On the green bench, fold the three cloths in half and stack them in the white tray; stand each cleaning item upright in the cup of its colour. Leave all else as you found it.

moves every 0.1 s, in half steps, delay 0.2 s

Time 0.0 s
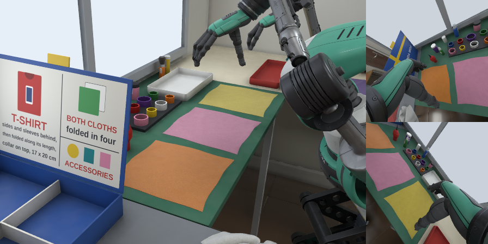C526 R578580578500600501400500501096t515488623i521606624m504606625r487607622l472604602e639605593 L525566484499600500600501498096t515512623i521394624m504394625r487393622l472396602e560554406

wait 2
Re507496498 L500502500
R500502500e518494495
Re525490493 Le502488494
Re527488493 Le502484492
Re529484492 L500502500e503482490
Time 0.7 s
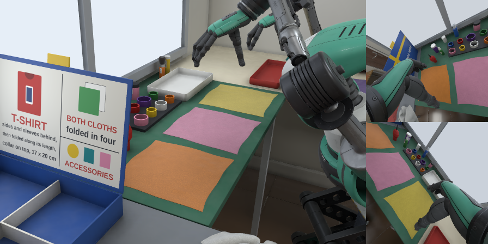C526 R577580578500600501400500501096t515488623i521606624m504606625r487607622l472604602e641604592 L525566484499600500600501498096t515512623i521394624m504394625r487393622l472396602e560554406

Re534482491 Le503478490
R500502500e536480490 Le503476488
R500502500e539476488 Le506472487
Re539474486 L501504498e508472488
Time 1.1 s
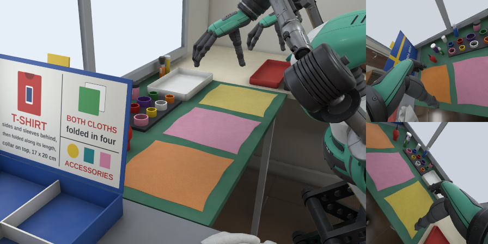C526 R577580578500600501400500501096t515488623i521606624m504606625r487607622l472604602e647601591 L525566484499600500600501498096t515512623i521394624m504394625r487393622l472396602e561550404

Re539474486 Le507470490
Re537472486 Le507468490
R502500501e539470486 Le509464490
Re537468486 Le509466492
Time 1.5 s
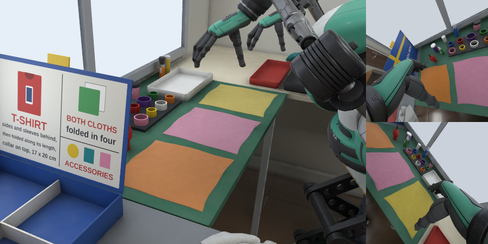C526 R577580578500600500400500501096t515488623i521606624m504606625r487607622l472604602e655595588 L525566484499600500600501498096t515512623i521394624m504394625r487393622l472396602e562543402

Re535468487 Le508468494
Re531468488 Le508470494
Re528470489 L500500500e507470496
Re528470489 Le507468496
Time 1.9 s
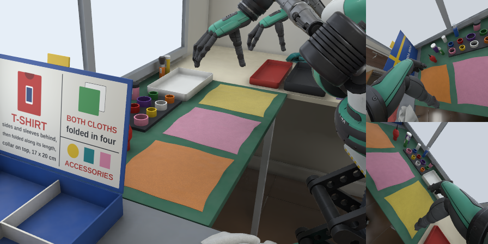C526 R577580578500600500400500501096t515488623i521606624m504606625r487607622l472604602e665587585 L525566484499600500600501498096t515512623i521394624m504394625r487393622l472396602e564534400

R502500501e531464488 Le509464496
R502500501500502500500e531460488 Le509464496
R502500501e528460489 Le509464496
Re528460489 L500500500e509464498
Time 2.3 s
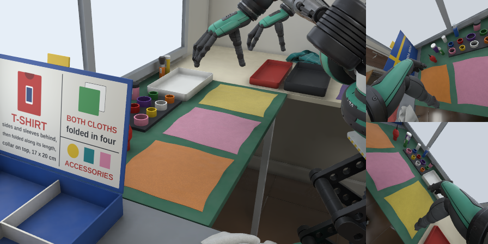C526 R578580578500600500400500501096t515488623i521606624m504606625r487607622l472604602e671579582 L525566484499600500600501498096t515512623i521394624m504394625r487393622l472396602e566527399

Re528458491 Le509464498
Re523460492 Le508466500
Re519466493 L502500499e508472500
Re516472494 Le506478500
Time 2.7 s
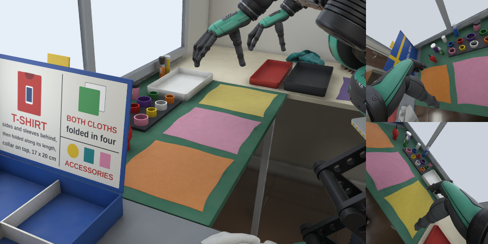C526 R577580578500600500400500501096t515488623i521606624m504606625r487607622l472604602e676572581 L525566484499600500600501498096t515512623i521394624m504394625r487393622l472396602e568521399

R500498500e512478495 L500498500e504484501
Re509480496 Le504482501
R502498501
R502496501502500501500e507488498 Le504490501
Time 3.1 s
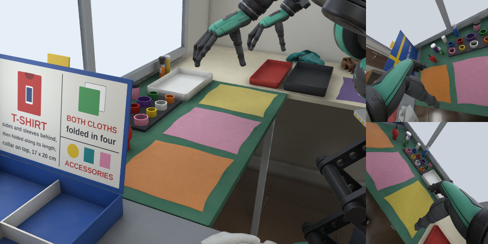C526 R577580578500600500400500501096t515488623i521606624m504606625r487607622l472604602e679565580 L525566484500600500600500498096t515512623i521394624m504394625r487393622l472396602e569515399

Re504490499 Le502492501
hold
hold
hold
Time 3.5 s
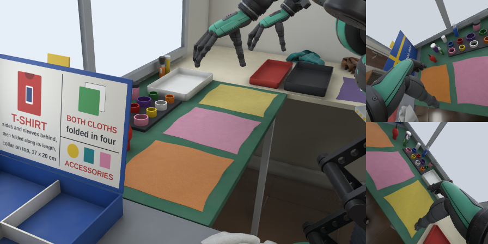C526 R577580578500600501400500501096t515488623i521606624m504606625r487607622l472604602e680563579 L525566484499600500600501498096t515512623i521394624m504394625r487393622l472396602e570513399

hold
hold
R485500494t500501500i500499500m500499500r500499500l500499500e485508510 L494500492500502500500t500499500i500501500m500501500r500501500l500501500
R470504487498502501500t500505501i500498501r500496500l500497502e470514518 L488504484500506500500t500496501i500502501r500504500l500503502
R461508484t500515503i500492502m500495500l500498501e460516522 L483510479502508501500t500485504i500508503m500505501l500502501
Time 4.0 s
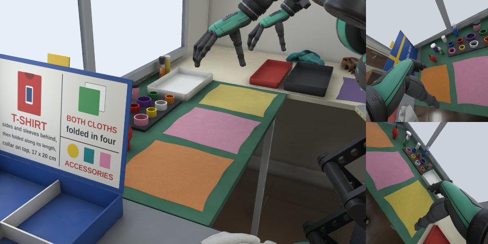C526 R577580578500600501400500501096t515488623i521606624m504606625r487607622l472604602e679563580 L525566484499600500600501498096t515512623i521394624m504394625r487393622l472396602e570513399

R457508483498504499500t500504501i500495501m500497500r500498500e455514525 L481510478502508501500t500496501i500505501m500503500r500502500
R454506480m500495500r500497500l500497501e453510526 L480508475502508501500i500503500m500505500r500503500l500503501
R452508478499504502500t500503500i500499500m500499500r500494500l500497501e452504523 L480512475502508499500t500501500i500497499m500499500r500504500l500501501
R448508477499504502500t500500499i500499500m500498500r500498500 L481512474502510499500t500487502i500501500m500501500
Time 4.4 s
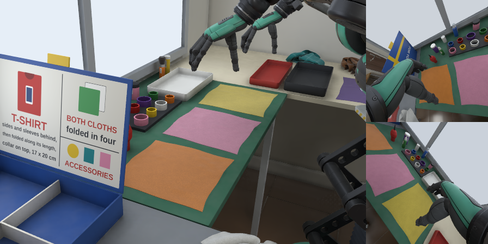C526 R570581575500600499400500503088t515498625i521599626m504603625r488603622l472601604e672566584 L522568480499600501600501493088t515503626i521402626m504397626r488397622l472399604e570515395

R447510474498504501500t500503500i500496500m500495500r500495500l500499501 L479514471500510500500t500498500i500497499m500504500r500503500l500502501
R446512470498506501500t500502500r500495500 L477516471502510501500i500503499m500504500r500505500
R445512467t500504500i500497500m500495500l499498501 L475518472502512501500t500503498i500501498m500506500r500505500
R446512464499504502500i500497500m500495500r500495500 L475518470502512501500t500500499i500503498r500505500l500504502
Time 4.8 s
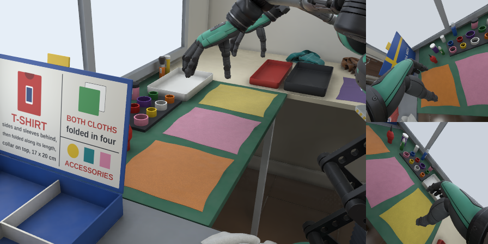C526 R559583570500600498400500506086t515498625i521597626m504600625r488599622l473595607e661564590 L518571474500600502599500486079t515497627i521406628m504399626r488401622l472401605e571519388

R448512462498506501500t500503500i500497500m500495500r500495500 L476518468502512501500t500496500i500505499m500506500r500505500l500504502
R450512456498506501500t500504500i500497500m500495500r500495500l500496501 L478520469502512499500t500497500i500502500r500505500l500504502
R457512454499504502500i500497500m500495500r500496500 L479518473502512499500t500497500i500504500m500505500r500505500l500504501
R475508470499502502500t500503500i500497500m500495500 L486512483t500497500m500505500r500504500l500503501
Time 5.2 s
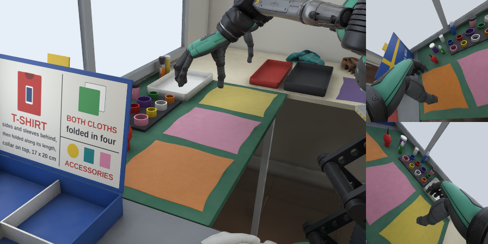C526 R546587561499600497401500511075t515502625i521592626m504592625r488591622l472593608e645554596 L512576467500600503597501476076t515499625i521410626m504407626r488408622l473407608e572524381

R493502490t500503500i500497500e486506498 L496502493t500497500m500505500
Ri500497500e497522497
R502498501t500506500m500498500e501524498 Lt500497500e501494502
Rt500513500i500494500m500496500e497530495 Lt500499500i500501500
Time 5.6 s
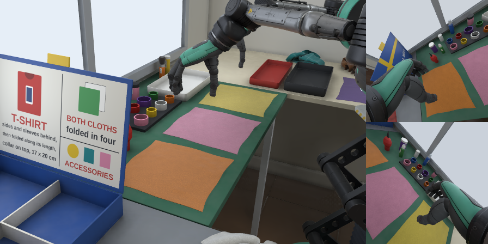C526 R541589556499600497401499512068t515505625i521589626m504587625r488588622l472589609e641552596 L509578463501600504596500472069t515496625i521413626m504412626r488413622l473410609e572526379

Rt500500499i500501500m499500500e495530494 Lt500491500i500505500m500503499
R499498498t500496500i500500499m500502500e493530494 L500500500t500501500i500499500m500500499
Ri500502500e492540491 Lt500493500i500503500m500502500
Re493544490 Lt500503500i500498500m500498501
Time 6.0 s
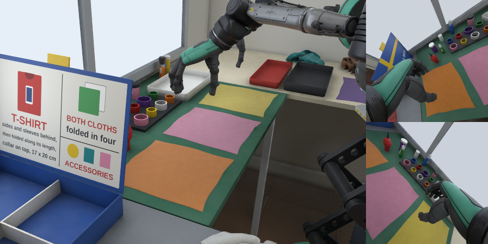C526 R541588556498600497401499512058t515512624i521586626m504585625r488588622l472589609e640560595 L509578464501600504596500472061t515491625i521416626m504415625r488413622l473411609e573525379

R501500498498500499500t500499500e491548487
R501500498e489552482 Lm500499500
Re486558477
R497502495t500502500i500499500m500497500r500497500l500497500e480556475 L499500498t500500499i500502500m500502500r500502500l500502500
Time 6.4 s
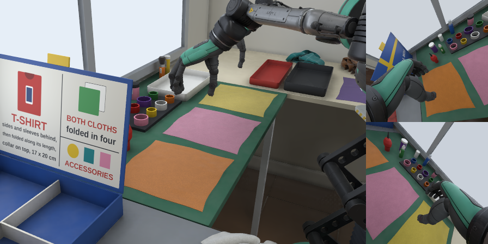C526 R541588556498600496401499512065t515507625i521587626m504587625r488588622l472589609e638567593 L509578464501600504596500472063t515492625i521414626m504414626r488413622l473411609e573525379

R485508473500502500500i500500499m500499500e470522489 L489510486500506500500t500499500i500501500m500501500
R471512448t501512500i500495500m500497500e457486504 L480520475502510501500t501488499i500506499m500504499
R465514434500504500500t500501500i500498500m500499500e444478505 L476524468502512501500t500498500i501500500m500501500
R464516429498506501500t500507499i500495500m500497499 L477526466502512499500t500489500i500505500m500503500
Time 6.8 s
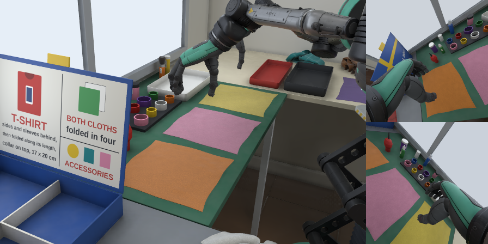C526 R540589554498600496401499513062t515508625i521586626m504585625r488585622l472587609e634577589 L508579463501600504596500470063t515493624i521415626m504415626r488414622l473413609e573526378

R463516427496506501500t499495500i500501500m499500500 L478524467502512499500t499504500i500498500m500499500
R463516425i500501500m500501500 L478524469502510501500
R463516420498504501500 L478524469502510501500
R463516420 L478528469502512501500t500503500
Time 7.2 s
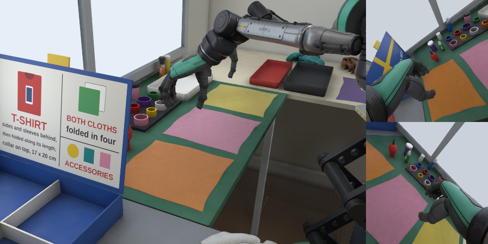C526 R532593539498600495401499517053t515514624i521582625m504583625r488585622l472586609e620576587 L503584456502600506592500462051t515484625i521419625m504417625r488415622l473413609e574530374

R463516420498504501500 L479528471502512501500
R464518423498504501500 L479528471502510501500
R467520426499504502500 L481528474502510501500
R469520428499504502500 L484530477502512501500
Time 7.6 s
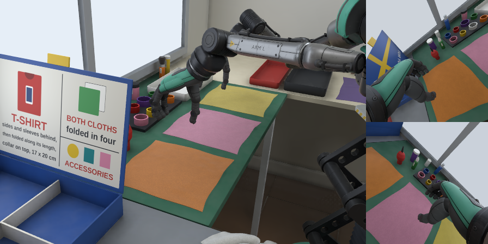C526 R524596522498600494402499520060t515510625i521584625m504585625r488585622l472586609e605585575 L498590449502600507589501454059t515490624i521416625m504416625r488415622l473413609e575535371

R469520433498506501500 L486530477502510499500
R472522438 L485532479502510499500
R475524443498504501500 L486532483502510501500
R478524448 L489534486
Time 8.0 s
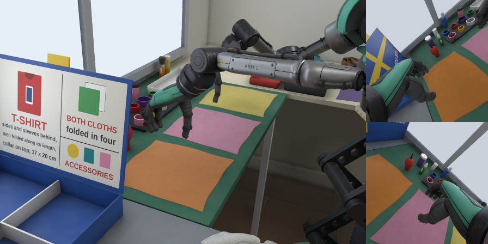C526 R515601505497600493403499524060t515510625i521584625m504585625r488585622l472586609e592590559 L494598443503600508584501446060t515490624i521416625m504416625r488415622l473413609e575541370

R480526453 L491536489500504500500
R484530456 L491536489e496510505
R489534457 L492538491
R491534460 L494538492
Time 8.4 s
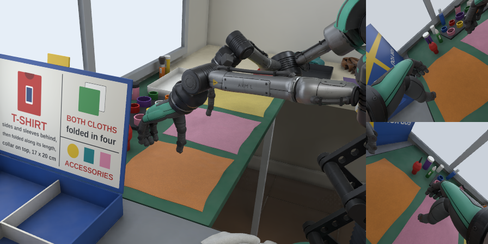C526 R510607494496600492403498526060t515510625i521584625m504585625r488585622l472586609e588592551 L492606440504600508582502442060t515490624i521416625m504416625r488415622l473413609e575545371

R494536465e499516466 L496540493
R495534465 L495538494
R497534468 L495536494
R498530472 L497534495
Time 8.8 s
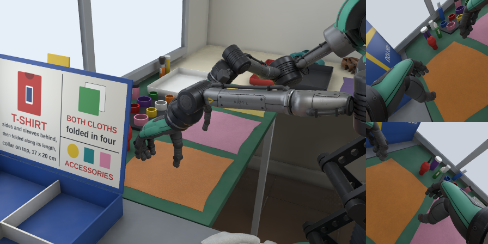C526 R508615485496600492403498526060t515510625i521584625m504585625r488585622l472586609e588595544 L490614438504600508582502442060t515490624i521416625m504416625r488415622l473413609e574549372

R498528477 L497532497
R500526479 L499528498
R499516487 L500516500
hold
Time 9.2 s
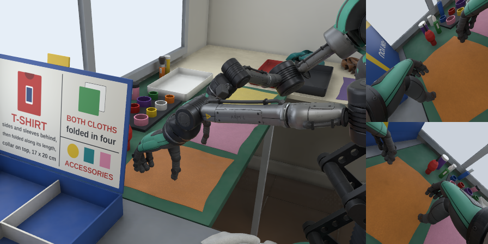C526 R508622480496600492403498526060t515510625i521584625m504585625r488585622l472586609e588597540 L489622437504600508582502442060t515490624i521416625m504416625r488415622l473413609e574552373

hold
hold
hold
R500504500 L500502500
R499508502 L500508500
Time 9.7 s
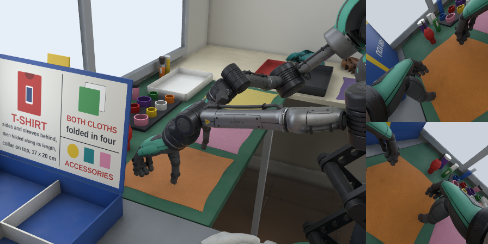C526 R508623479496600492403498526060t515510625i521584625m504585625r488585622l472586609e588597539 L489623438504600508582502442060t515490624i521416625m504416625r488415622l473413609e574553373

R499510502 L500512500
R500512500 L499514502
R500514500 L499516502
R500514500 L499516502
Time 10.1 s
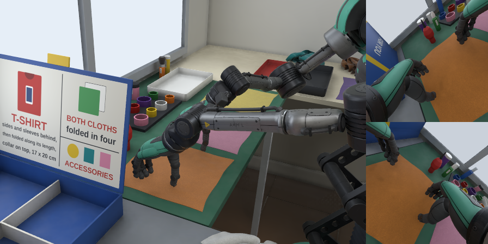C526 R507625479496600492403498526060t515510625i521584625m504585625r488585622l472586609e589597539 L489626438504600508582502442060t515490624i521416625m504416625r488415622l473413609e573554374

R501514502 L498514501
R502514501 L499514502
R500512500 L499514502
R500510500 L500510500
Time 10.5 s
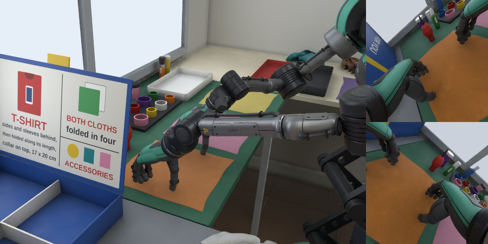C526 R507628479496600492403498526060t515510625i521584625m504585625r488585622l472586609e590598539 L488629438504600508582502442060t515490624i521416625m504416625r488415622l473413609e573555375

L500504500
hold
hold
R500502500 L500502500
Rm500499501
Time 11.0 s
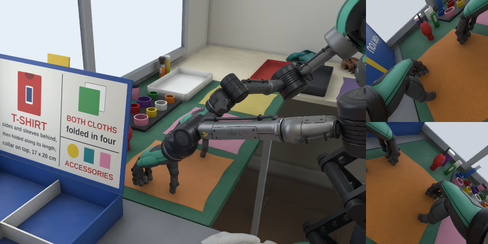C526 R507630479496600492403498526060t515510625i521584625m504585625r488585622l472586609e590599539 L488631438504600508582502442060t515490624i521416625m504416625r488415622l473413609e573557376

R502504501 L501504498e498494501
R502506501
L500506500
Rm499499500
hold
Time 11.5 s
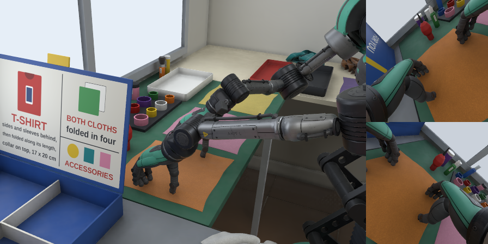C526 R507630479495600492403497525060t515510625i521584625m504585625r488585622l472586609e590599539 L488631438504600508582502442060t515491624i521416625m504416625r488415622l473413609e572556376

R500506500 Lm499500501
Rt500501500i500498500m500497500r500498500l500498500 Lt500498500i500502500m500502501r500502500l500502500
Rt501504500m500498500r500494500l500495500 Lt500494500i500504500m500501500r500507500l500506500
Rt501514499i500493500m500496500 Lt501487499i500507500m500503500l500506500
Rt502524496i500489499m500493499l500497500 Lt501482498i500508499m500504499
Rt502527494i500486498m500490499r500497500l500497500 Lt501480497i500508499m500506499r500503500l500503500
Rt501517496i500489498m500488499r500494500l500493500 Lt501484497i500508499m500509499r500505500l500505500
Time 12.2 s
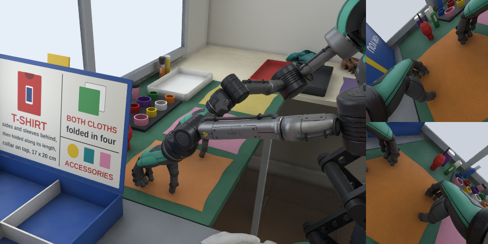C526 R507630479495600492403497525051t515516625i521580625m504585625r488580622l472582609e590599539 L488631438503600508582502442053t515486624i521421625m504416625r488421622l473419609e572556376

Rt500503500m500489500r500492500l500491500 L502504499t500495499i500505500r500506500l500506500
Rt499495502i500499500m500491500r500493500 Lt500501501i500502500m500507500r500505500l500505500
Rt499491503i500503501m500495500r500498500l501498501 Lt499506502i500498501m500504501r500501500l500501500
Rt499486503i500508502m500499501r500504500l501505501 Lt499510502i500495501m500501501r500497500l500497500
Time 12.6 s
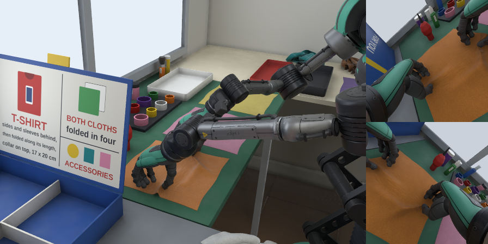C526 R507630479495600492403497526022t516534621i521567623m504577625r488572622l472573609e590599539 L488631438503600509582502442029t516470622i521430624m504422624r488427622l473425609e572556376

Rt499484502i500510501m500502500r500507500l501507500 Lt499512502i500493501m500500501r500494500l500494500
Rr500506500l500506500 Lt500510501
Ri500504500 Lt500507500
Rt500495501m500501501 Lt500507500m499500500
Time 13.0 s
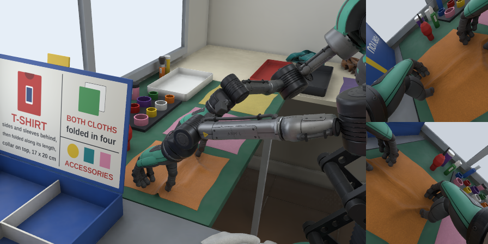C526 R507630479495600492403497526042t515519624i521577625m504577625r488577622l473579609e590599539 L488631438503600509582503442042t515479624i521423625m504422625r488423622l473420609e573556376

Lt500506500
Rt500499500i500498500m500499501r500498500l500499500 Lt500501501i500502500m500502500r500502500l500502500
Rt500504499m500500501r500495500l500495500 Lt500494500i500503500m500501500r500506500l500506500
Rt501508499i500496500m500499500 Lt501487499i500506500m500503500
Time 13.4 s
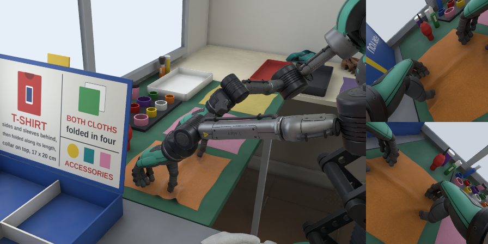C526 R507630479495600492403497526044t515518624i521578625m504577625r488578622l472580610e590599539 L488631438503600509582502442047t515484624i521423625m504422625r488422622l473420609e572556376

Rt501511499i500496500m500498500 Lt501481497i500508499m500505499
Rt501512498i500494499m500496499r500498500l500498500 Lt501480496i500509498m500507499r500503500l500502500
Rt501513497i500493499m500494499r500497500l500497500 L501504498t501488497m500508499r500504500l500504500
Rt500511497i500493499m500493500r500497500l500496500 Lt500497499m500508499r500505500l500505500
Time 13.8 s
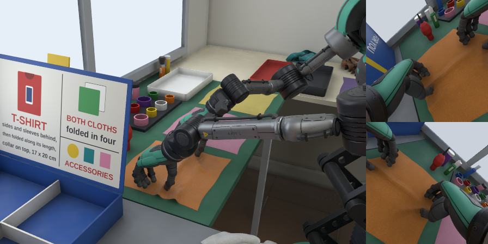C526 R507630479495600492403497526031t516528623i521572625m504577625r488573622l472575610e590599539 L488631438503600509582502442025t516467622i521432624m504423625r488428622l473426609e572556376

Rt500508498i500495499m500493500r500497500 Lt499503502i500501501m500506500r500505500l500505500
Rt500507498i500495499m500492499r500497500l500497500 Lt499504502m500504500
Rt500504499m500492499r500497500l500497500 Lm500504500r500502500l500503500
R502504499t500505499i500495500m500492499r500497500l500497500 Lt500498500i500502500m500506500r500503500l500503500
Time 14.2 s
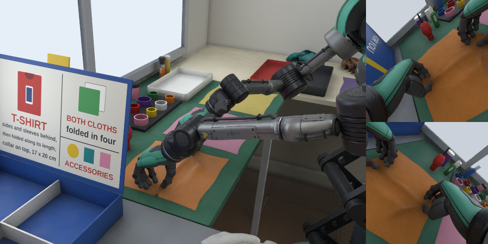C526 R507630479495600492403497526014t516540620i521565623m504573625r488569622l472571610e590599539 L488631438503600509582502442019t516466622i521434625m504428625r488434622l473431609e572556376

Rt500505499i500496499m500493499r500497500l500497500 Lt500496499i500503499
Rt501507498i500495499m500493499r500497500l500497500 Lt501494498i500504499m500506499l500502500
Rt501507498i500495499m500493499r500496500l500496500 Lt501489496i500507498m500508498r500502500l500502500
Rt501507497i500495499m500494499 Lt501488496i500507498m500508498
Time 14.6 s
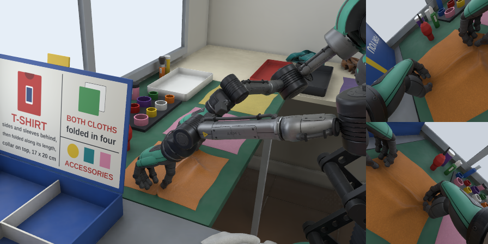C526 R507630479495600492403497525004t516545619i521560623m504568624r488566622l472568610e590599539 L488631438503600509582502442015t516464622i521437624m504430625r488436622l472434609e572556376

Rt501507497i500494499m500494499r500497500l500497500 Lt502484493i500510497m500509498r500502500l500502500
Rt501508497i499493498m500494499r500497500l500497500 Lt501487495r500502500l500502500
Rt501508497r500497500 Lt501489496i499508498m500506499r500503500l500503500
Rt501509496i499491497m500494499r500496500l500497500 Li499509497m500505499l500503500
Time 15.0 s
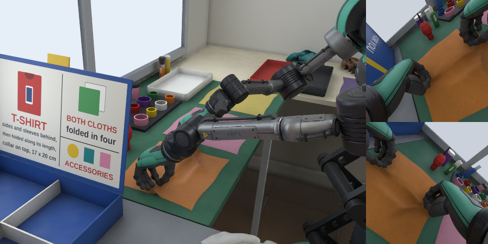C526 R507630479495600492403498525000t517550618i521557623m505562624r488563622l472563610e590599539 L488631438504600508582502442000t516450617i521443623m504439623r488438622l472437609e573556376

Rt501510495i500490496m500494498 Lt502491496i499511496m500504499r500504500l500503500
Rr500497500l501498500 L500500500i500512496m500504499r500505500l500503500
R502502501t501509496i500490497l501498500 Lt499517507i500497502m500497503r500502500l500499500
Rt501508497i500491497m500495499 Lt500512506i500497501r500503499l500501500
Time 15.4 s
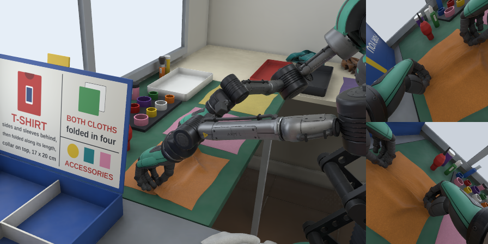C526 R507630479495600492403498525000t517551618i521558623m504560624r488559622l472560610e590599539 L488631438503600508582502442000t516448618i521442624m504444622r488440622l472440609e572556376

Rt501507498r500498500 Lt501502502i499502499m500499501r500503499l500501500
Rt501509496i499489496m500494498l500499500 Lt502487495i499508497m500502499l500503500
Rt502511495i499489496r500498500l500498500 Lr500502500
Rt502512494i499488496m500493498 Lt501488495i500507498m500503499
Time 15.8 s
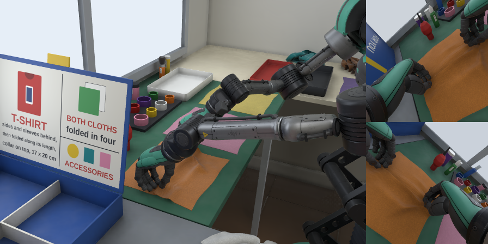C526 R507630479495600492403498525000t516551619i522557624m504560624r488557622l473559610e590599539 L488631438504600508582502442000t516456622i521442624m504442624r488443621l472441609e572556376

Rt503513493i499488495 Lt503483491i500511496m500504498
Rt503514493i499487495m500493498r500499500 Lt503482490i500512495m500504498
R499502502501502498500m500493497r500498500l500499500 Lm500504499r500501500l500501500
hold
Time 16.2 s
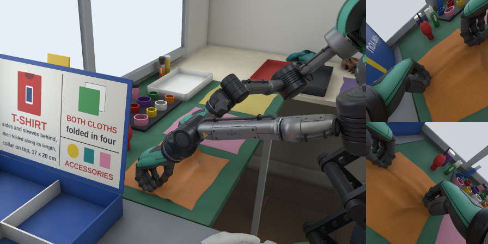C526 R507630479495600492403498525000t516551619i521557624m504559624r488556622l473557610e590599539 L488631438504600508582502442000t516450620i521443624m504445623r488445622l472443609e572556376

Ri498487495m501492497 Lt503484492
Rt503515492 Lt500511505i499499501m500498502r500502500l500502500
Rl500499500 Lt500508505i499501501m500501502r500505500l500505500
R502502501i499486494r500499500 Lt500506504i499502501m500502502l500505500
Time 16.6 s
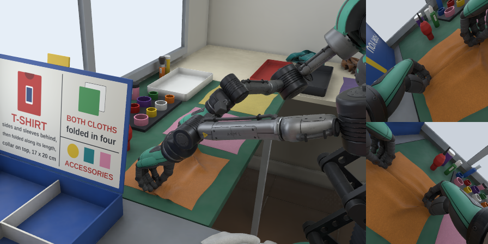C526 R507630479496600492403498526000t515553619i521557625m504556624r488554622l473556610e590599539 L488631438504600508582502442000t515450620i522442624m504446624r488445622l472444609e572556376

Lt500501502i500504500m500503501r500505500l500506500
Rt500488506i500500501m499501502r500497500l500497500 Lt500498501i500505500m500504501r500504500
Rt500490506i499497501m499498502r500494500l500494500 Li500506500m500505500
Rt500492505 L502504499t500497500i500507500m500506500
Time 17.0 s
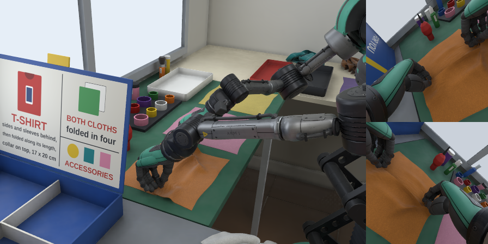C526 R507630479496600492404498526000t515553619i522556625m505556624r488553622l473555610e590599539 L488631438503600508582502442000t515455624i521444626m504448625r488451622l472450610e572556376

Rt500497503i499493500m500496501 Li500508498m500501499
Rt500500501i499492499m500495500 Lt501488496i499508497m501505498
Rt500501501i500491498m500494500 Lt502475491i498513495m501508496
Rt501502499i499493498m500498499 Lt504465483i498517492m501510495
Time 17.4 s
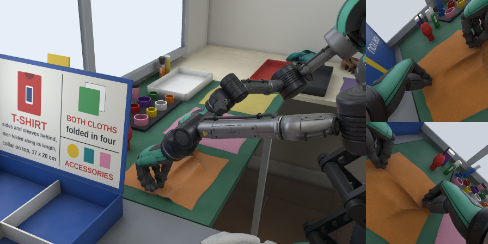C526 R507630479496600492404498526000t515546624i522556627m504554626r488548622l472550610e590599539 L488630438503600509582502442000t515457626i521448626m503449626r488453622l472451609e572556376

Rt502515494i498486495m501493497 Lt505465483i499518492
Rt504528487i497480491m501491495 Li499519491m501509495
Rt505532484i498477490m501489495
hold
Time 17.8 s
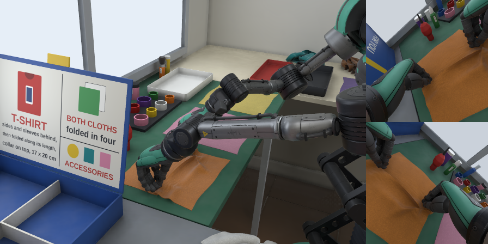C526 R507630479496600492404498526000t514547624i521553626m504551625r488547622l472549610e590599539 L488630438503600509582502442000t513451624i520446627m503451626r488453622l472451609e572556376

Ri497478490
Lt506471485
hold
R502500501 L501500496
R502496501 L501496496
R500492500 L501490498
R500486500 L500486500
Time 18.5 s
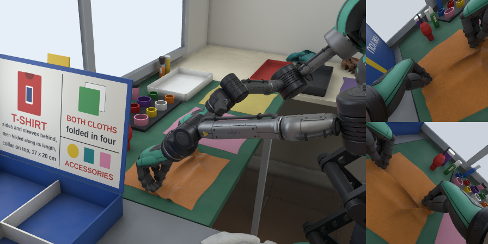C526 R507630479496600492403498526000t513550623i522552626m504551626r488547622l472549610e590599539 L489630438504600508582502442000t513450623i521446627m502452625r488453622l472451609e573556376

R500482500 L500484500
R500484500 L500484500
R500484500 L499482502
R498482499 L499482502
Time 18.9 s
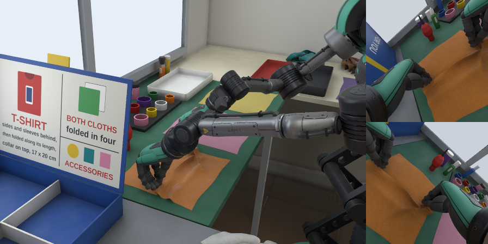C526 R507627479496600492403498526000t513550623i522551626m504550626r488547622l472549610e590598539 L489628438504600508582502442000t513450623i521446627m502452625r488453622l472451609e573555375

R498482499t502494501i499499499m501500500r500504500l500503500e493490504 L500484500
R500484500 L500484500
R502486501 L500484500t502507501i500504499m502498500r500496500l501496500
R502488501t502509496i499491497m500497498 L500486500t501508500i501503499
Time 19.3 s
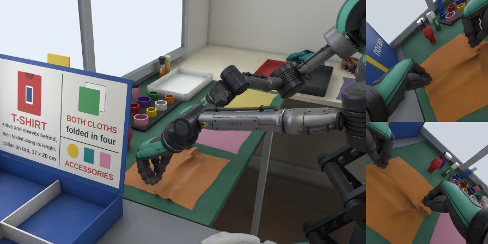C526 R507623479496600492404498526000t514547624i522553626m504551626r488549622l473551610e588596539 L488624438504600508582502442000t513450623i521446627m502452625r488453622l472451609e573553374

R500488500t502510496i499490497 L500488500i501503499m501498500
R498490499t501503498i500495498m499499499 L500490500t500503499
R500494500t501499500i500496499m499500500 Lt500498499i500504499m499500500
Ri500497499 L502498501t500496499m500501500
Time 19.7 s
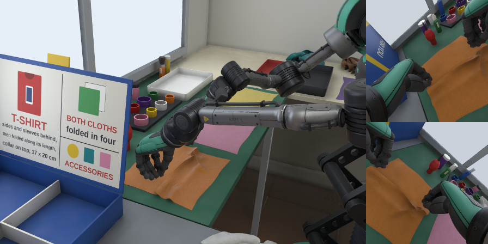C526 R507621479496600492404498526000t514546623i521553626m504550625r488551622l472552610e587596539 L488621438504600508582502442000t514457624i522447626m504450625r488449622l473448609e573552374

Rt501501499 Li499503499
Rt500500499
Ri500499499
Rt501502499
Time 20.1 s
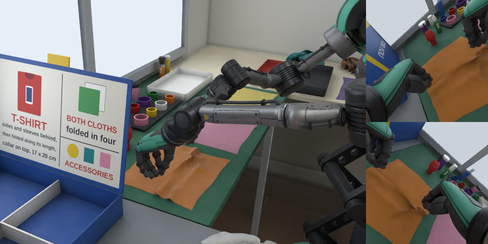C526 R507621479496600492404498526000t514544624i522551626m503550625r488551622l472552610e587596539 L488621438504600508582502442000t514457623i522449626m503450625r488449622l473447609e573552374

R500498500t501503499m501500500
hold
hold
Rm500499500
hold
hold
Rt500502499
Ri501501500
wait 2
R500500500
hold
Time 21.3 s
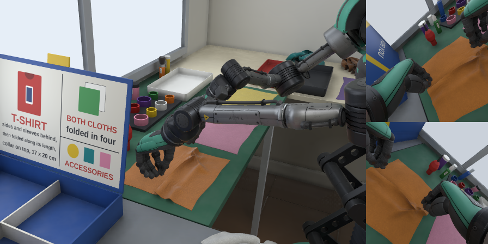C526 R507621479496600492404498526000t513542623i522549625m504550625r488551622l472552610e587596539 L488621438504600508582502442000t514457623i522448626m504450625r488449622l473447609e573552374

hold
Ri500502500
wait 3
Li500502499
hold
hold
Rt500502499i501504501 Lt500498499
R502500499t500500499i501506501m500501499l500502500 Lt500500499i500501500m500500499r500499500l499499500
R503500497t500493500i502510501m500507500r500506500l499507500 L499500502t500507500i500495501m500493501r500494500l500495500
R503500497t500494500i501507501m500505500r500504500l500504500 Lt500506500i501496501m500496500r500496500l500496500
Rt500490501i500507499m500509500r500507499l501506500 L501500502t500510500i500491500m500491500r500492500l500493500
R502500499t500495501i499505500m500504500r500504500l501504500 L501500502t500504501i499497500m500497500r500497500l500496500
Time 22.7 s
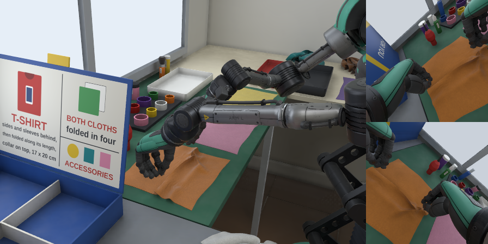C526 R508621479496600492404498526000t513539623i523555627m504553625r488554622l472556610e587596539 L488621438504600508582502442000t514460623i522446626m503447626r488446622l473445609e573552374

R502502499t501492501i499509500m500509500r500508500l500509500 L501502502t500507501i499491500m500492500r500493500l500492500
R502502499499500502500t501497501i499505500m500504501r500505500l500505500 L501502502t500503500i499497499m500497500r500497500l500496500
R502502499t501493500i499508499m500508500r500509500l500509500 L501502502t501508500i500493499m500492500r500492500l500493500
R502502499t500498500i499502499m500503500r500503500l500503500 L499502502501500502500t501501500i499500499m501498500r500498500l500498500
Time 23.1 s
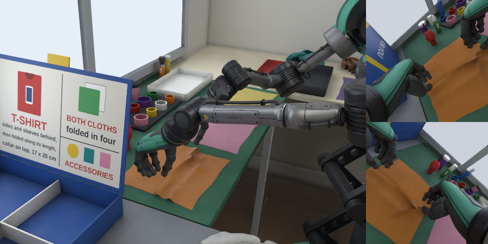C526 R508621478496600492404498526014t514532624i523561626m504560625r488560622l473562610e588596539 L488621439504600508582502442011t514466624i522440627m503441626r488441622l473439609e573552374

R501502496t500493500i499506500m500507500r500507500l500507500 L499502502t501505501i499495500m501494500r500494500l500494500
R501502496t500498500i500502500m500503500r500502500l500502500 L501502502t500502501i500498500m500497500r500497500l500497500
R502502499t501493500i500506500m500507500r500508500l500507500 L501502502t500508500i500492500m500492500r500492500l500492500
R502504501t501498501i500502500m500502500r500503500l500503499 Lt500502500i500499500m500499500r500499500l500498500
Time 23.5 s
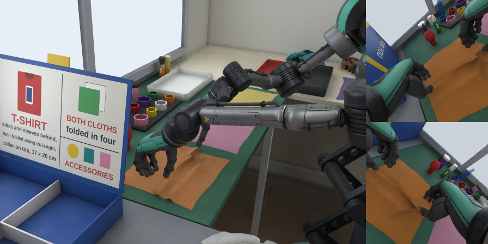C526 R508622478495600492404498526028t514525624i521569625m504568625r488568622l473570610e588597539 L488622439503600509582503442023t515472624i521434626m504434625r488434622l473432609e573552374

R502504501t501493501i500507500m500507500r500507500l500507499 L500502500t500506500i500494500m500495500r500495500l500494500
R502504499502500501500t500498500i500502500m500502500r500502500l500502500 L499504502t500501500i500499500m500499500r500499500l500498500
Rt500493500i500507500m500507500r500507500l500506500 L499504502t500507500i500493500m500493500r500493500l500493500
R501502498t500499500i500501500m500501500r500501500l500501500 L500502500t500501500i500499500m500499500r500499500l500499500
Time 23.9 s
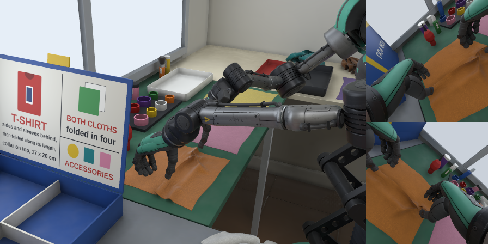C526 R509622478495600492404498526039t515520625i521574625m504574625r488575622l472576609e588597539 L489623439503600509582503442034t515478625i521429626m504429625r488429622l473426610e573553375

R501504498t500494500i500506500m500506500r500506500l500506500 L502502501t500506500i500494500m500494500r500494500l500495500
Rt500498500i500501500m500501500r500501500l500502500 L501504502t501501500i500499500m500499500r500499500l500499500
R502504501t500493500i500507500m500507500r500507500l500507500 L499504502t501507500i500493500m500493500r500493500l500493500
R500506500499500502500t500498500i500501500m500501500r500501500l500501500 L500504500t500501500i500499500m500499500r500499500l500499500
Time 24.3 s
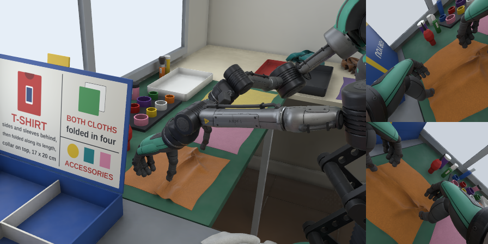C526 R509623477495600493404497526048t515515625i521579626m504579625r488579622l472581609e588597539 L489624440503600509582503442043t514482625i521424626m504424626r488424622l473422610e573553375

R500506500t500494500i500506500m500506500r500506500l500506500 L502504501t500506500i500494500m500494500r500494500l500494500
R502504501t500498500i500502500m500502500r500502500l500501500 L502506501t500502500i500499500m500499500r500499500l500499499
R502504501t500493500i500507500m500507500r500507500l500506499 L500506500t500507500i500493500m500493500r500493500l500494499
R500504500t500489500i500511500m500511500r500511500l500508497 L500504500t500511500i500490500m500490500r500489500l500491498
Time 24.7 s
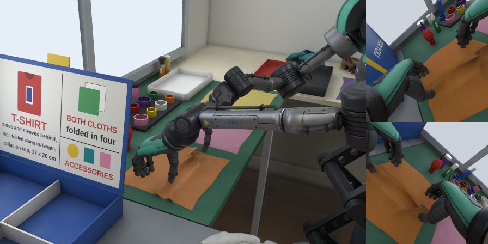C526 R509624477494600492404496526058t515510625i521583626m504583625r488584622l472587609e589598539 L489625440503600509582503442052t515486625i521419626m504419626r488419622l472416610e573554375

R500506500t500487500i500513500m500513500r500513500l500511496 L500504500t500516500i500485500m500485500r500485500l500487497
R500506500l500508497 L500508500t500513500i500488500m500487500r500487500l500490497
R500508500 L500510500
R500510500 L500510500l500498499
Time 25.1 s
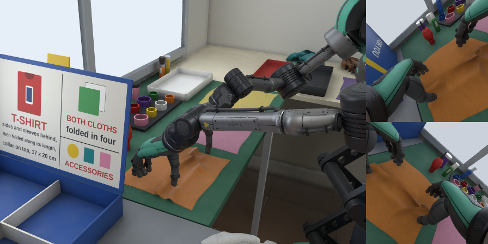C526 R509626477494600492404496526079t515500625i522594626m504594626r488595622l472594607e589598539 L488626440503600509582503442073t515497625i521409626m504409626r488408622l472407608e573554375

R500512500 L500510500
R502512501 L500510500
R502512499 L502512501
R500510500 L502512501
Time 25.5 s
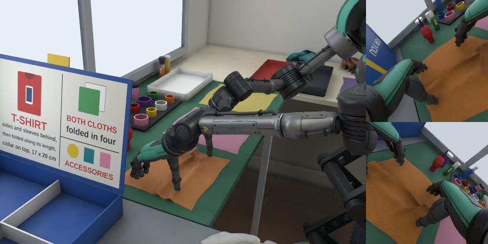C526 R509628477494600492404496526087t515496625i522598626m504598625r488598622l472599605e590599539 L488629440503600509582503442088t515505625i521402626m504402626r488401622l472403606e573556376

R500506500
L500500500501500502500
hold
L501500498
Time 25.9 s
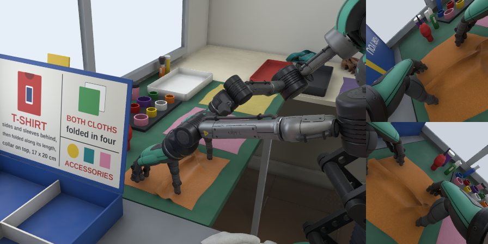C526 R509630477494600492404496526087t515496625i522598626m504598625r488598622l472599605e591599539 L489631440503600509582503442088t515505625i521402626m504402626r488401622l472403606e573557376

Rt500501500i499498500m500499500r500499500l500499501 Lt500498500i500501500m500502500r500502500l499500500
Rt500506501i499497501r500495500l500495502 Lt500497501m500500499r500505500l500502501
Rt501514502i499493501m500496500 Lt500489502i500505501m500502500l500502501
Rt501520501i500491501m500494500r500496500 Lt500499500i500499500m500500499r500502500l500499500
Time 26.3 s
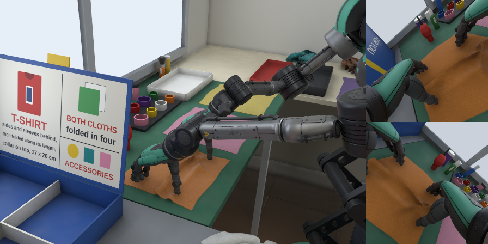C526 R509630477494600492404496526086t515496625i521597626m504598625r488597622l472597606e591599539 L488630440502600509582504442086t515504625i521403626m504403625r488403622l472404607e573557376

Rt501516501 Lt500491500i500503500m500503500r500502500l500501500
Rt500511500r500497500l500499501 Lt500485500i500506500m500504500
Rt499490498i500506499m500502500r500502500l501501500 Lt500503499i500499499m500502500r500499500l500499499
Rt499487498l501502499 Lt500502499i500498499m500502500r500501500l499498500
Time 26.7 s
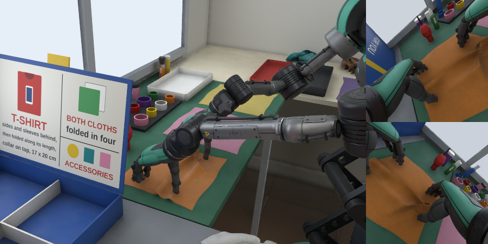C526 R509630477495600492404497526065t516510626i521588627m504592625r488593622l472594607e591599539 L489630440502600509582504442075t515496625i521407626m504405625r488406622l473408608e573557376

Rt499490498i500504499m500501500r500501500l500501500 Lt500505499i500499499l499497499
Rt500497499i500503499r500498500l500498501 Lt500499500i500501500r500505500l499501501
Rt500506500i500499500m500499500r500495500l500497501 Lt500501500i500501500r500500499l500499500
Rt501513501i500496501m500497500r500495500 Lt500502500r500499500
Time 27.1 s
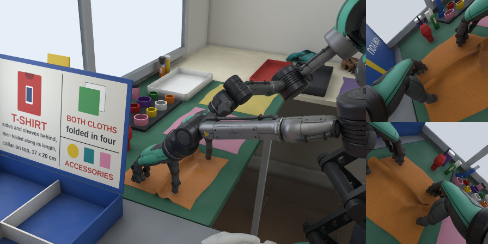C526 R509630477494600492404497526079t515499624i521593626m504593625r488594622l473594607e591599539 L488630440502600509582504442077t515498625i521406625m504407625r488407622l472406607e573557376

Rt501515501i500493501m500495500r500496500l500497501 Lt500500499i500503500m500502500r500499500l501500500
Rt501513500i500493500m500495500r500497500l500498501 Lt500497500i500502500r500505500l500504501
Rt500508500i500496500r500497500l500498501 Lt500499500r500501500l499500500
Rt500504500m500497500r500496500l500496500 Ll500499500
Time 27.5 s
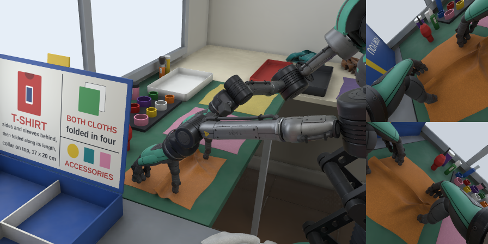C526 R509630477494600492404497526062t516511625i521588626m504589625r488588622l473590609e591599539 L489630440502600509582504442074t515498624i521409625m504408625r488409622l473408608e573557376

Rt500502500i500499500m500496500r500495500l499497500 Lt500499500i500502500m500502500r500499500l500499500
Rt500499500m500498500r500498500l499500500 Lt500495500i500503500r500505500l501505501
Rt499495499i500502499m500501500r500503500l500503500 Lt500499500i500502500m500502500r500502500l500501500
Rt499492499i500503499m500504500r500506500l501504499 Lt500494500i500503500m500502500r500505500l500504501
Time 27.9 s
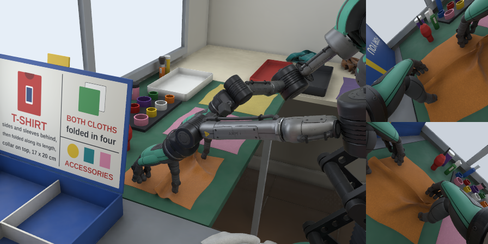C526 R509630477494600492404497526058t516513625i521586626m504586625r488584622l472586609e591599539 L489630440502600509582504442073t515497625i521410625m504409625r488409622l472408608e573557376

Rt499491499i500503499 Lt499500500i500499500m500501500r500498500l500498500
Rt500493500 Li500499500l500498500
Rt500497500m500502500l499503499 Lt500501500i500499500
Lt500501500
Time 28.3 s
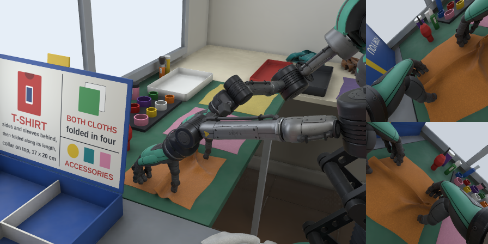C526 R509630477494600492404496526069t515505624i521589625m504588625r488589622l474588610e591599539 L489630440502600509582504442069t515495624i521411625m504411625r488411622l473409609e573557376

Rt500502500i500498500m501500500r500498500l499501500 Lt500499500i500502500m500501500r500502500l500502501
Rt500507500i500496500m500498500r500493500l499496500 Lt500496500r500506500l500505501
Rt500511500i500494500m500497500 Lt500499500r500502500l500501500
Rm500496500r500494500l500496499 Lt500495500i500503500m500502500r500505500l500504500
Ri500496500m500496500r500496500l500497499 Lt500498500i500502500m500503500r500499500l500499500
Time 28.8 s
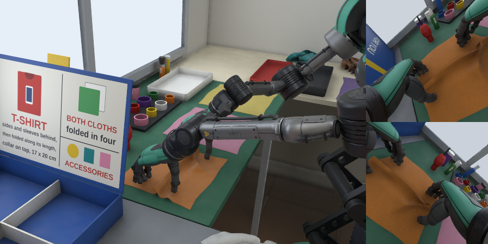C526 R509630477494600492404496526067t515505624i521587625m504588625r488587622l473587610e591599539 L488630440502600509582504442068t515495624i521412625m504412625r488412622l473411609e573557376

Ri500497500m500496500r500495500l500496500 Lt500495500i500502500m500501500r500504500l500504500
Rm500497500 Lt500498500i500502500m500502500r500501500l500501500
Rt500500501r500499500l500499500 Lt500496500i500503500r500505500l500504500
Rt500498500i500502500m500499500r500504500l500503500 Lt500488500i500507500m500504500l500503500
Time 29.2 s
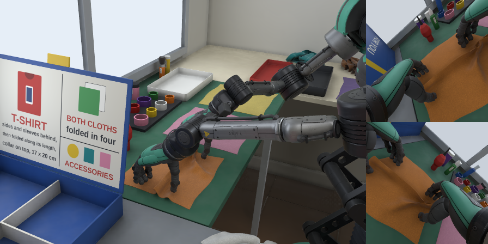C526 R509630477494600492404496526054t515514624i521581625m504584625r488579622l472581609e591599539 L489630440502600509582504442063t515492624i521415625m504414625r488416622l473415610e573557376

Rt500496500i500503500m500501500r500506500l501504500 Lt500497500i500501500m500501500r500501500l500501500
Rm500501500 Lt500501500i500499500m500501500r500497500l500497500
Rt500496500l500503500 Li500497500
Rt500499500i500499500m500498500r500499500l499500500 Lt500502500i500501500m500502500r500499500l500499500
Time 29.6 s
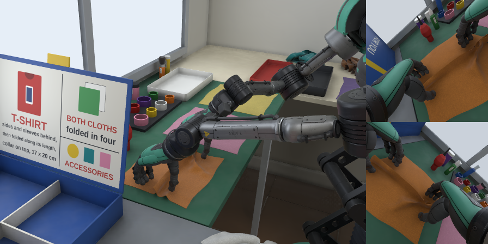C526 R509630477494600492404496526056t515512624i521583625m504583625r488583622l473584609e591599539 L489630440502600509582504442054t515487625i521419625m504417625r488419622l473417610e573557376

Li500501500
Rt500501500m500499500r500498500l500498500 Lr500501500
Rt500506500i500497500m500499500r500494500l500495500
Rt500509499i500496500m500498500
hold
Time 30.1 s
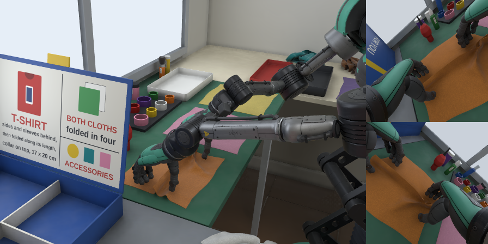C526 R509630477494600492404496526056t515511624i521582625m504583625r488581622l472583609e591599539 L488630440502600509582504442055t515489625i521418625m504418625r488417622l473415610e573557376

Rt500505500i500497500m500497500r500497500l500497500
Rt500501500r500497500l500497500
Rm500497500r500497500l500497500
Rm500497500r500497500l500497500
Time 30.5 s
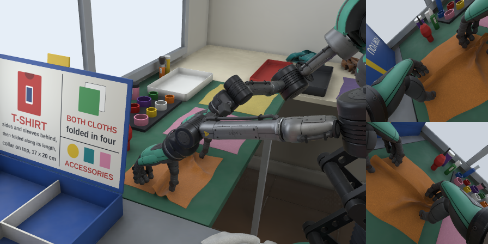C526 R509630477494600492404496526045t515519624i521578625m504581625r488576622l472578609e591599539 L488630440502600509582504442055t515488625i521418625m504418625r488417622l473415610e573557376

Rt500499500
hold
Lt500500499
Lt500498500i500502500m500502500r500502500l500501500
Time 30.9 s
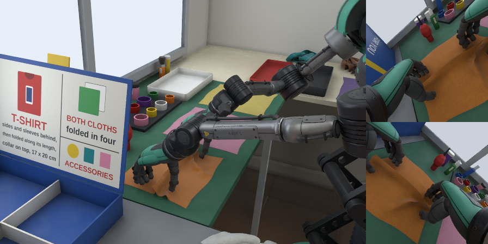C526 R509630477494600492404496526045t515518624i521577625m504580625r488573622l472575609e591599539 L488630440502600509582504442055t515488624i521418625m504418625r488417622l473415610e573557376

Rt500498500r500501500l501501500 Lt500496500m500501500r500506500l500506500
Rt500497500i500501500m500499500r500505500l501505500 Lt500498500m500501500r500502500l500500499
Rt500496500i500502500m500501500r500507500l500507500 Lt500494500i500502500m500501500r500505500l500504500
Ri500503500r500506500l500506500 Lt500499500i500501500r500498500l500498500
hold
Rt500501500i500499500m500498500r500499500l500499500 Lt500499500i500501500m500502500r500499500l500501500
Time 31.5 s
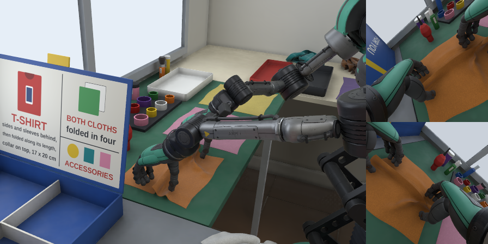C526 R509630477494600492404496526049t515516624i521579625m504580625r488578622l472581609e591599539 L489630440502600509582504442050t515485624i521421625m504420625r488422622l473419609e573557376

Rt500505500m500499500r500495500l500494500 Lt500496500i500502500m500501500r500505500l500506500
Rt500509500i500495500m500498500 Lt500499500i500501500m500501500r500501500l500500499
Rt500499500i500499500r500501500l500501500 Lm500501500l500499500
Rt500498500i500499500m500498500r500501500l500501500 Lt500498500i500502500m500502500r500500499l500499500
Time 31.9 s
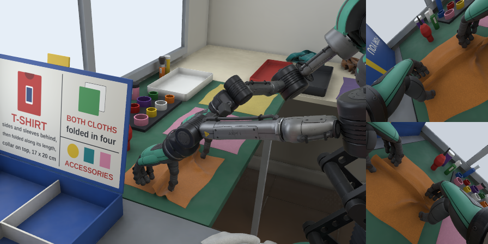C526 R509630477494600492404496526047t515517624i521578625m504580625r488577622l472578609e591599539 L489630440502600509582504442048t515485624i521422625m504421625r488423622l473422609e573557376

Rt500501500i500499500m500499500r500497500l500497500 Lt500496500m500501500r500505500l500506500
Rt500509500i500496500m500497500 Lt500498500m500501500r500501500l500501500
Rt501514498i500493499m500496499l500497500 Lt500494500i500503500m500502500r500504500l500504500
Rt501514497i500493499m500495499r500498500l500499500 Lt500498500i500502500r500501500l499500500
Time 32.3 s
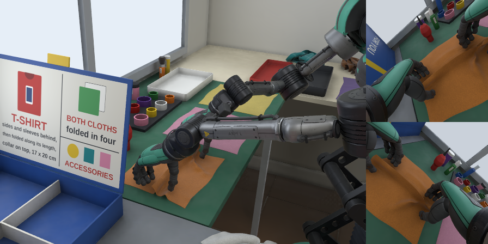C526 R509630477494600492404496526045t515518624i521577625m504579625r488577622l472578609e591599539 L488630440502600509582504442047t515485624i521423625m504423625r488423621l473421609e573557376

Rt501512497i500493499m500494499r500497500l500497500 Lt500496500i500502500m500501500r500504500l500504500
Rt499491502i500502501m500499501r500500499l501500500 Lt500489498i500505499m500503499r500504500l500504500
Rt499492503i500503501m500501501r500499500l500499500 Lt500499500i500501500m499500500r500501500l500501500
Rt499497501i500500501m500500501r500497500l500497500 Lt500492499i500504500m500503500r500503500l500504500
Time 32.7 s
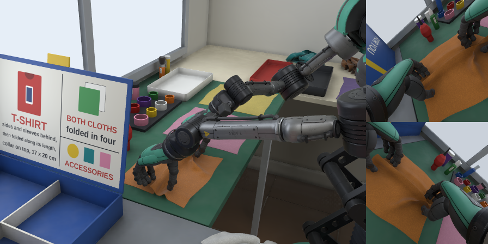C526 R509630477494600492404496526021t516535621i521568624m504574624r488572622l472573609e591599539 L489630440502600509582504442042t515482625i521426625m504424625r488427622l472425609e573557376

Rt500494501i500502501m500499501r500501500l500501500 Lt500503501i500499501r500498500l500498500
Rt500496500i501500500m500498500r499500500l500501500 Lt500500501i500501500m500501500r499500500l501500500
Rm500497500r500501500l500501500 Lt500499500i500501500r500502500l500502500
Rt500501500i500497500r500498500l500498500 Lt500498500i500503500m500502500r500502500l500502500
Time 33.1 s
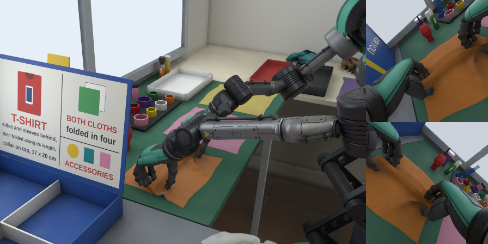C526 R509630477494600492404496526030t515527624i521570625m504573625r488570622l472572609e591599539 L488630440502600509582504442032t515476624i521429625m504427625r488429622l472428609e573557376

Rt500503500i500498500m500499500r500495500l500495500 Lt500497499i500501500m500501500r500504500l500504500
Rt501512498i499494499m500497499 Lt500492498i500504499m500502500r500503500l500503500
Rt502521494i499489497m500494498r500496500l500496500 Lt500499500i500501500m500503500r501500500l500500499
Rt502522493i499488497m500493498r500497500l500497500 Lt500497500i500503500m500501500r500503500l500503500
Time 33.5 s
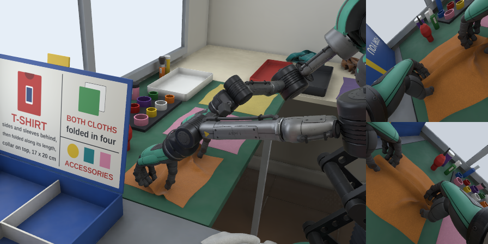C526 R509630477494600492404496526030t515525624i521569625m504572625r487568622l472570609e591599539 L489630440502600509582504442030t515475624i521431625m504428625r487432622l473430609e573557376

Rt501515495m500494499r500497500l500497500 Lt500503501i500500501m500501500r500501500l500500501
Rt500504500r500497500l500496500 Lt500500501i500501500r500502500l500502500
Rt499497502i501499500r500497500 Lt501492499i500505499m500503500r500503500l500503500
Rt499494503i501500501m500500501r500497500l500497500 Lt501485496i500509498m500505499l500504500
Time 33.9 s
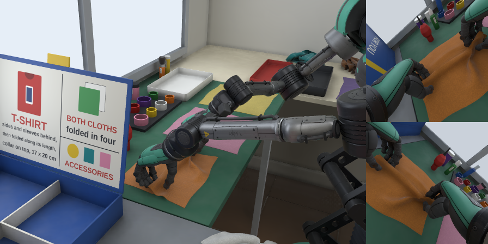C526 R509630477494600492404496526002t517545619i520559623m504565623r487565622l472567609e591599539 L488631440502600509582504442025t515472624i521433625m504430625r487434622l472432609e573557376

Rt499493503r500497500l500497500 Lt501488496i500507498r500504500l500504500
Rt499493502i500502501r500497500 Lt500496499i500503500r500503500l500503500
Rt499488503i500506502m500501501r500505500l500505500 Lt499504501i500499500m500501500r500503500l500503500
Rt499489502i500507501m500503501r500507500l500507500 Lt499506502i500497501m500500501
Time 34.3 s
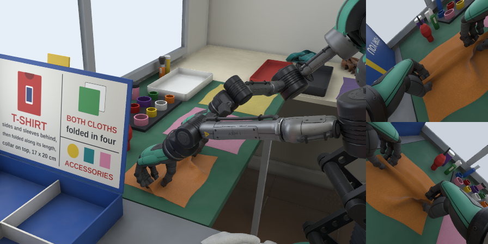C526 R509630477494600492404496526007t516539622i521559624m504564624r487561622l472562609e591599539 L488631440502600509582504442007t516460621i521441624m504435624r488438622l472436609e573557376

hold
Rt500497501i500501500m500501501r500502500l501502500 Lt500503502
Lt500504501i500498500r500498500l500497500
Rt501503500r500495500l500495500 Lt500504501i500498500m500501500r500496500l500495500
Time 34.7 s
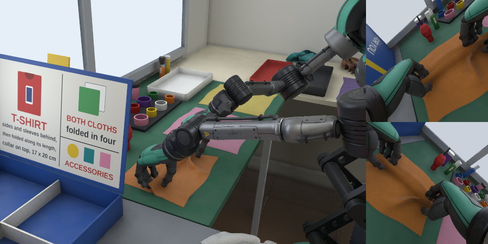C526 R509630477494600492404496526022t515529624i521566625m504566625r487567622l472568609e591599539 L488630440502600509582504442014t515465623i521438625m504435625r488440622l472438609e573557376

Rt501509498i500497499m500498499r500494500l500494500
Rt501514496i500494498m500497498r500494500l500494500 Lt500500501i500498500m500499500r500501500l500501500
Rt502517495i500492498m500495499 Lt500494499i500501500m500501500r500503500l500504500
Rt501512496m500497499 Lt501487496i500505499m500503499
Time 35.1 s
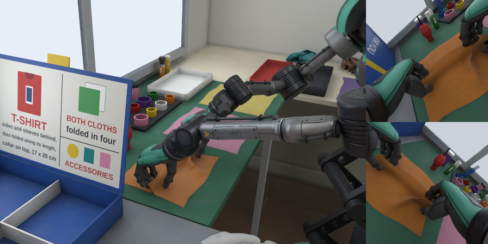C526 R509630477494600492404496526015t515533624i521564625m504564625r487562622l472564610e591599539 L488630440502600509582504442019t515469624i521436625m504435625r488436622l472434610e573557376

Rt499490503i500503502m500501501r500503500l500503500 Lt502481494i500509498m500505499r500502500
Rt499491503i500503501m500501501r500499500l500499500 Lt502482493i500510497m500505498l500501500
Rt500500501i500499499m500499500r500498500l500498500 Lm500504499r500501500l500501500
Rt501514495i499492497m500496499r500496500l500496500 Lt501487494i499509497m500504498r500502500l500502500
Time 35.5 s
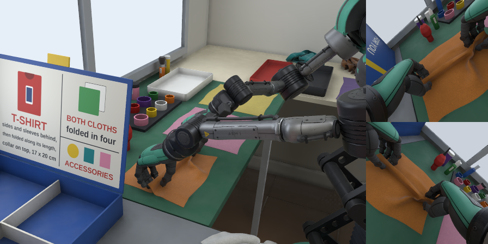C526 R509630477494600492404496526002t516543621i521559624m504561624r487560622l473562610e591599539 L488630440502600509582504442004t516458621i521440624m504438624r488440622l472438610e573557376

Rt502518493i499491497m500495498 Lt501488495m500503499
Lt501489495r500502500l500502500
Rt501510496m500497499r500499500 Lt501490496i500508498
Rt501508497i500495499m500498500 Lt501492497m500501500r500501500
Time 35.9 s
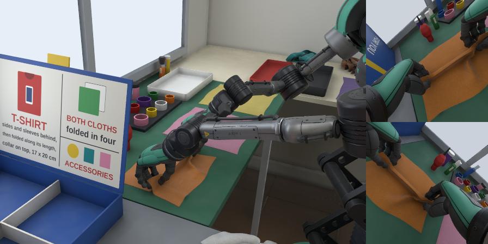C526 R509630477494600492404496526000t516544621i520558624m504559624r487557622l472559610e591599539 L488631440502600509582504442000t516454620i520441624m504442623r488442622l472440609e573557376

Rl500499500 Lt501494498i500507498r500501500l500501500
Rt501506498r500499500 Lt501496499i500506499m500500501r500501500
Rt500504499i500496499l500498500 Lt500498500i500505499r500501500l500501500
Rt500503499i500497499m500499500r500499500 Lt500499500i500504499r500501500l500501500
Rr500499500 Lt500497499i500505499m500501500r500502500l500502500
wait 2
Lm500501500
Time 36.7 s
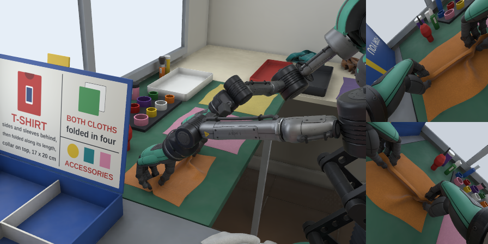C526 R509630477494600492404496526000t516543622i521558624m504559624r487555622l472557610e591599539 L488630440502600509582504442000t516456622i521442625m504442624r488445622l472443610e573557376

hold
hold
Lm500501500r500501500l500501500
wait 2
R500496500 L500496500t500496499
R500492500 L500492500i499505498
R500486500 L500488500m500501499
R500484500 L502484501t500495498m500502499e499486498
R500484500 L500482500
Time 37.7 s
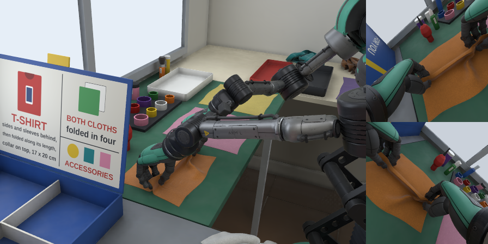C526 R509629477494600492404496526000t516543622i521558624m504559624r487555622l472557610e590599539 L488629440502600509582504442000t516456622i521442625m504443625r488446622l472444609e573556376

R500482500 L500482500
R500482500 L500484500
R500484500 L500484500
R500484500 L500484500
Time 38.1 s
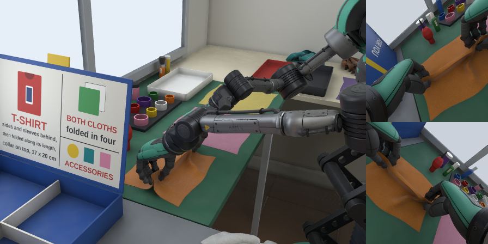C526 R509625477494600492404496526000t516543622i521558624m504559624r487555622l472557610e589598539 L489626440502600509582504443000t515455622i521442625m504444624r488446622l472444609e573554375

R502484501 L500484500
R502486501 L500486500
R500490500 L500488500
R500494500
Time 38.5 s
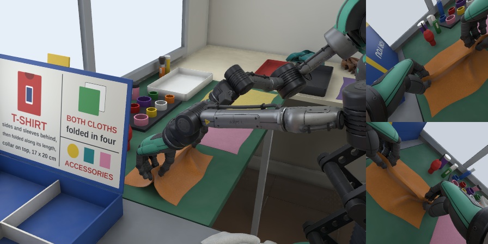C526 R509622477494600492404496526000t516543622i521558624m504559624r487555622l472557610e589597539 L488623440502600509582504442000t515455622i521442625m504444624r488446622l472444609e573552374

hold
hold
R500492500 L502492501
R500484500 L502484501
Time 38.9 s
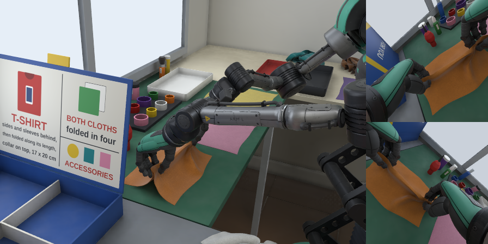C526 R509621477494600492404496526000t516543622i521558624m504559624r487555622l472557610e589597538 L488622440502600509582504442000t515455622i521442625m504444624r488446622l472444609e573552374

R500480500e491492504 L500480500
R500480500 L500480500
R500476500 L500476500
R500474500 L500474500
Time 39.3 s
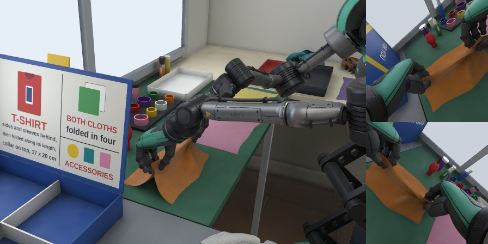C526 R509618477494600492404496526000t516543622i521558624m504559624r487555622l472557610e587596539 L489619440502600509582504442000t515455622i521442625m504444624r488446622l472444609e573551373

R502474501 L502474501
R500474500 L502472501
R500472500 L500472500e498482499
R500472500 L500472500
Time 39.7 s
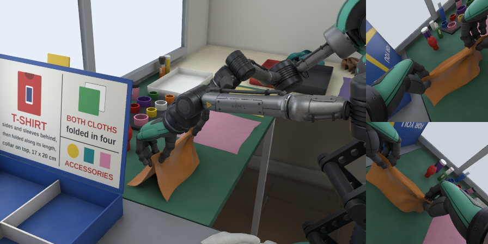C526 R509613477494600492404496526000t516543622i521558624m504559624r487555622l472557610e586595538 L489613440502600509582504443000t515455622i521442625m504444624r488446622l472444609e574549373

R500472500 L500472500
R500472500 L500472500
R500472500500498500500 L500474500
R500474500 L500474500500498500500
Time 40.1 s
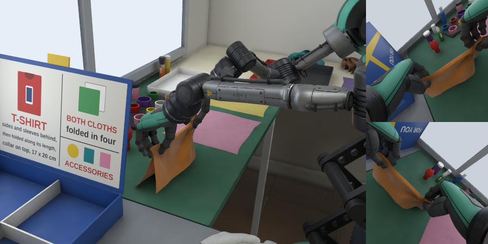C526 R509607477494600492404496526000t516543622i521558624m504559624r487555622l472557610e584593538 L488607440502600509582504442000t515455622i521442625m504444624r488446622l472444609e574546372

R501474502500492500500 L504474501498492499500
R501474504500486500500 L506474502498486499500
R500476506500482500500 L512476503500482500500
R499476510500482500500 L517478505500482500500
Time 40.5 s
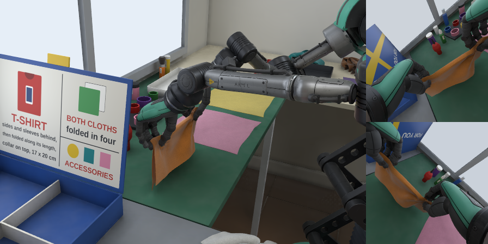C526 R509601478495600492402497521000t516543622i521558624m504559624r487555622l472557610e582591538 L489601440501600509585504447000t515455622i521442625m504444624r488446622l472444609e575542371

R501478513499484502500 L522478504500484500500
R500480515499484502500 L524480505500484500500e509476490
R500482515500484500500e499490525 L525480507500484500500
R500482515498484499500 L527482508501484498500
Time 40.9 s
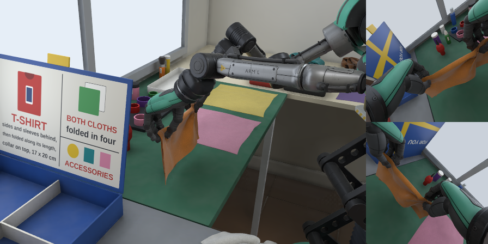C526 R509596480495600492400496508000t516543622i521558624m504559624r487555622l472557610e582590542 L493597441500600509591504459000t515455622i521442625m504444624r488446622l472444609e577538368

R499484516498486499500 L527484508501486498500
R499486516500486500500 L527486508500486500500
R500486515500488500500 L525486507500488500500
R500486515500488500500 L523488507500488500500
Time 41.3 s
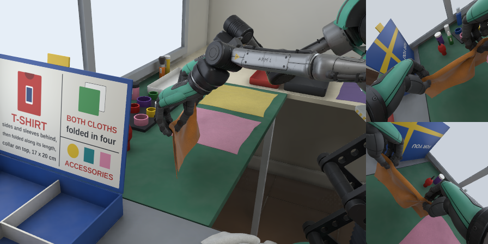C526 R509593483497600491400496498000t516543622i521558624m504559624r487555622l472557610e582588546 L498593442499600510595504468000t515455622i521442625m504444624r488446622l472444609e578535367

R501490513500490500500 L521490506498490499500
R501492511500492500500 L519492506498492499500
L512494503
R501498502500498500500
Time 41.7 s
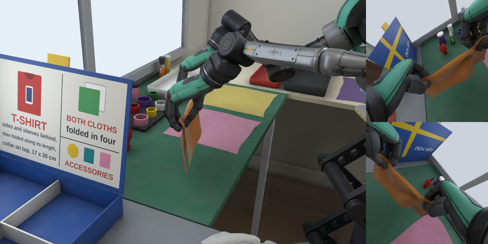C526 R509591486498600491401497489000t516543622i521558624m504559624r487555622l472557610e583587549 L504591444498600509597504477000t515455622i521442625m504444624r488446622l472444609e580533366

hold
hold
hold
R500498500
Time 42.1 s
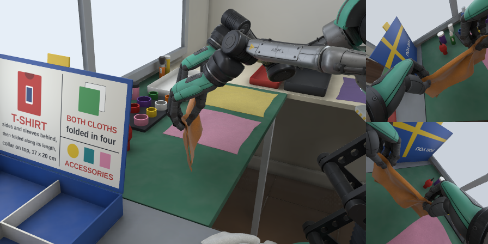C526 R509590487498600491401497488000t516543622i521558624m504559624r487555622l472557610e583587550 L504591444498600509597504477000t515455622i521442625m504444624r488446622l472444609e580533366

hold
hold
hold
hold
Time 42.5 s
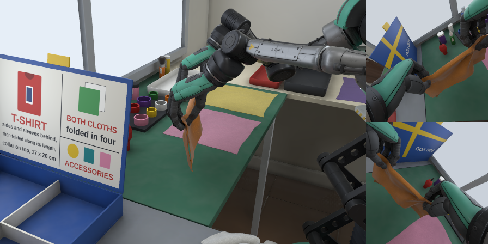C526 R509590487498600491401497488000t516543622i521558624m504559624r487555622l472557610e583587549 L504591444498600509597504477000t515455622i521442625m504444624r488446622l472444609e580533366

hold
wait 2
B500500499
B503498492
B508495480
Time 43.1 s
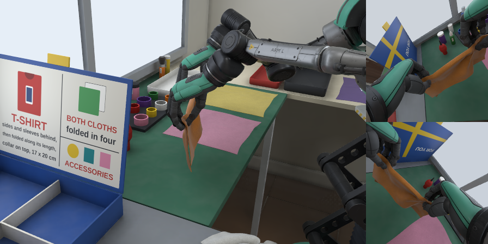C526 R509590487498600491401497488000t516543622i521558624m504559624r487555622l472557610e583587549 L504591444498600509597504477000t515455622i521442625m504444624r488446622l472444609e580533366

B514491467
B519488455
B524485445
B527482436
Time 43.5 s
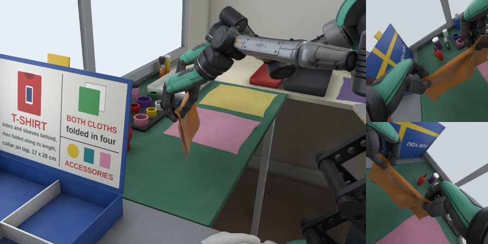C526 R506590503497600491400496497000t516543622i521558624m504559624r487555622l472557610e585587559 L497591461499600509595504468000t515455622i521442625m504444624r488446622l472444609e565533376

B528480430
B529480426
B530480425
B530480426
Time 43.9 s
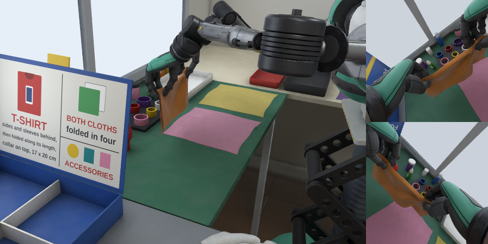C526 R504590535495600492401497515000t516543622i521558624m504559624r487555622l472557610e591587574 L488591496501600509588504452000t515455622i521442625m504444624r488446622l472444609e543533396

B528480430
B526482436
B523485444
B519488454
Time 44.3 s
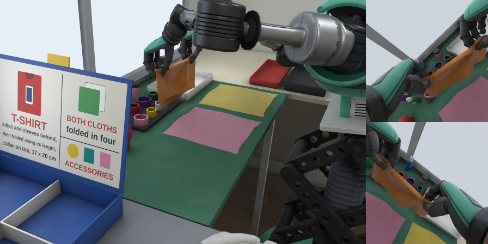C526 R511591579494600493408497538000t516543622i521558624m504559624r487555622l472557610e607587597 L486591545503600508573503432000t515455622i521442625m504444624r488446622l472444609e513533439

B514491467
B508495480
hold
hold
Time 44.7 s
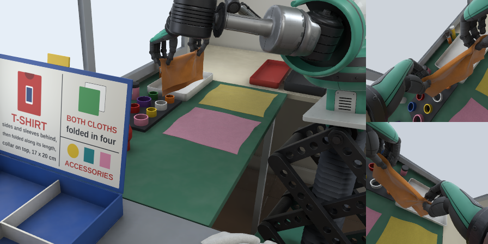C526 R518591598493600493412497548000t516543622i521558624m504559624r487555622l472557610e614587605 L489591566504600508566503425000t515455622i521442625m504444624r488446622l472444609e505533458

hold
hold
hold
hold
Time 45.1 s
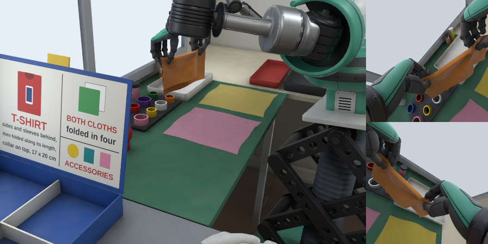C526 R518590597493600494412496548000t516543622i521558624m504559624r487555622l472557610e615587605 L489590565504600508566504425000t515455622i521442625m504444624r488446622l472444609e505533458

hold
hold
R503498511500496500500 L510498509500496500500
R507500527500494500500 L519500520500494500500
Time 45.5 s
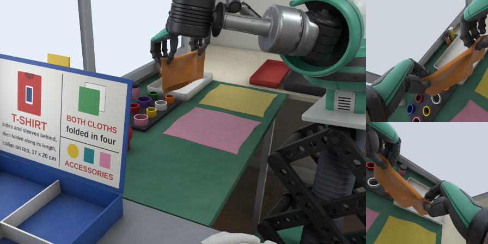C526 R518590597493600494412497548000t516543622i521558624m504559624r487555622l472557610e615587605 L489591566504600508566504425000t515455622i521442625m504444624r488446622l472444609e505533458

R510502538500492500500 L525500528500492500500
R509502542500490500500 L527500531500490500500
R508502544499488502500 L528500531500488500500
R509502546499488502500 L528502533499486502500
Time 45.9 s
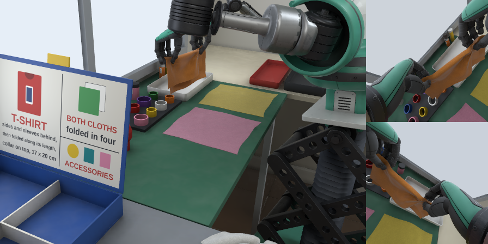C526 R519590603493600494410497543000t516543622i521558624m504559624r487555622l472557610e617586607 L493591570504600508569503428000t515455622i521442625m504444624r488446622l472444609e505533462

R511504547500488500500 L527504535499486502500
R511504547500486500500 L527506537500486500500e507490548
R511506547500486500500 L525506536500486500500
R510506545500486500500 L523506536500486500500
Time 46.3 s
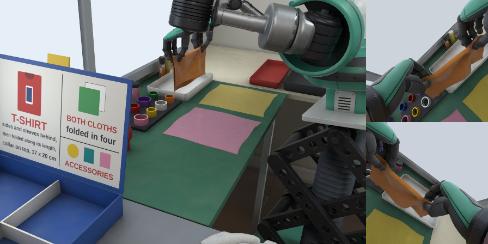C526 R521591614494600493406497533000t516543622i521558624m504559624r487555622l472557610e622585610 L500592579503600509577504437000t515455622i521442625m504444624r488446622l472444609e505532474

R509508540501488502500 L519508535502490501500
R510510538501492502500 L516510532502492501500
R509518532500496500500 L513518527
R509524528 L510524524500498500500
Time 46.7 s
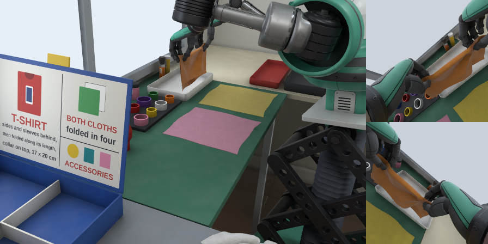C526 R524593624494600493403496525000t516543622i521558624m504559624r487555622l472557610e625584612 L504594586502600509582504443000t515455622i521442625m504444624r488446622l472444609e507533484

R507526525 L507524521
R505522518 L505520518
R504512509 L504512509
hold
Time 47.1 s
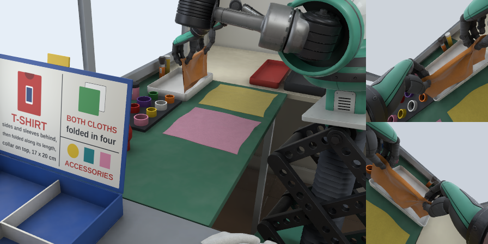C526 R525598629495600492403497524000t516543622i521558624m504559624r487555622l472557610e627584612 L505598591502600509583504444000t515455622i521442625m504444624r488446622l472444609e509535489

hold
R501500498500498500500
L500498500
hold
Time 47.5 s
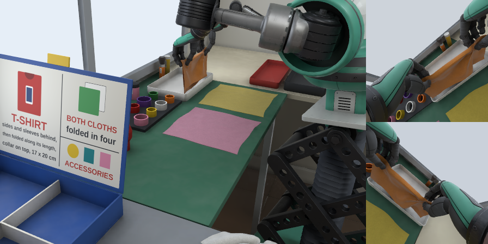C526 R525599629494600492403496524000t516543622i521558624m504559624r487555622l472557610e628585612 L506599591502600509583504444000t515455622i521442625m504444624r488446622l472444609e509536490

R500498500
hold
hold
R500496500
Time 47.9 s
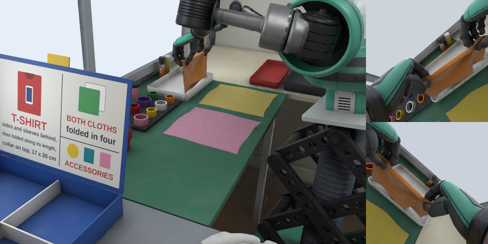C526 R525599630494600492403496523000t516543622i521558624m504559624r487555622l472557610e628585612 L506599592502600509583504444000t515455622i521442625m504444624r488446622l472444609e509536490

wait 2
R501500498
hold
R500502500 L500502500
R499508502 L499508502
R499512502 L499512502
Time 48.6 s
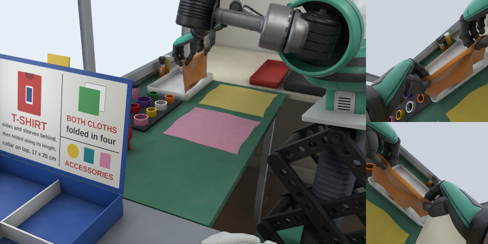C526 R525599629494600492403496523000t516543622i521558624m504559624r487555622l472557610e627585612 L506599592502600510583504444000t515455622i521442625m504444624r488446622l472444609e509536490

R499514504 L499514504
R499514504 L499514504
R499516504 L497514503
R496516505 L496514505e504502509
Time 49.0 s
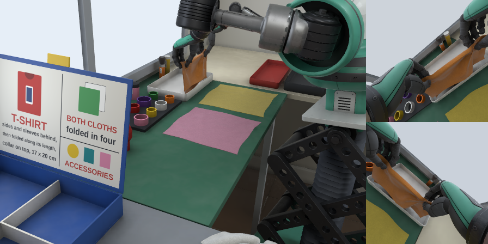C526 R525601630495600492403497523000t516543622i521558624m504559624r487555622l472557610e628585612 L505602592502600509583504444000t515455622i521442625m504444624r488446622l472444609e509537491

R494516505 L494516505
R493514504 L493516504
R491514504 L491516504500498500500
R488514505 L488514505
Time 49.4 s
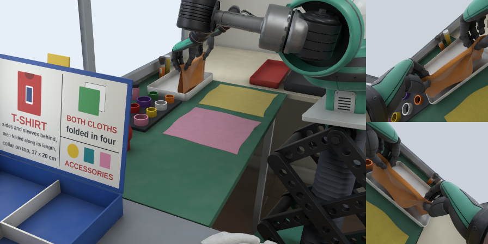C526 R524604631494600492403496523000t516543622i521558624m504559624r487555622l472557610e627586611 L504605593502600509583504444000t515455622i521442625m504444624r488446622l472444609e510538492

R486516506 L486514506
R481514507 L483514508
R481514509 L483514508
R481514509 L481514509
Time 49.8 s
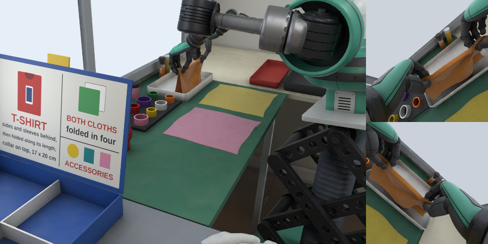C526 R521608632495600492403497523000t516543622i521558624m504559624r487555622l472557610e624586610 L501609595502600509583504445000t515455622i521442625m504444624r488446622l472444609e510541494

R481514507 L479514508
R481514509 L481514509
R481514509 L481514507
R481514507502498501500 L483514508
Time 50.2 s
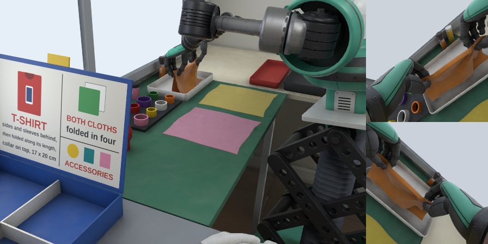C526 R517612635495600492403497523000t516543622i521558624m504559624r487555622l472557610e620586609 L497612597502600509583504445000t515455622i521442625m504444624r488446622l472444609e511544496

R483514508 L483514508
R484514506 L485514508500498500500
R484516506 L485514508e507504512
R484516506 L485514508
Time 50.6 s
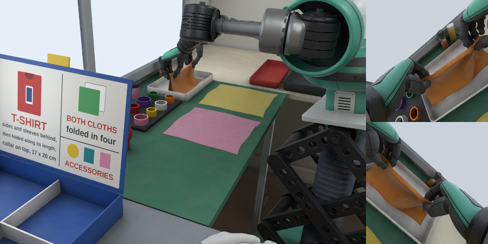C526 R512615636495600492403496522000t516543622i521558624m504559624r487555622l472557610e616585608 L493616598502600509583504445000t515455622i521442625m504444624r488446622l472444609e512546498

R485514508500500500500 L484514506
R486514506 L486514504
R486514504 L488514505
R488512505 L488512507
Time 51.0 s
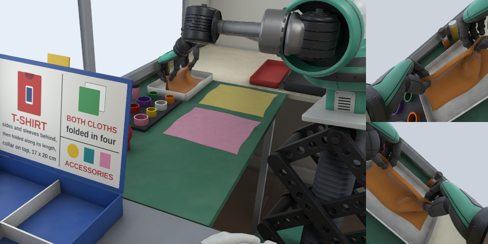C526 R509618638495600492403497522000t516543622i521558624m504559624r487555622l472557610e612584606 L490619600502600509584503445000t515455622i521442625m504444624r488446622l472444609e513548500

R488512505 L488512507
R488512505 L490512505
R490510505 L491510504
R491508504 L491508504
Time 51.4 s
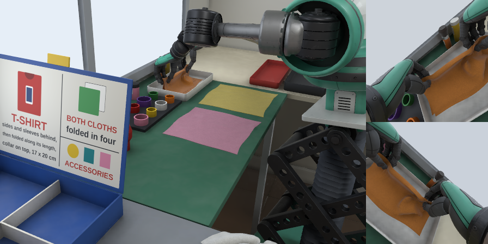C526 R506621639495600492403497522000t516543622i521558624m504559624r487555622l472557610e609583605 L487622601502600509584503445000t515455622i521442625m504444624r488446622l472444609e514550501

R491508502 L493508504
R495506503 L495506503
R498502501
hold
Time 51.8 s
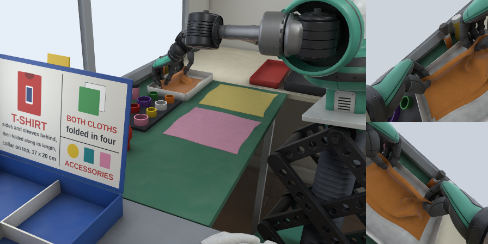C526 R504623640495600492403497522000t516543622i521558624m504559624r487555622l472557610e606581604 L485624602502600509584503445000t515455622i521442625m504444624r488446622l472444609e515552503

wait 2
Lt501497499
L498500499
R500502500t500502500i500498500 Lt501498500i500504499m500500501
Rt500501500 L500502500t500503501i500502500m500499501r500498500l500498500
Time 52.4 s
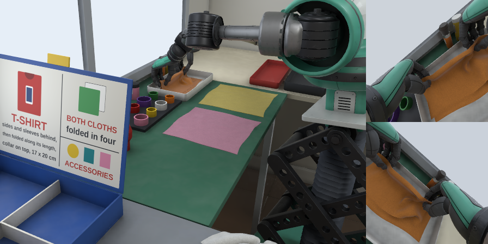C526 R504624640495600492403496522000t516543622i521558624m504559624r487555622l472557610e606581604 L485624602502600509584504445000t515455622i521442625m504444624r488446622l472444609e515552503

R500500500500498500500t500499500i500499500l500501500 Lt500510502i500498500m500496501r500493500l500494500
Rt500496501i500501500m500501500r500503500l500503500 Lt500512502i500497500m500495500r500492500l500492500
Rt499492502i500503501m500503501r500506500l500506500
R501500498t499491502i500504501r500506500l500506500 Lm500498500
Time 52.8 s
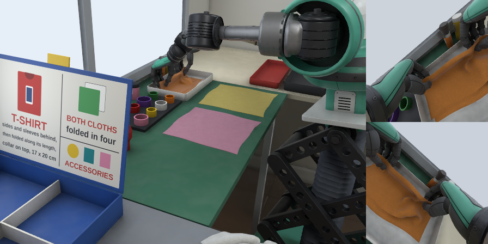C526 R504624641495600492402496522001t516542622i521558625m504558624r487555622l472557610e606581604 L485625602502600509584504445005t515461623i521442625m504441625r488442622l472441609e515552503

hold
hold
Rt500496500i500503500m500503500r500503500l500503500 Lt500502500i500497500m500498500r500497500l500497500
hold
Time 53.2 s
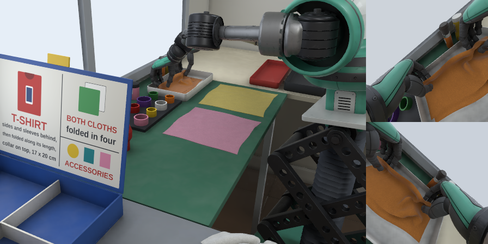C526 R504624640495600492402496521013t515533624i521561625m504561625r487561622l472564610e606581604 L485625602502600509584504445014t515468624i521439625m504438625r488438622l472436609e515552503

Lt500502500r500498500
hold
Rt500497500i500502500m500502500r500503500l500502500 Lt500503500i500498500m500497500r500498500l500498500
hold
Rm500502500r500502500
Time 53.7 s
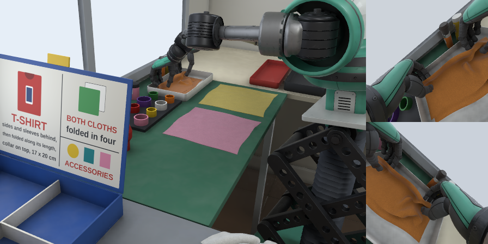C526 R504624640495600492402496522019t514530624i521564625m504564625r487564622l472566610e606581604 L485625602502600509584504445019t515470624i521436625m504436625r488435622l472433610e515552503

hold
Rt501497500i500503500m500503500r500502500l500503500 Lt500503500i500497500m500497500r500497500l500497500
hold
Rr500502500
hold
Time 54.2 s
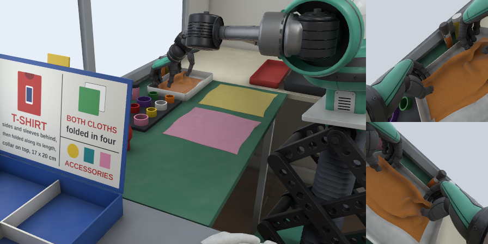C526 R504624640495600492402496522026t515526624i521567625m504567625r487568622l472569610e606581604 L485625602502600509584504445026t515474624i521433625m504432625r488432622l472430610e515552503

Ri500501500m500501500r500501500l500501500 Lt500501500i500499500r500499500
R500496500 L502498501
R500492500 L502492499
R502486501 L501486498
R502482501 L500482500
R501478498 L502478501
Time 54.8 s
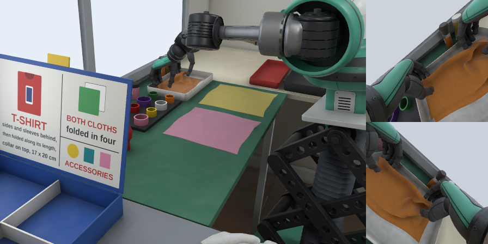C526 R504623640495600492402497522030t515525624i521569625m504569625r487569622l472571610e606581604 L485624602502600509584504445030t515475624i521431625m504431625r487430622l472429609e515552503

R501476498 L502476501
R502474501 L501474498
R502472501 L502474499e497480497
R502474501 L502474499
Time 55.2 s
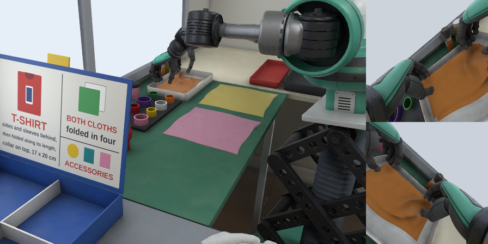C526 R504619640495600492402496522030t515525624i521569625m504569625r487570622l472571610e606580605 L485620602502600509584504446030t515476624i521431625m504431625r487430622l472429609e514550502

R502478499 L502476499
R503480497 L503480497
R507482496 L507482496
R512482495 L512482495
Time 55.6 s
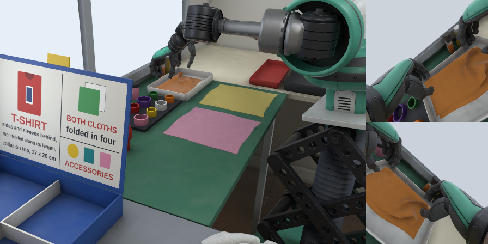C526 R504614640495600492402496522030t515525624i521569625m504569625r487570622l472571610e607579606 L485615602502600509584504445030t515476624i521431625m504431625r487430622l472429609e514546501

R516484494 L514482494
R517484492 L517484492
R512486493 L514488494
hold
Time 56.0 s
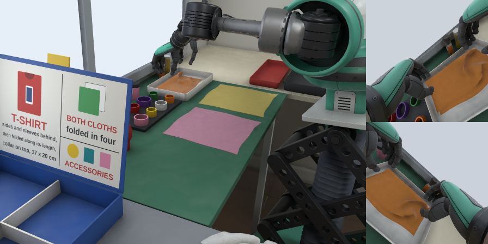C526 R507610639495600493402496522030t515525624i521569625m504569625r487570622l472571610e609580607 L488611601502600509584504445030t515476624i521431625m504431625r487430622l472429609e513544499

R502498499 L502498499
hold
hold
R502500499504498499500i500499500m500499500 L504494487t500502500i500498500m500498500r500498500l500497500
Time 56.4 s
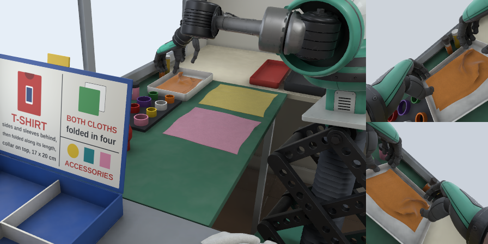C526 R508609638495600492402496522030t515525624i521569625m504569625r487570622l472571610e611581608 L489609600502600509584504445030t515476624i521431625m504431625r487430622l472429609e512543498

R507500496511496497500t500502500i500498500m500498500r500498500l501499500 L508488473t500503500i500497500m500497500
R510500495514494496500t500504499i500497499 L512486466t500504500i500496500m500495500r500496500l500495500
R510498493516494496500t500502500i500498500m500498500r500497500l500498500 L515486463i500498500m500498500r500498500l500498500
R510500493518494497500t500502500m500499500l500498500 L514484460t500505500i500495500m500495500r500495500l500495500e486478461
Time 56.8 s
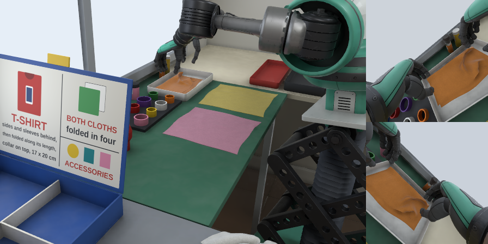C526 R510609638497600499402497519026t515526624i521568625m504568625r487568622l473571610e612581608 L491607595502600509584504446035t515478624i521428625m504428625r487428622l472426610e510542493

R512504493518492495500t500505499i500497499m500498499r500498500l500497500 L517484457t500503500i500498500m500498500r500498500l500498500
R512506493520492495500t500499500i501500500m500499500 L519484456t500507500i500493500m500493500r500493500l500493500
R512506493521492493500t500502500i500498500m500499500r500498500l500497500 L520486454498502499500t500502500i500498500m500498500r500498500l500498500
R512506493523490494500t500499501i500500501m500499501 L522486454t500507500i500493500m500494500r500493500l501494500
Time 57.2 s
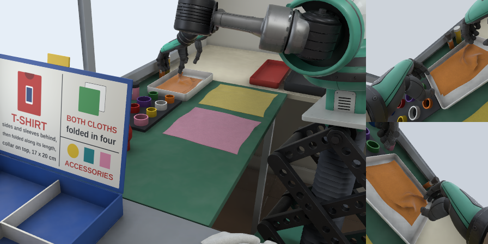C526 R512610637500599513401498513021t515530623i521565625m504566625r487566622l473568610e616583609 L495604586501600510584504445044t515483624i521424625m504424625r487423622l472421610e507538485

R510508493523490494500i499500500r500497500l500497500 L524486453500502500500t501502500i500498500m500499500r500498500l501499500
R512512493523490494500t500505499i500498499m500498499e517500507 L526488453t501507500i500493500m500493500r500493500l500494500
R512512493524490495500t500504500i500495500m500495500r500497500l500497500 L527488456t500502500i500499500m500498500r500499500l500499499
R510512493524490495500t500504500i500496500m500495500 L527490458498502499500t500507500i500494500m500493500r500494500l500494499e497486466
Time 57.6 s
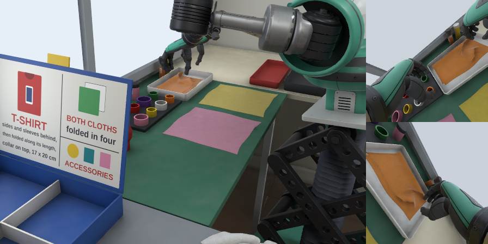C526 R515612636503595530400501506020t515530624i521565625m504565625r487563622l472565610e619583610 L500601576501600510583504445054t515488624i521418625m504419625r487418622l473416610e505536475

R508514494525490493500m500495500r500497500l500497500 L528492460t500502500i500498500m501498500r500498500l500498499e499486468
R506516495525490493500t499500500m500499500 L531496463t500507500i500493500m501493500r500493500l500496499
R506516495523490494500t500505498i500497499m500499499r500497500l500497500 L531496465501502498500t500502500i500498500m500498500r500498500l500498500
R507516496520492495500t500503500i500497500m500498500 L532498468t500507500i500493500m500493500r500493500l500493498
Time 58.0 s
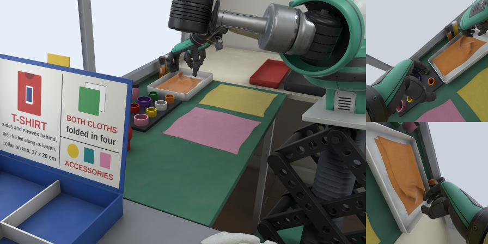C526 R517614636504588547400505499012t515533624i521561625m504559625r487560622l472562610e621584610 L506600567501600509583504444065t515493625i521413625m504413625r487413622l472411609e505534468

R505516497516494496500t500502500i500499500m500499500 L533498472t500510500i500491500m500491500r500491500l500491497
R504518501509496496500t500504499i500499500m500498500 L533502474t500509500
R502520501502498499500t500498500i500501500m500501500 L532504476m500495500e501492490
R502520501t500502500i500499500m500499500 L529504477e502494494
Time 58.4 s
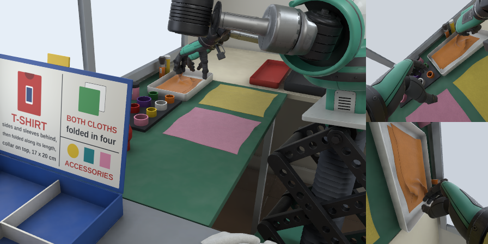C526 R518618636504582558401509495007t515537624i521559625m504558625r487558622l472560610e623585610 L513600561502599510582504443085t515504625i521403626m504403625r487403622l473403606e504534463

R504520501t500498501 L529504479
R502520501i500501500 L526506483
R502520501t500504498i500498499m500498499 L523506484
R502518501t500499500i500501500m500499500 L522506488
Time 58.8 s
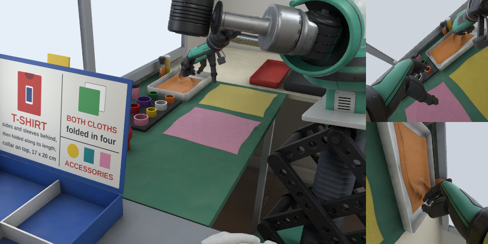C526 R518623636504582557401509495006t515537624i521558625m504557625r487558622l472560610e624587609 L519601556502600510582504443088t515505625i521402626m504402625r487402622l473403606e504534461

R502514501t500503499i500499500m500499500 L520506489
R500508500t500506499i500497500m500499500
Rt501509498i500496499m500498499
Ri500496499 L500500500
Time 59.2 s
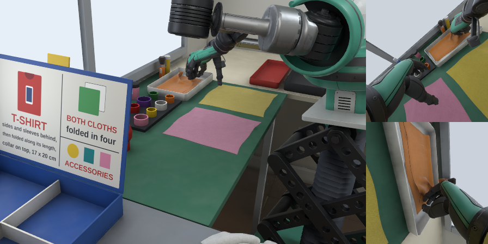C526 R518626636504582557401509495004t515539623i521558625m504556625r487558622l472560610e624587609 L523602554502600510582504443088t515505625i521402626m504402625r487402622l473403606e504535461

Rt499493502i500502501m500502500
R502500501m500503501
R502502501
R502506501t500497501
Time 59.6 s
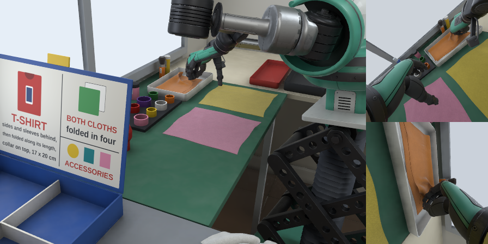C526 R518626636504582557401509495000t515541623i521556625m504556624r487558622l472560610e624588609 L523602554502600510582504443088t515505625i521402626m504402625r487402622l473403606e504535461

R501508502
R503510503
R503508503
R501506502
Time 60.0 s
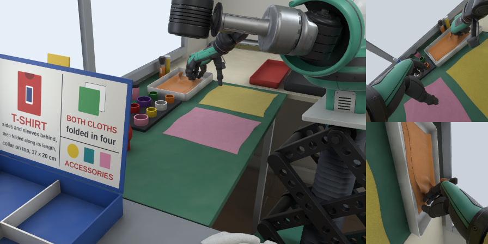C526 R519628636504582557401509495006t515536624i521557625m504558625r487558622l472560610e624588608 L523602554502600510582504443088t515505625i521402626m504402625r487402622l473403606e504535461

R502506501
hold
R502504501
Ri501501500
Ri501501501
R504504501
R505504504
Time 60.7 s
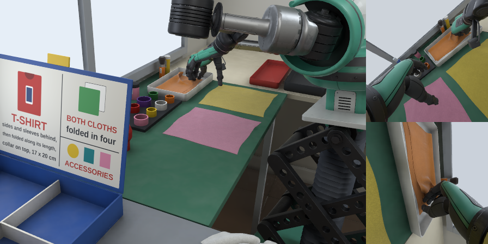C526 R519628637504582558400508495006t515536624i521557625m504558625r487558622l472560610e625588608 L523602554502600510582504443088t515505625i521402626m504402625r487402622l473403606e504535461

R507506504
R509506505
R510506507
R510506507i501502500
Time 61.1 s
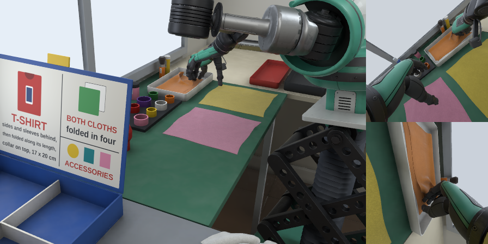C526 R520628637504582558400508495006t515536624i521557626m504558625r487558622l472560610e626588609 L523602554502600510582504443088t515505625i521402626m504402625r487402622l473403606e504535461

R508506507
R508506507
R509506505
R507506504
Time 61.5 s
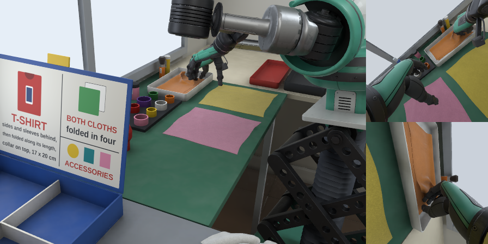C526 R521628638504582558400508495006t515536624i522557625m504558625r487558622l472560610e627588609 L523602554502600510582504443088t515505625i521402626m504402625r487402622l473403606e504535461

hold
Ri500501500
hold
Ri500501501
R502504501
R502502501i500502501
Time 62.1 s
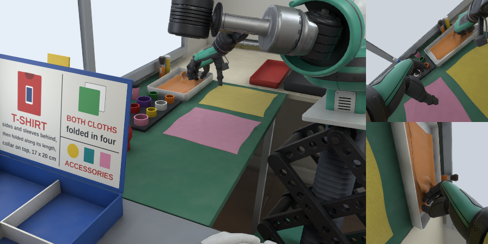C526 R522628639504582558400508495006t515536624i521557625m504558625r487558622l472560610e628588610 L523602554502600510582504443088t515505625i521402626m504402625r487402622l473403606e504535461

R502500501
hold
R501498502
hold
hold
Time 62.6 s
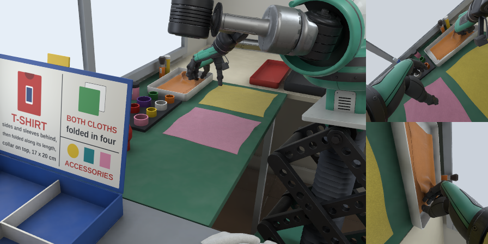C526 R522628639504582557401509495007t515536624i521558626m504558625r487558622l472560610e628588610 L523602554502600510582504443088t515505625i521402626m504402625r487402622l473403606e504535461

R502500501
R504500501i499500500
R506500502
R508500502i500499500
R508498502
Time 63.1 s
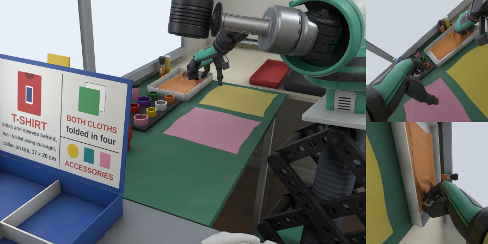C526 R523628639504582557401509495007t515536624i520559626m504558625r487558622l472560610e629588610 L523602554502600510582504443088t515505625i521402626m504402625r487402622l473403606e504535461

R507498504
hold
hold
hold
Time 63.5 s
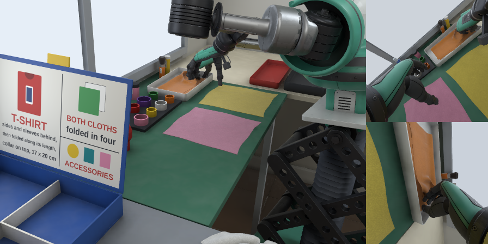C526 R524627640504582557401509495007t515536624i521558626m504558625r487558622l472560610e630587610 L523602554502600510582504443088t515505625i521402626m504402625r487402622l473403606e504535461

R501492498l500501500
R501486498t500499500r500501500 L502500499
R500482500 L504500499
R500480500i500501500m500501500
R498478499 L504500501
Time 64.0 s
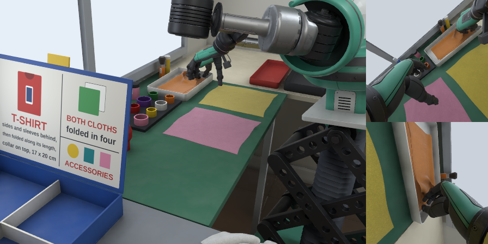C526 R524626640504582557401509495007t515536624i521558626m504558625r487558622l472560610e630587611 L523602554502600510582504443088t515505625i521402626m504402625r487402622l473403606e504535461

R498478499t500499500m500501500r500501500l500501500 L504500501
R501478498m500501500 L506502502
R501476498i500501500m500501500l500501500 L506502502
R498478499 L506502502
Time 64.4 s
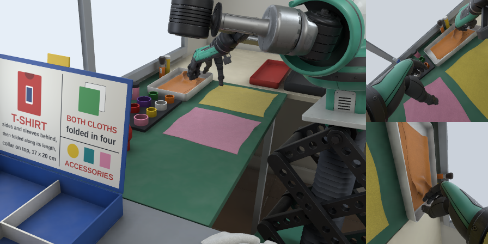C526 R524621639504582557401509495009t515535624i521559626m504559625r487559622l472561610e629586612 L524602554502600510582504443088t515505625i521402626m504402625r487402622l473403606e504535462

R498480499t500499500i500502500m500501500r500501500l500502500 L507502504
R499482498m500501500 L507502504
R501484498t500498500i500502500m500502500r500502500l500502500 L508502502
R503488497493504502500t501495500i500504500m500504500r500504500l500504500 L512502503
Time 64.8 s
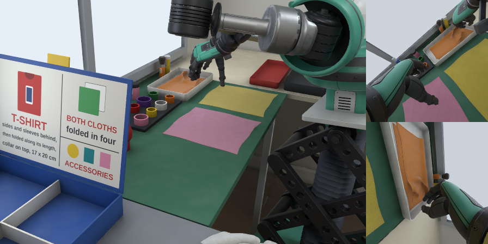C526 R524617639504582557401509495011t515534624i521560626m504560625r487560622l472562610e629585612 L526603555502600510582504443088t515505625i521402626m504402625r487402622l473403606e504535464

R506490495484508504500t501498500i500502500m500502500r500502500l500502500 L513504506
R515490492480510505500t500493500i500506500m500507500r500507500l500506500 L514506508
R523490486477512506500t500498500i500502500m500502500r500502500l500502500 L516508509498500499500e502496523
R533490480476512505500t500493500i500506500m500507500r500507500l501507500 L519508512
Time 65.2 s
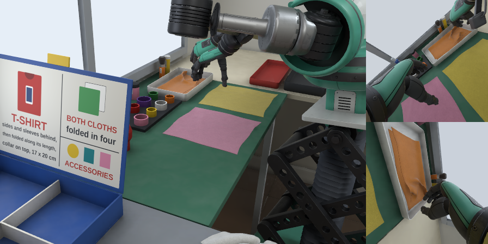C526 R525614638505586551400507498017t515531624i521563626m504563625r487563622l472566610e630584613 L528604556502600510582504443088t515505625i521402626m504402625r487402622l473403606e504536467

R538490478476510505500t500499500i500501500m500501500r500501500l501501500 L523508513
R545492475477512506500t500493500i500506500m500506500r500507500l500506499 L525510515
R550492473477512506500t500499500i500501500m500501500r500501500l500501499e550496508 L525512515
R553492469476512505500t500493500i500507500m500506500r500506500l500507500 L525512515
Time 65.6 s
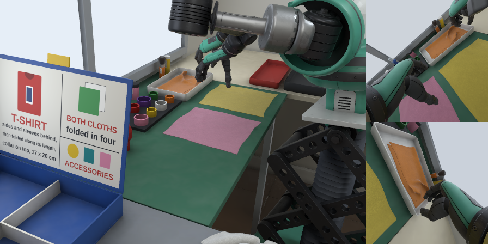C526 R531613634504593537400503505028t515525624i521568626m504568625r487569622l473571610e635585613 L532606558502600509582503443088t515505625i521402626m504402625r487402622l473403606e505536471

R555492468476512505500t500499500i500501500m500501500r500501500l500501500 L526512518
R557492469476512505500t500493500i500507500m500507500r500506500l500506500 L526512518
R555494470476512505500t500499500i500501500m500501500r500501500l500501500 L525514515e507504533
R552496471476510505500t500493500i500506500m500506500r500506500l500506500 L523514513501500498500
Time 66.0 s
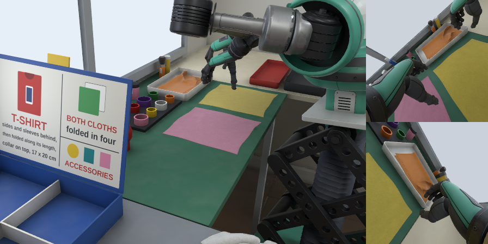C526 R542612626502598520401499513037t515521624i521573626m504573625r487574622l472576609e647584614 L537608562503600509582503443088t515505625i521402626m504402625r487402622l473403606e505538479

R549498475476510503500t500499500i500501500m500501500r500501500l500501500 L521514512
R542498479476510503500t500493500i500506500m500507500r500507500l500506500 L518514511
R535498481478510504500t500490500i500510500m500510500r500510500l500510500 L516514509
R530502484487506502500t500485500i500515500m500515500r500515500l501512499 L514514508
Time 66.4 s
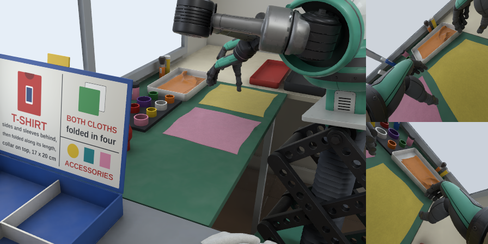C526 R554611619499600502402498521046t515516624i521577626m504577625r487578622l472580609e661582614 L542612565503600509582502443088t515505625i521402626m504402625r487402622l473403606e507540485

R525504484t500483500i500517500m500516500r500516499l501512497 L512514508
R523508484l500509496 L511514505
R523512486i500506499m500506500 L511514505
R522516488 L511514505
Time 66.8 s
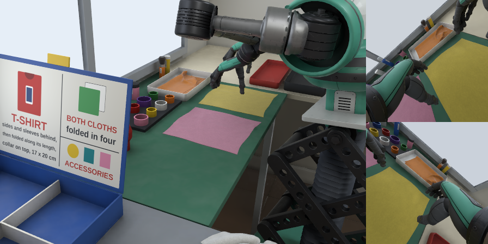C526 R560611615496600492403499526076t515502625i521593626m504592626r487593622l473593608e669578613 L545615568503600509582502443088t515505625i521402626m504402625r487402622l473403606e508542489

R520518489 L509514505
R517520490500502500500 L509512505
R515520490 L507512504
R515520490 L506512502e505502510
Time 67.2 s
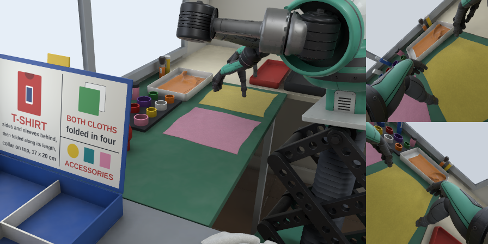C526 R565615612497600492403499526088t515495625i521598625m504598626r487598621l473595607e675574612 L548618569503600509582502443088t515505625i521402626m504402625r487402622l473403606e509544492

R513520491 L506512502498500499500
R510518493 L506512502
R510518495e508488500 L506512502500500500500
R509516496 L504510501
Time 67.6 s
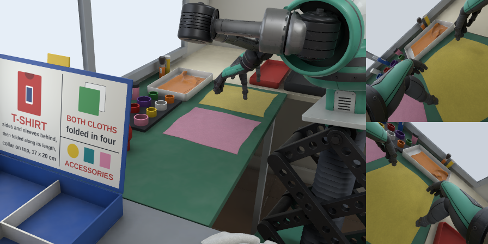C526 R568620610496600492404499527088t515495625i521599625m504598626r487598621l473595607e679572610 L549621570504600508582502443088t515505625i521402626m504402625r487402622l473403606e510546495

R507514496 L504508501
R505508497
hold
hold
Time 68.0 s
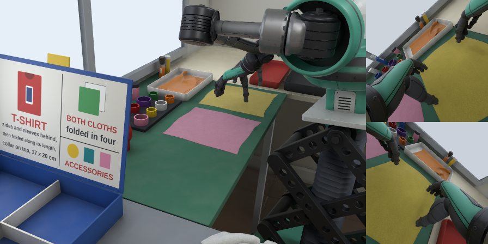C526 R570623609496600492404499526088t515495625i521599625m504598626r487598621l473595607e680570610 L550623570503600508582502443088t515505625i521402626m504402625r487402622l473403606e511547496

hold
R501502498 L500504500
R501506498 L501508498
R499510498 L501510498
R499512498 L501512498
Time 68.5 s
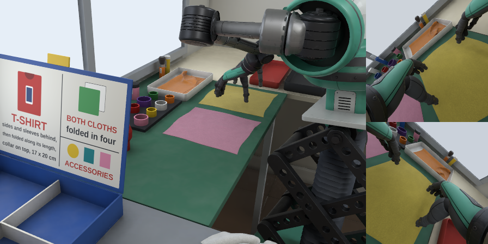C526 R570624609496600492404499526088t515495625i521599625m504598626r487598621l473595607e680570610 L550624570503600508582502443088t515505625i521402626m504402625r487402622l473403606e511548496

R501512498 L502514499
R501514498 L502514499
R501514498 L501514498
R499514498 L501514498
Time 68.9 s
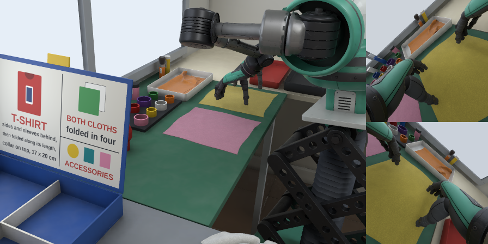C526 R570626608496600492404499526088t515495625i521599625m504598626r487598621l473595607e680572610 L550627570503600508582502443088t515505625i521402626m504402625r487402622l473403606e511550496

R499512498 L502514499
R501510498 L502512499
R501510498 L501510498
R501508498 L501508498
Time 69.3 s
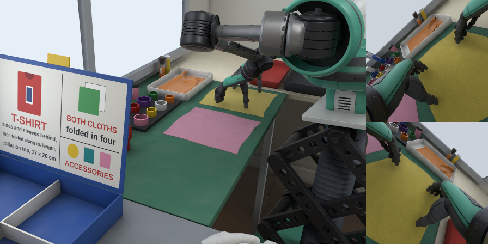C526 R570629608496600492404499526088t515495625i521599625m504598626r487598621l473595607e680574609 L551630569503600508582502443088t515505625i521402626m504402625r487402622l473403606e512551496

L501506498e501496504
hold
R500502500
Rm501500500
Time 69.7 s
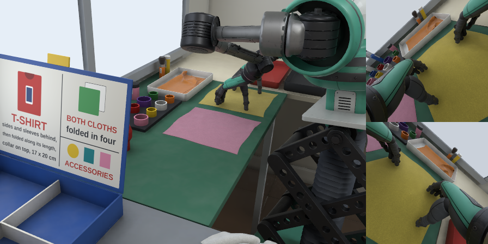C526 R570630608496600492404498527088t515495625i521599625m503598625r487598621l473595607e680575609 L551631569503600509582502443088t515505625i521402626m504402625r487402622l473403606e512551497

Rt500502500i500498500m501499500r500499500l499502499 Lt500498500i500501500m500502500r500501500l499500500
Rt500504501i500497501r500494500l499499501 Lt500496500i500502500r500505500l500503502
Rt501508501i500495501m500497500 Lt500491501i500504500m500503500
Rt501512501i500494501m500496500l500499501 Lt500487502i500506501m500505501r500505500l500503501
Lt500488502i500505501m500506501r500503500l500502501
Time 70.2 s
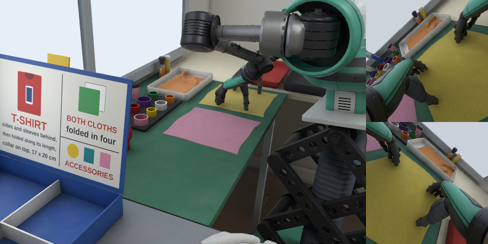C526 R570630608496600492404498527084t515498625i521596626m504598625r487594621l472594607e680575609 L551631569503600508582502443085t515503624i521405626m504402625r487406622l473406607e512551497

Rt500508500i500496500m500496500r500499500 Lt500488501
Rt500507500i500497500m500496500r500497500l500499500 Li500502500
Ri500497500m500496500l500499500 Lm500504500
Rt500507500i500497500m500495500r500496500l500499500 Lr500501500
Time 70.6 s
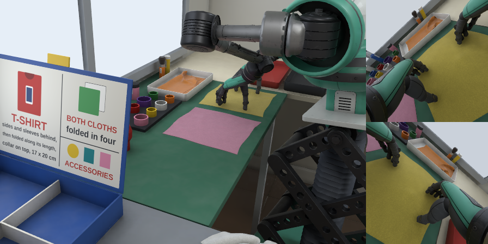C526 R570630608496600492404499526073t515505625i521590626m504595625r487592621l473592608e680575609 L551631569504600508582502443077t515498625i521409626m504404625r487408622l472407608e512551497

Rl499500500 Lt500492500i500501500m500504500r500502500l500501500
Rt500507500i500497500m500495501r500497500l499501500 Lm500504500
Rt500507499i500497499m500495500r500497500l499501499 Lt501492500i500502500m500504500
Rt500507499i500497499m500495500l499500499 Lt501491500m500505500r500502500l500501501
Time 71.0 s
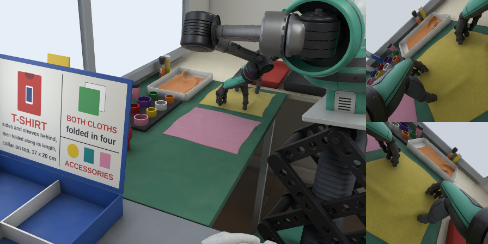C526 R570630608496600492404499526067t515508625i521587626m504592625r487588621l473587610e680575609 L551631569504600508582502443074t515497625i521411626m504405625r487410622l473409608e512551497

Rt500507499i500496499m500493499r500496500l500497499 Li500502500
Ri500496500m500492500r500493500l500494500 Lm500505500r500502500l500502501
Rt500502500l500496500 Lt500491500i500502500m500505500r500502500l500502501
Rt500499500i500499500m500496500r500498501 Lt500491500i500502500m500505500r500502500l500502500
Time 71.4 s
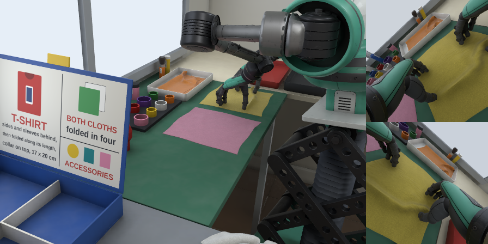C526 R570630608496600492404498526056t515514624i521582625m504588625r487584621l473585609e680575609 L551631569504600508582502443070t515495625i521413626m504407625r487412622l473410609e512551497

Rt500495500i500503500m500499500r500504501l500504500 Lr500502500l500502500
Rt500492500i500506500m500501500r500507500l500506500 Lt500491500i500502500m500504500r500502500l500502500
Rl501503500 Lt501490499i500502499m500505500r500502500
Rt499494500m500502501l501501500 Li500502499r500502500l500501500
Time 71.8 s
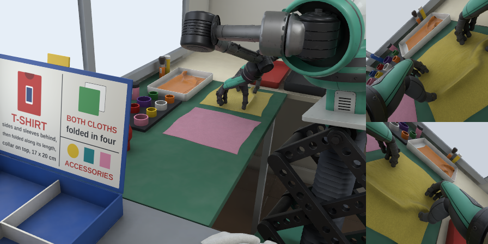C526 R570630608496600492404498526057t515512624i521583625m504585625r487583622l472586609e680575609 L551631569504600508582501443066t515493625i521415626m504409625r487414622l473413609e512551497

Rl500501500 Lt501490499i500503499m500506500r500503500l500503500
Rt500499500 Lt500492500i500504500m500508500r500506500l500506500
Rt500502500i500498500m499500500r500498500l499500500 Lt500494500l499503500
Rt500505500m500499500r500494500l500495500 Lt500497500i500501500m500505500r500502500l500501500
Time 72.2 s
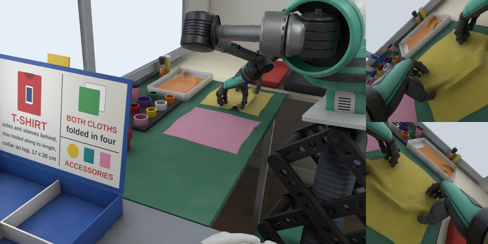C526 R570630608496600492404498526064t515507624i521586625m504585625r487586621l473588609e680575609 L551631569504600508582502443057t516487624i521418625m504412625r488417622l473415609e512551497

Rt500510500i500496500m500498500 Lt500502500i500497500m500502500r500497500l500497500
Rt501512499i500494500m500496500r500495500l500496500 Lt499504500i500496500m499500500r500495500l500496500
Rm500496500r500497500l500497500 Lt499504500i500496500
R500502500t500505500m500495500r500496500l500496500 Lt499505500l500498500
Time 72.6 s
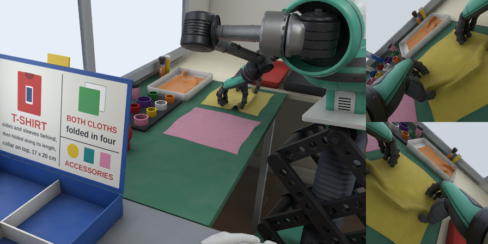C526 R570630608496600492404498526054t515514624i521582625m504585625r487581621l473583609e680575609 L551631569503600508582502443055t516487624i521418625m504416625r488418622l472415609e512551497

Ri500498500m500494500r500495500l500495500
Rt499499501r500495500l500495500 Lt499505500
Rm500494500r500496500 Lt499506500
Ri500499500r500497500l500497500
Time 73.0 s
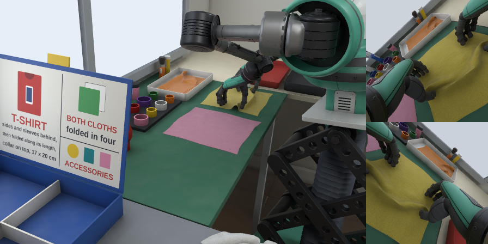C526 R569630608496600492404498526046t516519624i521579625m504583625r487576621l473578609e680575609 L551631569504600508582502443057t515488624i521416625m504416625r488416622l472413609e512551497

Rm500495500 Lt499507500
Rt500499500i500499500 Lt500502500r500501500l500502500
R500502500t500497500i500501500m500497500r500502500l500502500 L501504498t500503500i500502500m500501500
Rt500496500m500499500r500505500l500505500 L499504498t499500500i500503500m500503500r500502500l500502500
R499502502t500494500i500503500m500501500r500508500l500509500 L496504499t500497500i500502500m500501500r500505500l500504500
R498502501t500497500i500501500m499500500r500505500l500505500 Lt500492500i500503500m500502500l500504500
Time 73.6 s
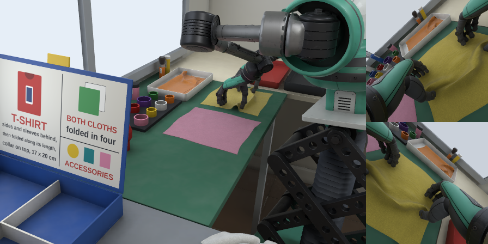C526 R569630608496600492404498526046t515518625i521578625m504580625r487574621l472576609e680575609 L551631569504600508582502443057t515488624i521417625m504416625r488417622l472415609e512551497

R498502501t499497500r500503500 L496504501t500487499i500505500m500503500r500504500l500504500
R498502501t500501500i500498500m499498500r500499500l500498500 L494504500t500487499
R495502503t500501500 L494504500t500487499i500504500m500504500r500502500l500502500
Rt500503500i500497500m500498501r500497500l500498500 L494504500t500490499i500505500m500506500r500504500l500504500
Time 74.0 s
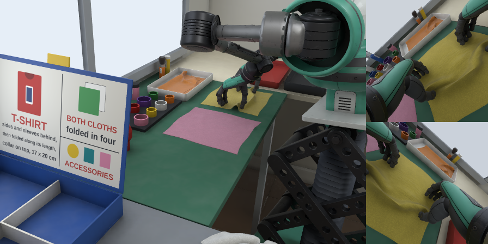C526 R569630608496600492404498526049t515515625i521579625m504579625r487580621l472582609e679576608 L550631569504600508582502443053t515487624i521420625m504417625r488421622l472419609e512551497

R497502503t500505500m500500501r500494500l500495500 L494504500t500492499i500505499m499506500r500505500l500505500
R497502503t500509499i500496499m500499500l500495500 L496504501t500494499i500505499m499506500r500506500l500505500
R498502501t501513498i500494499m500498500r500495500l500495500 L496502499t500497500m499506500r500505500l500504500
R496502501t501512498i500494499m500497500r500497500l500496500 L496502499i500502500r500504500l500504500
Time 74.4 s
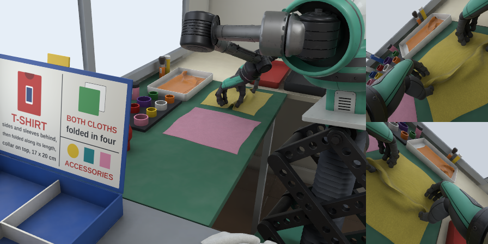C526 R568630608496600492404498526045t515516625i521577626m504576625r487577621l472579609e679576608 L549631570503600509582502443034t516473623i521426625m505422625r488425622l472424609e511551496

R495502503t500509499i500495500m500497500r500497500 Lm500504500r500503500l500503500
Rt500506499i500496500m500496500r500496500l500496500 L496504499t500499500i500502500m500504500r500503500l500503500
R498502501t500504499i500496500m500497500r500496500l500496500 Lm500504500l500503500
R498502501t500502500m499496500r500496500l500496500 L498504499t500501500r500502500
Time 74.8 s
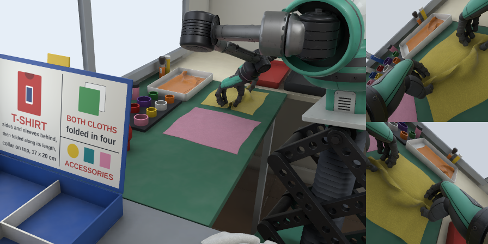C526 R567631609496600492404498526026t516530623i521570625m505573624r487571621l472573609e678577608 L548631570503600509582502443027t516470623i521430625m505426625r488431622l472429609e511551496

Rt499499501i500499500r500497500l500497500 Lt500502500
Rt499497501r500497500l500497500 L499502498i500499500r500501500l500501500
Rt499497501 Lt500503501i500499501
Rt500497501r500498500
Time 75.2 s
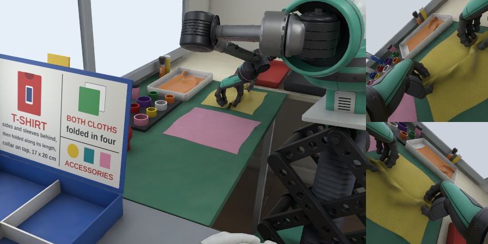C526 R567631609496600492404498526022t516531623i521566625m504570624r487566621l472568609e677578608 L548631571503600509582503443026t516471623i521431624m505428625r488433622l472431609e511551496

Rt500497501i500501501m500499501
Rl500499500 Lr500501500l500501500
R500502500
R499502502t500498500i500501500r500503500l500502500 L499504498t499502500r500499500l500499500
R498502501m500498500r500504500l501504500 L498504499m499500500r500498500l500498500
R498502501r500504500l501504500 L496504499t500497499i500503499m499500500r500500499l501500500
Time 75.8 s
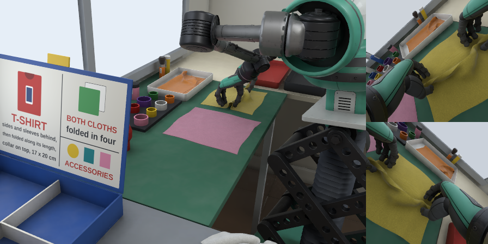C526 R567630609496600492404498526026t515527624i521568625m504569625r487564621l472566609e677578608 L548631570503600509582502443028t516472624i521430625m505429625r488434622l472433609e511551496

R498502501m500500501r501500500l501500500 Lt500492499i500505499m499501500r500501500l500501500
R498502501t500505499i500497499m499500500r500496500l500496500 L496502499t501489498i500506499m500502500
R497502503t500509498i500495499m500499500 L494502500
R497502503t501511498i500494499 Lt500494499i500503500m500502500r500502500l500502500
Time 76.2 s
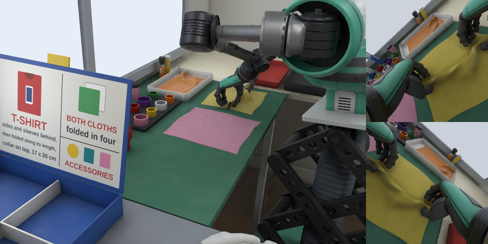C526 R566630609496600492404498526026t515527624i521568625m504567625r488566621l473568609e677579608 L547631571503600509582502443020t516467623i521434625m504430624r488434622l472432609e511551496

R498502501m500499500 L496502499i500503500m499502500
R498502501t500506499i500497500m500499500r500499500l500499500 L494502498t500497499r500503500l500502500
R496502501i500497500m500499500r500498500l500498500 L494502500i500503499m499502500l500502500
R496500501t500503499m500498500l500497500 Lt500497499m500502500r500502500l500502500
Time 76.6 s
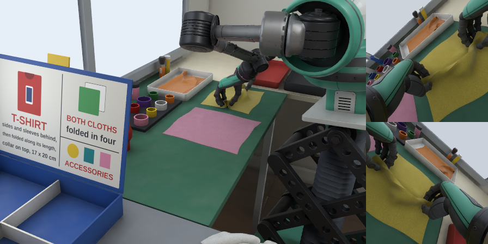C526 R566631609496600492404498526012t516537622i521562624m504565624r487563621l473565609e676579608 L547631571503600508582502443010t516461622i521438624m504433624r488436622l472434609e511551495

R496500501t500503499i500497499r500497500 L498502501
Rl500498500 L496502501i500501500r500501500l500501500
R498500501m500499501
Rt500502500 Ll500501500
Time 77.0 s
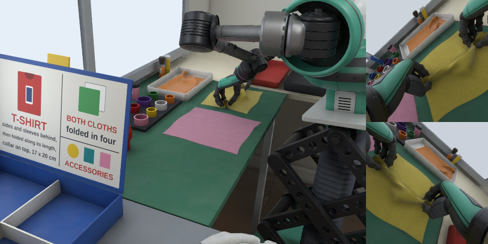C526 R565631610496600492404499526006t516539621i521559624m504563624r487560621l472562609e675580608 L546631571503600508582502443007t517460621i521440624m504436624r488438622l472436609e511551495

Rr500499500l500499500 Li500501500m500500501r500501500
Rt500502500i500499500
Rt500503500i500498500m500499500r500499500l500499500 Lt499498500i500502500l500501500
Rr500499500l500499500
Rt500503499i500497500r500498500l500498500 Lm500501500r500501500
Rt500503499m500498500 Lt500498499l500501500
Rr500498500l500498500 Li500502499r500501500
Ri500497499 L500502500l500501500
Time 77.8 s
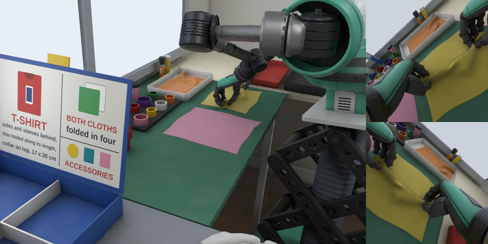C526 R565631610496600492404498526003t516542622i521558624m505561624r487558621l472560609e675580608 L546631571503600508582502443005t517459622i521441624m504437624r488440622l472438609e511551495

Rt500503499m500498500 Lt499498500
Rr500499500
Li500501500
Lr500501500
Li500502500m500501500
Lt500498499l500501500
L500500500
R500498500t500503499i499497499l500499500 L500496500t500497499
R500492500 L500492500
R500486500 L500486500
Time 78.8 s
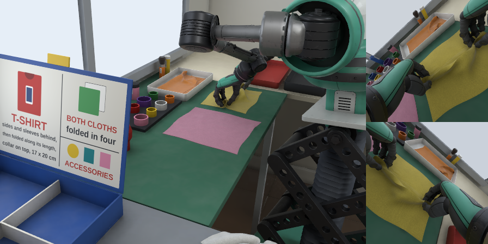C526 R565630610496600492404499526002t516542622i521557624m505560625r487556622l472558609e675580608 L546631571503600508582502443002t516458621i521442624m504438624r488442622l472440609e511551495

R500484500m500499499 L500484500r500501500
R500482500 L500484500
R500482500 L500482500i500502500
R500484500 L500482500e500484500
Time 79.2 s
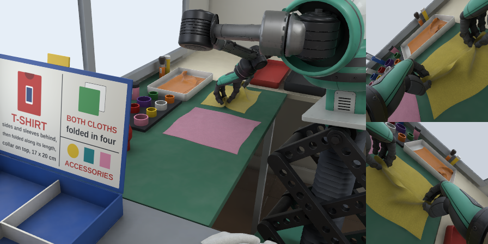C526 R565627610496600492404499527001t515542622i520557624m505559624r487556621l472557609e675579609 L546628571503600508582502443002t516457621i521442624m504438624r488442622l472440609e510549494

R500484500 L500484500m500501500l500501500
R500486500 L500488500i500502499
R500490500 L500490500
Lm500501500
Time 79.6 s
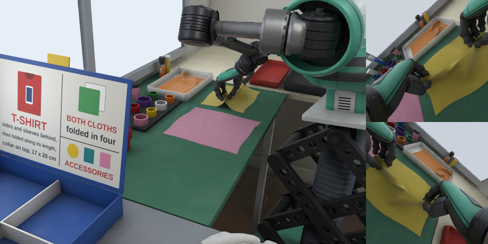C526 R565624610496600492404499527001t515542622i520557624m505559624r487556621l472557609e675577610 L546625571503600508582502443001t516457621i521443624m504439624r488442622l472441609e510547494

hold
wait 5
R500494500 L501492498
R500486500 L501484498
R500480500 L500480500
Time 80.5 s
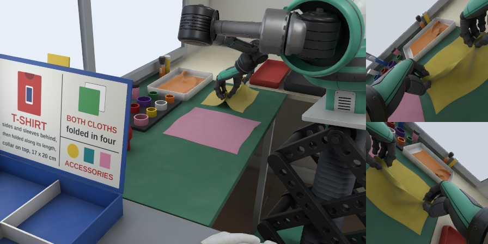C526 R565623610496600492404499527001t515542622i520557624m505559624r487556621l472557609e675577610 L545624571503600508582502443001t516457621i521443624m504440624r488442622l472441609e510546494

R500478500 L500480500
R500478500 L500478500
R500476500 L500476500
R500474500 L500474500
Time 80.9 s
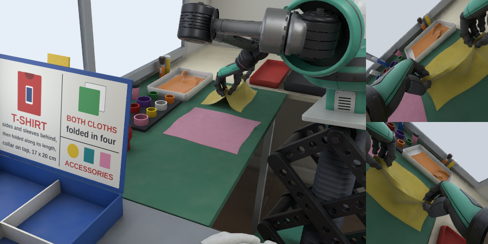C526 R565620610496600492404499527001t515542622i520557624m505559624r487556621l472557609e675576611 L545620571503600508582502443001t516457621i521443624m504440624r488442622l472441609e510545493

R500474500 L500474500
R500476500 L500476500e499482498
R500474500 L500474500e501480498
R500472500 L502474501
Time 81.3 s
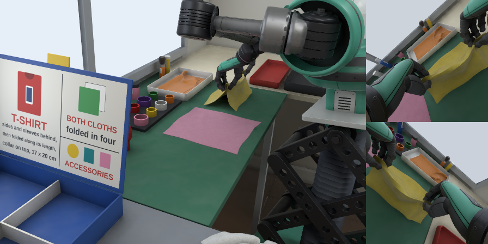C526 R565614610496600492404499527001t515542622i520557624m505559624r487556621l472557609e675574612 L545614571503600508582502443001t516457621i521443624m504440624r488442622l472441609e509541492

R500472500500498500500 L500474500
R501476498 L501476498
R500474500 L500474500
R500474500 L500474500
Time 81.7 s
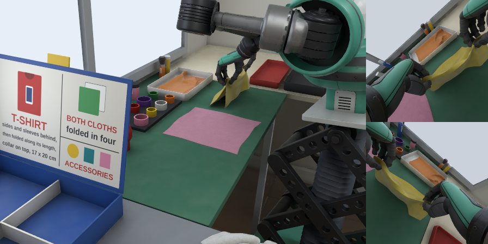C526 R565608610496600492403499526001t515542622i520557624m505559624r487556621l472557609e674572613 L546609571503600508582502443001t516457621i521443624m504440624r488442622l472441609e509538491

R498476501 L500476500
R495476503 L495476503
R490474505 L490474505
R483474508 L483474510
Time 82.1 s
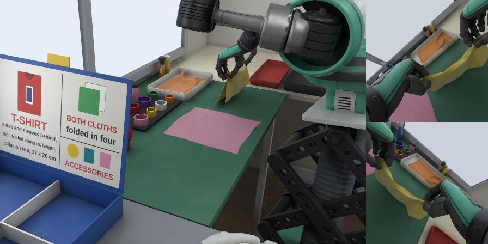C526 R565603610496600492403499526001t515542622i520557624m505559624r487556621l472557609e673571614 L546603571503600508582502443001t516457621i521443624m504440624r488442622l472441609e509536490

R478476512 L478474512e498482491
R471478514501500502500 L472476517501500502500
R468478518 L468478518
R465480519 L465480519
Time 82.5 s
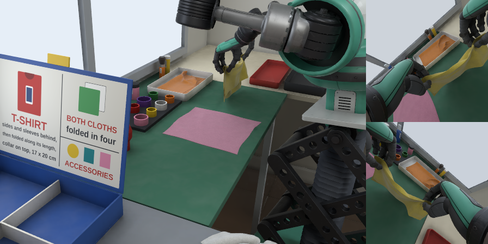C526 R561598612496600492404499526001t515542622i520557624m505559624r487556621l472557609e666574615 L541598574503600508582502443001t516457621i521443624m504440624r488442622l472441609e509533489

R465484519 L465484519
R467490520 L467490520
R470494518 L470494518
R470498516 L472498517e501494498
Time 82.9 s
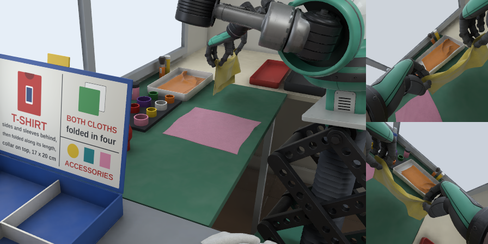C526 R554594616496600492404498526001t515542622i520557624m505559624r487556621l472557609e659577616 L535594577502600509582503443001t516457621i521443624m504440624r488442622l472441609e508533488

R471498514 L473498515
R473500515 L473498515
R473502515 L473502515
R473502515 L473502515
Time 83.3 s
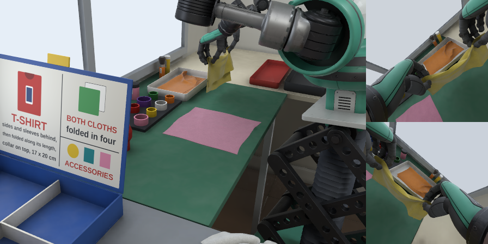C526 R547593620495600492404498526001t515542622i520557624m505559624r487556621l472557609e650579617 L528594582502600509582503443001t516457621i521443624m504440624r488442622l472441609e509532487

R475500516 L473502515
R475502514 L475500516
R475502514 L475500514
R475502514 L475502514
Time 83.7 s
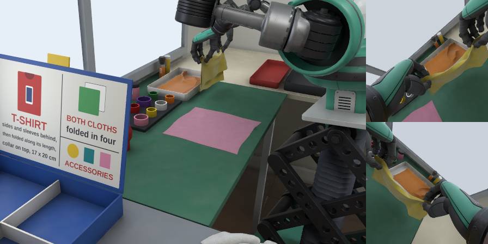C526 R542594623496600492404498526001t515542622i520557624m505559624r487556621l472557609e645579617 L522594584502600509582503443001t516457621i521443624m504440624r488442622l472441609e508533488

R475504514 L475504514
R475506514 L477504514
R478504512 L478504512
R480504511 L478506510e502498507
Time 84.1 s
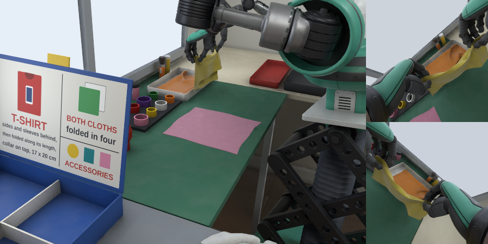C526 R536594627495600492404498526001t515542622i520557624m505559624r487556621l472557609e639580617 L517595588502600509582503443001t516457621i521443624m504440624r488442622l472441609e509535489

R480504511 L480506511
R480506511 L482504511
R483504510 L483504510
R485506508 L485506508
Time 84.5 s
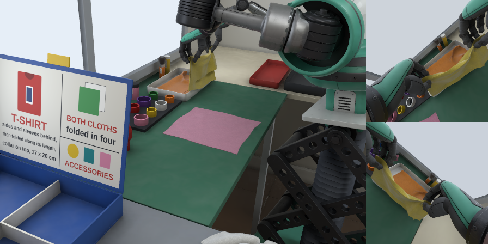C526 R531596629495600492404498526001t515542622i520557624m505559624r487556621l472557609e634580616 L512596590502600509582503443001t516457621i521443624m504440624r488442622l472441609e509535490

R488506507 L486506506
R491504504 L493504504
L498500501
hold
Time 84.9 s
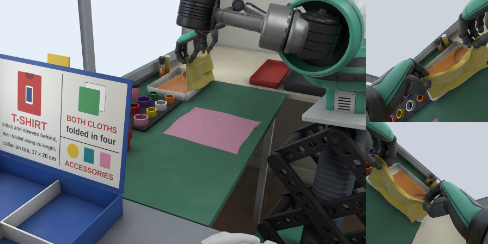C526 R528597631495600492404497527001t515542622i520557624m505559624r487556621l472557609e631580616 L508597592502600509582503443001t516457621i521443624m504440624r488442622l472441609e509536491

hold
hold
R500492500 L500492500
R500484500 L500484500
R500478500 L498480499
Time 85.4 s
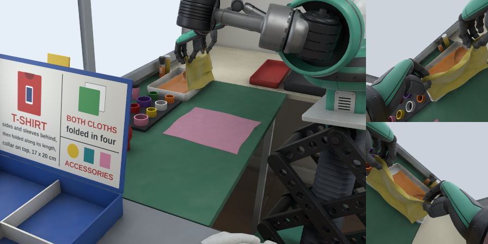C526 R527597632495600492404497527001t515542622i520557624m505559624r487556621l472557609e630580616 L508597593502600509582503443001t516457621i521443624m504440624r488442622l472441609e509536491

R500478500 L498480499
R498480501 L498480501
R496482501499500498500 L497482503499500498500
R495486503 L495486503
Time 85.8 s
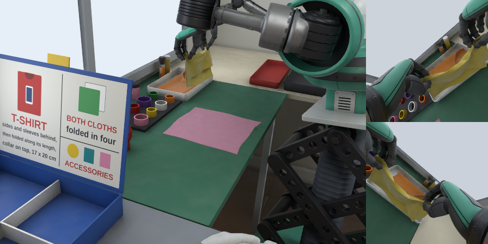C526 R527593632495600492404497527001t515542622i520557624m505559624r487556621l472557609e630579616 L508593593502600509582503443001t516457621i521443624m504440624r488442622l472441609e509535491

R493490504 L493490502
R488496505 L488494505
R486500506 L486498506
R486504506 L486504506
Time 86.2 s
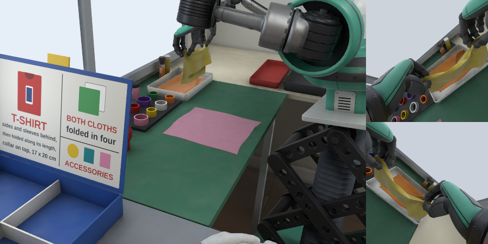C526 R525590633496600492404498527001t515542622i520557624m505559624r487556621l472557609e626577616 L506590594503600508582502443001t516457621i521443624m504440624r488442622l472441609e510534491

R488506505 L488506507
R493508502 L495510503
R498510499 L500512500
R502514501 L501514498e501502504
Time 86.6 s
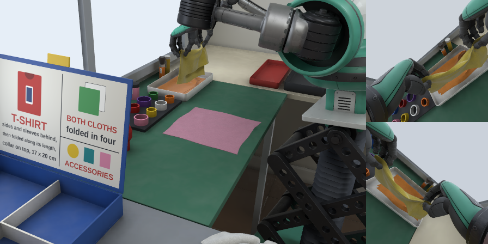C526 R523591634496600492404499527001t515542622i520557624m505559624r487556621l472557609e624577616 L503592595503600508582502443001t516457621i521443624m504440624r488442622l472441609e510535492

R502518501 L500516500e501500502
R500518500 L500518500
R500518500 L500518500
R501518498 L500516500
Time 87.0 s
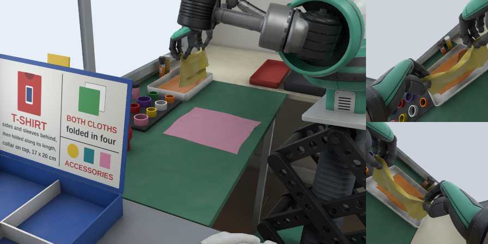C526 R523595634496600492404498527001t515542622i520557624m505559624r487556621l472557609e625578615 L503596595503600508582502443001t516457621i521443624m504440624r488442622l472441609e510536492

R502514499 L500514500
R502508501
R500502500 L501502498
hold
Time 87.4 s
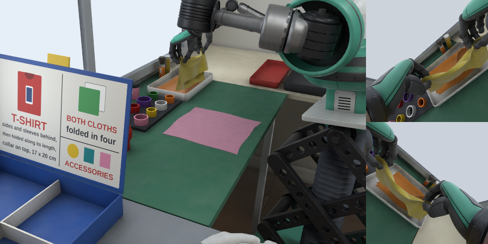C526 R523598634496600492404498527001t515542622i520557624m505559624r487556621l472557609e626579615 L503599595503600508582502443001t516457621i521443624m504440624r488442622l472441609e510538493

hold
hold
hold
hold
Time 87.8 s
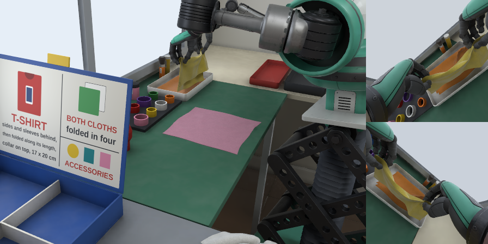C526 R523598634496600492404498527001t515542622i520557624m505559624r487556621l472557609e626579615 L503599595503600508582502443001t516457621i521443624m504440624r488442622l472441609e510538492

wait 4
L502500501
hold
R500502500 L500502500
R500506500 L498506499
R500510500 L498510499
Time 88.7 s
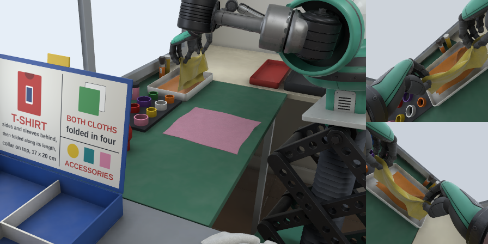C526 R523598634496600492404498527001t515542622i520557624m505559624r487556621l472557609e626579615 L503599595503600508582502443001t516457621i521443624m504440624r488442622l472441609e510538493

R498512499 L500512500
R498514501 L499514502
R498516501 L498514501
R498516499 L498516499
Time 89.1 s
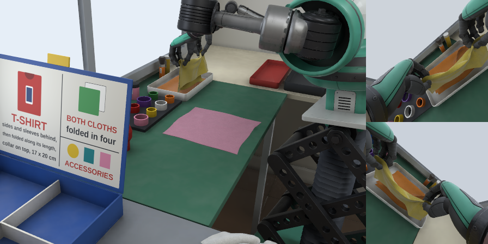C526 R522601634496600492404498527001t515542622i520557624m505559624r487556621l472557609e626580614 L503601595503600508582502443001t516457621i521443624m504440624r488442622l472441609e510539493

R498516499 L498516499
R499516502 L498516501
R499516502 L498514501
R498514499 L498512501
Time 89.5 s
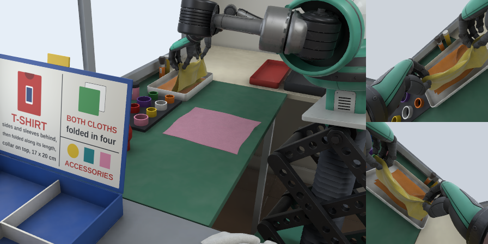C526 R522605634496600492404498527001t515542622i520557624m505559624r487556621l472557609e626581613 L502605595503600508582502443001t516457621i521443624m504440624r488442622l472441609e510541493

R498510499 L498512499
R500506500 L500508500
R500502500
hold
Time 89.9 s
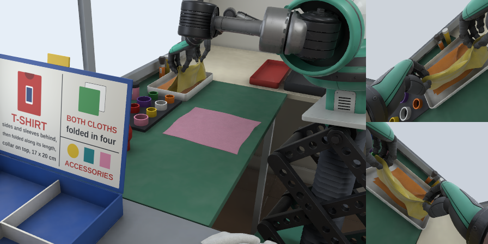C526 R521608634496600492404499526001t515542622i520557624m505559624r487556621l472557609e626582613 L502608595503600508582502443001t516457621i521443624m504440624r488442622l472441609e510543494

hold
hold
hold
R496500501 L496500501
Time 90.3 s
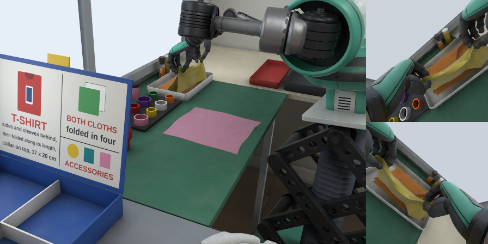C526 R521608634496600492404498526001t515542622i520557624m505559624r487556621l472557609e626582613 L502608595503600508582502443001t516457621i521443624m504440624r488442622l472441609e510543494

R491502504 L491502504
R488506505 L488506505e503498505
R488508507 L486506506
R486506506 L486506506
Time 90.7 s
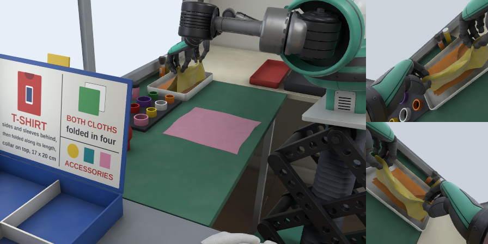C526 R520608635496600492404498526001t515542622i520557624m505559624r487556621l472557609e624582613 L500609596503600508582502443001t516457621i521443624m504440624r488442622l472441609e510543494

R486506506 L486508506
R483508508 L483508508
R483512508 L483510508
R484512506 L483512508
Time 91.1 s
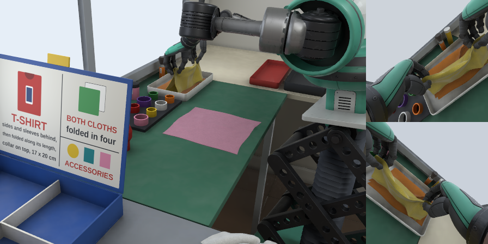C526 R516610637496600492404498527001t515542622i520557624m505559624r487556621l472557609e620581612 L497610598503600508582502443001t516457621i521443624m504440624r488442622l472441609e511544496

R484512506 L483512508
R485512508 L484512506
R486514506 L486514506
R486514506 L486514506
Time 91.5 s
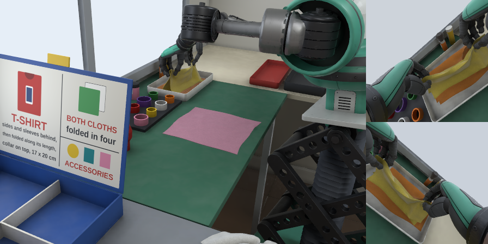C526 R513613638496600492404499526001t515542622i520557624m505559624r487556621l472557609e616581610 L493613599503600508582502443001t516457621i521443624m504440624r488442622l472441609e512546497

R486514506 L486514506
R488516505 L488516507
R488516505 L488516505
R488516505 L488516505
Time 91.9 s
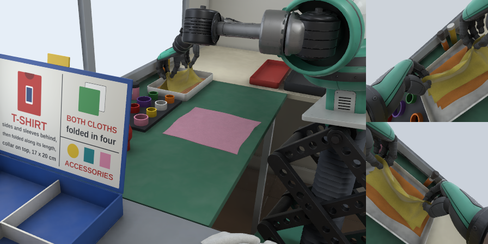C526 R510616640496600492404499526001t515542622i520557624m505559624r487556621l472557609e613580609 L490617601503600508582502443001t516457621i521443624m504440624r488442622l472441609e513549499

R491516504 L490514505
R493514504 L493514504
R493512504 L493514502
R493512502 L493512502
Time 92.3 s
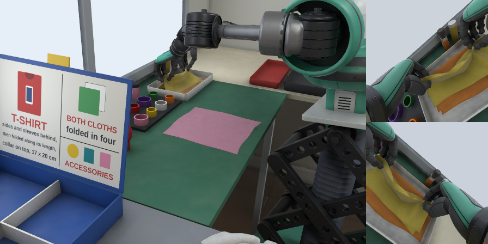C526 R507620641496600492404498526001t515542622i520557624m505559624r487556621l472557609e610580607 L488620602503600508582502443001t516457621i521443624m504440624r488442622l472441609e514551501

R496510501 L495510503
R498506501
hold
hold
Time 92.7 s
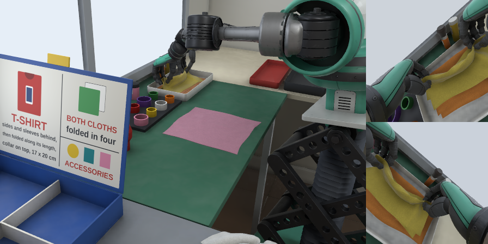C526 R506622642496600492404498526001t515542622i520557624m505559624r487556621l472557609e609580607 L486622602503600508582502443001t516457621i521443624m504440624r488442622l472441609e515553502

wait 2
R502496499 L502496499
R505492497 L505492497e497488497
R507488496 L507488496
R509488496 L507486496
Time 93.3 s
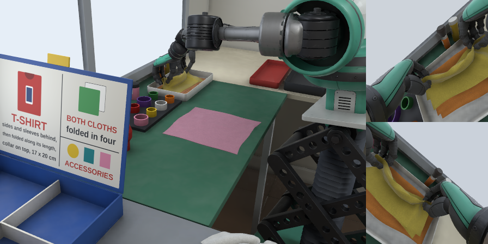C526 R506622641496600492404498526001t515542622i520557624m505559624r487556621l472557609e609580607 L487622602503600508582502443001t516457621i521443624m504440624r488442622l472441609e515552502

R509488496 L510486495
R510488495 L510486495
R510486495 L510484495
R512484495 L510482495
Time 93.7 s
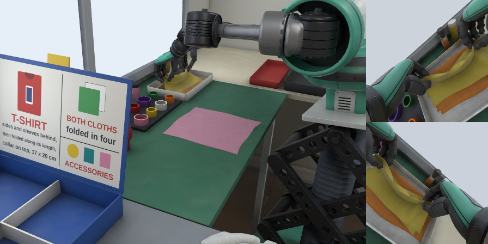C526 R508619641496600492404498527001t515542622i520557624m505559624r487556621l472557609e612581608 L489619601503600508582502443001t516457621i521443624m504440624r488442622l472441609e513550500

R512482495 L512482495
R510482495 L512482495
R510482495 L512482495
R512482495 L512480493
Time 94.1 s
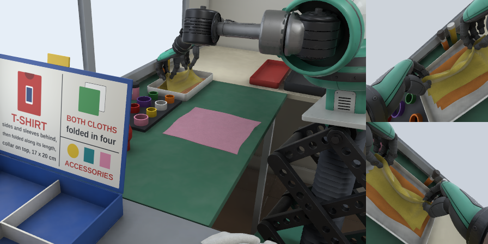C526 R511616639496600492404498527001t515542622i520557624m505559624r487556621l472557609e614581609 L491616600503600508582502443001t516457621i521443624m504440624r488442622l472441609e512548498

R512482495 L512480493
R510482495 L512480493
R512480495 L512478495
R510478495 L512478495
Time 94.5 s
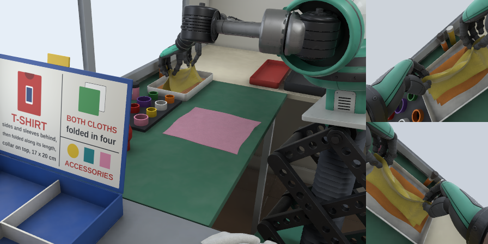C526 R513612638496600492404498527001t515542622i520557624m505559624r487556621l472557609e617581610 L494612599503600508582502443001t516457621i521443624m504440624r488442622l472441609e511545497

R509480496 L512478493e497482495
R509478496 L512476493501498498500
R509476496501498498500 L512472495
R507474496500496500500 L510472495498498499500
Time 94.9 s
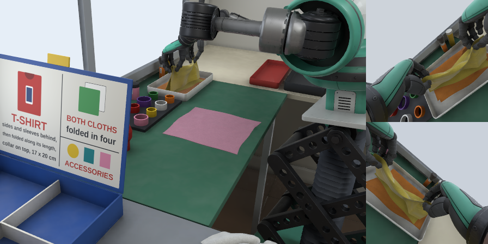C526 R515609637496600492404498527001t515542622i520557624m505559624r487556621l472557609e619581611 L496608598503600508582502443001t516457621i521443624m504440624r488442622l472441609e511543496

R507472496 L510472495498498499500
R507472498500498500500 L509472496500496500500
R505472497 L512474495
R505474497500496500500 L512476495500498500500
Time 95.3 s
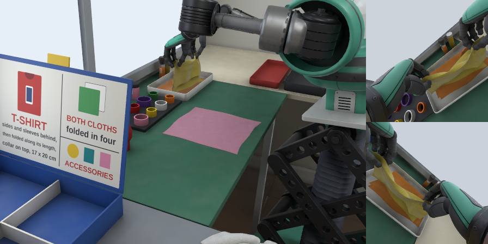C526 R517603637496600492403498525001t515542622i520557624m505559624r487556621l472557609e620579613 L498601597504600508583501445001t516457621i521443624m504440624r488442622l472441609e510539494

R505476497 L512480495500498500500
R507478498498496499500 L512486495500496500500
R507484498 L512492493
R509490496500498500500 L514496494500496500500
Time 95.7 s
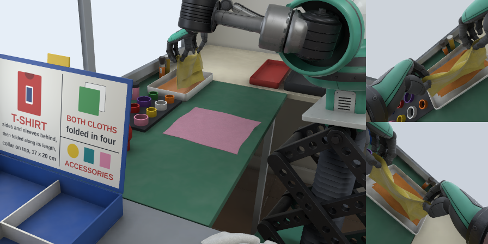C526 R518598636496600492403498523001t515542622i520557624m505559624r487556621l472557609e620578613 L501597596503600508584502446001t516457621i521443624m504440624r488442622l472441609e510538494

R510494495500496500500 L514498494e501492502
R510496495500496500500 L517500492500496500500e501492502
R510498495500496500500 L517500492500496500500e501494502
R512500495500494500500 L515500492500496500500
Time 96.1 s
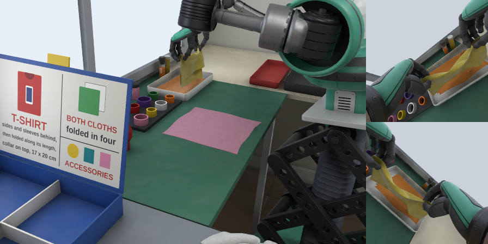C526 R520595635497600491402499520001t515542622i520557624m505559624r487556621l472557609e621578614 L504596594503600509586502449001t516457621i521443624m504440624r488442622l472441609e510536493

R512500493500494500500 L517500492500496500500
R512500493500496500500e515498506 L517500492498496499500
R512502495500496500500 L515500492498496499500
R510502495500496500500 L512502493
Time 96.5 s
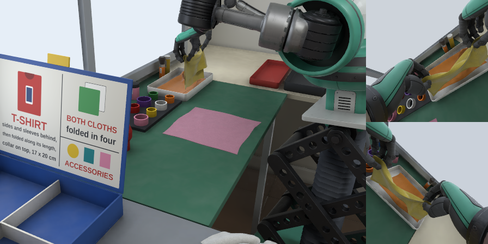C526 R522595634497600491401499517001t515542622i520557624m505559624r487556621l472557609e623578615 L507596593503600509587502451001t516457621i521443624m504440624r488442622l472441609e510536493

R507500496
L502500499
hold
hold
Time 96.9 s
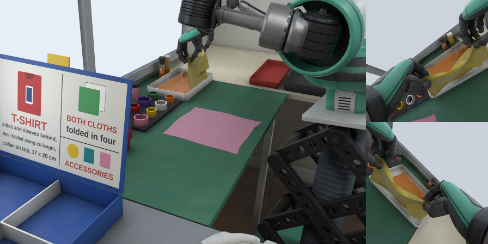C526 R524596633497600491401499514001t515542622i520557624m505559624r487556621l472557609e626578615 L509596592503600508588502453001t516457621i521443624m504440624r488442622l472441609e510535493

hold
hold
hold
hold
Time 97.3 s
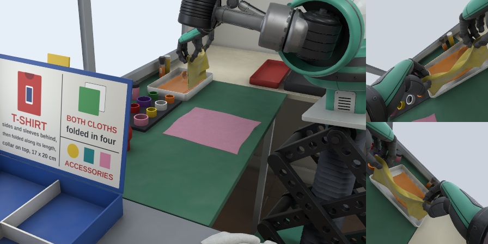C526 R524596633498600491401499514001t515542622i520557624m505559624r487556621l472557609e626578615 L510596592503600508588501453001t516457621i521443624m504440624r488442622l472441609e510535493

hold
hold
hold
R498504499 L500502500
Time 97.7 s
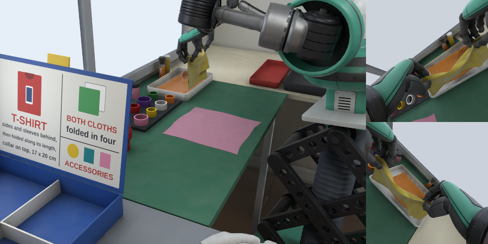C526 R524596633498600491401499514001t515542622i520557624m505559624r487556621l472557609e626578615 L510596592503600508588501453001t516457621i521443624m504440624r488442622l472441609e510535493

R498508501 L498506501
R498510501500502500500 L495510503
R498510501 L493510502502502501500
R498512501500502500500 L493510502502504501500
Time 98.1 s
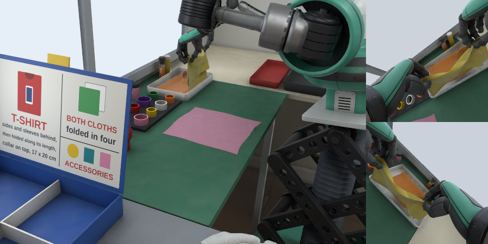C526 R524597633497600491401499515001t515542622i520557624m505559624r487556621l472557609e625578615 L509597592503600508588501453001t516457621i521443624m504440624r488442622l472441609e510536494

R498512501500504500500 L493510502
R496512501 L491512504500502500500
R495514503500502500500 L491514504
R495514503500504500500 L491514504500502500500
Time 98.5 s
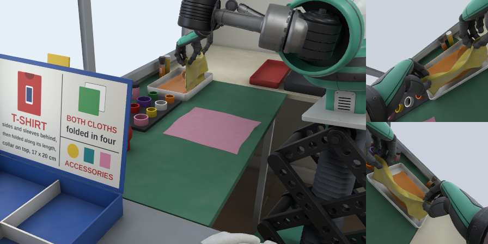C526 R523599634497600491401499517001t515542622i520557624m505559624r487556621l472557609e625579615 L508599593503600509587502451001t516457621i521443624m504440624r488442622l472441609e510537493

R495514503 L491512504500504500500
R493514504500502500500 L490512505
R491514504500502500500 L490514505500502500500
R491514504 L488514505
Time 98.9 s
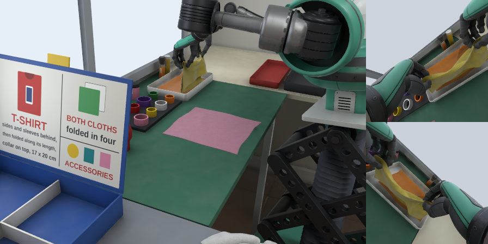C526 R522603634497600491402499519001t515542622i520557624m505559624r487556621l472557609e624580614 L505603594503600508586502449001t516457621i521443624m504440624r488442622l472441609e510540494

R491514504 L488512505500502500500
R490512505502502501500 L488512507
R488512505 L486512506
R486512504500502500500 L486514506
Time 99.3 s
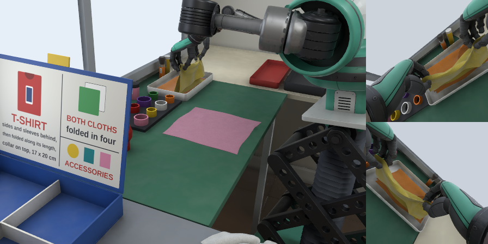C526 R520606635497600491402499520001t515542622i520557624m505559624r487556621l472557609e622581613 L503606595503600508585501448001t516457621i521443624m504440624r488442622l472441609e510542495

R486512504 L484514506502502501500e502502507
R486512506 L484512506
R486512506 L485510508
R486514506500502500500 L488514507
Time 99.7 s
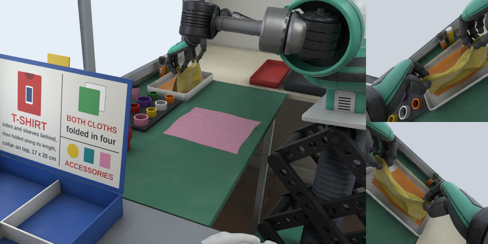C526 R517609637497600491402499521001t515542622i520557624m505559624r487556621l472557609e619581612 L499609596503600508585502447001t516457621i521443624m504440624r488442622l472441609e511543496

R488514507 L486514506499502502500
R488514505 L486514506
R488514505 L486514506
R490512505502502501500 L486514506
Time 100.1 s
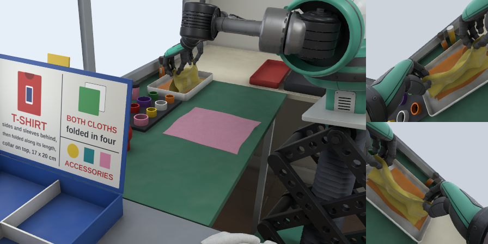C526 R514612638497600491402499522001t515542622i520557624m505559624r487556621l472557609e617580611 L496612598503600508585502447001t516457621i521443624m504440624r488442622l472441609e511544497

R490512505 L488512507
R489512503 L488512505
R489514503 L488512505500502500500
R491514504 L488512505
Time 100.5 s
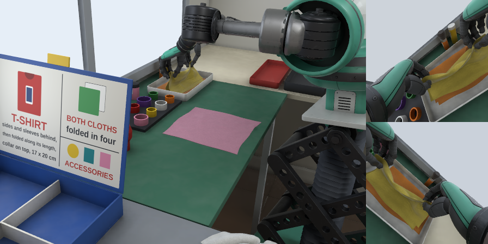C526 R511615639497600492403499522001t515542622i520557624m505559624r487556621l472557609e614580610 L493615599503600508585502447001t516457621i521443624m504440624r488442622l472441609e512547499

R491512504500502500500 L488512505
R491510504 L490512505
R493510504 L491512504
R493510504 L491510504
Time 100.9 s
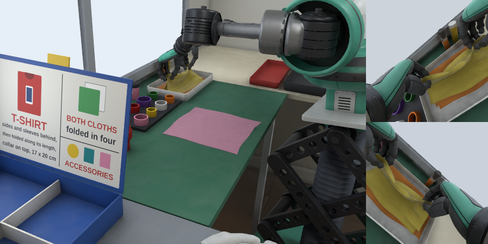C526 R509618640497600492403499523001t515542622i520557624m505559624r487556621l472557609e611580608 L490618601503600508584502446001t516457621i521443624m504440624r488442622l472441609e514549500

R493510504 L493510504
R493510502 L493510504
R493510502 L493508504500502500500
R493508502 L493506502
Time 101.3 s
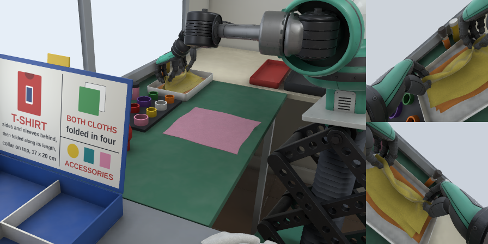C526 R507620641497600492403499523001t515542622i520557624m505559624r487556621l472557609e609579607 L488621602503600508584502446001t516457621i521443624m504440624r488442622l472441609e514551502

R496506501 L496506501
L498504501
R500500500
hold
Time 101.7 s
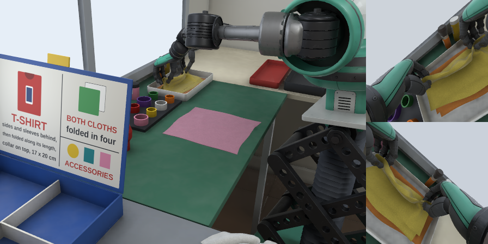C526 R506622642497600492403499523001t515542622i520557624m505559624r487556621l472557609e607579606 L487622602503600508584502445001t516457621i521443624m504440624r488442622l472441609e515552502

hold
hold
R498500501 L498500499
R498502501 L498502501
R496502501t500502500 L498504501
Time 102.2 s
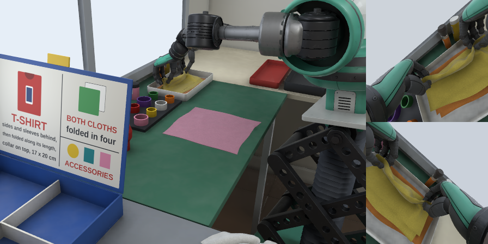C526 R505622642497600492403499523001t515542622i520557624m505559624r487556621l472557609e607579606 L487622602503600508584502445001t516457621i521443624m504440624r488442622l472441609e515552502

R498502501 L498502501
R498500501t500499501i500499500m500501501r500501500l500502500 L496500501t500501501i500501500r500499500l500499500
R496500501t500493502i500503501m500503501r500505500l500505500 L496500501t499508502i500496501m500498501r500496500l500495500
R496500501t500488502i501507501m499505501r500509500l500507500 L498500501t499513503i500493501m500496501r500493500l500493500
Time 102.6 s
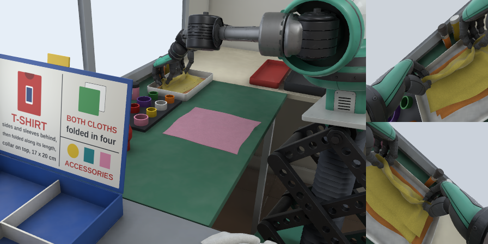C526 R505623642497600492403499523001t515542622i520557624m505559624r487556621l472557609e606578606 L486623603503600508584502445001t516457621i521443624m504440624r488442622l472441609e515553503

R498502501t500491502i501504501m499502501r500506500 L498500501i500495501m500497501r500495500
Rt500490501i500507501m500505501r500507500l500508500 Lt500510501i500494500m500495500r500494500l500494500
Rm500504500 L500500500i500496500m500496500
R500498500i500504500 L500500500
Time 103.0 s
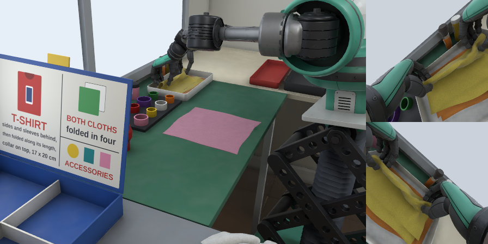C526 R504623643497600492403499523016t515532624i521563625m504563625r487563621l472564609e605578606 L485623603503600508584502445017t515469624i521437625m504436625r488436622l472434609e516553503

hold
hold
R500500500t500499500i500501500m500502500r500502500l500501500 Lt500503500i500497500m500498500r500497500l500497500
Rt500497500i500503500m500503500r500503500l500503500
hold
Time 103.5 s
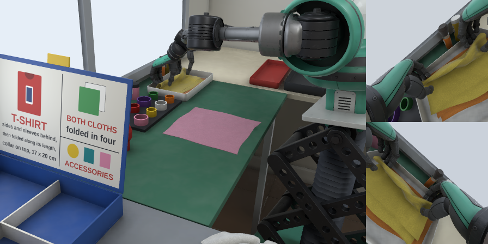C526 R504623643497600492403499523025t515527625i521567626m504567625r487567621l472569609e605578605 L485623603503600508584502445025t515473624i521433625m504433625r488433622l472431609e516553503

hold
Rm500501500r500501500 Lt500501500i500499500m500499500r500499500l500499500
R500498500t500499500 L500498500
R500496500 L500496500
R500490500 L500490500
R500486500 L500486500
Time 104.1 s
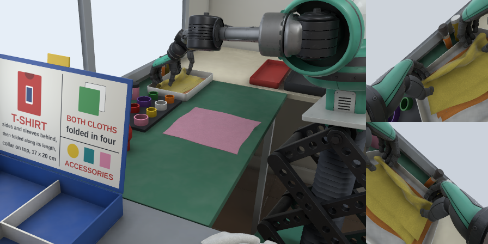C526 R504623643497600492403499523031t515524625i521570626m504570625r487570622l472572609e604577605 L485623603503600508584502445031t515476624i521430625m504430625r488429622l472427609e516553504

R500482500 L500482500
R500478500 L500480500e497484497
R500476500 L500476500e497482497
R500476500 L500476500e497486497
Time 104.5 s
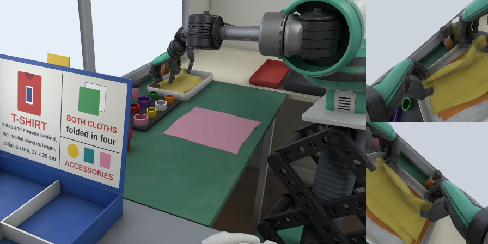C526 R504620643497600492403499523031t515524625i521570626m504570625r487570622l472572609e605577606 L485620603503600508584502445031t515476624i521430625m504430625r488429622l472427609e515551503

R500474500 L500474500e497488495
R501476498 L501478498e497488495
R502478499 L502478499
R505480497 L505480497
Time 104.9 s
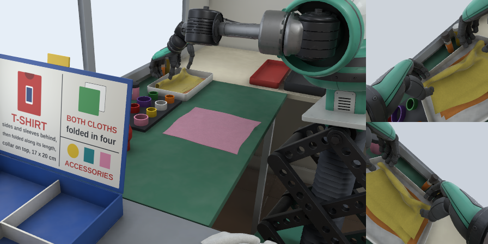C526 R504616643497600492403499523031t515524625i521570626m504570625r487570622l472572609e605576607 L485616603503600508584502445031t515476624i521430625m504430625r488429622l472427609e515549503

R509478496 L509478496
R514478494 L515478492
R519478491 L517478490
R519480491 L519480491
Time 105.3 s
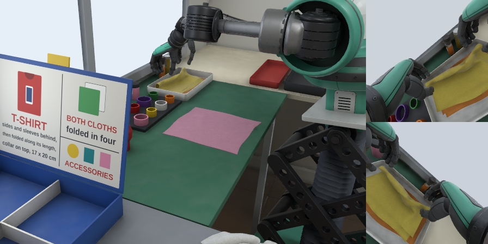C526 R505610642497600492403499523031t515524625i521570626m504570625r487570622l472572609e607575609 L487611602503600508584502445031t515476624i521430625m504430625r488429622l472427609e513545501

R512488495 L514488496
hold
R500500500
hold
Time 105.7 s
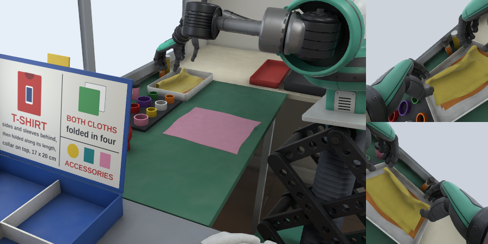C526 R508607641497600492403498523031t515524625i521570626m504570625r487570622l472572609e610576610 L490607601503600508584502445031t515476624i521430625m504430625r488429622l472427609e513544499

R501498498 L501498498t500501500m500499500r500499500
R500498492500502500500 L501496490
R502500486 L501494484t500502500i500499500l500499500
R501500482500502500500 L502494480
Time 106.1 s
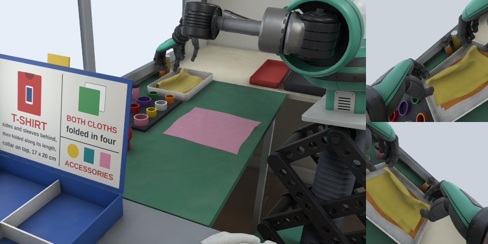C526 R508607640497600492403499523031t515524625i521570626m504570625r487570622l472572609e610577610 L490607601503600508584502445032t515476624i521430625m504429625r488429622l472427609e512544498

R500500479501502498500 L500494477i500499500m500499500r500499500l500498500
R500500479502504499500 L501492475i500499500
R500502477 L503492474t500501500i500498500m500498500r500498500
R500502477502502501500 L503494474
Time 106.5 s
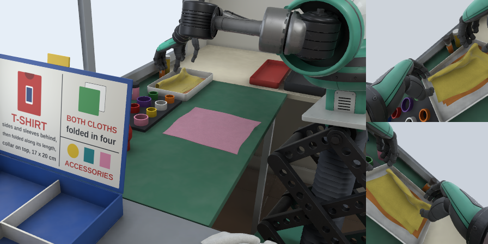C526 R508607637497600492403499525031t515524625i521570626m504570625r487570622l472572609e611578610 L490606597503600508584502445034t515478624i521429625m504429625r488428622l472426609e510543495

R499502475501502498500 L501494473t500502500m500498500l500498500
R499504475501504498500 L502492471i500499500r500499500e491486472
R499506475502504499500 L504492472t500502500i500498500m500498500r500498500l500498500
R500506477502504499500 L505494470m500499500
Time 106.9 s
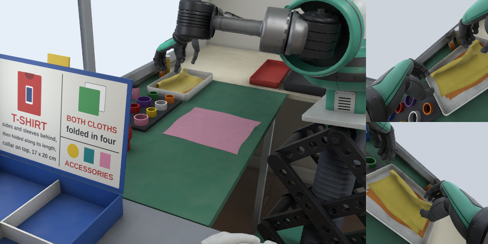C526 R508608632497600494404499527031t515524625i521570626m504570625r487570622l472572609e612580609 L490605591503600508584502445037t515479624i521427625m504427625r488426622l472425609e508542489

R501506475502504499500 L505496470t500502500i500498500m500498500r500498500l500498500
R500506477502504499500 L505494470
R500506477502504499500 L505494470t501503500i500498500m500498500r500498500l500498500
R500508477 L506494471i500499500
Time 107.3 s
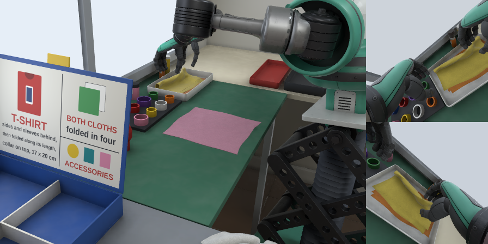C526 R508610626498600496405500531031t515524625i521570626m504570625r487570622l472572609e613582608 L491604584503600508584502445041t514481624i521425625m504425625r488424622l472422609e506539481

R502510480502504499500e504504501 L507494469t500502500i500498500m500498500r500498500l500498500
R501510484502506499500 L507496469
R500508485 L508496471t500502500i500498500m500498500r500498500l501498500
R500510485502504499500 L508496473
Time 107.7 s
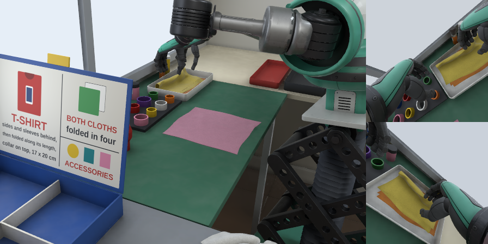C526 R508612622499600498406500534031t515524625i521570626m504570625r487570622l472572609e614583608 L492602577503600508584502445046t515483624i521423625m504423625r488422622l472420609e505539475

R502512486502504499500 L510498474t500503500i500498500m500498500r500497500l500497500e498490477
R501514490502504499500 L510500472501502498500i500498500m500498500
R502514494 L510498472501506498500t500503500i500497500m500498500r500498500l500498500
R502518494 L512502472500510500500t500503500i500497500m500497500r500497500l500497500
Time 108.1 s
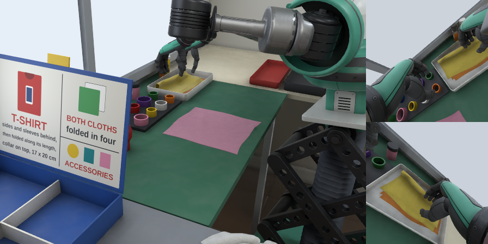C526 R508614619500600499407500537031t515524625i521570626m504570625r487570622l472572609e614585606 L494602571503600508583502445050t515486624i521421625m504421625r488420622l473418609e504537469

R502522494 L512502472500510500500r500498500l500498500
R501524496 L514502473498512499500t500504500i500496500m500496500r500496500l500497500
R503526497 L514502475500512500500t500502500i500498500m500498500r500498500l500499500
R503526497 L513502477500512500500t500505500i500495500m500496500r500496500l500496499
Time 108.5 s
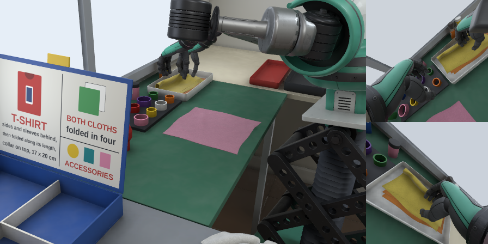C526 R509618618500600500407500537031t515524625i521570626m504570625r487570622l472572609e615586606 L497602566504600508580502440055t515488624i521418625m504418625r488417622l472415609e504538464

R501522496 L512502479500512500500t500502500i500498500m500498500r500498500l500498500
R501514498 L511502482500512500500t500505500i500495500m500495500r500495500l500496499
R501510498 L510502486500510500500
R500506500 L508502488
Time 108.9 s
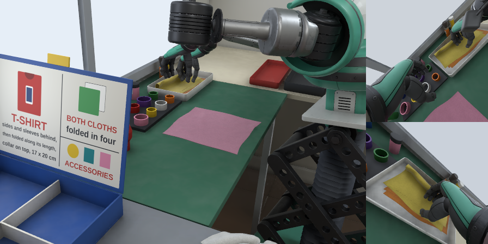C526 R509624617500600500407500537031t515524625i521570626m504570625r487570622l472572609e616588605 L500603560504600508573502432064t515492624i521414625m504414625r487413622l472410609e504538456

R498502501 L507502490l500497499
R495500503 L507502492
R493500504 L509502492
R491502504 L507502492
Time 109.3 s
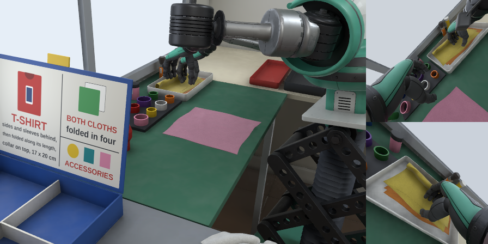C526 R509625617500600500407500537031t515524625i521570626m504570625r487570622l472572609e615588604 L501603558504600508571502430070t515495624i521410625m504411625r487410622l473411609e505539454

R486500504 L504500493
R486500506 L504500495
R486500506 L506500495
R486500506 L506502495
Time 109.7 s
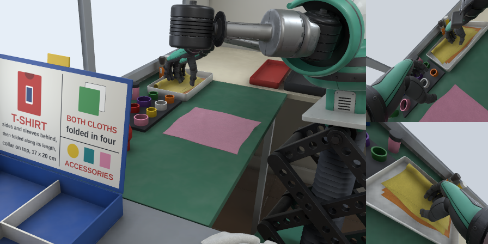C526 R506626618500600500407500537031t515524625i521570626m504570625r487570622l472572609e613588604 L503604557504600508571502430070t515496624i521410625m504411625r487410622l473409608e505539452

R484500506 L504500495
R483500508 L504500495
R483500508 L503500497
R483500508
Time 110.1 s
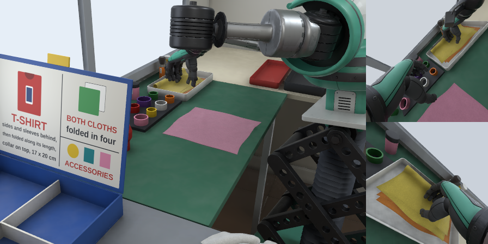C526 R503626620500600500407500537031t515524625i521570626m504570625r487570622l472572609e609586602 L504604555504600508571502430070t515496624i521410625m504411625r487410622l473409608e505539451

R485498508 L502500499
R486498506 L503500497
R486500506
R486500506
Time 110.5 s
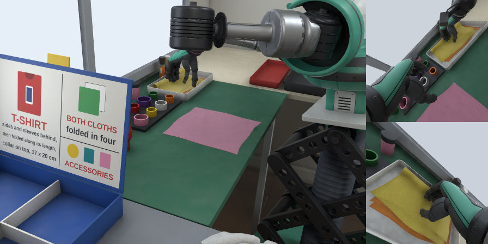C526 R499626622500600500407500537031t515524625i521570626m504570625r487570622l472572609e606584601 L504604555504600508571502430070t515496624i521410625m504411625r487410622l473409608e505539451

R488498505 L500500500
R494500505
hold
hold
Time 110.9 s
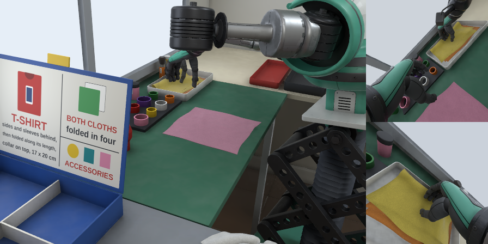C526 R496626623500600500407500537031t515524625i521570626m504570625r487570622l472572609e602583600 L504604555504600508571502430070t515496624i521410625m504411625r487410622l473409608e505539451

hold
hold
R500488500t500499500i500501500m500501500r500501500l500501500
R500476500t500498500i500502500m500502500r500502500l500502500
R502468499
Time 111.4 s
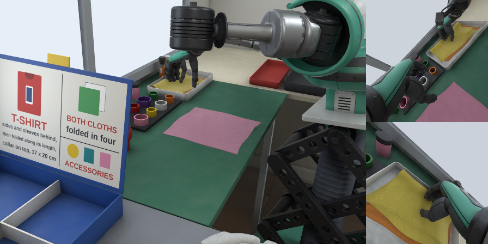C526 R496626623500600500407500537031t515524625i521570626m504570625r487571622l472572609e602582600 L504604555504600508571502430070t515496624i521410625m504411625r487410622l473409608e505540451

R505468497t500498500i500502500m500502500r500502500l501502500
R507466498t500498500i500502500r500502500l501502500
R507466498m500502500l500502500
R507470496t500497500i500503500m500503500r500503500l500503500
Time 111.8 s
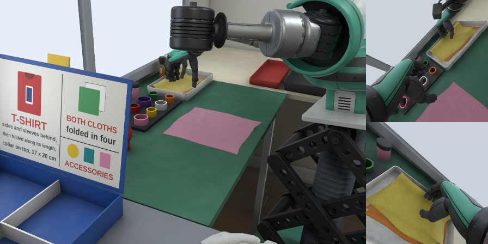C526 R497619623500600500407500538036t515522625i521572626m504572625r487573622l472574609e603581602 L504604555504600508571502430070t515496624i521410625m504411625r487410622l473409608e505540451

R512474493498502499500t500498500i500502500m500502500r500502500l500502500
R517476490496506501500t500494500i500505500m500505500r500505500l500505500
R520480487495508503500t500498500i500501500m500501500r500501500l500502500
R524480482495506503500t500493500i500506500m500506500r500506500l500506500
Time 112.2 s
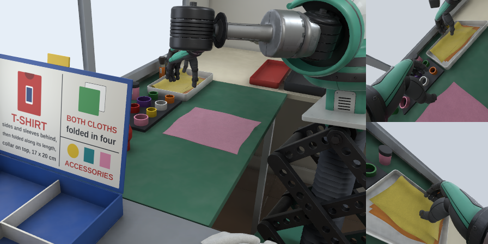C526 R499613622500600499408500539041t515519625i521575626m504575625r487576622l473577609e605581603 L504604555504600508571502430070t515496624i521410625m504411625r487410622l473409608e505540451

R529480477495506503500t501499500i500502500m500501500r500502500l500502500e530510513
R536482471495508503500t501493500i500507500m500507500r500507500l500504500e536512512 Le499492502
R539484466495508503500t500499500i500501500m500501500r500501500l500501500
R542486462495506503500t500493500i500506500m500507500r500506500l500507500
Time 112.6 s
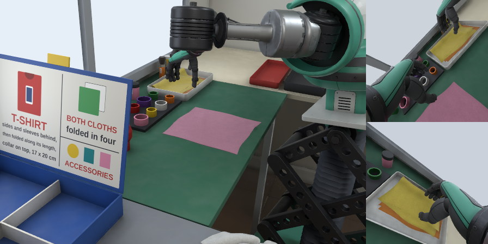C526 R505609617497600496410499544051t515514625i521580626m504580625r487580622l472582610e611584606 L504605555504600508571502430070t515496624i521410625m504411625r487410622l473409608e505539451

R543488460495506503500t500498500i500502500m500502500r500502500l500503500
R545488459495506503500t500493500i500507500m500507500r500507500l501504499
R545490459495506503500t500498500i500502500m500502500r500502500l500501500
R543494460496506501500t500493500i500507500m500507500r500507500l500507498
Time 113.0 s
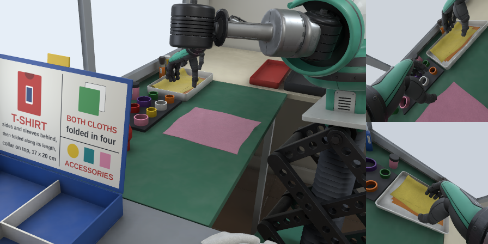C526 R514606609493600493413498548061t515509625i521585626m504585625r487585622l472587610e620588607 L504605555504600508571502430070t515496624i521410625m504411625r487410622l473409608e505539451

R540496462496506501500t500497500i500503500m500503500r500503500
R537496465496504501500t500492500i500508500m500508500r500508500l500508497
R531498472t500493500r500506500l499507497
R518500482498502499500
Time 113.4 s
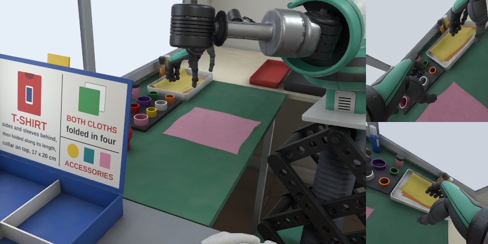C526 R522605601491599491415498552072t515503625i521591626m504591625r487591622l473591609e625591607 L504604555504600508571502430070t515496624i521410625m504411625r487410622l473409608e505539451

R506500493
Rl500502499 L500500500
hold
B499500501
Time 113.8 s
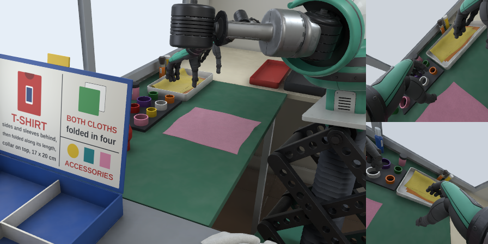C526 R526605597491599489416498554085t515496625i521596626m504596625r487597622l472596607e628592606 L504604555504600508571502430070t515496624i521410625m504411625r487410622l473409608e505539451

B491502508
B476505520
L504496493500502500500 B462507532
B455508538
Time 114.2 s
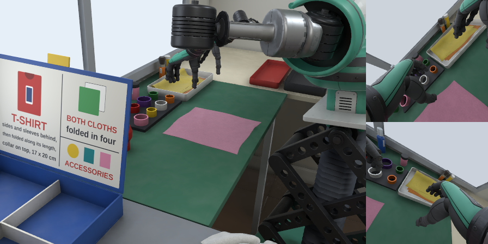C526 R526606594492599488415499552085t515496625i521596626m504596625r487597622l473596607e628592605 L504605552505600507572502431070t515496624i521410625m504411625r487410622l473409608e506539449

B457508536
B468506527
B485503513
hold
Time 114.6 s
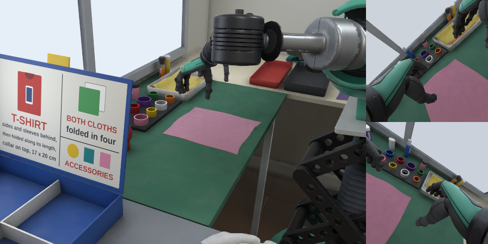C526 R531604568492599489410498543085t515496625i521596626m504596625r487597622l473596607e630592593 L514604524503600508579503439070t515496624i521410625m504411625r487410622l473409608e525538424

hold
hold
hold
hold
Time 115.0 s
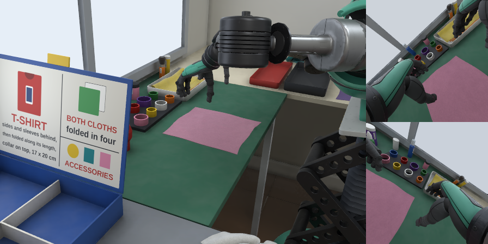C526 R530605568493599488409499542085t515496625i521596626m504596625r487597622l473596606e630592590 L514605523504600507580501439070t515496624i521410625m504411625r487410622l473409608e529539420

hold
hold
hold
hold
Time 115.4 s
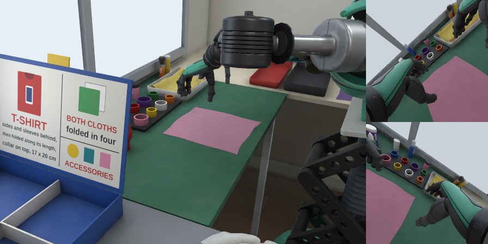C526 R531605567493599488409498542085t515496625i521596626m504596625r487597622l473596606e630592590 L515604522504600508580502439070t515496624i521410625m504411625r487410622l473409608e529538419

R506500479 L503500482502498501500t500501500m500499500r500499500
R510504457 L503504468502494499500t500502500i500498500m500498500r500498500l500498499
R514510444 L502512457502492499500t500503500i500497500m500497500r500497500l500497499
R515516442 L503518453502490499500t500502500i500498500m500499500r500499500l500498499
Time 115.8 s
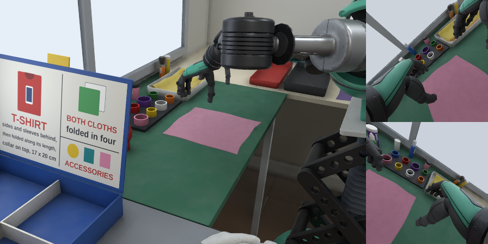C526 R532605563493599488409498542085t515496625i521596626m504596625r487597622l473596606e630593589 L515605519504600509581502441072t515496624i521410625m504410625r487409622l473409608e530539416

R514522444 L505522454503490497500t500504500i500496500m500496500r500496500l499495498
R516526446 L506526458503490497500t500502500i500498500m500498500r500498500l500498499
R515530454 L508530467504490499500t500504500i500496500m500495500r500496500l500496498
R514534465 L508536473502492499500m500497500r500497500
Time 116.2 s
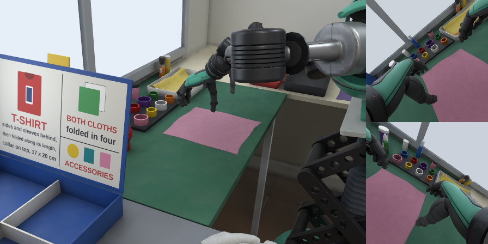C526 R534609552492599488409498542085t515496625i521596626m504596625r487597622l473596606e629596586 L515609510504599511584502446078t515500624i521406625m504407625r487406622l472405607e533542409

R512540474 L506540479l500498499
R510542480 L509542484500498500500l500501501
R508540486 L507540490e500508500
R506534493 L506534493l499500500
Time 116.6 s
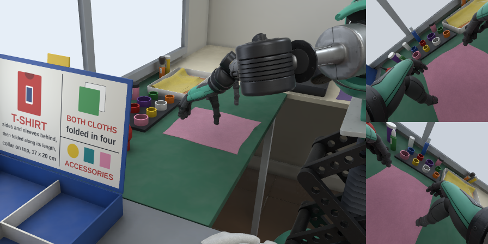C526 R537619544493599488409498542085t515496625i521596626m504596625r487597622l473596606e632600582 L517618505505599513587503451084t514503624i521404625m504403625r487403622l473403606e536546404

R503522497 L503520497l500499500
hold
hold
hold
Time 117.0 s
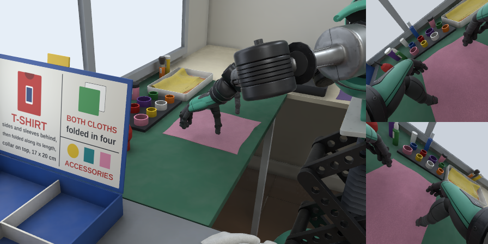C526 R538624543492599488409498542085t515496625i521596626m504596625r487597622l473596606e634602581 L518623504504599513587503451084t514503624i521404625m504403625r487403622l472402606e536547404

R500502500 L499502502
R500506500 L498508501
R499510502 L498510501
R499510502 L498512501
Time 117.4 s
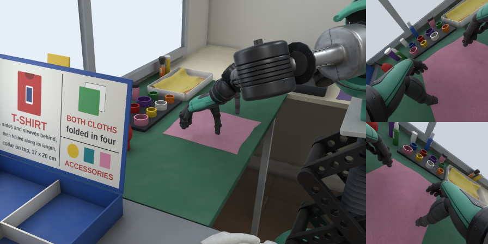C526 R538624543493599488409498541085t515496625i521596626m504596625r487597622l473596606e635602581 L518624504504599513587503451084t514503624i521404625m504403625r487403622l473404607e536548405

R498512501 L497514503
R498514501 L497514503
R498514501 L496514501
R499512502 L496514501
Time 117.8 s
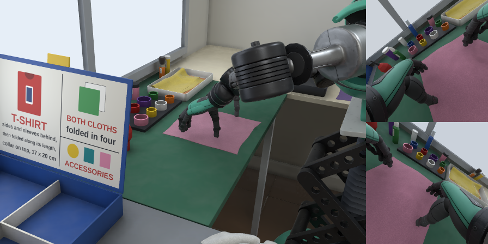C526 R538627543493599488409498541085t515496625i521596626m504596625r487597622l473596606e635602580 L517627504504599513587503451084t514503624i521404625m504403625r487403622l473404607e535549406

R499512502 L498514501
R499512502 L497512503
R498510501 L497510503
R498508499 L498508501
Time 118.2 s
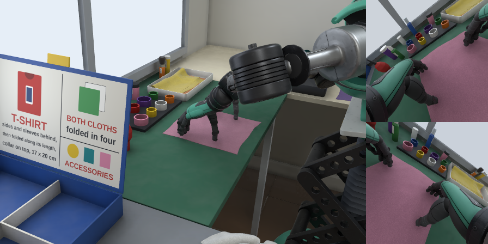C526 R537630544493599488409498541085t515496625i521596626m504596625r487597622l473596606e636603580 L516630505505599513587503451084t514503624i521404625m504403625r487403622l473404607e535550407

hold
Rm501502500
R500504500
Lt501500500
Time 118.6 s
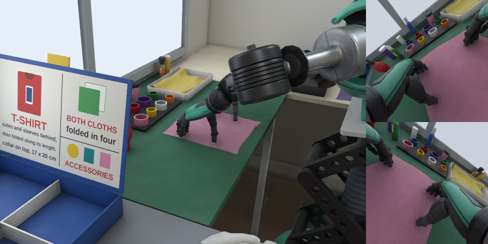C526 R537630544492599488409497542084t515496625i521596626m504596625r487597622l473596606e636603580 L516631505504599513587503451084t515503624i521404625m504403625r487403622l473404607e534550407

Rt500501500i500499500m500500501r500499500l499500500 Lt501498500i500501500m500501500r500502500l500501500
Ri499500500m500499501r500495500l500497501 Ll499500500
Rt500506501i499498500m500497500r500494500l500496502 Lm500502501
Rt500511501i500496500m500496500 Lt500499501l499497499
Rm500496500
Rt500497499i500502499m500499500r500502500l500503499 Lm500502500
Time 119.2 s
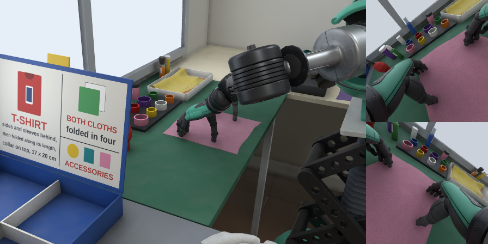C526 R537630544492599488409497542082t515498625i521595626m504595625r487593622l473592608e636603580 L516631505504599513587503451083t515502624i521404625m504404625r487404622l473406608e534550407

Rt500499500i499500500m500497501r500497500l500499501 Lm500502500
Rt500502500i500498500m500495500 Lt500498500i500502500m500501500r500504500l500503501
Rt500502500i500498500m500496500l500497501 Lt500493501i499504501m500502500r500505500l500504502
Rt500500499 Lt500489501i499506501m500503500
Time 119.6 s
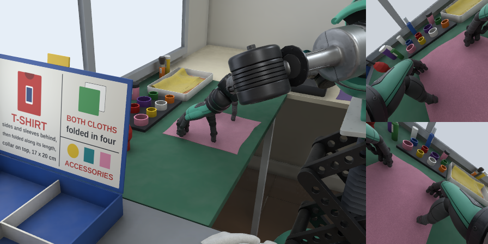C526 R537630544492599488409497542077t515502625i520593626m504594625r487590622l473592608e636603580 L516631505504599513587503451082t515502625i521405625m504404625r487405622l472404607e534550407

Rt500500499r500499500 Lt500489501
Ri500499500m500496501r500498500l500498500 Li500503500r500501500
Rt500497500i500502500m500500501r500506500l500505498 L498504501t500491500i500502500m500503500
Rl500504499 Lt500491500i500502500r500502500l500501500
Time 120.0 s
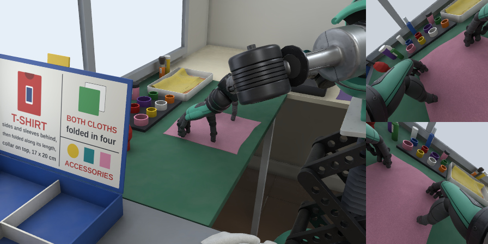C526 R537630544492599488409497541074t515504625i521592625m504594625r487588622l473590609e636603580 L516631505505599513587503451075t515498625i521410626m504405625r487409622l472408608e534550407

Rt500499500i501500500m500498500r500504500l500502500 Lm500503500
Ri500499500l500501500 L498504499t500491500i500502500m500504500r500502500l500502501
R500504500t500501500i500501500m500499500r500496500l500498501 Li500502500r500502500
Rt500505500i500498500m500498500r500495500l500497501 Lt500491500m500504500r500502500l500502501
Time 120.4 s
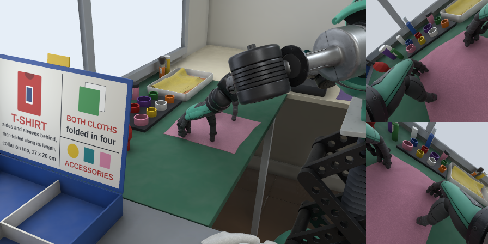C526 R537630544492599488409497542077t515501625i521592625m504594625r487593622l473593608e636603580 L516631505505599513587502451071t515495625i521412626m504406625r487411622l472409608e534550408

Rt500502500m500497500r500499500l500499500 Lt500491500i500502500m500504500r500502500l501503500
Rt500502500i500499500m500498500r500498500l500498501 Li500502499m500504500r500502500
Rt500506500i500497500m500496500r500497500l500498501 Lm500504500r500502500
Rt499500500i499500500m500499501r501500500l500501500 Lt500494499m500504500r500503500l500502500
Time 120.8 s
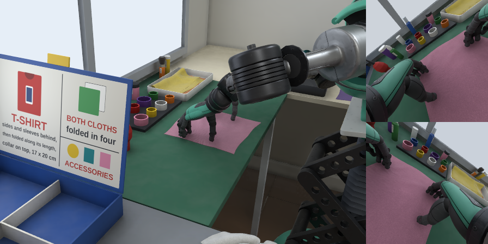C526 R537630544492599488409497541072t515505625i521591625m504594625r487590622l473591608e636603580 L516631505505599513587502451066t515493625i520415626m504409625r488413622l473412609e534550408

Rt500504500i500497500m500498501r500498500l500498500 Lt500495499r500503500
Rt500506500i500496500m500496500r500498500l500497500 Lt500497499m500504500r500504500l500503500
Rt500510500i500494500m500495500 Lt500499500m500503500r500502500
Rt500509500i500495500m500494500r500497500 Lt500501500i500498500m500502500r500498500l500499500
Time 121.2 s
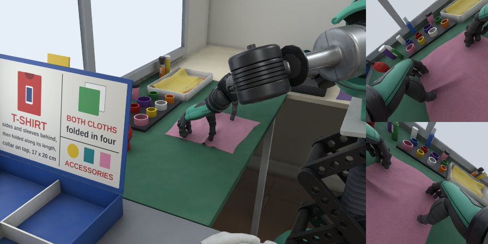C526 R537630544492599488409497541069t515507625i521589625m504593625r488588622l473589609e636603580 L516631505505599513587503451062t515490624i520416625m504411625r488416622l473415609e534550408

Rt500505499i500496500m500493500r500496500l500497500 Lt499503500i500496500m500500501r500494500l499494500
Rt500501499m500493500r500495500l500496500 Lt499503500r500494500l500496500
Ri500498500m500493500r500495500l500495500 Lt499504500r500496500
Rm500494500r500496500 Ll500498500
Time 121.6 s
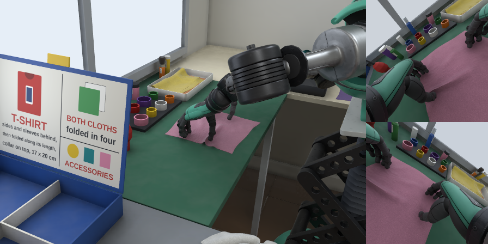C526 R536630544492599488409497541056t515516625i521583625m504592625r487584622l472586609e636603580 L515631505504599513587503451063t516492624i521414625m504412625r488415622l473413609e534550408

Rt500489501i500506500m500497501r500508500l500508500 Lt500503500
Lt500503500m499499500
Lt500503500
hold
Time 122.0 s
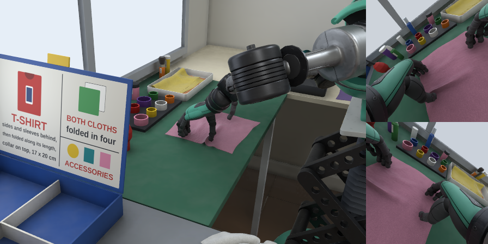C526 R536630544492599488409497541057t515514624i521583626m504589625r487581622l472584610e636603580 L515631505504599513587503451066t515494624i521412625m504412625r487412622l472410609e534550408

R501504498t500501500i500499500m500495500r500499500 Lt499500500i500501500m500501500r500501500l500502501
Lt500499500
Rm500495500 Lt500496500i500502500r500504500l500506501
Rm500494500 Lt500492500i500504500m500502500r500506500
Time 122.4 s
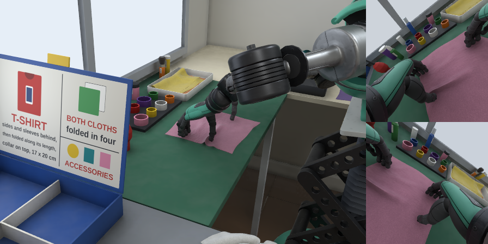C526 R536630544492599488409497542067t515506625i521587626m504589625r487588622l473589609e636603580 L516631505504599513587503451067t515494624i521413625m504412625r488412622l472410609e534550408

Rt500499500m500499500r500497500l500497500 L498504499t501488500i500506500m500504500l500504500
Rt500504500i500498500m500498500r500495500l500495500 Lt501487500i500506500m500505500
Rt500500499r500499500l500501500 Lm500506500r500503500l500502499
Rt500501500i500499500m500499500r500498500l499500499 Lt500492499i500503500r500504500l500504500
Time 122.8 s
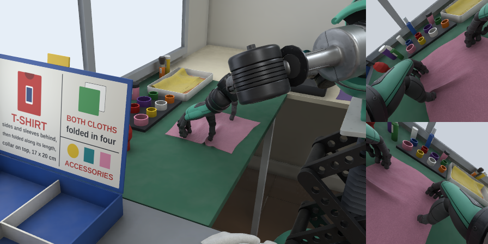C526 R536630544492599488409497541066t515507625i521586626m504589625r487585622l473584611e636603580 L515631505504599513587503451058t516488625i520419625m504413625r488418622l472416610e534550408

Rt500505500i500496500m500496500r500497500l499500498 Lt500495500m500505500r500505500l500504500
Rt500511500i500494500m500494500 Lt499498500m500505500r500504500l500504500
Rt499500500i500501500m500498500r500502500l500505498 Lm500505500r500504500l500504500
Rt500498500i500501500m500495500r500502500l500504499 Lr500502500l500502500
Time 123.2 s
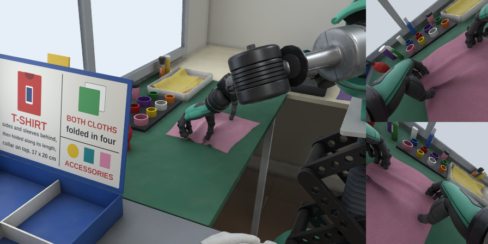C526 R536630544492599488409497542058t515513625i521582626m504589625r487582622l473582610e636603580 L515631505504599513587503451050t516483624i520421625m504416625r488423622l472421609e534550408

Rt500502500i500498500m500498500r500497500l500497500 Lt499502500i501498500m500502500r500497500l500497500
Rt501509499i500493499m500497500 Lt499505500i501496500m499500500r500493500l500493500
Rt501512499i500493500m500496500 Lt499506500i500496500m500499500r500492500l500492500
Rt500507499i500496500r500498500l500498500 Lt499507500i500497500l500495500
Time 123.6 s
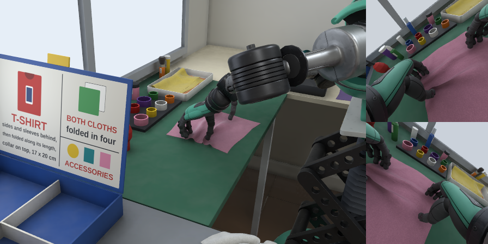C526 R536630544492599488409497541053t515516624i521580625m504588625r487580622l473582609e636603580 L515631505504599513587503451050t516484624i521420625m504418625r488421622l472419609e534550408

Rt500502500m500495500r500497500l500497500 Lt499508500
Ri500499500r500496500l500497500 Lt499508500
Rt500498500l500497500 Lt499508500m499498500
Rm500495500
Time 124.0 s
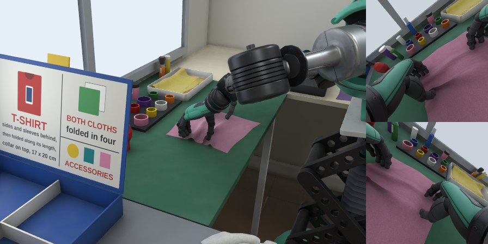C526 R536630544492599488409497541045t516522624i521576625m504588625r488578622l472579609e636603580 L515631505504599513587503451054t515487624i521417625m504418625r488416622l472414609e534550408

R502504499t499498500 Lt500507500
Rt500498500
hold
Ri500501500 Lm500499501
Lt499505500
Rt500499500 Lt499507500i500498500m500497501r500498500l500498500
Rt500497500i500502500m500496500r500502500l500502500
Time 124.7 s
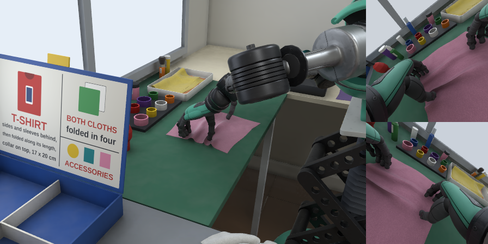C526 R536630544492599488409497541048t515519624i521576625m504587625r488575622l472577609e636603580 L515631505504599513587503451060t515492624i521417625m504417625r488416622l472414609e534550408

Rt500493501i500506500m500497500r500507500l500506500
Rt500491500i500508500r500509500l501507500 Lt500503499m500497500
Rr500508500 Lt500498500i500502500m500501500r500505500l500505500
Rt500496500 Lt501492500i500505500m500502500r500507500l500507500
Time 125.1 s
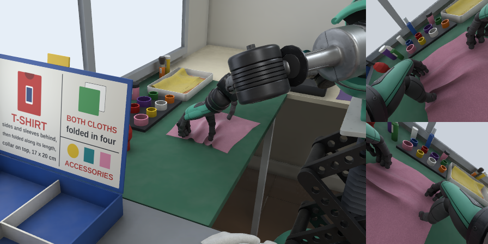C526 R536630544492599488409497541054t515515624i521580625m504588625r488580622l472581609e636603580 L515631505504599513587503451063t515494625i521415625m504416625r488414622l472412609e534550408

Rt500497500i500502500r500503500l499504500 Lt501490500i500505500m500503500l500504500
Ri500502500l500502500 Lt500492500i500502500m500502500r500501500
Rt500497500i500503500m500498500r500502500l499504500 L501504498t500499500i500496500m500499500r500495500l500495500
R502502499r500502500l500502500 Lt500504500i500493500m500496500r500491500l501495500
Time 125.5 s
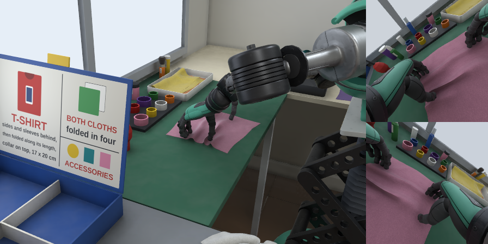C526 R536630544492599488409497541063t515508624i521585625m504588625r487586622l473587609e636603580 L515631505504599513587503451057t515489624i521420625m504416625r488421622l472418610e534550408

Rm500498501l500502500 Lt500505500l500494499
Rl500501500 Lt500506500m500496500
L502504499t499507500m500496500
Lt499507500l500499500
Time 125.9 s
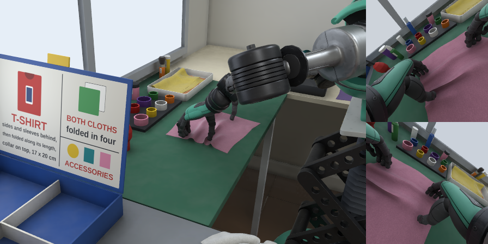C526 R536630544492599488409497541066t515506624i521587625m504588625r487588622l472590609e636603580 L515631505504599513587503451061t516490624i521413625m504414625r487412622l472412609e534550408

Rm500498500 Lt499507500
Lt499507500m500499501
Rt500498500i500502500m499500500r500502500l500502499 Lt499509499i500498500m500498501r500498500l500498500
Rm500501500 Lt499509499
Lt500507499m500497500
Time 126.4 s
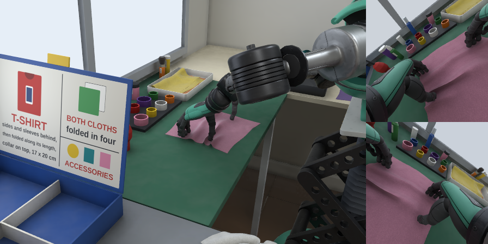C526 R536630544492599488409497541067t515506624i521587625m504588626r487588622l472590609e636603580 L515631505504599513587503451066t515493625i521413625m504411625r487412622l472410609e534550408

Lt500499500
Rt500498500i500502500m500502500r500502499l499504499 Li500498500m500497500r500498500l500497499
hold
Ri500501500r500501500 Lt501497501
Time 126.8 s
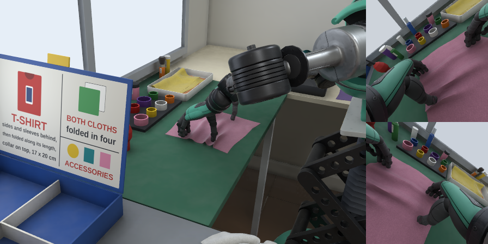C526 R537630544492599488409497541070t515504624i521589625m504589625r487590622l473588609e636603580 L516631505504599513587503451075t514500624i521411625m504410625r487410622l472410609e534550407

Rm500502500l500502499
R500502500t500498500i500501500m500504500r500501500l500502499 Lt501498501i500498500m500496501r500499500l500499500
hold
Rt500499500m500505501 Li500499500m500495501
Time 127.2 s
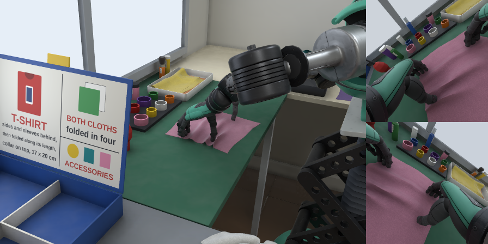C526 R537630544492599488409498541072t515503624i521591625m504590625r487591622l472591608e636603580 L516631505504599513587503451075t515499624i521409625m504409625r487408622l472407608e534550407

Ri500501500 L500504500
Rt500498500i500502500m500506501r500502500l500505498 Lt501500500i500498500m500493500r500498500l500497499
Ri500502500m500507500 Lt501501500
R500502500 Lm500493500
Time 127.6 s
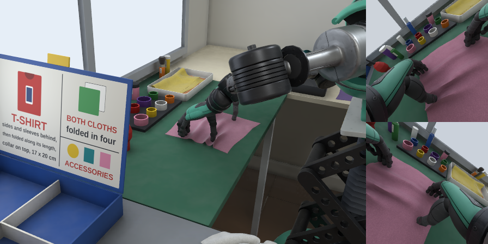C526 R537630544492599488409498542075t515501624i521592625m504591625r487592621l473591609e636603580 L516631505504599513587503451075t515498625i521408625m504408626r487408622l473408608e534550407

Rm500506500
Rt500499500i500502500m500506500r500502500l499503499 Lt501503500i500499500m500495500r500498500l500499499
hold
Rt500498500i500503500m500507500r500503500l499503499 Lt501505500i500498500m500495500r500497500l500497499
Rt500498500l500502499 Lt501506499m500497500
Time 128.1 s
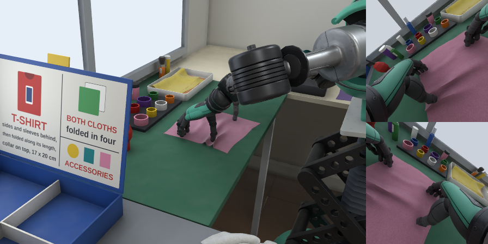C526 R537630544492599488409498542080t515499624i521594626m504595625r487594621l473594607e636603580 L516631505504599513587503451080t515499625i521406625m504403625r487406622l473405607e534550407

L502504499m500498500
Lt501505499m500499500
Rm499502500 Lt500498500i500502500r500504500l500502501
Lt500492501i499504500m500503500l500503501
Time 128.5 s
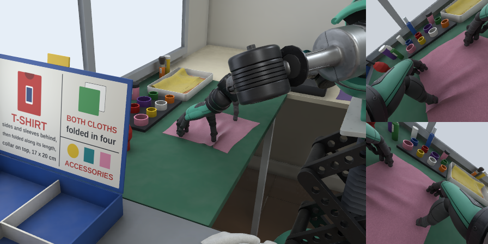C526 R537630544492599488409498541086t515497624i521597625m504599625r487597621l473596606e636603580 L516631505504599513587503451086t515503624i521404625m504399625r487403622l473403606e534550407

Rm499501500 Li499504500r500504500
Lt500494501r500503500
R499502502500500500500m499500500 Lt500496500l499501501
R500502500501500502500 Lt500497500
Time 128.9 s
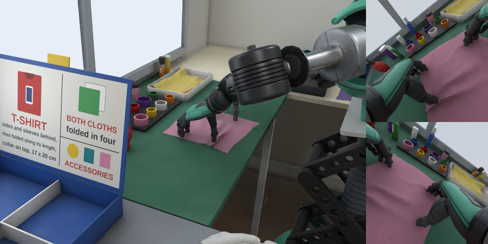C526 R537630544492599488409498541086t515497624i521597625m504599625r487597621l473596607e636603580 L516631505504599513587503451083t515501625i521407625m504400625r487407622l473406607e534550407

R500502500501500502500m500499500 Lt500498500i500499500l500501501
R500502500501500502500e502496507 Lm500503500r500502500l500501501
Rm500498500
hold
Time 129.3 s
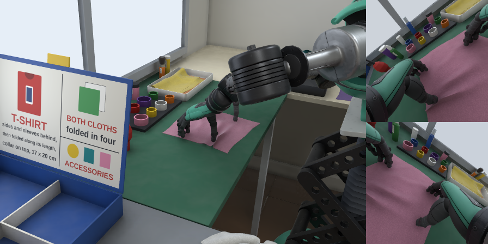C526 R537631544491599489409496541086t515497624i521597625m504599625r487597621l473596607e637602581 L516631505504599513587503451082t515501624i520408625m504401625r487409622l472407608e534550407

Lt500499500
hold
Rt500502500i500498500m500498500r500498500l499500500
R498502501t500506501r500495500l500497501 L500502500r500499500l500499500
Rt500511501i500496500m500497500r500495500 L498502501m500504500r500496500l500497499
R495502503t500515501i500494501m500496500r500496500 Lt500496500i500501500m500502500r500500499l500501500
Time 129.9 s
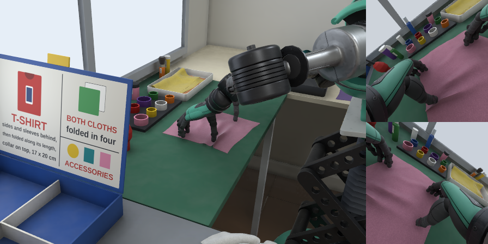C526 R537631544490599489409496541084t515497624i521595626m504597625r487595621l473594607e637602581 L516631505504599513587503451082t515501624i520407625m504402625r487410622l472408608e534550407

Rr500497500l499501500 L496502501t500491501i500504501m500503501
R495502503t500513500i500496500m500496500r500497500l499501500 L496502501t500486501i500506501m500504501r500503500
R493502502t500511500i500497500m500496500r500497500l499500500 L495502503t500486501i500506500l500501501
R493502504t500511500i500497500m500496500r500497500 L495504503
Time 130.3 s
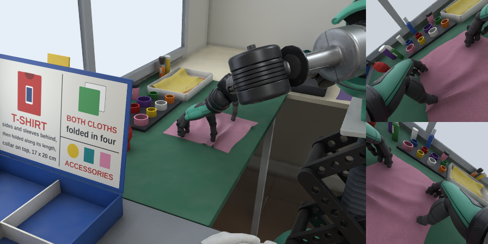C526 R537630544491599489409496541072t515505625i521589626m504593625r487590621l473591609e636602581 L515631505504599513587503451075t516497625i520411626m504404625r487410621l472409608e534550408

Rt500511500i500496500m500495500r500496500l500497500 L493504502t500491500i500503500m500504500r500502500l501502501
R494504505i500496500r500496500l500497500 Lt500490500i500503500m500505500r500503500l501503501
R493504504t500509499i500496499m500496500r500496500l500497500 L493504502r500504500l500503500
R493504504501500502500m500497500r500496500l500497500 Lt500491499i500503499m500505499l500503500
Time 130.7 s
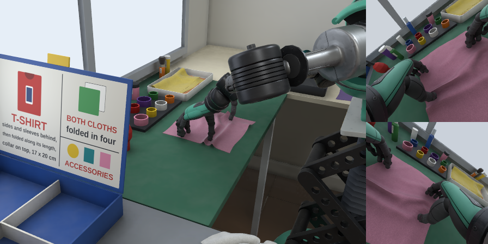C526 R536630544491599489409496541062t516509625i521585626m504588625r487587621l472588609e636602581 L515631506505599513587502451066t516492625i520415626m504407625r487412622l472410609e534550408

R493504504t500510499i500497499m500496500r500496500l500496500 L493504502t500491499i500503500m500505500r500503500l500503500
Rt500507500i500497500m500496500r500495500l500495500 L493504502t500490499i500504500m500505500r500504500l500503500
R493502504t499506500i500498500r500496500l500496500 Lt500489499i500505500m500506500r500506500l500505500
Rt499503500i500500501m500498500r500499500l500499500 L495504503t499493499m500506500r500506500l500506500
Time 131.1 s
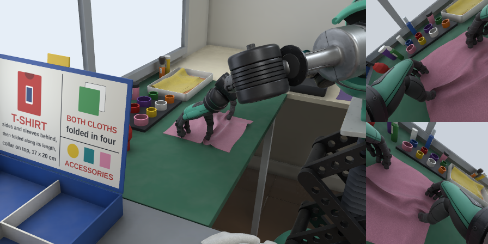C526 R535630545490599489409496541055t516513624i521581625m504585625r487582621l472583609e636602581 L514631506505599513587502451056t516487625i520419626m504411625r487416622l473414609e534550408

R493504502t499499500i500502500r500502500l500503500 L495504503t499496499i501503499r500506500l500505500
Rt499497500i500503500m500501500r500504500l500505500 Lt499499500m499505500r500505500l500505500
Rt499497500r500504500l500503500 Lr500504500
Rl500502500 Lt500501500r500503500l500503500
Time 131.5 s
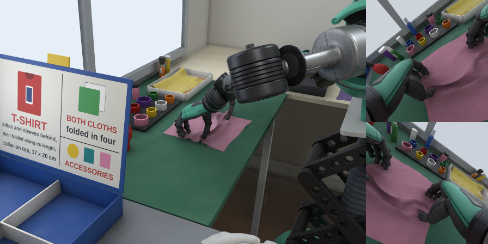C526 R534630545490599489409495541054t515512624i521581626m504582625r487581621l472583609e635602581 L513631506504599513587503451045t516480624i521424625m505416625r487423622l473421609e534550409

Rt499498500 Lt500502500
Rt499501500r500498500l500498500 Lm500503500
R499504502t499500500i500499500m500499500r500499500l500499500 L500502500t500503500i500498500r500498500l500498500
R498504501t499502500i500497500m500497500r500498500l500498500 L498502499t500504501i500497501r500495500l500495500
Rt500504500i500498500m500499500r500495500l500496500 L498502501t500505501i500496501r500493500l500493500
R496504501t500510500i500496500m500499500l500495500 L498502501t500503500i500499500m500504500r500496500l500496500
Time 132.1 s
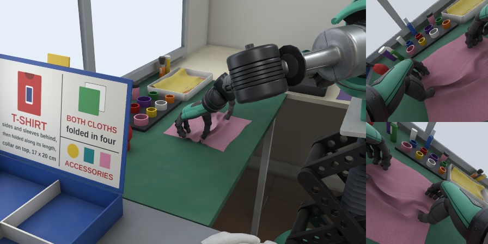C526 R534630545490599489409495541057t516511624i521583625m504583625r487582621l472584609e635602581 L513631506504599513587503451046t515481624i521424625m504417625r488426622l473424609e534550409

R495504503t500514499i500495500m500498500r500496500 L498504501t499503500m500504500
R495504503 L498504501t499501500i500502500r500502500l500502500
R495504503t500514499i500496500m500497500r500498500l500498500 L498504501t500497500m500500501r500505500l500505500
R495504503t500511498i500495499m500495499r500496500l500496500 L498504501t500492499i500503500m500501500
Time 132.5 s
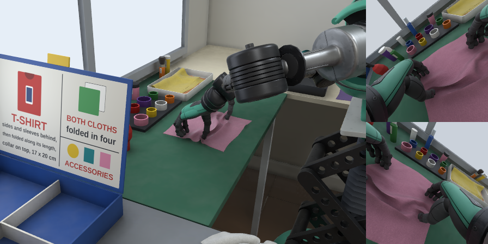C526 R534630545490599489409496541052t516513624i521579625m504581625r487578621l472580609e634602581 L512631507504599513587503451048t515484624i521422625m504420625r487420622l473418609e534550409

R495502503t500509499i500495499m500495500r500495500l500495500 L498504501t500487499i500505500m500502500
R495502503i500495499m500495500r500495500l500495500 L496504501t500487498i500505499r500502500l500502500
R496502501m500495500r500495500l500496500 L496502501t500490499i500505499m500503500r500503500l500503500
R498502501i500498500m500496500r500496500l500496500 L496502501t500493499i500505499m500504500r500504500l500504500
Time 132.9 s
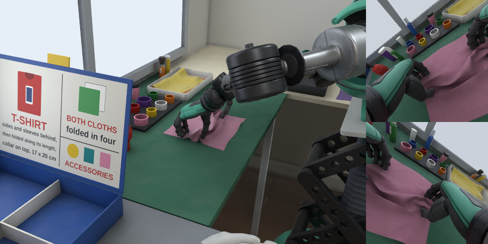C526 R533631546490599490409495541033t516527623i521573625m504577625r487574621l472576609e634602581 L512631507504599513587503451041t515479624i521425625m504421625r488425622l473423609e533550409

R498502501t500499500r500496500l500497500 Lt500495499l500504500
R498502501t499500500m500497500l500497500 L498502501t500496499i500504500m500504500r500504500l500504500
R498502501i500499500m500497500 L498502501
R498502501r500499500 L498502501r500503500l500502500
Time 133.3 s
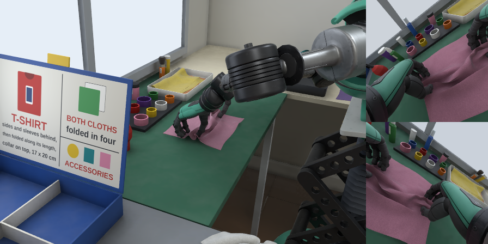C526 R532631546489599490409495541027t516529623i521569624m504573625r487569622l472571609e634602580 L511631507504599513587503451026t516469623i521431624m504425625r488428622l473427609e533550410

Lt500501501m500503500r500503500l500502500e497494503
Rt500499501i500500501r500499500l501499500 Lt500503501i500499500
Rt500498501i500501501 Lt500504502i500499501l500502500
Rr500499500l500499500 Lm500501500r500502500
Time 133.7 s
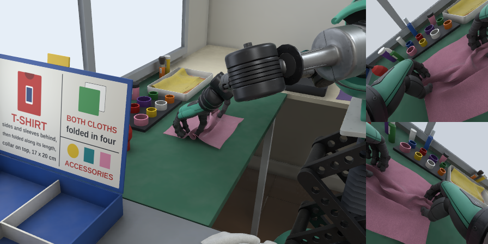C526 R531631546489599490409495541026t515528623i521569624m504571624r487567621l472569609e633602580 L510631508504599513587503451022t516467622i521433624m505427625r488432622l473430609e533550410

Rm500499501r500498500l500498500 Lt500503501i500499501
Lm499502500r500502500l500502500
Rr500499500l500499500 Ll500501500
Rt500498500r500502500l500502500 Lt500503501r500499500l500499500
Rt500499500i500499500 Lt500503501m500504501r500497500l500497500
Rt500504500i500497500m500499500r500499500l500499500 Lt500501501i500501500m500501501r500498500
R500504500t500508498i500495499m500498499 Lt500503500m500505500
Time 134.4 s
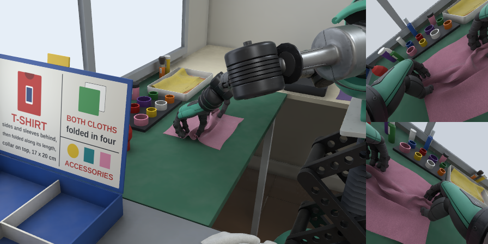C526 R531630547489599490409494541027t515528624i521569625m505570625r487565621l472567609e633602580 L510631508504599513587503451027t515471624i521432626m504428625r488434622l472433609e533550410

Rt500509498i500495499m500497499 L501504498m500505500
Rt500509498i500496499m500496500l500499500 Lt499500500i500502500m500506500r500502500l500501500
Rr500499500 L500504500t500495499m500501499r500504500l500504500
R501502498i500498500l500499500 Lt500490498i500504499m500502499
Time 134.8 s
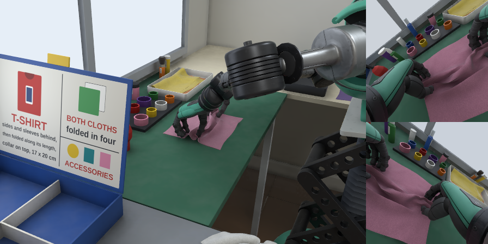C526 R531631547489599490409494541018t515534622i521564625m505570624r488564621l472566609e633602580 L510631508504599514587503451028t515474624i521433626m504429626r488432622l472430609e533549410

Ri500498500m499496500r500498500l500498500 Lt501487497i499506498m500503498r500503500l500503500
Rt500499500i500499500
Rr500498500l500498500
Rt500500501i500499500m500496499 Li500501500m500502500l500501500
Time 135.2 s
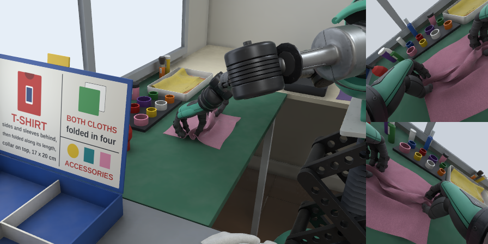C526 R531630547489599490409494541012t516538622i521562624m504569625r488563622l472565609e633602580 L510631508504599513587503451015t516464622i521438624m504430625r488436622l472434609e533550411

Rt500502500 Lm500502500r500502500
R500504500t500503500i500498500m500495499r500499500 L500502500t500499500i500501500l500502500
Rt500504499i500498499m500495499r500498500l500499500 Lt500498500
Ri500498499 Li500501500m500501500r500503499
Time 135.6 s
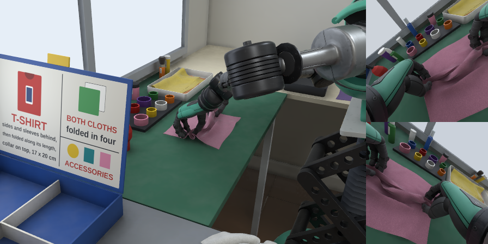C526 R531630547489599490409494541010t516539622i521561624m504567625r488561622l472563609e633602580 L510631508504599513587503451009t516460621i520440624m504433624r488436622l472435609e533550411

Rt500503499l500498500 Li500502500m500502500l500501500
Ri500499500 L500502500t500499500l500501500
Rr500499500 Lt500499500r500503500
Rm500497500 Lt500498500i500501500m500502500l500501500
Li500501500l500502500
Ri500498500r500498500 Li500502500m500502500r500502500
Rt500502500l500499500 Lt500498499m500502500l500502500
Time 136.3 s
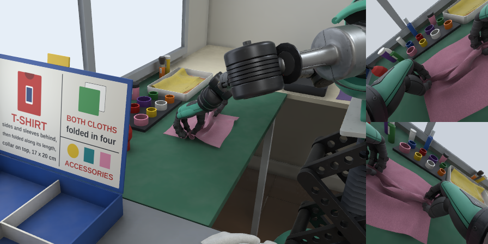C526 R531630547489599490409494541005t516541622i521559624m504564625r487560622l472561609e633602580 L510631508504599513587503451004t516457622i520442624m504435624r488439622l472438609e533550411

Rm500497500 Lm500502500r500503500
Rr500498500 Li500502499m500502500
Rt500503499i500498499m500497499r500497499l501499500
Rm500496499
Ri500498500l500499500
hold
Rr500499500
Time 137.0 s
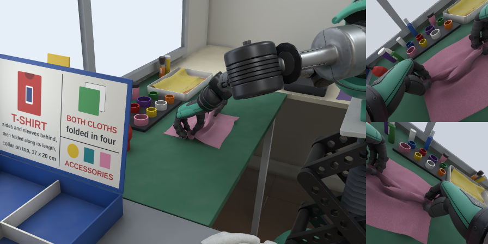C526 R531631547489599490409494541002t515543622i521557624m504562624r487558621l472559609e633602580 L510631508504599513587503451002t516457621i520442624m504438624r488440622l472440609e533550411

Ri500498499l500499500
Rt501503499
Rr500499500
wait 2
R501498498 L502498499
R500494500 L502494499
R500488500 L500488500
R500484500 L500484500t500498500
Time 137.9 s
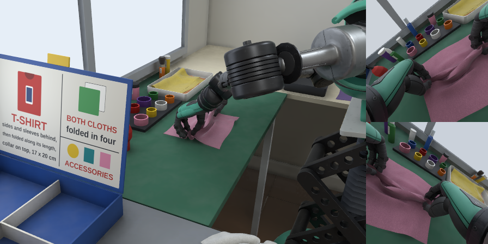C526 R531630547490599490409495541001t516543621i521557624m504560624r487557622l472558609e633602580 L510630508504599513587503451002t516457621i520442624m504438624r488442622l472440609e533549411

R500482500 L500482500
R500482500 L500482500
R500482500 L500482500t500497499i500503500r500501500l500501500
R500484500 L500484500m500501500
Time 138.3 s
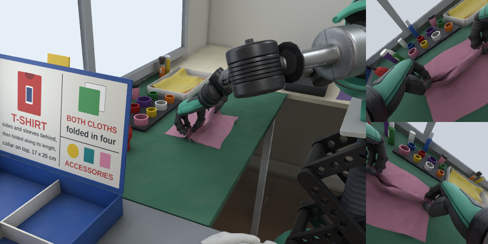C526 R531627547490599489409495541001t516543621i521558624m504560624r487556621l472558609e632601581 L510627508504599513587503451002t516457622i520442624m504438624r488442622l472440609e533549410

R500486500 L500486500
R500488500 L500488500i500504499r500501500l500501500
Lt500496499m500501500
Ll500501500
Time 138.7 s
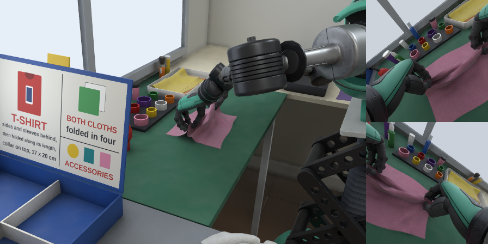C526 R531624547490599490409495541001t516543621i521558624m504560624r487556621l472558609e631601581 L510624508504599513587503451001t516457622i521443625m504439624r488443622l472441609e533547409

hold
Li500504499m500501500r500501500l500501500
R500498500 L500498500
R500490500 L500490500i500505499
R502480501 L500480500t500495498l500501500
R502474501 L500474500m500501500r500501500
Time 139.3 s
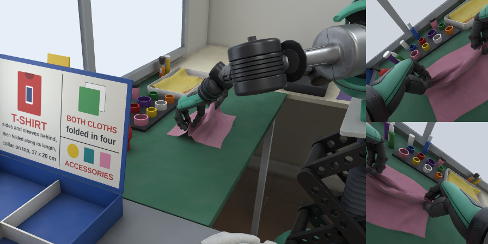C526 R531623547490599489409495541001t516543621i521558624m504560624r487556621l472558609e630601581 L510623508504599513587503451000t516457622i521443625m504440624r488444622l472442609e534547408

R500472500 L502472499
R500468500 L502468501e503486497
R498464499 L500464500e503484497
R500462500 L500462500i500505498e504486495
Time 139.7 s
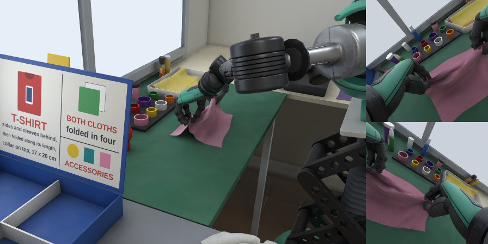C526 R531618547490599490409495541001t516543621i521558624m504560624r487556621l472558609e629600581 L510619508504599513587503451000t516457622i521443625m504441624r488445622l472443609e534546407

R500464500 L500464500e504488495
R500460500 L500462500e504486493
R500460500 L501462498i499505498e504486493
R500462500 L501462498
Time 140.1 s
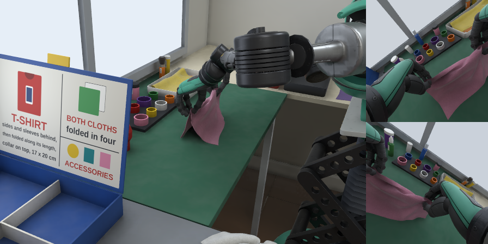C526 R531611547490599489409495541001t516543621i521558624m504560624r487556621l472558609e626598582 L510611508504599513587503451000t516457622i521443625m504441624r488445622l472443609e535542406

R500462500 L502462501
R501466502500498500500 L501464502
R501466504 L501466504500498500500
R501468511500498500500e490484512 L504470509
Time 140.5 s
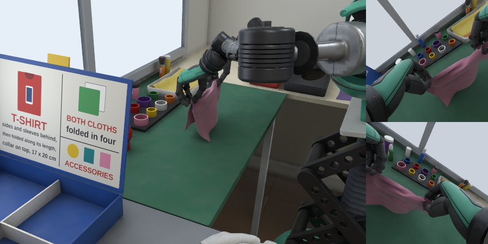C526 R531601547490599490409495541001t516543621i521558624m504560624r487556621l472558609e622595582 L510602508504599513587503451000t516456622i521443625m504441624r488445622l472443609e536539405

R502470515500496500500 L506472514500498500500
R503474518 L506472514500498500500
R501476517500498500500 L506476514500496500500
R502480515500498500500 L506480514
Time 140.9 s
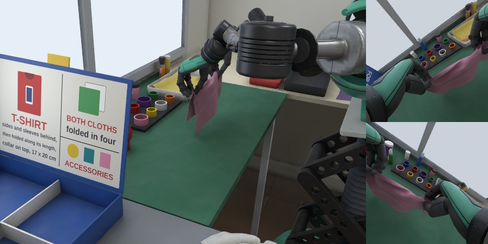C526 R531595549490599489408495539001t516543621i521558624m504560624r487556621l472558609e621593584 L511596509504599513588503452000t516456622i521443625m504441624r488445622l472443609e535538406

R502484513 L505484512
R502490509 L502490507
hold
hold
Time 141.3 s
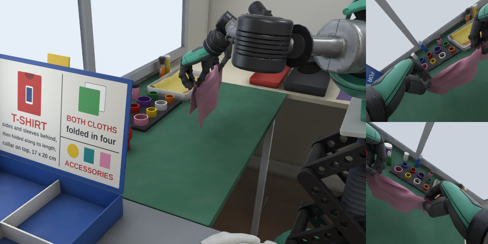C526 R531591552490599489408495538001t516543621i521558624m504560624r487556621l472558609e620591586 L512591513504599514589503454000t516456622i521443625m504441624r488445622l472443609e534536409

hold
hold
L502498501
hold
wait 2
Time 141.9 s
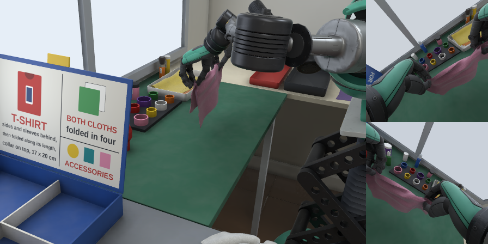C526 R531591552490599489408495538001t516543621i521558624m504560624r487556621l472558609e620591586 L512591513504599514589503454000t516456622i521443625m504441624r488445622l472443609e534536409

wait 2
B504499497
B512498490
B521496483
B528494477
L494504505 B532493474
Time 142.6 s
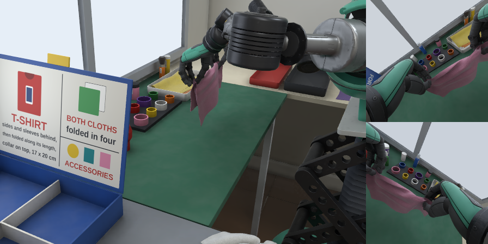C526 R531590556489599490409494540001t516543621i521558624m504560624r487556621l472558609e620591588 L511590517504599514588503452000t516456622i521443625m504441624r488445622l472443609e531536412

B533493473
B530493475
B525494478
B519496484
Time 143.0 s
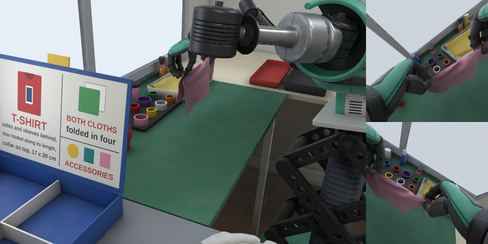C526 R525591576489599490412495548001t516543621i521558624m504560624r487556621l472558609e617591600 L502591539505599513583503444000t516456622i521443625m504441624r488445622l472443609e512536433

B511498491
hold
hold
hold
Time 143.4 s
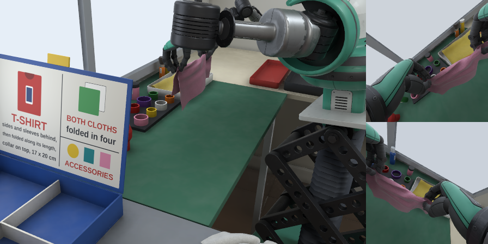C526 R524591584489599490414495551000t516543621i521558624m504560624r487556621l472558609e617591604 L499591547506599513581502442000t516456622i521443625m504441624r488445622l472443609e507536441

hold
hold
hold
R501498511 L504496509
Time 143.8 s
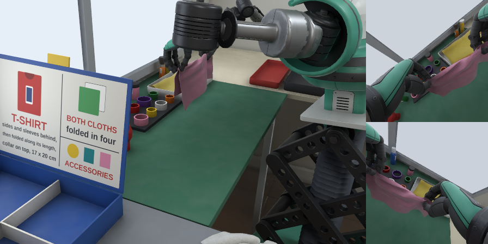C526 R524591583489599491414495551000t516543621i521558624m504560624r487556621l472558609e617591604 L500591546506599513581503442000t516456622i521443625m504441624r488445622l472443609e507536441

R504494522 L507494519
R504494528501498502500 L507494527501498502500
R503496532 L506496531
R503496534 L506496531
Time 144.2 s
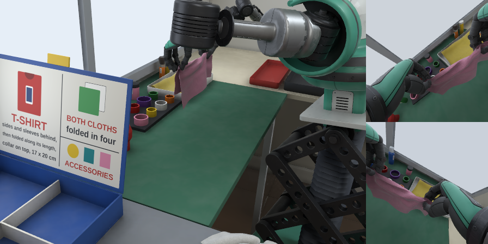C526 R524590586488599491414495550000t516543621i521558624m504560624r487556621l472558609e618590605 L500590549506599513581503442000t516456622i521443625m504441624r488445622l472443609e506535443

R502494536501498502500 L506496531501498502500
R502494538 L505494535
R501496540501498502500 L506494537501498502500
R500496542501498502500 L505494539
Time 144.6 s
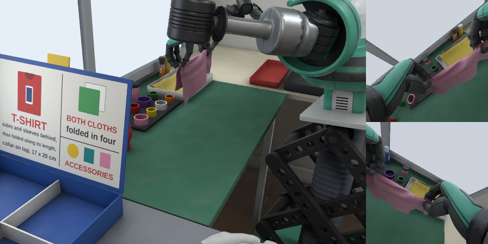C526 R525589595487599491413493549000t516543621i521558624m504560624r487556621l472558609e622589608 L501589557503599514582505443000t516456622i521443625m504441624r488445622l472443609e504534452

R500496544501498502500 L503494538501498502500e498490543
R500496544501498502500 L501494540501496502500e498488541
R498496541501498502500 L501494540
R496496543501498502500 L499496539501498502500
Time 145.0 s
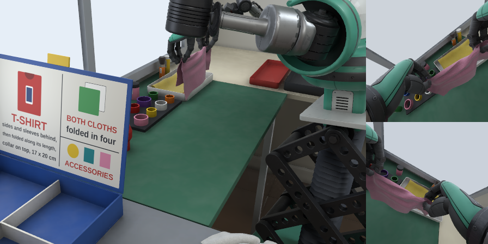C526 R525588603486599492412491547000t516543621i521558624m504560624r487556621l472558609e624588609 L502588565502599515583506445000t516456622i521443625m504441624r488445622l472443609e503533459

R494494542501498502500 L497496541503498503500
R494496542501498502500 L495498540503498503500
R493498540501498502500 L495496538501498502500
R491498539503498503500 L493496538501496502500
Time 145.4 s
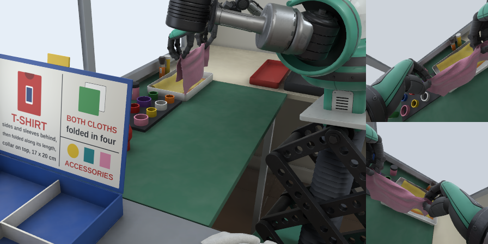C526 R524587612484599493412489546000t516543621i521558624m504560624r487556621l472558609e626586611 L501587574500599516584508446000t516456622i521443625m504441624r488445622l472443609e503532468

R489498538503498503500 L492498535
R488498534501498502500 L489498532503498503500
R487498532501498502500 L487498532503498503500e506496529
R483498529 L485498529
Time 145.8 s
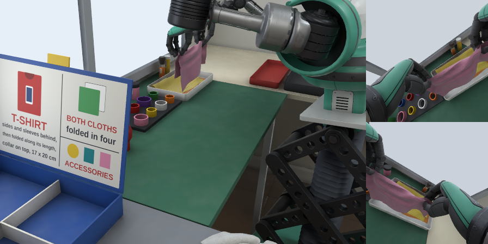C526 R521587622483598493411487544000t516543621i521558624m504560624r487556621l472558609e625585612 L499587583498599517585511448000t516456622i521443625m504441624r488445622l472443609e504533478

R483500529501500502500 L483498529501500502500
R481502528503502505500 L481500528503502505500
R482502526503504505500 L481500528
R482502526 L480502527501504502500
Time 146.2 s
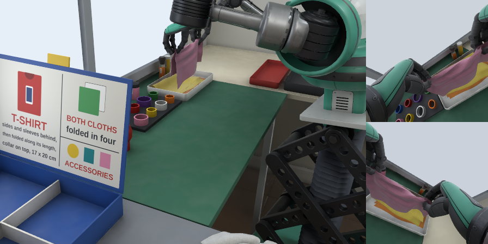C526 R517587628481598495411485543000t516543621i521558624m504560624r487556621l472558609e623583612 L495587589496598518585513448000t516456622i521443625m504441624r488445622l472443609e506533483

R480502525501504502500 L478502527503504503500
R481502524503504503500 L476502526503504503500
R481502524503504503500 L476502526
R479502521 L474502524501502502500e507500519
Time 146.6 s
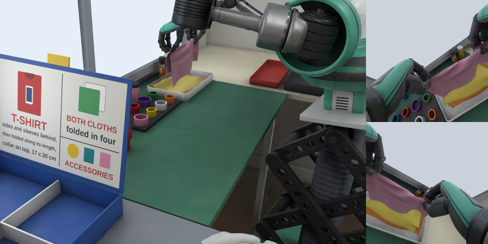C526 R513588634479598496413483546000t516543621i521558624m504560624r487556621l472558609e620582612 L490587596495598520583515446000t516456622i521443625m504441624r488445622l472443609e506535487

R479504521501502502500 L474502524503502505500
R480504519503502503500 L473502521503502503500
R480504517503504503500 L475506520501502502500
R481504515501504502500 L474504517501502502500
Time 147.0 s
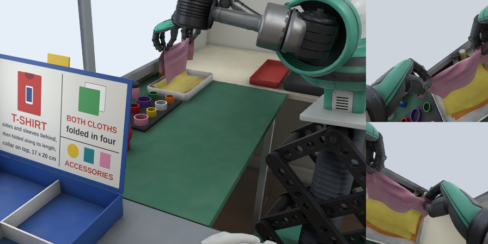C526 R509588638477597498414481547000t516543621i521558624m504560624r487556621l472558609e617581611 L485588600493598521582517445000t516456622i521443625m504441624r488445622l472443609e508535491

R480504513 L475502516501502502500
R480504511501502502500 L477502514501502502500
R483502510 L478502512501502502500
R485504508501502502500 L480502511501502502500
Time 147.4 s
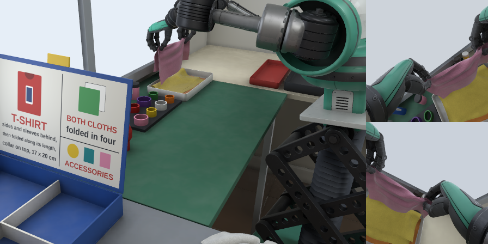C526 R504589641476597499415479548000t516543621i521558624m504560624r487556621l472558609e613580611 L479589604492597521581519444000t516456622i521443625m504441624r488445622l472443609e509537494

R488502507 L483502510501502502500
R493500504 L490502505
L498500501502500501500
hold
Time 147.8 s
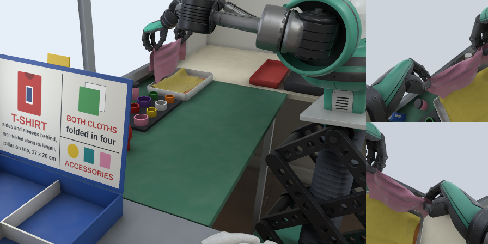C526 R501590643474597500416478549000t516543621i521558624m504560624r487556621l472558609e610579610 L475590607491597522580520443000t516456622i521443625m504441624r488445622l472443609e510539497

L501498498
hold
hold
hold
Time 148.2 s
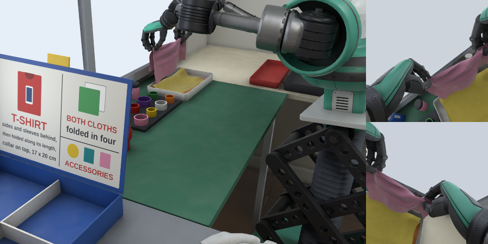C526 R501590643474597500416478549000t516543621i521558624m504560624r487556621l472558609e610579610 L475590607491597523580521443000t516456622i521443625m504441624r488445622l472443609e510539497

hold
hold
hold
hold
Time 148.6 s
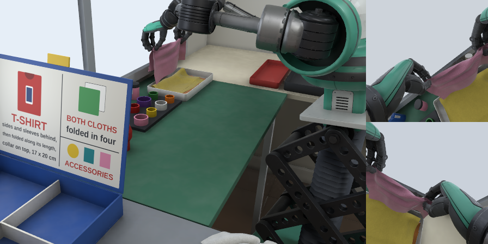C526 R501590643474597500416478549000t516543621i521558624m504560624r487556621l472558609e610579610 L475590607491597523580521443000t516456622i521443625m504441624r488445622l472443609e510539497

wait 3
R500502500 L502502499
R502506499 L502506499
R503508497 L503508497
R502508499 L503510497
R502510499 L503510497
R505512497 L503510497
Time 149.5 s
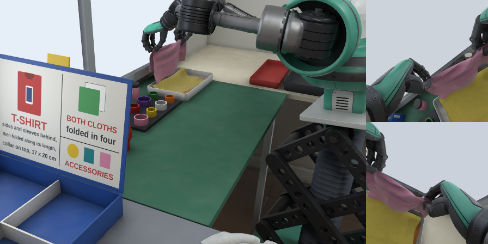C526 R501591643474597500416478549000t516543621i521558624m504560624r487556621l472558609e611579609 L476591606491597523580521443000t516456622i521443625m504441624r488445622l472443609e510540497

R506510495 L506510495e499496498
R507510496 L507510496
R507510496 L508510494500498500500
R509510496500498500500 L510512493
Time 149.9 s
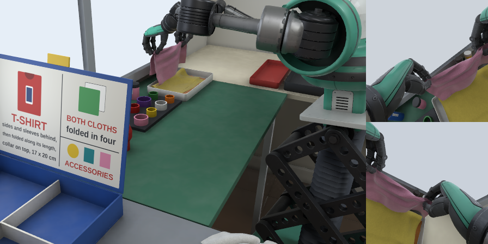C526 R502594642474597500416478549000t516543621i521558624m504560624r487556621l472558609e612581609 L477594606491597523580521443000t516456622i521443625m504441624r488445622l472443609e509540496

R510512495 L512510493
R510512495500498500500 L512510493500498500500
R509512496500498500500 L512510493
R509512496500498500500 L510510495500498500500
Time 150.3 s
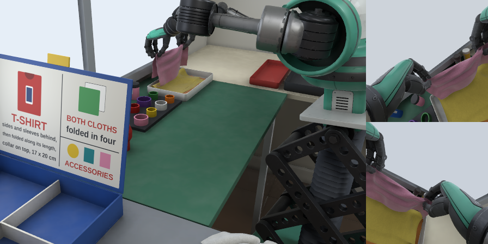C526 R504597641474597500415478548000t516543621i521558624m504560624r487556621l472558609e615583609 L479596604491597523580521444000t516456622i521443625m504441624r488445622l472443609e509541495

R507512498500498500500 L509512496
R505512497500498500500 L507514496498498499500
R505514497 L506514495
R505514497500498500500 L507514496500498500500
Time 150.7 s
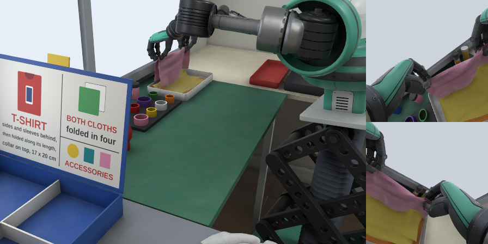C526 R505599641474597500415478547000t516543621i521558624m504560624r487556621l472558609e616584609 L481598603491597523581521445000t516456622i521443625m504441624r488445622l472443609e509542494

R505512497 L507514496
R503512497 L505512497
R502514499 L503512497
R502514499500498500500 L505512497500498500500
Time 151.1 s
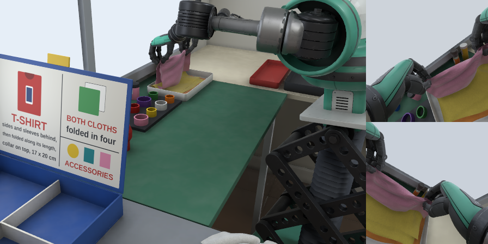C526 R506602640474597499414478546000t516543621i521558624m504560624r487556621l472558609e618586609 L482602603491597522582520446000t516456622i521443625m504441624r488445622l472443609e509543494

R502510499 L505512497
R502508501 L502510499
R502508501 L502510499
R502508501 L502508499
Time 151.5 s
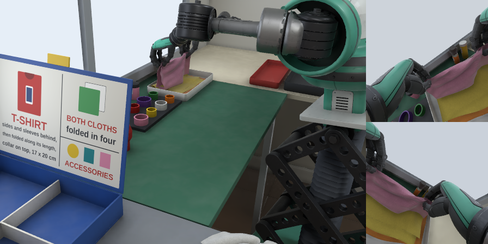C526 R506605640474597499414478545000t516543621i521558624m504560624r487556621l472558609e619587608 L483605602490597522582520447000t516456622i521443625m504441624r488445622l472443609e509545494

R500504500
L500500500
hold
hold
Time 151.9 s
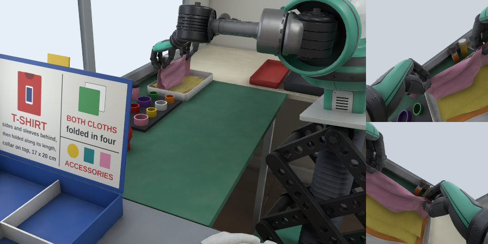C526 R506607640475597499414478545000t516543621i521558624m504560624r487556621l472558609e619587608 L483606602490597522582520447000t516456622i521443625m504441624r488445622l472443609e509545494

hold
hold
hold
hold
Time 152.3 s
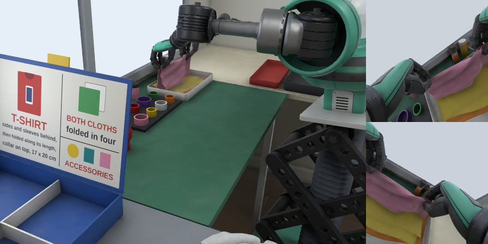C526 R506607640474597499414478545000t516543621i521558624m504560624r487556621l472558609e619587608 L483606602490597522582520447000t516456622i521443625m504441624r488445622l472443609e509545495

R502502499 L502500499500498500500
R505504497500498500500 L505504497e501494504
R509506496 L509506496
R509506496 L510504495
R509506496500498500500 L510506495500498500500
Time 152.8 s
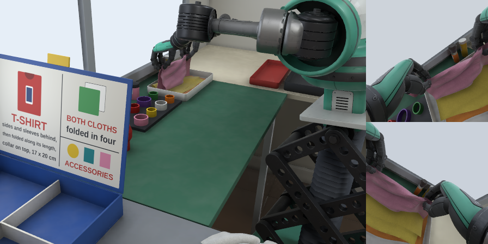C526 R507607640474597499413478544000t516543621i521558624m504560624r487556621l472558609e620588608 L484607602490597522583520447000t516456622i521443625m504441624r488445622l472443609e509545495

R507506496e513498506 L510508495
R509510496500498500500 L510510495500498500500
R509510496 L512510493
R509510496500498500500 L512510493500498500500
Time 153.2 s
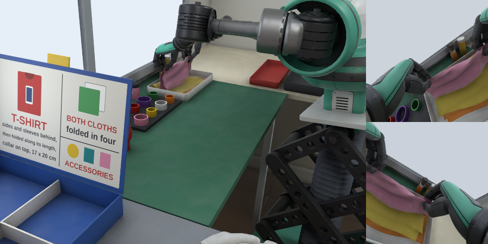C526 R509609639474597499413477543000t516543621i521558624m504560624r487556621l472558609e623588609 L486609601490597522583520449000t516456622i521443625m504441624r488445622l472443609e508545494

R510510495 L512510493
R510510495500498500500 L512510493500498500500
R509510496 L512510493
R511512497500498500500 L510510495500498500500
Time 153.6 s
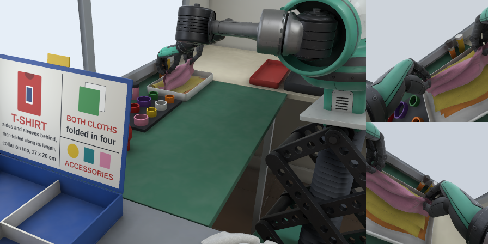C526 R511612638474597498412477542000t516543621i521558624m504560624r487556621l472558609e625589609 L489611599490597522584520449000t516456622i521443625m504441624r488445622l472443609e508546494

R511512497 L512512495500498500500
R509512496 L514514494
R510512495500498500500 L512512493500498500500
R510512495 L510512495
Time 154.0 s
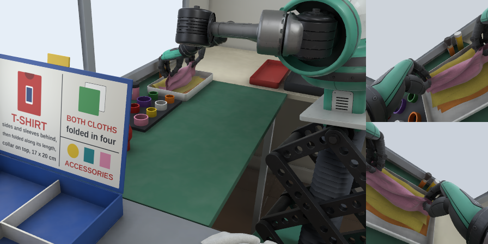C526 R513614637475597498412477541000t516543621i521558624m504560624r487556621l472558609e627590608 L492614598490597522585520451000t516456622i521443625m504441624r488445622l472443609e508548494

R509510496 L510512495
R509512496 L510512495
R507510496500498500500 L510512495500498500500
R507510498 L510512495
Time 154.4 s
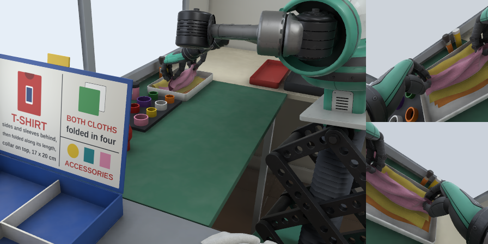C526 R515617636475597498411478540000t516543621i521558624m504560624r487556621l472558609e630592608 L494617597489597522585520451000t516456622i521443625m504441624r488445622l472443609e508549493

R507510498 L509510496
R507510498 L507510496500498500500
R505508497500498500500 L507508496e503498505
R505506497 L505508497
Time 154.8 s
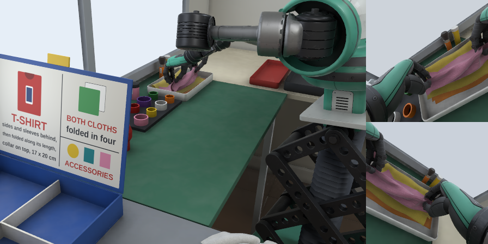C526 R516619636475597498411478539000t516543621i521558624m504560624r487556621l472558609e632592608 L496619596489597522586520452000t516456622i521443625m504441624r488445622l472443609e508551494

R505506497 L504506499
hold
hold
R500500500 L501498498
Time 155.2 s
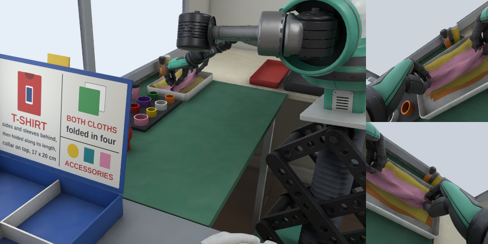C526 R517621635475597497410478539000t516543621i521558624m504560624r487556621l472558609e633593607 L497621596489597522586520453000t516456622i521443625m504441624r488445622l472443609e509551494

hold
hold
R501498498499500498500 L500498500498500499500
R502498499497500497500 L500500500497500497500
R502500501497500497500t500502500 L502498499497500495500t500499500i500504499r500499500l500499500
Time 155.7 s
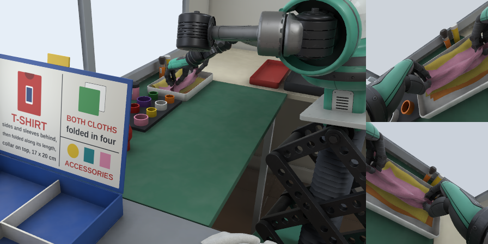C526 R517621635475597497410478539000t516543621i521558624m504560624r487556621l472558609e633593607 L497621596489597522586520453000t516456622i521443625m504441624r488445622l472443609e509551494

R502500501497500495500t500501500i500498500 L504498499499500496500t500506502i500499500m500499501r500495500l500495500
R503498497t500498500i500499500r500501500l500501500 L502498499499500496500t499511502i500496500m500497501r500493500l500494500
R505496497499500496500t500492502i500503501m500502501r500505500l500505500 L503500497497500495500t499511502m500498501l500495500
R505498497497500495500t499487502i500506501m500504501r500508500l500508500 L505498497497500495500t500510501i500494500m500496500r500494500l500494500
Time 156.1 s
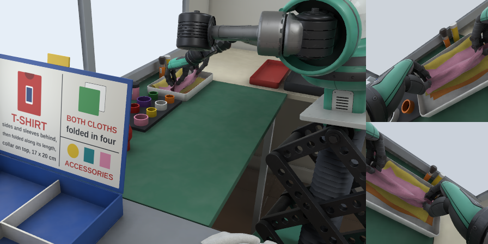C526 R518621635478597495410481539001t516543622i521558624m504560624r487556621l472558609e632592608 L497621596492598520586517453001t516458623i521443625m504441624r488444622l472442609e509551494

R505498497497500495500t499490502m500503501r500506500l500506500 L507498498497500495500t500504500i500497500m500498500r500498500l500497500
R506500495497500495500t500490501i500507500m500505500r500507500l500507500 L507498498t500505500i500495500m500495500r500495500l500494500
R505498497497500495500t500496500i500502500m500502500r500502500l500502500 L506498495497500497500t500502500i500498500m500498500r500498500l500498500
R507498498t500494500i500506500m500506500r500506500l500506500 L506498495497500495500t500506500i500494500m500494500r500494500l500494500
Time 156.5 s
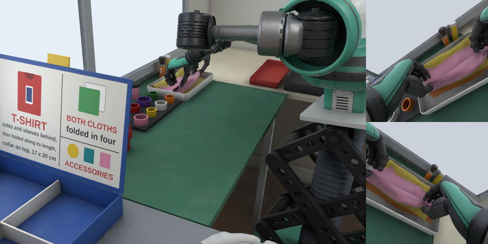C526 R519621634481598494409485539016t515531624i521563625m504563625r487564621l472566609e632591608 L499621595496598518587512452018t515470624i521437625m504437625r488437622l472434609e509550494

R507498496499500496500t500497500i500502500m500503500r500502500l500502500 L507500498497500495500t500503500i500497500m500498500r500497500l500498500
R507498496497500495500t500496500i500504500m500504500r500504500l500504500 L509500496497500495500t500504500i500496500m500496500r500496500l500496500
R507498496497498495500 L509498496497500495500
R512498495497500495500 L510496495497500495500
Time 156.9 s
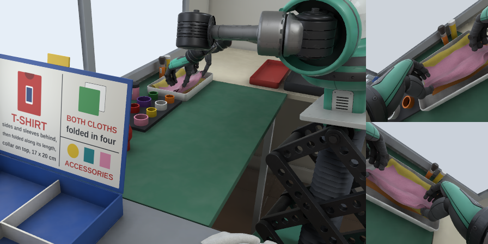C526 R521621634484598492409488540027t515526624i521568625m504568625r487569621l472570609e632591608 L500621594498599516587509452027t515474624i521432625m504432625r488432622l472429609e509550494

R512496493497500495500i500501500m500501500 L512496493497500495500
R514496494497500495500 L512496493497500495500
R514494494497500495500 L514496494497500495500
R512494493497500495500 L514494494497500495500
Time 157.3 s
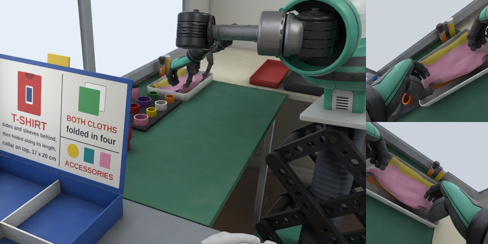C526 R523621632488599490408493540031t515524624i521570625m504570625r487570621l472572609e633590609 L503620593503599514588504452031t515476624i521430625m504430625r488430622l472428609e508550493

R510494495497500495500 L512494495497500495500
R509492496497500495500 L509492496499500496500
R507490498 L507490496
R505488497 L506488495e498486499
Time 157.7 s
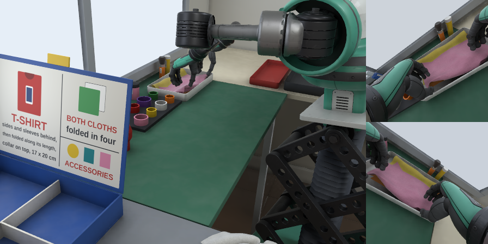C526 R526620631492599488408497540031t515524624i521570625m504570625r487570621l472572609e634590610 L506619592506599512588501452031t515476624i521430625m504430625r488430622l472428609e508549492

R505484497 L505486497498500499500
R505480497 L507480498
R505476497 L507478498
R505474497 L505474497
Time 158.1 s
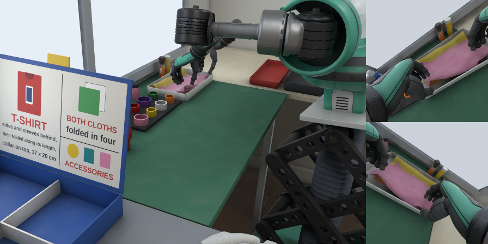C526 R527617631493599488408498540031t515524624i521570625m504570625r487570621l472572609e634589610 L507617591507599512588500452031t515476624i521430625m504430625r488430622l472428609e508547492

R505472497 L502470499
R502470499 L502468499
R502468499 L502468499
R502464499 L502466499
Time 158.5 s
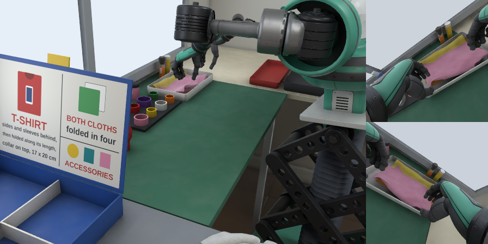C526 R528612630492599488408498540031t515524624i521570625m504570625r487570621l472572609e635588612 L508611591507599512588500452031t515476624i521430625m504430625r488430622l472428609e507545491

R502464501 L502466499
R500478500 L502478501
L500492500
hold
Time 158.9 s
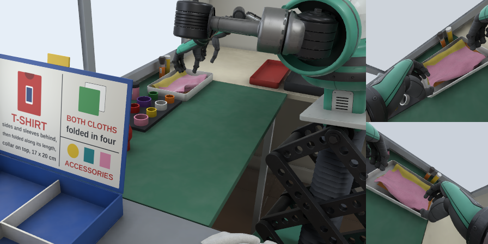C526 R529604630492599488408498540031t515524624i521570625m504570625r487570621l472572609e634586613 L508604590507599512588500452031t515476624i521430625m504430625r488430622l472428609e507542490

hold
R500498500
L497500495500498500500 B500500498
L493500490 B500500495
L488500484500496500500e496492486 B500500491
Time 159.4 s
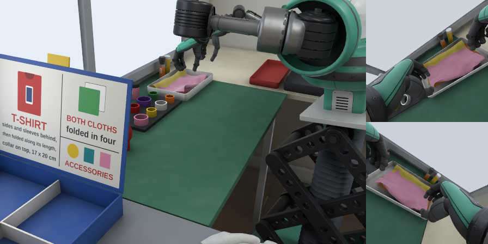C526 R529604630492599488408498540031t515524624i521570625m504570625r487570621l472572609e633586613 L508603590507599512588499452031t515476624i521430625m504430625r488430622l472428609e507542490

L483500480500494500500 B500500487
L482498476500494500500 B499500484
L479500471500492500500 B499500482
L476498468500492500500 B500500480
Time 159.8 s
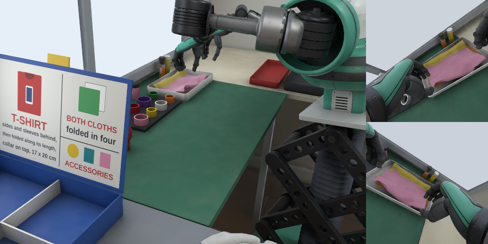C526 R533604633492599488410498543031t515524624i521570625m504570625r487570621l472572609e638586612 L508603590507599512588499452031t515476624i521430625m504430625r488430622l472428609e505541491

L475498466500492500500 B500500479
L472500467500492500500 B500500479
L476500468500492500500 B500501479
L478500469500492500500e493492475 B500501480
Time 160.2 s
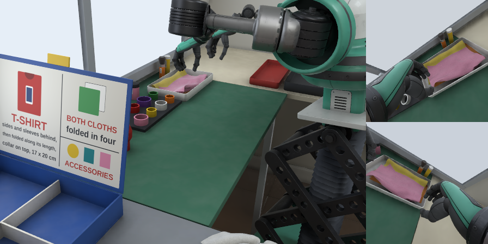C526 R541604638491599488412498548031t515524624i521570625m504570625r487570621l472572609e645586611 L508603590507599512588500452031t515476624i521430625m504430625r488430622l472428609e502541491

L477500471500492500500 B500500482
L480498475500494500500 B500500485
L487498482498496499500 B500500487
L489498486498496499500 B500500491
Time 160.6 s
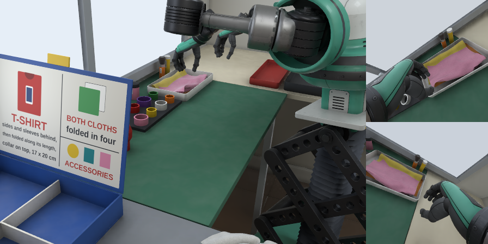C526 R549604642491599489415498553031t515524624i521570625m504570625r487570621l472572609e650586609 L508604590507599512588500452031t515476624i521430625m504430625r488430622l472428609e500540492

L494500492 B500500495
L499500498
hold
hold
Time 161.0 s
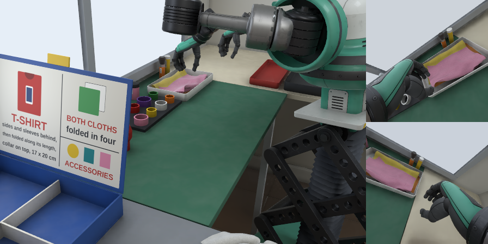C526 R552604643490599489417498555031t515524624i521570625m504570625r487570621l472572609e652586609 L508603590507599512588499452031t515476624i521430625m504430625r488430622l472428609e499540492

L494500500500494500500t500502500i500499500m500499500r500499500l500499500
L487500501500486500500t500503500i500497500m500497500r500497500l500497500
L481500501500480500500
L477498502500478500500t500503500r500497500l500497500
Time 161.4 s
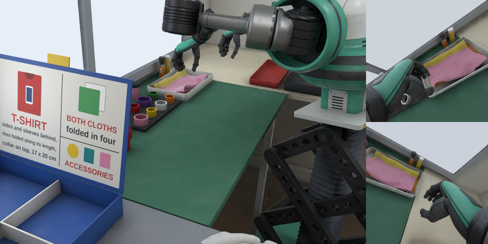C526 R552604643490599489417498555031t515524624i521570625m504570625r487570621l472572609e652586609 L507604590507599512590499457033t515477624i521429625m504429625r488429622l472426609e500540493

L473500500500476500500i500498500m500498500r500498500
L467500499499474502500t500503500i500497500m500497500r500497500l500497500
L462500495499472502500t500503500i500497500m500497500r500497500
L456500494500472500500l500498500
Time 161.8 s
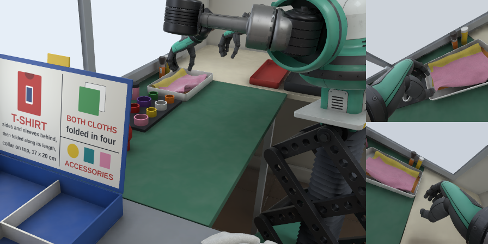C526 R552604643490599489417498555031t515524624i521570625m504570625r487570621l472572609e652586609 L500604590504599513596499474039t515480624i521426625m504426625r488425622l472423610e500541496

L450502494500470500500t501504500i500497500m500497500r500497500l500497500e504498509
L448502493499470502500
L444500492499470502500t500504500i500496500m500496500r500496500l500496500
L443502490500468500500t500502500i500498500m500498500r500498500
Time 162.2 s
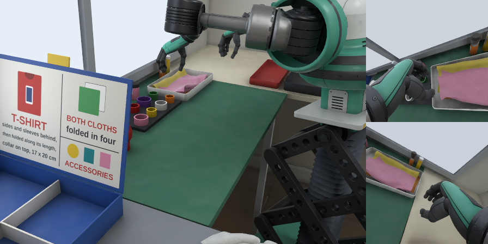C526 R552604643490599489417498555031t515524624i521570625m504570625r487570621l472572609e652586609 L490604589501599513600499496047t515484624i521422625m504422625r487422622l472420610e501541498

L441502489499468502500t500503500i500496500m500496500r500496500l501496500
L443502490501470502500i500498500m500498500r500498500l501498500
L443506490501474502500t500503500i500497500m500497500r500497500l500498500
L443510490500476500500
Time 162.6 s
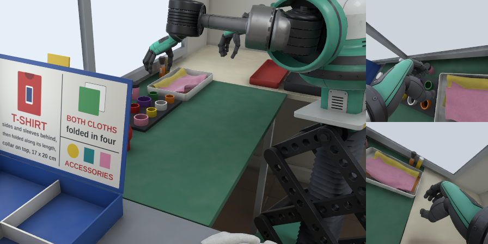C526 R552604643490599489417498555031t515524624i521570625m504570625r487570621l472572609e652586609 L478604587498599513599500516053t515487624i521419625m504419625r487418622l472416610e502542500

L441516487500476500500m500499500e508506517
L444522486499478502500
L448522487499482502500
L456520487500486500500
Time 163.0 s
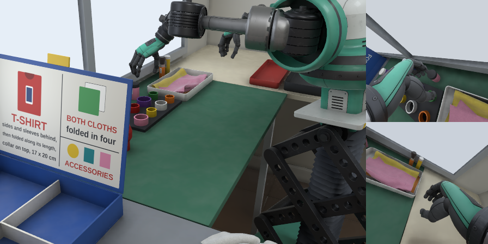C526 R552604643490599489417498555031t515524624i521570625m504570625r487570621l472572609e652586609 L464608584495599513593500536057t515489624i521417625m504417625r487416622l472415610e504545504

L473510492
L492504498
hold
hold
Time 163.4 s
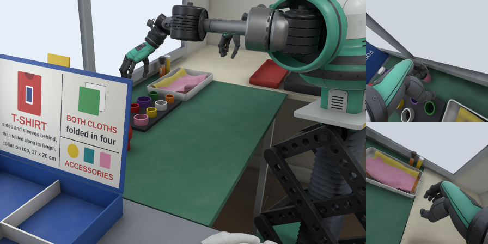C526 R552604643491599489417498555031t515524624i521570625m504570625r487570621l472572609e652586609 L458611582495599512591500542057t515489624i521417625m504417625r487416622l472415610e504547505

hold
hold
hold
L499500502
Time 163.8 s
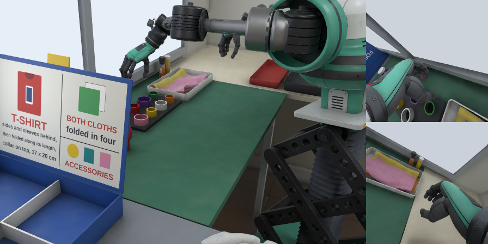C526 R552604643490599489417498555031t515524624i521570625m504570625r487570621l472572609e652586609 L458611582494599512591500542057t515489624i521417625m504417625r487416622l472415610e504547505

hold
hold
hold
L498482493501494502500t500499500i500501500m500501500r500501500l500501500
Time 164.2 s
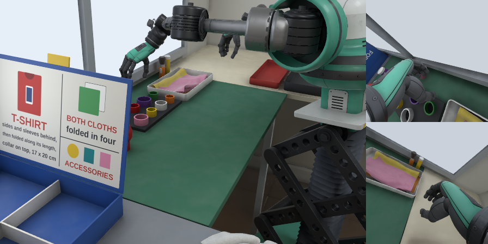C526 R552604643490599489417498555031t515524624i521570625m504570625r487570621l472572609e652586609 L458611583494599512591500542057t515489624i521417625m504417625r487416622l472415610e505547506

L494464486503490503500t500497500i500503500m500503500r500503500
L490454478503486503500t500495500m500501500l500503500
L487454471504484501500t500498500m500502500l500501500
L482458468504484501500t500498500i500501500r500502500l500503500
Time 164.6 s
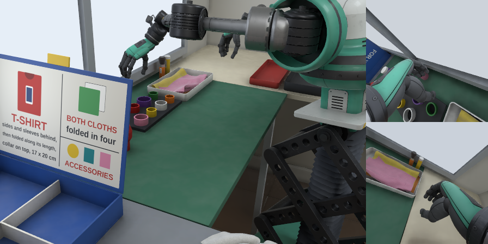C526 R552604643490599489417498555031t515524624i521570625m504570625r487570621l472572609e652586609 L456605580492599514588501548052t515487624i521419625m504419625r487419622l472416610e503545503

L478468460503482503500t500494500i500504500m500503500e489482472
L474476455503484503500t500499500i500501500m500501500e489482468
L469482449503486503500t500495500i500503500m500502500
L466486446504488501500t500502500i500499500m500501500
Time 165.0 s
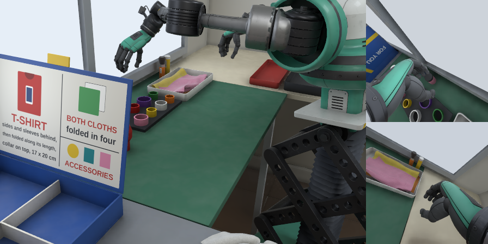C526 R552604643491599489417498555031t515524624i521570625m504570625r487570621l472572609e652586609 L452598573488598515582501557047t515483624i521422625m504421625r487420622l472419610e502542499

L464494446504488501500t500502500
L464500450i500499500
L469506458499496502500
L473510465
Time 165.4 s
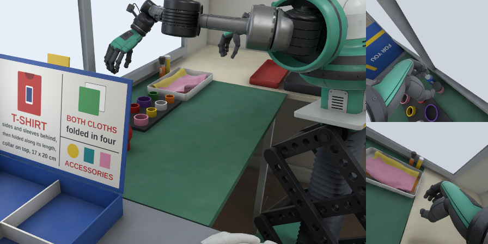C526 R552604643490599489417498555031t515524624i521570625m504570625r487570621l472572609e652586609 L444596560486597517576500565047t515484624i521422625m504422625r487420622l472419610e498541488

L479512473
L488508484
hold
L500500500
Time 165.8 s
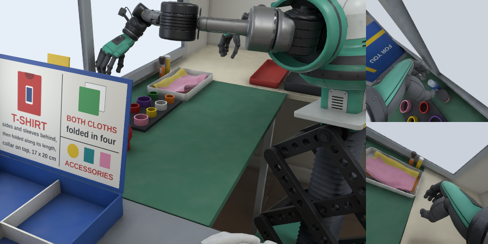C526 R552604643490599489417498555031t515524624i521570625m504570625r487570621l472572609e652586609 L439598555485597517576500565048t515484624i521422625m504422625r487420622l472419610e498542485

hold
L500502500
L500510500
L498522499e501502504
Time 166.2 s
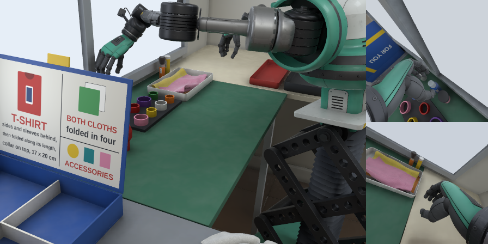C526 R552604643490599489417498555031t515524624i521570625m504570625r487570621l472572609e652586609 L439599554485597517576501565048t515484624i521422625m504422625r487420622l472419610e498542484

L498532499
L498536499t500498500i500502500m500502500r500503500l500501500
L500540500t500496500m500501500l500502500
L500538500t500498500m500502500l500501500
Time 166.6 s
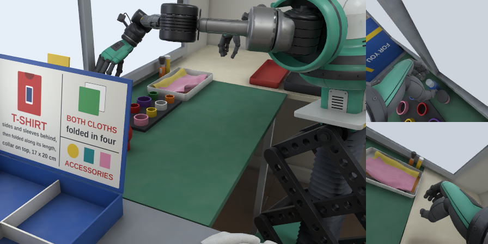C526 R552604643490599489417498555031t515524624i521570625m504570625r487570621l472572609e652586609 L439605554485598516576501565047t515484624i521422625m504422625r487421622l472419610e498544485

L501534498t500498500m500501500r500502500l500502500
L501526498t500494499i500503500m500502500
L500516500t500499500i500501500m500501500
Lt500495500i500503500m500502500
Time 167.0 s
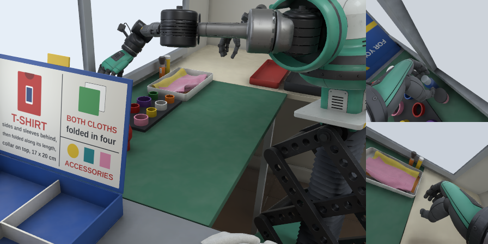C526 R552604643491599489417498555031t515524624i521570625m504570625r487570621l472572609e652586609 L438613554485597516576501565041t515481624i521424625m504424625r488424622l472422610e498548486

Lt500503500i500500501m500501500
Lt500499500i500502500m500502500r500504500l500501500
Lt500497500i500505500m500505500r500506500l500507500
Lt500496500i500506500r500506500l500509500
Lt500496500i500505500m500505500r500505500l500504500
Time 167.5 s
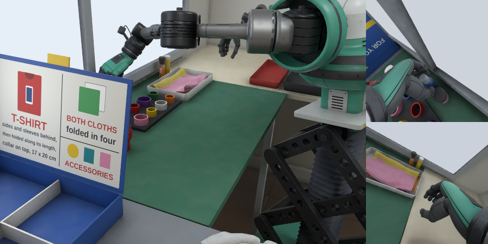C526 R552604643490599489417498555031t515524624i521570625m504570625r487570621l472572609e652586609 L438613554485597517576501565038t515479624i521426626m504426625r488425622l472422610e498548487

Lt500499500i500501500m500501500l500503500
Lt500496500i500502500m500501500
Lt500492498i500504499m500502499r500504500l500505500
Lt501489497i500506498m500503499
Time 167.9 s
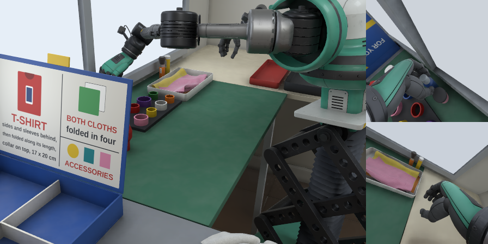C526 R552604643490599489417498555031t515524624i521570625m504570625r487570621l472572609e652586609 L438613554485597517576501565029t515475624i521431626m504431625r488433622l472430610e498548487

Lt501491498
Lt501491498i500507499m500504499r500503500l500503500
hold
hold
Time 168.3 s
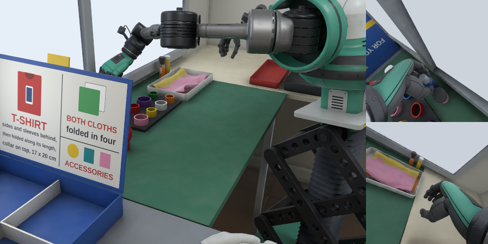C526 R552604643491599489417498555031t515524624i521570625m504570625r487570621l472572609e652586609 L438613554485597517576501565026t515473624i521432625m504431625r488436622l472434610e498548487

Lm500504499
hold
hold
L502486499t500493498i499505498m500503499
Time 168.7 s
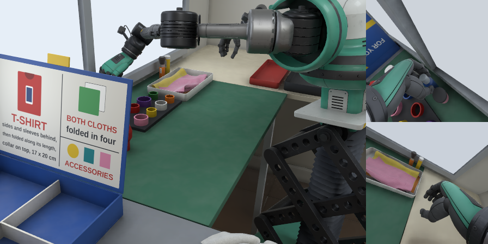C526 R552604643490599489417498555031t515524624i521570625m504570625r487570621l472572609e652586609 L438613554485597517576501565025t515473624i521433626m504432625r488438622l472436610e498548487

L502476499t500493499i499504499
L501468498t500494499
L501466496t501492498i500505499
L505468489500504500500t501492498e495482480
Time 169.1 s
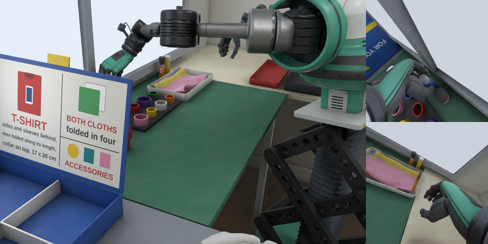C526 R552604643491599489417498555031t515524624i521570625m504570625r487570621l472572609e652586609 L439609554485597517576501565026t515474624i521433625m504432625r488438622l472436610e498546485

L509470484500508500500e494478469
L516472473500512500500
L522472467500512500500
L526480462498512499500
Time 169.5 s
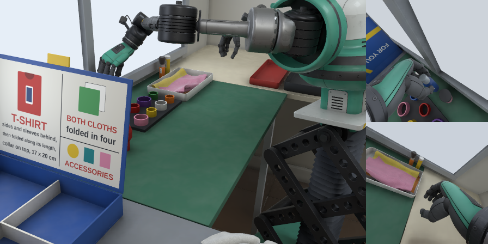C526 R552604643491599489417498555031t515524624i521570625m504570625r487570621l472572609e652586609 L440603552485597517578501562026t515473624i521433625m504432625r488438622l472436610e497543482

L526490460498512499500
L526496460500512500500
L526500460500512500500
L524504461498510501500
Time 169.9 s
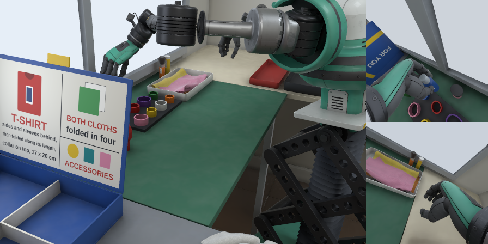C526 R552604643490599489417498555031t515524624i521570625m504570625r487570621l472572609e652586609 L446600542487597518584501554026t515473624i521433625m504432625r488438622l472436610e497542466

L523506463498510501500
L520506468500508500500
L515508475500506500500
L512512481498504499500
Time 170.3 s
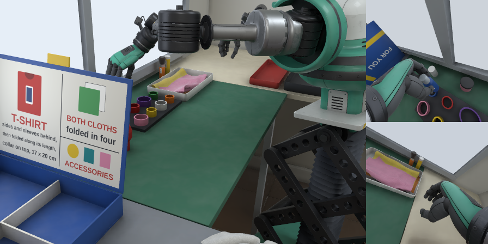C526 R552604643490599489417498555031t515524624i521570625m504570625r487570621l472572609e652586609 L451601535487597518588503548026t515473624i521433625m504432625r488438622l472436610e498542457

L508514486e504498487
L504510493e502496494
hold
hold
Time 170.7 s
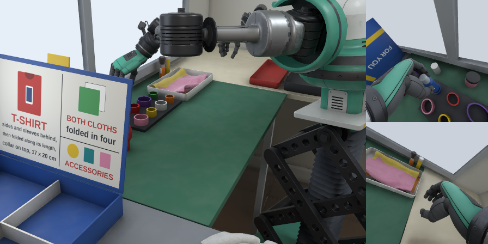C526 R552604643490599489417498555031t515524624i521570625m504570625r487570621l472572609e652586609 L453604531487598518589503546026t515473624i521433625m504432625r488438622l472436610e499543452

hold
L498498499501502498500
L498500499
L498500499502500499500
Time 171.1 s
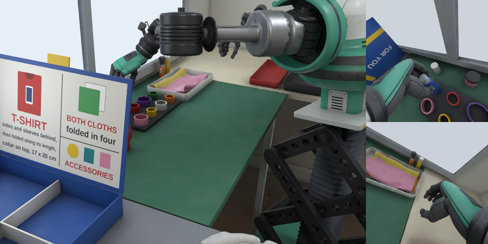C526 R552604643490599489417498555031t515524624i521570625m504570625r487570621l472572609e652586609 L453604531488598518589502545026t515473624i521433625m504432625r488438622l472436610e500543452

L498502499
L500504500
L500504500
L500504500
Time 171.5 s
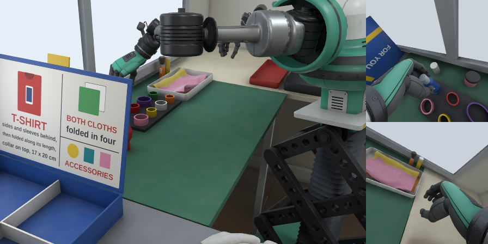C526 R552604643490599489417498555031t515524624i521570625m504570625r487570621l472572609e652586609 L453605531489598519589501545026t515473624i521433625m504432625r488438622l472436610e500543452

L500506500
L500506500
L501504498
hold
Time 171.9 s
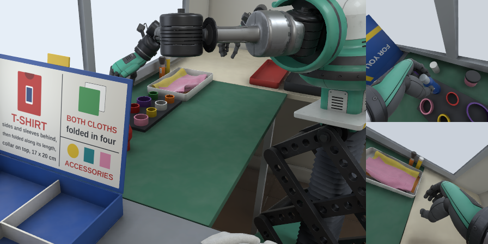C526 R552604643490599489417498555031t515524624i521570625m504570625r487570621l472572609e652586609 L453606532489598519589501545026t515473624i521433625m504432625r488438622l472436610e500543452

hold
Lt500493499
hold
L500500500
L500502500
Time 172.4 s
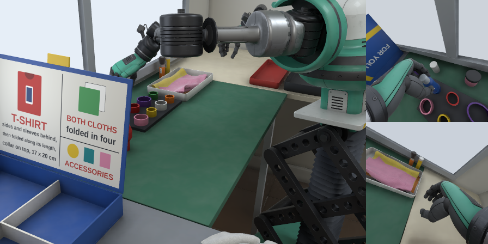C526 R552604643490599489417498555031t515524624i521570625m504570625r487570621l472572609e652586609 L453606531489598519589501545026t515473624i521433625m504432625r488438622l472436610e500543452

L502506501t500494499i500504499
L502508501t500495499m501503500
L500510500
L500512500t500496499i499503499m500502500
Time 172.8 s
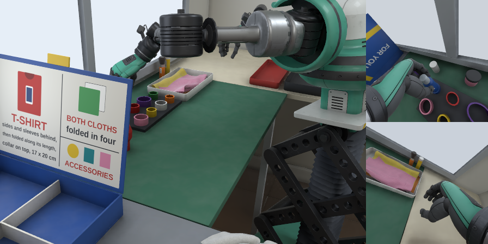C526 R552604643490599489417498555031t515524624i521570625m504570625r487570621l472572609e652586609 L453607531489598519589501545026t515474624i521433625m504432625r488438622l472436610e499544452

L500512500
L501510498t500497500i500502500
L502506499
L502504499t501496499
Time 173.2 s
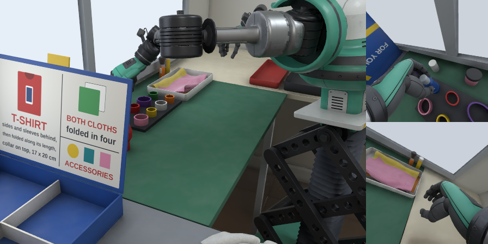C526 R552604643490599489417498555031t515524624i521570625m504570625r487570621l472572609e652586609 L453610531489598519589501545027t515474624i520433625m504432626r488438622l472436610e499545452

Lt500497499m500501499
L500504500t500499500i500501500m500501500
Lt500501500i500499500m500499500r500499500l500499500
Lt500502500i500498500r500498500l500498500
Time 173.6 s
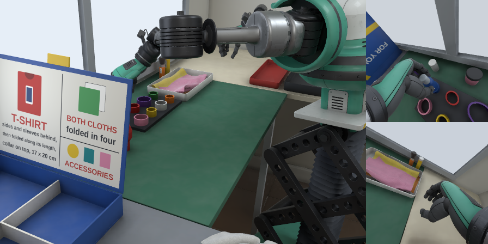C526 R552604643490599489417498555031t515524624i521570625m504570625r487570621l472572609e652586609 L453611531489597519589501545027t515475624i521433626m504432625r488438622l472436610e499545452

Lt500502500i500498500m500498500r500497500l500497500
Lt500503500i500497500m500497500r500497500l500497500
Lt500505500i500495500m500494500r500493500l500493500
Lt500508500i500492500m500492500r500490500l500488500
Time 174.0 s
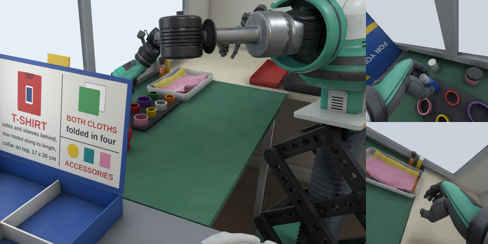C526 R552604643491599489417498555031t515524624i521570625m504570625r487570621l472572609e652586609 L453611531489598519589501545031t515477624i521431626m504431626r488436622l472434610e499545452

Lt500506500m500494500r500490500l501488500
Lr500492500
Lt500501500
hold
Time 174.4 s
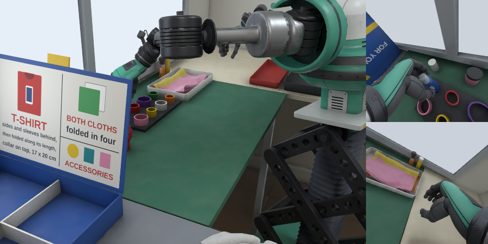C526 R552604643490599489417498555031t515524624i521570625m504570625r487570621l472572609e652586609 L453611531489598519589501545046t515484625i521423626m504423626r487425622l472421610e499545452

hold
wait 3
L500484500
L500470500t500501500i500499500m500499500r500498500l500499499
L500462500
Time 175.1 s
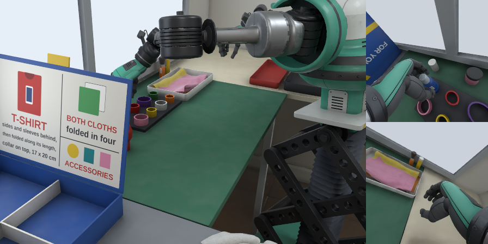C526 R552604643491599489417498555031t515524624i521570625m504570625r487570621l472572609e652586609 L453610531489598519589501545047t515484625i521422626m504422626r487422622l473420610e499545452

L500460500i500498500m500498500l500498500
L494456498t500501500
L485456500
L470468497499498498500e498488506
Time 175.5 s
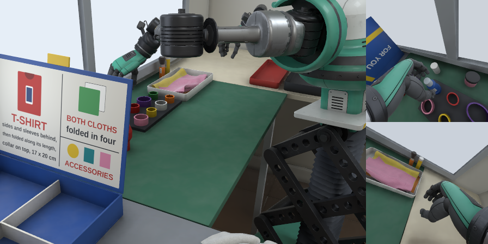C526 R552604643490599489417498555031t515524624i521570625m504570625r487570621l472572609e652586609 L452601531489597519589501545049t515485625i521421626m504421626r487420622l473418609e500543451

L455480497499496498500e496488515
L443494496495492496500e495490526
L439506495493490496500t500501500
L443516494493488496500
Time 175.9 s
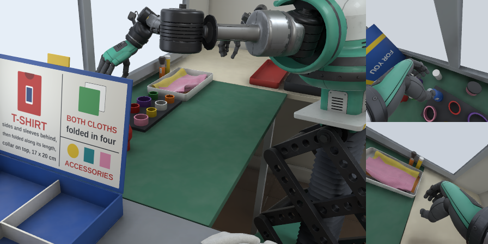C526 R552604643490599489417498555031t515524624i521570625m504570625r487570621l472572609e652587609 L445597531490598518588500547050t515485625i521420626m504420626r487420622l473418610e499541452

L452526494493490496500
L465526500496494499500
L477532502498496499500
L485536500
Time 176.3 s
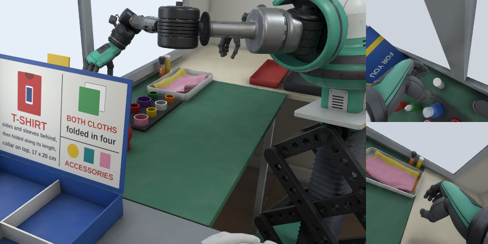C526 R552604643491599489417498555031t515524624i521570625m504570625r487570621l472572609e652585608 L433601530493599512584500554051t515486625i521420626m504420626r487420622l473418610e497542462

L491540502
L494540500
L496538499
L500522500
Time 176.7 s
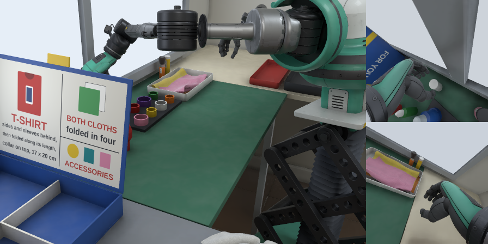C526 R552604643490599489417498555031t515524624i521570625m504570625r487570621l472572609e652585608 L430610530493599511584500555051t515486625i521420626m504420626r487420622l473418610e497545465

hold
hold
hold
L498512499
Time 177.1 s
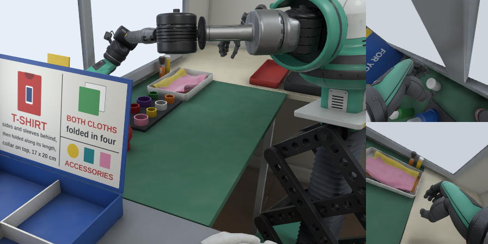C526 R552604643490599489417498555031t515524624i521570625m504570625r487570621l472572609e652585608 L430613530493599512584500555051t515486625i521420626m504420626r487420622l473418610e497546466

L498526501t500497500i500503500m500503500r500503500l500501500
L499532502t500496500m500502500l500503500
L500530500t501492499i500505499m500503499e497506510
L501518498t500499500i500502500m500501500e499500504
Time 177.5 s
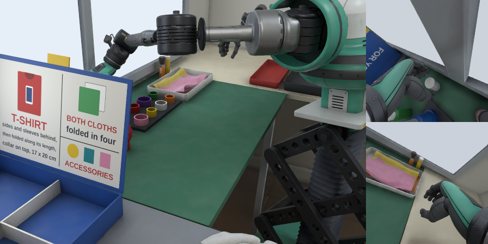C526 R552604643491599489417498555031t515524624i521570625m504570625r487570621l472572609e652585608 L430617530493599512584500554047t515484625i521422626m504422626r487422622l473419610e497547467

Li499500500m500501500
Li500499500
Lt500498500i500503500m500503500r500504500l500501500
Lt500495500i500505500m500505500r500506500l500507500
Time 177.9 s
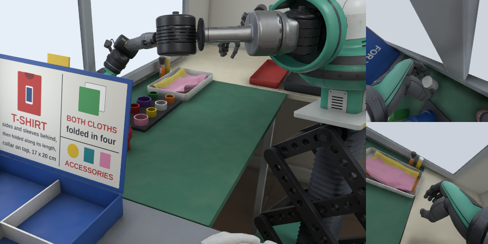C526 R552604643490599489417498555031t515524624i521570625m504570625r487570621l472572609e652586609 L430620530493599512584500555044t515483625i521424626m504423625r487423622l473420610e497547468

Li500505500m500505500l500508500
Lt500495500i500505500m500505500r500505499l500503500
Lt500499500i500501500m500501500l500503500
Lt500495499i500503499m500501499r500502500
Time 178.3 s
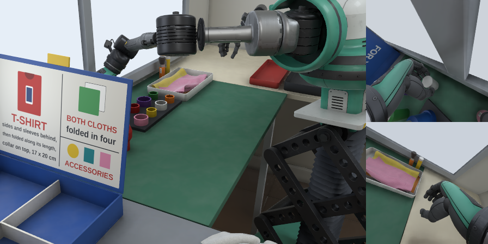C526 R552604643491599489417498555031t515524624i521570625m504570625r487570621l472572609e652586609 L430620530493599512584500555035t515478625i521429625m504428625r488429622l473427610e497547468

Lt500491498i500505499m500502499r500505500l500507500
hold
Lt500495499
Lt501494499m500503500
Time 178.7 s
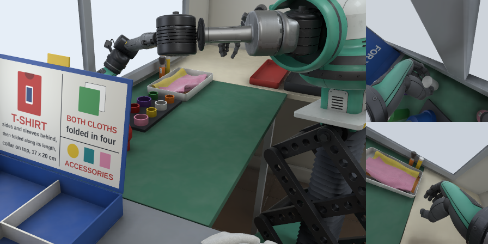C526 R552604643490599489417498555031t515524624i521570625m504570625r487570621l472572609e652586609 L430620530493599512584500555030t515475624i521431625m504430625r487433622l473431610e497547468

hold
Lt501493499i499505499r500501500
Lt501492499m500503499l500501500
Li500505499
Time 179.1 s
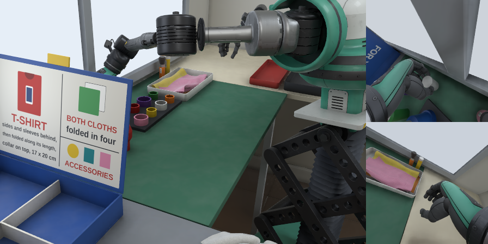C526 R552604643490599489417498555031t515524624i521570625m504570625r487570621l472572609e652586609 L430620530493599512584500555030t515476624i521431625m504430625r488436621l473434610e497547468

hold
L500496500t500495499i500504500
L500482500t500496499m501502500
L500466500t500497499i500503499
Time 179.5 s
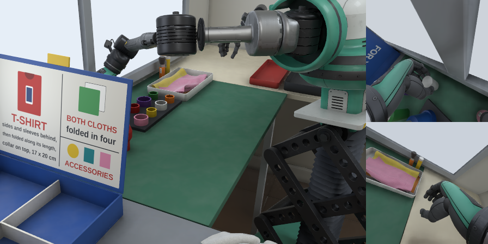C526 R552604643490599489417498555031t515524624i521570625m504570625r487570621l472572609e652586609 L430620530493599512584500555029t516475624i521431625m504431625r488436621l473435610e497547468

L502454499i500503499
L502446499t500497499i500502499m500501499
L502444499
L506442502500502500500t500495499
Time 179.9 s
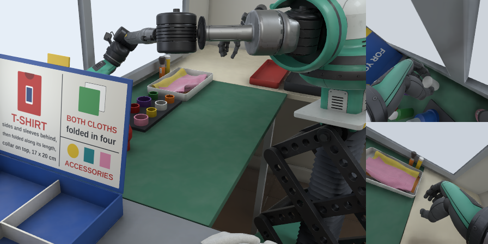C526 R552604643490599489417498555031t515524624i521570625m504570625r487570621l472572609e652586609 L430612530492599512584500555030t515477624i521432625m504431626r488436621l473435610e497546466

L512436508500504500500t501491499i499504500m500502500e500478492
L523430515500506500500t501488498i499506499m500503499e502472492
L535432523500508500500m500504499
L543440531500508500500t500492498m500504499
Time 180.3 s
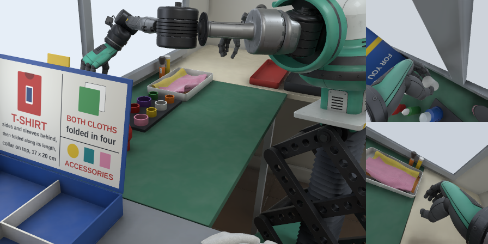C526 R552604643491599489417498555031t515524624i521570625m504570625r487570621l472572609e652586609 L432599531492599512585500553030t515475624i521431626m504430625r488436621l473435610e497542464

L549468533498508499500t500495499i500505499m500503499
L554486536498508499500t500497499i500504499
L562500539498508499500i500503499m500502499
L567506540500508500500t500497500m500501500e499492516
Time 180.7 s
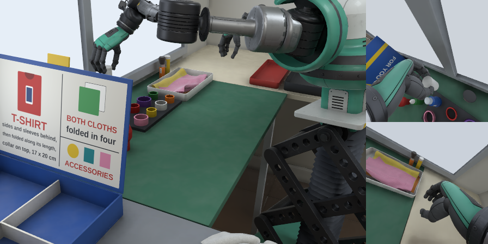C526 R552604643491599489417498555031t515524624i521570625m504570625r487570621l472572609e652586609 L443588539493599512588501547030t515476624i521432626m504431625r488436621l473435610e497538464

L572508540500508500500t500495500
L573510536500508500500t501492499i500504500m500502500
L570516531501508498500i500504499
L564520529501506498500t501494499i500504499m500503499r500501500l500501500
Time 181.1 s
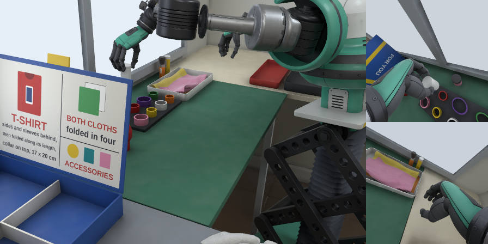C526 R552604643490599489417498555031t515524624i521570625m504570625r487570621l472572609e652585608 L456590546493599512591501542030t515476625i521432625m504431625r488436621l473435610e497537467

L562528524498506499500t500496499
L561534520498506499500t500497499i500503499
L556538516500506500500m501502500e499506518
L546540513t500497500i500502500e499506518
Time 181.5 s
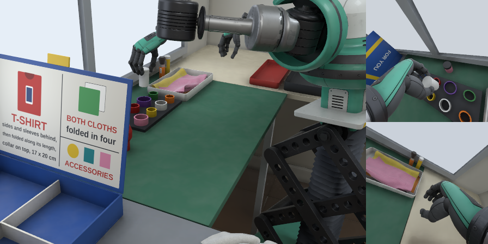C526 R552604643491599489417498555031t515524624i521570625m504570625r487570621l472572609e652585608 L472596553494599511593501537030t515477625i521432625m503431625r488437621l473435610e497539472

L537540509501504498500t500495499
L527536506t500493499i499503500
L520532502500502500500t500495499
L515526500t500497499i500503499
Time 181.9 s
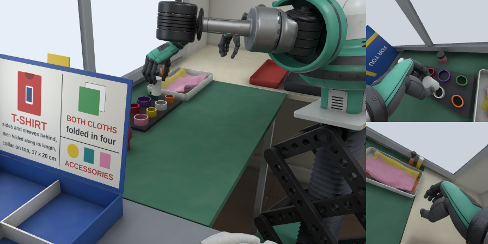C526 R552604643490599489417498555031t515524624i521570625m504570625r487570621l472572609e652586609 L481605555495599512594501535030t515476624i521432626m504431626r488437621l473436610e497541475

L508516500i500502499
L504510501t500497500
L502506501
L501504498t501494499i500503500
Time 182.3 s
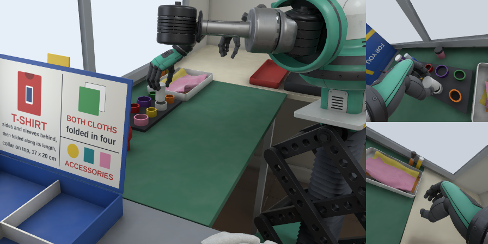C526 R552604643490599489417498555031t515524624i521570625m504570625r487570621l472572609e652586609 L483609555494599512594501534030t515477624i521432625m504431626r488437621l473436610e497543476

Lt501495499i500502500
hold
Lt500497499
Lt500497500
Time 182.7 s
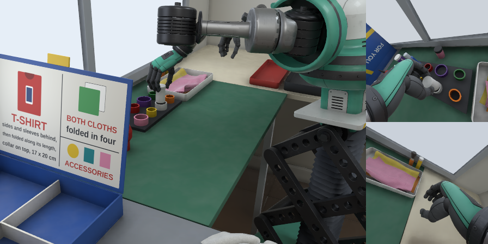C526 R552604643490599489417498555031t515524624i521570625m504570625r487570621l472572609e652586609 L483610555495599512594501534030t516477624i521432626m504431626r488437621l473436610e497543476

Lt500498500
L502500501498500499500
L502502501496500499500i500501500
L502502501494500498500
Lm500501500
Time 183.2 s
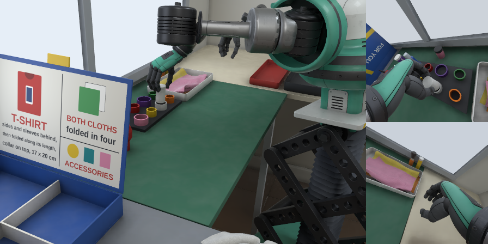C526 R552604643490599489417498555031t515524624i521570625m504570625r487570621l472572609e652586609 L483610555495599511594501534031t516477625i521432626m504431626r488437621l473436610e497543476

L502500501498500499500
L500500500498500499500
Lm500501499
hold
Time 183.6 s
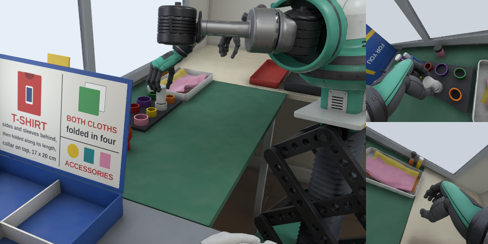C526 R552604643490599489417498555031t515524624i521570625m504570625r487570621l472572609e652586609 L483611555496600508594501534031t516477625i521432626m504431626r488437621l473436610e497544478

hold
hold
L502500499
L502502499
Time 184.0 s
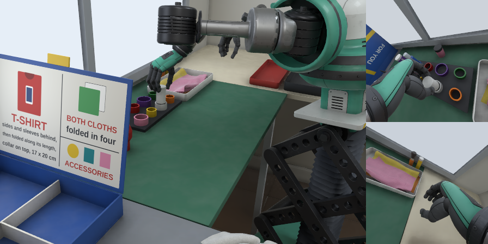C526 R552604643490599489417498555031t515524624i521570625m504570625r487570621l472572609e652586609 L483611555496600508594501534031t516477625i521432626m504431625r488437621l473436610e497544478

L501504498
L500504500
L500504500
L500506500
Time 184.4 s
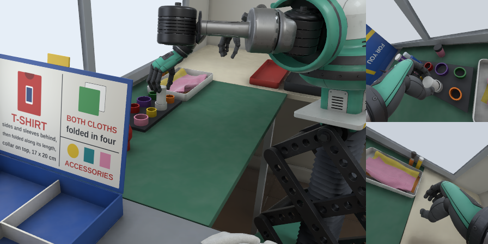C526 R552604643490599489417498555031t515524624i521570625m504570625r487570621l472572609e652586609 L483611555496600508594501534031t516477625i521432626m504431625r488437621l473436610e497544478

hold
L500502500
hold
hold
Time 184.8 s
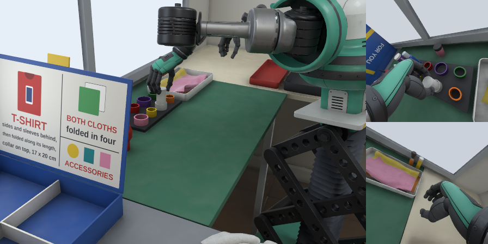C526 R552604643491599489417498555031t515524624i521570625m504570625r487570621l472572609e652586609 L483613555496600508594501534031t516477625i521432626m504431625r488437621l473436610e497544478

hold
L501502498
L501504498
L500508500
L500508500
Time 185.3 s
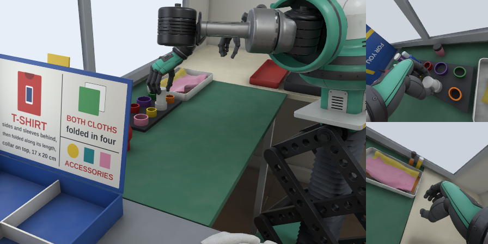C526 R552604643490599489417498555031t515524624i521570625m504570625r487570621l472572609e652586609 L483613555496600508594501534031t516477625i521432626m504431625r488437621l473436610e497545478

L500508500
L500508500
L501508498
L501506498
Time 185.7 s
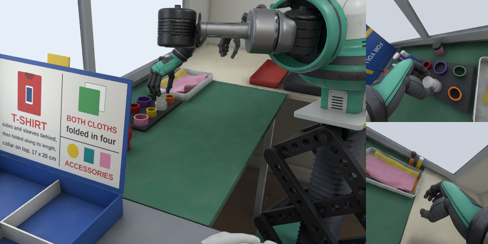C526 R552604643490599489417498555031t515524624i521570625m504570625r487570621l472572609e652586609 L483615555496600508594501534031t516477625i521432626m504431625r488437621l473436610e497545479

L500504500
Lt500498500e501494504
Lt500499500i500501500m500501500
Lt500501500i500499500m500499500r500499500l500499500
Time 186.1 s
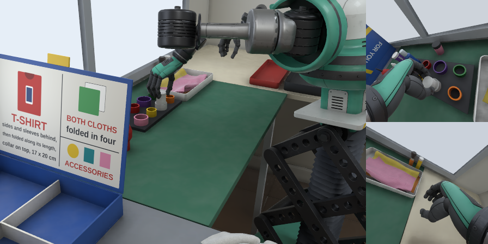C526 R552604643490599489417498555031t515524624i521570625m504570625r487570621l472572609e652586609 L483617555496600508594501534031t516477625i521432626m504431625r488437621l473436610e497546479

Lt500501500i500498500m500498500r500498500l500498500
Lt500502500i500497500m500497500r500497500l500497500
Lt500503500i500497500m500497500r500497500l500497500
Lt500506500i500493500m500494500r500490500l500490500
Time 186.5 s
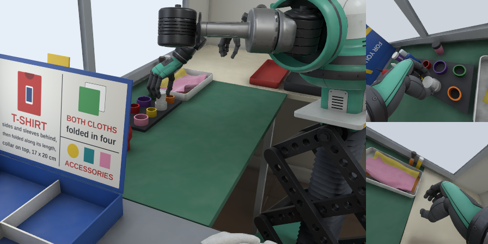C526 R552604643491599489417498555031t515524624i521570625m504570625r487570621l472572609e652586609 L483616555496600508594501534033t515478625i522430626m504429625r488436621l473434610e497545479

Lt500507500i500492500m500493500r500486500l500487500
Lr500489500l500488500
Lt500502500r500494500
hold
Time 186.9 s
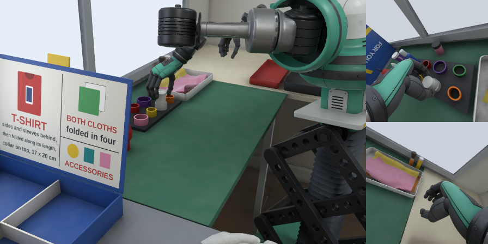C526 R552604643490599489417498555031t515524624i521570625m504570625r487570621l472572609e652586609 L483616555496600508594501534047t515484625i522423626m504423626r488424621l473423610e497545479

hold
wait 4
L500480500
L500462500r500499500
L501452498500502500500
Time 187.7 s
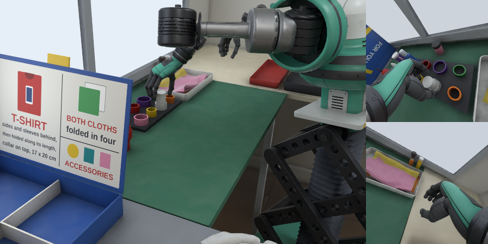C526 R552604643490599489417498555031t515524624i521570625m504570625r487570621l472572609e652586609 L483616555496600508594501534049t515485625i522421626m504421626r487421621l473419610e497545479

L499452496498504499500t500501500i499499500m500499500r500498500l500498499
L491452487498508499500t500502500i499498500m500498500
L480450475498514499500
L469452458498518499500t500503500i500497500m500497500r500497500l500497500e502476434
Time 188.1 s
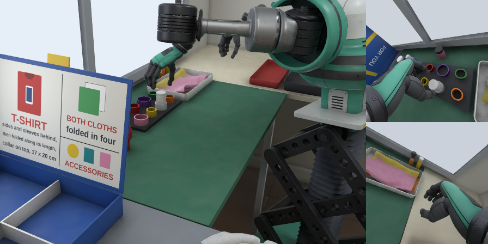C526 R552604643490599489417498555031t515524624i521570625m504570625r487570621l472572609e652586609 L482605554496600507595501531051t515486625i521420626m504420626r487419621l473417609e497541475

L458456444498520499500r500498500l500498500
L453468439496520499500t500503500i500497500m500497500r500497500l500497500
L451480438496522499500r500498500
L451490440496524499500
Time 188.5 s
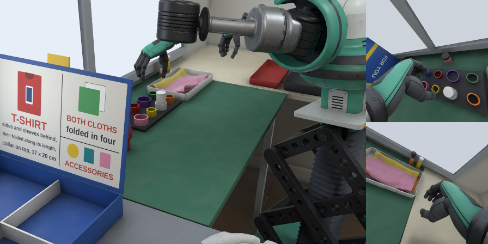C526 R552604643490599489417498555031t515524624i521570625m504570625r487570621l472572609e652586609 L474596543498600506599501517057t515489625i521417626m504417625r487417621l473414609e498538459

L446498441496526499500
L445500438496528499500
L445500438496526499500
L445500438498526501500
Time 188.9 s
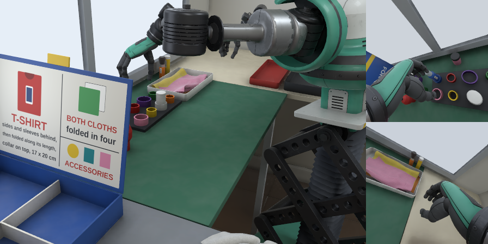C526 R552604643490599489417498555031t515524624i521570625m504570625r487570621l472572609e652586609 L463595529499600503600501497059t515490625i521416626m504416625r487416621l472413609e503541443

L446500441498526501500
L452500444496522499500
L454502449498518499500
L460512453
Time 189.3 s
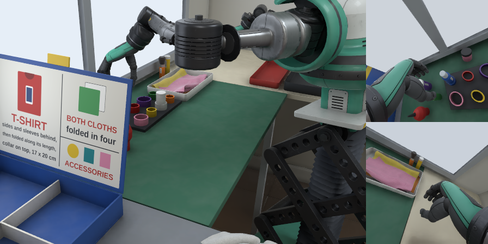C526 R552604643490599489417498555031t515524624i521570625m504570625r487570621l472572609e652586609 L451595516500600501598500479059t515490625i521416626m504416625r487416621l472413609e509544432

L465524456500504500500
L469532462
L472536467
L481532474
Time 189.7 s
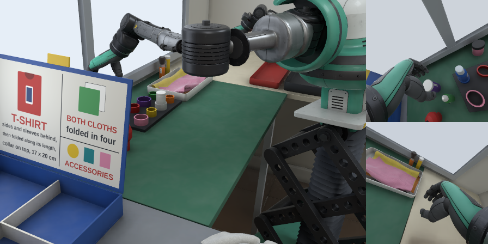C526 R552604643490599489417498555031t515524624i521570625m504570625r487570621l472572609e652586609 L443599507500600500596500474059t515490625i521416626m504416625r487416621l472413609e512545428

L487524482
L491514489
L494508492
L497506495
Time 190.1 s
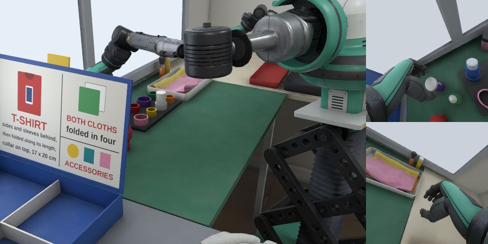C526 R552604643490599489417498555031t515524624i521570625m504570625r487570621l472572609e652586609 L440605503500600500596500474059t515490625i521416626m504416625r487416621l472413609e513545427

L499504498
hold
hold
L499510498
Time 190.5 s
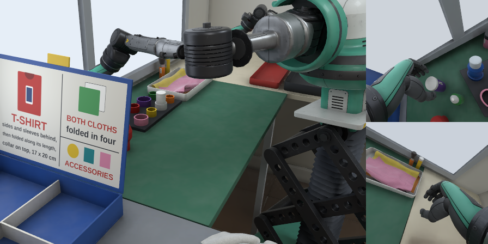C526 R552604643490599489417498555031t515524624i521570625m504570625r487570621l472572609e652586609 L439606502500600500597500474059t515490625i521416626m504416625r487416621l472413609e513545427

L499522498t500499500i500501500m500501500r500501500l500502500
L499532498t500497500
L498534499t500499500m500502500r500502500l500503500
L500532500i500499500m500501500r500503500
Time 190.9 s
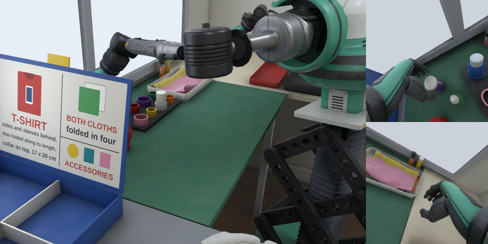C526 R552604643490599489417498555031t515524624i521570625m504570625r487570621l472572609e652586609 L439610501500600500597500474058t515489625i521417626m504417625r487416621l473415609e512546427

L502526501t500496499i500502499m500502499
L500516500t500498500i500503500m500502500
Lt500497500i500501500m500502500
Lt500501500i500501500
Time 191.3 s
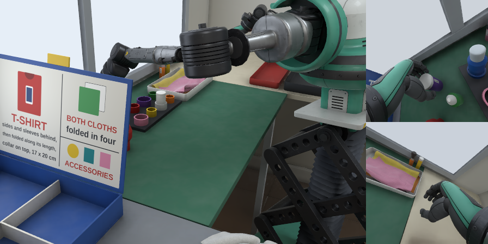C526 R552604643490599489417498555031t515524624i521570625m504570625r487570621l472572609e652586609 L439616502500600500596500474053t515487625i521418625m504418625r487419621l473417609e512546428

Lt500498500i500503500m500502500r500503500l500504500
Lt500496500i500505500m500505500r500505500l500506500
Li500505500m500505500r500505500l500506500
Lt500496500i500506500m500505500r500505500l500505500
Lt499500500i500501500m500501500r500504500
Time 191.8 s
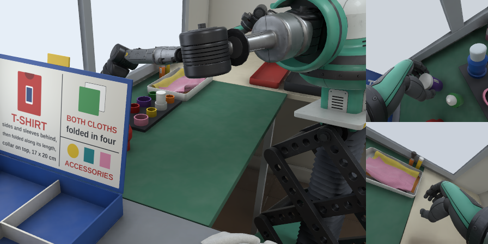C526 R552604643490599489417498555031t515524624i521570625m504570625r487570621l472572609e652586609 L438616502500600500596500474045t516483625i521423626m504424625r487423621l473422609e511546428

Lt500495499i500503500m500501500
Lt500490498i500505499m500502499r500505500l500504500
Lt501487498i500507499m500504499l500504500
Lt500490498
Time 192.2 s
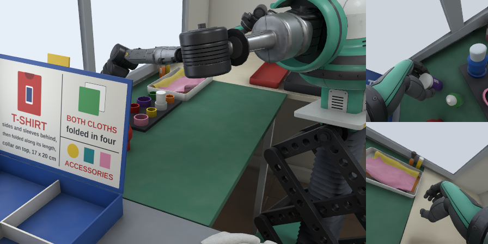C526 R552604643490599489417498555031t515524624i521570625m504570625r487570621l472572609e652586609 L438616502500600500596500474040t515481624i521426626m504425625r487427621l473425609e511546428

Lt500490498i500507499m500505499r500502500l500502500
hold
hold
L500482500i500506499
L500464500t501491499
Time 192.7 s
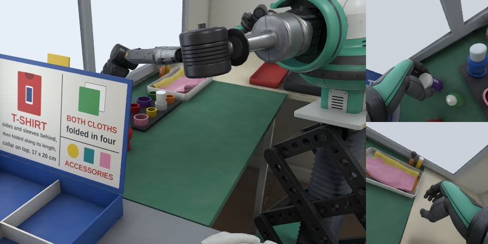C526 R552604643490599489417498555031t515524624i521570625m504570625r487570621l472572609e652586609 L438616502500600500597500474038t515479624i521427625m504426625r488432621l472429609e511546428

L501452502
L501446504i500505499m500504500
L500444506t500492499m500503500
L502442509500498500500t500493499i500504499
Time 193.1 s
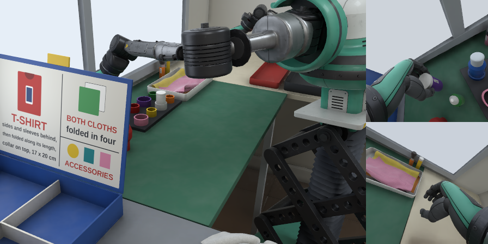C526 R552604643490599489417498555031t515524624i521570625m504570625r487570621l472572609e652586609 L439608502500600500597500474038t515480624i521427625m504426625r488432621l472429609e512546427

L504436514499494502500t500495499i499503499m500502499
L508432521498492501500t500496499
L513428533498492499500i500502500
L516428544500492500500t500494499i500503500
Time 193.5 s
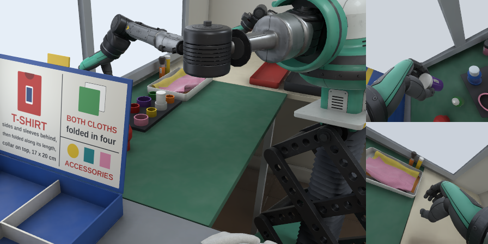C526 R552604643491599489417498555031t515524624i521570625m504570625r487570621l472572609e652586609 L439593505499600500597501478039t515480624i521427625m504426625r488432621l472429609e512544428

L520438552500492500500t501490498i500505499m500503499
L524452555500490500500t501489498i500506499m500504499
L527474558500490500500l500501500
L530490563500490500500t500490499e474482547
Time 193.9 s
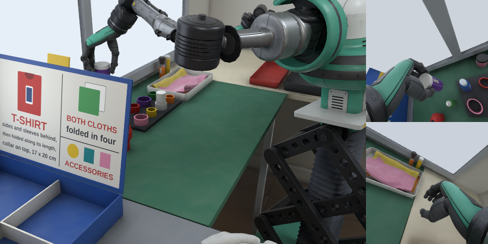C526 R552604643491599489417498555031t515524624i521570625m504570625r487570621l472572609e652586609 L444580515499600500599501484038t515480624i521427625m504426625r488432621l472429609e507542435

L534498570500488500500e476482555
L536498577499488502500t500491499
L538502578499488502500
L538500578500488500500t500493499i499504500
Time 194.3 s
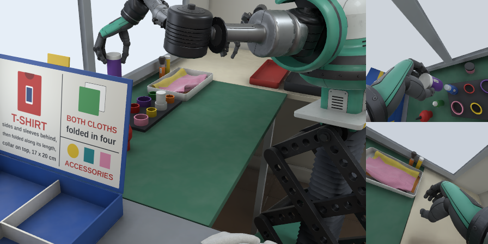C526 R552604643490599489417498555031t515524624i521570625m504570625r487570621l472572609e652586609 L451579531499600500600501493038t515479624i521427625m504426625r488432621l472430609e501539447

L535502573500488500500t500494499m501503499
L531506565500490500500t500495499i500503499
L531520559500490500500t500496499i500503499e492494562
L532534555500490500500m500502500
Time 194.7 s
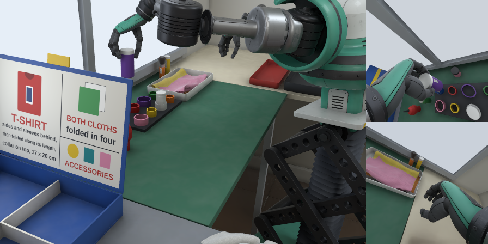C526 R552604643491599489417498555031t515524624i521570625m504570625r487570621l472572609e652586609 L458580547499600500600501501038t515480624i521427626m504426625r488432621l472430609e498537462

L529546550499492502500t500494499
L527556543499492502500t501490499i500505500m500503500
L523558534500492500500t501489498i500505499m500504499
L517554526500494500500r500501500
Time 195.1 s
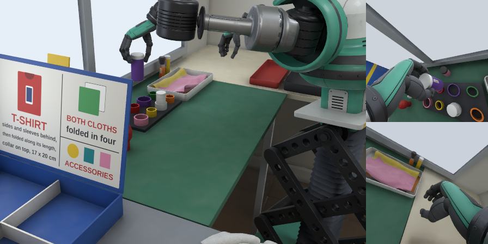C526 R552604643491599489417498555031t515524624i521570625m504570625r487570621l472572609e652586609 L464590558498600499600502509038t515480624i521427625m504426626r488432621l472430609e497539475

L512550516500496500500t500492499
L509546511t500494499i499504499e501512517
L507536506e501506511
L503526503502500501500
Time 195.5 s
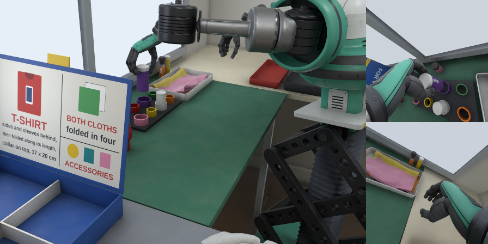C526 R552604643491599489417498555031t515524624i521570625m504570625r487570621l472572609e652586609 L467601562499600499599502512038t515480624i521427625m504426625r488433621l472430609e497543481

L502518501i500504500
L500512500t500492499
L500506500
L500504500
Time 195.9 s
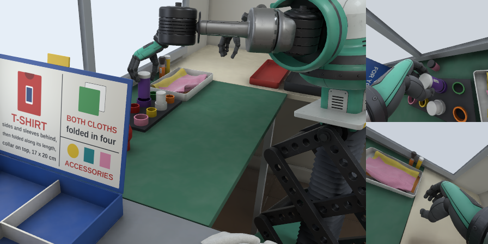C526 R552604643490599489417498555031t515524624i521570625m504570625r487570621l472572609e652586609 L468606563498600499599502512038t515480624i521427625m504427625r488433621l472430609e497544481

Lt500494499m500503499
Lt500495499i500503499
hold
Lt500495500i500502500
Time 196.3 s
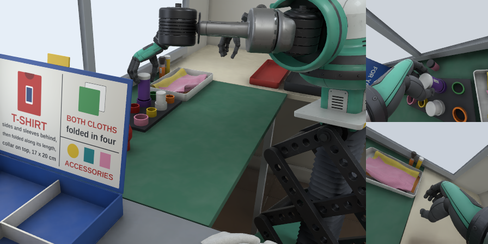C526 R552604643491599489417498555031t515524624i521570625m504570625r487570621l472572609e652586609 L468607563498600499599502512038t515480624i521427625m504427625r488433621l472430609e497545481

Lt500492499i500503499
L502500501t500491499i500504500
L502504501t500492499
L500506500t500493499
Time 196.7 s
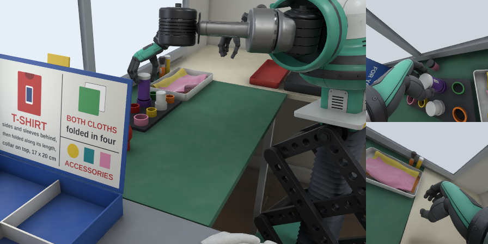C526 R552604643490599489417498555031t515524624i521570625m504570625r487570621l472572609e652586609 L468607563498600499599502512038t515480625i521427625m504427625r488433621l472430609e497545481

L500504500t500495499i499503499
L501504498t500496499
L501504498t500497500i500502500m500502500
L500504500t500496500i500502500
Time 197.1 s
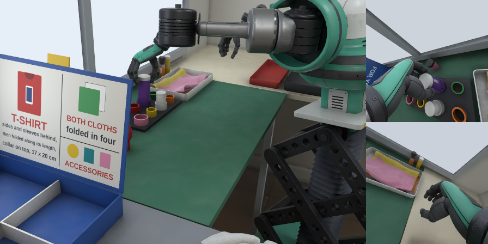C526 R552604643491599489417498555031t515524624i521570625m504570625r487570621l472572609e652586609 L468608563498600499599502512038t515480624i521427625m504426625r488433621l472430609e497545482

L500504500t500492499i500503500m500503500
Lt500493499
Lt500495499i500502499m501502499
Lt500497499
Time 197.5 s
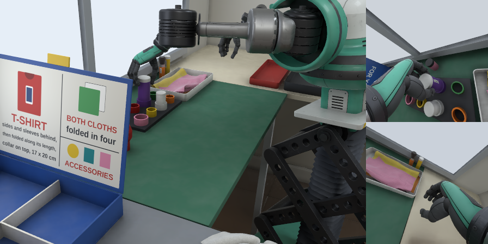C526 R552604643490599489417498555031t515524624i521570625m504570625r487570621l472572609e652586609 L468609563498600499599502512038t515480625i521427626m504426626r488433621l472430609e497546482

hold
L502500501i500502500
L500502500t500491499i500504500m500503500
L500506500t501488498i500505499m500504499
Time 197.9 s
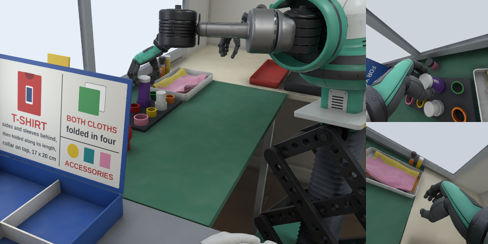C526 R552604643490599489417498555031t515524624i521570625m504570625r487570621l472572609e652586609 L468609563498600500599502512039t515481624i521427625m505427625r488433621l472430609e497546481

L501508498t501488498i500506499
L502508499t501491499i499505499
L500508500t500492499i499504499
L500510500t500493499
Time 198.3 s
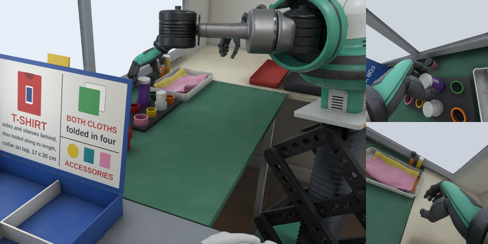C526 R552604643491599489417498555031t515524624i521570625m504570625r487570621l472572609e652586609 L468611563498600500599502512038t515480624i521427625m504426625r488433621l472430609e497547482

L500508500t500494499m500503499
L500506500i500503500
hold
Lt500495500i500502500m500502500
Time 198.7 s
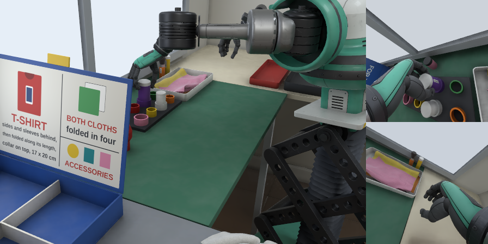C526 R552604643491599489417498555031t515524624i521570625m504570625r487570621l472572609e652586609 L468613563498600499599502512038t515480624i521427625m504427625r488433621l472430609e497547482

Lt500499500i500501500m500501500
Lt500501500i500500499m500499500r500499500l500499500
Lt500501500i500499500r500498500l500498500
Lt500502500i500498500m500498500r500497500l500497500
Lt500503500i500497500m500497500r500497500l500497500
Lt500506500i500494500m500494500r500493500l500493500
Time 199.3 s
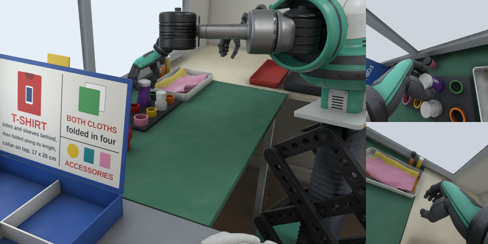C526 R552604643490599489417498555031t515524624i521570625m504570625r487570621l472572609e652586609 L468613563498600499599502512041t515482625i521426625m504425625r488431621l472429609e497547482

Lt500507500i500493500m500493500r500488500l501490500
Lr500489500
Li500497500
Lr500497500l500497500
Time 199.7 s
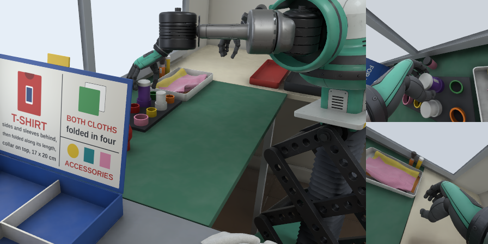C526 R552604643490599489417498555031t515524624i521570625m504570625r487570621l472572609e652586609 L468613563498600499599502512055t515489625i521419625m504418625r487420621l473419609e497547482

Ll499497500
hold
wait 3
L500482500
L500462500
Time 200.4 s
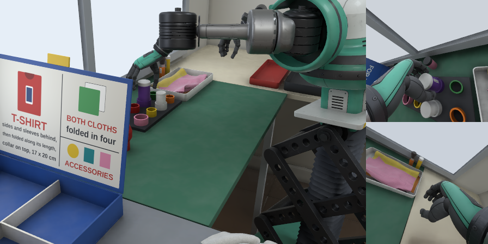C526 R552604643490599489417498555031t515524624i521570625m504570625r487570621l472572609e652586609 L468613563498600499599502512057t515490625i521418625m504417625r487417621l472415609e497547482

L501452498
L503452497e499478496
L502456486500504500500e498476485
L502458471500508500500
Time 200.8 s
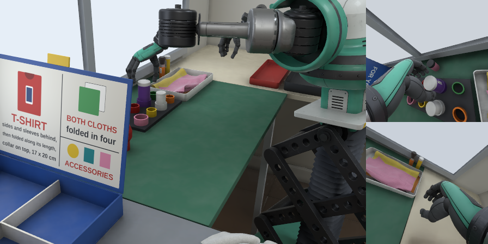C526 R552604643490599489417498555031t515524624i521570625m504570625r487570621l472572609e652586609 L468605563498600500599502512057t515490625i521418625m504417625r487417621l472415609e497545481

L504460449501510498500
L503464432501510498500t500499500i500501500
L499476425498512499500m500501500
L495488424498514499500t500497500i500502500m500503500r500502500l500502500
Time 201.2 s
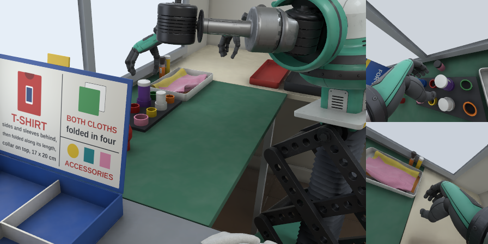C526 R552604643490599489417498555031t515524624i521570625m504570625r487570621l472572609e652586609 L468596555498600500600502506057t515490625i521418625m504417625r487417621l472415609e497541473

L491496424501514498500t500496500i500502500m500501500
L487500423501514498500t500498500i500502500m500502500r500502500l500503500
L483500422501514498500t500498500r500503500l500502500
L481500424501514498500t500494500i500503500m500503500r500504500l500503500
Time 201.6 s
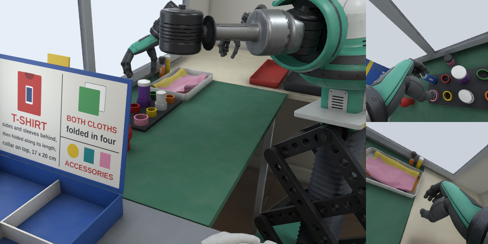C526 R552604643490599489417498555031t515524624i521570625m504570625r487570621l472572609e652586609 L467594538499600500600501496052t515487625i521420625m504419625r487418621l472417609e499541454

L481502430501514498500t499500500i500501500m500501500
L480504438500514500500t500496500i500503500m500502500
L480512446t499500500m500502500
L480522453t500496500m500501500
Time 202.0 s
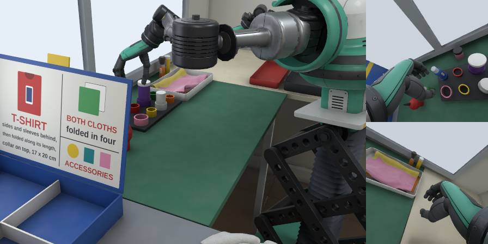C526 R552604643490599489417498555031t515524624i521570625m504570625r487570621l472572609e652586609 L463595520500600500599501484047t515484625i521422625m504421625r488422622l472420609e508544433

L483532460t500500499m500501500
L485538465t500501500
L489534474
L493526481t500501500
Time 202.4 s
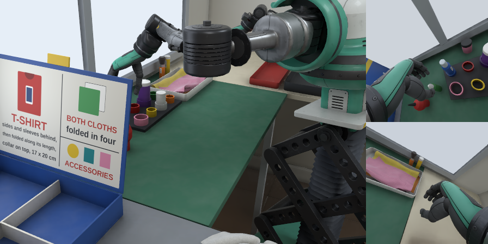C526 R552604643490599489417498555031t515524624i521570625m504570625r487570621l472572609e652586609 L459601511500600500598500483044t515482624i521424625m504423625r488422622l472420609e513545426

L495518488
L496510493
L497506495
hold
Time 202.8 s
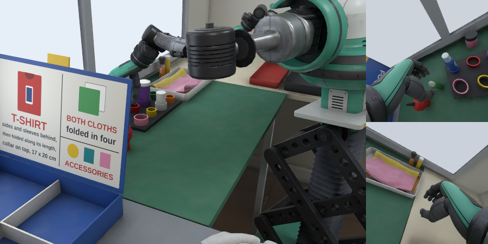C526 R552604643490599489417498555031t515524624i521570625m504570625r487570621l472572609e652586609 L457605509499600500599501483045t515483624i521424625m504423625r488422622l472420609e514545425

hold
L500500500
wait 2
L500508500
L501520498
L501528498
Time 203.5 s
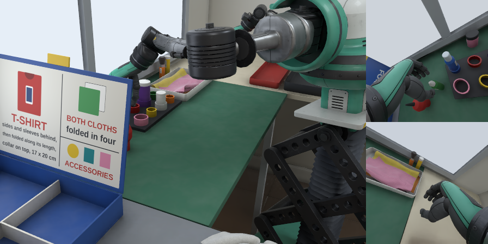C526 R552604643490599489417498555031t515524624i521570625m504570625r487570621l472572609e652586609 L457606508499600500599501483045t515483624i521424625m504423625r488422622l472420609e514545425

L501532498t500497500i500502500m500503500r500503500l500503500
L500532500t500496500m500501500
L500532500t500498500m500502500r500502500
L500528500t500499500i500501500r500502500l500503500
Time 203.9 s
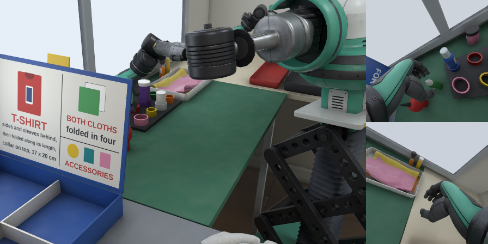C526 R552604643490599489417498555031t515524624i521570625m504570625r487570621l472572609e652586609 L457612508499600500599501483044t515483624i521424625m504423625r488423622l472421609e514546425

L501524498t500495499i500503499m500503499r500502500l500502500
L501514498t500499500i500501500m500501500
Lt500496500i500502500m500502500
Lt500501501i500500501
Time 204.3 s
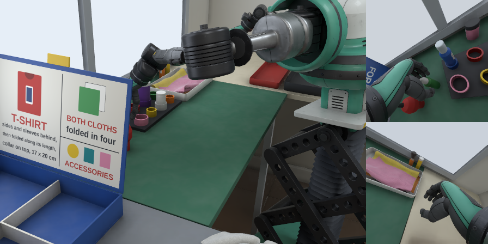C526 R552604643490599489417498555031t515524624i521570625m504570625r487570621l472572609e652586609 L457618508500600500599500483039t515480624i521426625m504426625r488426622l472425609e513546427

Lt500498500i500501500m500501500r500505500l500505500
Lt500499500i500502500m500502500r500502500l500503500
Lt500495500i500505500m500505500r500505500l500505500
Lr500505500l500505500
Lt500496500i500505500m500505500
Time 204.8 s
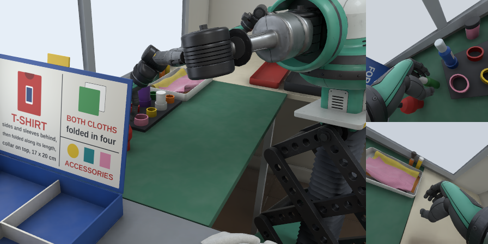C526 R552604643490599489417498555031t515524624i521570625m504570625r487570621l472572609e652586609 L457619508499600500599501483034t515477624i521428625m504428625r488430622l472428609e513546427

Lt500499500i500501500m500501500
Lt500495499i500503500m500501500
Lt501490497i500505498m500502499r500503500l500503500
Lt501489497i500506498m500503499
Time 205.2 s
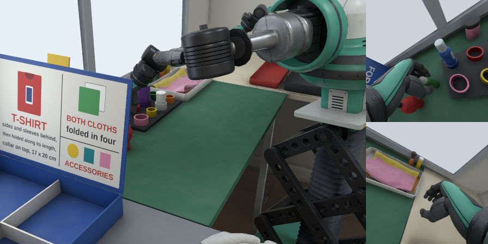C526 R552604643490599489417498555031t515524624i521570625m504570625r487570621l472572609e652586609 L457619508499600500599501483025t515473624i521433626m504433625r488435622l472433609e513546427

Li500507498m500504499r500503500l500503500
Lr500502500
hold
hold
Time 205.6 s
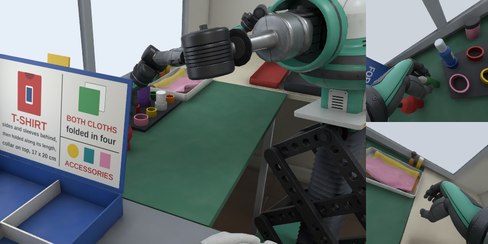C526 R552604643490599489417498555031t515524624i521570625m504570625r487570621l472572609e652586609 L457619508499600500599501483022t515470624i521434625m504434625r488438622l472436609e513546427

L502480501
L504460501
L506450502
L505448504
L510448507498504499500
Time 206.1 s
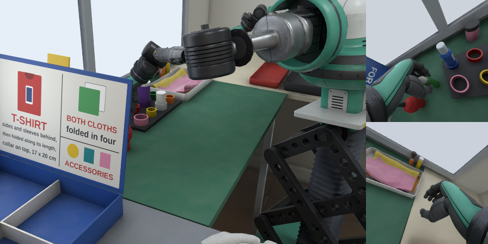C526 R552604643491599489417498555031t515524624i521570625m504570625r487570621l472572609e652586609 L457615508499600500599501483022t515470624i521434625m504434625r488439622l472436609e513546426

L515450515498508499500
L523452529500510500500
L531452544500512500500
L538458557500512500500
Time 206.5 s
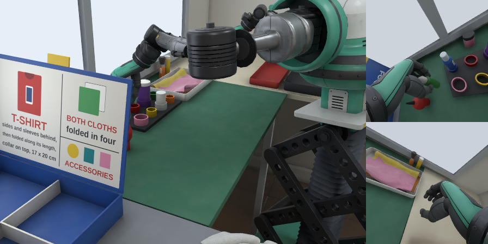C526 R552604643491599489417498555031t515524624i521570625m504570625r487570621l472572609e652586609 L460604509499600499598501480022t515470624i521434625m504434625r488439622l472436609e514545425

L541464566500514500500
L538472569500514500500
L535480573500516500500e467488551
L530484575499516502500e468486559
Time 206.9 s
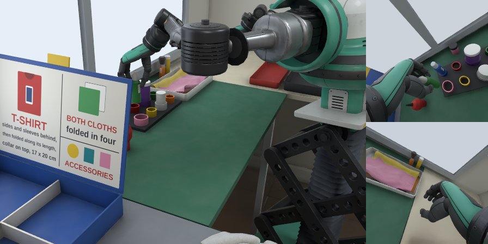C526 R552604643491599489417498555031t515524624i521570625m504570625r487570621l472572609e652586609 L468594523499600500595501470022t515470624i521434625m504434625r488439622l472436609e508544432

L527484579499516502500e469484564
L528490583500516500500
L526490584500516500500
L522492581500516500500
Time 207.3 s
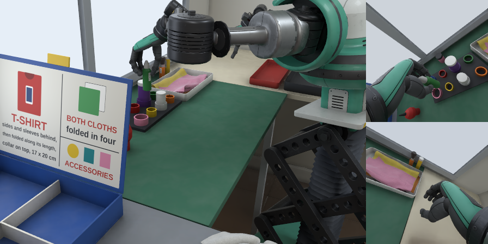C526 R552604643491599489417498555031t515524624i521570625m504570625r487570621l472572609e652585608 L475591540498600499591501459022t515470624i521434625m504434625r488439622l472436609e502541446

L517494578501516502500
L511502578501514502500e487492567
L502512578502512501500e490494570
L495522576500510500500
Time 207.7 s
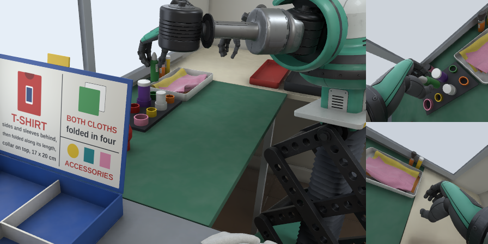C526 R552604643491599489417498555031t515524624i521570625m504570625r487570621l472572609e652585608 L479589556498600499586502449022t515470624i521434625m504434625r488439622l472436609e498540457

L488530571500508500500
L486536554501508502500
L488540534501506502500
L491544516502504501500
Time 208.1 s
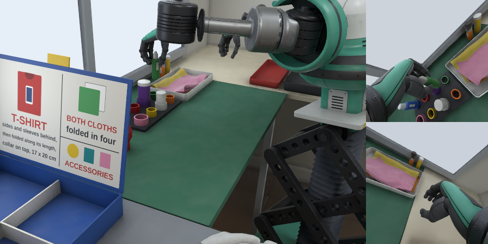C526 R552604643490599489417498555031t515524624i521570625m504570625r487570621l472572609e652586609 L478594572498600498582501442022t515470624i521434625m504434625r488439622l472436609e497540473

L494546507
L497542503
L498532501e500506506
L500520500
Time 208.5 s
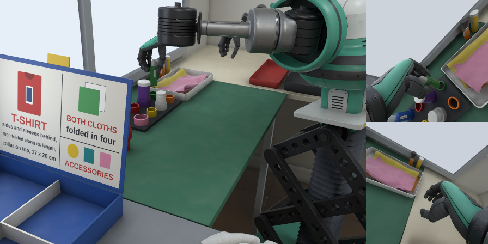C526 R552604643491599489417498555031t515524624i521570625m504570625r487570621l472572609e652586609 L476605578497600499580502440022t515470624i521434625m504434625r488439622l472436609e497545478

L500512500
L501508498
L499504498
hold
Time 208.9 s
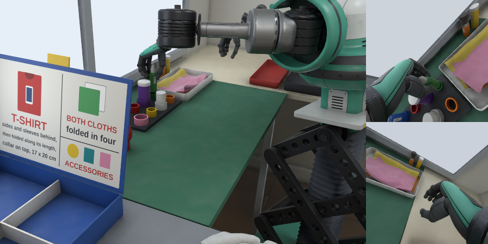C526 R552604643490599489417498555031t515524624i521570625m504570625r487570621l472572609e652586609 L476609578497600499580502440022t515470624i521434625m504434625r488439622l472436609e497545479

L500500500
hold
hold
L501502498
L502504499
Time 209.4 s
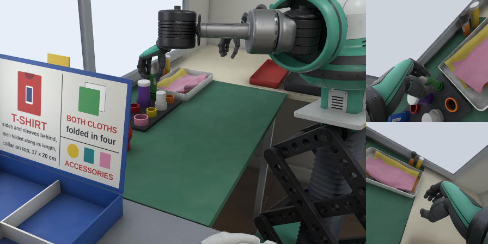C526 R552604643490599489417498555031t515524624i521570625m504570625r487570621l472572609e652586609 L475610578497600499580502440022t515470624i521434625m504434625r488439622l472436609e497546479

L502506499
L500506500
L500506500
L500504500
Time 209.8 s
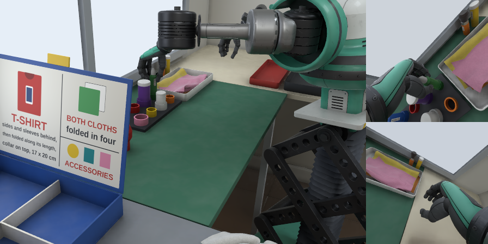C526 R552604643490599489417498555031t515524624i521570625m504570625r487570621l472572609e652586609 L476611578497600499580502440022t515470624i521434625m504434625r488439622l472436609e497546479

L500504500
L500504500
hold
hold
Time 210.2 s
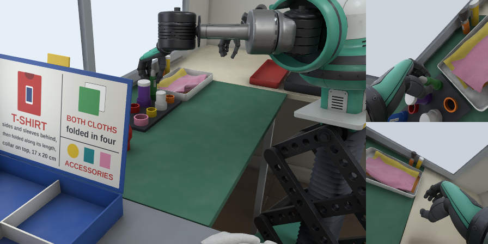C526 R552604643490599489417498555031t515524624i521570625m504570625r487570621l472572609e652586609 L475612578497600499580502440022t515470624i521434625m504434625r488439622l472436609e497547479

hold
L500502500
L500506500
L501508498
L502508499
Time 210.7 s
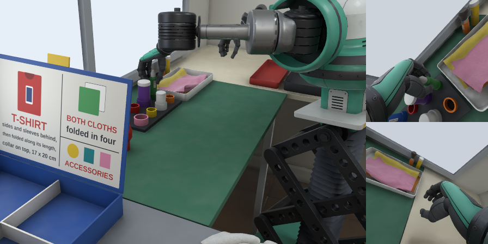C526 R552604643490599489417498555031t515524624i521570625m504570625r487570621l472572609e652586609 L475613578497600499580502440022t515470624i521434625m504434625r488439622l472436609e497547479

L502510501
L500510500
L500508500t500492498m500504498
L500506500
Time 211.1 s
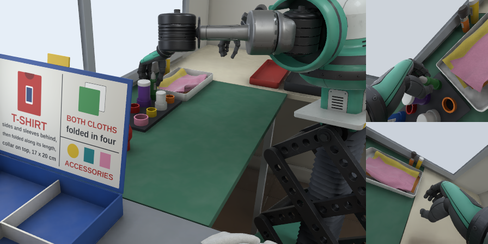C526 R552604643490599489417498555031t515524624i521570625m504570625r487570621l472572609e652586609 L475615578497600499580502440022t515470624i521434625m504434625r488439622l472436609e497548479

hold
Lt500493499i499505499m500503499
Lt500498500i500501500m500501500
Lt500501500i500499500m500499500r500499500l500499500
L501502498i500499500m500498500r500498500l500498500
Lt500502500i500498500m500498500r500497500l500497500
Lt500502500i500497500m500497500r500497500l500497500
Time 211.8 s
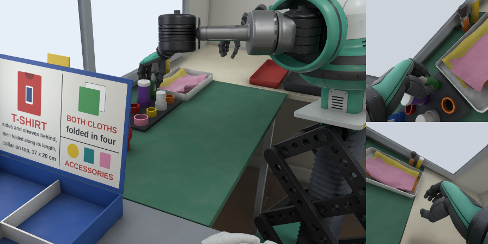C526 R552604643490599489417498555031t515524624i521570625m504570625r487570621l472572609e652586609 L475616578497600500580502440023t515472624i521433625m504434625r488439622l472436609e497549479

Lt500506500i500494500m500494500r500493500l500493500
Lt500507500i500494500m500494500r500490500l500489500
Lt500506500r500490500
Lt500504500
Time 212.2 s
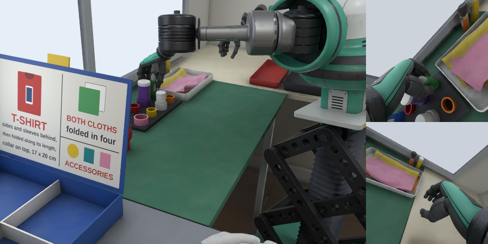C526 R552604643490599489417498555031t515524624i521570625m504570625r487570621l472572609e652586609 L475616578497600499580502440030t515475624i521430625m504430625r488434622l472432609e497549479

hold
hold
hold
hold
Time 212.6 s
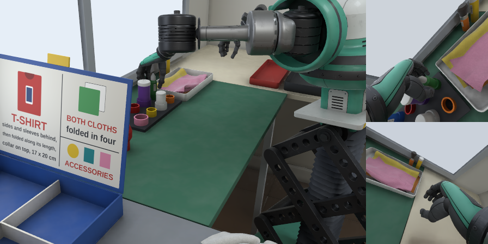C526 R552604643490599489417498555031t515524624i521570625m504570625r487570621l472572609e652586609 L475616578497600499580502440040t515481624i521425625m504426625r488424622l472423609e497549479

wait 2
L502472501500496500500
L500446500500494500500
L500442500502490501500
L501452498502486501500t500502500i500498500m500498500r500499500l500499500e500478500
L496464499502480501500e501480504
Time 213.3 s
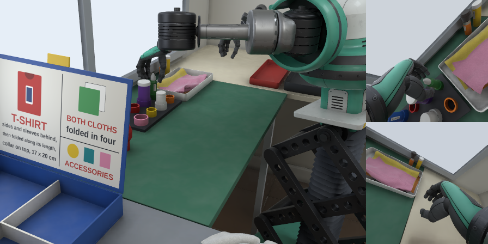C526 R552604643490599489417498555031t515524624i521570625m504570625r487570621l472572609e652586609 L475609578497600500582502442040t515481624i521425625m504426625r488424622l472423609e497547479

L490474497504476499500i500498500m500498500r500498500l500498500
L485480494504472499500
L479482492504468499500t500502500i500498500m500498500r500498500l500497500
L476484491504466499500
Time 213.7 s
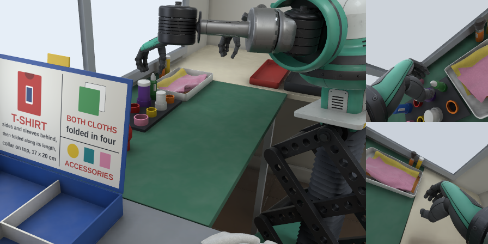C526 R552604643491599489417498555031t515524624i521570625m504570625r487570621l472572609e652586609 L474601577497600502591504459044t515483624i521423625m504423625r488423622l472421609e497543480

L472488488506466500500t500503500i500498500m500497500r500498500l500498500
L472492488506466502500
L470496487504464501500i500498500r500498500l500499500
L473498486504464499500i500499500e502496515
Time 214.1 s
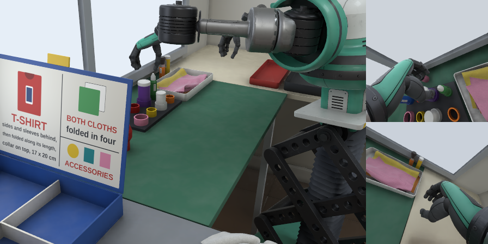C526 R552604643490599489417498555031t515524624i521570625m504570625r487570621l472572609e652586609 L468599575496600506599505484049t514485624i521421625m504421625r487421622l472419609e497543482

L473500484506464500500t501501500i500499500m500499500l500499500
L473502484506464500500i500499500r500499500
L473504484506464500500l500499500
L473506484504464499500t500501500
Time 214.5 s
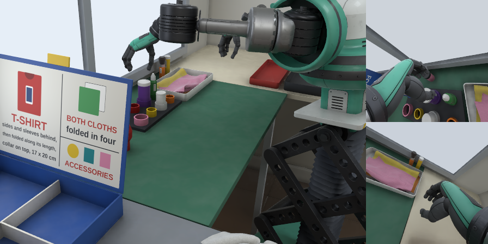C526 R552604643490599489417498555031t515524624i521570625m504570625r487570621l472572609e652586609 L462599572495599509599504512051t515486624i521420625m504420625r487420622l472418609e498544485

L471508483504464499500i500499500m500499500r500499500l500499500
L471508485506466500500
L471508485506468502500t500501500r500499500l501499500
L473510484504470501500
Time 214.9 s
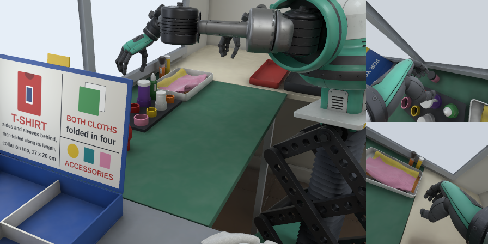C526 R552604643490599489417498555031t515524624i521570625m504570625r487570621l472572609e652586609 L456600569493599511594503535053t515487624i521419625m504419625r487419622l472417609e498545487

L473514486504472499500e505502518
L472520488504476499500
L472524490502482501500
L477532493500488500500
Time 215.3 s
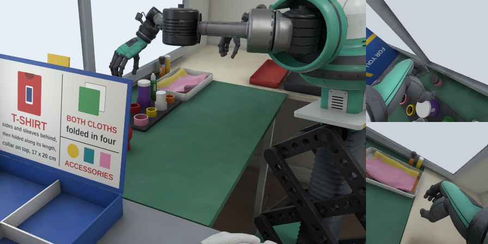C526 R552603643490599489417498555031t515524624i521570625m504570625r487570621l472572609e652585609 L449604565490599513582501557054t515488624i521419625m504419625r487418622l473416609e499547492

L481532494502492501500
L487526496
L490516497500498500500
L496508499500498500500
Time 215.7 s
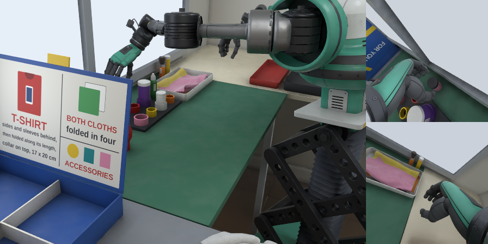C526 R552604643491599489417498555031t515524624i521570625m504570625r487570621l472572609e652586609 L445610564489599514578500562054t515488624i521419625m504419625r487418622l473416609e500549494

L498504499
hold
hold
hold
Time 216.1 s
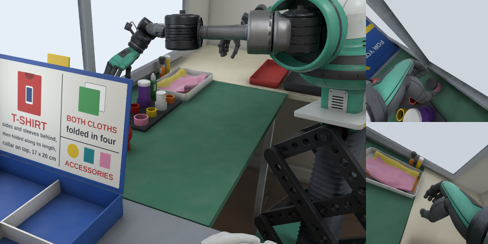C526 R552604643490599489417498555031t515524624i521570625m504570625r487570621l472572609e652586609 L444612564489599514578500563054t515488624i521419625m504419625r487418622l473416609e500551495

L501514498
L499528498t500497500i500503500m500502500r500503500l500503500
L498532499t500496500i500502500m500501500
L500528500t500491500i500504500m500502500
L500518500t500499500i500501500m501500500
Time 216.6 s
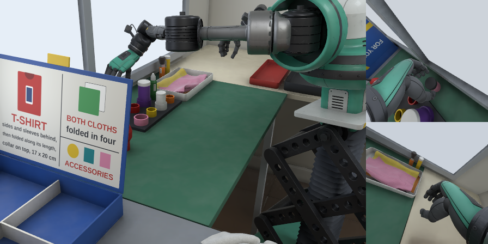C526 R552604643490599489417498555031t515524624i521570625m504570625r487570621l472572609e652586609 L444615564489599514578500563053t515487624i521419625m504419625r487419622l473417609e501552495

Lm500502500
hold
Lt500498500i500503500m500502500r500503500l500503500
Lt500496500i500505500m500505500r500505500l500505500
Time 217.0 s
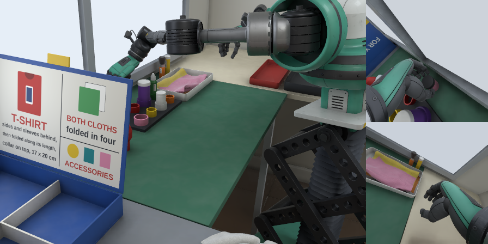C526 R552604643490599489417498555031t515524624i521570625m504570625r487570621l472572609e652586609 L443619564489599514578500563047t515484624i521422625m504421625r487421622l473419609e501554496

Lr500505500l500505500
Lt500496500i500505500m500504500r500505500l500505500
Lt500497500m500504500r500504500l500504500
Lt500497500m500504500
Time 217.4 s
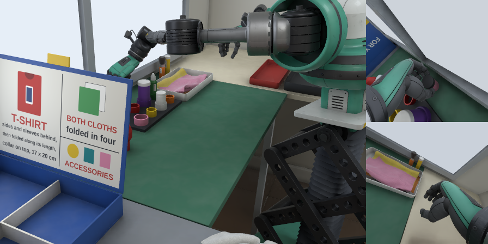C526 R552604643490599489417498555031t515524624i521570625m504570625r487570621l472572609e652586609 L443619564489599514578500563039t515481624i521427625m504426625r487426622l473424609e501554496

Li500502500m500501500r500505500l500505500
Lt500493499i500504499
hold
Lt500492499i500505499m500503500r500502500l500502500
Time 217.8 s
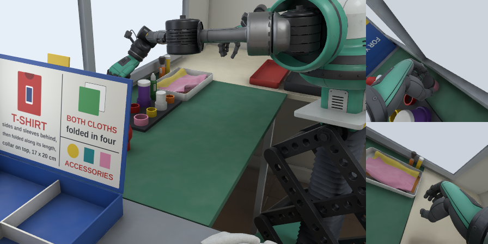C526 R552604643490599489417498555031t515524624i521570625m504570625r487570621l472572609e652586609 L443619564489599514578500563035t515479624i521429625m504428625r487431622l473429609e501554496

Lt501493499
Lm500504499r500502500
Lt501492499i499506499l500502500
Lt501493499i499505499
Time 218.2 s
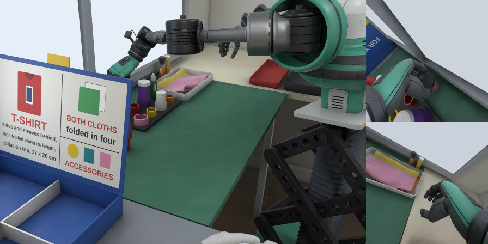C526 R552604643490599489417498555031t515524624i521570625m504570625r487570621l472572609e652586609 L443619564489599514578500563033t515477624i522430625m504428625r487434622l473432609e501554496

Lm500502500
L501496498t500495499i500504500
L502480499i500503500
L502462501t500496499
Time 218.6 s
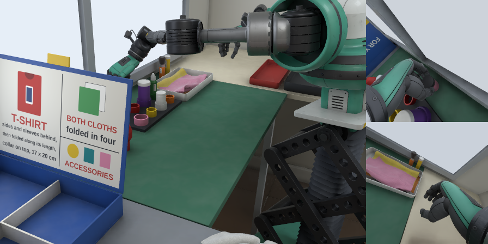C526 R552604643490599489417498555031t515524624i521570625m504570625r487570621l472572609e652586609 L443619564489599513578500563033t515478624i521430625m504429625r487435622l473433609e501554496

L501450498e494474492
L503444497t500497499i500503499m501501499e494470492
L506444493t500498500i500502500
L510444488
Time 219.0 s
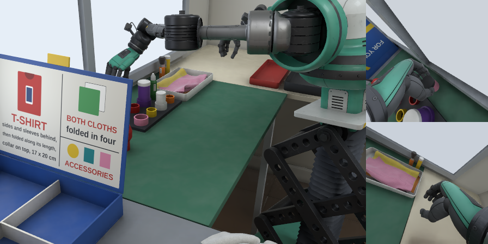C526 R552604643490599489417498555031t515524624i521570625m504570625r487570621l472572609e652586609 L444609563489598514578500563034t515478624i521430626m504429625r487435622l473433609e500549494

L519444476500502500500t500494499i500503499
L532446461500504500500t500492499m500502500
L542458450500506500500t500493499r500501500
L548472443500506500500i499504499
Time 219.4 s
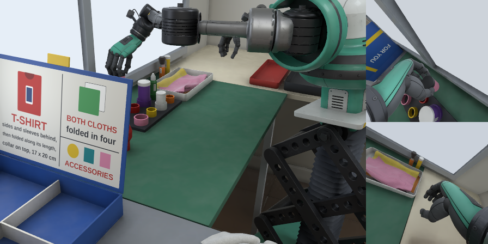C526 R552604643491599489417498555031t515524624i521570625m504570625r487570621l472572609e652586608 L447599560489598514579500562034t515478624i521430626m504429625r487435622l473433609e499546489

L551486440501506498500t501494499m500503499e495488424
L553494438t501495499
L554500436498504499500
L549500437498504499500i500504500
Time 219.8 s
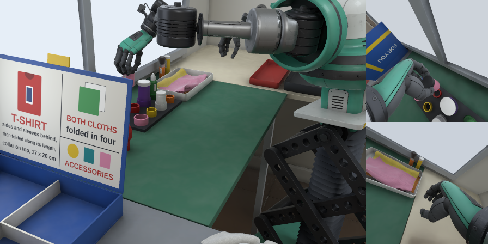C526 R552604643491599489417498555031t515524624i521570625m504570625r487570621l472572609e652586609 L459593546489598515581500558033t515478624i521430625m504429625r488436621l473433609e497543469

L540506434499504498500t500494499
L528512433501504498500t500493499
L516524438t500494499
L507536448500502500500t500495499i500503499
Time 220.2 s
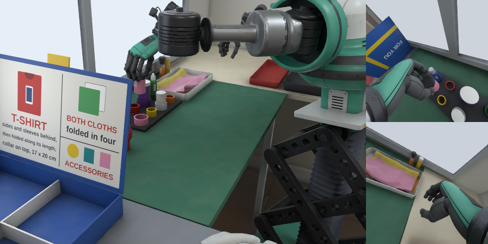C526 R552604643490599489417498555031t515524624i521570625m504570625r487570621l472572609e652586609 L468595532490598515583500556033t515478624i521430626m504429625r488436621l473433609e499544454

L503544468498502499500t500496500m500502500
L500544485t500497500
L499538496i500502500
L501530498m500501500
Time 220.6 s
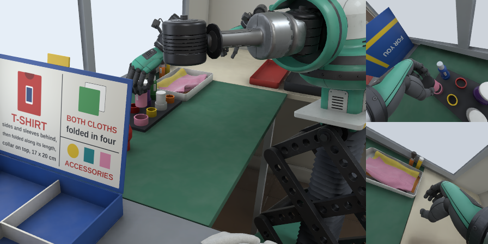C526 R552604643490599489417498555031t515524624i521570625m504570625r487570621l472572609e652586609 L469602524490598515584500555034t515479625i521430625m504429625r488436621l473433609e501546447

L501520498
L501514498t500497500e499498502
L500508500e499496502
L500504500t500498499e499498502
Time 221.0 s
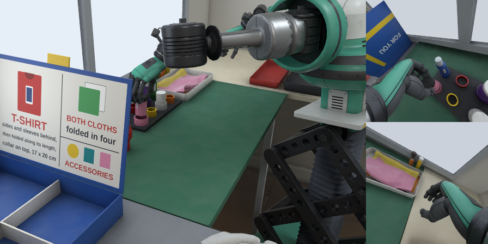C526 R552604643490599489417498555031t515524624i521570625m504570625r487570621l472572609e652586609 L469609524490598515584500555034t515479625i521430626m504429626r488436621l473433609e501547447

Li500501499
hold
Li500501500
Lt501494500i500502500
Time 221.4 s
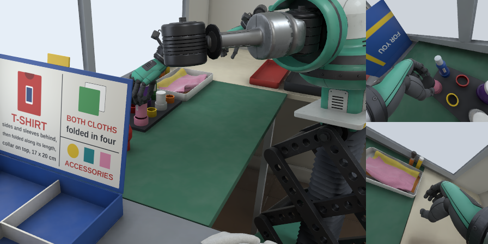C526 R552604643491599489417498555031t515524624i521570625m504570625r487570621l472572609e652586609 L469609524490598515584500555035t515479624i521430625m504429626r488436621l473433609e501547447

Lt501490499i500505499m500503499
L500500500497500497500
L499502502493500496500t501493499l500501500
L499502504491500495500t500495499i499503499
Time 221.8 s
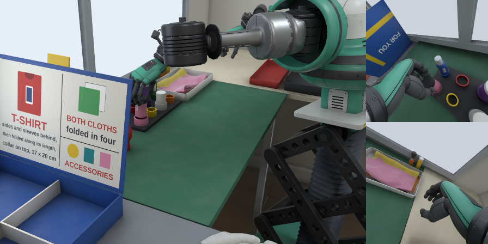C526 R552604643490599489417498555031t515524624i521570625m504570625r487570621l472572609e652586609 L469609524491599514584500555033t515478625i522430625m504429626r488436621l473433609e501547447

L499502502492500498500t500496499i499503500m500502499
L500500500494500498500t500497499i500502500
Li500502500
Lt500497500m500501500
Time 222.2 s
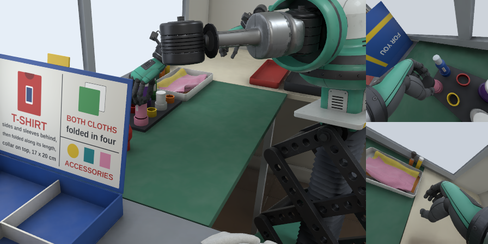C526 R552604643491599489417498555031t515524624i521570625m504570625r487570621l472572609e652586609 L468610524494599508584501555034t515478624i521430626m504429625r488436621l473434609e500547450

hold
Lt500496500
hold
hold
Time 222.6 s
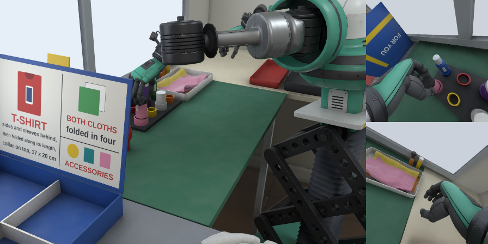C526 R552604643490599489417498555031t515524624i521570625m504570625r487570621l472572609e652586609 L468610524494599508584501555034t515479625i521430626m504429625r488436621l473434609e500547450

L500500500t500497500
L498500501
L498502501
Lt500497499
L500502500
L502502501t500498499
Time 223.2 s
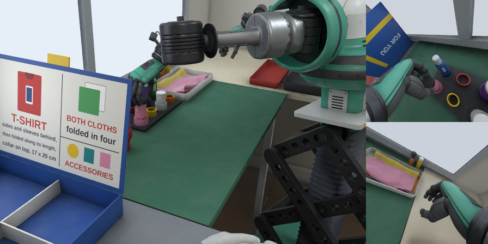C526 R552604643491599489417498555031t515524624i521570625m504570625r487570621l472572609e652586609 L468610524494599508584501555034t515479625i521430626m504429626r488436621l473434609e500547451

L502504501
L500504500
L501504498t500497500
L501504498t500496500
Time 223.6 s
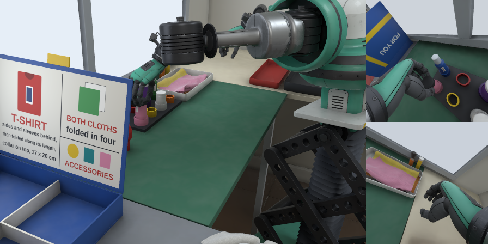C526 R552604643490599489417498555031t515524624i521570625m504570625r487570621l472572609e652586609 L468611524494599508584501555034t515479624i521430626m504429625r488436621l473434609e500547451

hold
hold
hold
L500502500t500497500
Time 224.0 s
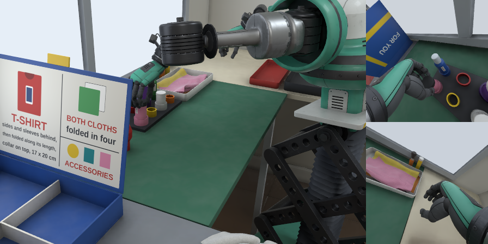C526 R552604643490599489417498555031t515524624i521570625m504570625r487570621l472572609e652586609 L468612524494599508584501555034t515479625i521430626m504429625r488436621l473434609e500548451

L502504501
L502508501
L500510500
L500510500t500498499
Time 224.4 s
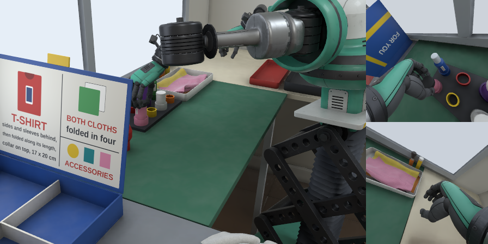C526 R552604643490599489417498555031t515524624i521570625m504570625r487570621l472572609e652586609 L468613524494599508584501555034t515479625i521430626m504429625r488436621l473434609e500548451

L500508500
L500506500
L500506500
hold
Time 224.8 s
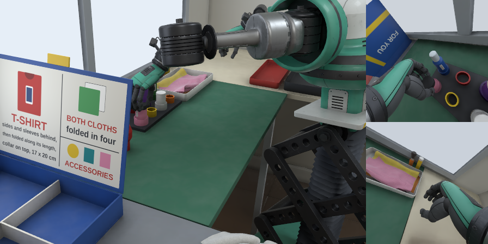C526 R552604643490599489417498555031t515524624i521570625m504570625r487570621l472572609e652586609 L468615524494599508584501555035t515479625i521430626m504429625r488436621l473434609e500549452

Li500501500
Lt500499500m500501500
Lt500501500i500499500m500499500r500499500l500499500
Lt500502500i500499500m500498500r500498500l500498500
Lt500502500i500498500m500497500r500497500l500497500
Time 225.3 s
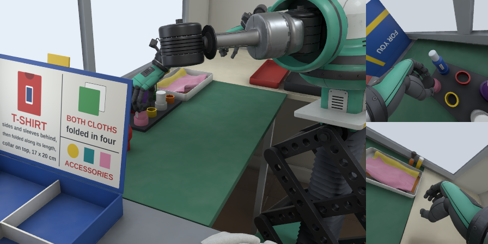C526 R552604643490599489417498555031t515524624i521570625m504570625r487570621l472572609e652586609 L468616524494599508584501555037t515481625i521429626m504428626r487435621l473433609e500549452

Lt500503500i500497500m500497500r500497500l500497500
Lt500506500i500492500m500494500r500490500l500490500
Lt500506500i500491500m500493500r500489500l500486500
Lr500489500l500488500
Lr500493500l500493500
hold
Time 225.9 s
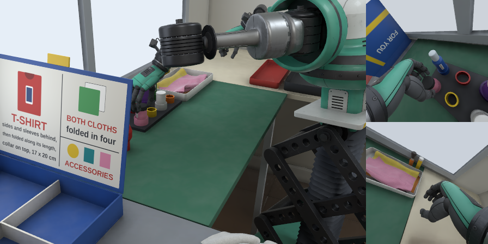C526 R552604643490599489417498555031t515524624i521570625m504570625r487570621l472572609e652586609 L468616524494599508584501555050t515486625i521421626m504421626r487424622l473421609e500549452

hold
hold
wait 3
L502476499
L503452497500502500500m500499500r500499500
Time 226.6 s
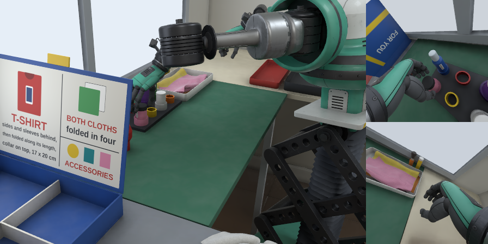C526 R552604643490599489417498555031t515524624i521570625m504570625r487570621l472572609e652586609 L468616524494599508584501555053t515487625i521419626m504419626r487419622l472416609e500549452

L502448494498506499500
L501456488498512499500t500502500i500498500m500498500r500498500l500498500
L498462479498520499500
L497466468496526499500t500502500i500497500m500498500r500498500l500498500
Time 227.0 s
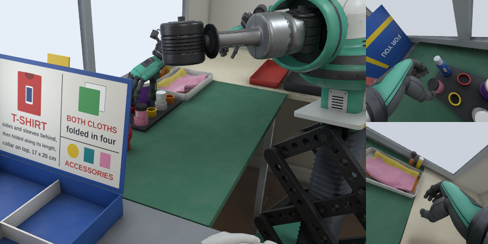C526 R552604643490599489417498555031t515524624i521570625m504570625r487570621l472572609e652586609 L469606523494600507586501551054t515488625i521419626m504418626r487418622l472416609e501546448

L494470455496528499500t500502500r500498500
L493472446496530499500t500503500i500498500m500498500r500497500l500498500
L491480443496532499500i500498500m500498500
L490488443496534499500
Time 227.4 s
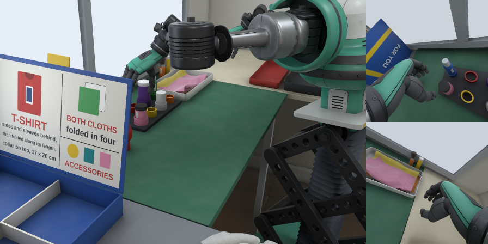C526 R552604643490599489417498555031t515524624i521570625m504570625r487570621l472572609e652586609 L467599514496600506595502532059t515490625i521416626m504416626r487416622l472413609e507545434

L489494445496534499500
L490498449497532497500
L489500451497532497500e550506450
L489500453496532499500e551510452
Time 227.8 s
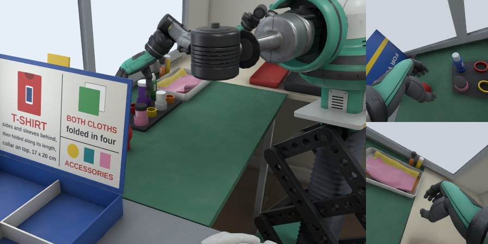C526 R552604643490599489417498555031t515524624i521570625m504570625r487570621l472572609e652586609 L465598502498600503600501507062t515492625i521415626m504415626r487414622l472412609e518545420

L490500455498530499500
L489502459498526499500
L490510462498520499500
L491516468498514499500
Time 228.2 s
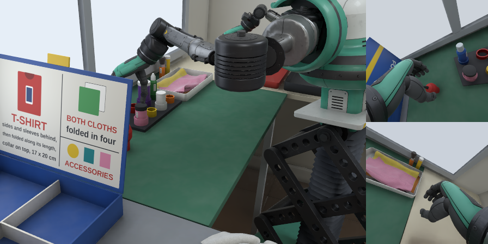C526 R552604643490599489417498555031t515524624i521570625m504570625r487570621l472572609e652586609 L463598492500600501599500484062t515492625i521415626m504415626r487414622l472412609e529546412

L492526477498508499500
L494532484
L497526489
L500516494
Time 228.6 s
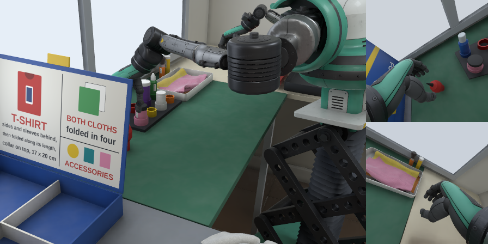C526 R552604643490599489417498555031t515524624i521570625m504570625r487570621l472572609e652586609 L461602487500600500597500477062t515492625i521415626m504415626r487414622l472412609e532546410

L501510496
L501506498
hold
hold
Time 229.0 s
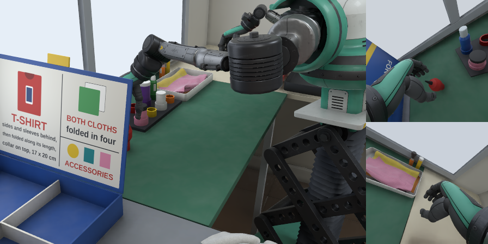C526 R552604643490599489417498555031t515524624i521570625m504570625r487570621l472572609e652586609 L461606485500600500597500477062t515492625i521415626m504415626r487414622l472412609e533545409

L500500500
hold
L500502500
L500510500
L499520498
L499528498
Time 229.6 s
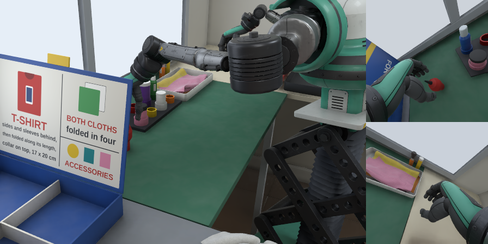C526 R552604643490599489417498555031t515524624i521570625m504570625r487570621l472572609e652586609 L461607485500600500597500478062t515492625i521415626m504415626r487414622l472412609e532545409

L500534500t500498500i500501500m500502500r500502500l500502500
L500536500t500497500i499500500m500501500
L501536498t500492500i499503500m500502500r500504500l500503500e495508503
L501532498t500497500i500503500m500503500
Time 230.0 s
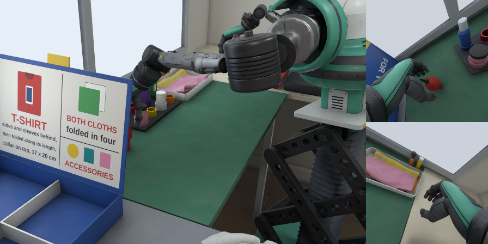C526 R552604643490599489417498555031t515524624i521570625m504570625r487570621l472572609e652586609 L461613485500600500597500477061t515491625i521415626m504416626r487415622l472414610e531545410

L500524500i500503500
L500516500t500497500
Lt500501500
hold
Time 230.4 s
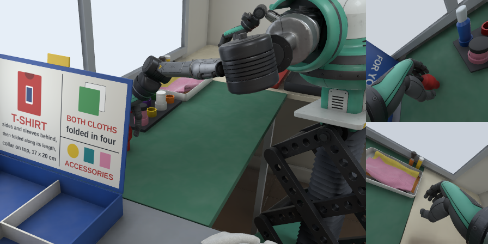C526 R552604643490599489417498555031t515524624i521570625m504570625r487570621l472572609e652586609 L461620485500600500597500477054t515487625i521418626m504419626r487418622l472416609e530546411

Lt500498500i500502500m500503500r500503500l500502500
Lt500496500i500504500m500505500r500505500l500504500
Li500505500m500506500r500505500
Lt500496500i500505500m500505500r500505500l500504500
Lt500500499i500501500m500501500l500505500
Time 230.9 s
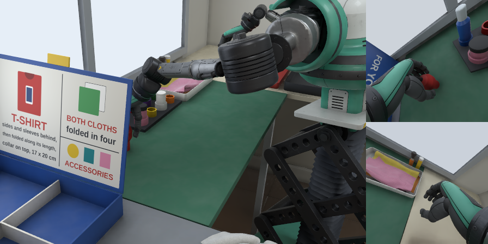C526 R552604643490599489417498555031t515524624i521570625m504570625r487570621l472572609e652586609 L461620485500600500597500477049t515485625i521420626m504421626r487421622l472418610e530546411

Lt500495499i500503499m500502499
Lt500490499i500505499m500503499r500501500
Lt501488499i500507499m500504499r500504500l500505500
Lr500505500
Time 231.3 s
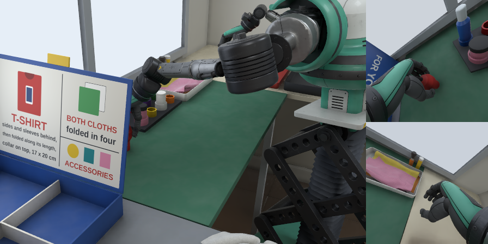C526 R552604643490599489417498555031t515524624i521570625m504570625r487570621l472572609e652586609 L461620485500600500597500477042t515482624i521424626m504425626r487425622l472424609e530546411

Li500507499m500505499r500505500l500504500
Lt500491498i500506499l500502500
Lt500493498i500505499
Lt500494499i500504500m501503500
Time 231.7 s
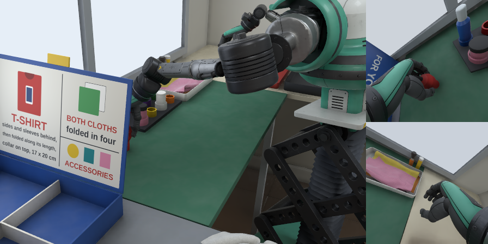C526 R552604643490599489417498555031t515524624i521570625m504570625r487570621l472572609e652586609 L461620485500600500597500477039t516479624i521425625m504425625r487430622l472428610e530546411

Lt500495500i500503500
Lt500494499
L500496500t500495499m500503499
L499480502t500496499i500502499m500502499
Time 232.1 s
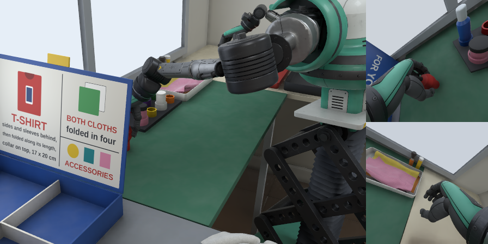C526 R552604643490599489417498555031t515524624i521570625m504570625r487570621l472572609e652586609 L461620485500600500597500477040t515480624i521426626m504426626r487431622l472429610e530546411

L501460504t500497500i500501500
L502448507
L503446511t500493500i500503500m500503500
L503450518500504500500t500493499
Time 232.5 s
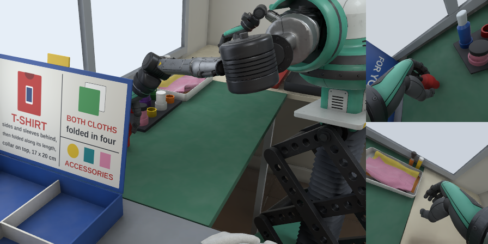C526 R552604643491599489417498555031t515524624i521570625m504570625r487570621l472572609e652586609 L461614486500600500597500478040t515481624i521425625m504426625r487431622l472429610e531546410

L505452526500508500500r500501500l500501500
L512452543500510500500t500496499
L518454559500512500500t500497499
L521460573500514500500t500497500i499502500
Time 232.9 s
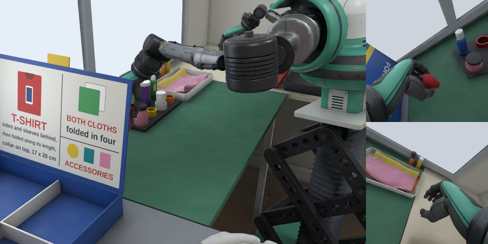C526 R552604643491599489417498555031t515524624i521570625m504570625r487570621l472572609e652586609 L462603490500600500597500474039t515480624i521426626m504426626r487432622l472430610e529545411

L524466582500514500500t500497500m500502499
L523478586500516500500i500501500
L519490585501516498500t500497500
L515498585501518498500
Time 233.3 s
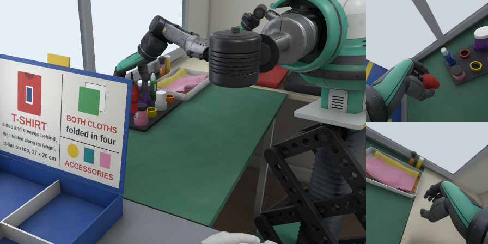C526 R552604643491599489417498555031t515524624i521570625m504570625r487570621l472572609e652586609 L467595507500600500593500464040t515481625i521426626m504426626r487432622l472430610e520545419

L512498589502518501500t500498500
L507498590502518501500
L500500585502518501500
L489502574502516501500
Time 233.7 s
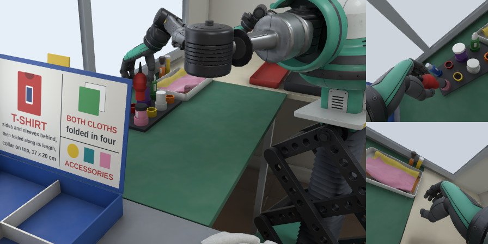C526 R552604643491599489417498555031t515524624i521570625m504570625r487570621l472572609e652586609 L469595523500600500588500453040t515482625i521426626m504426625r487432622l472430610e511544428

L478508560500514500500e472494552
L467522551500510500500e477494550
L460534545501506502500
L471544527501504502500
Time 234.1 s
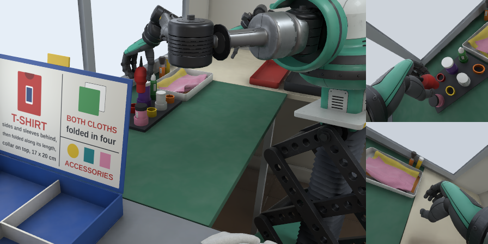C526 R552604643491599489417498555031t515524624i521570625m504570625r487570621l472572609e652586609 L466596541501600500581499442041t515482625i521426626m504426625r487432622l472430610e502544444

L486546511502502501500
L495540503
L498532499
L499522498
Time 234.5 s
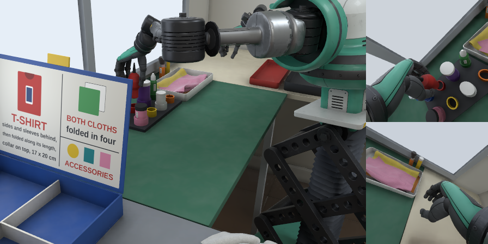C526 R552604643491599489417498555031t515524624i521570625m504570625r487570621l472572609e652586609 L461604547500600500580500440041t515482625i521426626m504426625r487432622l472430610e501545449

L500514500
L500508500
L500504500
hold
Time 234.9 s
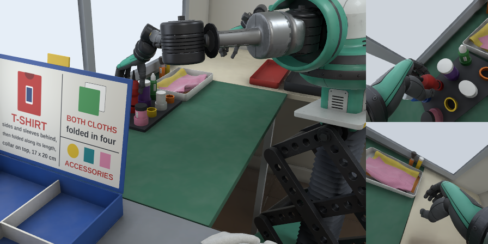C526 R552604643490599489417498555031t515524624i521570625m504570625r487570621l472572609e652586609 L461610547500600501580500440041t515482625i521426626m504426625r487432622l472430610e500547450

hold
hold
L500500500501500498500
L500500500501500496500
hold
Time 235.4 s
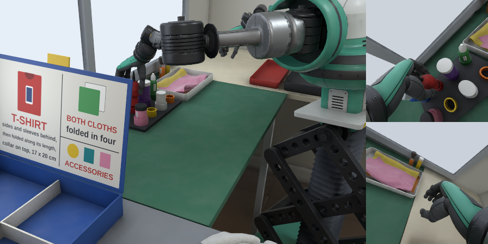C526 R552604643490599489417498555031t515524624i521570625m504570625r487570621l472572609e652586609 L461611547500600501580500440041t515482625i521426626m504426625r487432622l472430610e500547450

L499500502501500498500
L498500501501500498500
hold
hold
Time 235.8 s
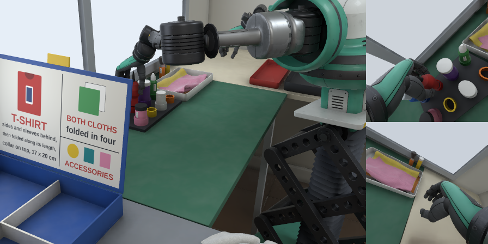C526 R552604643490599489417498555031t515524624i521570625m504570625r487570621l472572609e652586609 L460611547502600501580499440041t515482625i521426626m504426625r487432622l472430610e500547450

hold
L502500499
L502502499
hold
L500502500
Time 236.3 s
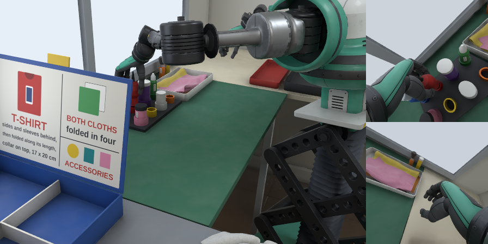C526 R552604643490599489417498555031t515524624i521570625m504570625r487570621l472572609e652586609 L460611547503600501580499440041t515482625i521426626m504426625r487432622l472430610e500547450

L500502500
L500502500
L501504498
L502504499
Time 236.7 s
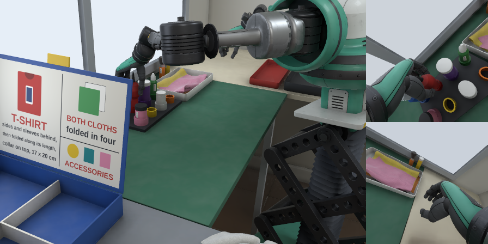C526 R552604643490599489417498555031t515524624i521570625m504570625r487570621l472572609e652586609 L460612547503600501580499440041t515482625i521426626m504426625r487432622l472430610e500547450

L502504501
L500502500
L500502500
hold
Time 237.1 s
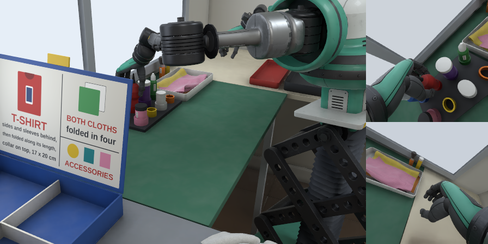C526 R552604643490599489417498555031t515524624i521570625m504570625r487570621l472572609e652586609 L461613547503600501580499440041t515482625i521426626m504426625r487432622l472430610e500547450

hold
hold
L500502500
L500504500
L501508498
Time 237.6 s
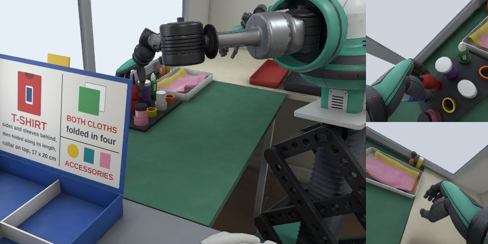C526 R552604643490599489417498555031t515524624i521570625m504570625r487570621l472572609e652586609 L461613547503600501580499440041t515482625i521426626m504426625r487432622l472430610e500548450

L501508498
L500508500
L500508500
L500508500
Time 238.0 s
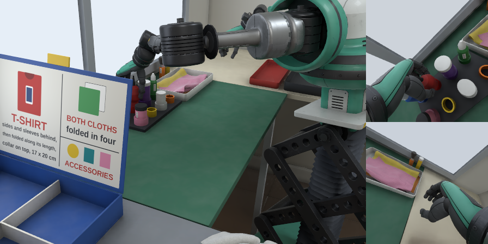C526 R552604643490599489417498555031t515524624i521570625m504570625r487570621l472572609e652586609 L460615547503600501580498440041t515482625i521426626m504426625r487432622l472430610e500548450

L500506500
L500504500
Lt500498500m500501500
Lt500499500i500501500
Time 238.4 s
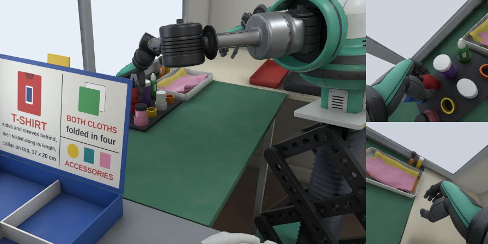C526 R552604643490599489417498555031t515524624i521570625m504570625r487570621l472572609e652586609 L460617547503600501580499440041t515482625i521426626m504426625r487432622l472430610e500549451

Lt500501500i500499500m500499500r500499500l500499500
Lt500501500i500498500r500498500l500498500
Lt500502500i500497500m500498500r500497500l500497500
Lt500503500i500497500m500497500r500497500l500497500
Lt500506500i500495500m500494500r500493500l500493500
Lt500507500i500493500m500492500r500488500l501488500
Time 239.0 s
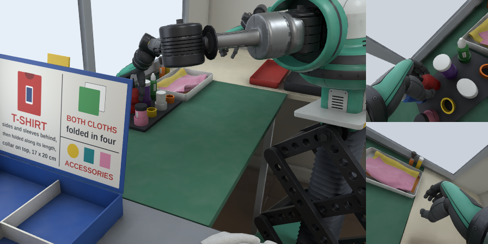C526 R552604643490599489417498555031t515524624i521570625m504570625r487570621l472572609e652586609 L460617547503600501580499440044t515484625i521424626m504425626r487430622l472428610e500549451

Lr500488500
hold
Ll500497499
Lt500500499
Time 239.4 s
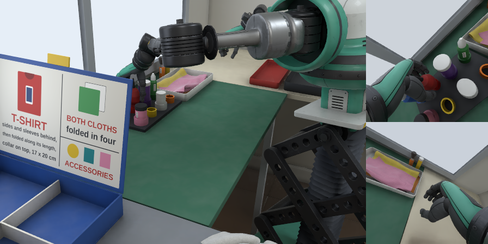C526 R552604643490599489417498555031t515524624i521570625m504570625r487570621l472572609e652586609 L460617547503600501580499440058t515490625i521417626m504417626r487418622l473416610e500549451

hold
hold
hold
hold
L500480500
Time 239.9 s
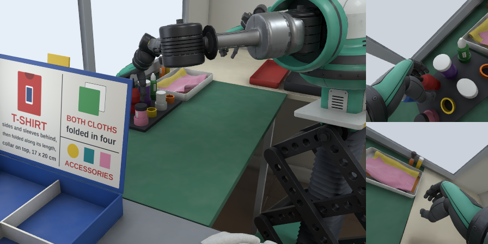C526 R552604643490599489417498555031t515524624i521570625m504570625r487570621l472572609e652586609 L460617547503600501580499440059t515490624i521416626m504416626r487416622l473414609e500549451

L500460500
L502448501
L502444499
L504434493e503478488
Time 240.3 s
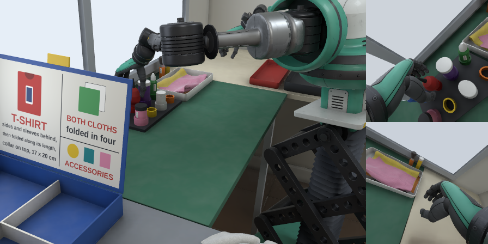C526 R552604643491599489417498555031t515524624i521570625m504570625r487570621l472572609e652586609 L460611547503600501580499440059t515491624i521416626m504416626r487416622l473414609e500548450

L508430486
L516440473501502498500
L524458461501504498500
L524478447500508500500
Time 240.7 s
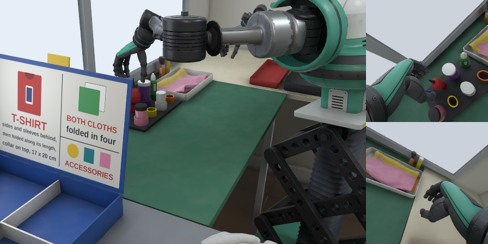C526 R552604643490599489417498555031t515524624i521570625m504570625r487570621l472572609e652586609 L462597545503600502580499440059t515491624i521416626m504416626r487416622l473414609e501544447

L523494434498512501500
L525500422498514501500
L526500412500516500500
L527500406500516500500
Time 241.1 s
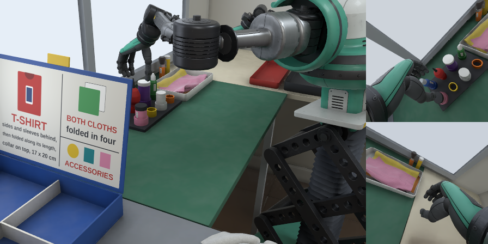C526 R552604643490599489417498555031t515524624i521570625m504570625r487570621l472572609e652586609 L468593530502600501575499434059t515491624i521416626m504416626r487416622l473414609e509544431

L528498404500514500500e572512423
L527498408500514500500
L527502414500514500500
L528506419498512499500
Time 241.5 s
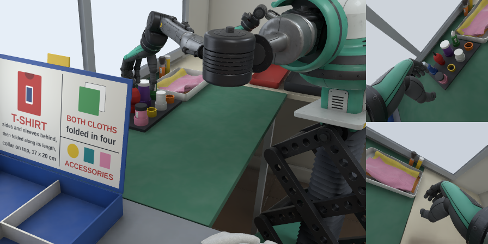C526 R552604643490599489417498555031t515524624i521570625m504570625r487570621l472572609e652586609 L474593509501600501567500426059t515491624i521416626m504416626r487416622l473414609e526546414

L527510422498512499500
L526514424500512500500e577512466
L525518428500510500500e575514472
L524520432500510500500e568510480
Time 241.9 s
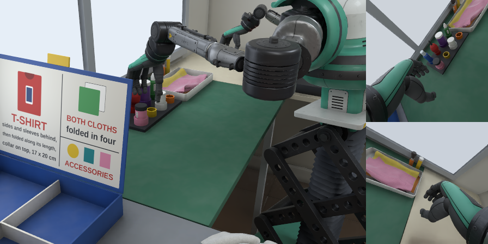C526 R552604643490599489417498555031t515524624i521570625m504570625r487570621l472572609e652586609 L480596492500600500560500420059t515491624i521416626m504416626r487416622l473414609e543548404

L523522436498510499500e563508485
L521520442498510499500
L521518448500508500500
L518518453500506500500
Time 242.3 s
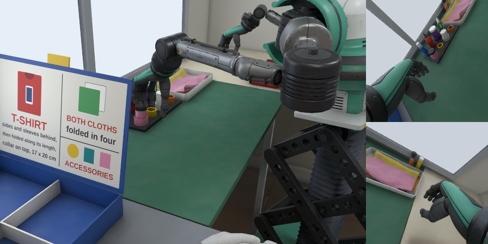C526 R552604643490599489417498555031t515524624i521570625m504570625r487570621l472572609e652586609 L485600478500600500554500416059t515491624i521416626m504416626r487416622l473414609e558550400

L516516461500506500500
L509510478
hold
hold
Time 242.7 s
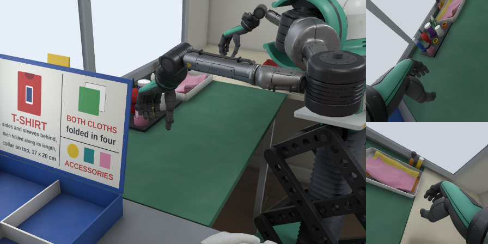C526 R552604643490599489417498555031t515524624i521570625m504570625r487570621l472572609e652586609 L488603470499600500550501414059t515491624i521416626m504416626r487416622l473414609e565550399

hold
hold
R502500501 L500498500
R506500502 L499498504500502500500 B500500502
R509498505500502500500 L498500508 B500500504
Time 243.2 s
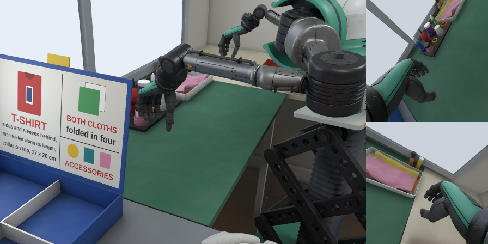C526 R552604643490599489417498555031t515524624i521570625m504570625r487570621l472572609e652586609 L488604470500600500550500414059t515491624i521416626m504416626r487416622l473414609e566550399

R511498505 L497500510500502500500 B500500505
R513500506500502500500 L499500512500502500500 B500500506
R515500506500504500500 L498500514500504500500 B500500508
R519500507500504500500 L497500516500504500500 B500500510
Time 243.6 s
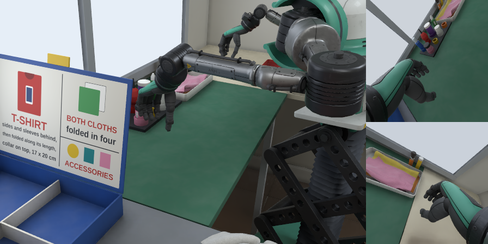C526 R553604643491599489417498555031t515524624i521570625m504570625r487570621l472572609e653586609 L488603470500600500550500413059t515491624i521416626m504416626r487416622l473414609e566550399

R522500509500504500500 L494498519500504500500 B500500511
R524498511500504500500 L496498522500504500500e479504502 B500500511
R526500512500506500500 L495500524500506500500e476508503 B500500513
R530500513500506500500 L495500526500506500500 B500500514
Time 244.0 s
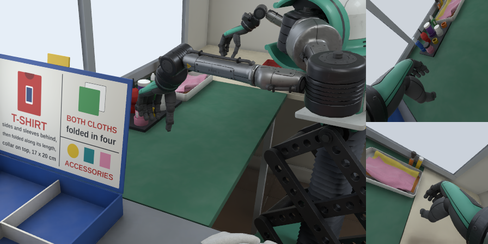C526 R552604643490599489417498555031t515524624i521570625m504570625r487570621l472572609e653585610 L488603470500600500550500413059t515491624i521416626m504416626r487416622l473414609e564550397

R532500513500506500500 L494500527500506500500 B500500516
R535498516500506500500 L493498531500506500500 B500500517
R537500517500508500500 L494500534500508500500 B500500518
R537500517498508499500 L494500534500508500500 B500500518
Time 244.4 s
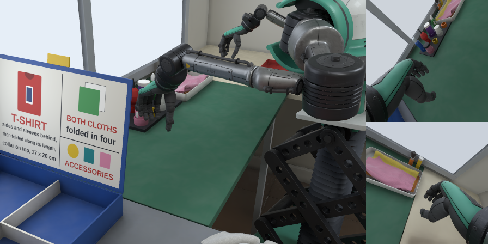C526 R552604643490599490417497555031t515524624i521570625m504570625r487570621l472572609e654585611 L488603470500600500550500413059t515491624i521416626m504416626r487416622l473414609e563550396

R539500517498508499500 L492500535500508500500 B500500519
R543500519500508500500 L491498537500508500500 B501500521
R544500519501508498500 L491498537500508500500 B501500522
R544498519501508498500 L491500539502508501500 B500500522
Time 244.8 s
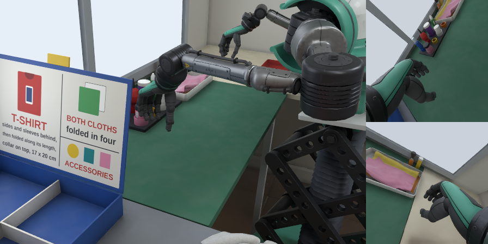C526 R553604643490599489417498556031t515524624i521570625m504570625r487570621l472572609e656583613 L488604470500600500549499413059t515491624i521416626m504416626r487416622l473414609e561549394

R546500520500510500500 L492500541502508501500 B500500522
R548500520500510500500 L494498542500508500500 B500500523
R548500520500510500500 L492498541499510502500 B500500524
R548500520500510500500 L490500543499510502500 B500500524
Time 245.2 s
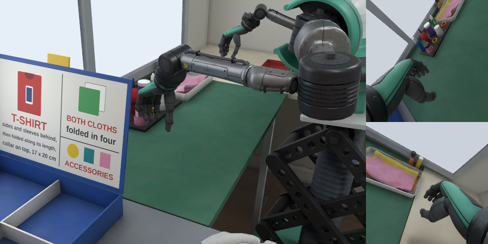C526 R552604643490599489417498556031t515524624i521570625m504570625r487570621l472572609e657581615 L488604470500600500550500413059t515491624i521416626m504416626r487416622l473414609e560549392

R550498523500510500500e551466498 L492500543500510500500 B500500524
R550500523501510498500 L491500545500510500500 B500500524
R552500523501510498500 L491500545500510500500 B500500525
R552500521498510499500 L492500543500510500500 B500500525
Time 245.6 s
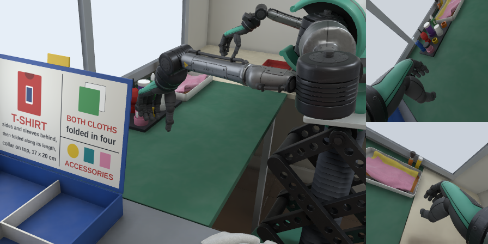C526 R552604643490599490417497556031t515524624i521570625m504570625r487570621l472572609e660573618 L488603470500600500550500413059t515491624i521416626m504416626r487416622l473414609e558547390

R550498521498510499500e541488487 L492498543502508501500 B500500525
R548498520500510500500e539500482 L492498543502508501500 B500500524
R548500520501508498500e534514477 L492500543500510500500 B500500524
R550500523501508498500e531524473 L492500543500510500500 B500500524
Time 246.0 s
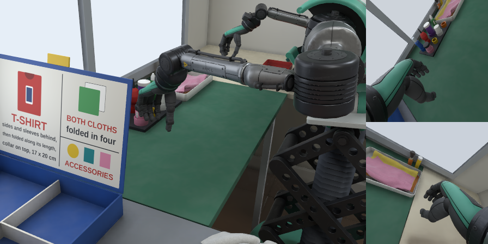C526 R552604643490599489417498555031t515524624i521570625m504570625r487570621l472572609e660571619 L488603470500600500550500413059t515491624i521416626m504416626r487416622l473414609e557546389

R550500523501510498500e529526473 L492500543500510500500 B501500524
R548502520500510500500 L490500541500508500500 B501500523
R544500519500510500500 L490498541499508502500 B500500522
R544500519501508498500 L493500538499508502500 B500500521
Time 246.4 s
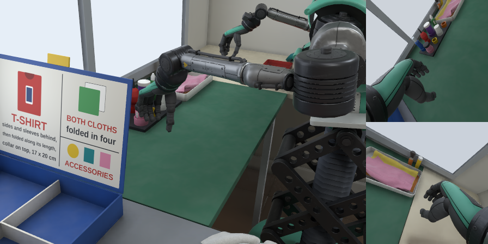C526 R552603643490599489417498555031t515524624i521570625m504570625r487570621l472572609e658577615 L488603470500600500550500413059t515491624i521416626m504416626r487416622l473414609e556546388

R544498519501508498500 L494498536502508501500 B500500521
R541500518500508500500 L492498535502508501500 B500500520
R539502516501508498500 L492500535500508500500 B500500520
R537500515501508498500 L492500533500508500500 B500500519
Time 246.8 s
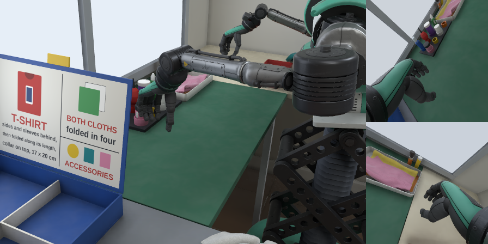C526 R552603643490599489417498555031t515524624i521570625m504570625r487570621l472572609e656581612 L488603469500600500550500414059t515491624i521416626m504416626r487416622l473414609e556545387

R535498516500506500500 L493500531500508500500 B500500517
R533500514500506500500 L494498529500506500500 B500500516
R530500513500506500500 L494498527500506500500e478492512 B500500515
R528500512500506500500 L495500526e477490514 B500500514
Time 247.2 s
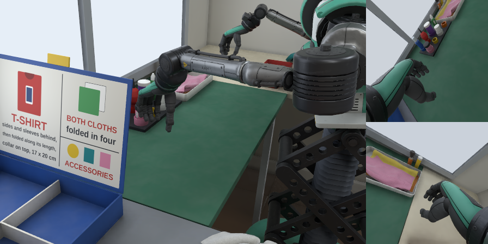C526 R552604643490599489417498555031t515524624i521570625m504570625r487570621l472572609e654584609 L488604469500600500550500413059t515491624i521416626m504416626r487416622l473414609e556545387

R526500512 L495500524500504500500 B500500513
R522500511501504498500 L496500520500504500500 B500500512
R521498508501504498500 L497498518502504501500 B500500510
R519498507500504500500 L498500514502504501500 B500500509
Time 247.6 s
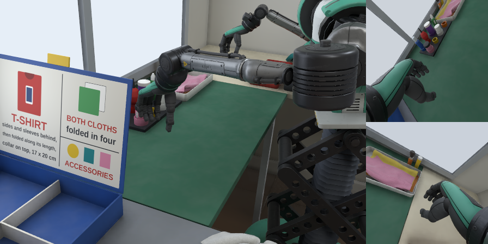C526 R552604643490599489416497555031t515524624i521570625m504570625r487570621l472572609e653585608 L488604469500600500551499414059t515491624i521416626m504416626r487416622l473414609e555543388

R515500506 L499500512500504500500 B500500507
R511500505500502500500 L497498510 B500500506
R509500505 L498498508 B500500504
R505500504500502500500 L498500506500502500500 B500500503
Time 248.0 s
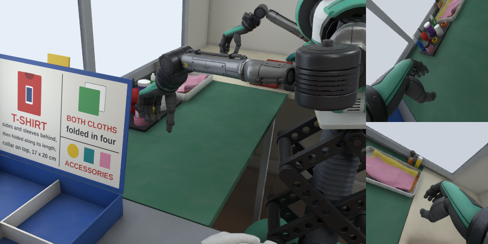C526 R552604643490599489416498554031t515524624i521570625m504570625r487570621l472572609e652586607 L488603469500600500550500414059t515491624i521416626m504416626r487416622l473414609e556543388

R504500501
hold
hold
hold
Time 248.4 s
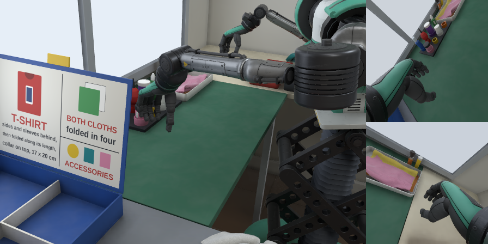C526 R551604643490599489416498555031t515524624i521570625m504570625r487570621l472572609e652587606 L488603469500600500550500414059t515491624i521416626m504416626r487416622l473414609e556543388

R482496505500506500500t500499500i500501500m500501500r500501500l501501500
R463494512502510501500t500498500r500502500l501502500
R449492517501514502500i500501500m500501500
R443494517501516502500t500498500i500502500m500502500r500502500l500502500
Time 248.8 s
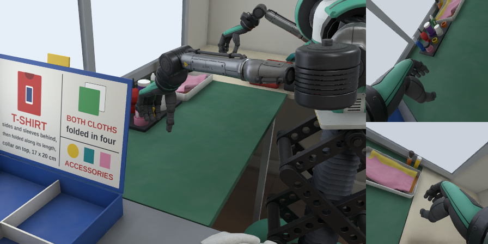C526 R549603644490599490418497557032t515524624i521571625m504571625r487571621l472573609e651586607 L488603469500600500550500414059t515491624i521416626m504416626r487416622l473414609e556543388

R437494517504518501500r500501500
R431494515504520501500t500498500i500502500m500502500r500502500l500502500
R425494514503522503500r500501500e447458545
R421496513503522503500t500498500i500502500m500502500r500502500l500502500
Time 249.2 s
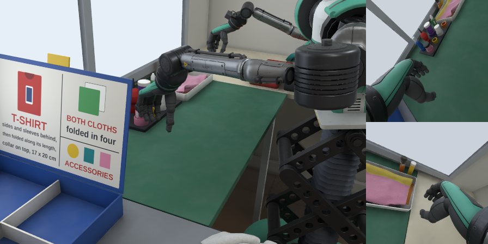C526 R534602648488599493427495569036t515521624i521573625m504573625r487573622l473575609e639580618 L488603469500600500550500414059t515491624i521416626m504416626r487416622l473414609e556543388

R422496511503520503500
R426496510503520503500t501498500
R433498508503520505500i500501500m500501500r500501500l500501500e436470519
R439500509503518503500e432520497
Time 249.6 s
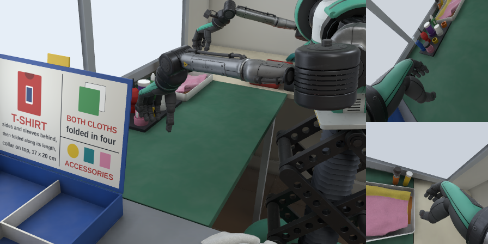C526 R518601651485599498439493579040t515520624i521575625m504575625r487575622l473577609e625568627 L488603469500600500550500414059t515491624i521416626m504416626r487416622l473414609e556543388

R438502505503516503500r500501500l500501500e425546485
R433502501503514503500
R431504501501514502500
R434506499502512501500
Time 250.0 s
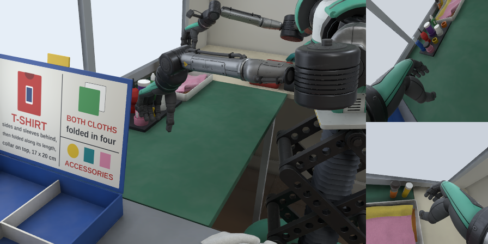C526 R505601653483599502451490586042t515519624i521575625m504575625r487576622l473578609e609574625 L488604469500600500550500413059t515491624i521416626m504416626r487416622l473414609e556543388

R440510497504510501500
R453510497503508503500
R468508497
R480506498500502500500
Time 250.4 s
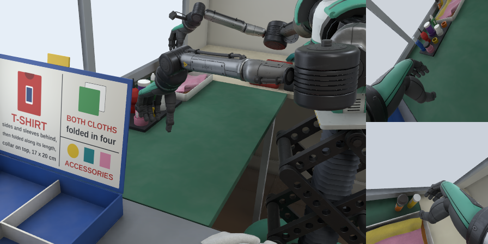C526 R492603654483598505458488590042t515519624i521575625m504575625r487576622l473578609e594578619 L488603469500600500550500414059t515491624i521416626m504416626r487416622l473414609e556543388

R488502499500502500500
R492500500
R496502501
hold
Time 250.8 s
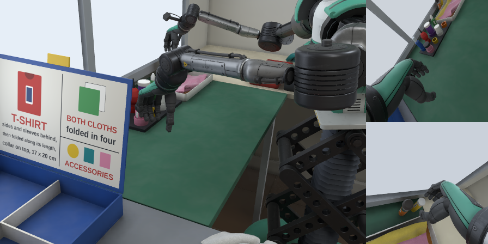C526 R488603653483598505459488591042t515519624i521575625m504575625r487576622l473578609e590579617 L488603469500600500550500414059t515491624i521416626m504416626r487416622l473414609e556543388

hold
hold
R493502504
R485508508r500499500l500499500
R488514507t500504500i500498500m500499500
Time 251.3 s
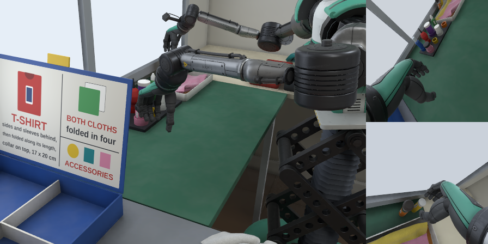C526 R488604654482598505459488591042t515519624i521575625m504575625r487576622l473578609e589579617 L488603469500600500550500414059t515491624i521416626m504416626r487416622l473414609e556543388

R494520505t500501500m500498500r500498500l500498500
R499522504t500502500m500499500r500498500l500498500
R500520500t500506500i500497500m500498500
R501512498t499500500i500499500m501500500
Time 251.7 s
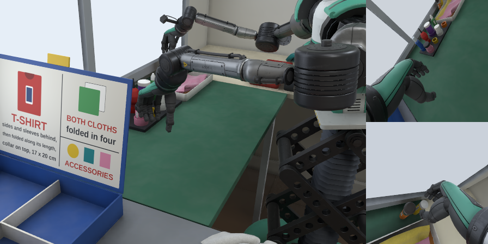C526 R485607655482598505459488591038t515521624i521574625m504574625r487575622l472576609e588580615 L488604469500600500550500414059t515491624i521416626m504416626r487416622l473414609e556543388

R500504500t500504500i500497500m500498500
Rt500497500i500501500m500499500
hold
Rt500501500i500498500m500498500r500497500l500497500
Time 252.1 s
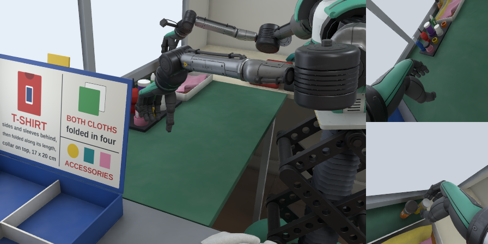C526 R485610655482598505459488591035t515522624i521572625m504572625r487574622l472575609e588580615 L488603469500600500550500414059t515491624i521416626m504416626r487416622l473414609e556543388

Rt500504500i500495500m500495500r500495500l500495500
Rr500495500l500495500
Rt500503500i500495500m500495500r500495500l500495500
Rt500503500m500496500r500496500l500496500
hold
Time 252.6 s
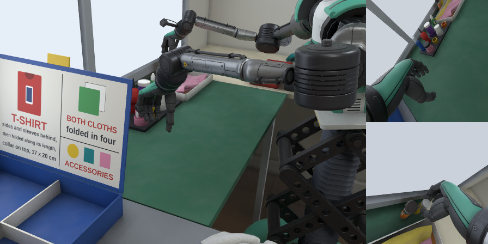C526 R485609655482598505459488591026t515526624i521567625m504567625r487568622l472570609e588580615 L488603469500600500550500414059t515491624i521416626m504416626r487416622l473414609e556543388

Rt499500500m500499500
Rt500504499i500497499r500495500l500495500
Rt500509498i500495499m500498499
Rt501510498i500495499
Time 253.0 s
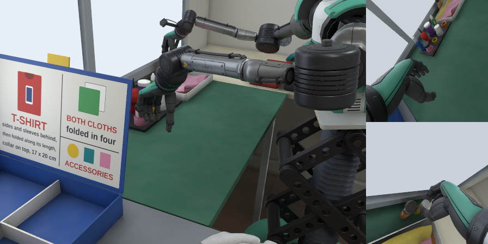C526 R485609655482598505459488591023t515527624i521565625m504565625r487565622l472566609e588580615 L488603469500600500550500414059t515491624i521416626m504416626r487416622l473414609e556543388

Ri499494499m500496499r500497500l500498500
Rt501509498l500498500
Ri499493498m500495499r500498500
Rt501507498i500495498m500496499
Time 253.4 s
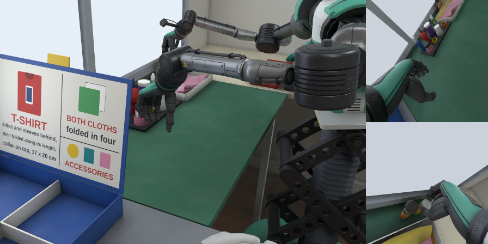C526 R485610655482598505459488591021t515529624i521564625m504565625r487560622l472562609e588580615 L488603469500600500550500414059t515491624i521416626m504416626r487416622l473414609e556543388

Rt500505499i500496499m500497499
Rt500504499i500497499m500498499
hold
R500496500t500503500i500498500m501499500
R502478501
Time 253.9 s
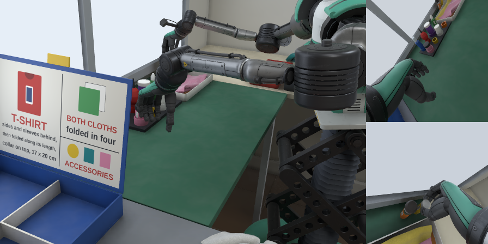C526 R485609655482598505459488591021t515528624i521564625m504564625r487559622l472561609e588580615 L488603469500600500550500414059t515491624i521416626m504416626r487416622l473414609e556543388

R502458501
R504448501t500502499
R504448499i500499499
R510452495t500501499
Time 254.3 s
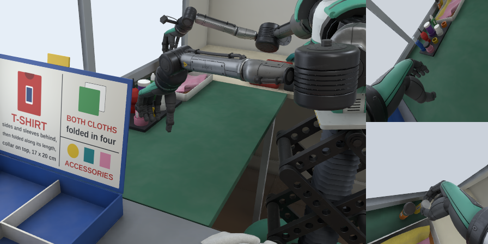C526 R486604655482598505459488591022t515527625i521564626m504565626r487559622l472561609e587578616 L488603469500600500550500414059t515491624i521416626m504416626r487416622l473414609e556543388

R518460489t500501500
R533462472500498500500t500503499i500499500
R546464457500496500500t500508499i500497500m500498499e544492521
R554470445498496499500
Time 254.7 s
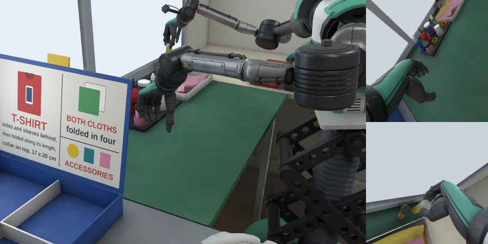C526 R489594653482598505459488591023t515526624i521564625m504564626r487559622l472561609e590577618 L488604469500600500550500414059t515491624i521416626m504416626r487416622l473414609e556543388

R555476439498496499500i499496499l500499500
R546486436499496498500t500505499r500499500
R535490437499496498500t500503499i500497499
R528494431t500502499
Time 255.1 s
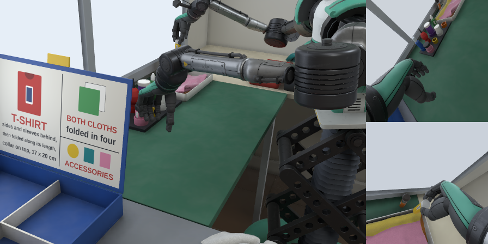C526 R499589643482598505457488589021t515528624i521564626m504565625r487559622l472561609e599576622 L488603469500600500550500414059t515491624i521416626m504416626r487416622l473414609e556543388

R525494422499496498500i500499500
R521494412t501502500m500499500
R517496405498496499500
R512496399498496499500e475514486
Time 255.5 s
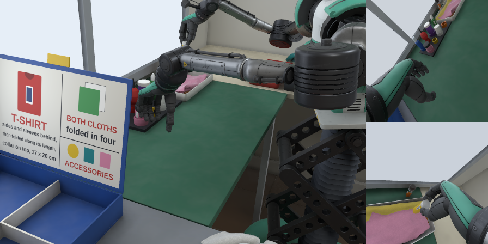C526 R506587627483598504455488588022t515527624i521563625m504564625r487558622l472560609e602577622 L488604469500600500550500414059t515491624i521416626m504416626r487416622l473414609e556543388

R509496396499494498500
R503494397t500502500
R498496393498496499500e441510473
R491494393498494499500i500499500e440460497
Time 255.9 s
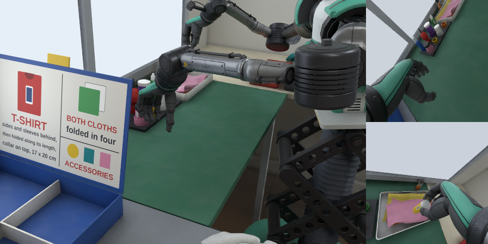C526 R509586604483598504452489587022t516527625i521564626m504565626r487558622l472560609e594582617 L488603469500600500550500414059t515491624i521416626m504416626r487416622l473414609e556543388

R486496396499494498500e438418513
R484496406499496498500e434412506
R479500413t499501500e432428489
R470500416496496499500e431448472
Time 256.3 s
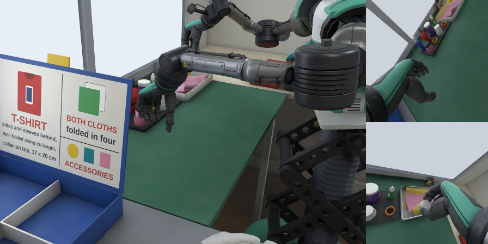C526 R507586581483599503449489585022t516527625i521564626m504564626r487558622l472560609e580569617 L488603469500600500550500414059t515491624i521416626m504416626r487416622l473414609e556543388

R461498420e433462460
R455502418498496499500t500502499e432476447
R449502418e434476439
R446504422498498499500e439462439
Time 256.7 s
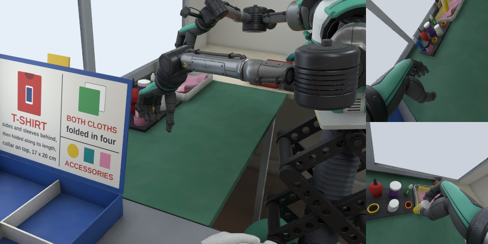C526 R500586563484599501447490584023t515526625i521564626m504564626r487558622l472560609e565560608 L488604469500600500550500414059t515491624i521416626m504416626r487416622l473414609e556543388

R444504428498498499500e446446441
R449506439500496500500e459460447
R454508451t500501500e470482452
R462510466498498501500e480496463
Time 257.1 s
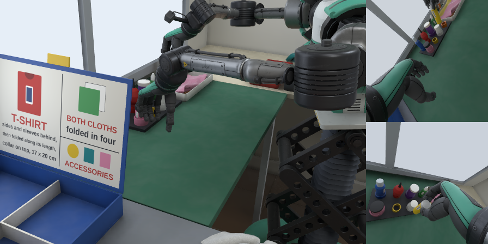C526 R488587547485599501446491583022t515526624i521564626m504564626r487558622l472560609e553551595 L488603469500600500550500414059t515491624i521416626m504416626r487416622l473414609e556543388

R469512478
R476524489
R481536493
R486538498
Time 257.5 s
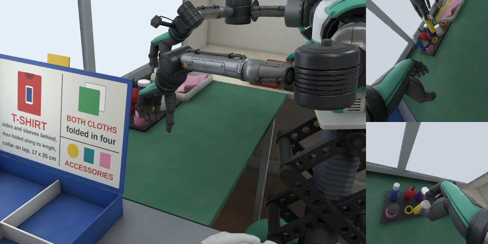C526 R480589540485599500445491583023t515526625i521564626m504564626r487558622l472560609e550551589 L488604469500600500550500413059t515491624i521416626m504416626r487416622l473414609e556543388

R489532501
R494524500
R498516499
R498508499
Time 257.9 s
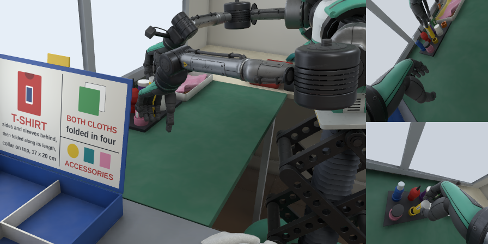C526 R477598539485599500445491583023t515526625i521564626m504564626r487558622l472560609e549555586 L488603469500600500550500414059t515491624i521416626m504416626r487416622l473414609e556543388

R499504502
R499502502
hold
hold
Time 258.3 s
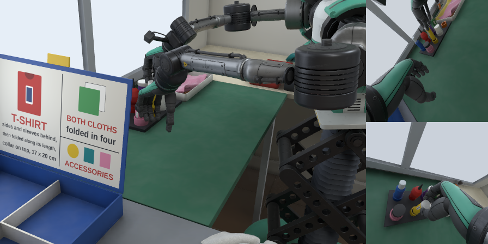C526 R476599539484599500445491583023t515526625i521564626m504564626r487558622l472560609e549556586 L488603469500600500550500414059t515491624i521416626m504416626r487416622l473414609e556543388

hold
R500504500
R499508502499500498500
R497508503497500497500
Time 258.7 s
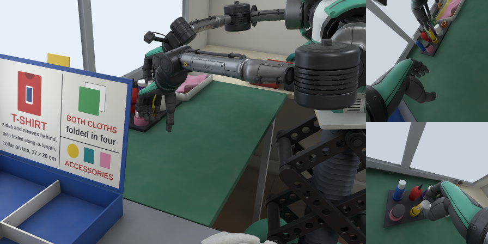C526 R476600540484599500445491583023t515526625i521564626m504564626r487558622l472560609e550556586 L488603469500600500550500414059t515491624i521416626m504416626r487416622l473414609e556543388

R497504503
R499502502498500499500
R500502500
R500500500
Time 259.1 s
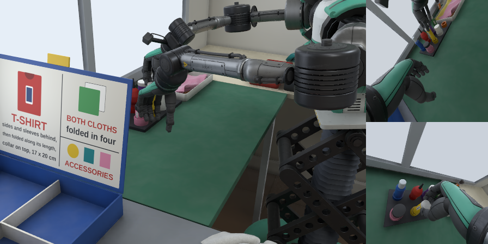C526 R476601540486599498444493583023t515526625i521564626m504564626r487558622l472560609e550557586 L488603469500600500550500414059t515491624i521416626m504416626r487416622l473414609e556543388

hold
hold
R499500502
hold
hold
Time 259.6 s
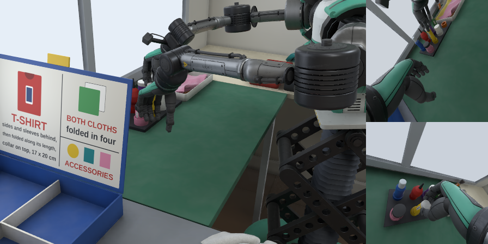C526 R475602540486599498444494583023t515526625i521564626m504564626r487558622l472560609e550557586 L488603469500600500550500414059t515491624i521416626m504416626r487416622l473414609e556543388

R500502500
hold
R502502501
R502504501
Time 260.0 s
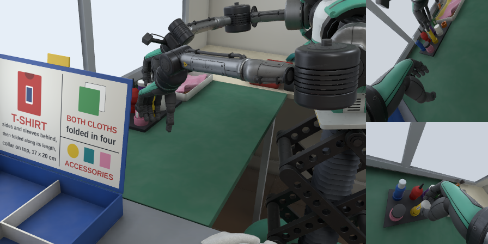C526 R475602540486599498444494583023t515526625i521564626m504564626r487558622l472560609e550557586 L488603469500600500550500414059t515491624i521416626m504416626r487416622l473414609e556543388

R500504500
R500504500
hold
R500502500
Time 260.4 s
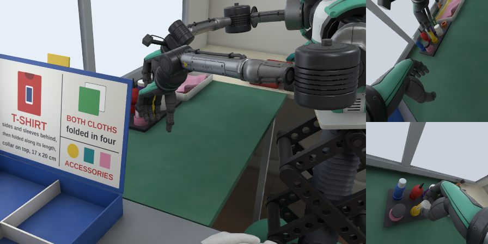C526 R475603540486599498444494583023t515526625i521564626m504564626r487558622l472560609e550557586 L488603469500600500550500414059t515491624i521416626m504416626r487416622l473414609e556543388

hold
hold
hold
R502502499
R502506499
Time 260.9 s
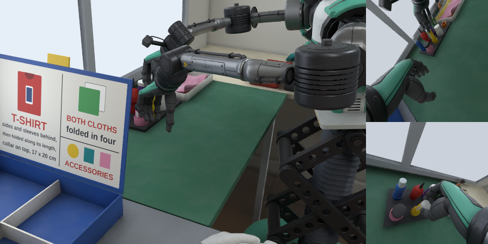C526 R475603540486599498444494583023t515526625i521564626m504564626r487558622l472560609e550558586 L488603469500600500550500414059t515491624i521416626m504416626r487416622l473414609e556543388

R500508500
R500510500e500496500
R500510500
R500508500
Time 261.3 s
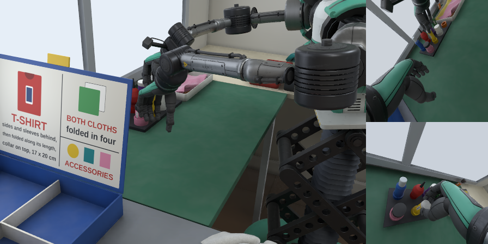C526 R475605540486599498444494583023t515526625i521564626m504564626r487558622l472560609e550558586 L488603469500600500550500414059t515491624i521416626m504416626r487416622l473414609e556543388

R502508501
R502508501
hold
hold
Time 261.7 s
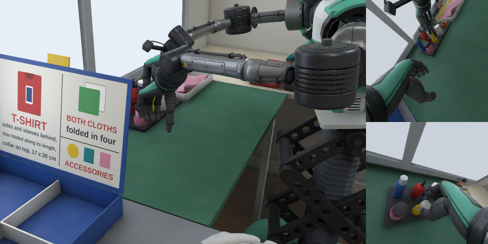C526 R475607540486599498444494583023t515526625i521564626m504564626r487558622l472560609e550558586 L488604469500600500550500414059t515491624i521416626m504416626r487416622l473414609e556543388

Rt500501500
Rt500499500i500501500m500501500r500501500
Rt500498500i500502500m500502500r500502500l500502500
Rt500497500i500503500m500503500r500503500l500503500
Rt500497500i500504500m500503500r500504500l500504500
Rt500493500i500509500m500508500r500512500l500510500
Rt500495500i500509500m500508500l500511500
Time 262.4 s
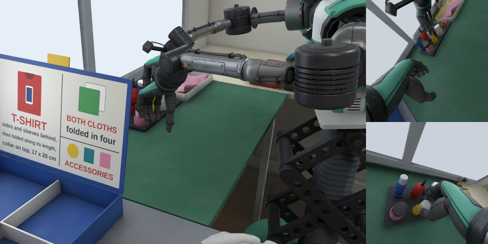C526 R475607540486599498444494583026t515524625i521565626m504566626r487560622l472562609e550558586 L488603469500600500550500414059t515491624i521416626m504416626r487416622l473414609e556543388

Ri500506500r500510500l500511500
Rr500506500l501507500
Rr500504500
hold
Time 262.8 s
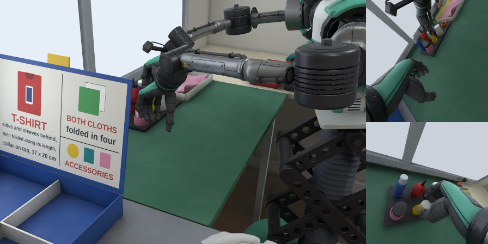C526 R475607540486599498444494583041t515519625i521575626m504575626r487572622l472574609e550558586 L488603469500600500550500414059t515491624i521416626m504416626r487416622l473414609e556543388

Rl500501500
Rt500501500
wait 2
R500478500
R502456499
R504452499
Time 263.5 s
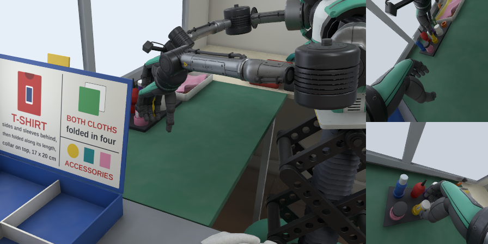C526 R475607540486599498444494583041t515519625i521575626m504575626r487575622l473577609e550558586 L488603469500600500550500414059t515491624i521416626m504416626r487416622l473414609e556543388

R503462503t500499500i500501500r500501500l500501500
R510472517500504500500
R517478534500506500500t500498500m500501500r500501500l500501500
R526482555499508502500e522490548
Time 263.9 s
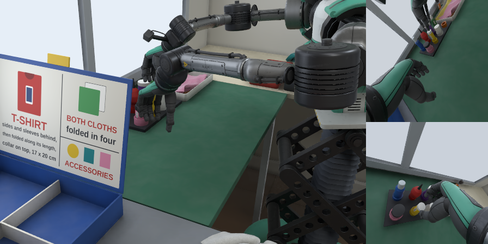C526 R476598541486599498445494583041t515519625i521575626m504575626r487576622l473578609e550555588 L488603469500600500550500414059t515491624i521416626m504416626r487416622l473414609e556543388

R533484572499508502500i500501500m500502500r500501500l500501500e534490562
R542488585500508500500e545494569
R545490590500508500500t500499500i500501500r500502500l500502500e552496571
R541496589502512501500l500501500e553498563
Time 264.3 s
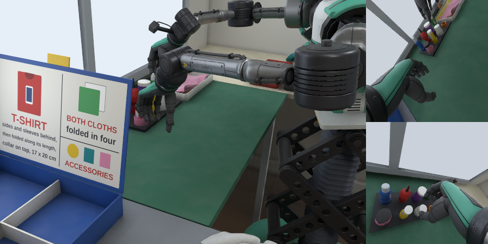C526 R481595551485599498449493586044t515517625i521576626m504576626r487576622l473578609e555554597 L488604469500600500550500414059t515491624i521416626m504416626r487416622l473414609e556543388

R534496583501516502500e550498552
R528498583501518502500e547498545
R521502585499520502500e543498538
R512502589499522502500e539498532
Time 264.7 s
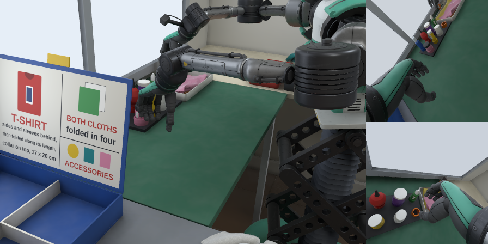C526 R490593570483599500457493590045t515517625i521577626m504577626r487578622l472580609e566553610 L488603469500600500550500414059t515491624i521416626m504416626r487416622l473414609e556543388

R507500592501524504500e536498527
R502502594501524504500e533498522
R496502594501522502500e528496519
R492504593501522502500e519498512
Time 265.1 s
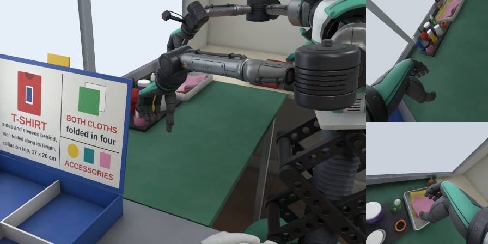C526 R493594592480598503475492596045t515517625i521577626m504577626r487578622l472580609e577552619 L488604469500600500550500414059t515491624i521416626m504416626r487416622l473414609e556543388

R488504590501522504500e514500508
R485502587501520504500e509498505
R484504583501520502500e502500501
R484504577501520504500e496500499
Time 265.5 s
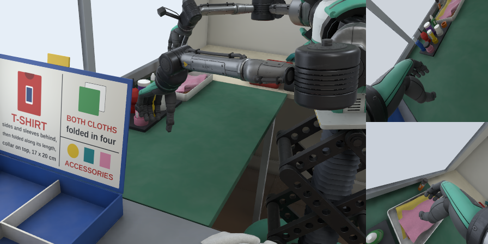C526 R492594610479598506489492599045t515517625i521577626m504577626r487578622l473580609e580552621 L488603469500600500550500414059t515491624i521416626m504416626r487416622l473414609e556543388

R484504570501520504500
R484508564501516502500
R481512557501512502500
R481518551501508502500
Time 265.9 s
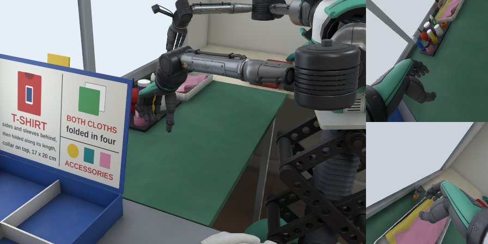C526 R488595629478597510506492599045t515517625i521577626m504577626r487578622l472580609e579552621 L488604469500600500550500414059t515491624i521416626m504416626r487416622l473414609e556543388

R480520546501506502500
R481518536501506502500
R486514525
R491510516500502500500
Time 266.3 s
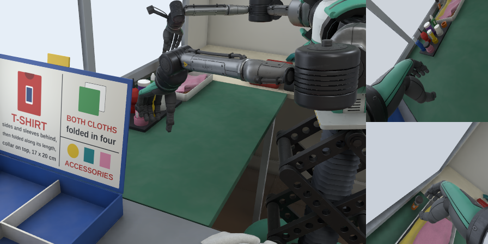C526 R483599640477597511512491599045t515517625i521577626m504577626r487578622l473580609e575554618 L488603469500600500550500414059t515491624i521416626m504416626r487416622l473414609e556543388

R495506509500502500500
R498502506
R499502504
hold
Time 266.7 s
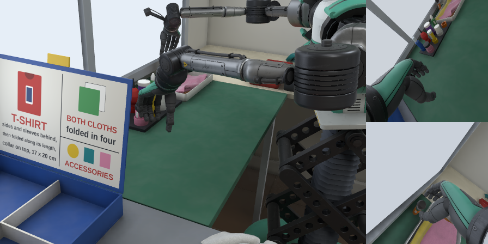C526 R481601643478597511514491599045t515517625i521577626m504577626r487578622l472580609e574554617 L488603469500600500550500414059t515491624i521416626m504416626r487416622l473414609e556543388

hold
hold
R498506501
R494514505r500499500
R494522505
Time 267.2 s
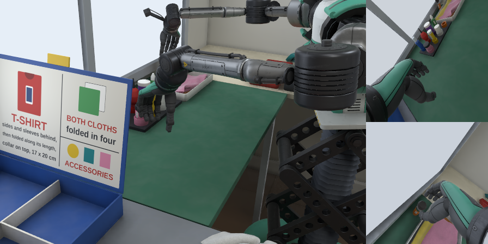C526 R481602644477597512514491599045t515517625i521577626m504577626r487578622l472580609e574555617 L488603469500600500550500414059t515491624i521416626m504416626r487416622l473414609e556543388

R499526504t500502500i500498500m500499500r500498500l500498500
R500528500i500499500m500498500
R500530500t500503500i500498500m500497500r500497500
R502530501t501505499i500497499r500498500l500498500e497504497
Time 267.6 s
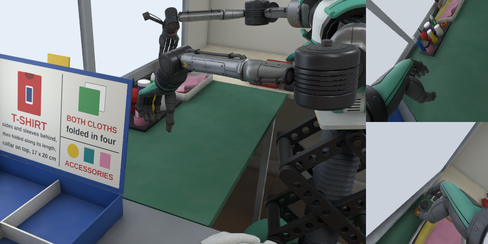C526 R480606645477597512514491599045t515517625i521576626m504577626r487577622l472579609e573556616 L488604469500600500550500414059t515491624i521416626m504416626r487416622l473414609e556543388

R502528499t500501500i500498500m500499500r500498500
R501524498t500501500i500499500m500499500
R500520500l500499500
R500510500
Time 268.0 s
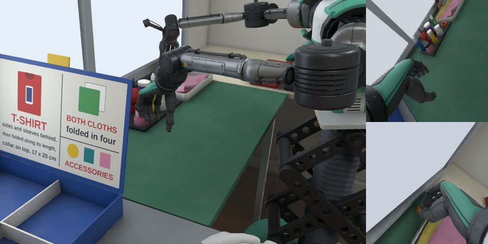C526 R480613645477597512514491599038t515521624i521573625m504574626r487575622l472577609e572558615 L488603469500600500550500414059t515491624i521416626m504416626r487416622l473414609e556543388

hold
R502500501
Rt500503500i500496500m500497500r500497500l500498500
Rt500505500i500494500m500494500r500492500l500492500
R500498500t500505500i500494500r500495500l500490500
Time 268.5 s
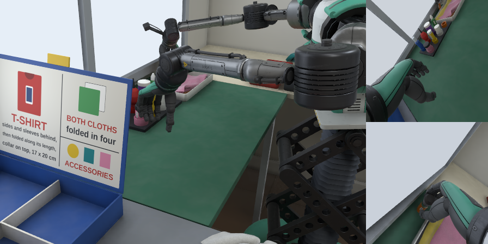C526 R480616645477597512514491599038t515520625i521573626m504574626r487574622l472576609e572559615 L488603469500600500550500414059t515491624i521416626m504416626r487416622l473414609e556543388

Rt500505500i500494500m500494500r500495500l500495500
Rt500505500i500495500m500495500r500496500l500497500
Rt500505500
Rt500504499i500497499m500498499
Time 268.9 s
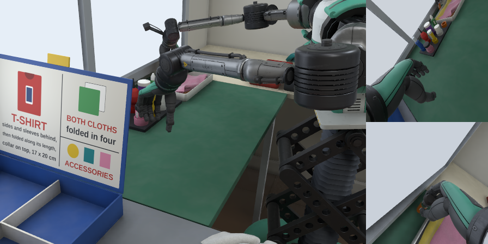C526 R480615645477597512514491599026t515526625i521567626m504567626r487568622l472567609e572559615 L488603469500600500550500414059t515491624i521416626m504416626r487416622l473414609e556543388

Rt500508498i500495499m500498499r500494500l500494500
Rt501509497i500494498
Rm500497499
Rr500497500l501498500
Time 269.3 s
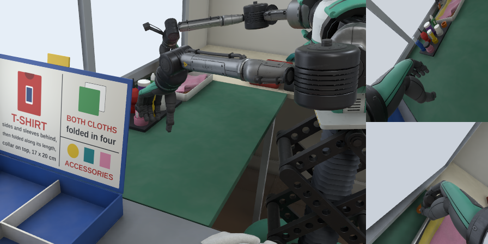C526 R480615645477597512514491599019t515530624i521563625m504564625r487562622l472563610e572559615 L488603469500600500550500414059t515491624i521416626m504416626r487416622l473414609e556543388

Ri499495499m500496499
Rt500509498i499494499
hold
Rt500508498
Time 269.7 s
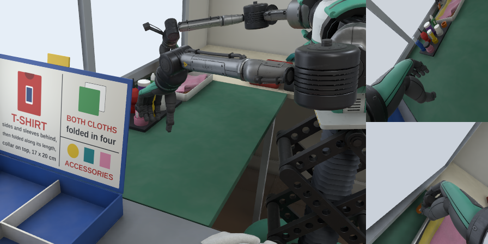C526 R480615645477597512514491599018t515530624i521563625m504564625r487558622l473560610e572559615 L488603469500600500550500414059t515491624i521416626m504416626r487416622l473414609e556543388

R500496500t500506499i500496499m500498499
R500476500t500504499i500497499
R500454500t500503499i500498499m500499499
R502444499t500502500m500499500
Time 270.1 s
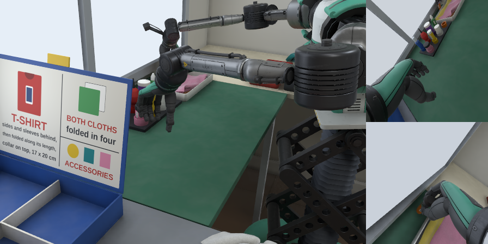C526 R480615645477597512514491599018t515530624i521563626m504564625r487557622l473560610e572559615 L488603469500600500550500414059t515491624i521416626m504416626r487416622l473414609e556543388

R506446495
R513452485500496500500t501505499
R519460470500490500500
R528466448500486500500t501504499
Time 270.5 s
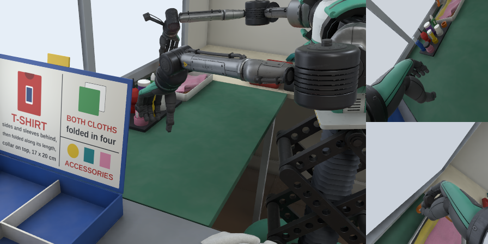C526 R481605644477597512514491599020t515528625i521563625m504564625r487557622l473560610e573556616 L488603469500600500550500414059t515491624i521416626m504416626r487416622l473414609e556543388

R536474427500484500500t500502499e535486523
R534484420500480500500
R528492419501478498500
R526498416499480498500t500505499
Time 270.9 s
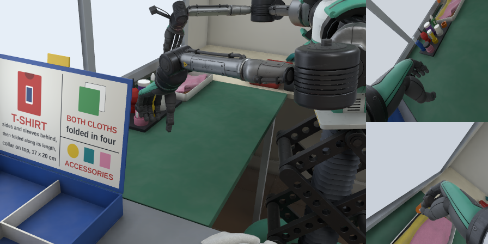C526 R487598634476597510504491599020t515529624i521563625m504564626r487557622l473560610e580553621 L488603469500600500550500414059t515491624i521416626m504416626r487416622l473414609e556543388

R523496413499480498500t500507499i500497499m500498499
R520496408500478500500i500496499
R517498407500478500500m500497499e494496498
R512498408499478498500l500499500
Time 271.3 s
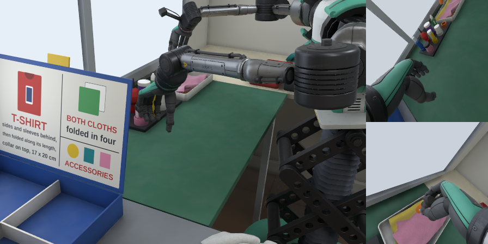C526 R493596613475597506487490599019t515529624i521563625m504564625r487557622l473560610e584553623 L488604469500600500550500414059t515491624i521416626m504416626r487416622l473414609e556543388

R507498410499478498500t500505499i499497499
R501500417500480500500t500504499m501498499
R496500422500480500500t500503499i500498499
R492504427498484499500i500498500
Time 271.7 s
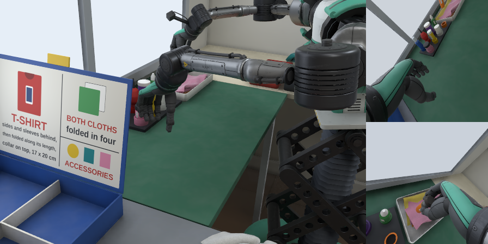C526 R495596593475597503471490595019t515529624i521563625m504564625r487557622l473559610e580554621 L488603469500600500550500414059t515491624i521416626m504416626r487416622l473414609e556543388

R487512430498488499500m500499500e462504474
R486520440500490500500t501507499i500497500m500498500
R487526452500492500500
R490530470t501505499m500498499
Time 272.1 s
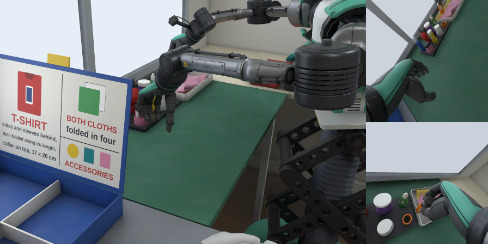C526 R493597579475597500461490592020t515529624i521563625m504564625r487557622l473559610e574555617 L488603469500600500550500414059t515491624i521416626m504416626r487416622l473414609e556543388

R494526486t500503499i499498499
R497518495t500502499
R499512498m500499499
R501508498t500502500i500499500m500499500
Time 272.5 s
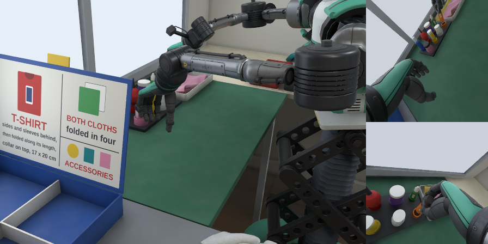C526 R491603571475597499458490590019t515529624i521563626m504564625r487557622l473559610e569558613 L488603469500600500550500414059t515491624i521416626m504416626r487416622l473414609e556543388

R501504498t500504500i500498500
Rt500506499
R500500500t500505499m500498499
Rt500503499
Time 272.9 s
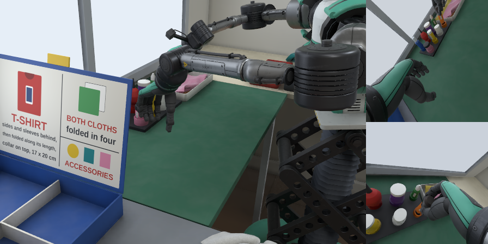C526 R491605571475597499458490590020t515528625i521563626m504564626r487557622l473559610e569559612 L488603469500600500550500414059t515491624i521416626m504416626r487416622l473414609e556543388

hold
Rt500502499i500498499m500499499
R500502500501500498500t500502500m500499500
R500506500500500494500t500502500i500499500
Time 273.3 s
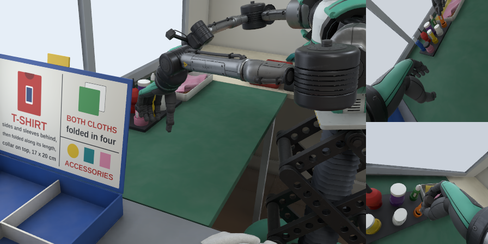C526 R491605571475597499458490590020t515529624i521563626m504564625r487557622l473559610e569559612 L488603469500600500550500414059t515491624i521416626m504416626r487416622l473414609e556543388

R500506500t500504499i500499500
R500504500499500496500
R500504500t500503499
hold
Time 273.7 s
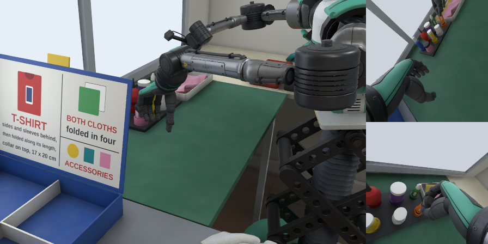C526 R491607571478598499458492590020t515529624i521563626m504564626r487557622l473559610e569559612 L488603469500600500550500414059t515491624i521416626m504416626r487416622l473414609e556543388

Rt500501500
hold
hold
R501500502
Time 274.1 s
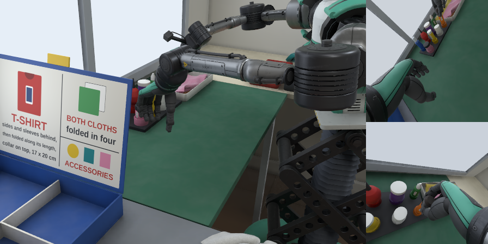C526 R491607571479598498457492590020t515528624i521563626m504564626r487557622l473559610e568559612 L488603469500600500550500414059t515491624i521416626m504416626r487416622l473414609e556543388

Ri500499500
R501500502
R502500501
hold
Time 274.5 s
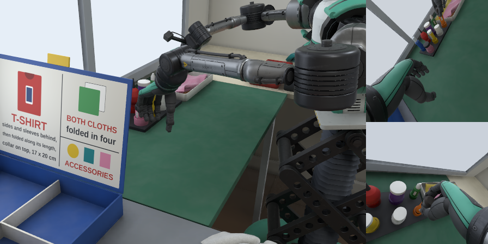C526 R491607571479598498458492590020t515528625i521563626m504564626r487557622l473559610e569559612 L488603469500600500550500414059t515491624i521416626m504416626r487416622l473414609e556543388

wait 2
R500500500
hold
R501502498
hold
R500502500
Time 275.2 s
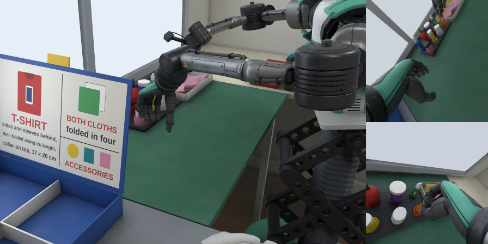C526 R491608571479598498458492590020t515528625i521563626m504564626r487557622l473559610e569559612 L488603469500600500550500414059t515491624i521416626m504416626r487416622l473414609e556543388

hold
R500502500
R500504500
hold
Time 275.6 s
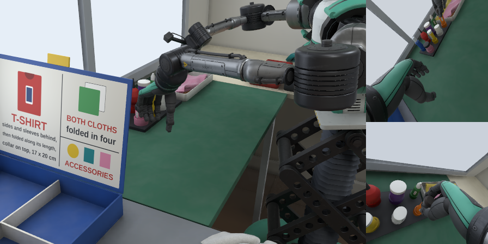C526 R491608571479598499457492590020t515528625i521563626m504564626r487557622l473559610e569559612 L488603469500600500550500414059t515491624i521416626m504416626r487416622l473414609e556543388

R500502500
hold
hold
hold
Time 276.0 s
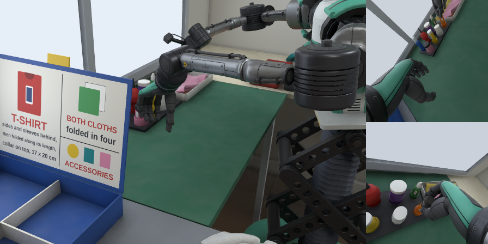C526 R491609571479598499457492590020t515528625i521563626m504564626r487557622l473559610e569560612 L488603469500600500550500414059t515491624i521416626m504416626r487416622l473414609e556543388

R502502501
R502506501
R500508500
R500510500
R500510500
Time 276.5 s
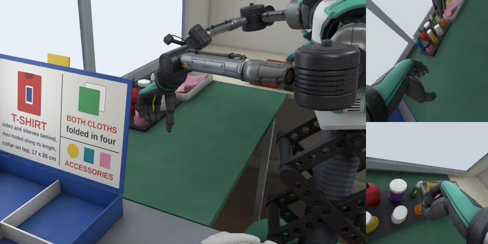C526 R491610571479598499457492590020t515528625i521563626m504564626r487557622l473559610e569560612 L488603469500600500550500414059t515491624i521416626m504416626r487416622l473414609e556543388

R500510500
R501508498
R501506498
R500504500
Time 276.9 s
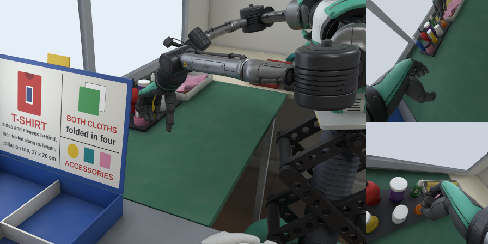C526 R491612571479598498457492590020t515528625i521563626m504564626r487557622l473559610e569561611 L488603469500600500550500414059t515491624i521416626m504416626r487416622l473414609e556543388

Rt500501500m500499500
R502500501i500499500m500499500
Rt500499500i500501500m500501500r500501500l500501500
Rt500499500i500502500m500502500r500502500l500502500
Rt500498500i500503500m500503500r500503500l500503500
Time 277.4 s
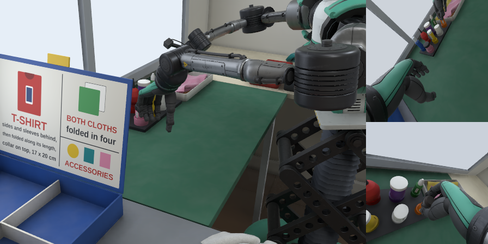C526 R491613571479598498457492590021t515527625i521563626m504564626r487558622l473559610e569562611 L488603469500600500550500414059t515491624i521416626m504416626r487416622l473414609e556543388

Rt500497500i500503500m500503500r500503500l500503500
Rt500494500i500508500m500506500r500509500l500511500
Rt500490500i500512500m500511500r500513500l500513500
Rl500512500
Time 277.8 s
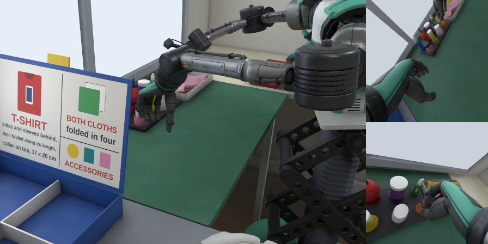C526 R491613571479598499457492590026t515525625i521566626m504567626r487561622l473563610e569562611 L488603469500600500550500414059t515491624i521416626m504416626r487416622l473414609e556543388

Rr500510500l500510499
Ri500502499r500507500
Rl500504500
hold
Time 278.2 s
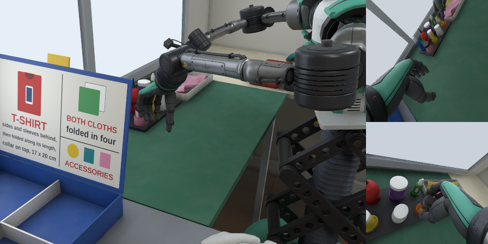C526 R491613571479598499457492590046t515516625i521577626m504577626r487576622l473579609e569562611 L488603469500600500550500414059t515491624i521416626m504416626r487416622l473414609e556543388

hold
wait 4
R500480500i500501500m500501499r500501500e498486501 Li500499500m500499500r500499500l500499500
R500460500t500499499m500502499l500501500e497478503 Lt500502501i500498500m500498500r500498500l500500501
R500450500t500499500
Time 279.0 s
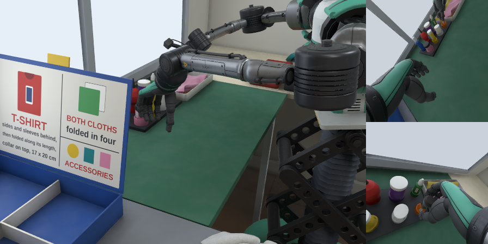C526 R491613571479598498457492590047t515516625i521578625m504577626r487578622l472580609e569562611 L488603469500600500550500414059t515491624i521416626m504416626r487416622l473414609e556543388

R502450501t500498500i500502500m500502500r500502500l500502500 Lt500502500i500498500m500498500r500498500l500498500
R505444504t500497500i500503500m500502500r500503500l500503500 Lt500501500i500498500m500498500r500498500l500497500
R514444508m500502500 Lt500503500i500497500m500497500r500497500l500498500
R530448517t500495500i500505500m500505500r500505500l500504500 Lr500497500l500499500
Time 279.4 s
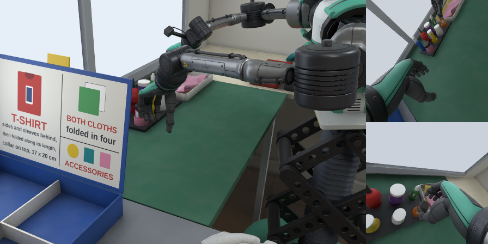C526 R491602571479598498457492590050t515514624i521579625m504580625r487580622l472582610e569557612 L488604469500600500550500414063t515493625i521414626m504414626r487414622l473412609e556543388

R544456527t500498500i500502500m500502500r500502500l500502500 Lt500503500i500497500m500497500r500497500l500497499
R550472535499496498500t500493500i500507500m500507500r500507500l501504500e550480537
R552486542499494498500t500498500i500502500m500502500r500502500l500502500 Lt500503500i500496500m500496500r500497500l500496498
R557492548499494498500t500493500i500506500m500507500r500507500l501503499 Lr500497500
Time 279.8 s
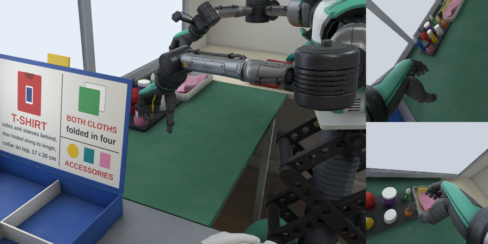C526 R500591577479598498457493590059t515510624i521584625m504584625r487585622l472587610e576552619 L488603469500600500550500414070t515496625i521411626m504411626r487410622l473408608e556543388

R560494553499492498500t500498500i500501500m500502500r500502500l500502499 Lt500504500i500497500m500496500r500496500l500497499
R562492560499492496500t501493500i500507500m500507500r500507500l500507498 Li500498500
R565494563499494496500t501498500i500502500m500502500r500501500l500504499 Lt500504500i500497500m500497500r500496500l499494498
R565496565501494498500t500493500i500507500m500507500r500506500l500506498
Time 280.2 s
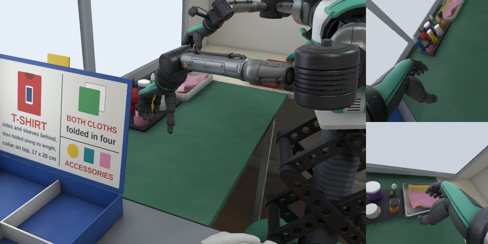C526 R513590588481598496451494587070t515504624i521589625m504590625r487590622l473591608e594550628 L488604469500600500550500413078t515500625i521407626m504406626r487406622l473406608e556543388

R564498566501492498500t500498500i500502500m500502500r500502500l500502499 Lt500503500i499496500m500496500r500496500l500496498
R562496566499492498500t500493500i500507500m500507500r500507500l500505498 Lr500498500
R558498565499494498500t500490499i500510499m500510500r501509500l499508496 Lt500503500i500496500m500496500r500497500l500496498
R556498564499494496500t500489498i500510499m501511500l499508496
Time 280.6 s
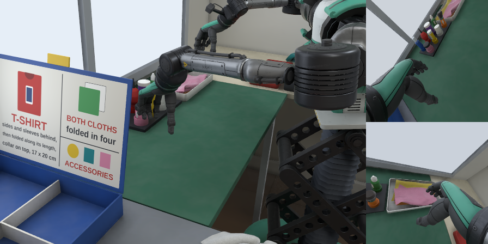C526 R525590600483598495447495585080t515499624i521594625m504595625r487595622l473596607e613547631 L488603469500600500550500414085t515503625i521403626m504403626r487402622l473404606e556543388

R554498564499494498500r500507499 Lt500503500i500497500m500497500r500496500l499496498
R553498561501494498500t500497499l500502499e595484473
R551498561501494498500m500501500r500503500e580492469 Lt501503499i500498499m500497499r500497500l499496498
R547498560499494498500 Lm500498500
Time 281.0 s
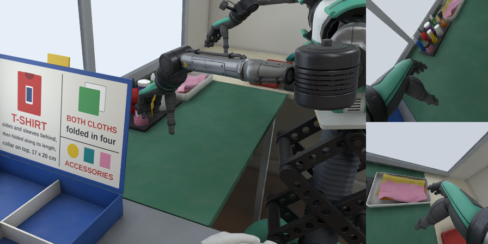C526 R539590616486599493443497582096t515488623i521605624m504606625r487605621l471604602e641540627 L488603469500600500550500414093t514507624i521399626m504399626r487398622l473402605e556543388

R543500558499494498500 Lt500503499i500497499m500497500r500497500l499496498
R543500554501494498500
R539498551501496498500 Lt500501500i500499500r500499500
R536498548501496498500 Lt500501500i500499500m501498500r500499500l500498499
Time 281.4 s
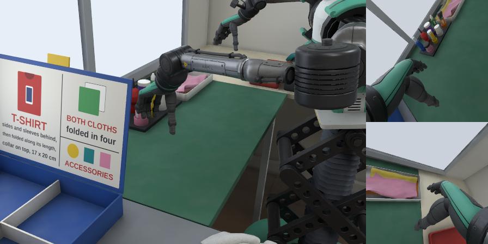C526 R549590628488599492439499579096t515487623i521605624m504606625r488607622l472604602e655538620 L488603469500600500550500414096t515510623i521396625m503396625r487395622l472398603e556543388

R533498545 Li500500501m501499500l500499500
R528500539500496500500 Lt500502500i500499500m500498500r500498500l500499499
R523500534
R513500520e506504493
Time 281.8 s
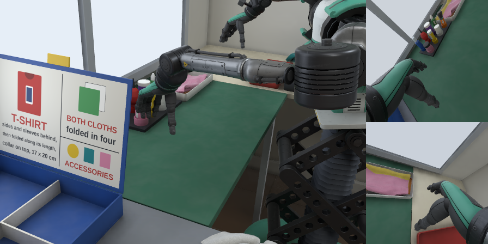C526 R556590637489599491436499577096t515487623i521605624m504606625r488607622l472604602e662536615 L488603469500600500550500414096t515511623i521396625m504395626r487394622l472397603e556543388

R504500507501500498500e504508499 Ll501501501
hold
R501498498500500500500 Ll500500501
R501498498 Ll500499499
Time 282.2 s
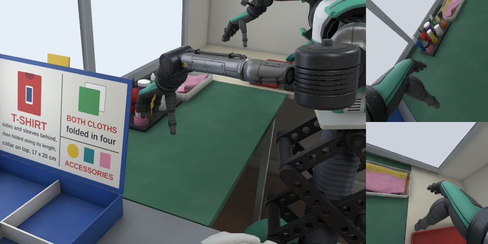C526 R558590640489599491436500577096t515487623i521605624m504606625r488607622l472604602e663537614 L488603469500600500550500414096t515512623i521395624m504394626r487393622l472397603e556543388

hold
hold
hold
hold
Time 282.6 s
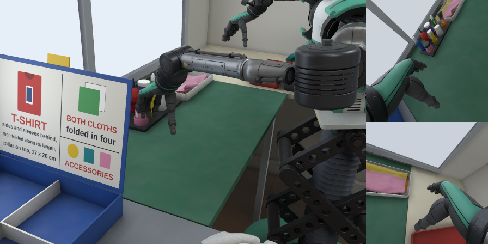C526 R558589640489599491436500577096t515487623i521605624m504606625r488607622l472604602e663537614 L488603469500600500550500414096t515512623i521395624m504394626r487393622l473399604e556543388

hold
hold
hold
hold
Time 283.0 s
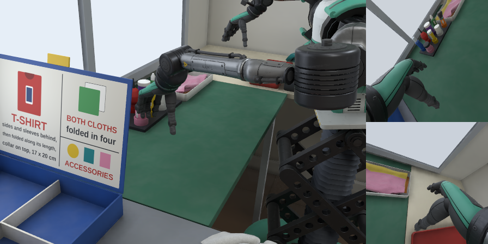C526 R558589640489599491436500577096t515487623i521605624m504606625r488607622l472604602e663537614 L488603469500600500550500414096t515512623i521395624m504394626r487393622l473399604e556543388

hold
hold
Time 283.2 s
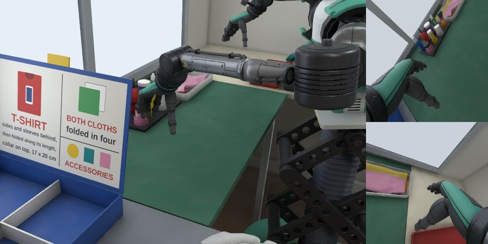C526 R558589640489599491436500577096t515487623i521605624m504606625r488607622l472604602e663537614 L488603469500600500550500414096t515512623i521395624m504394626r487393622l473399604e556543388

hold
hold
hold
hold
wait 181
done
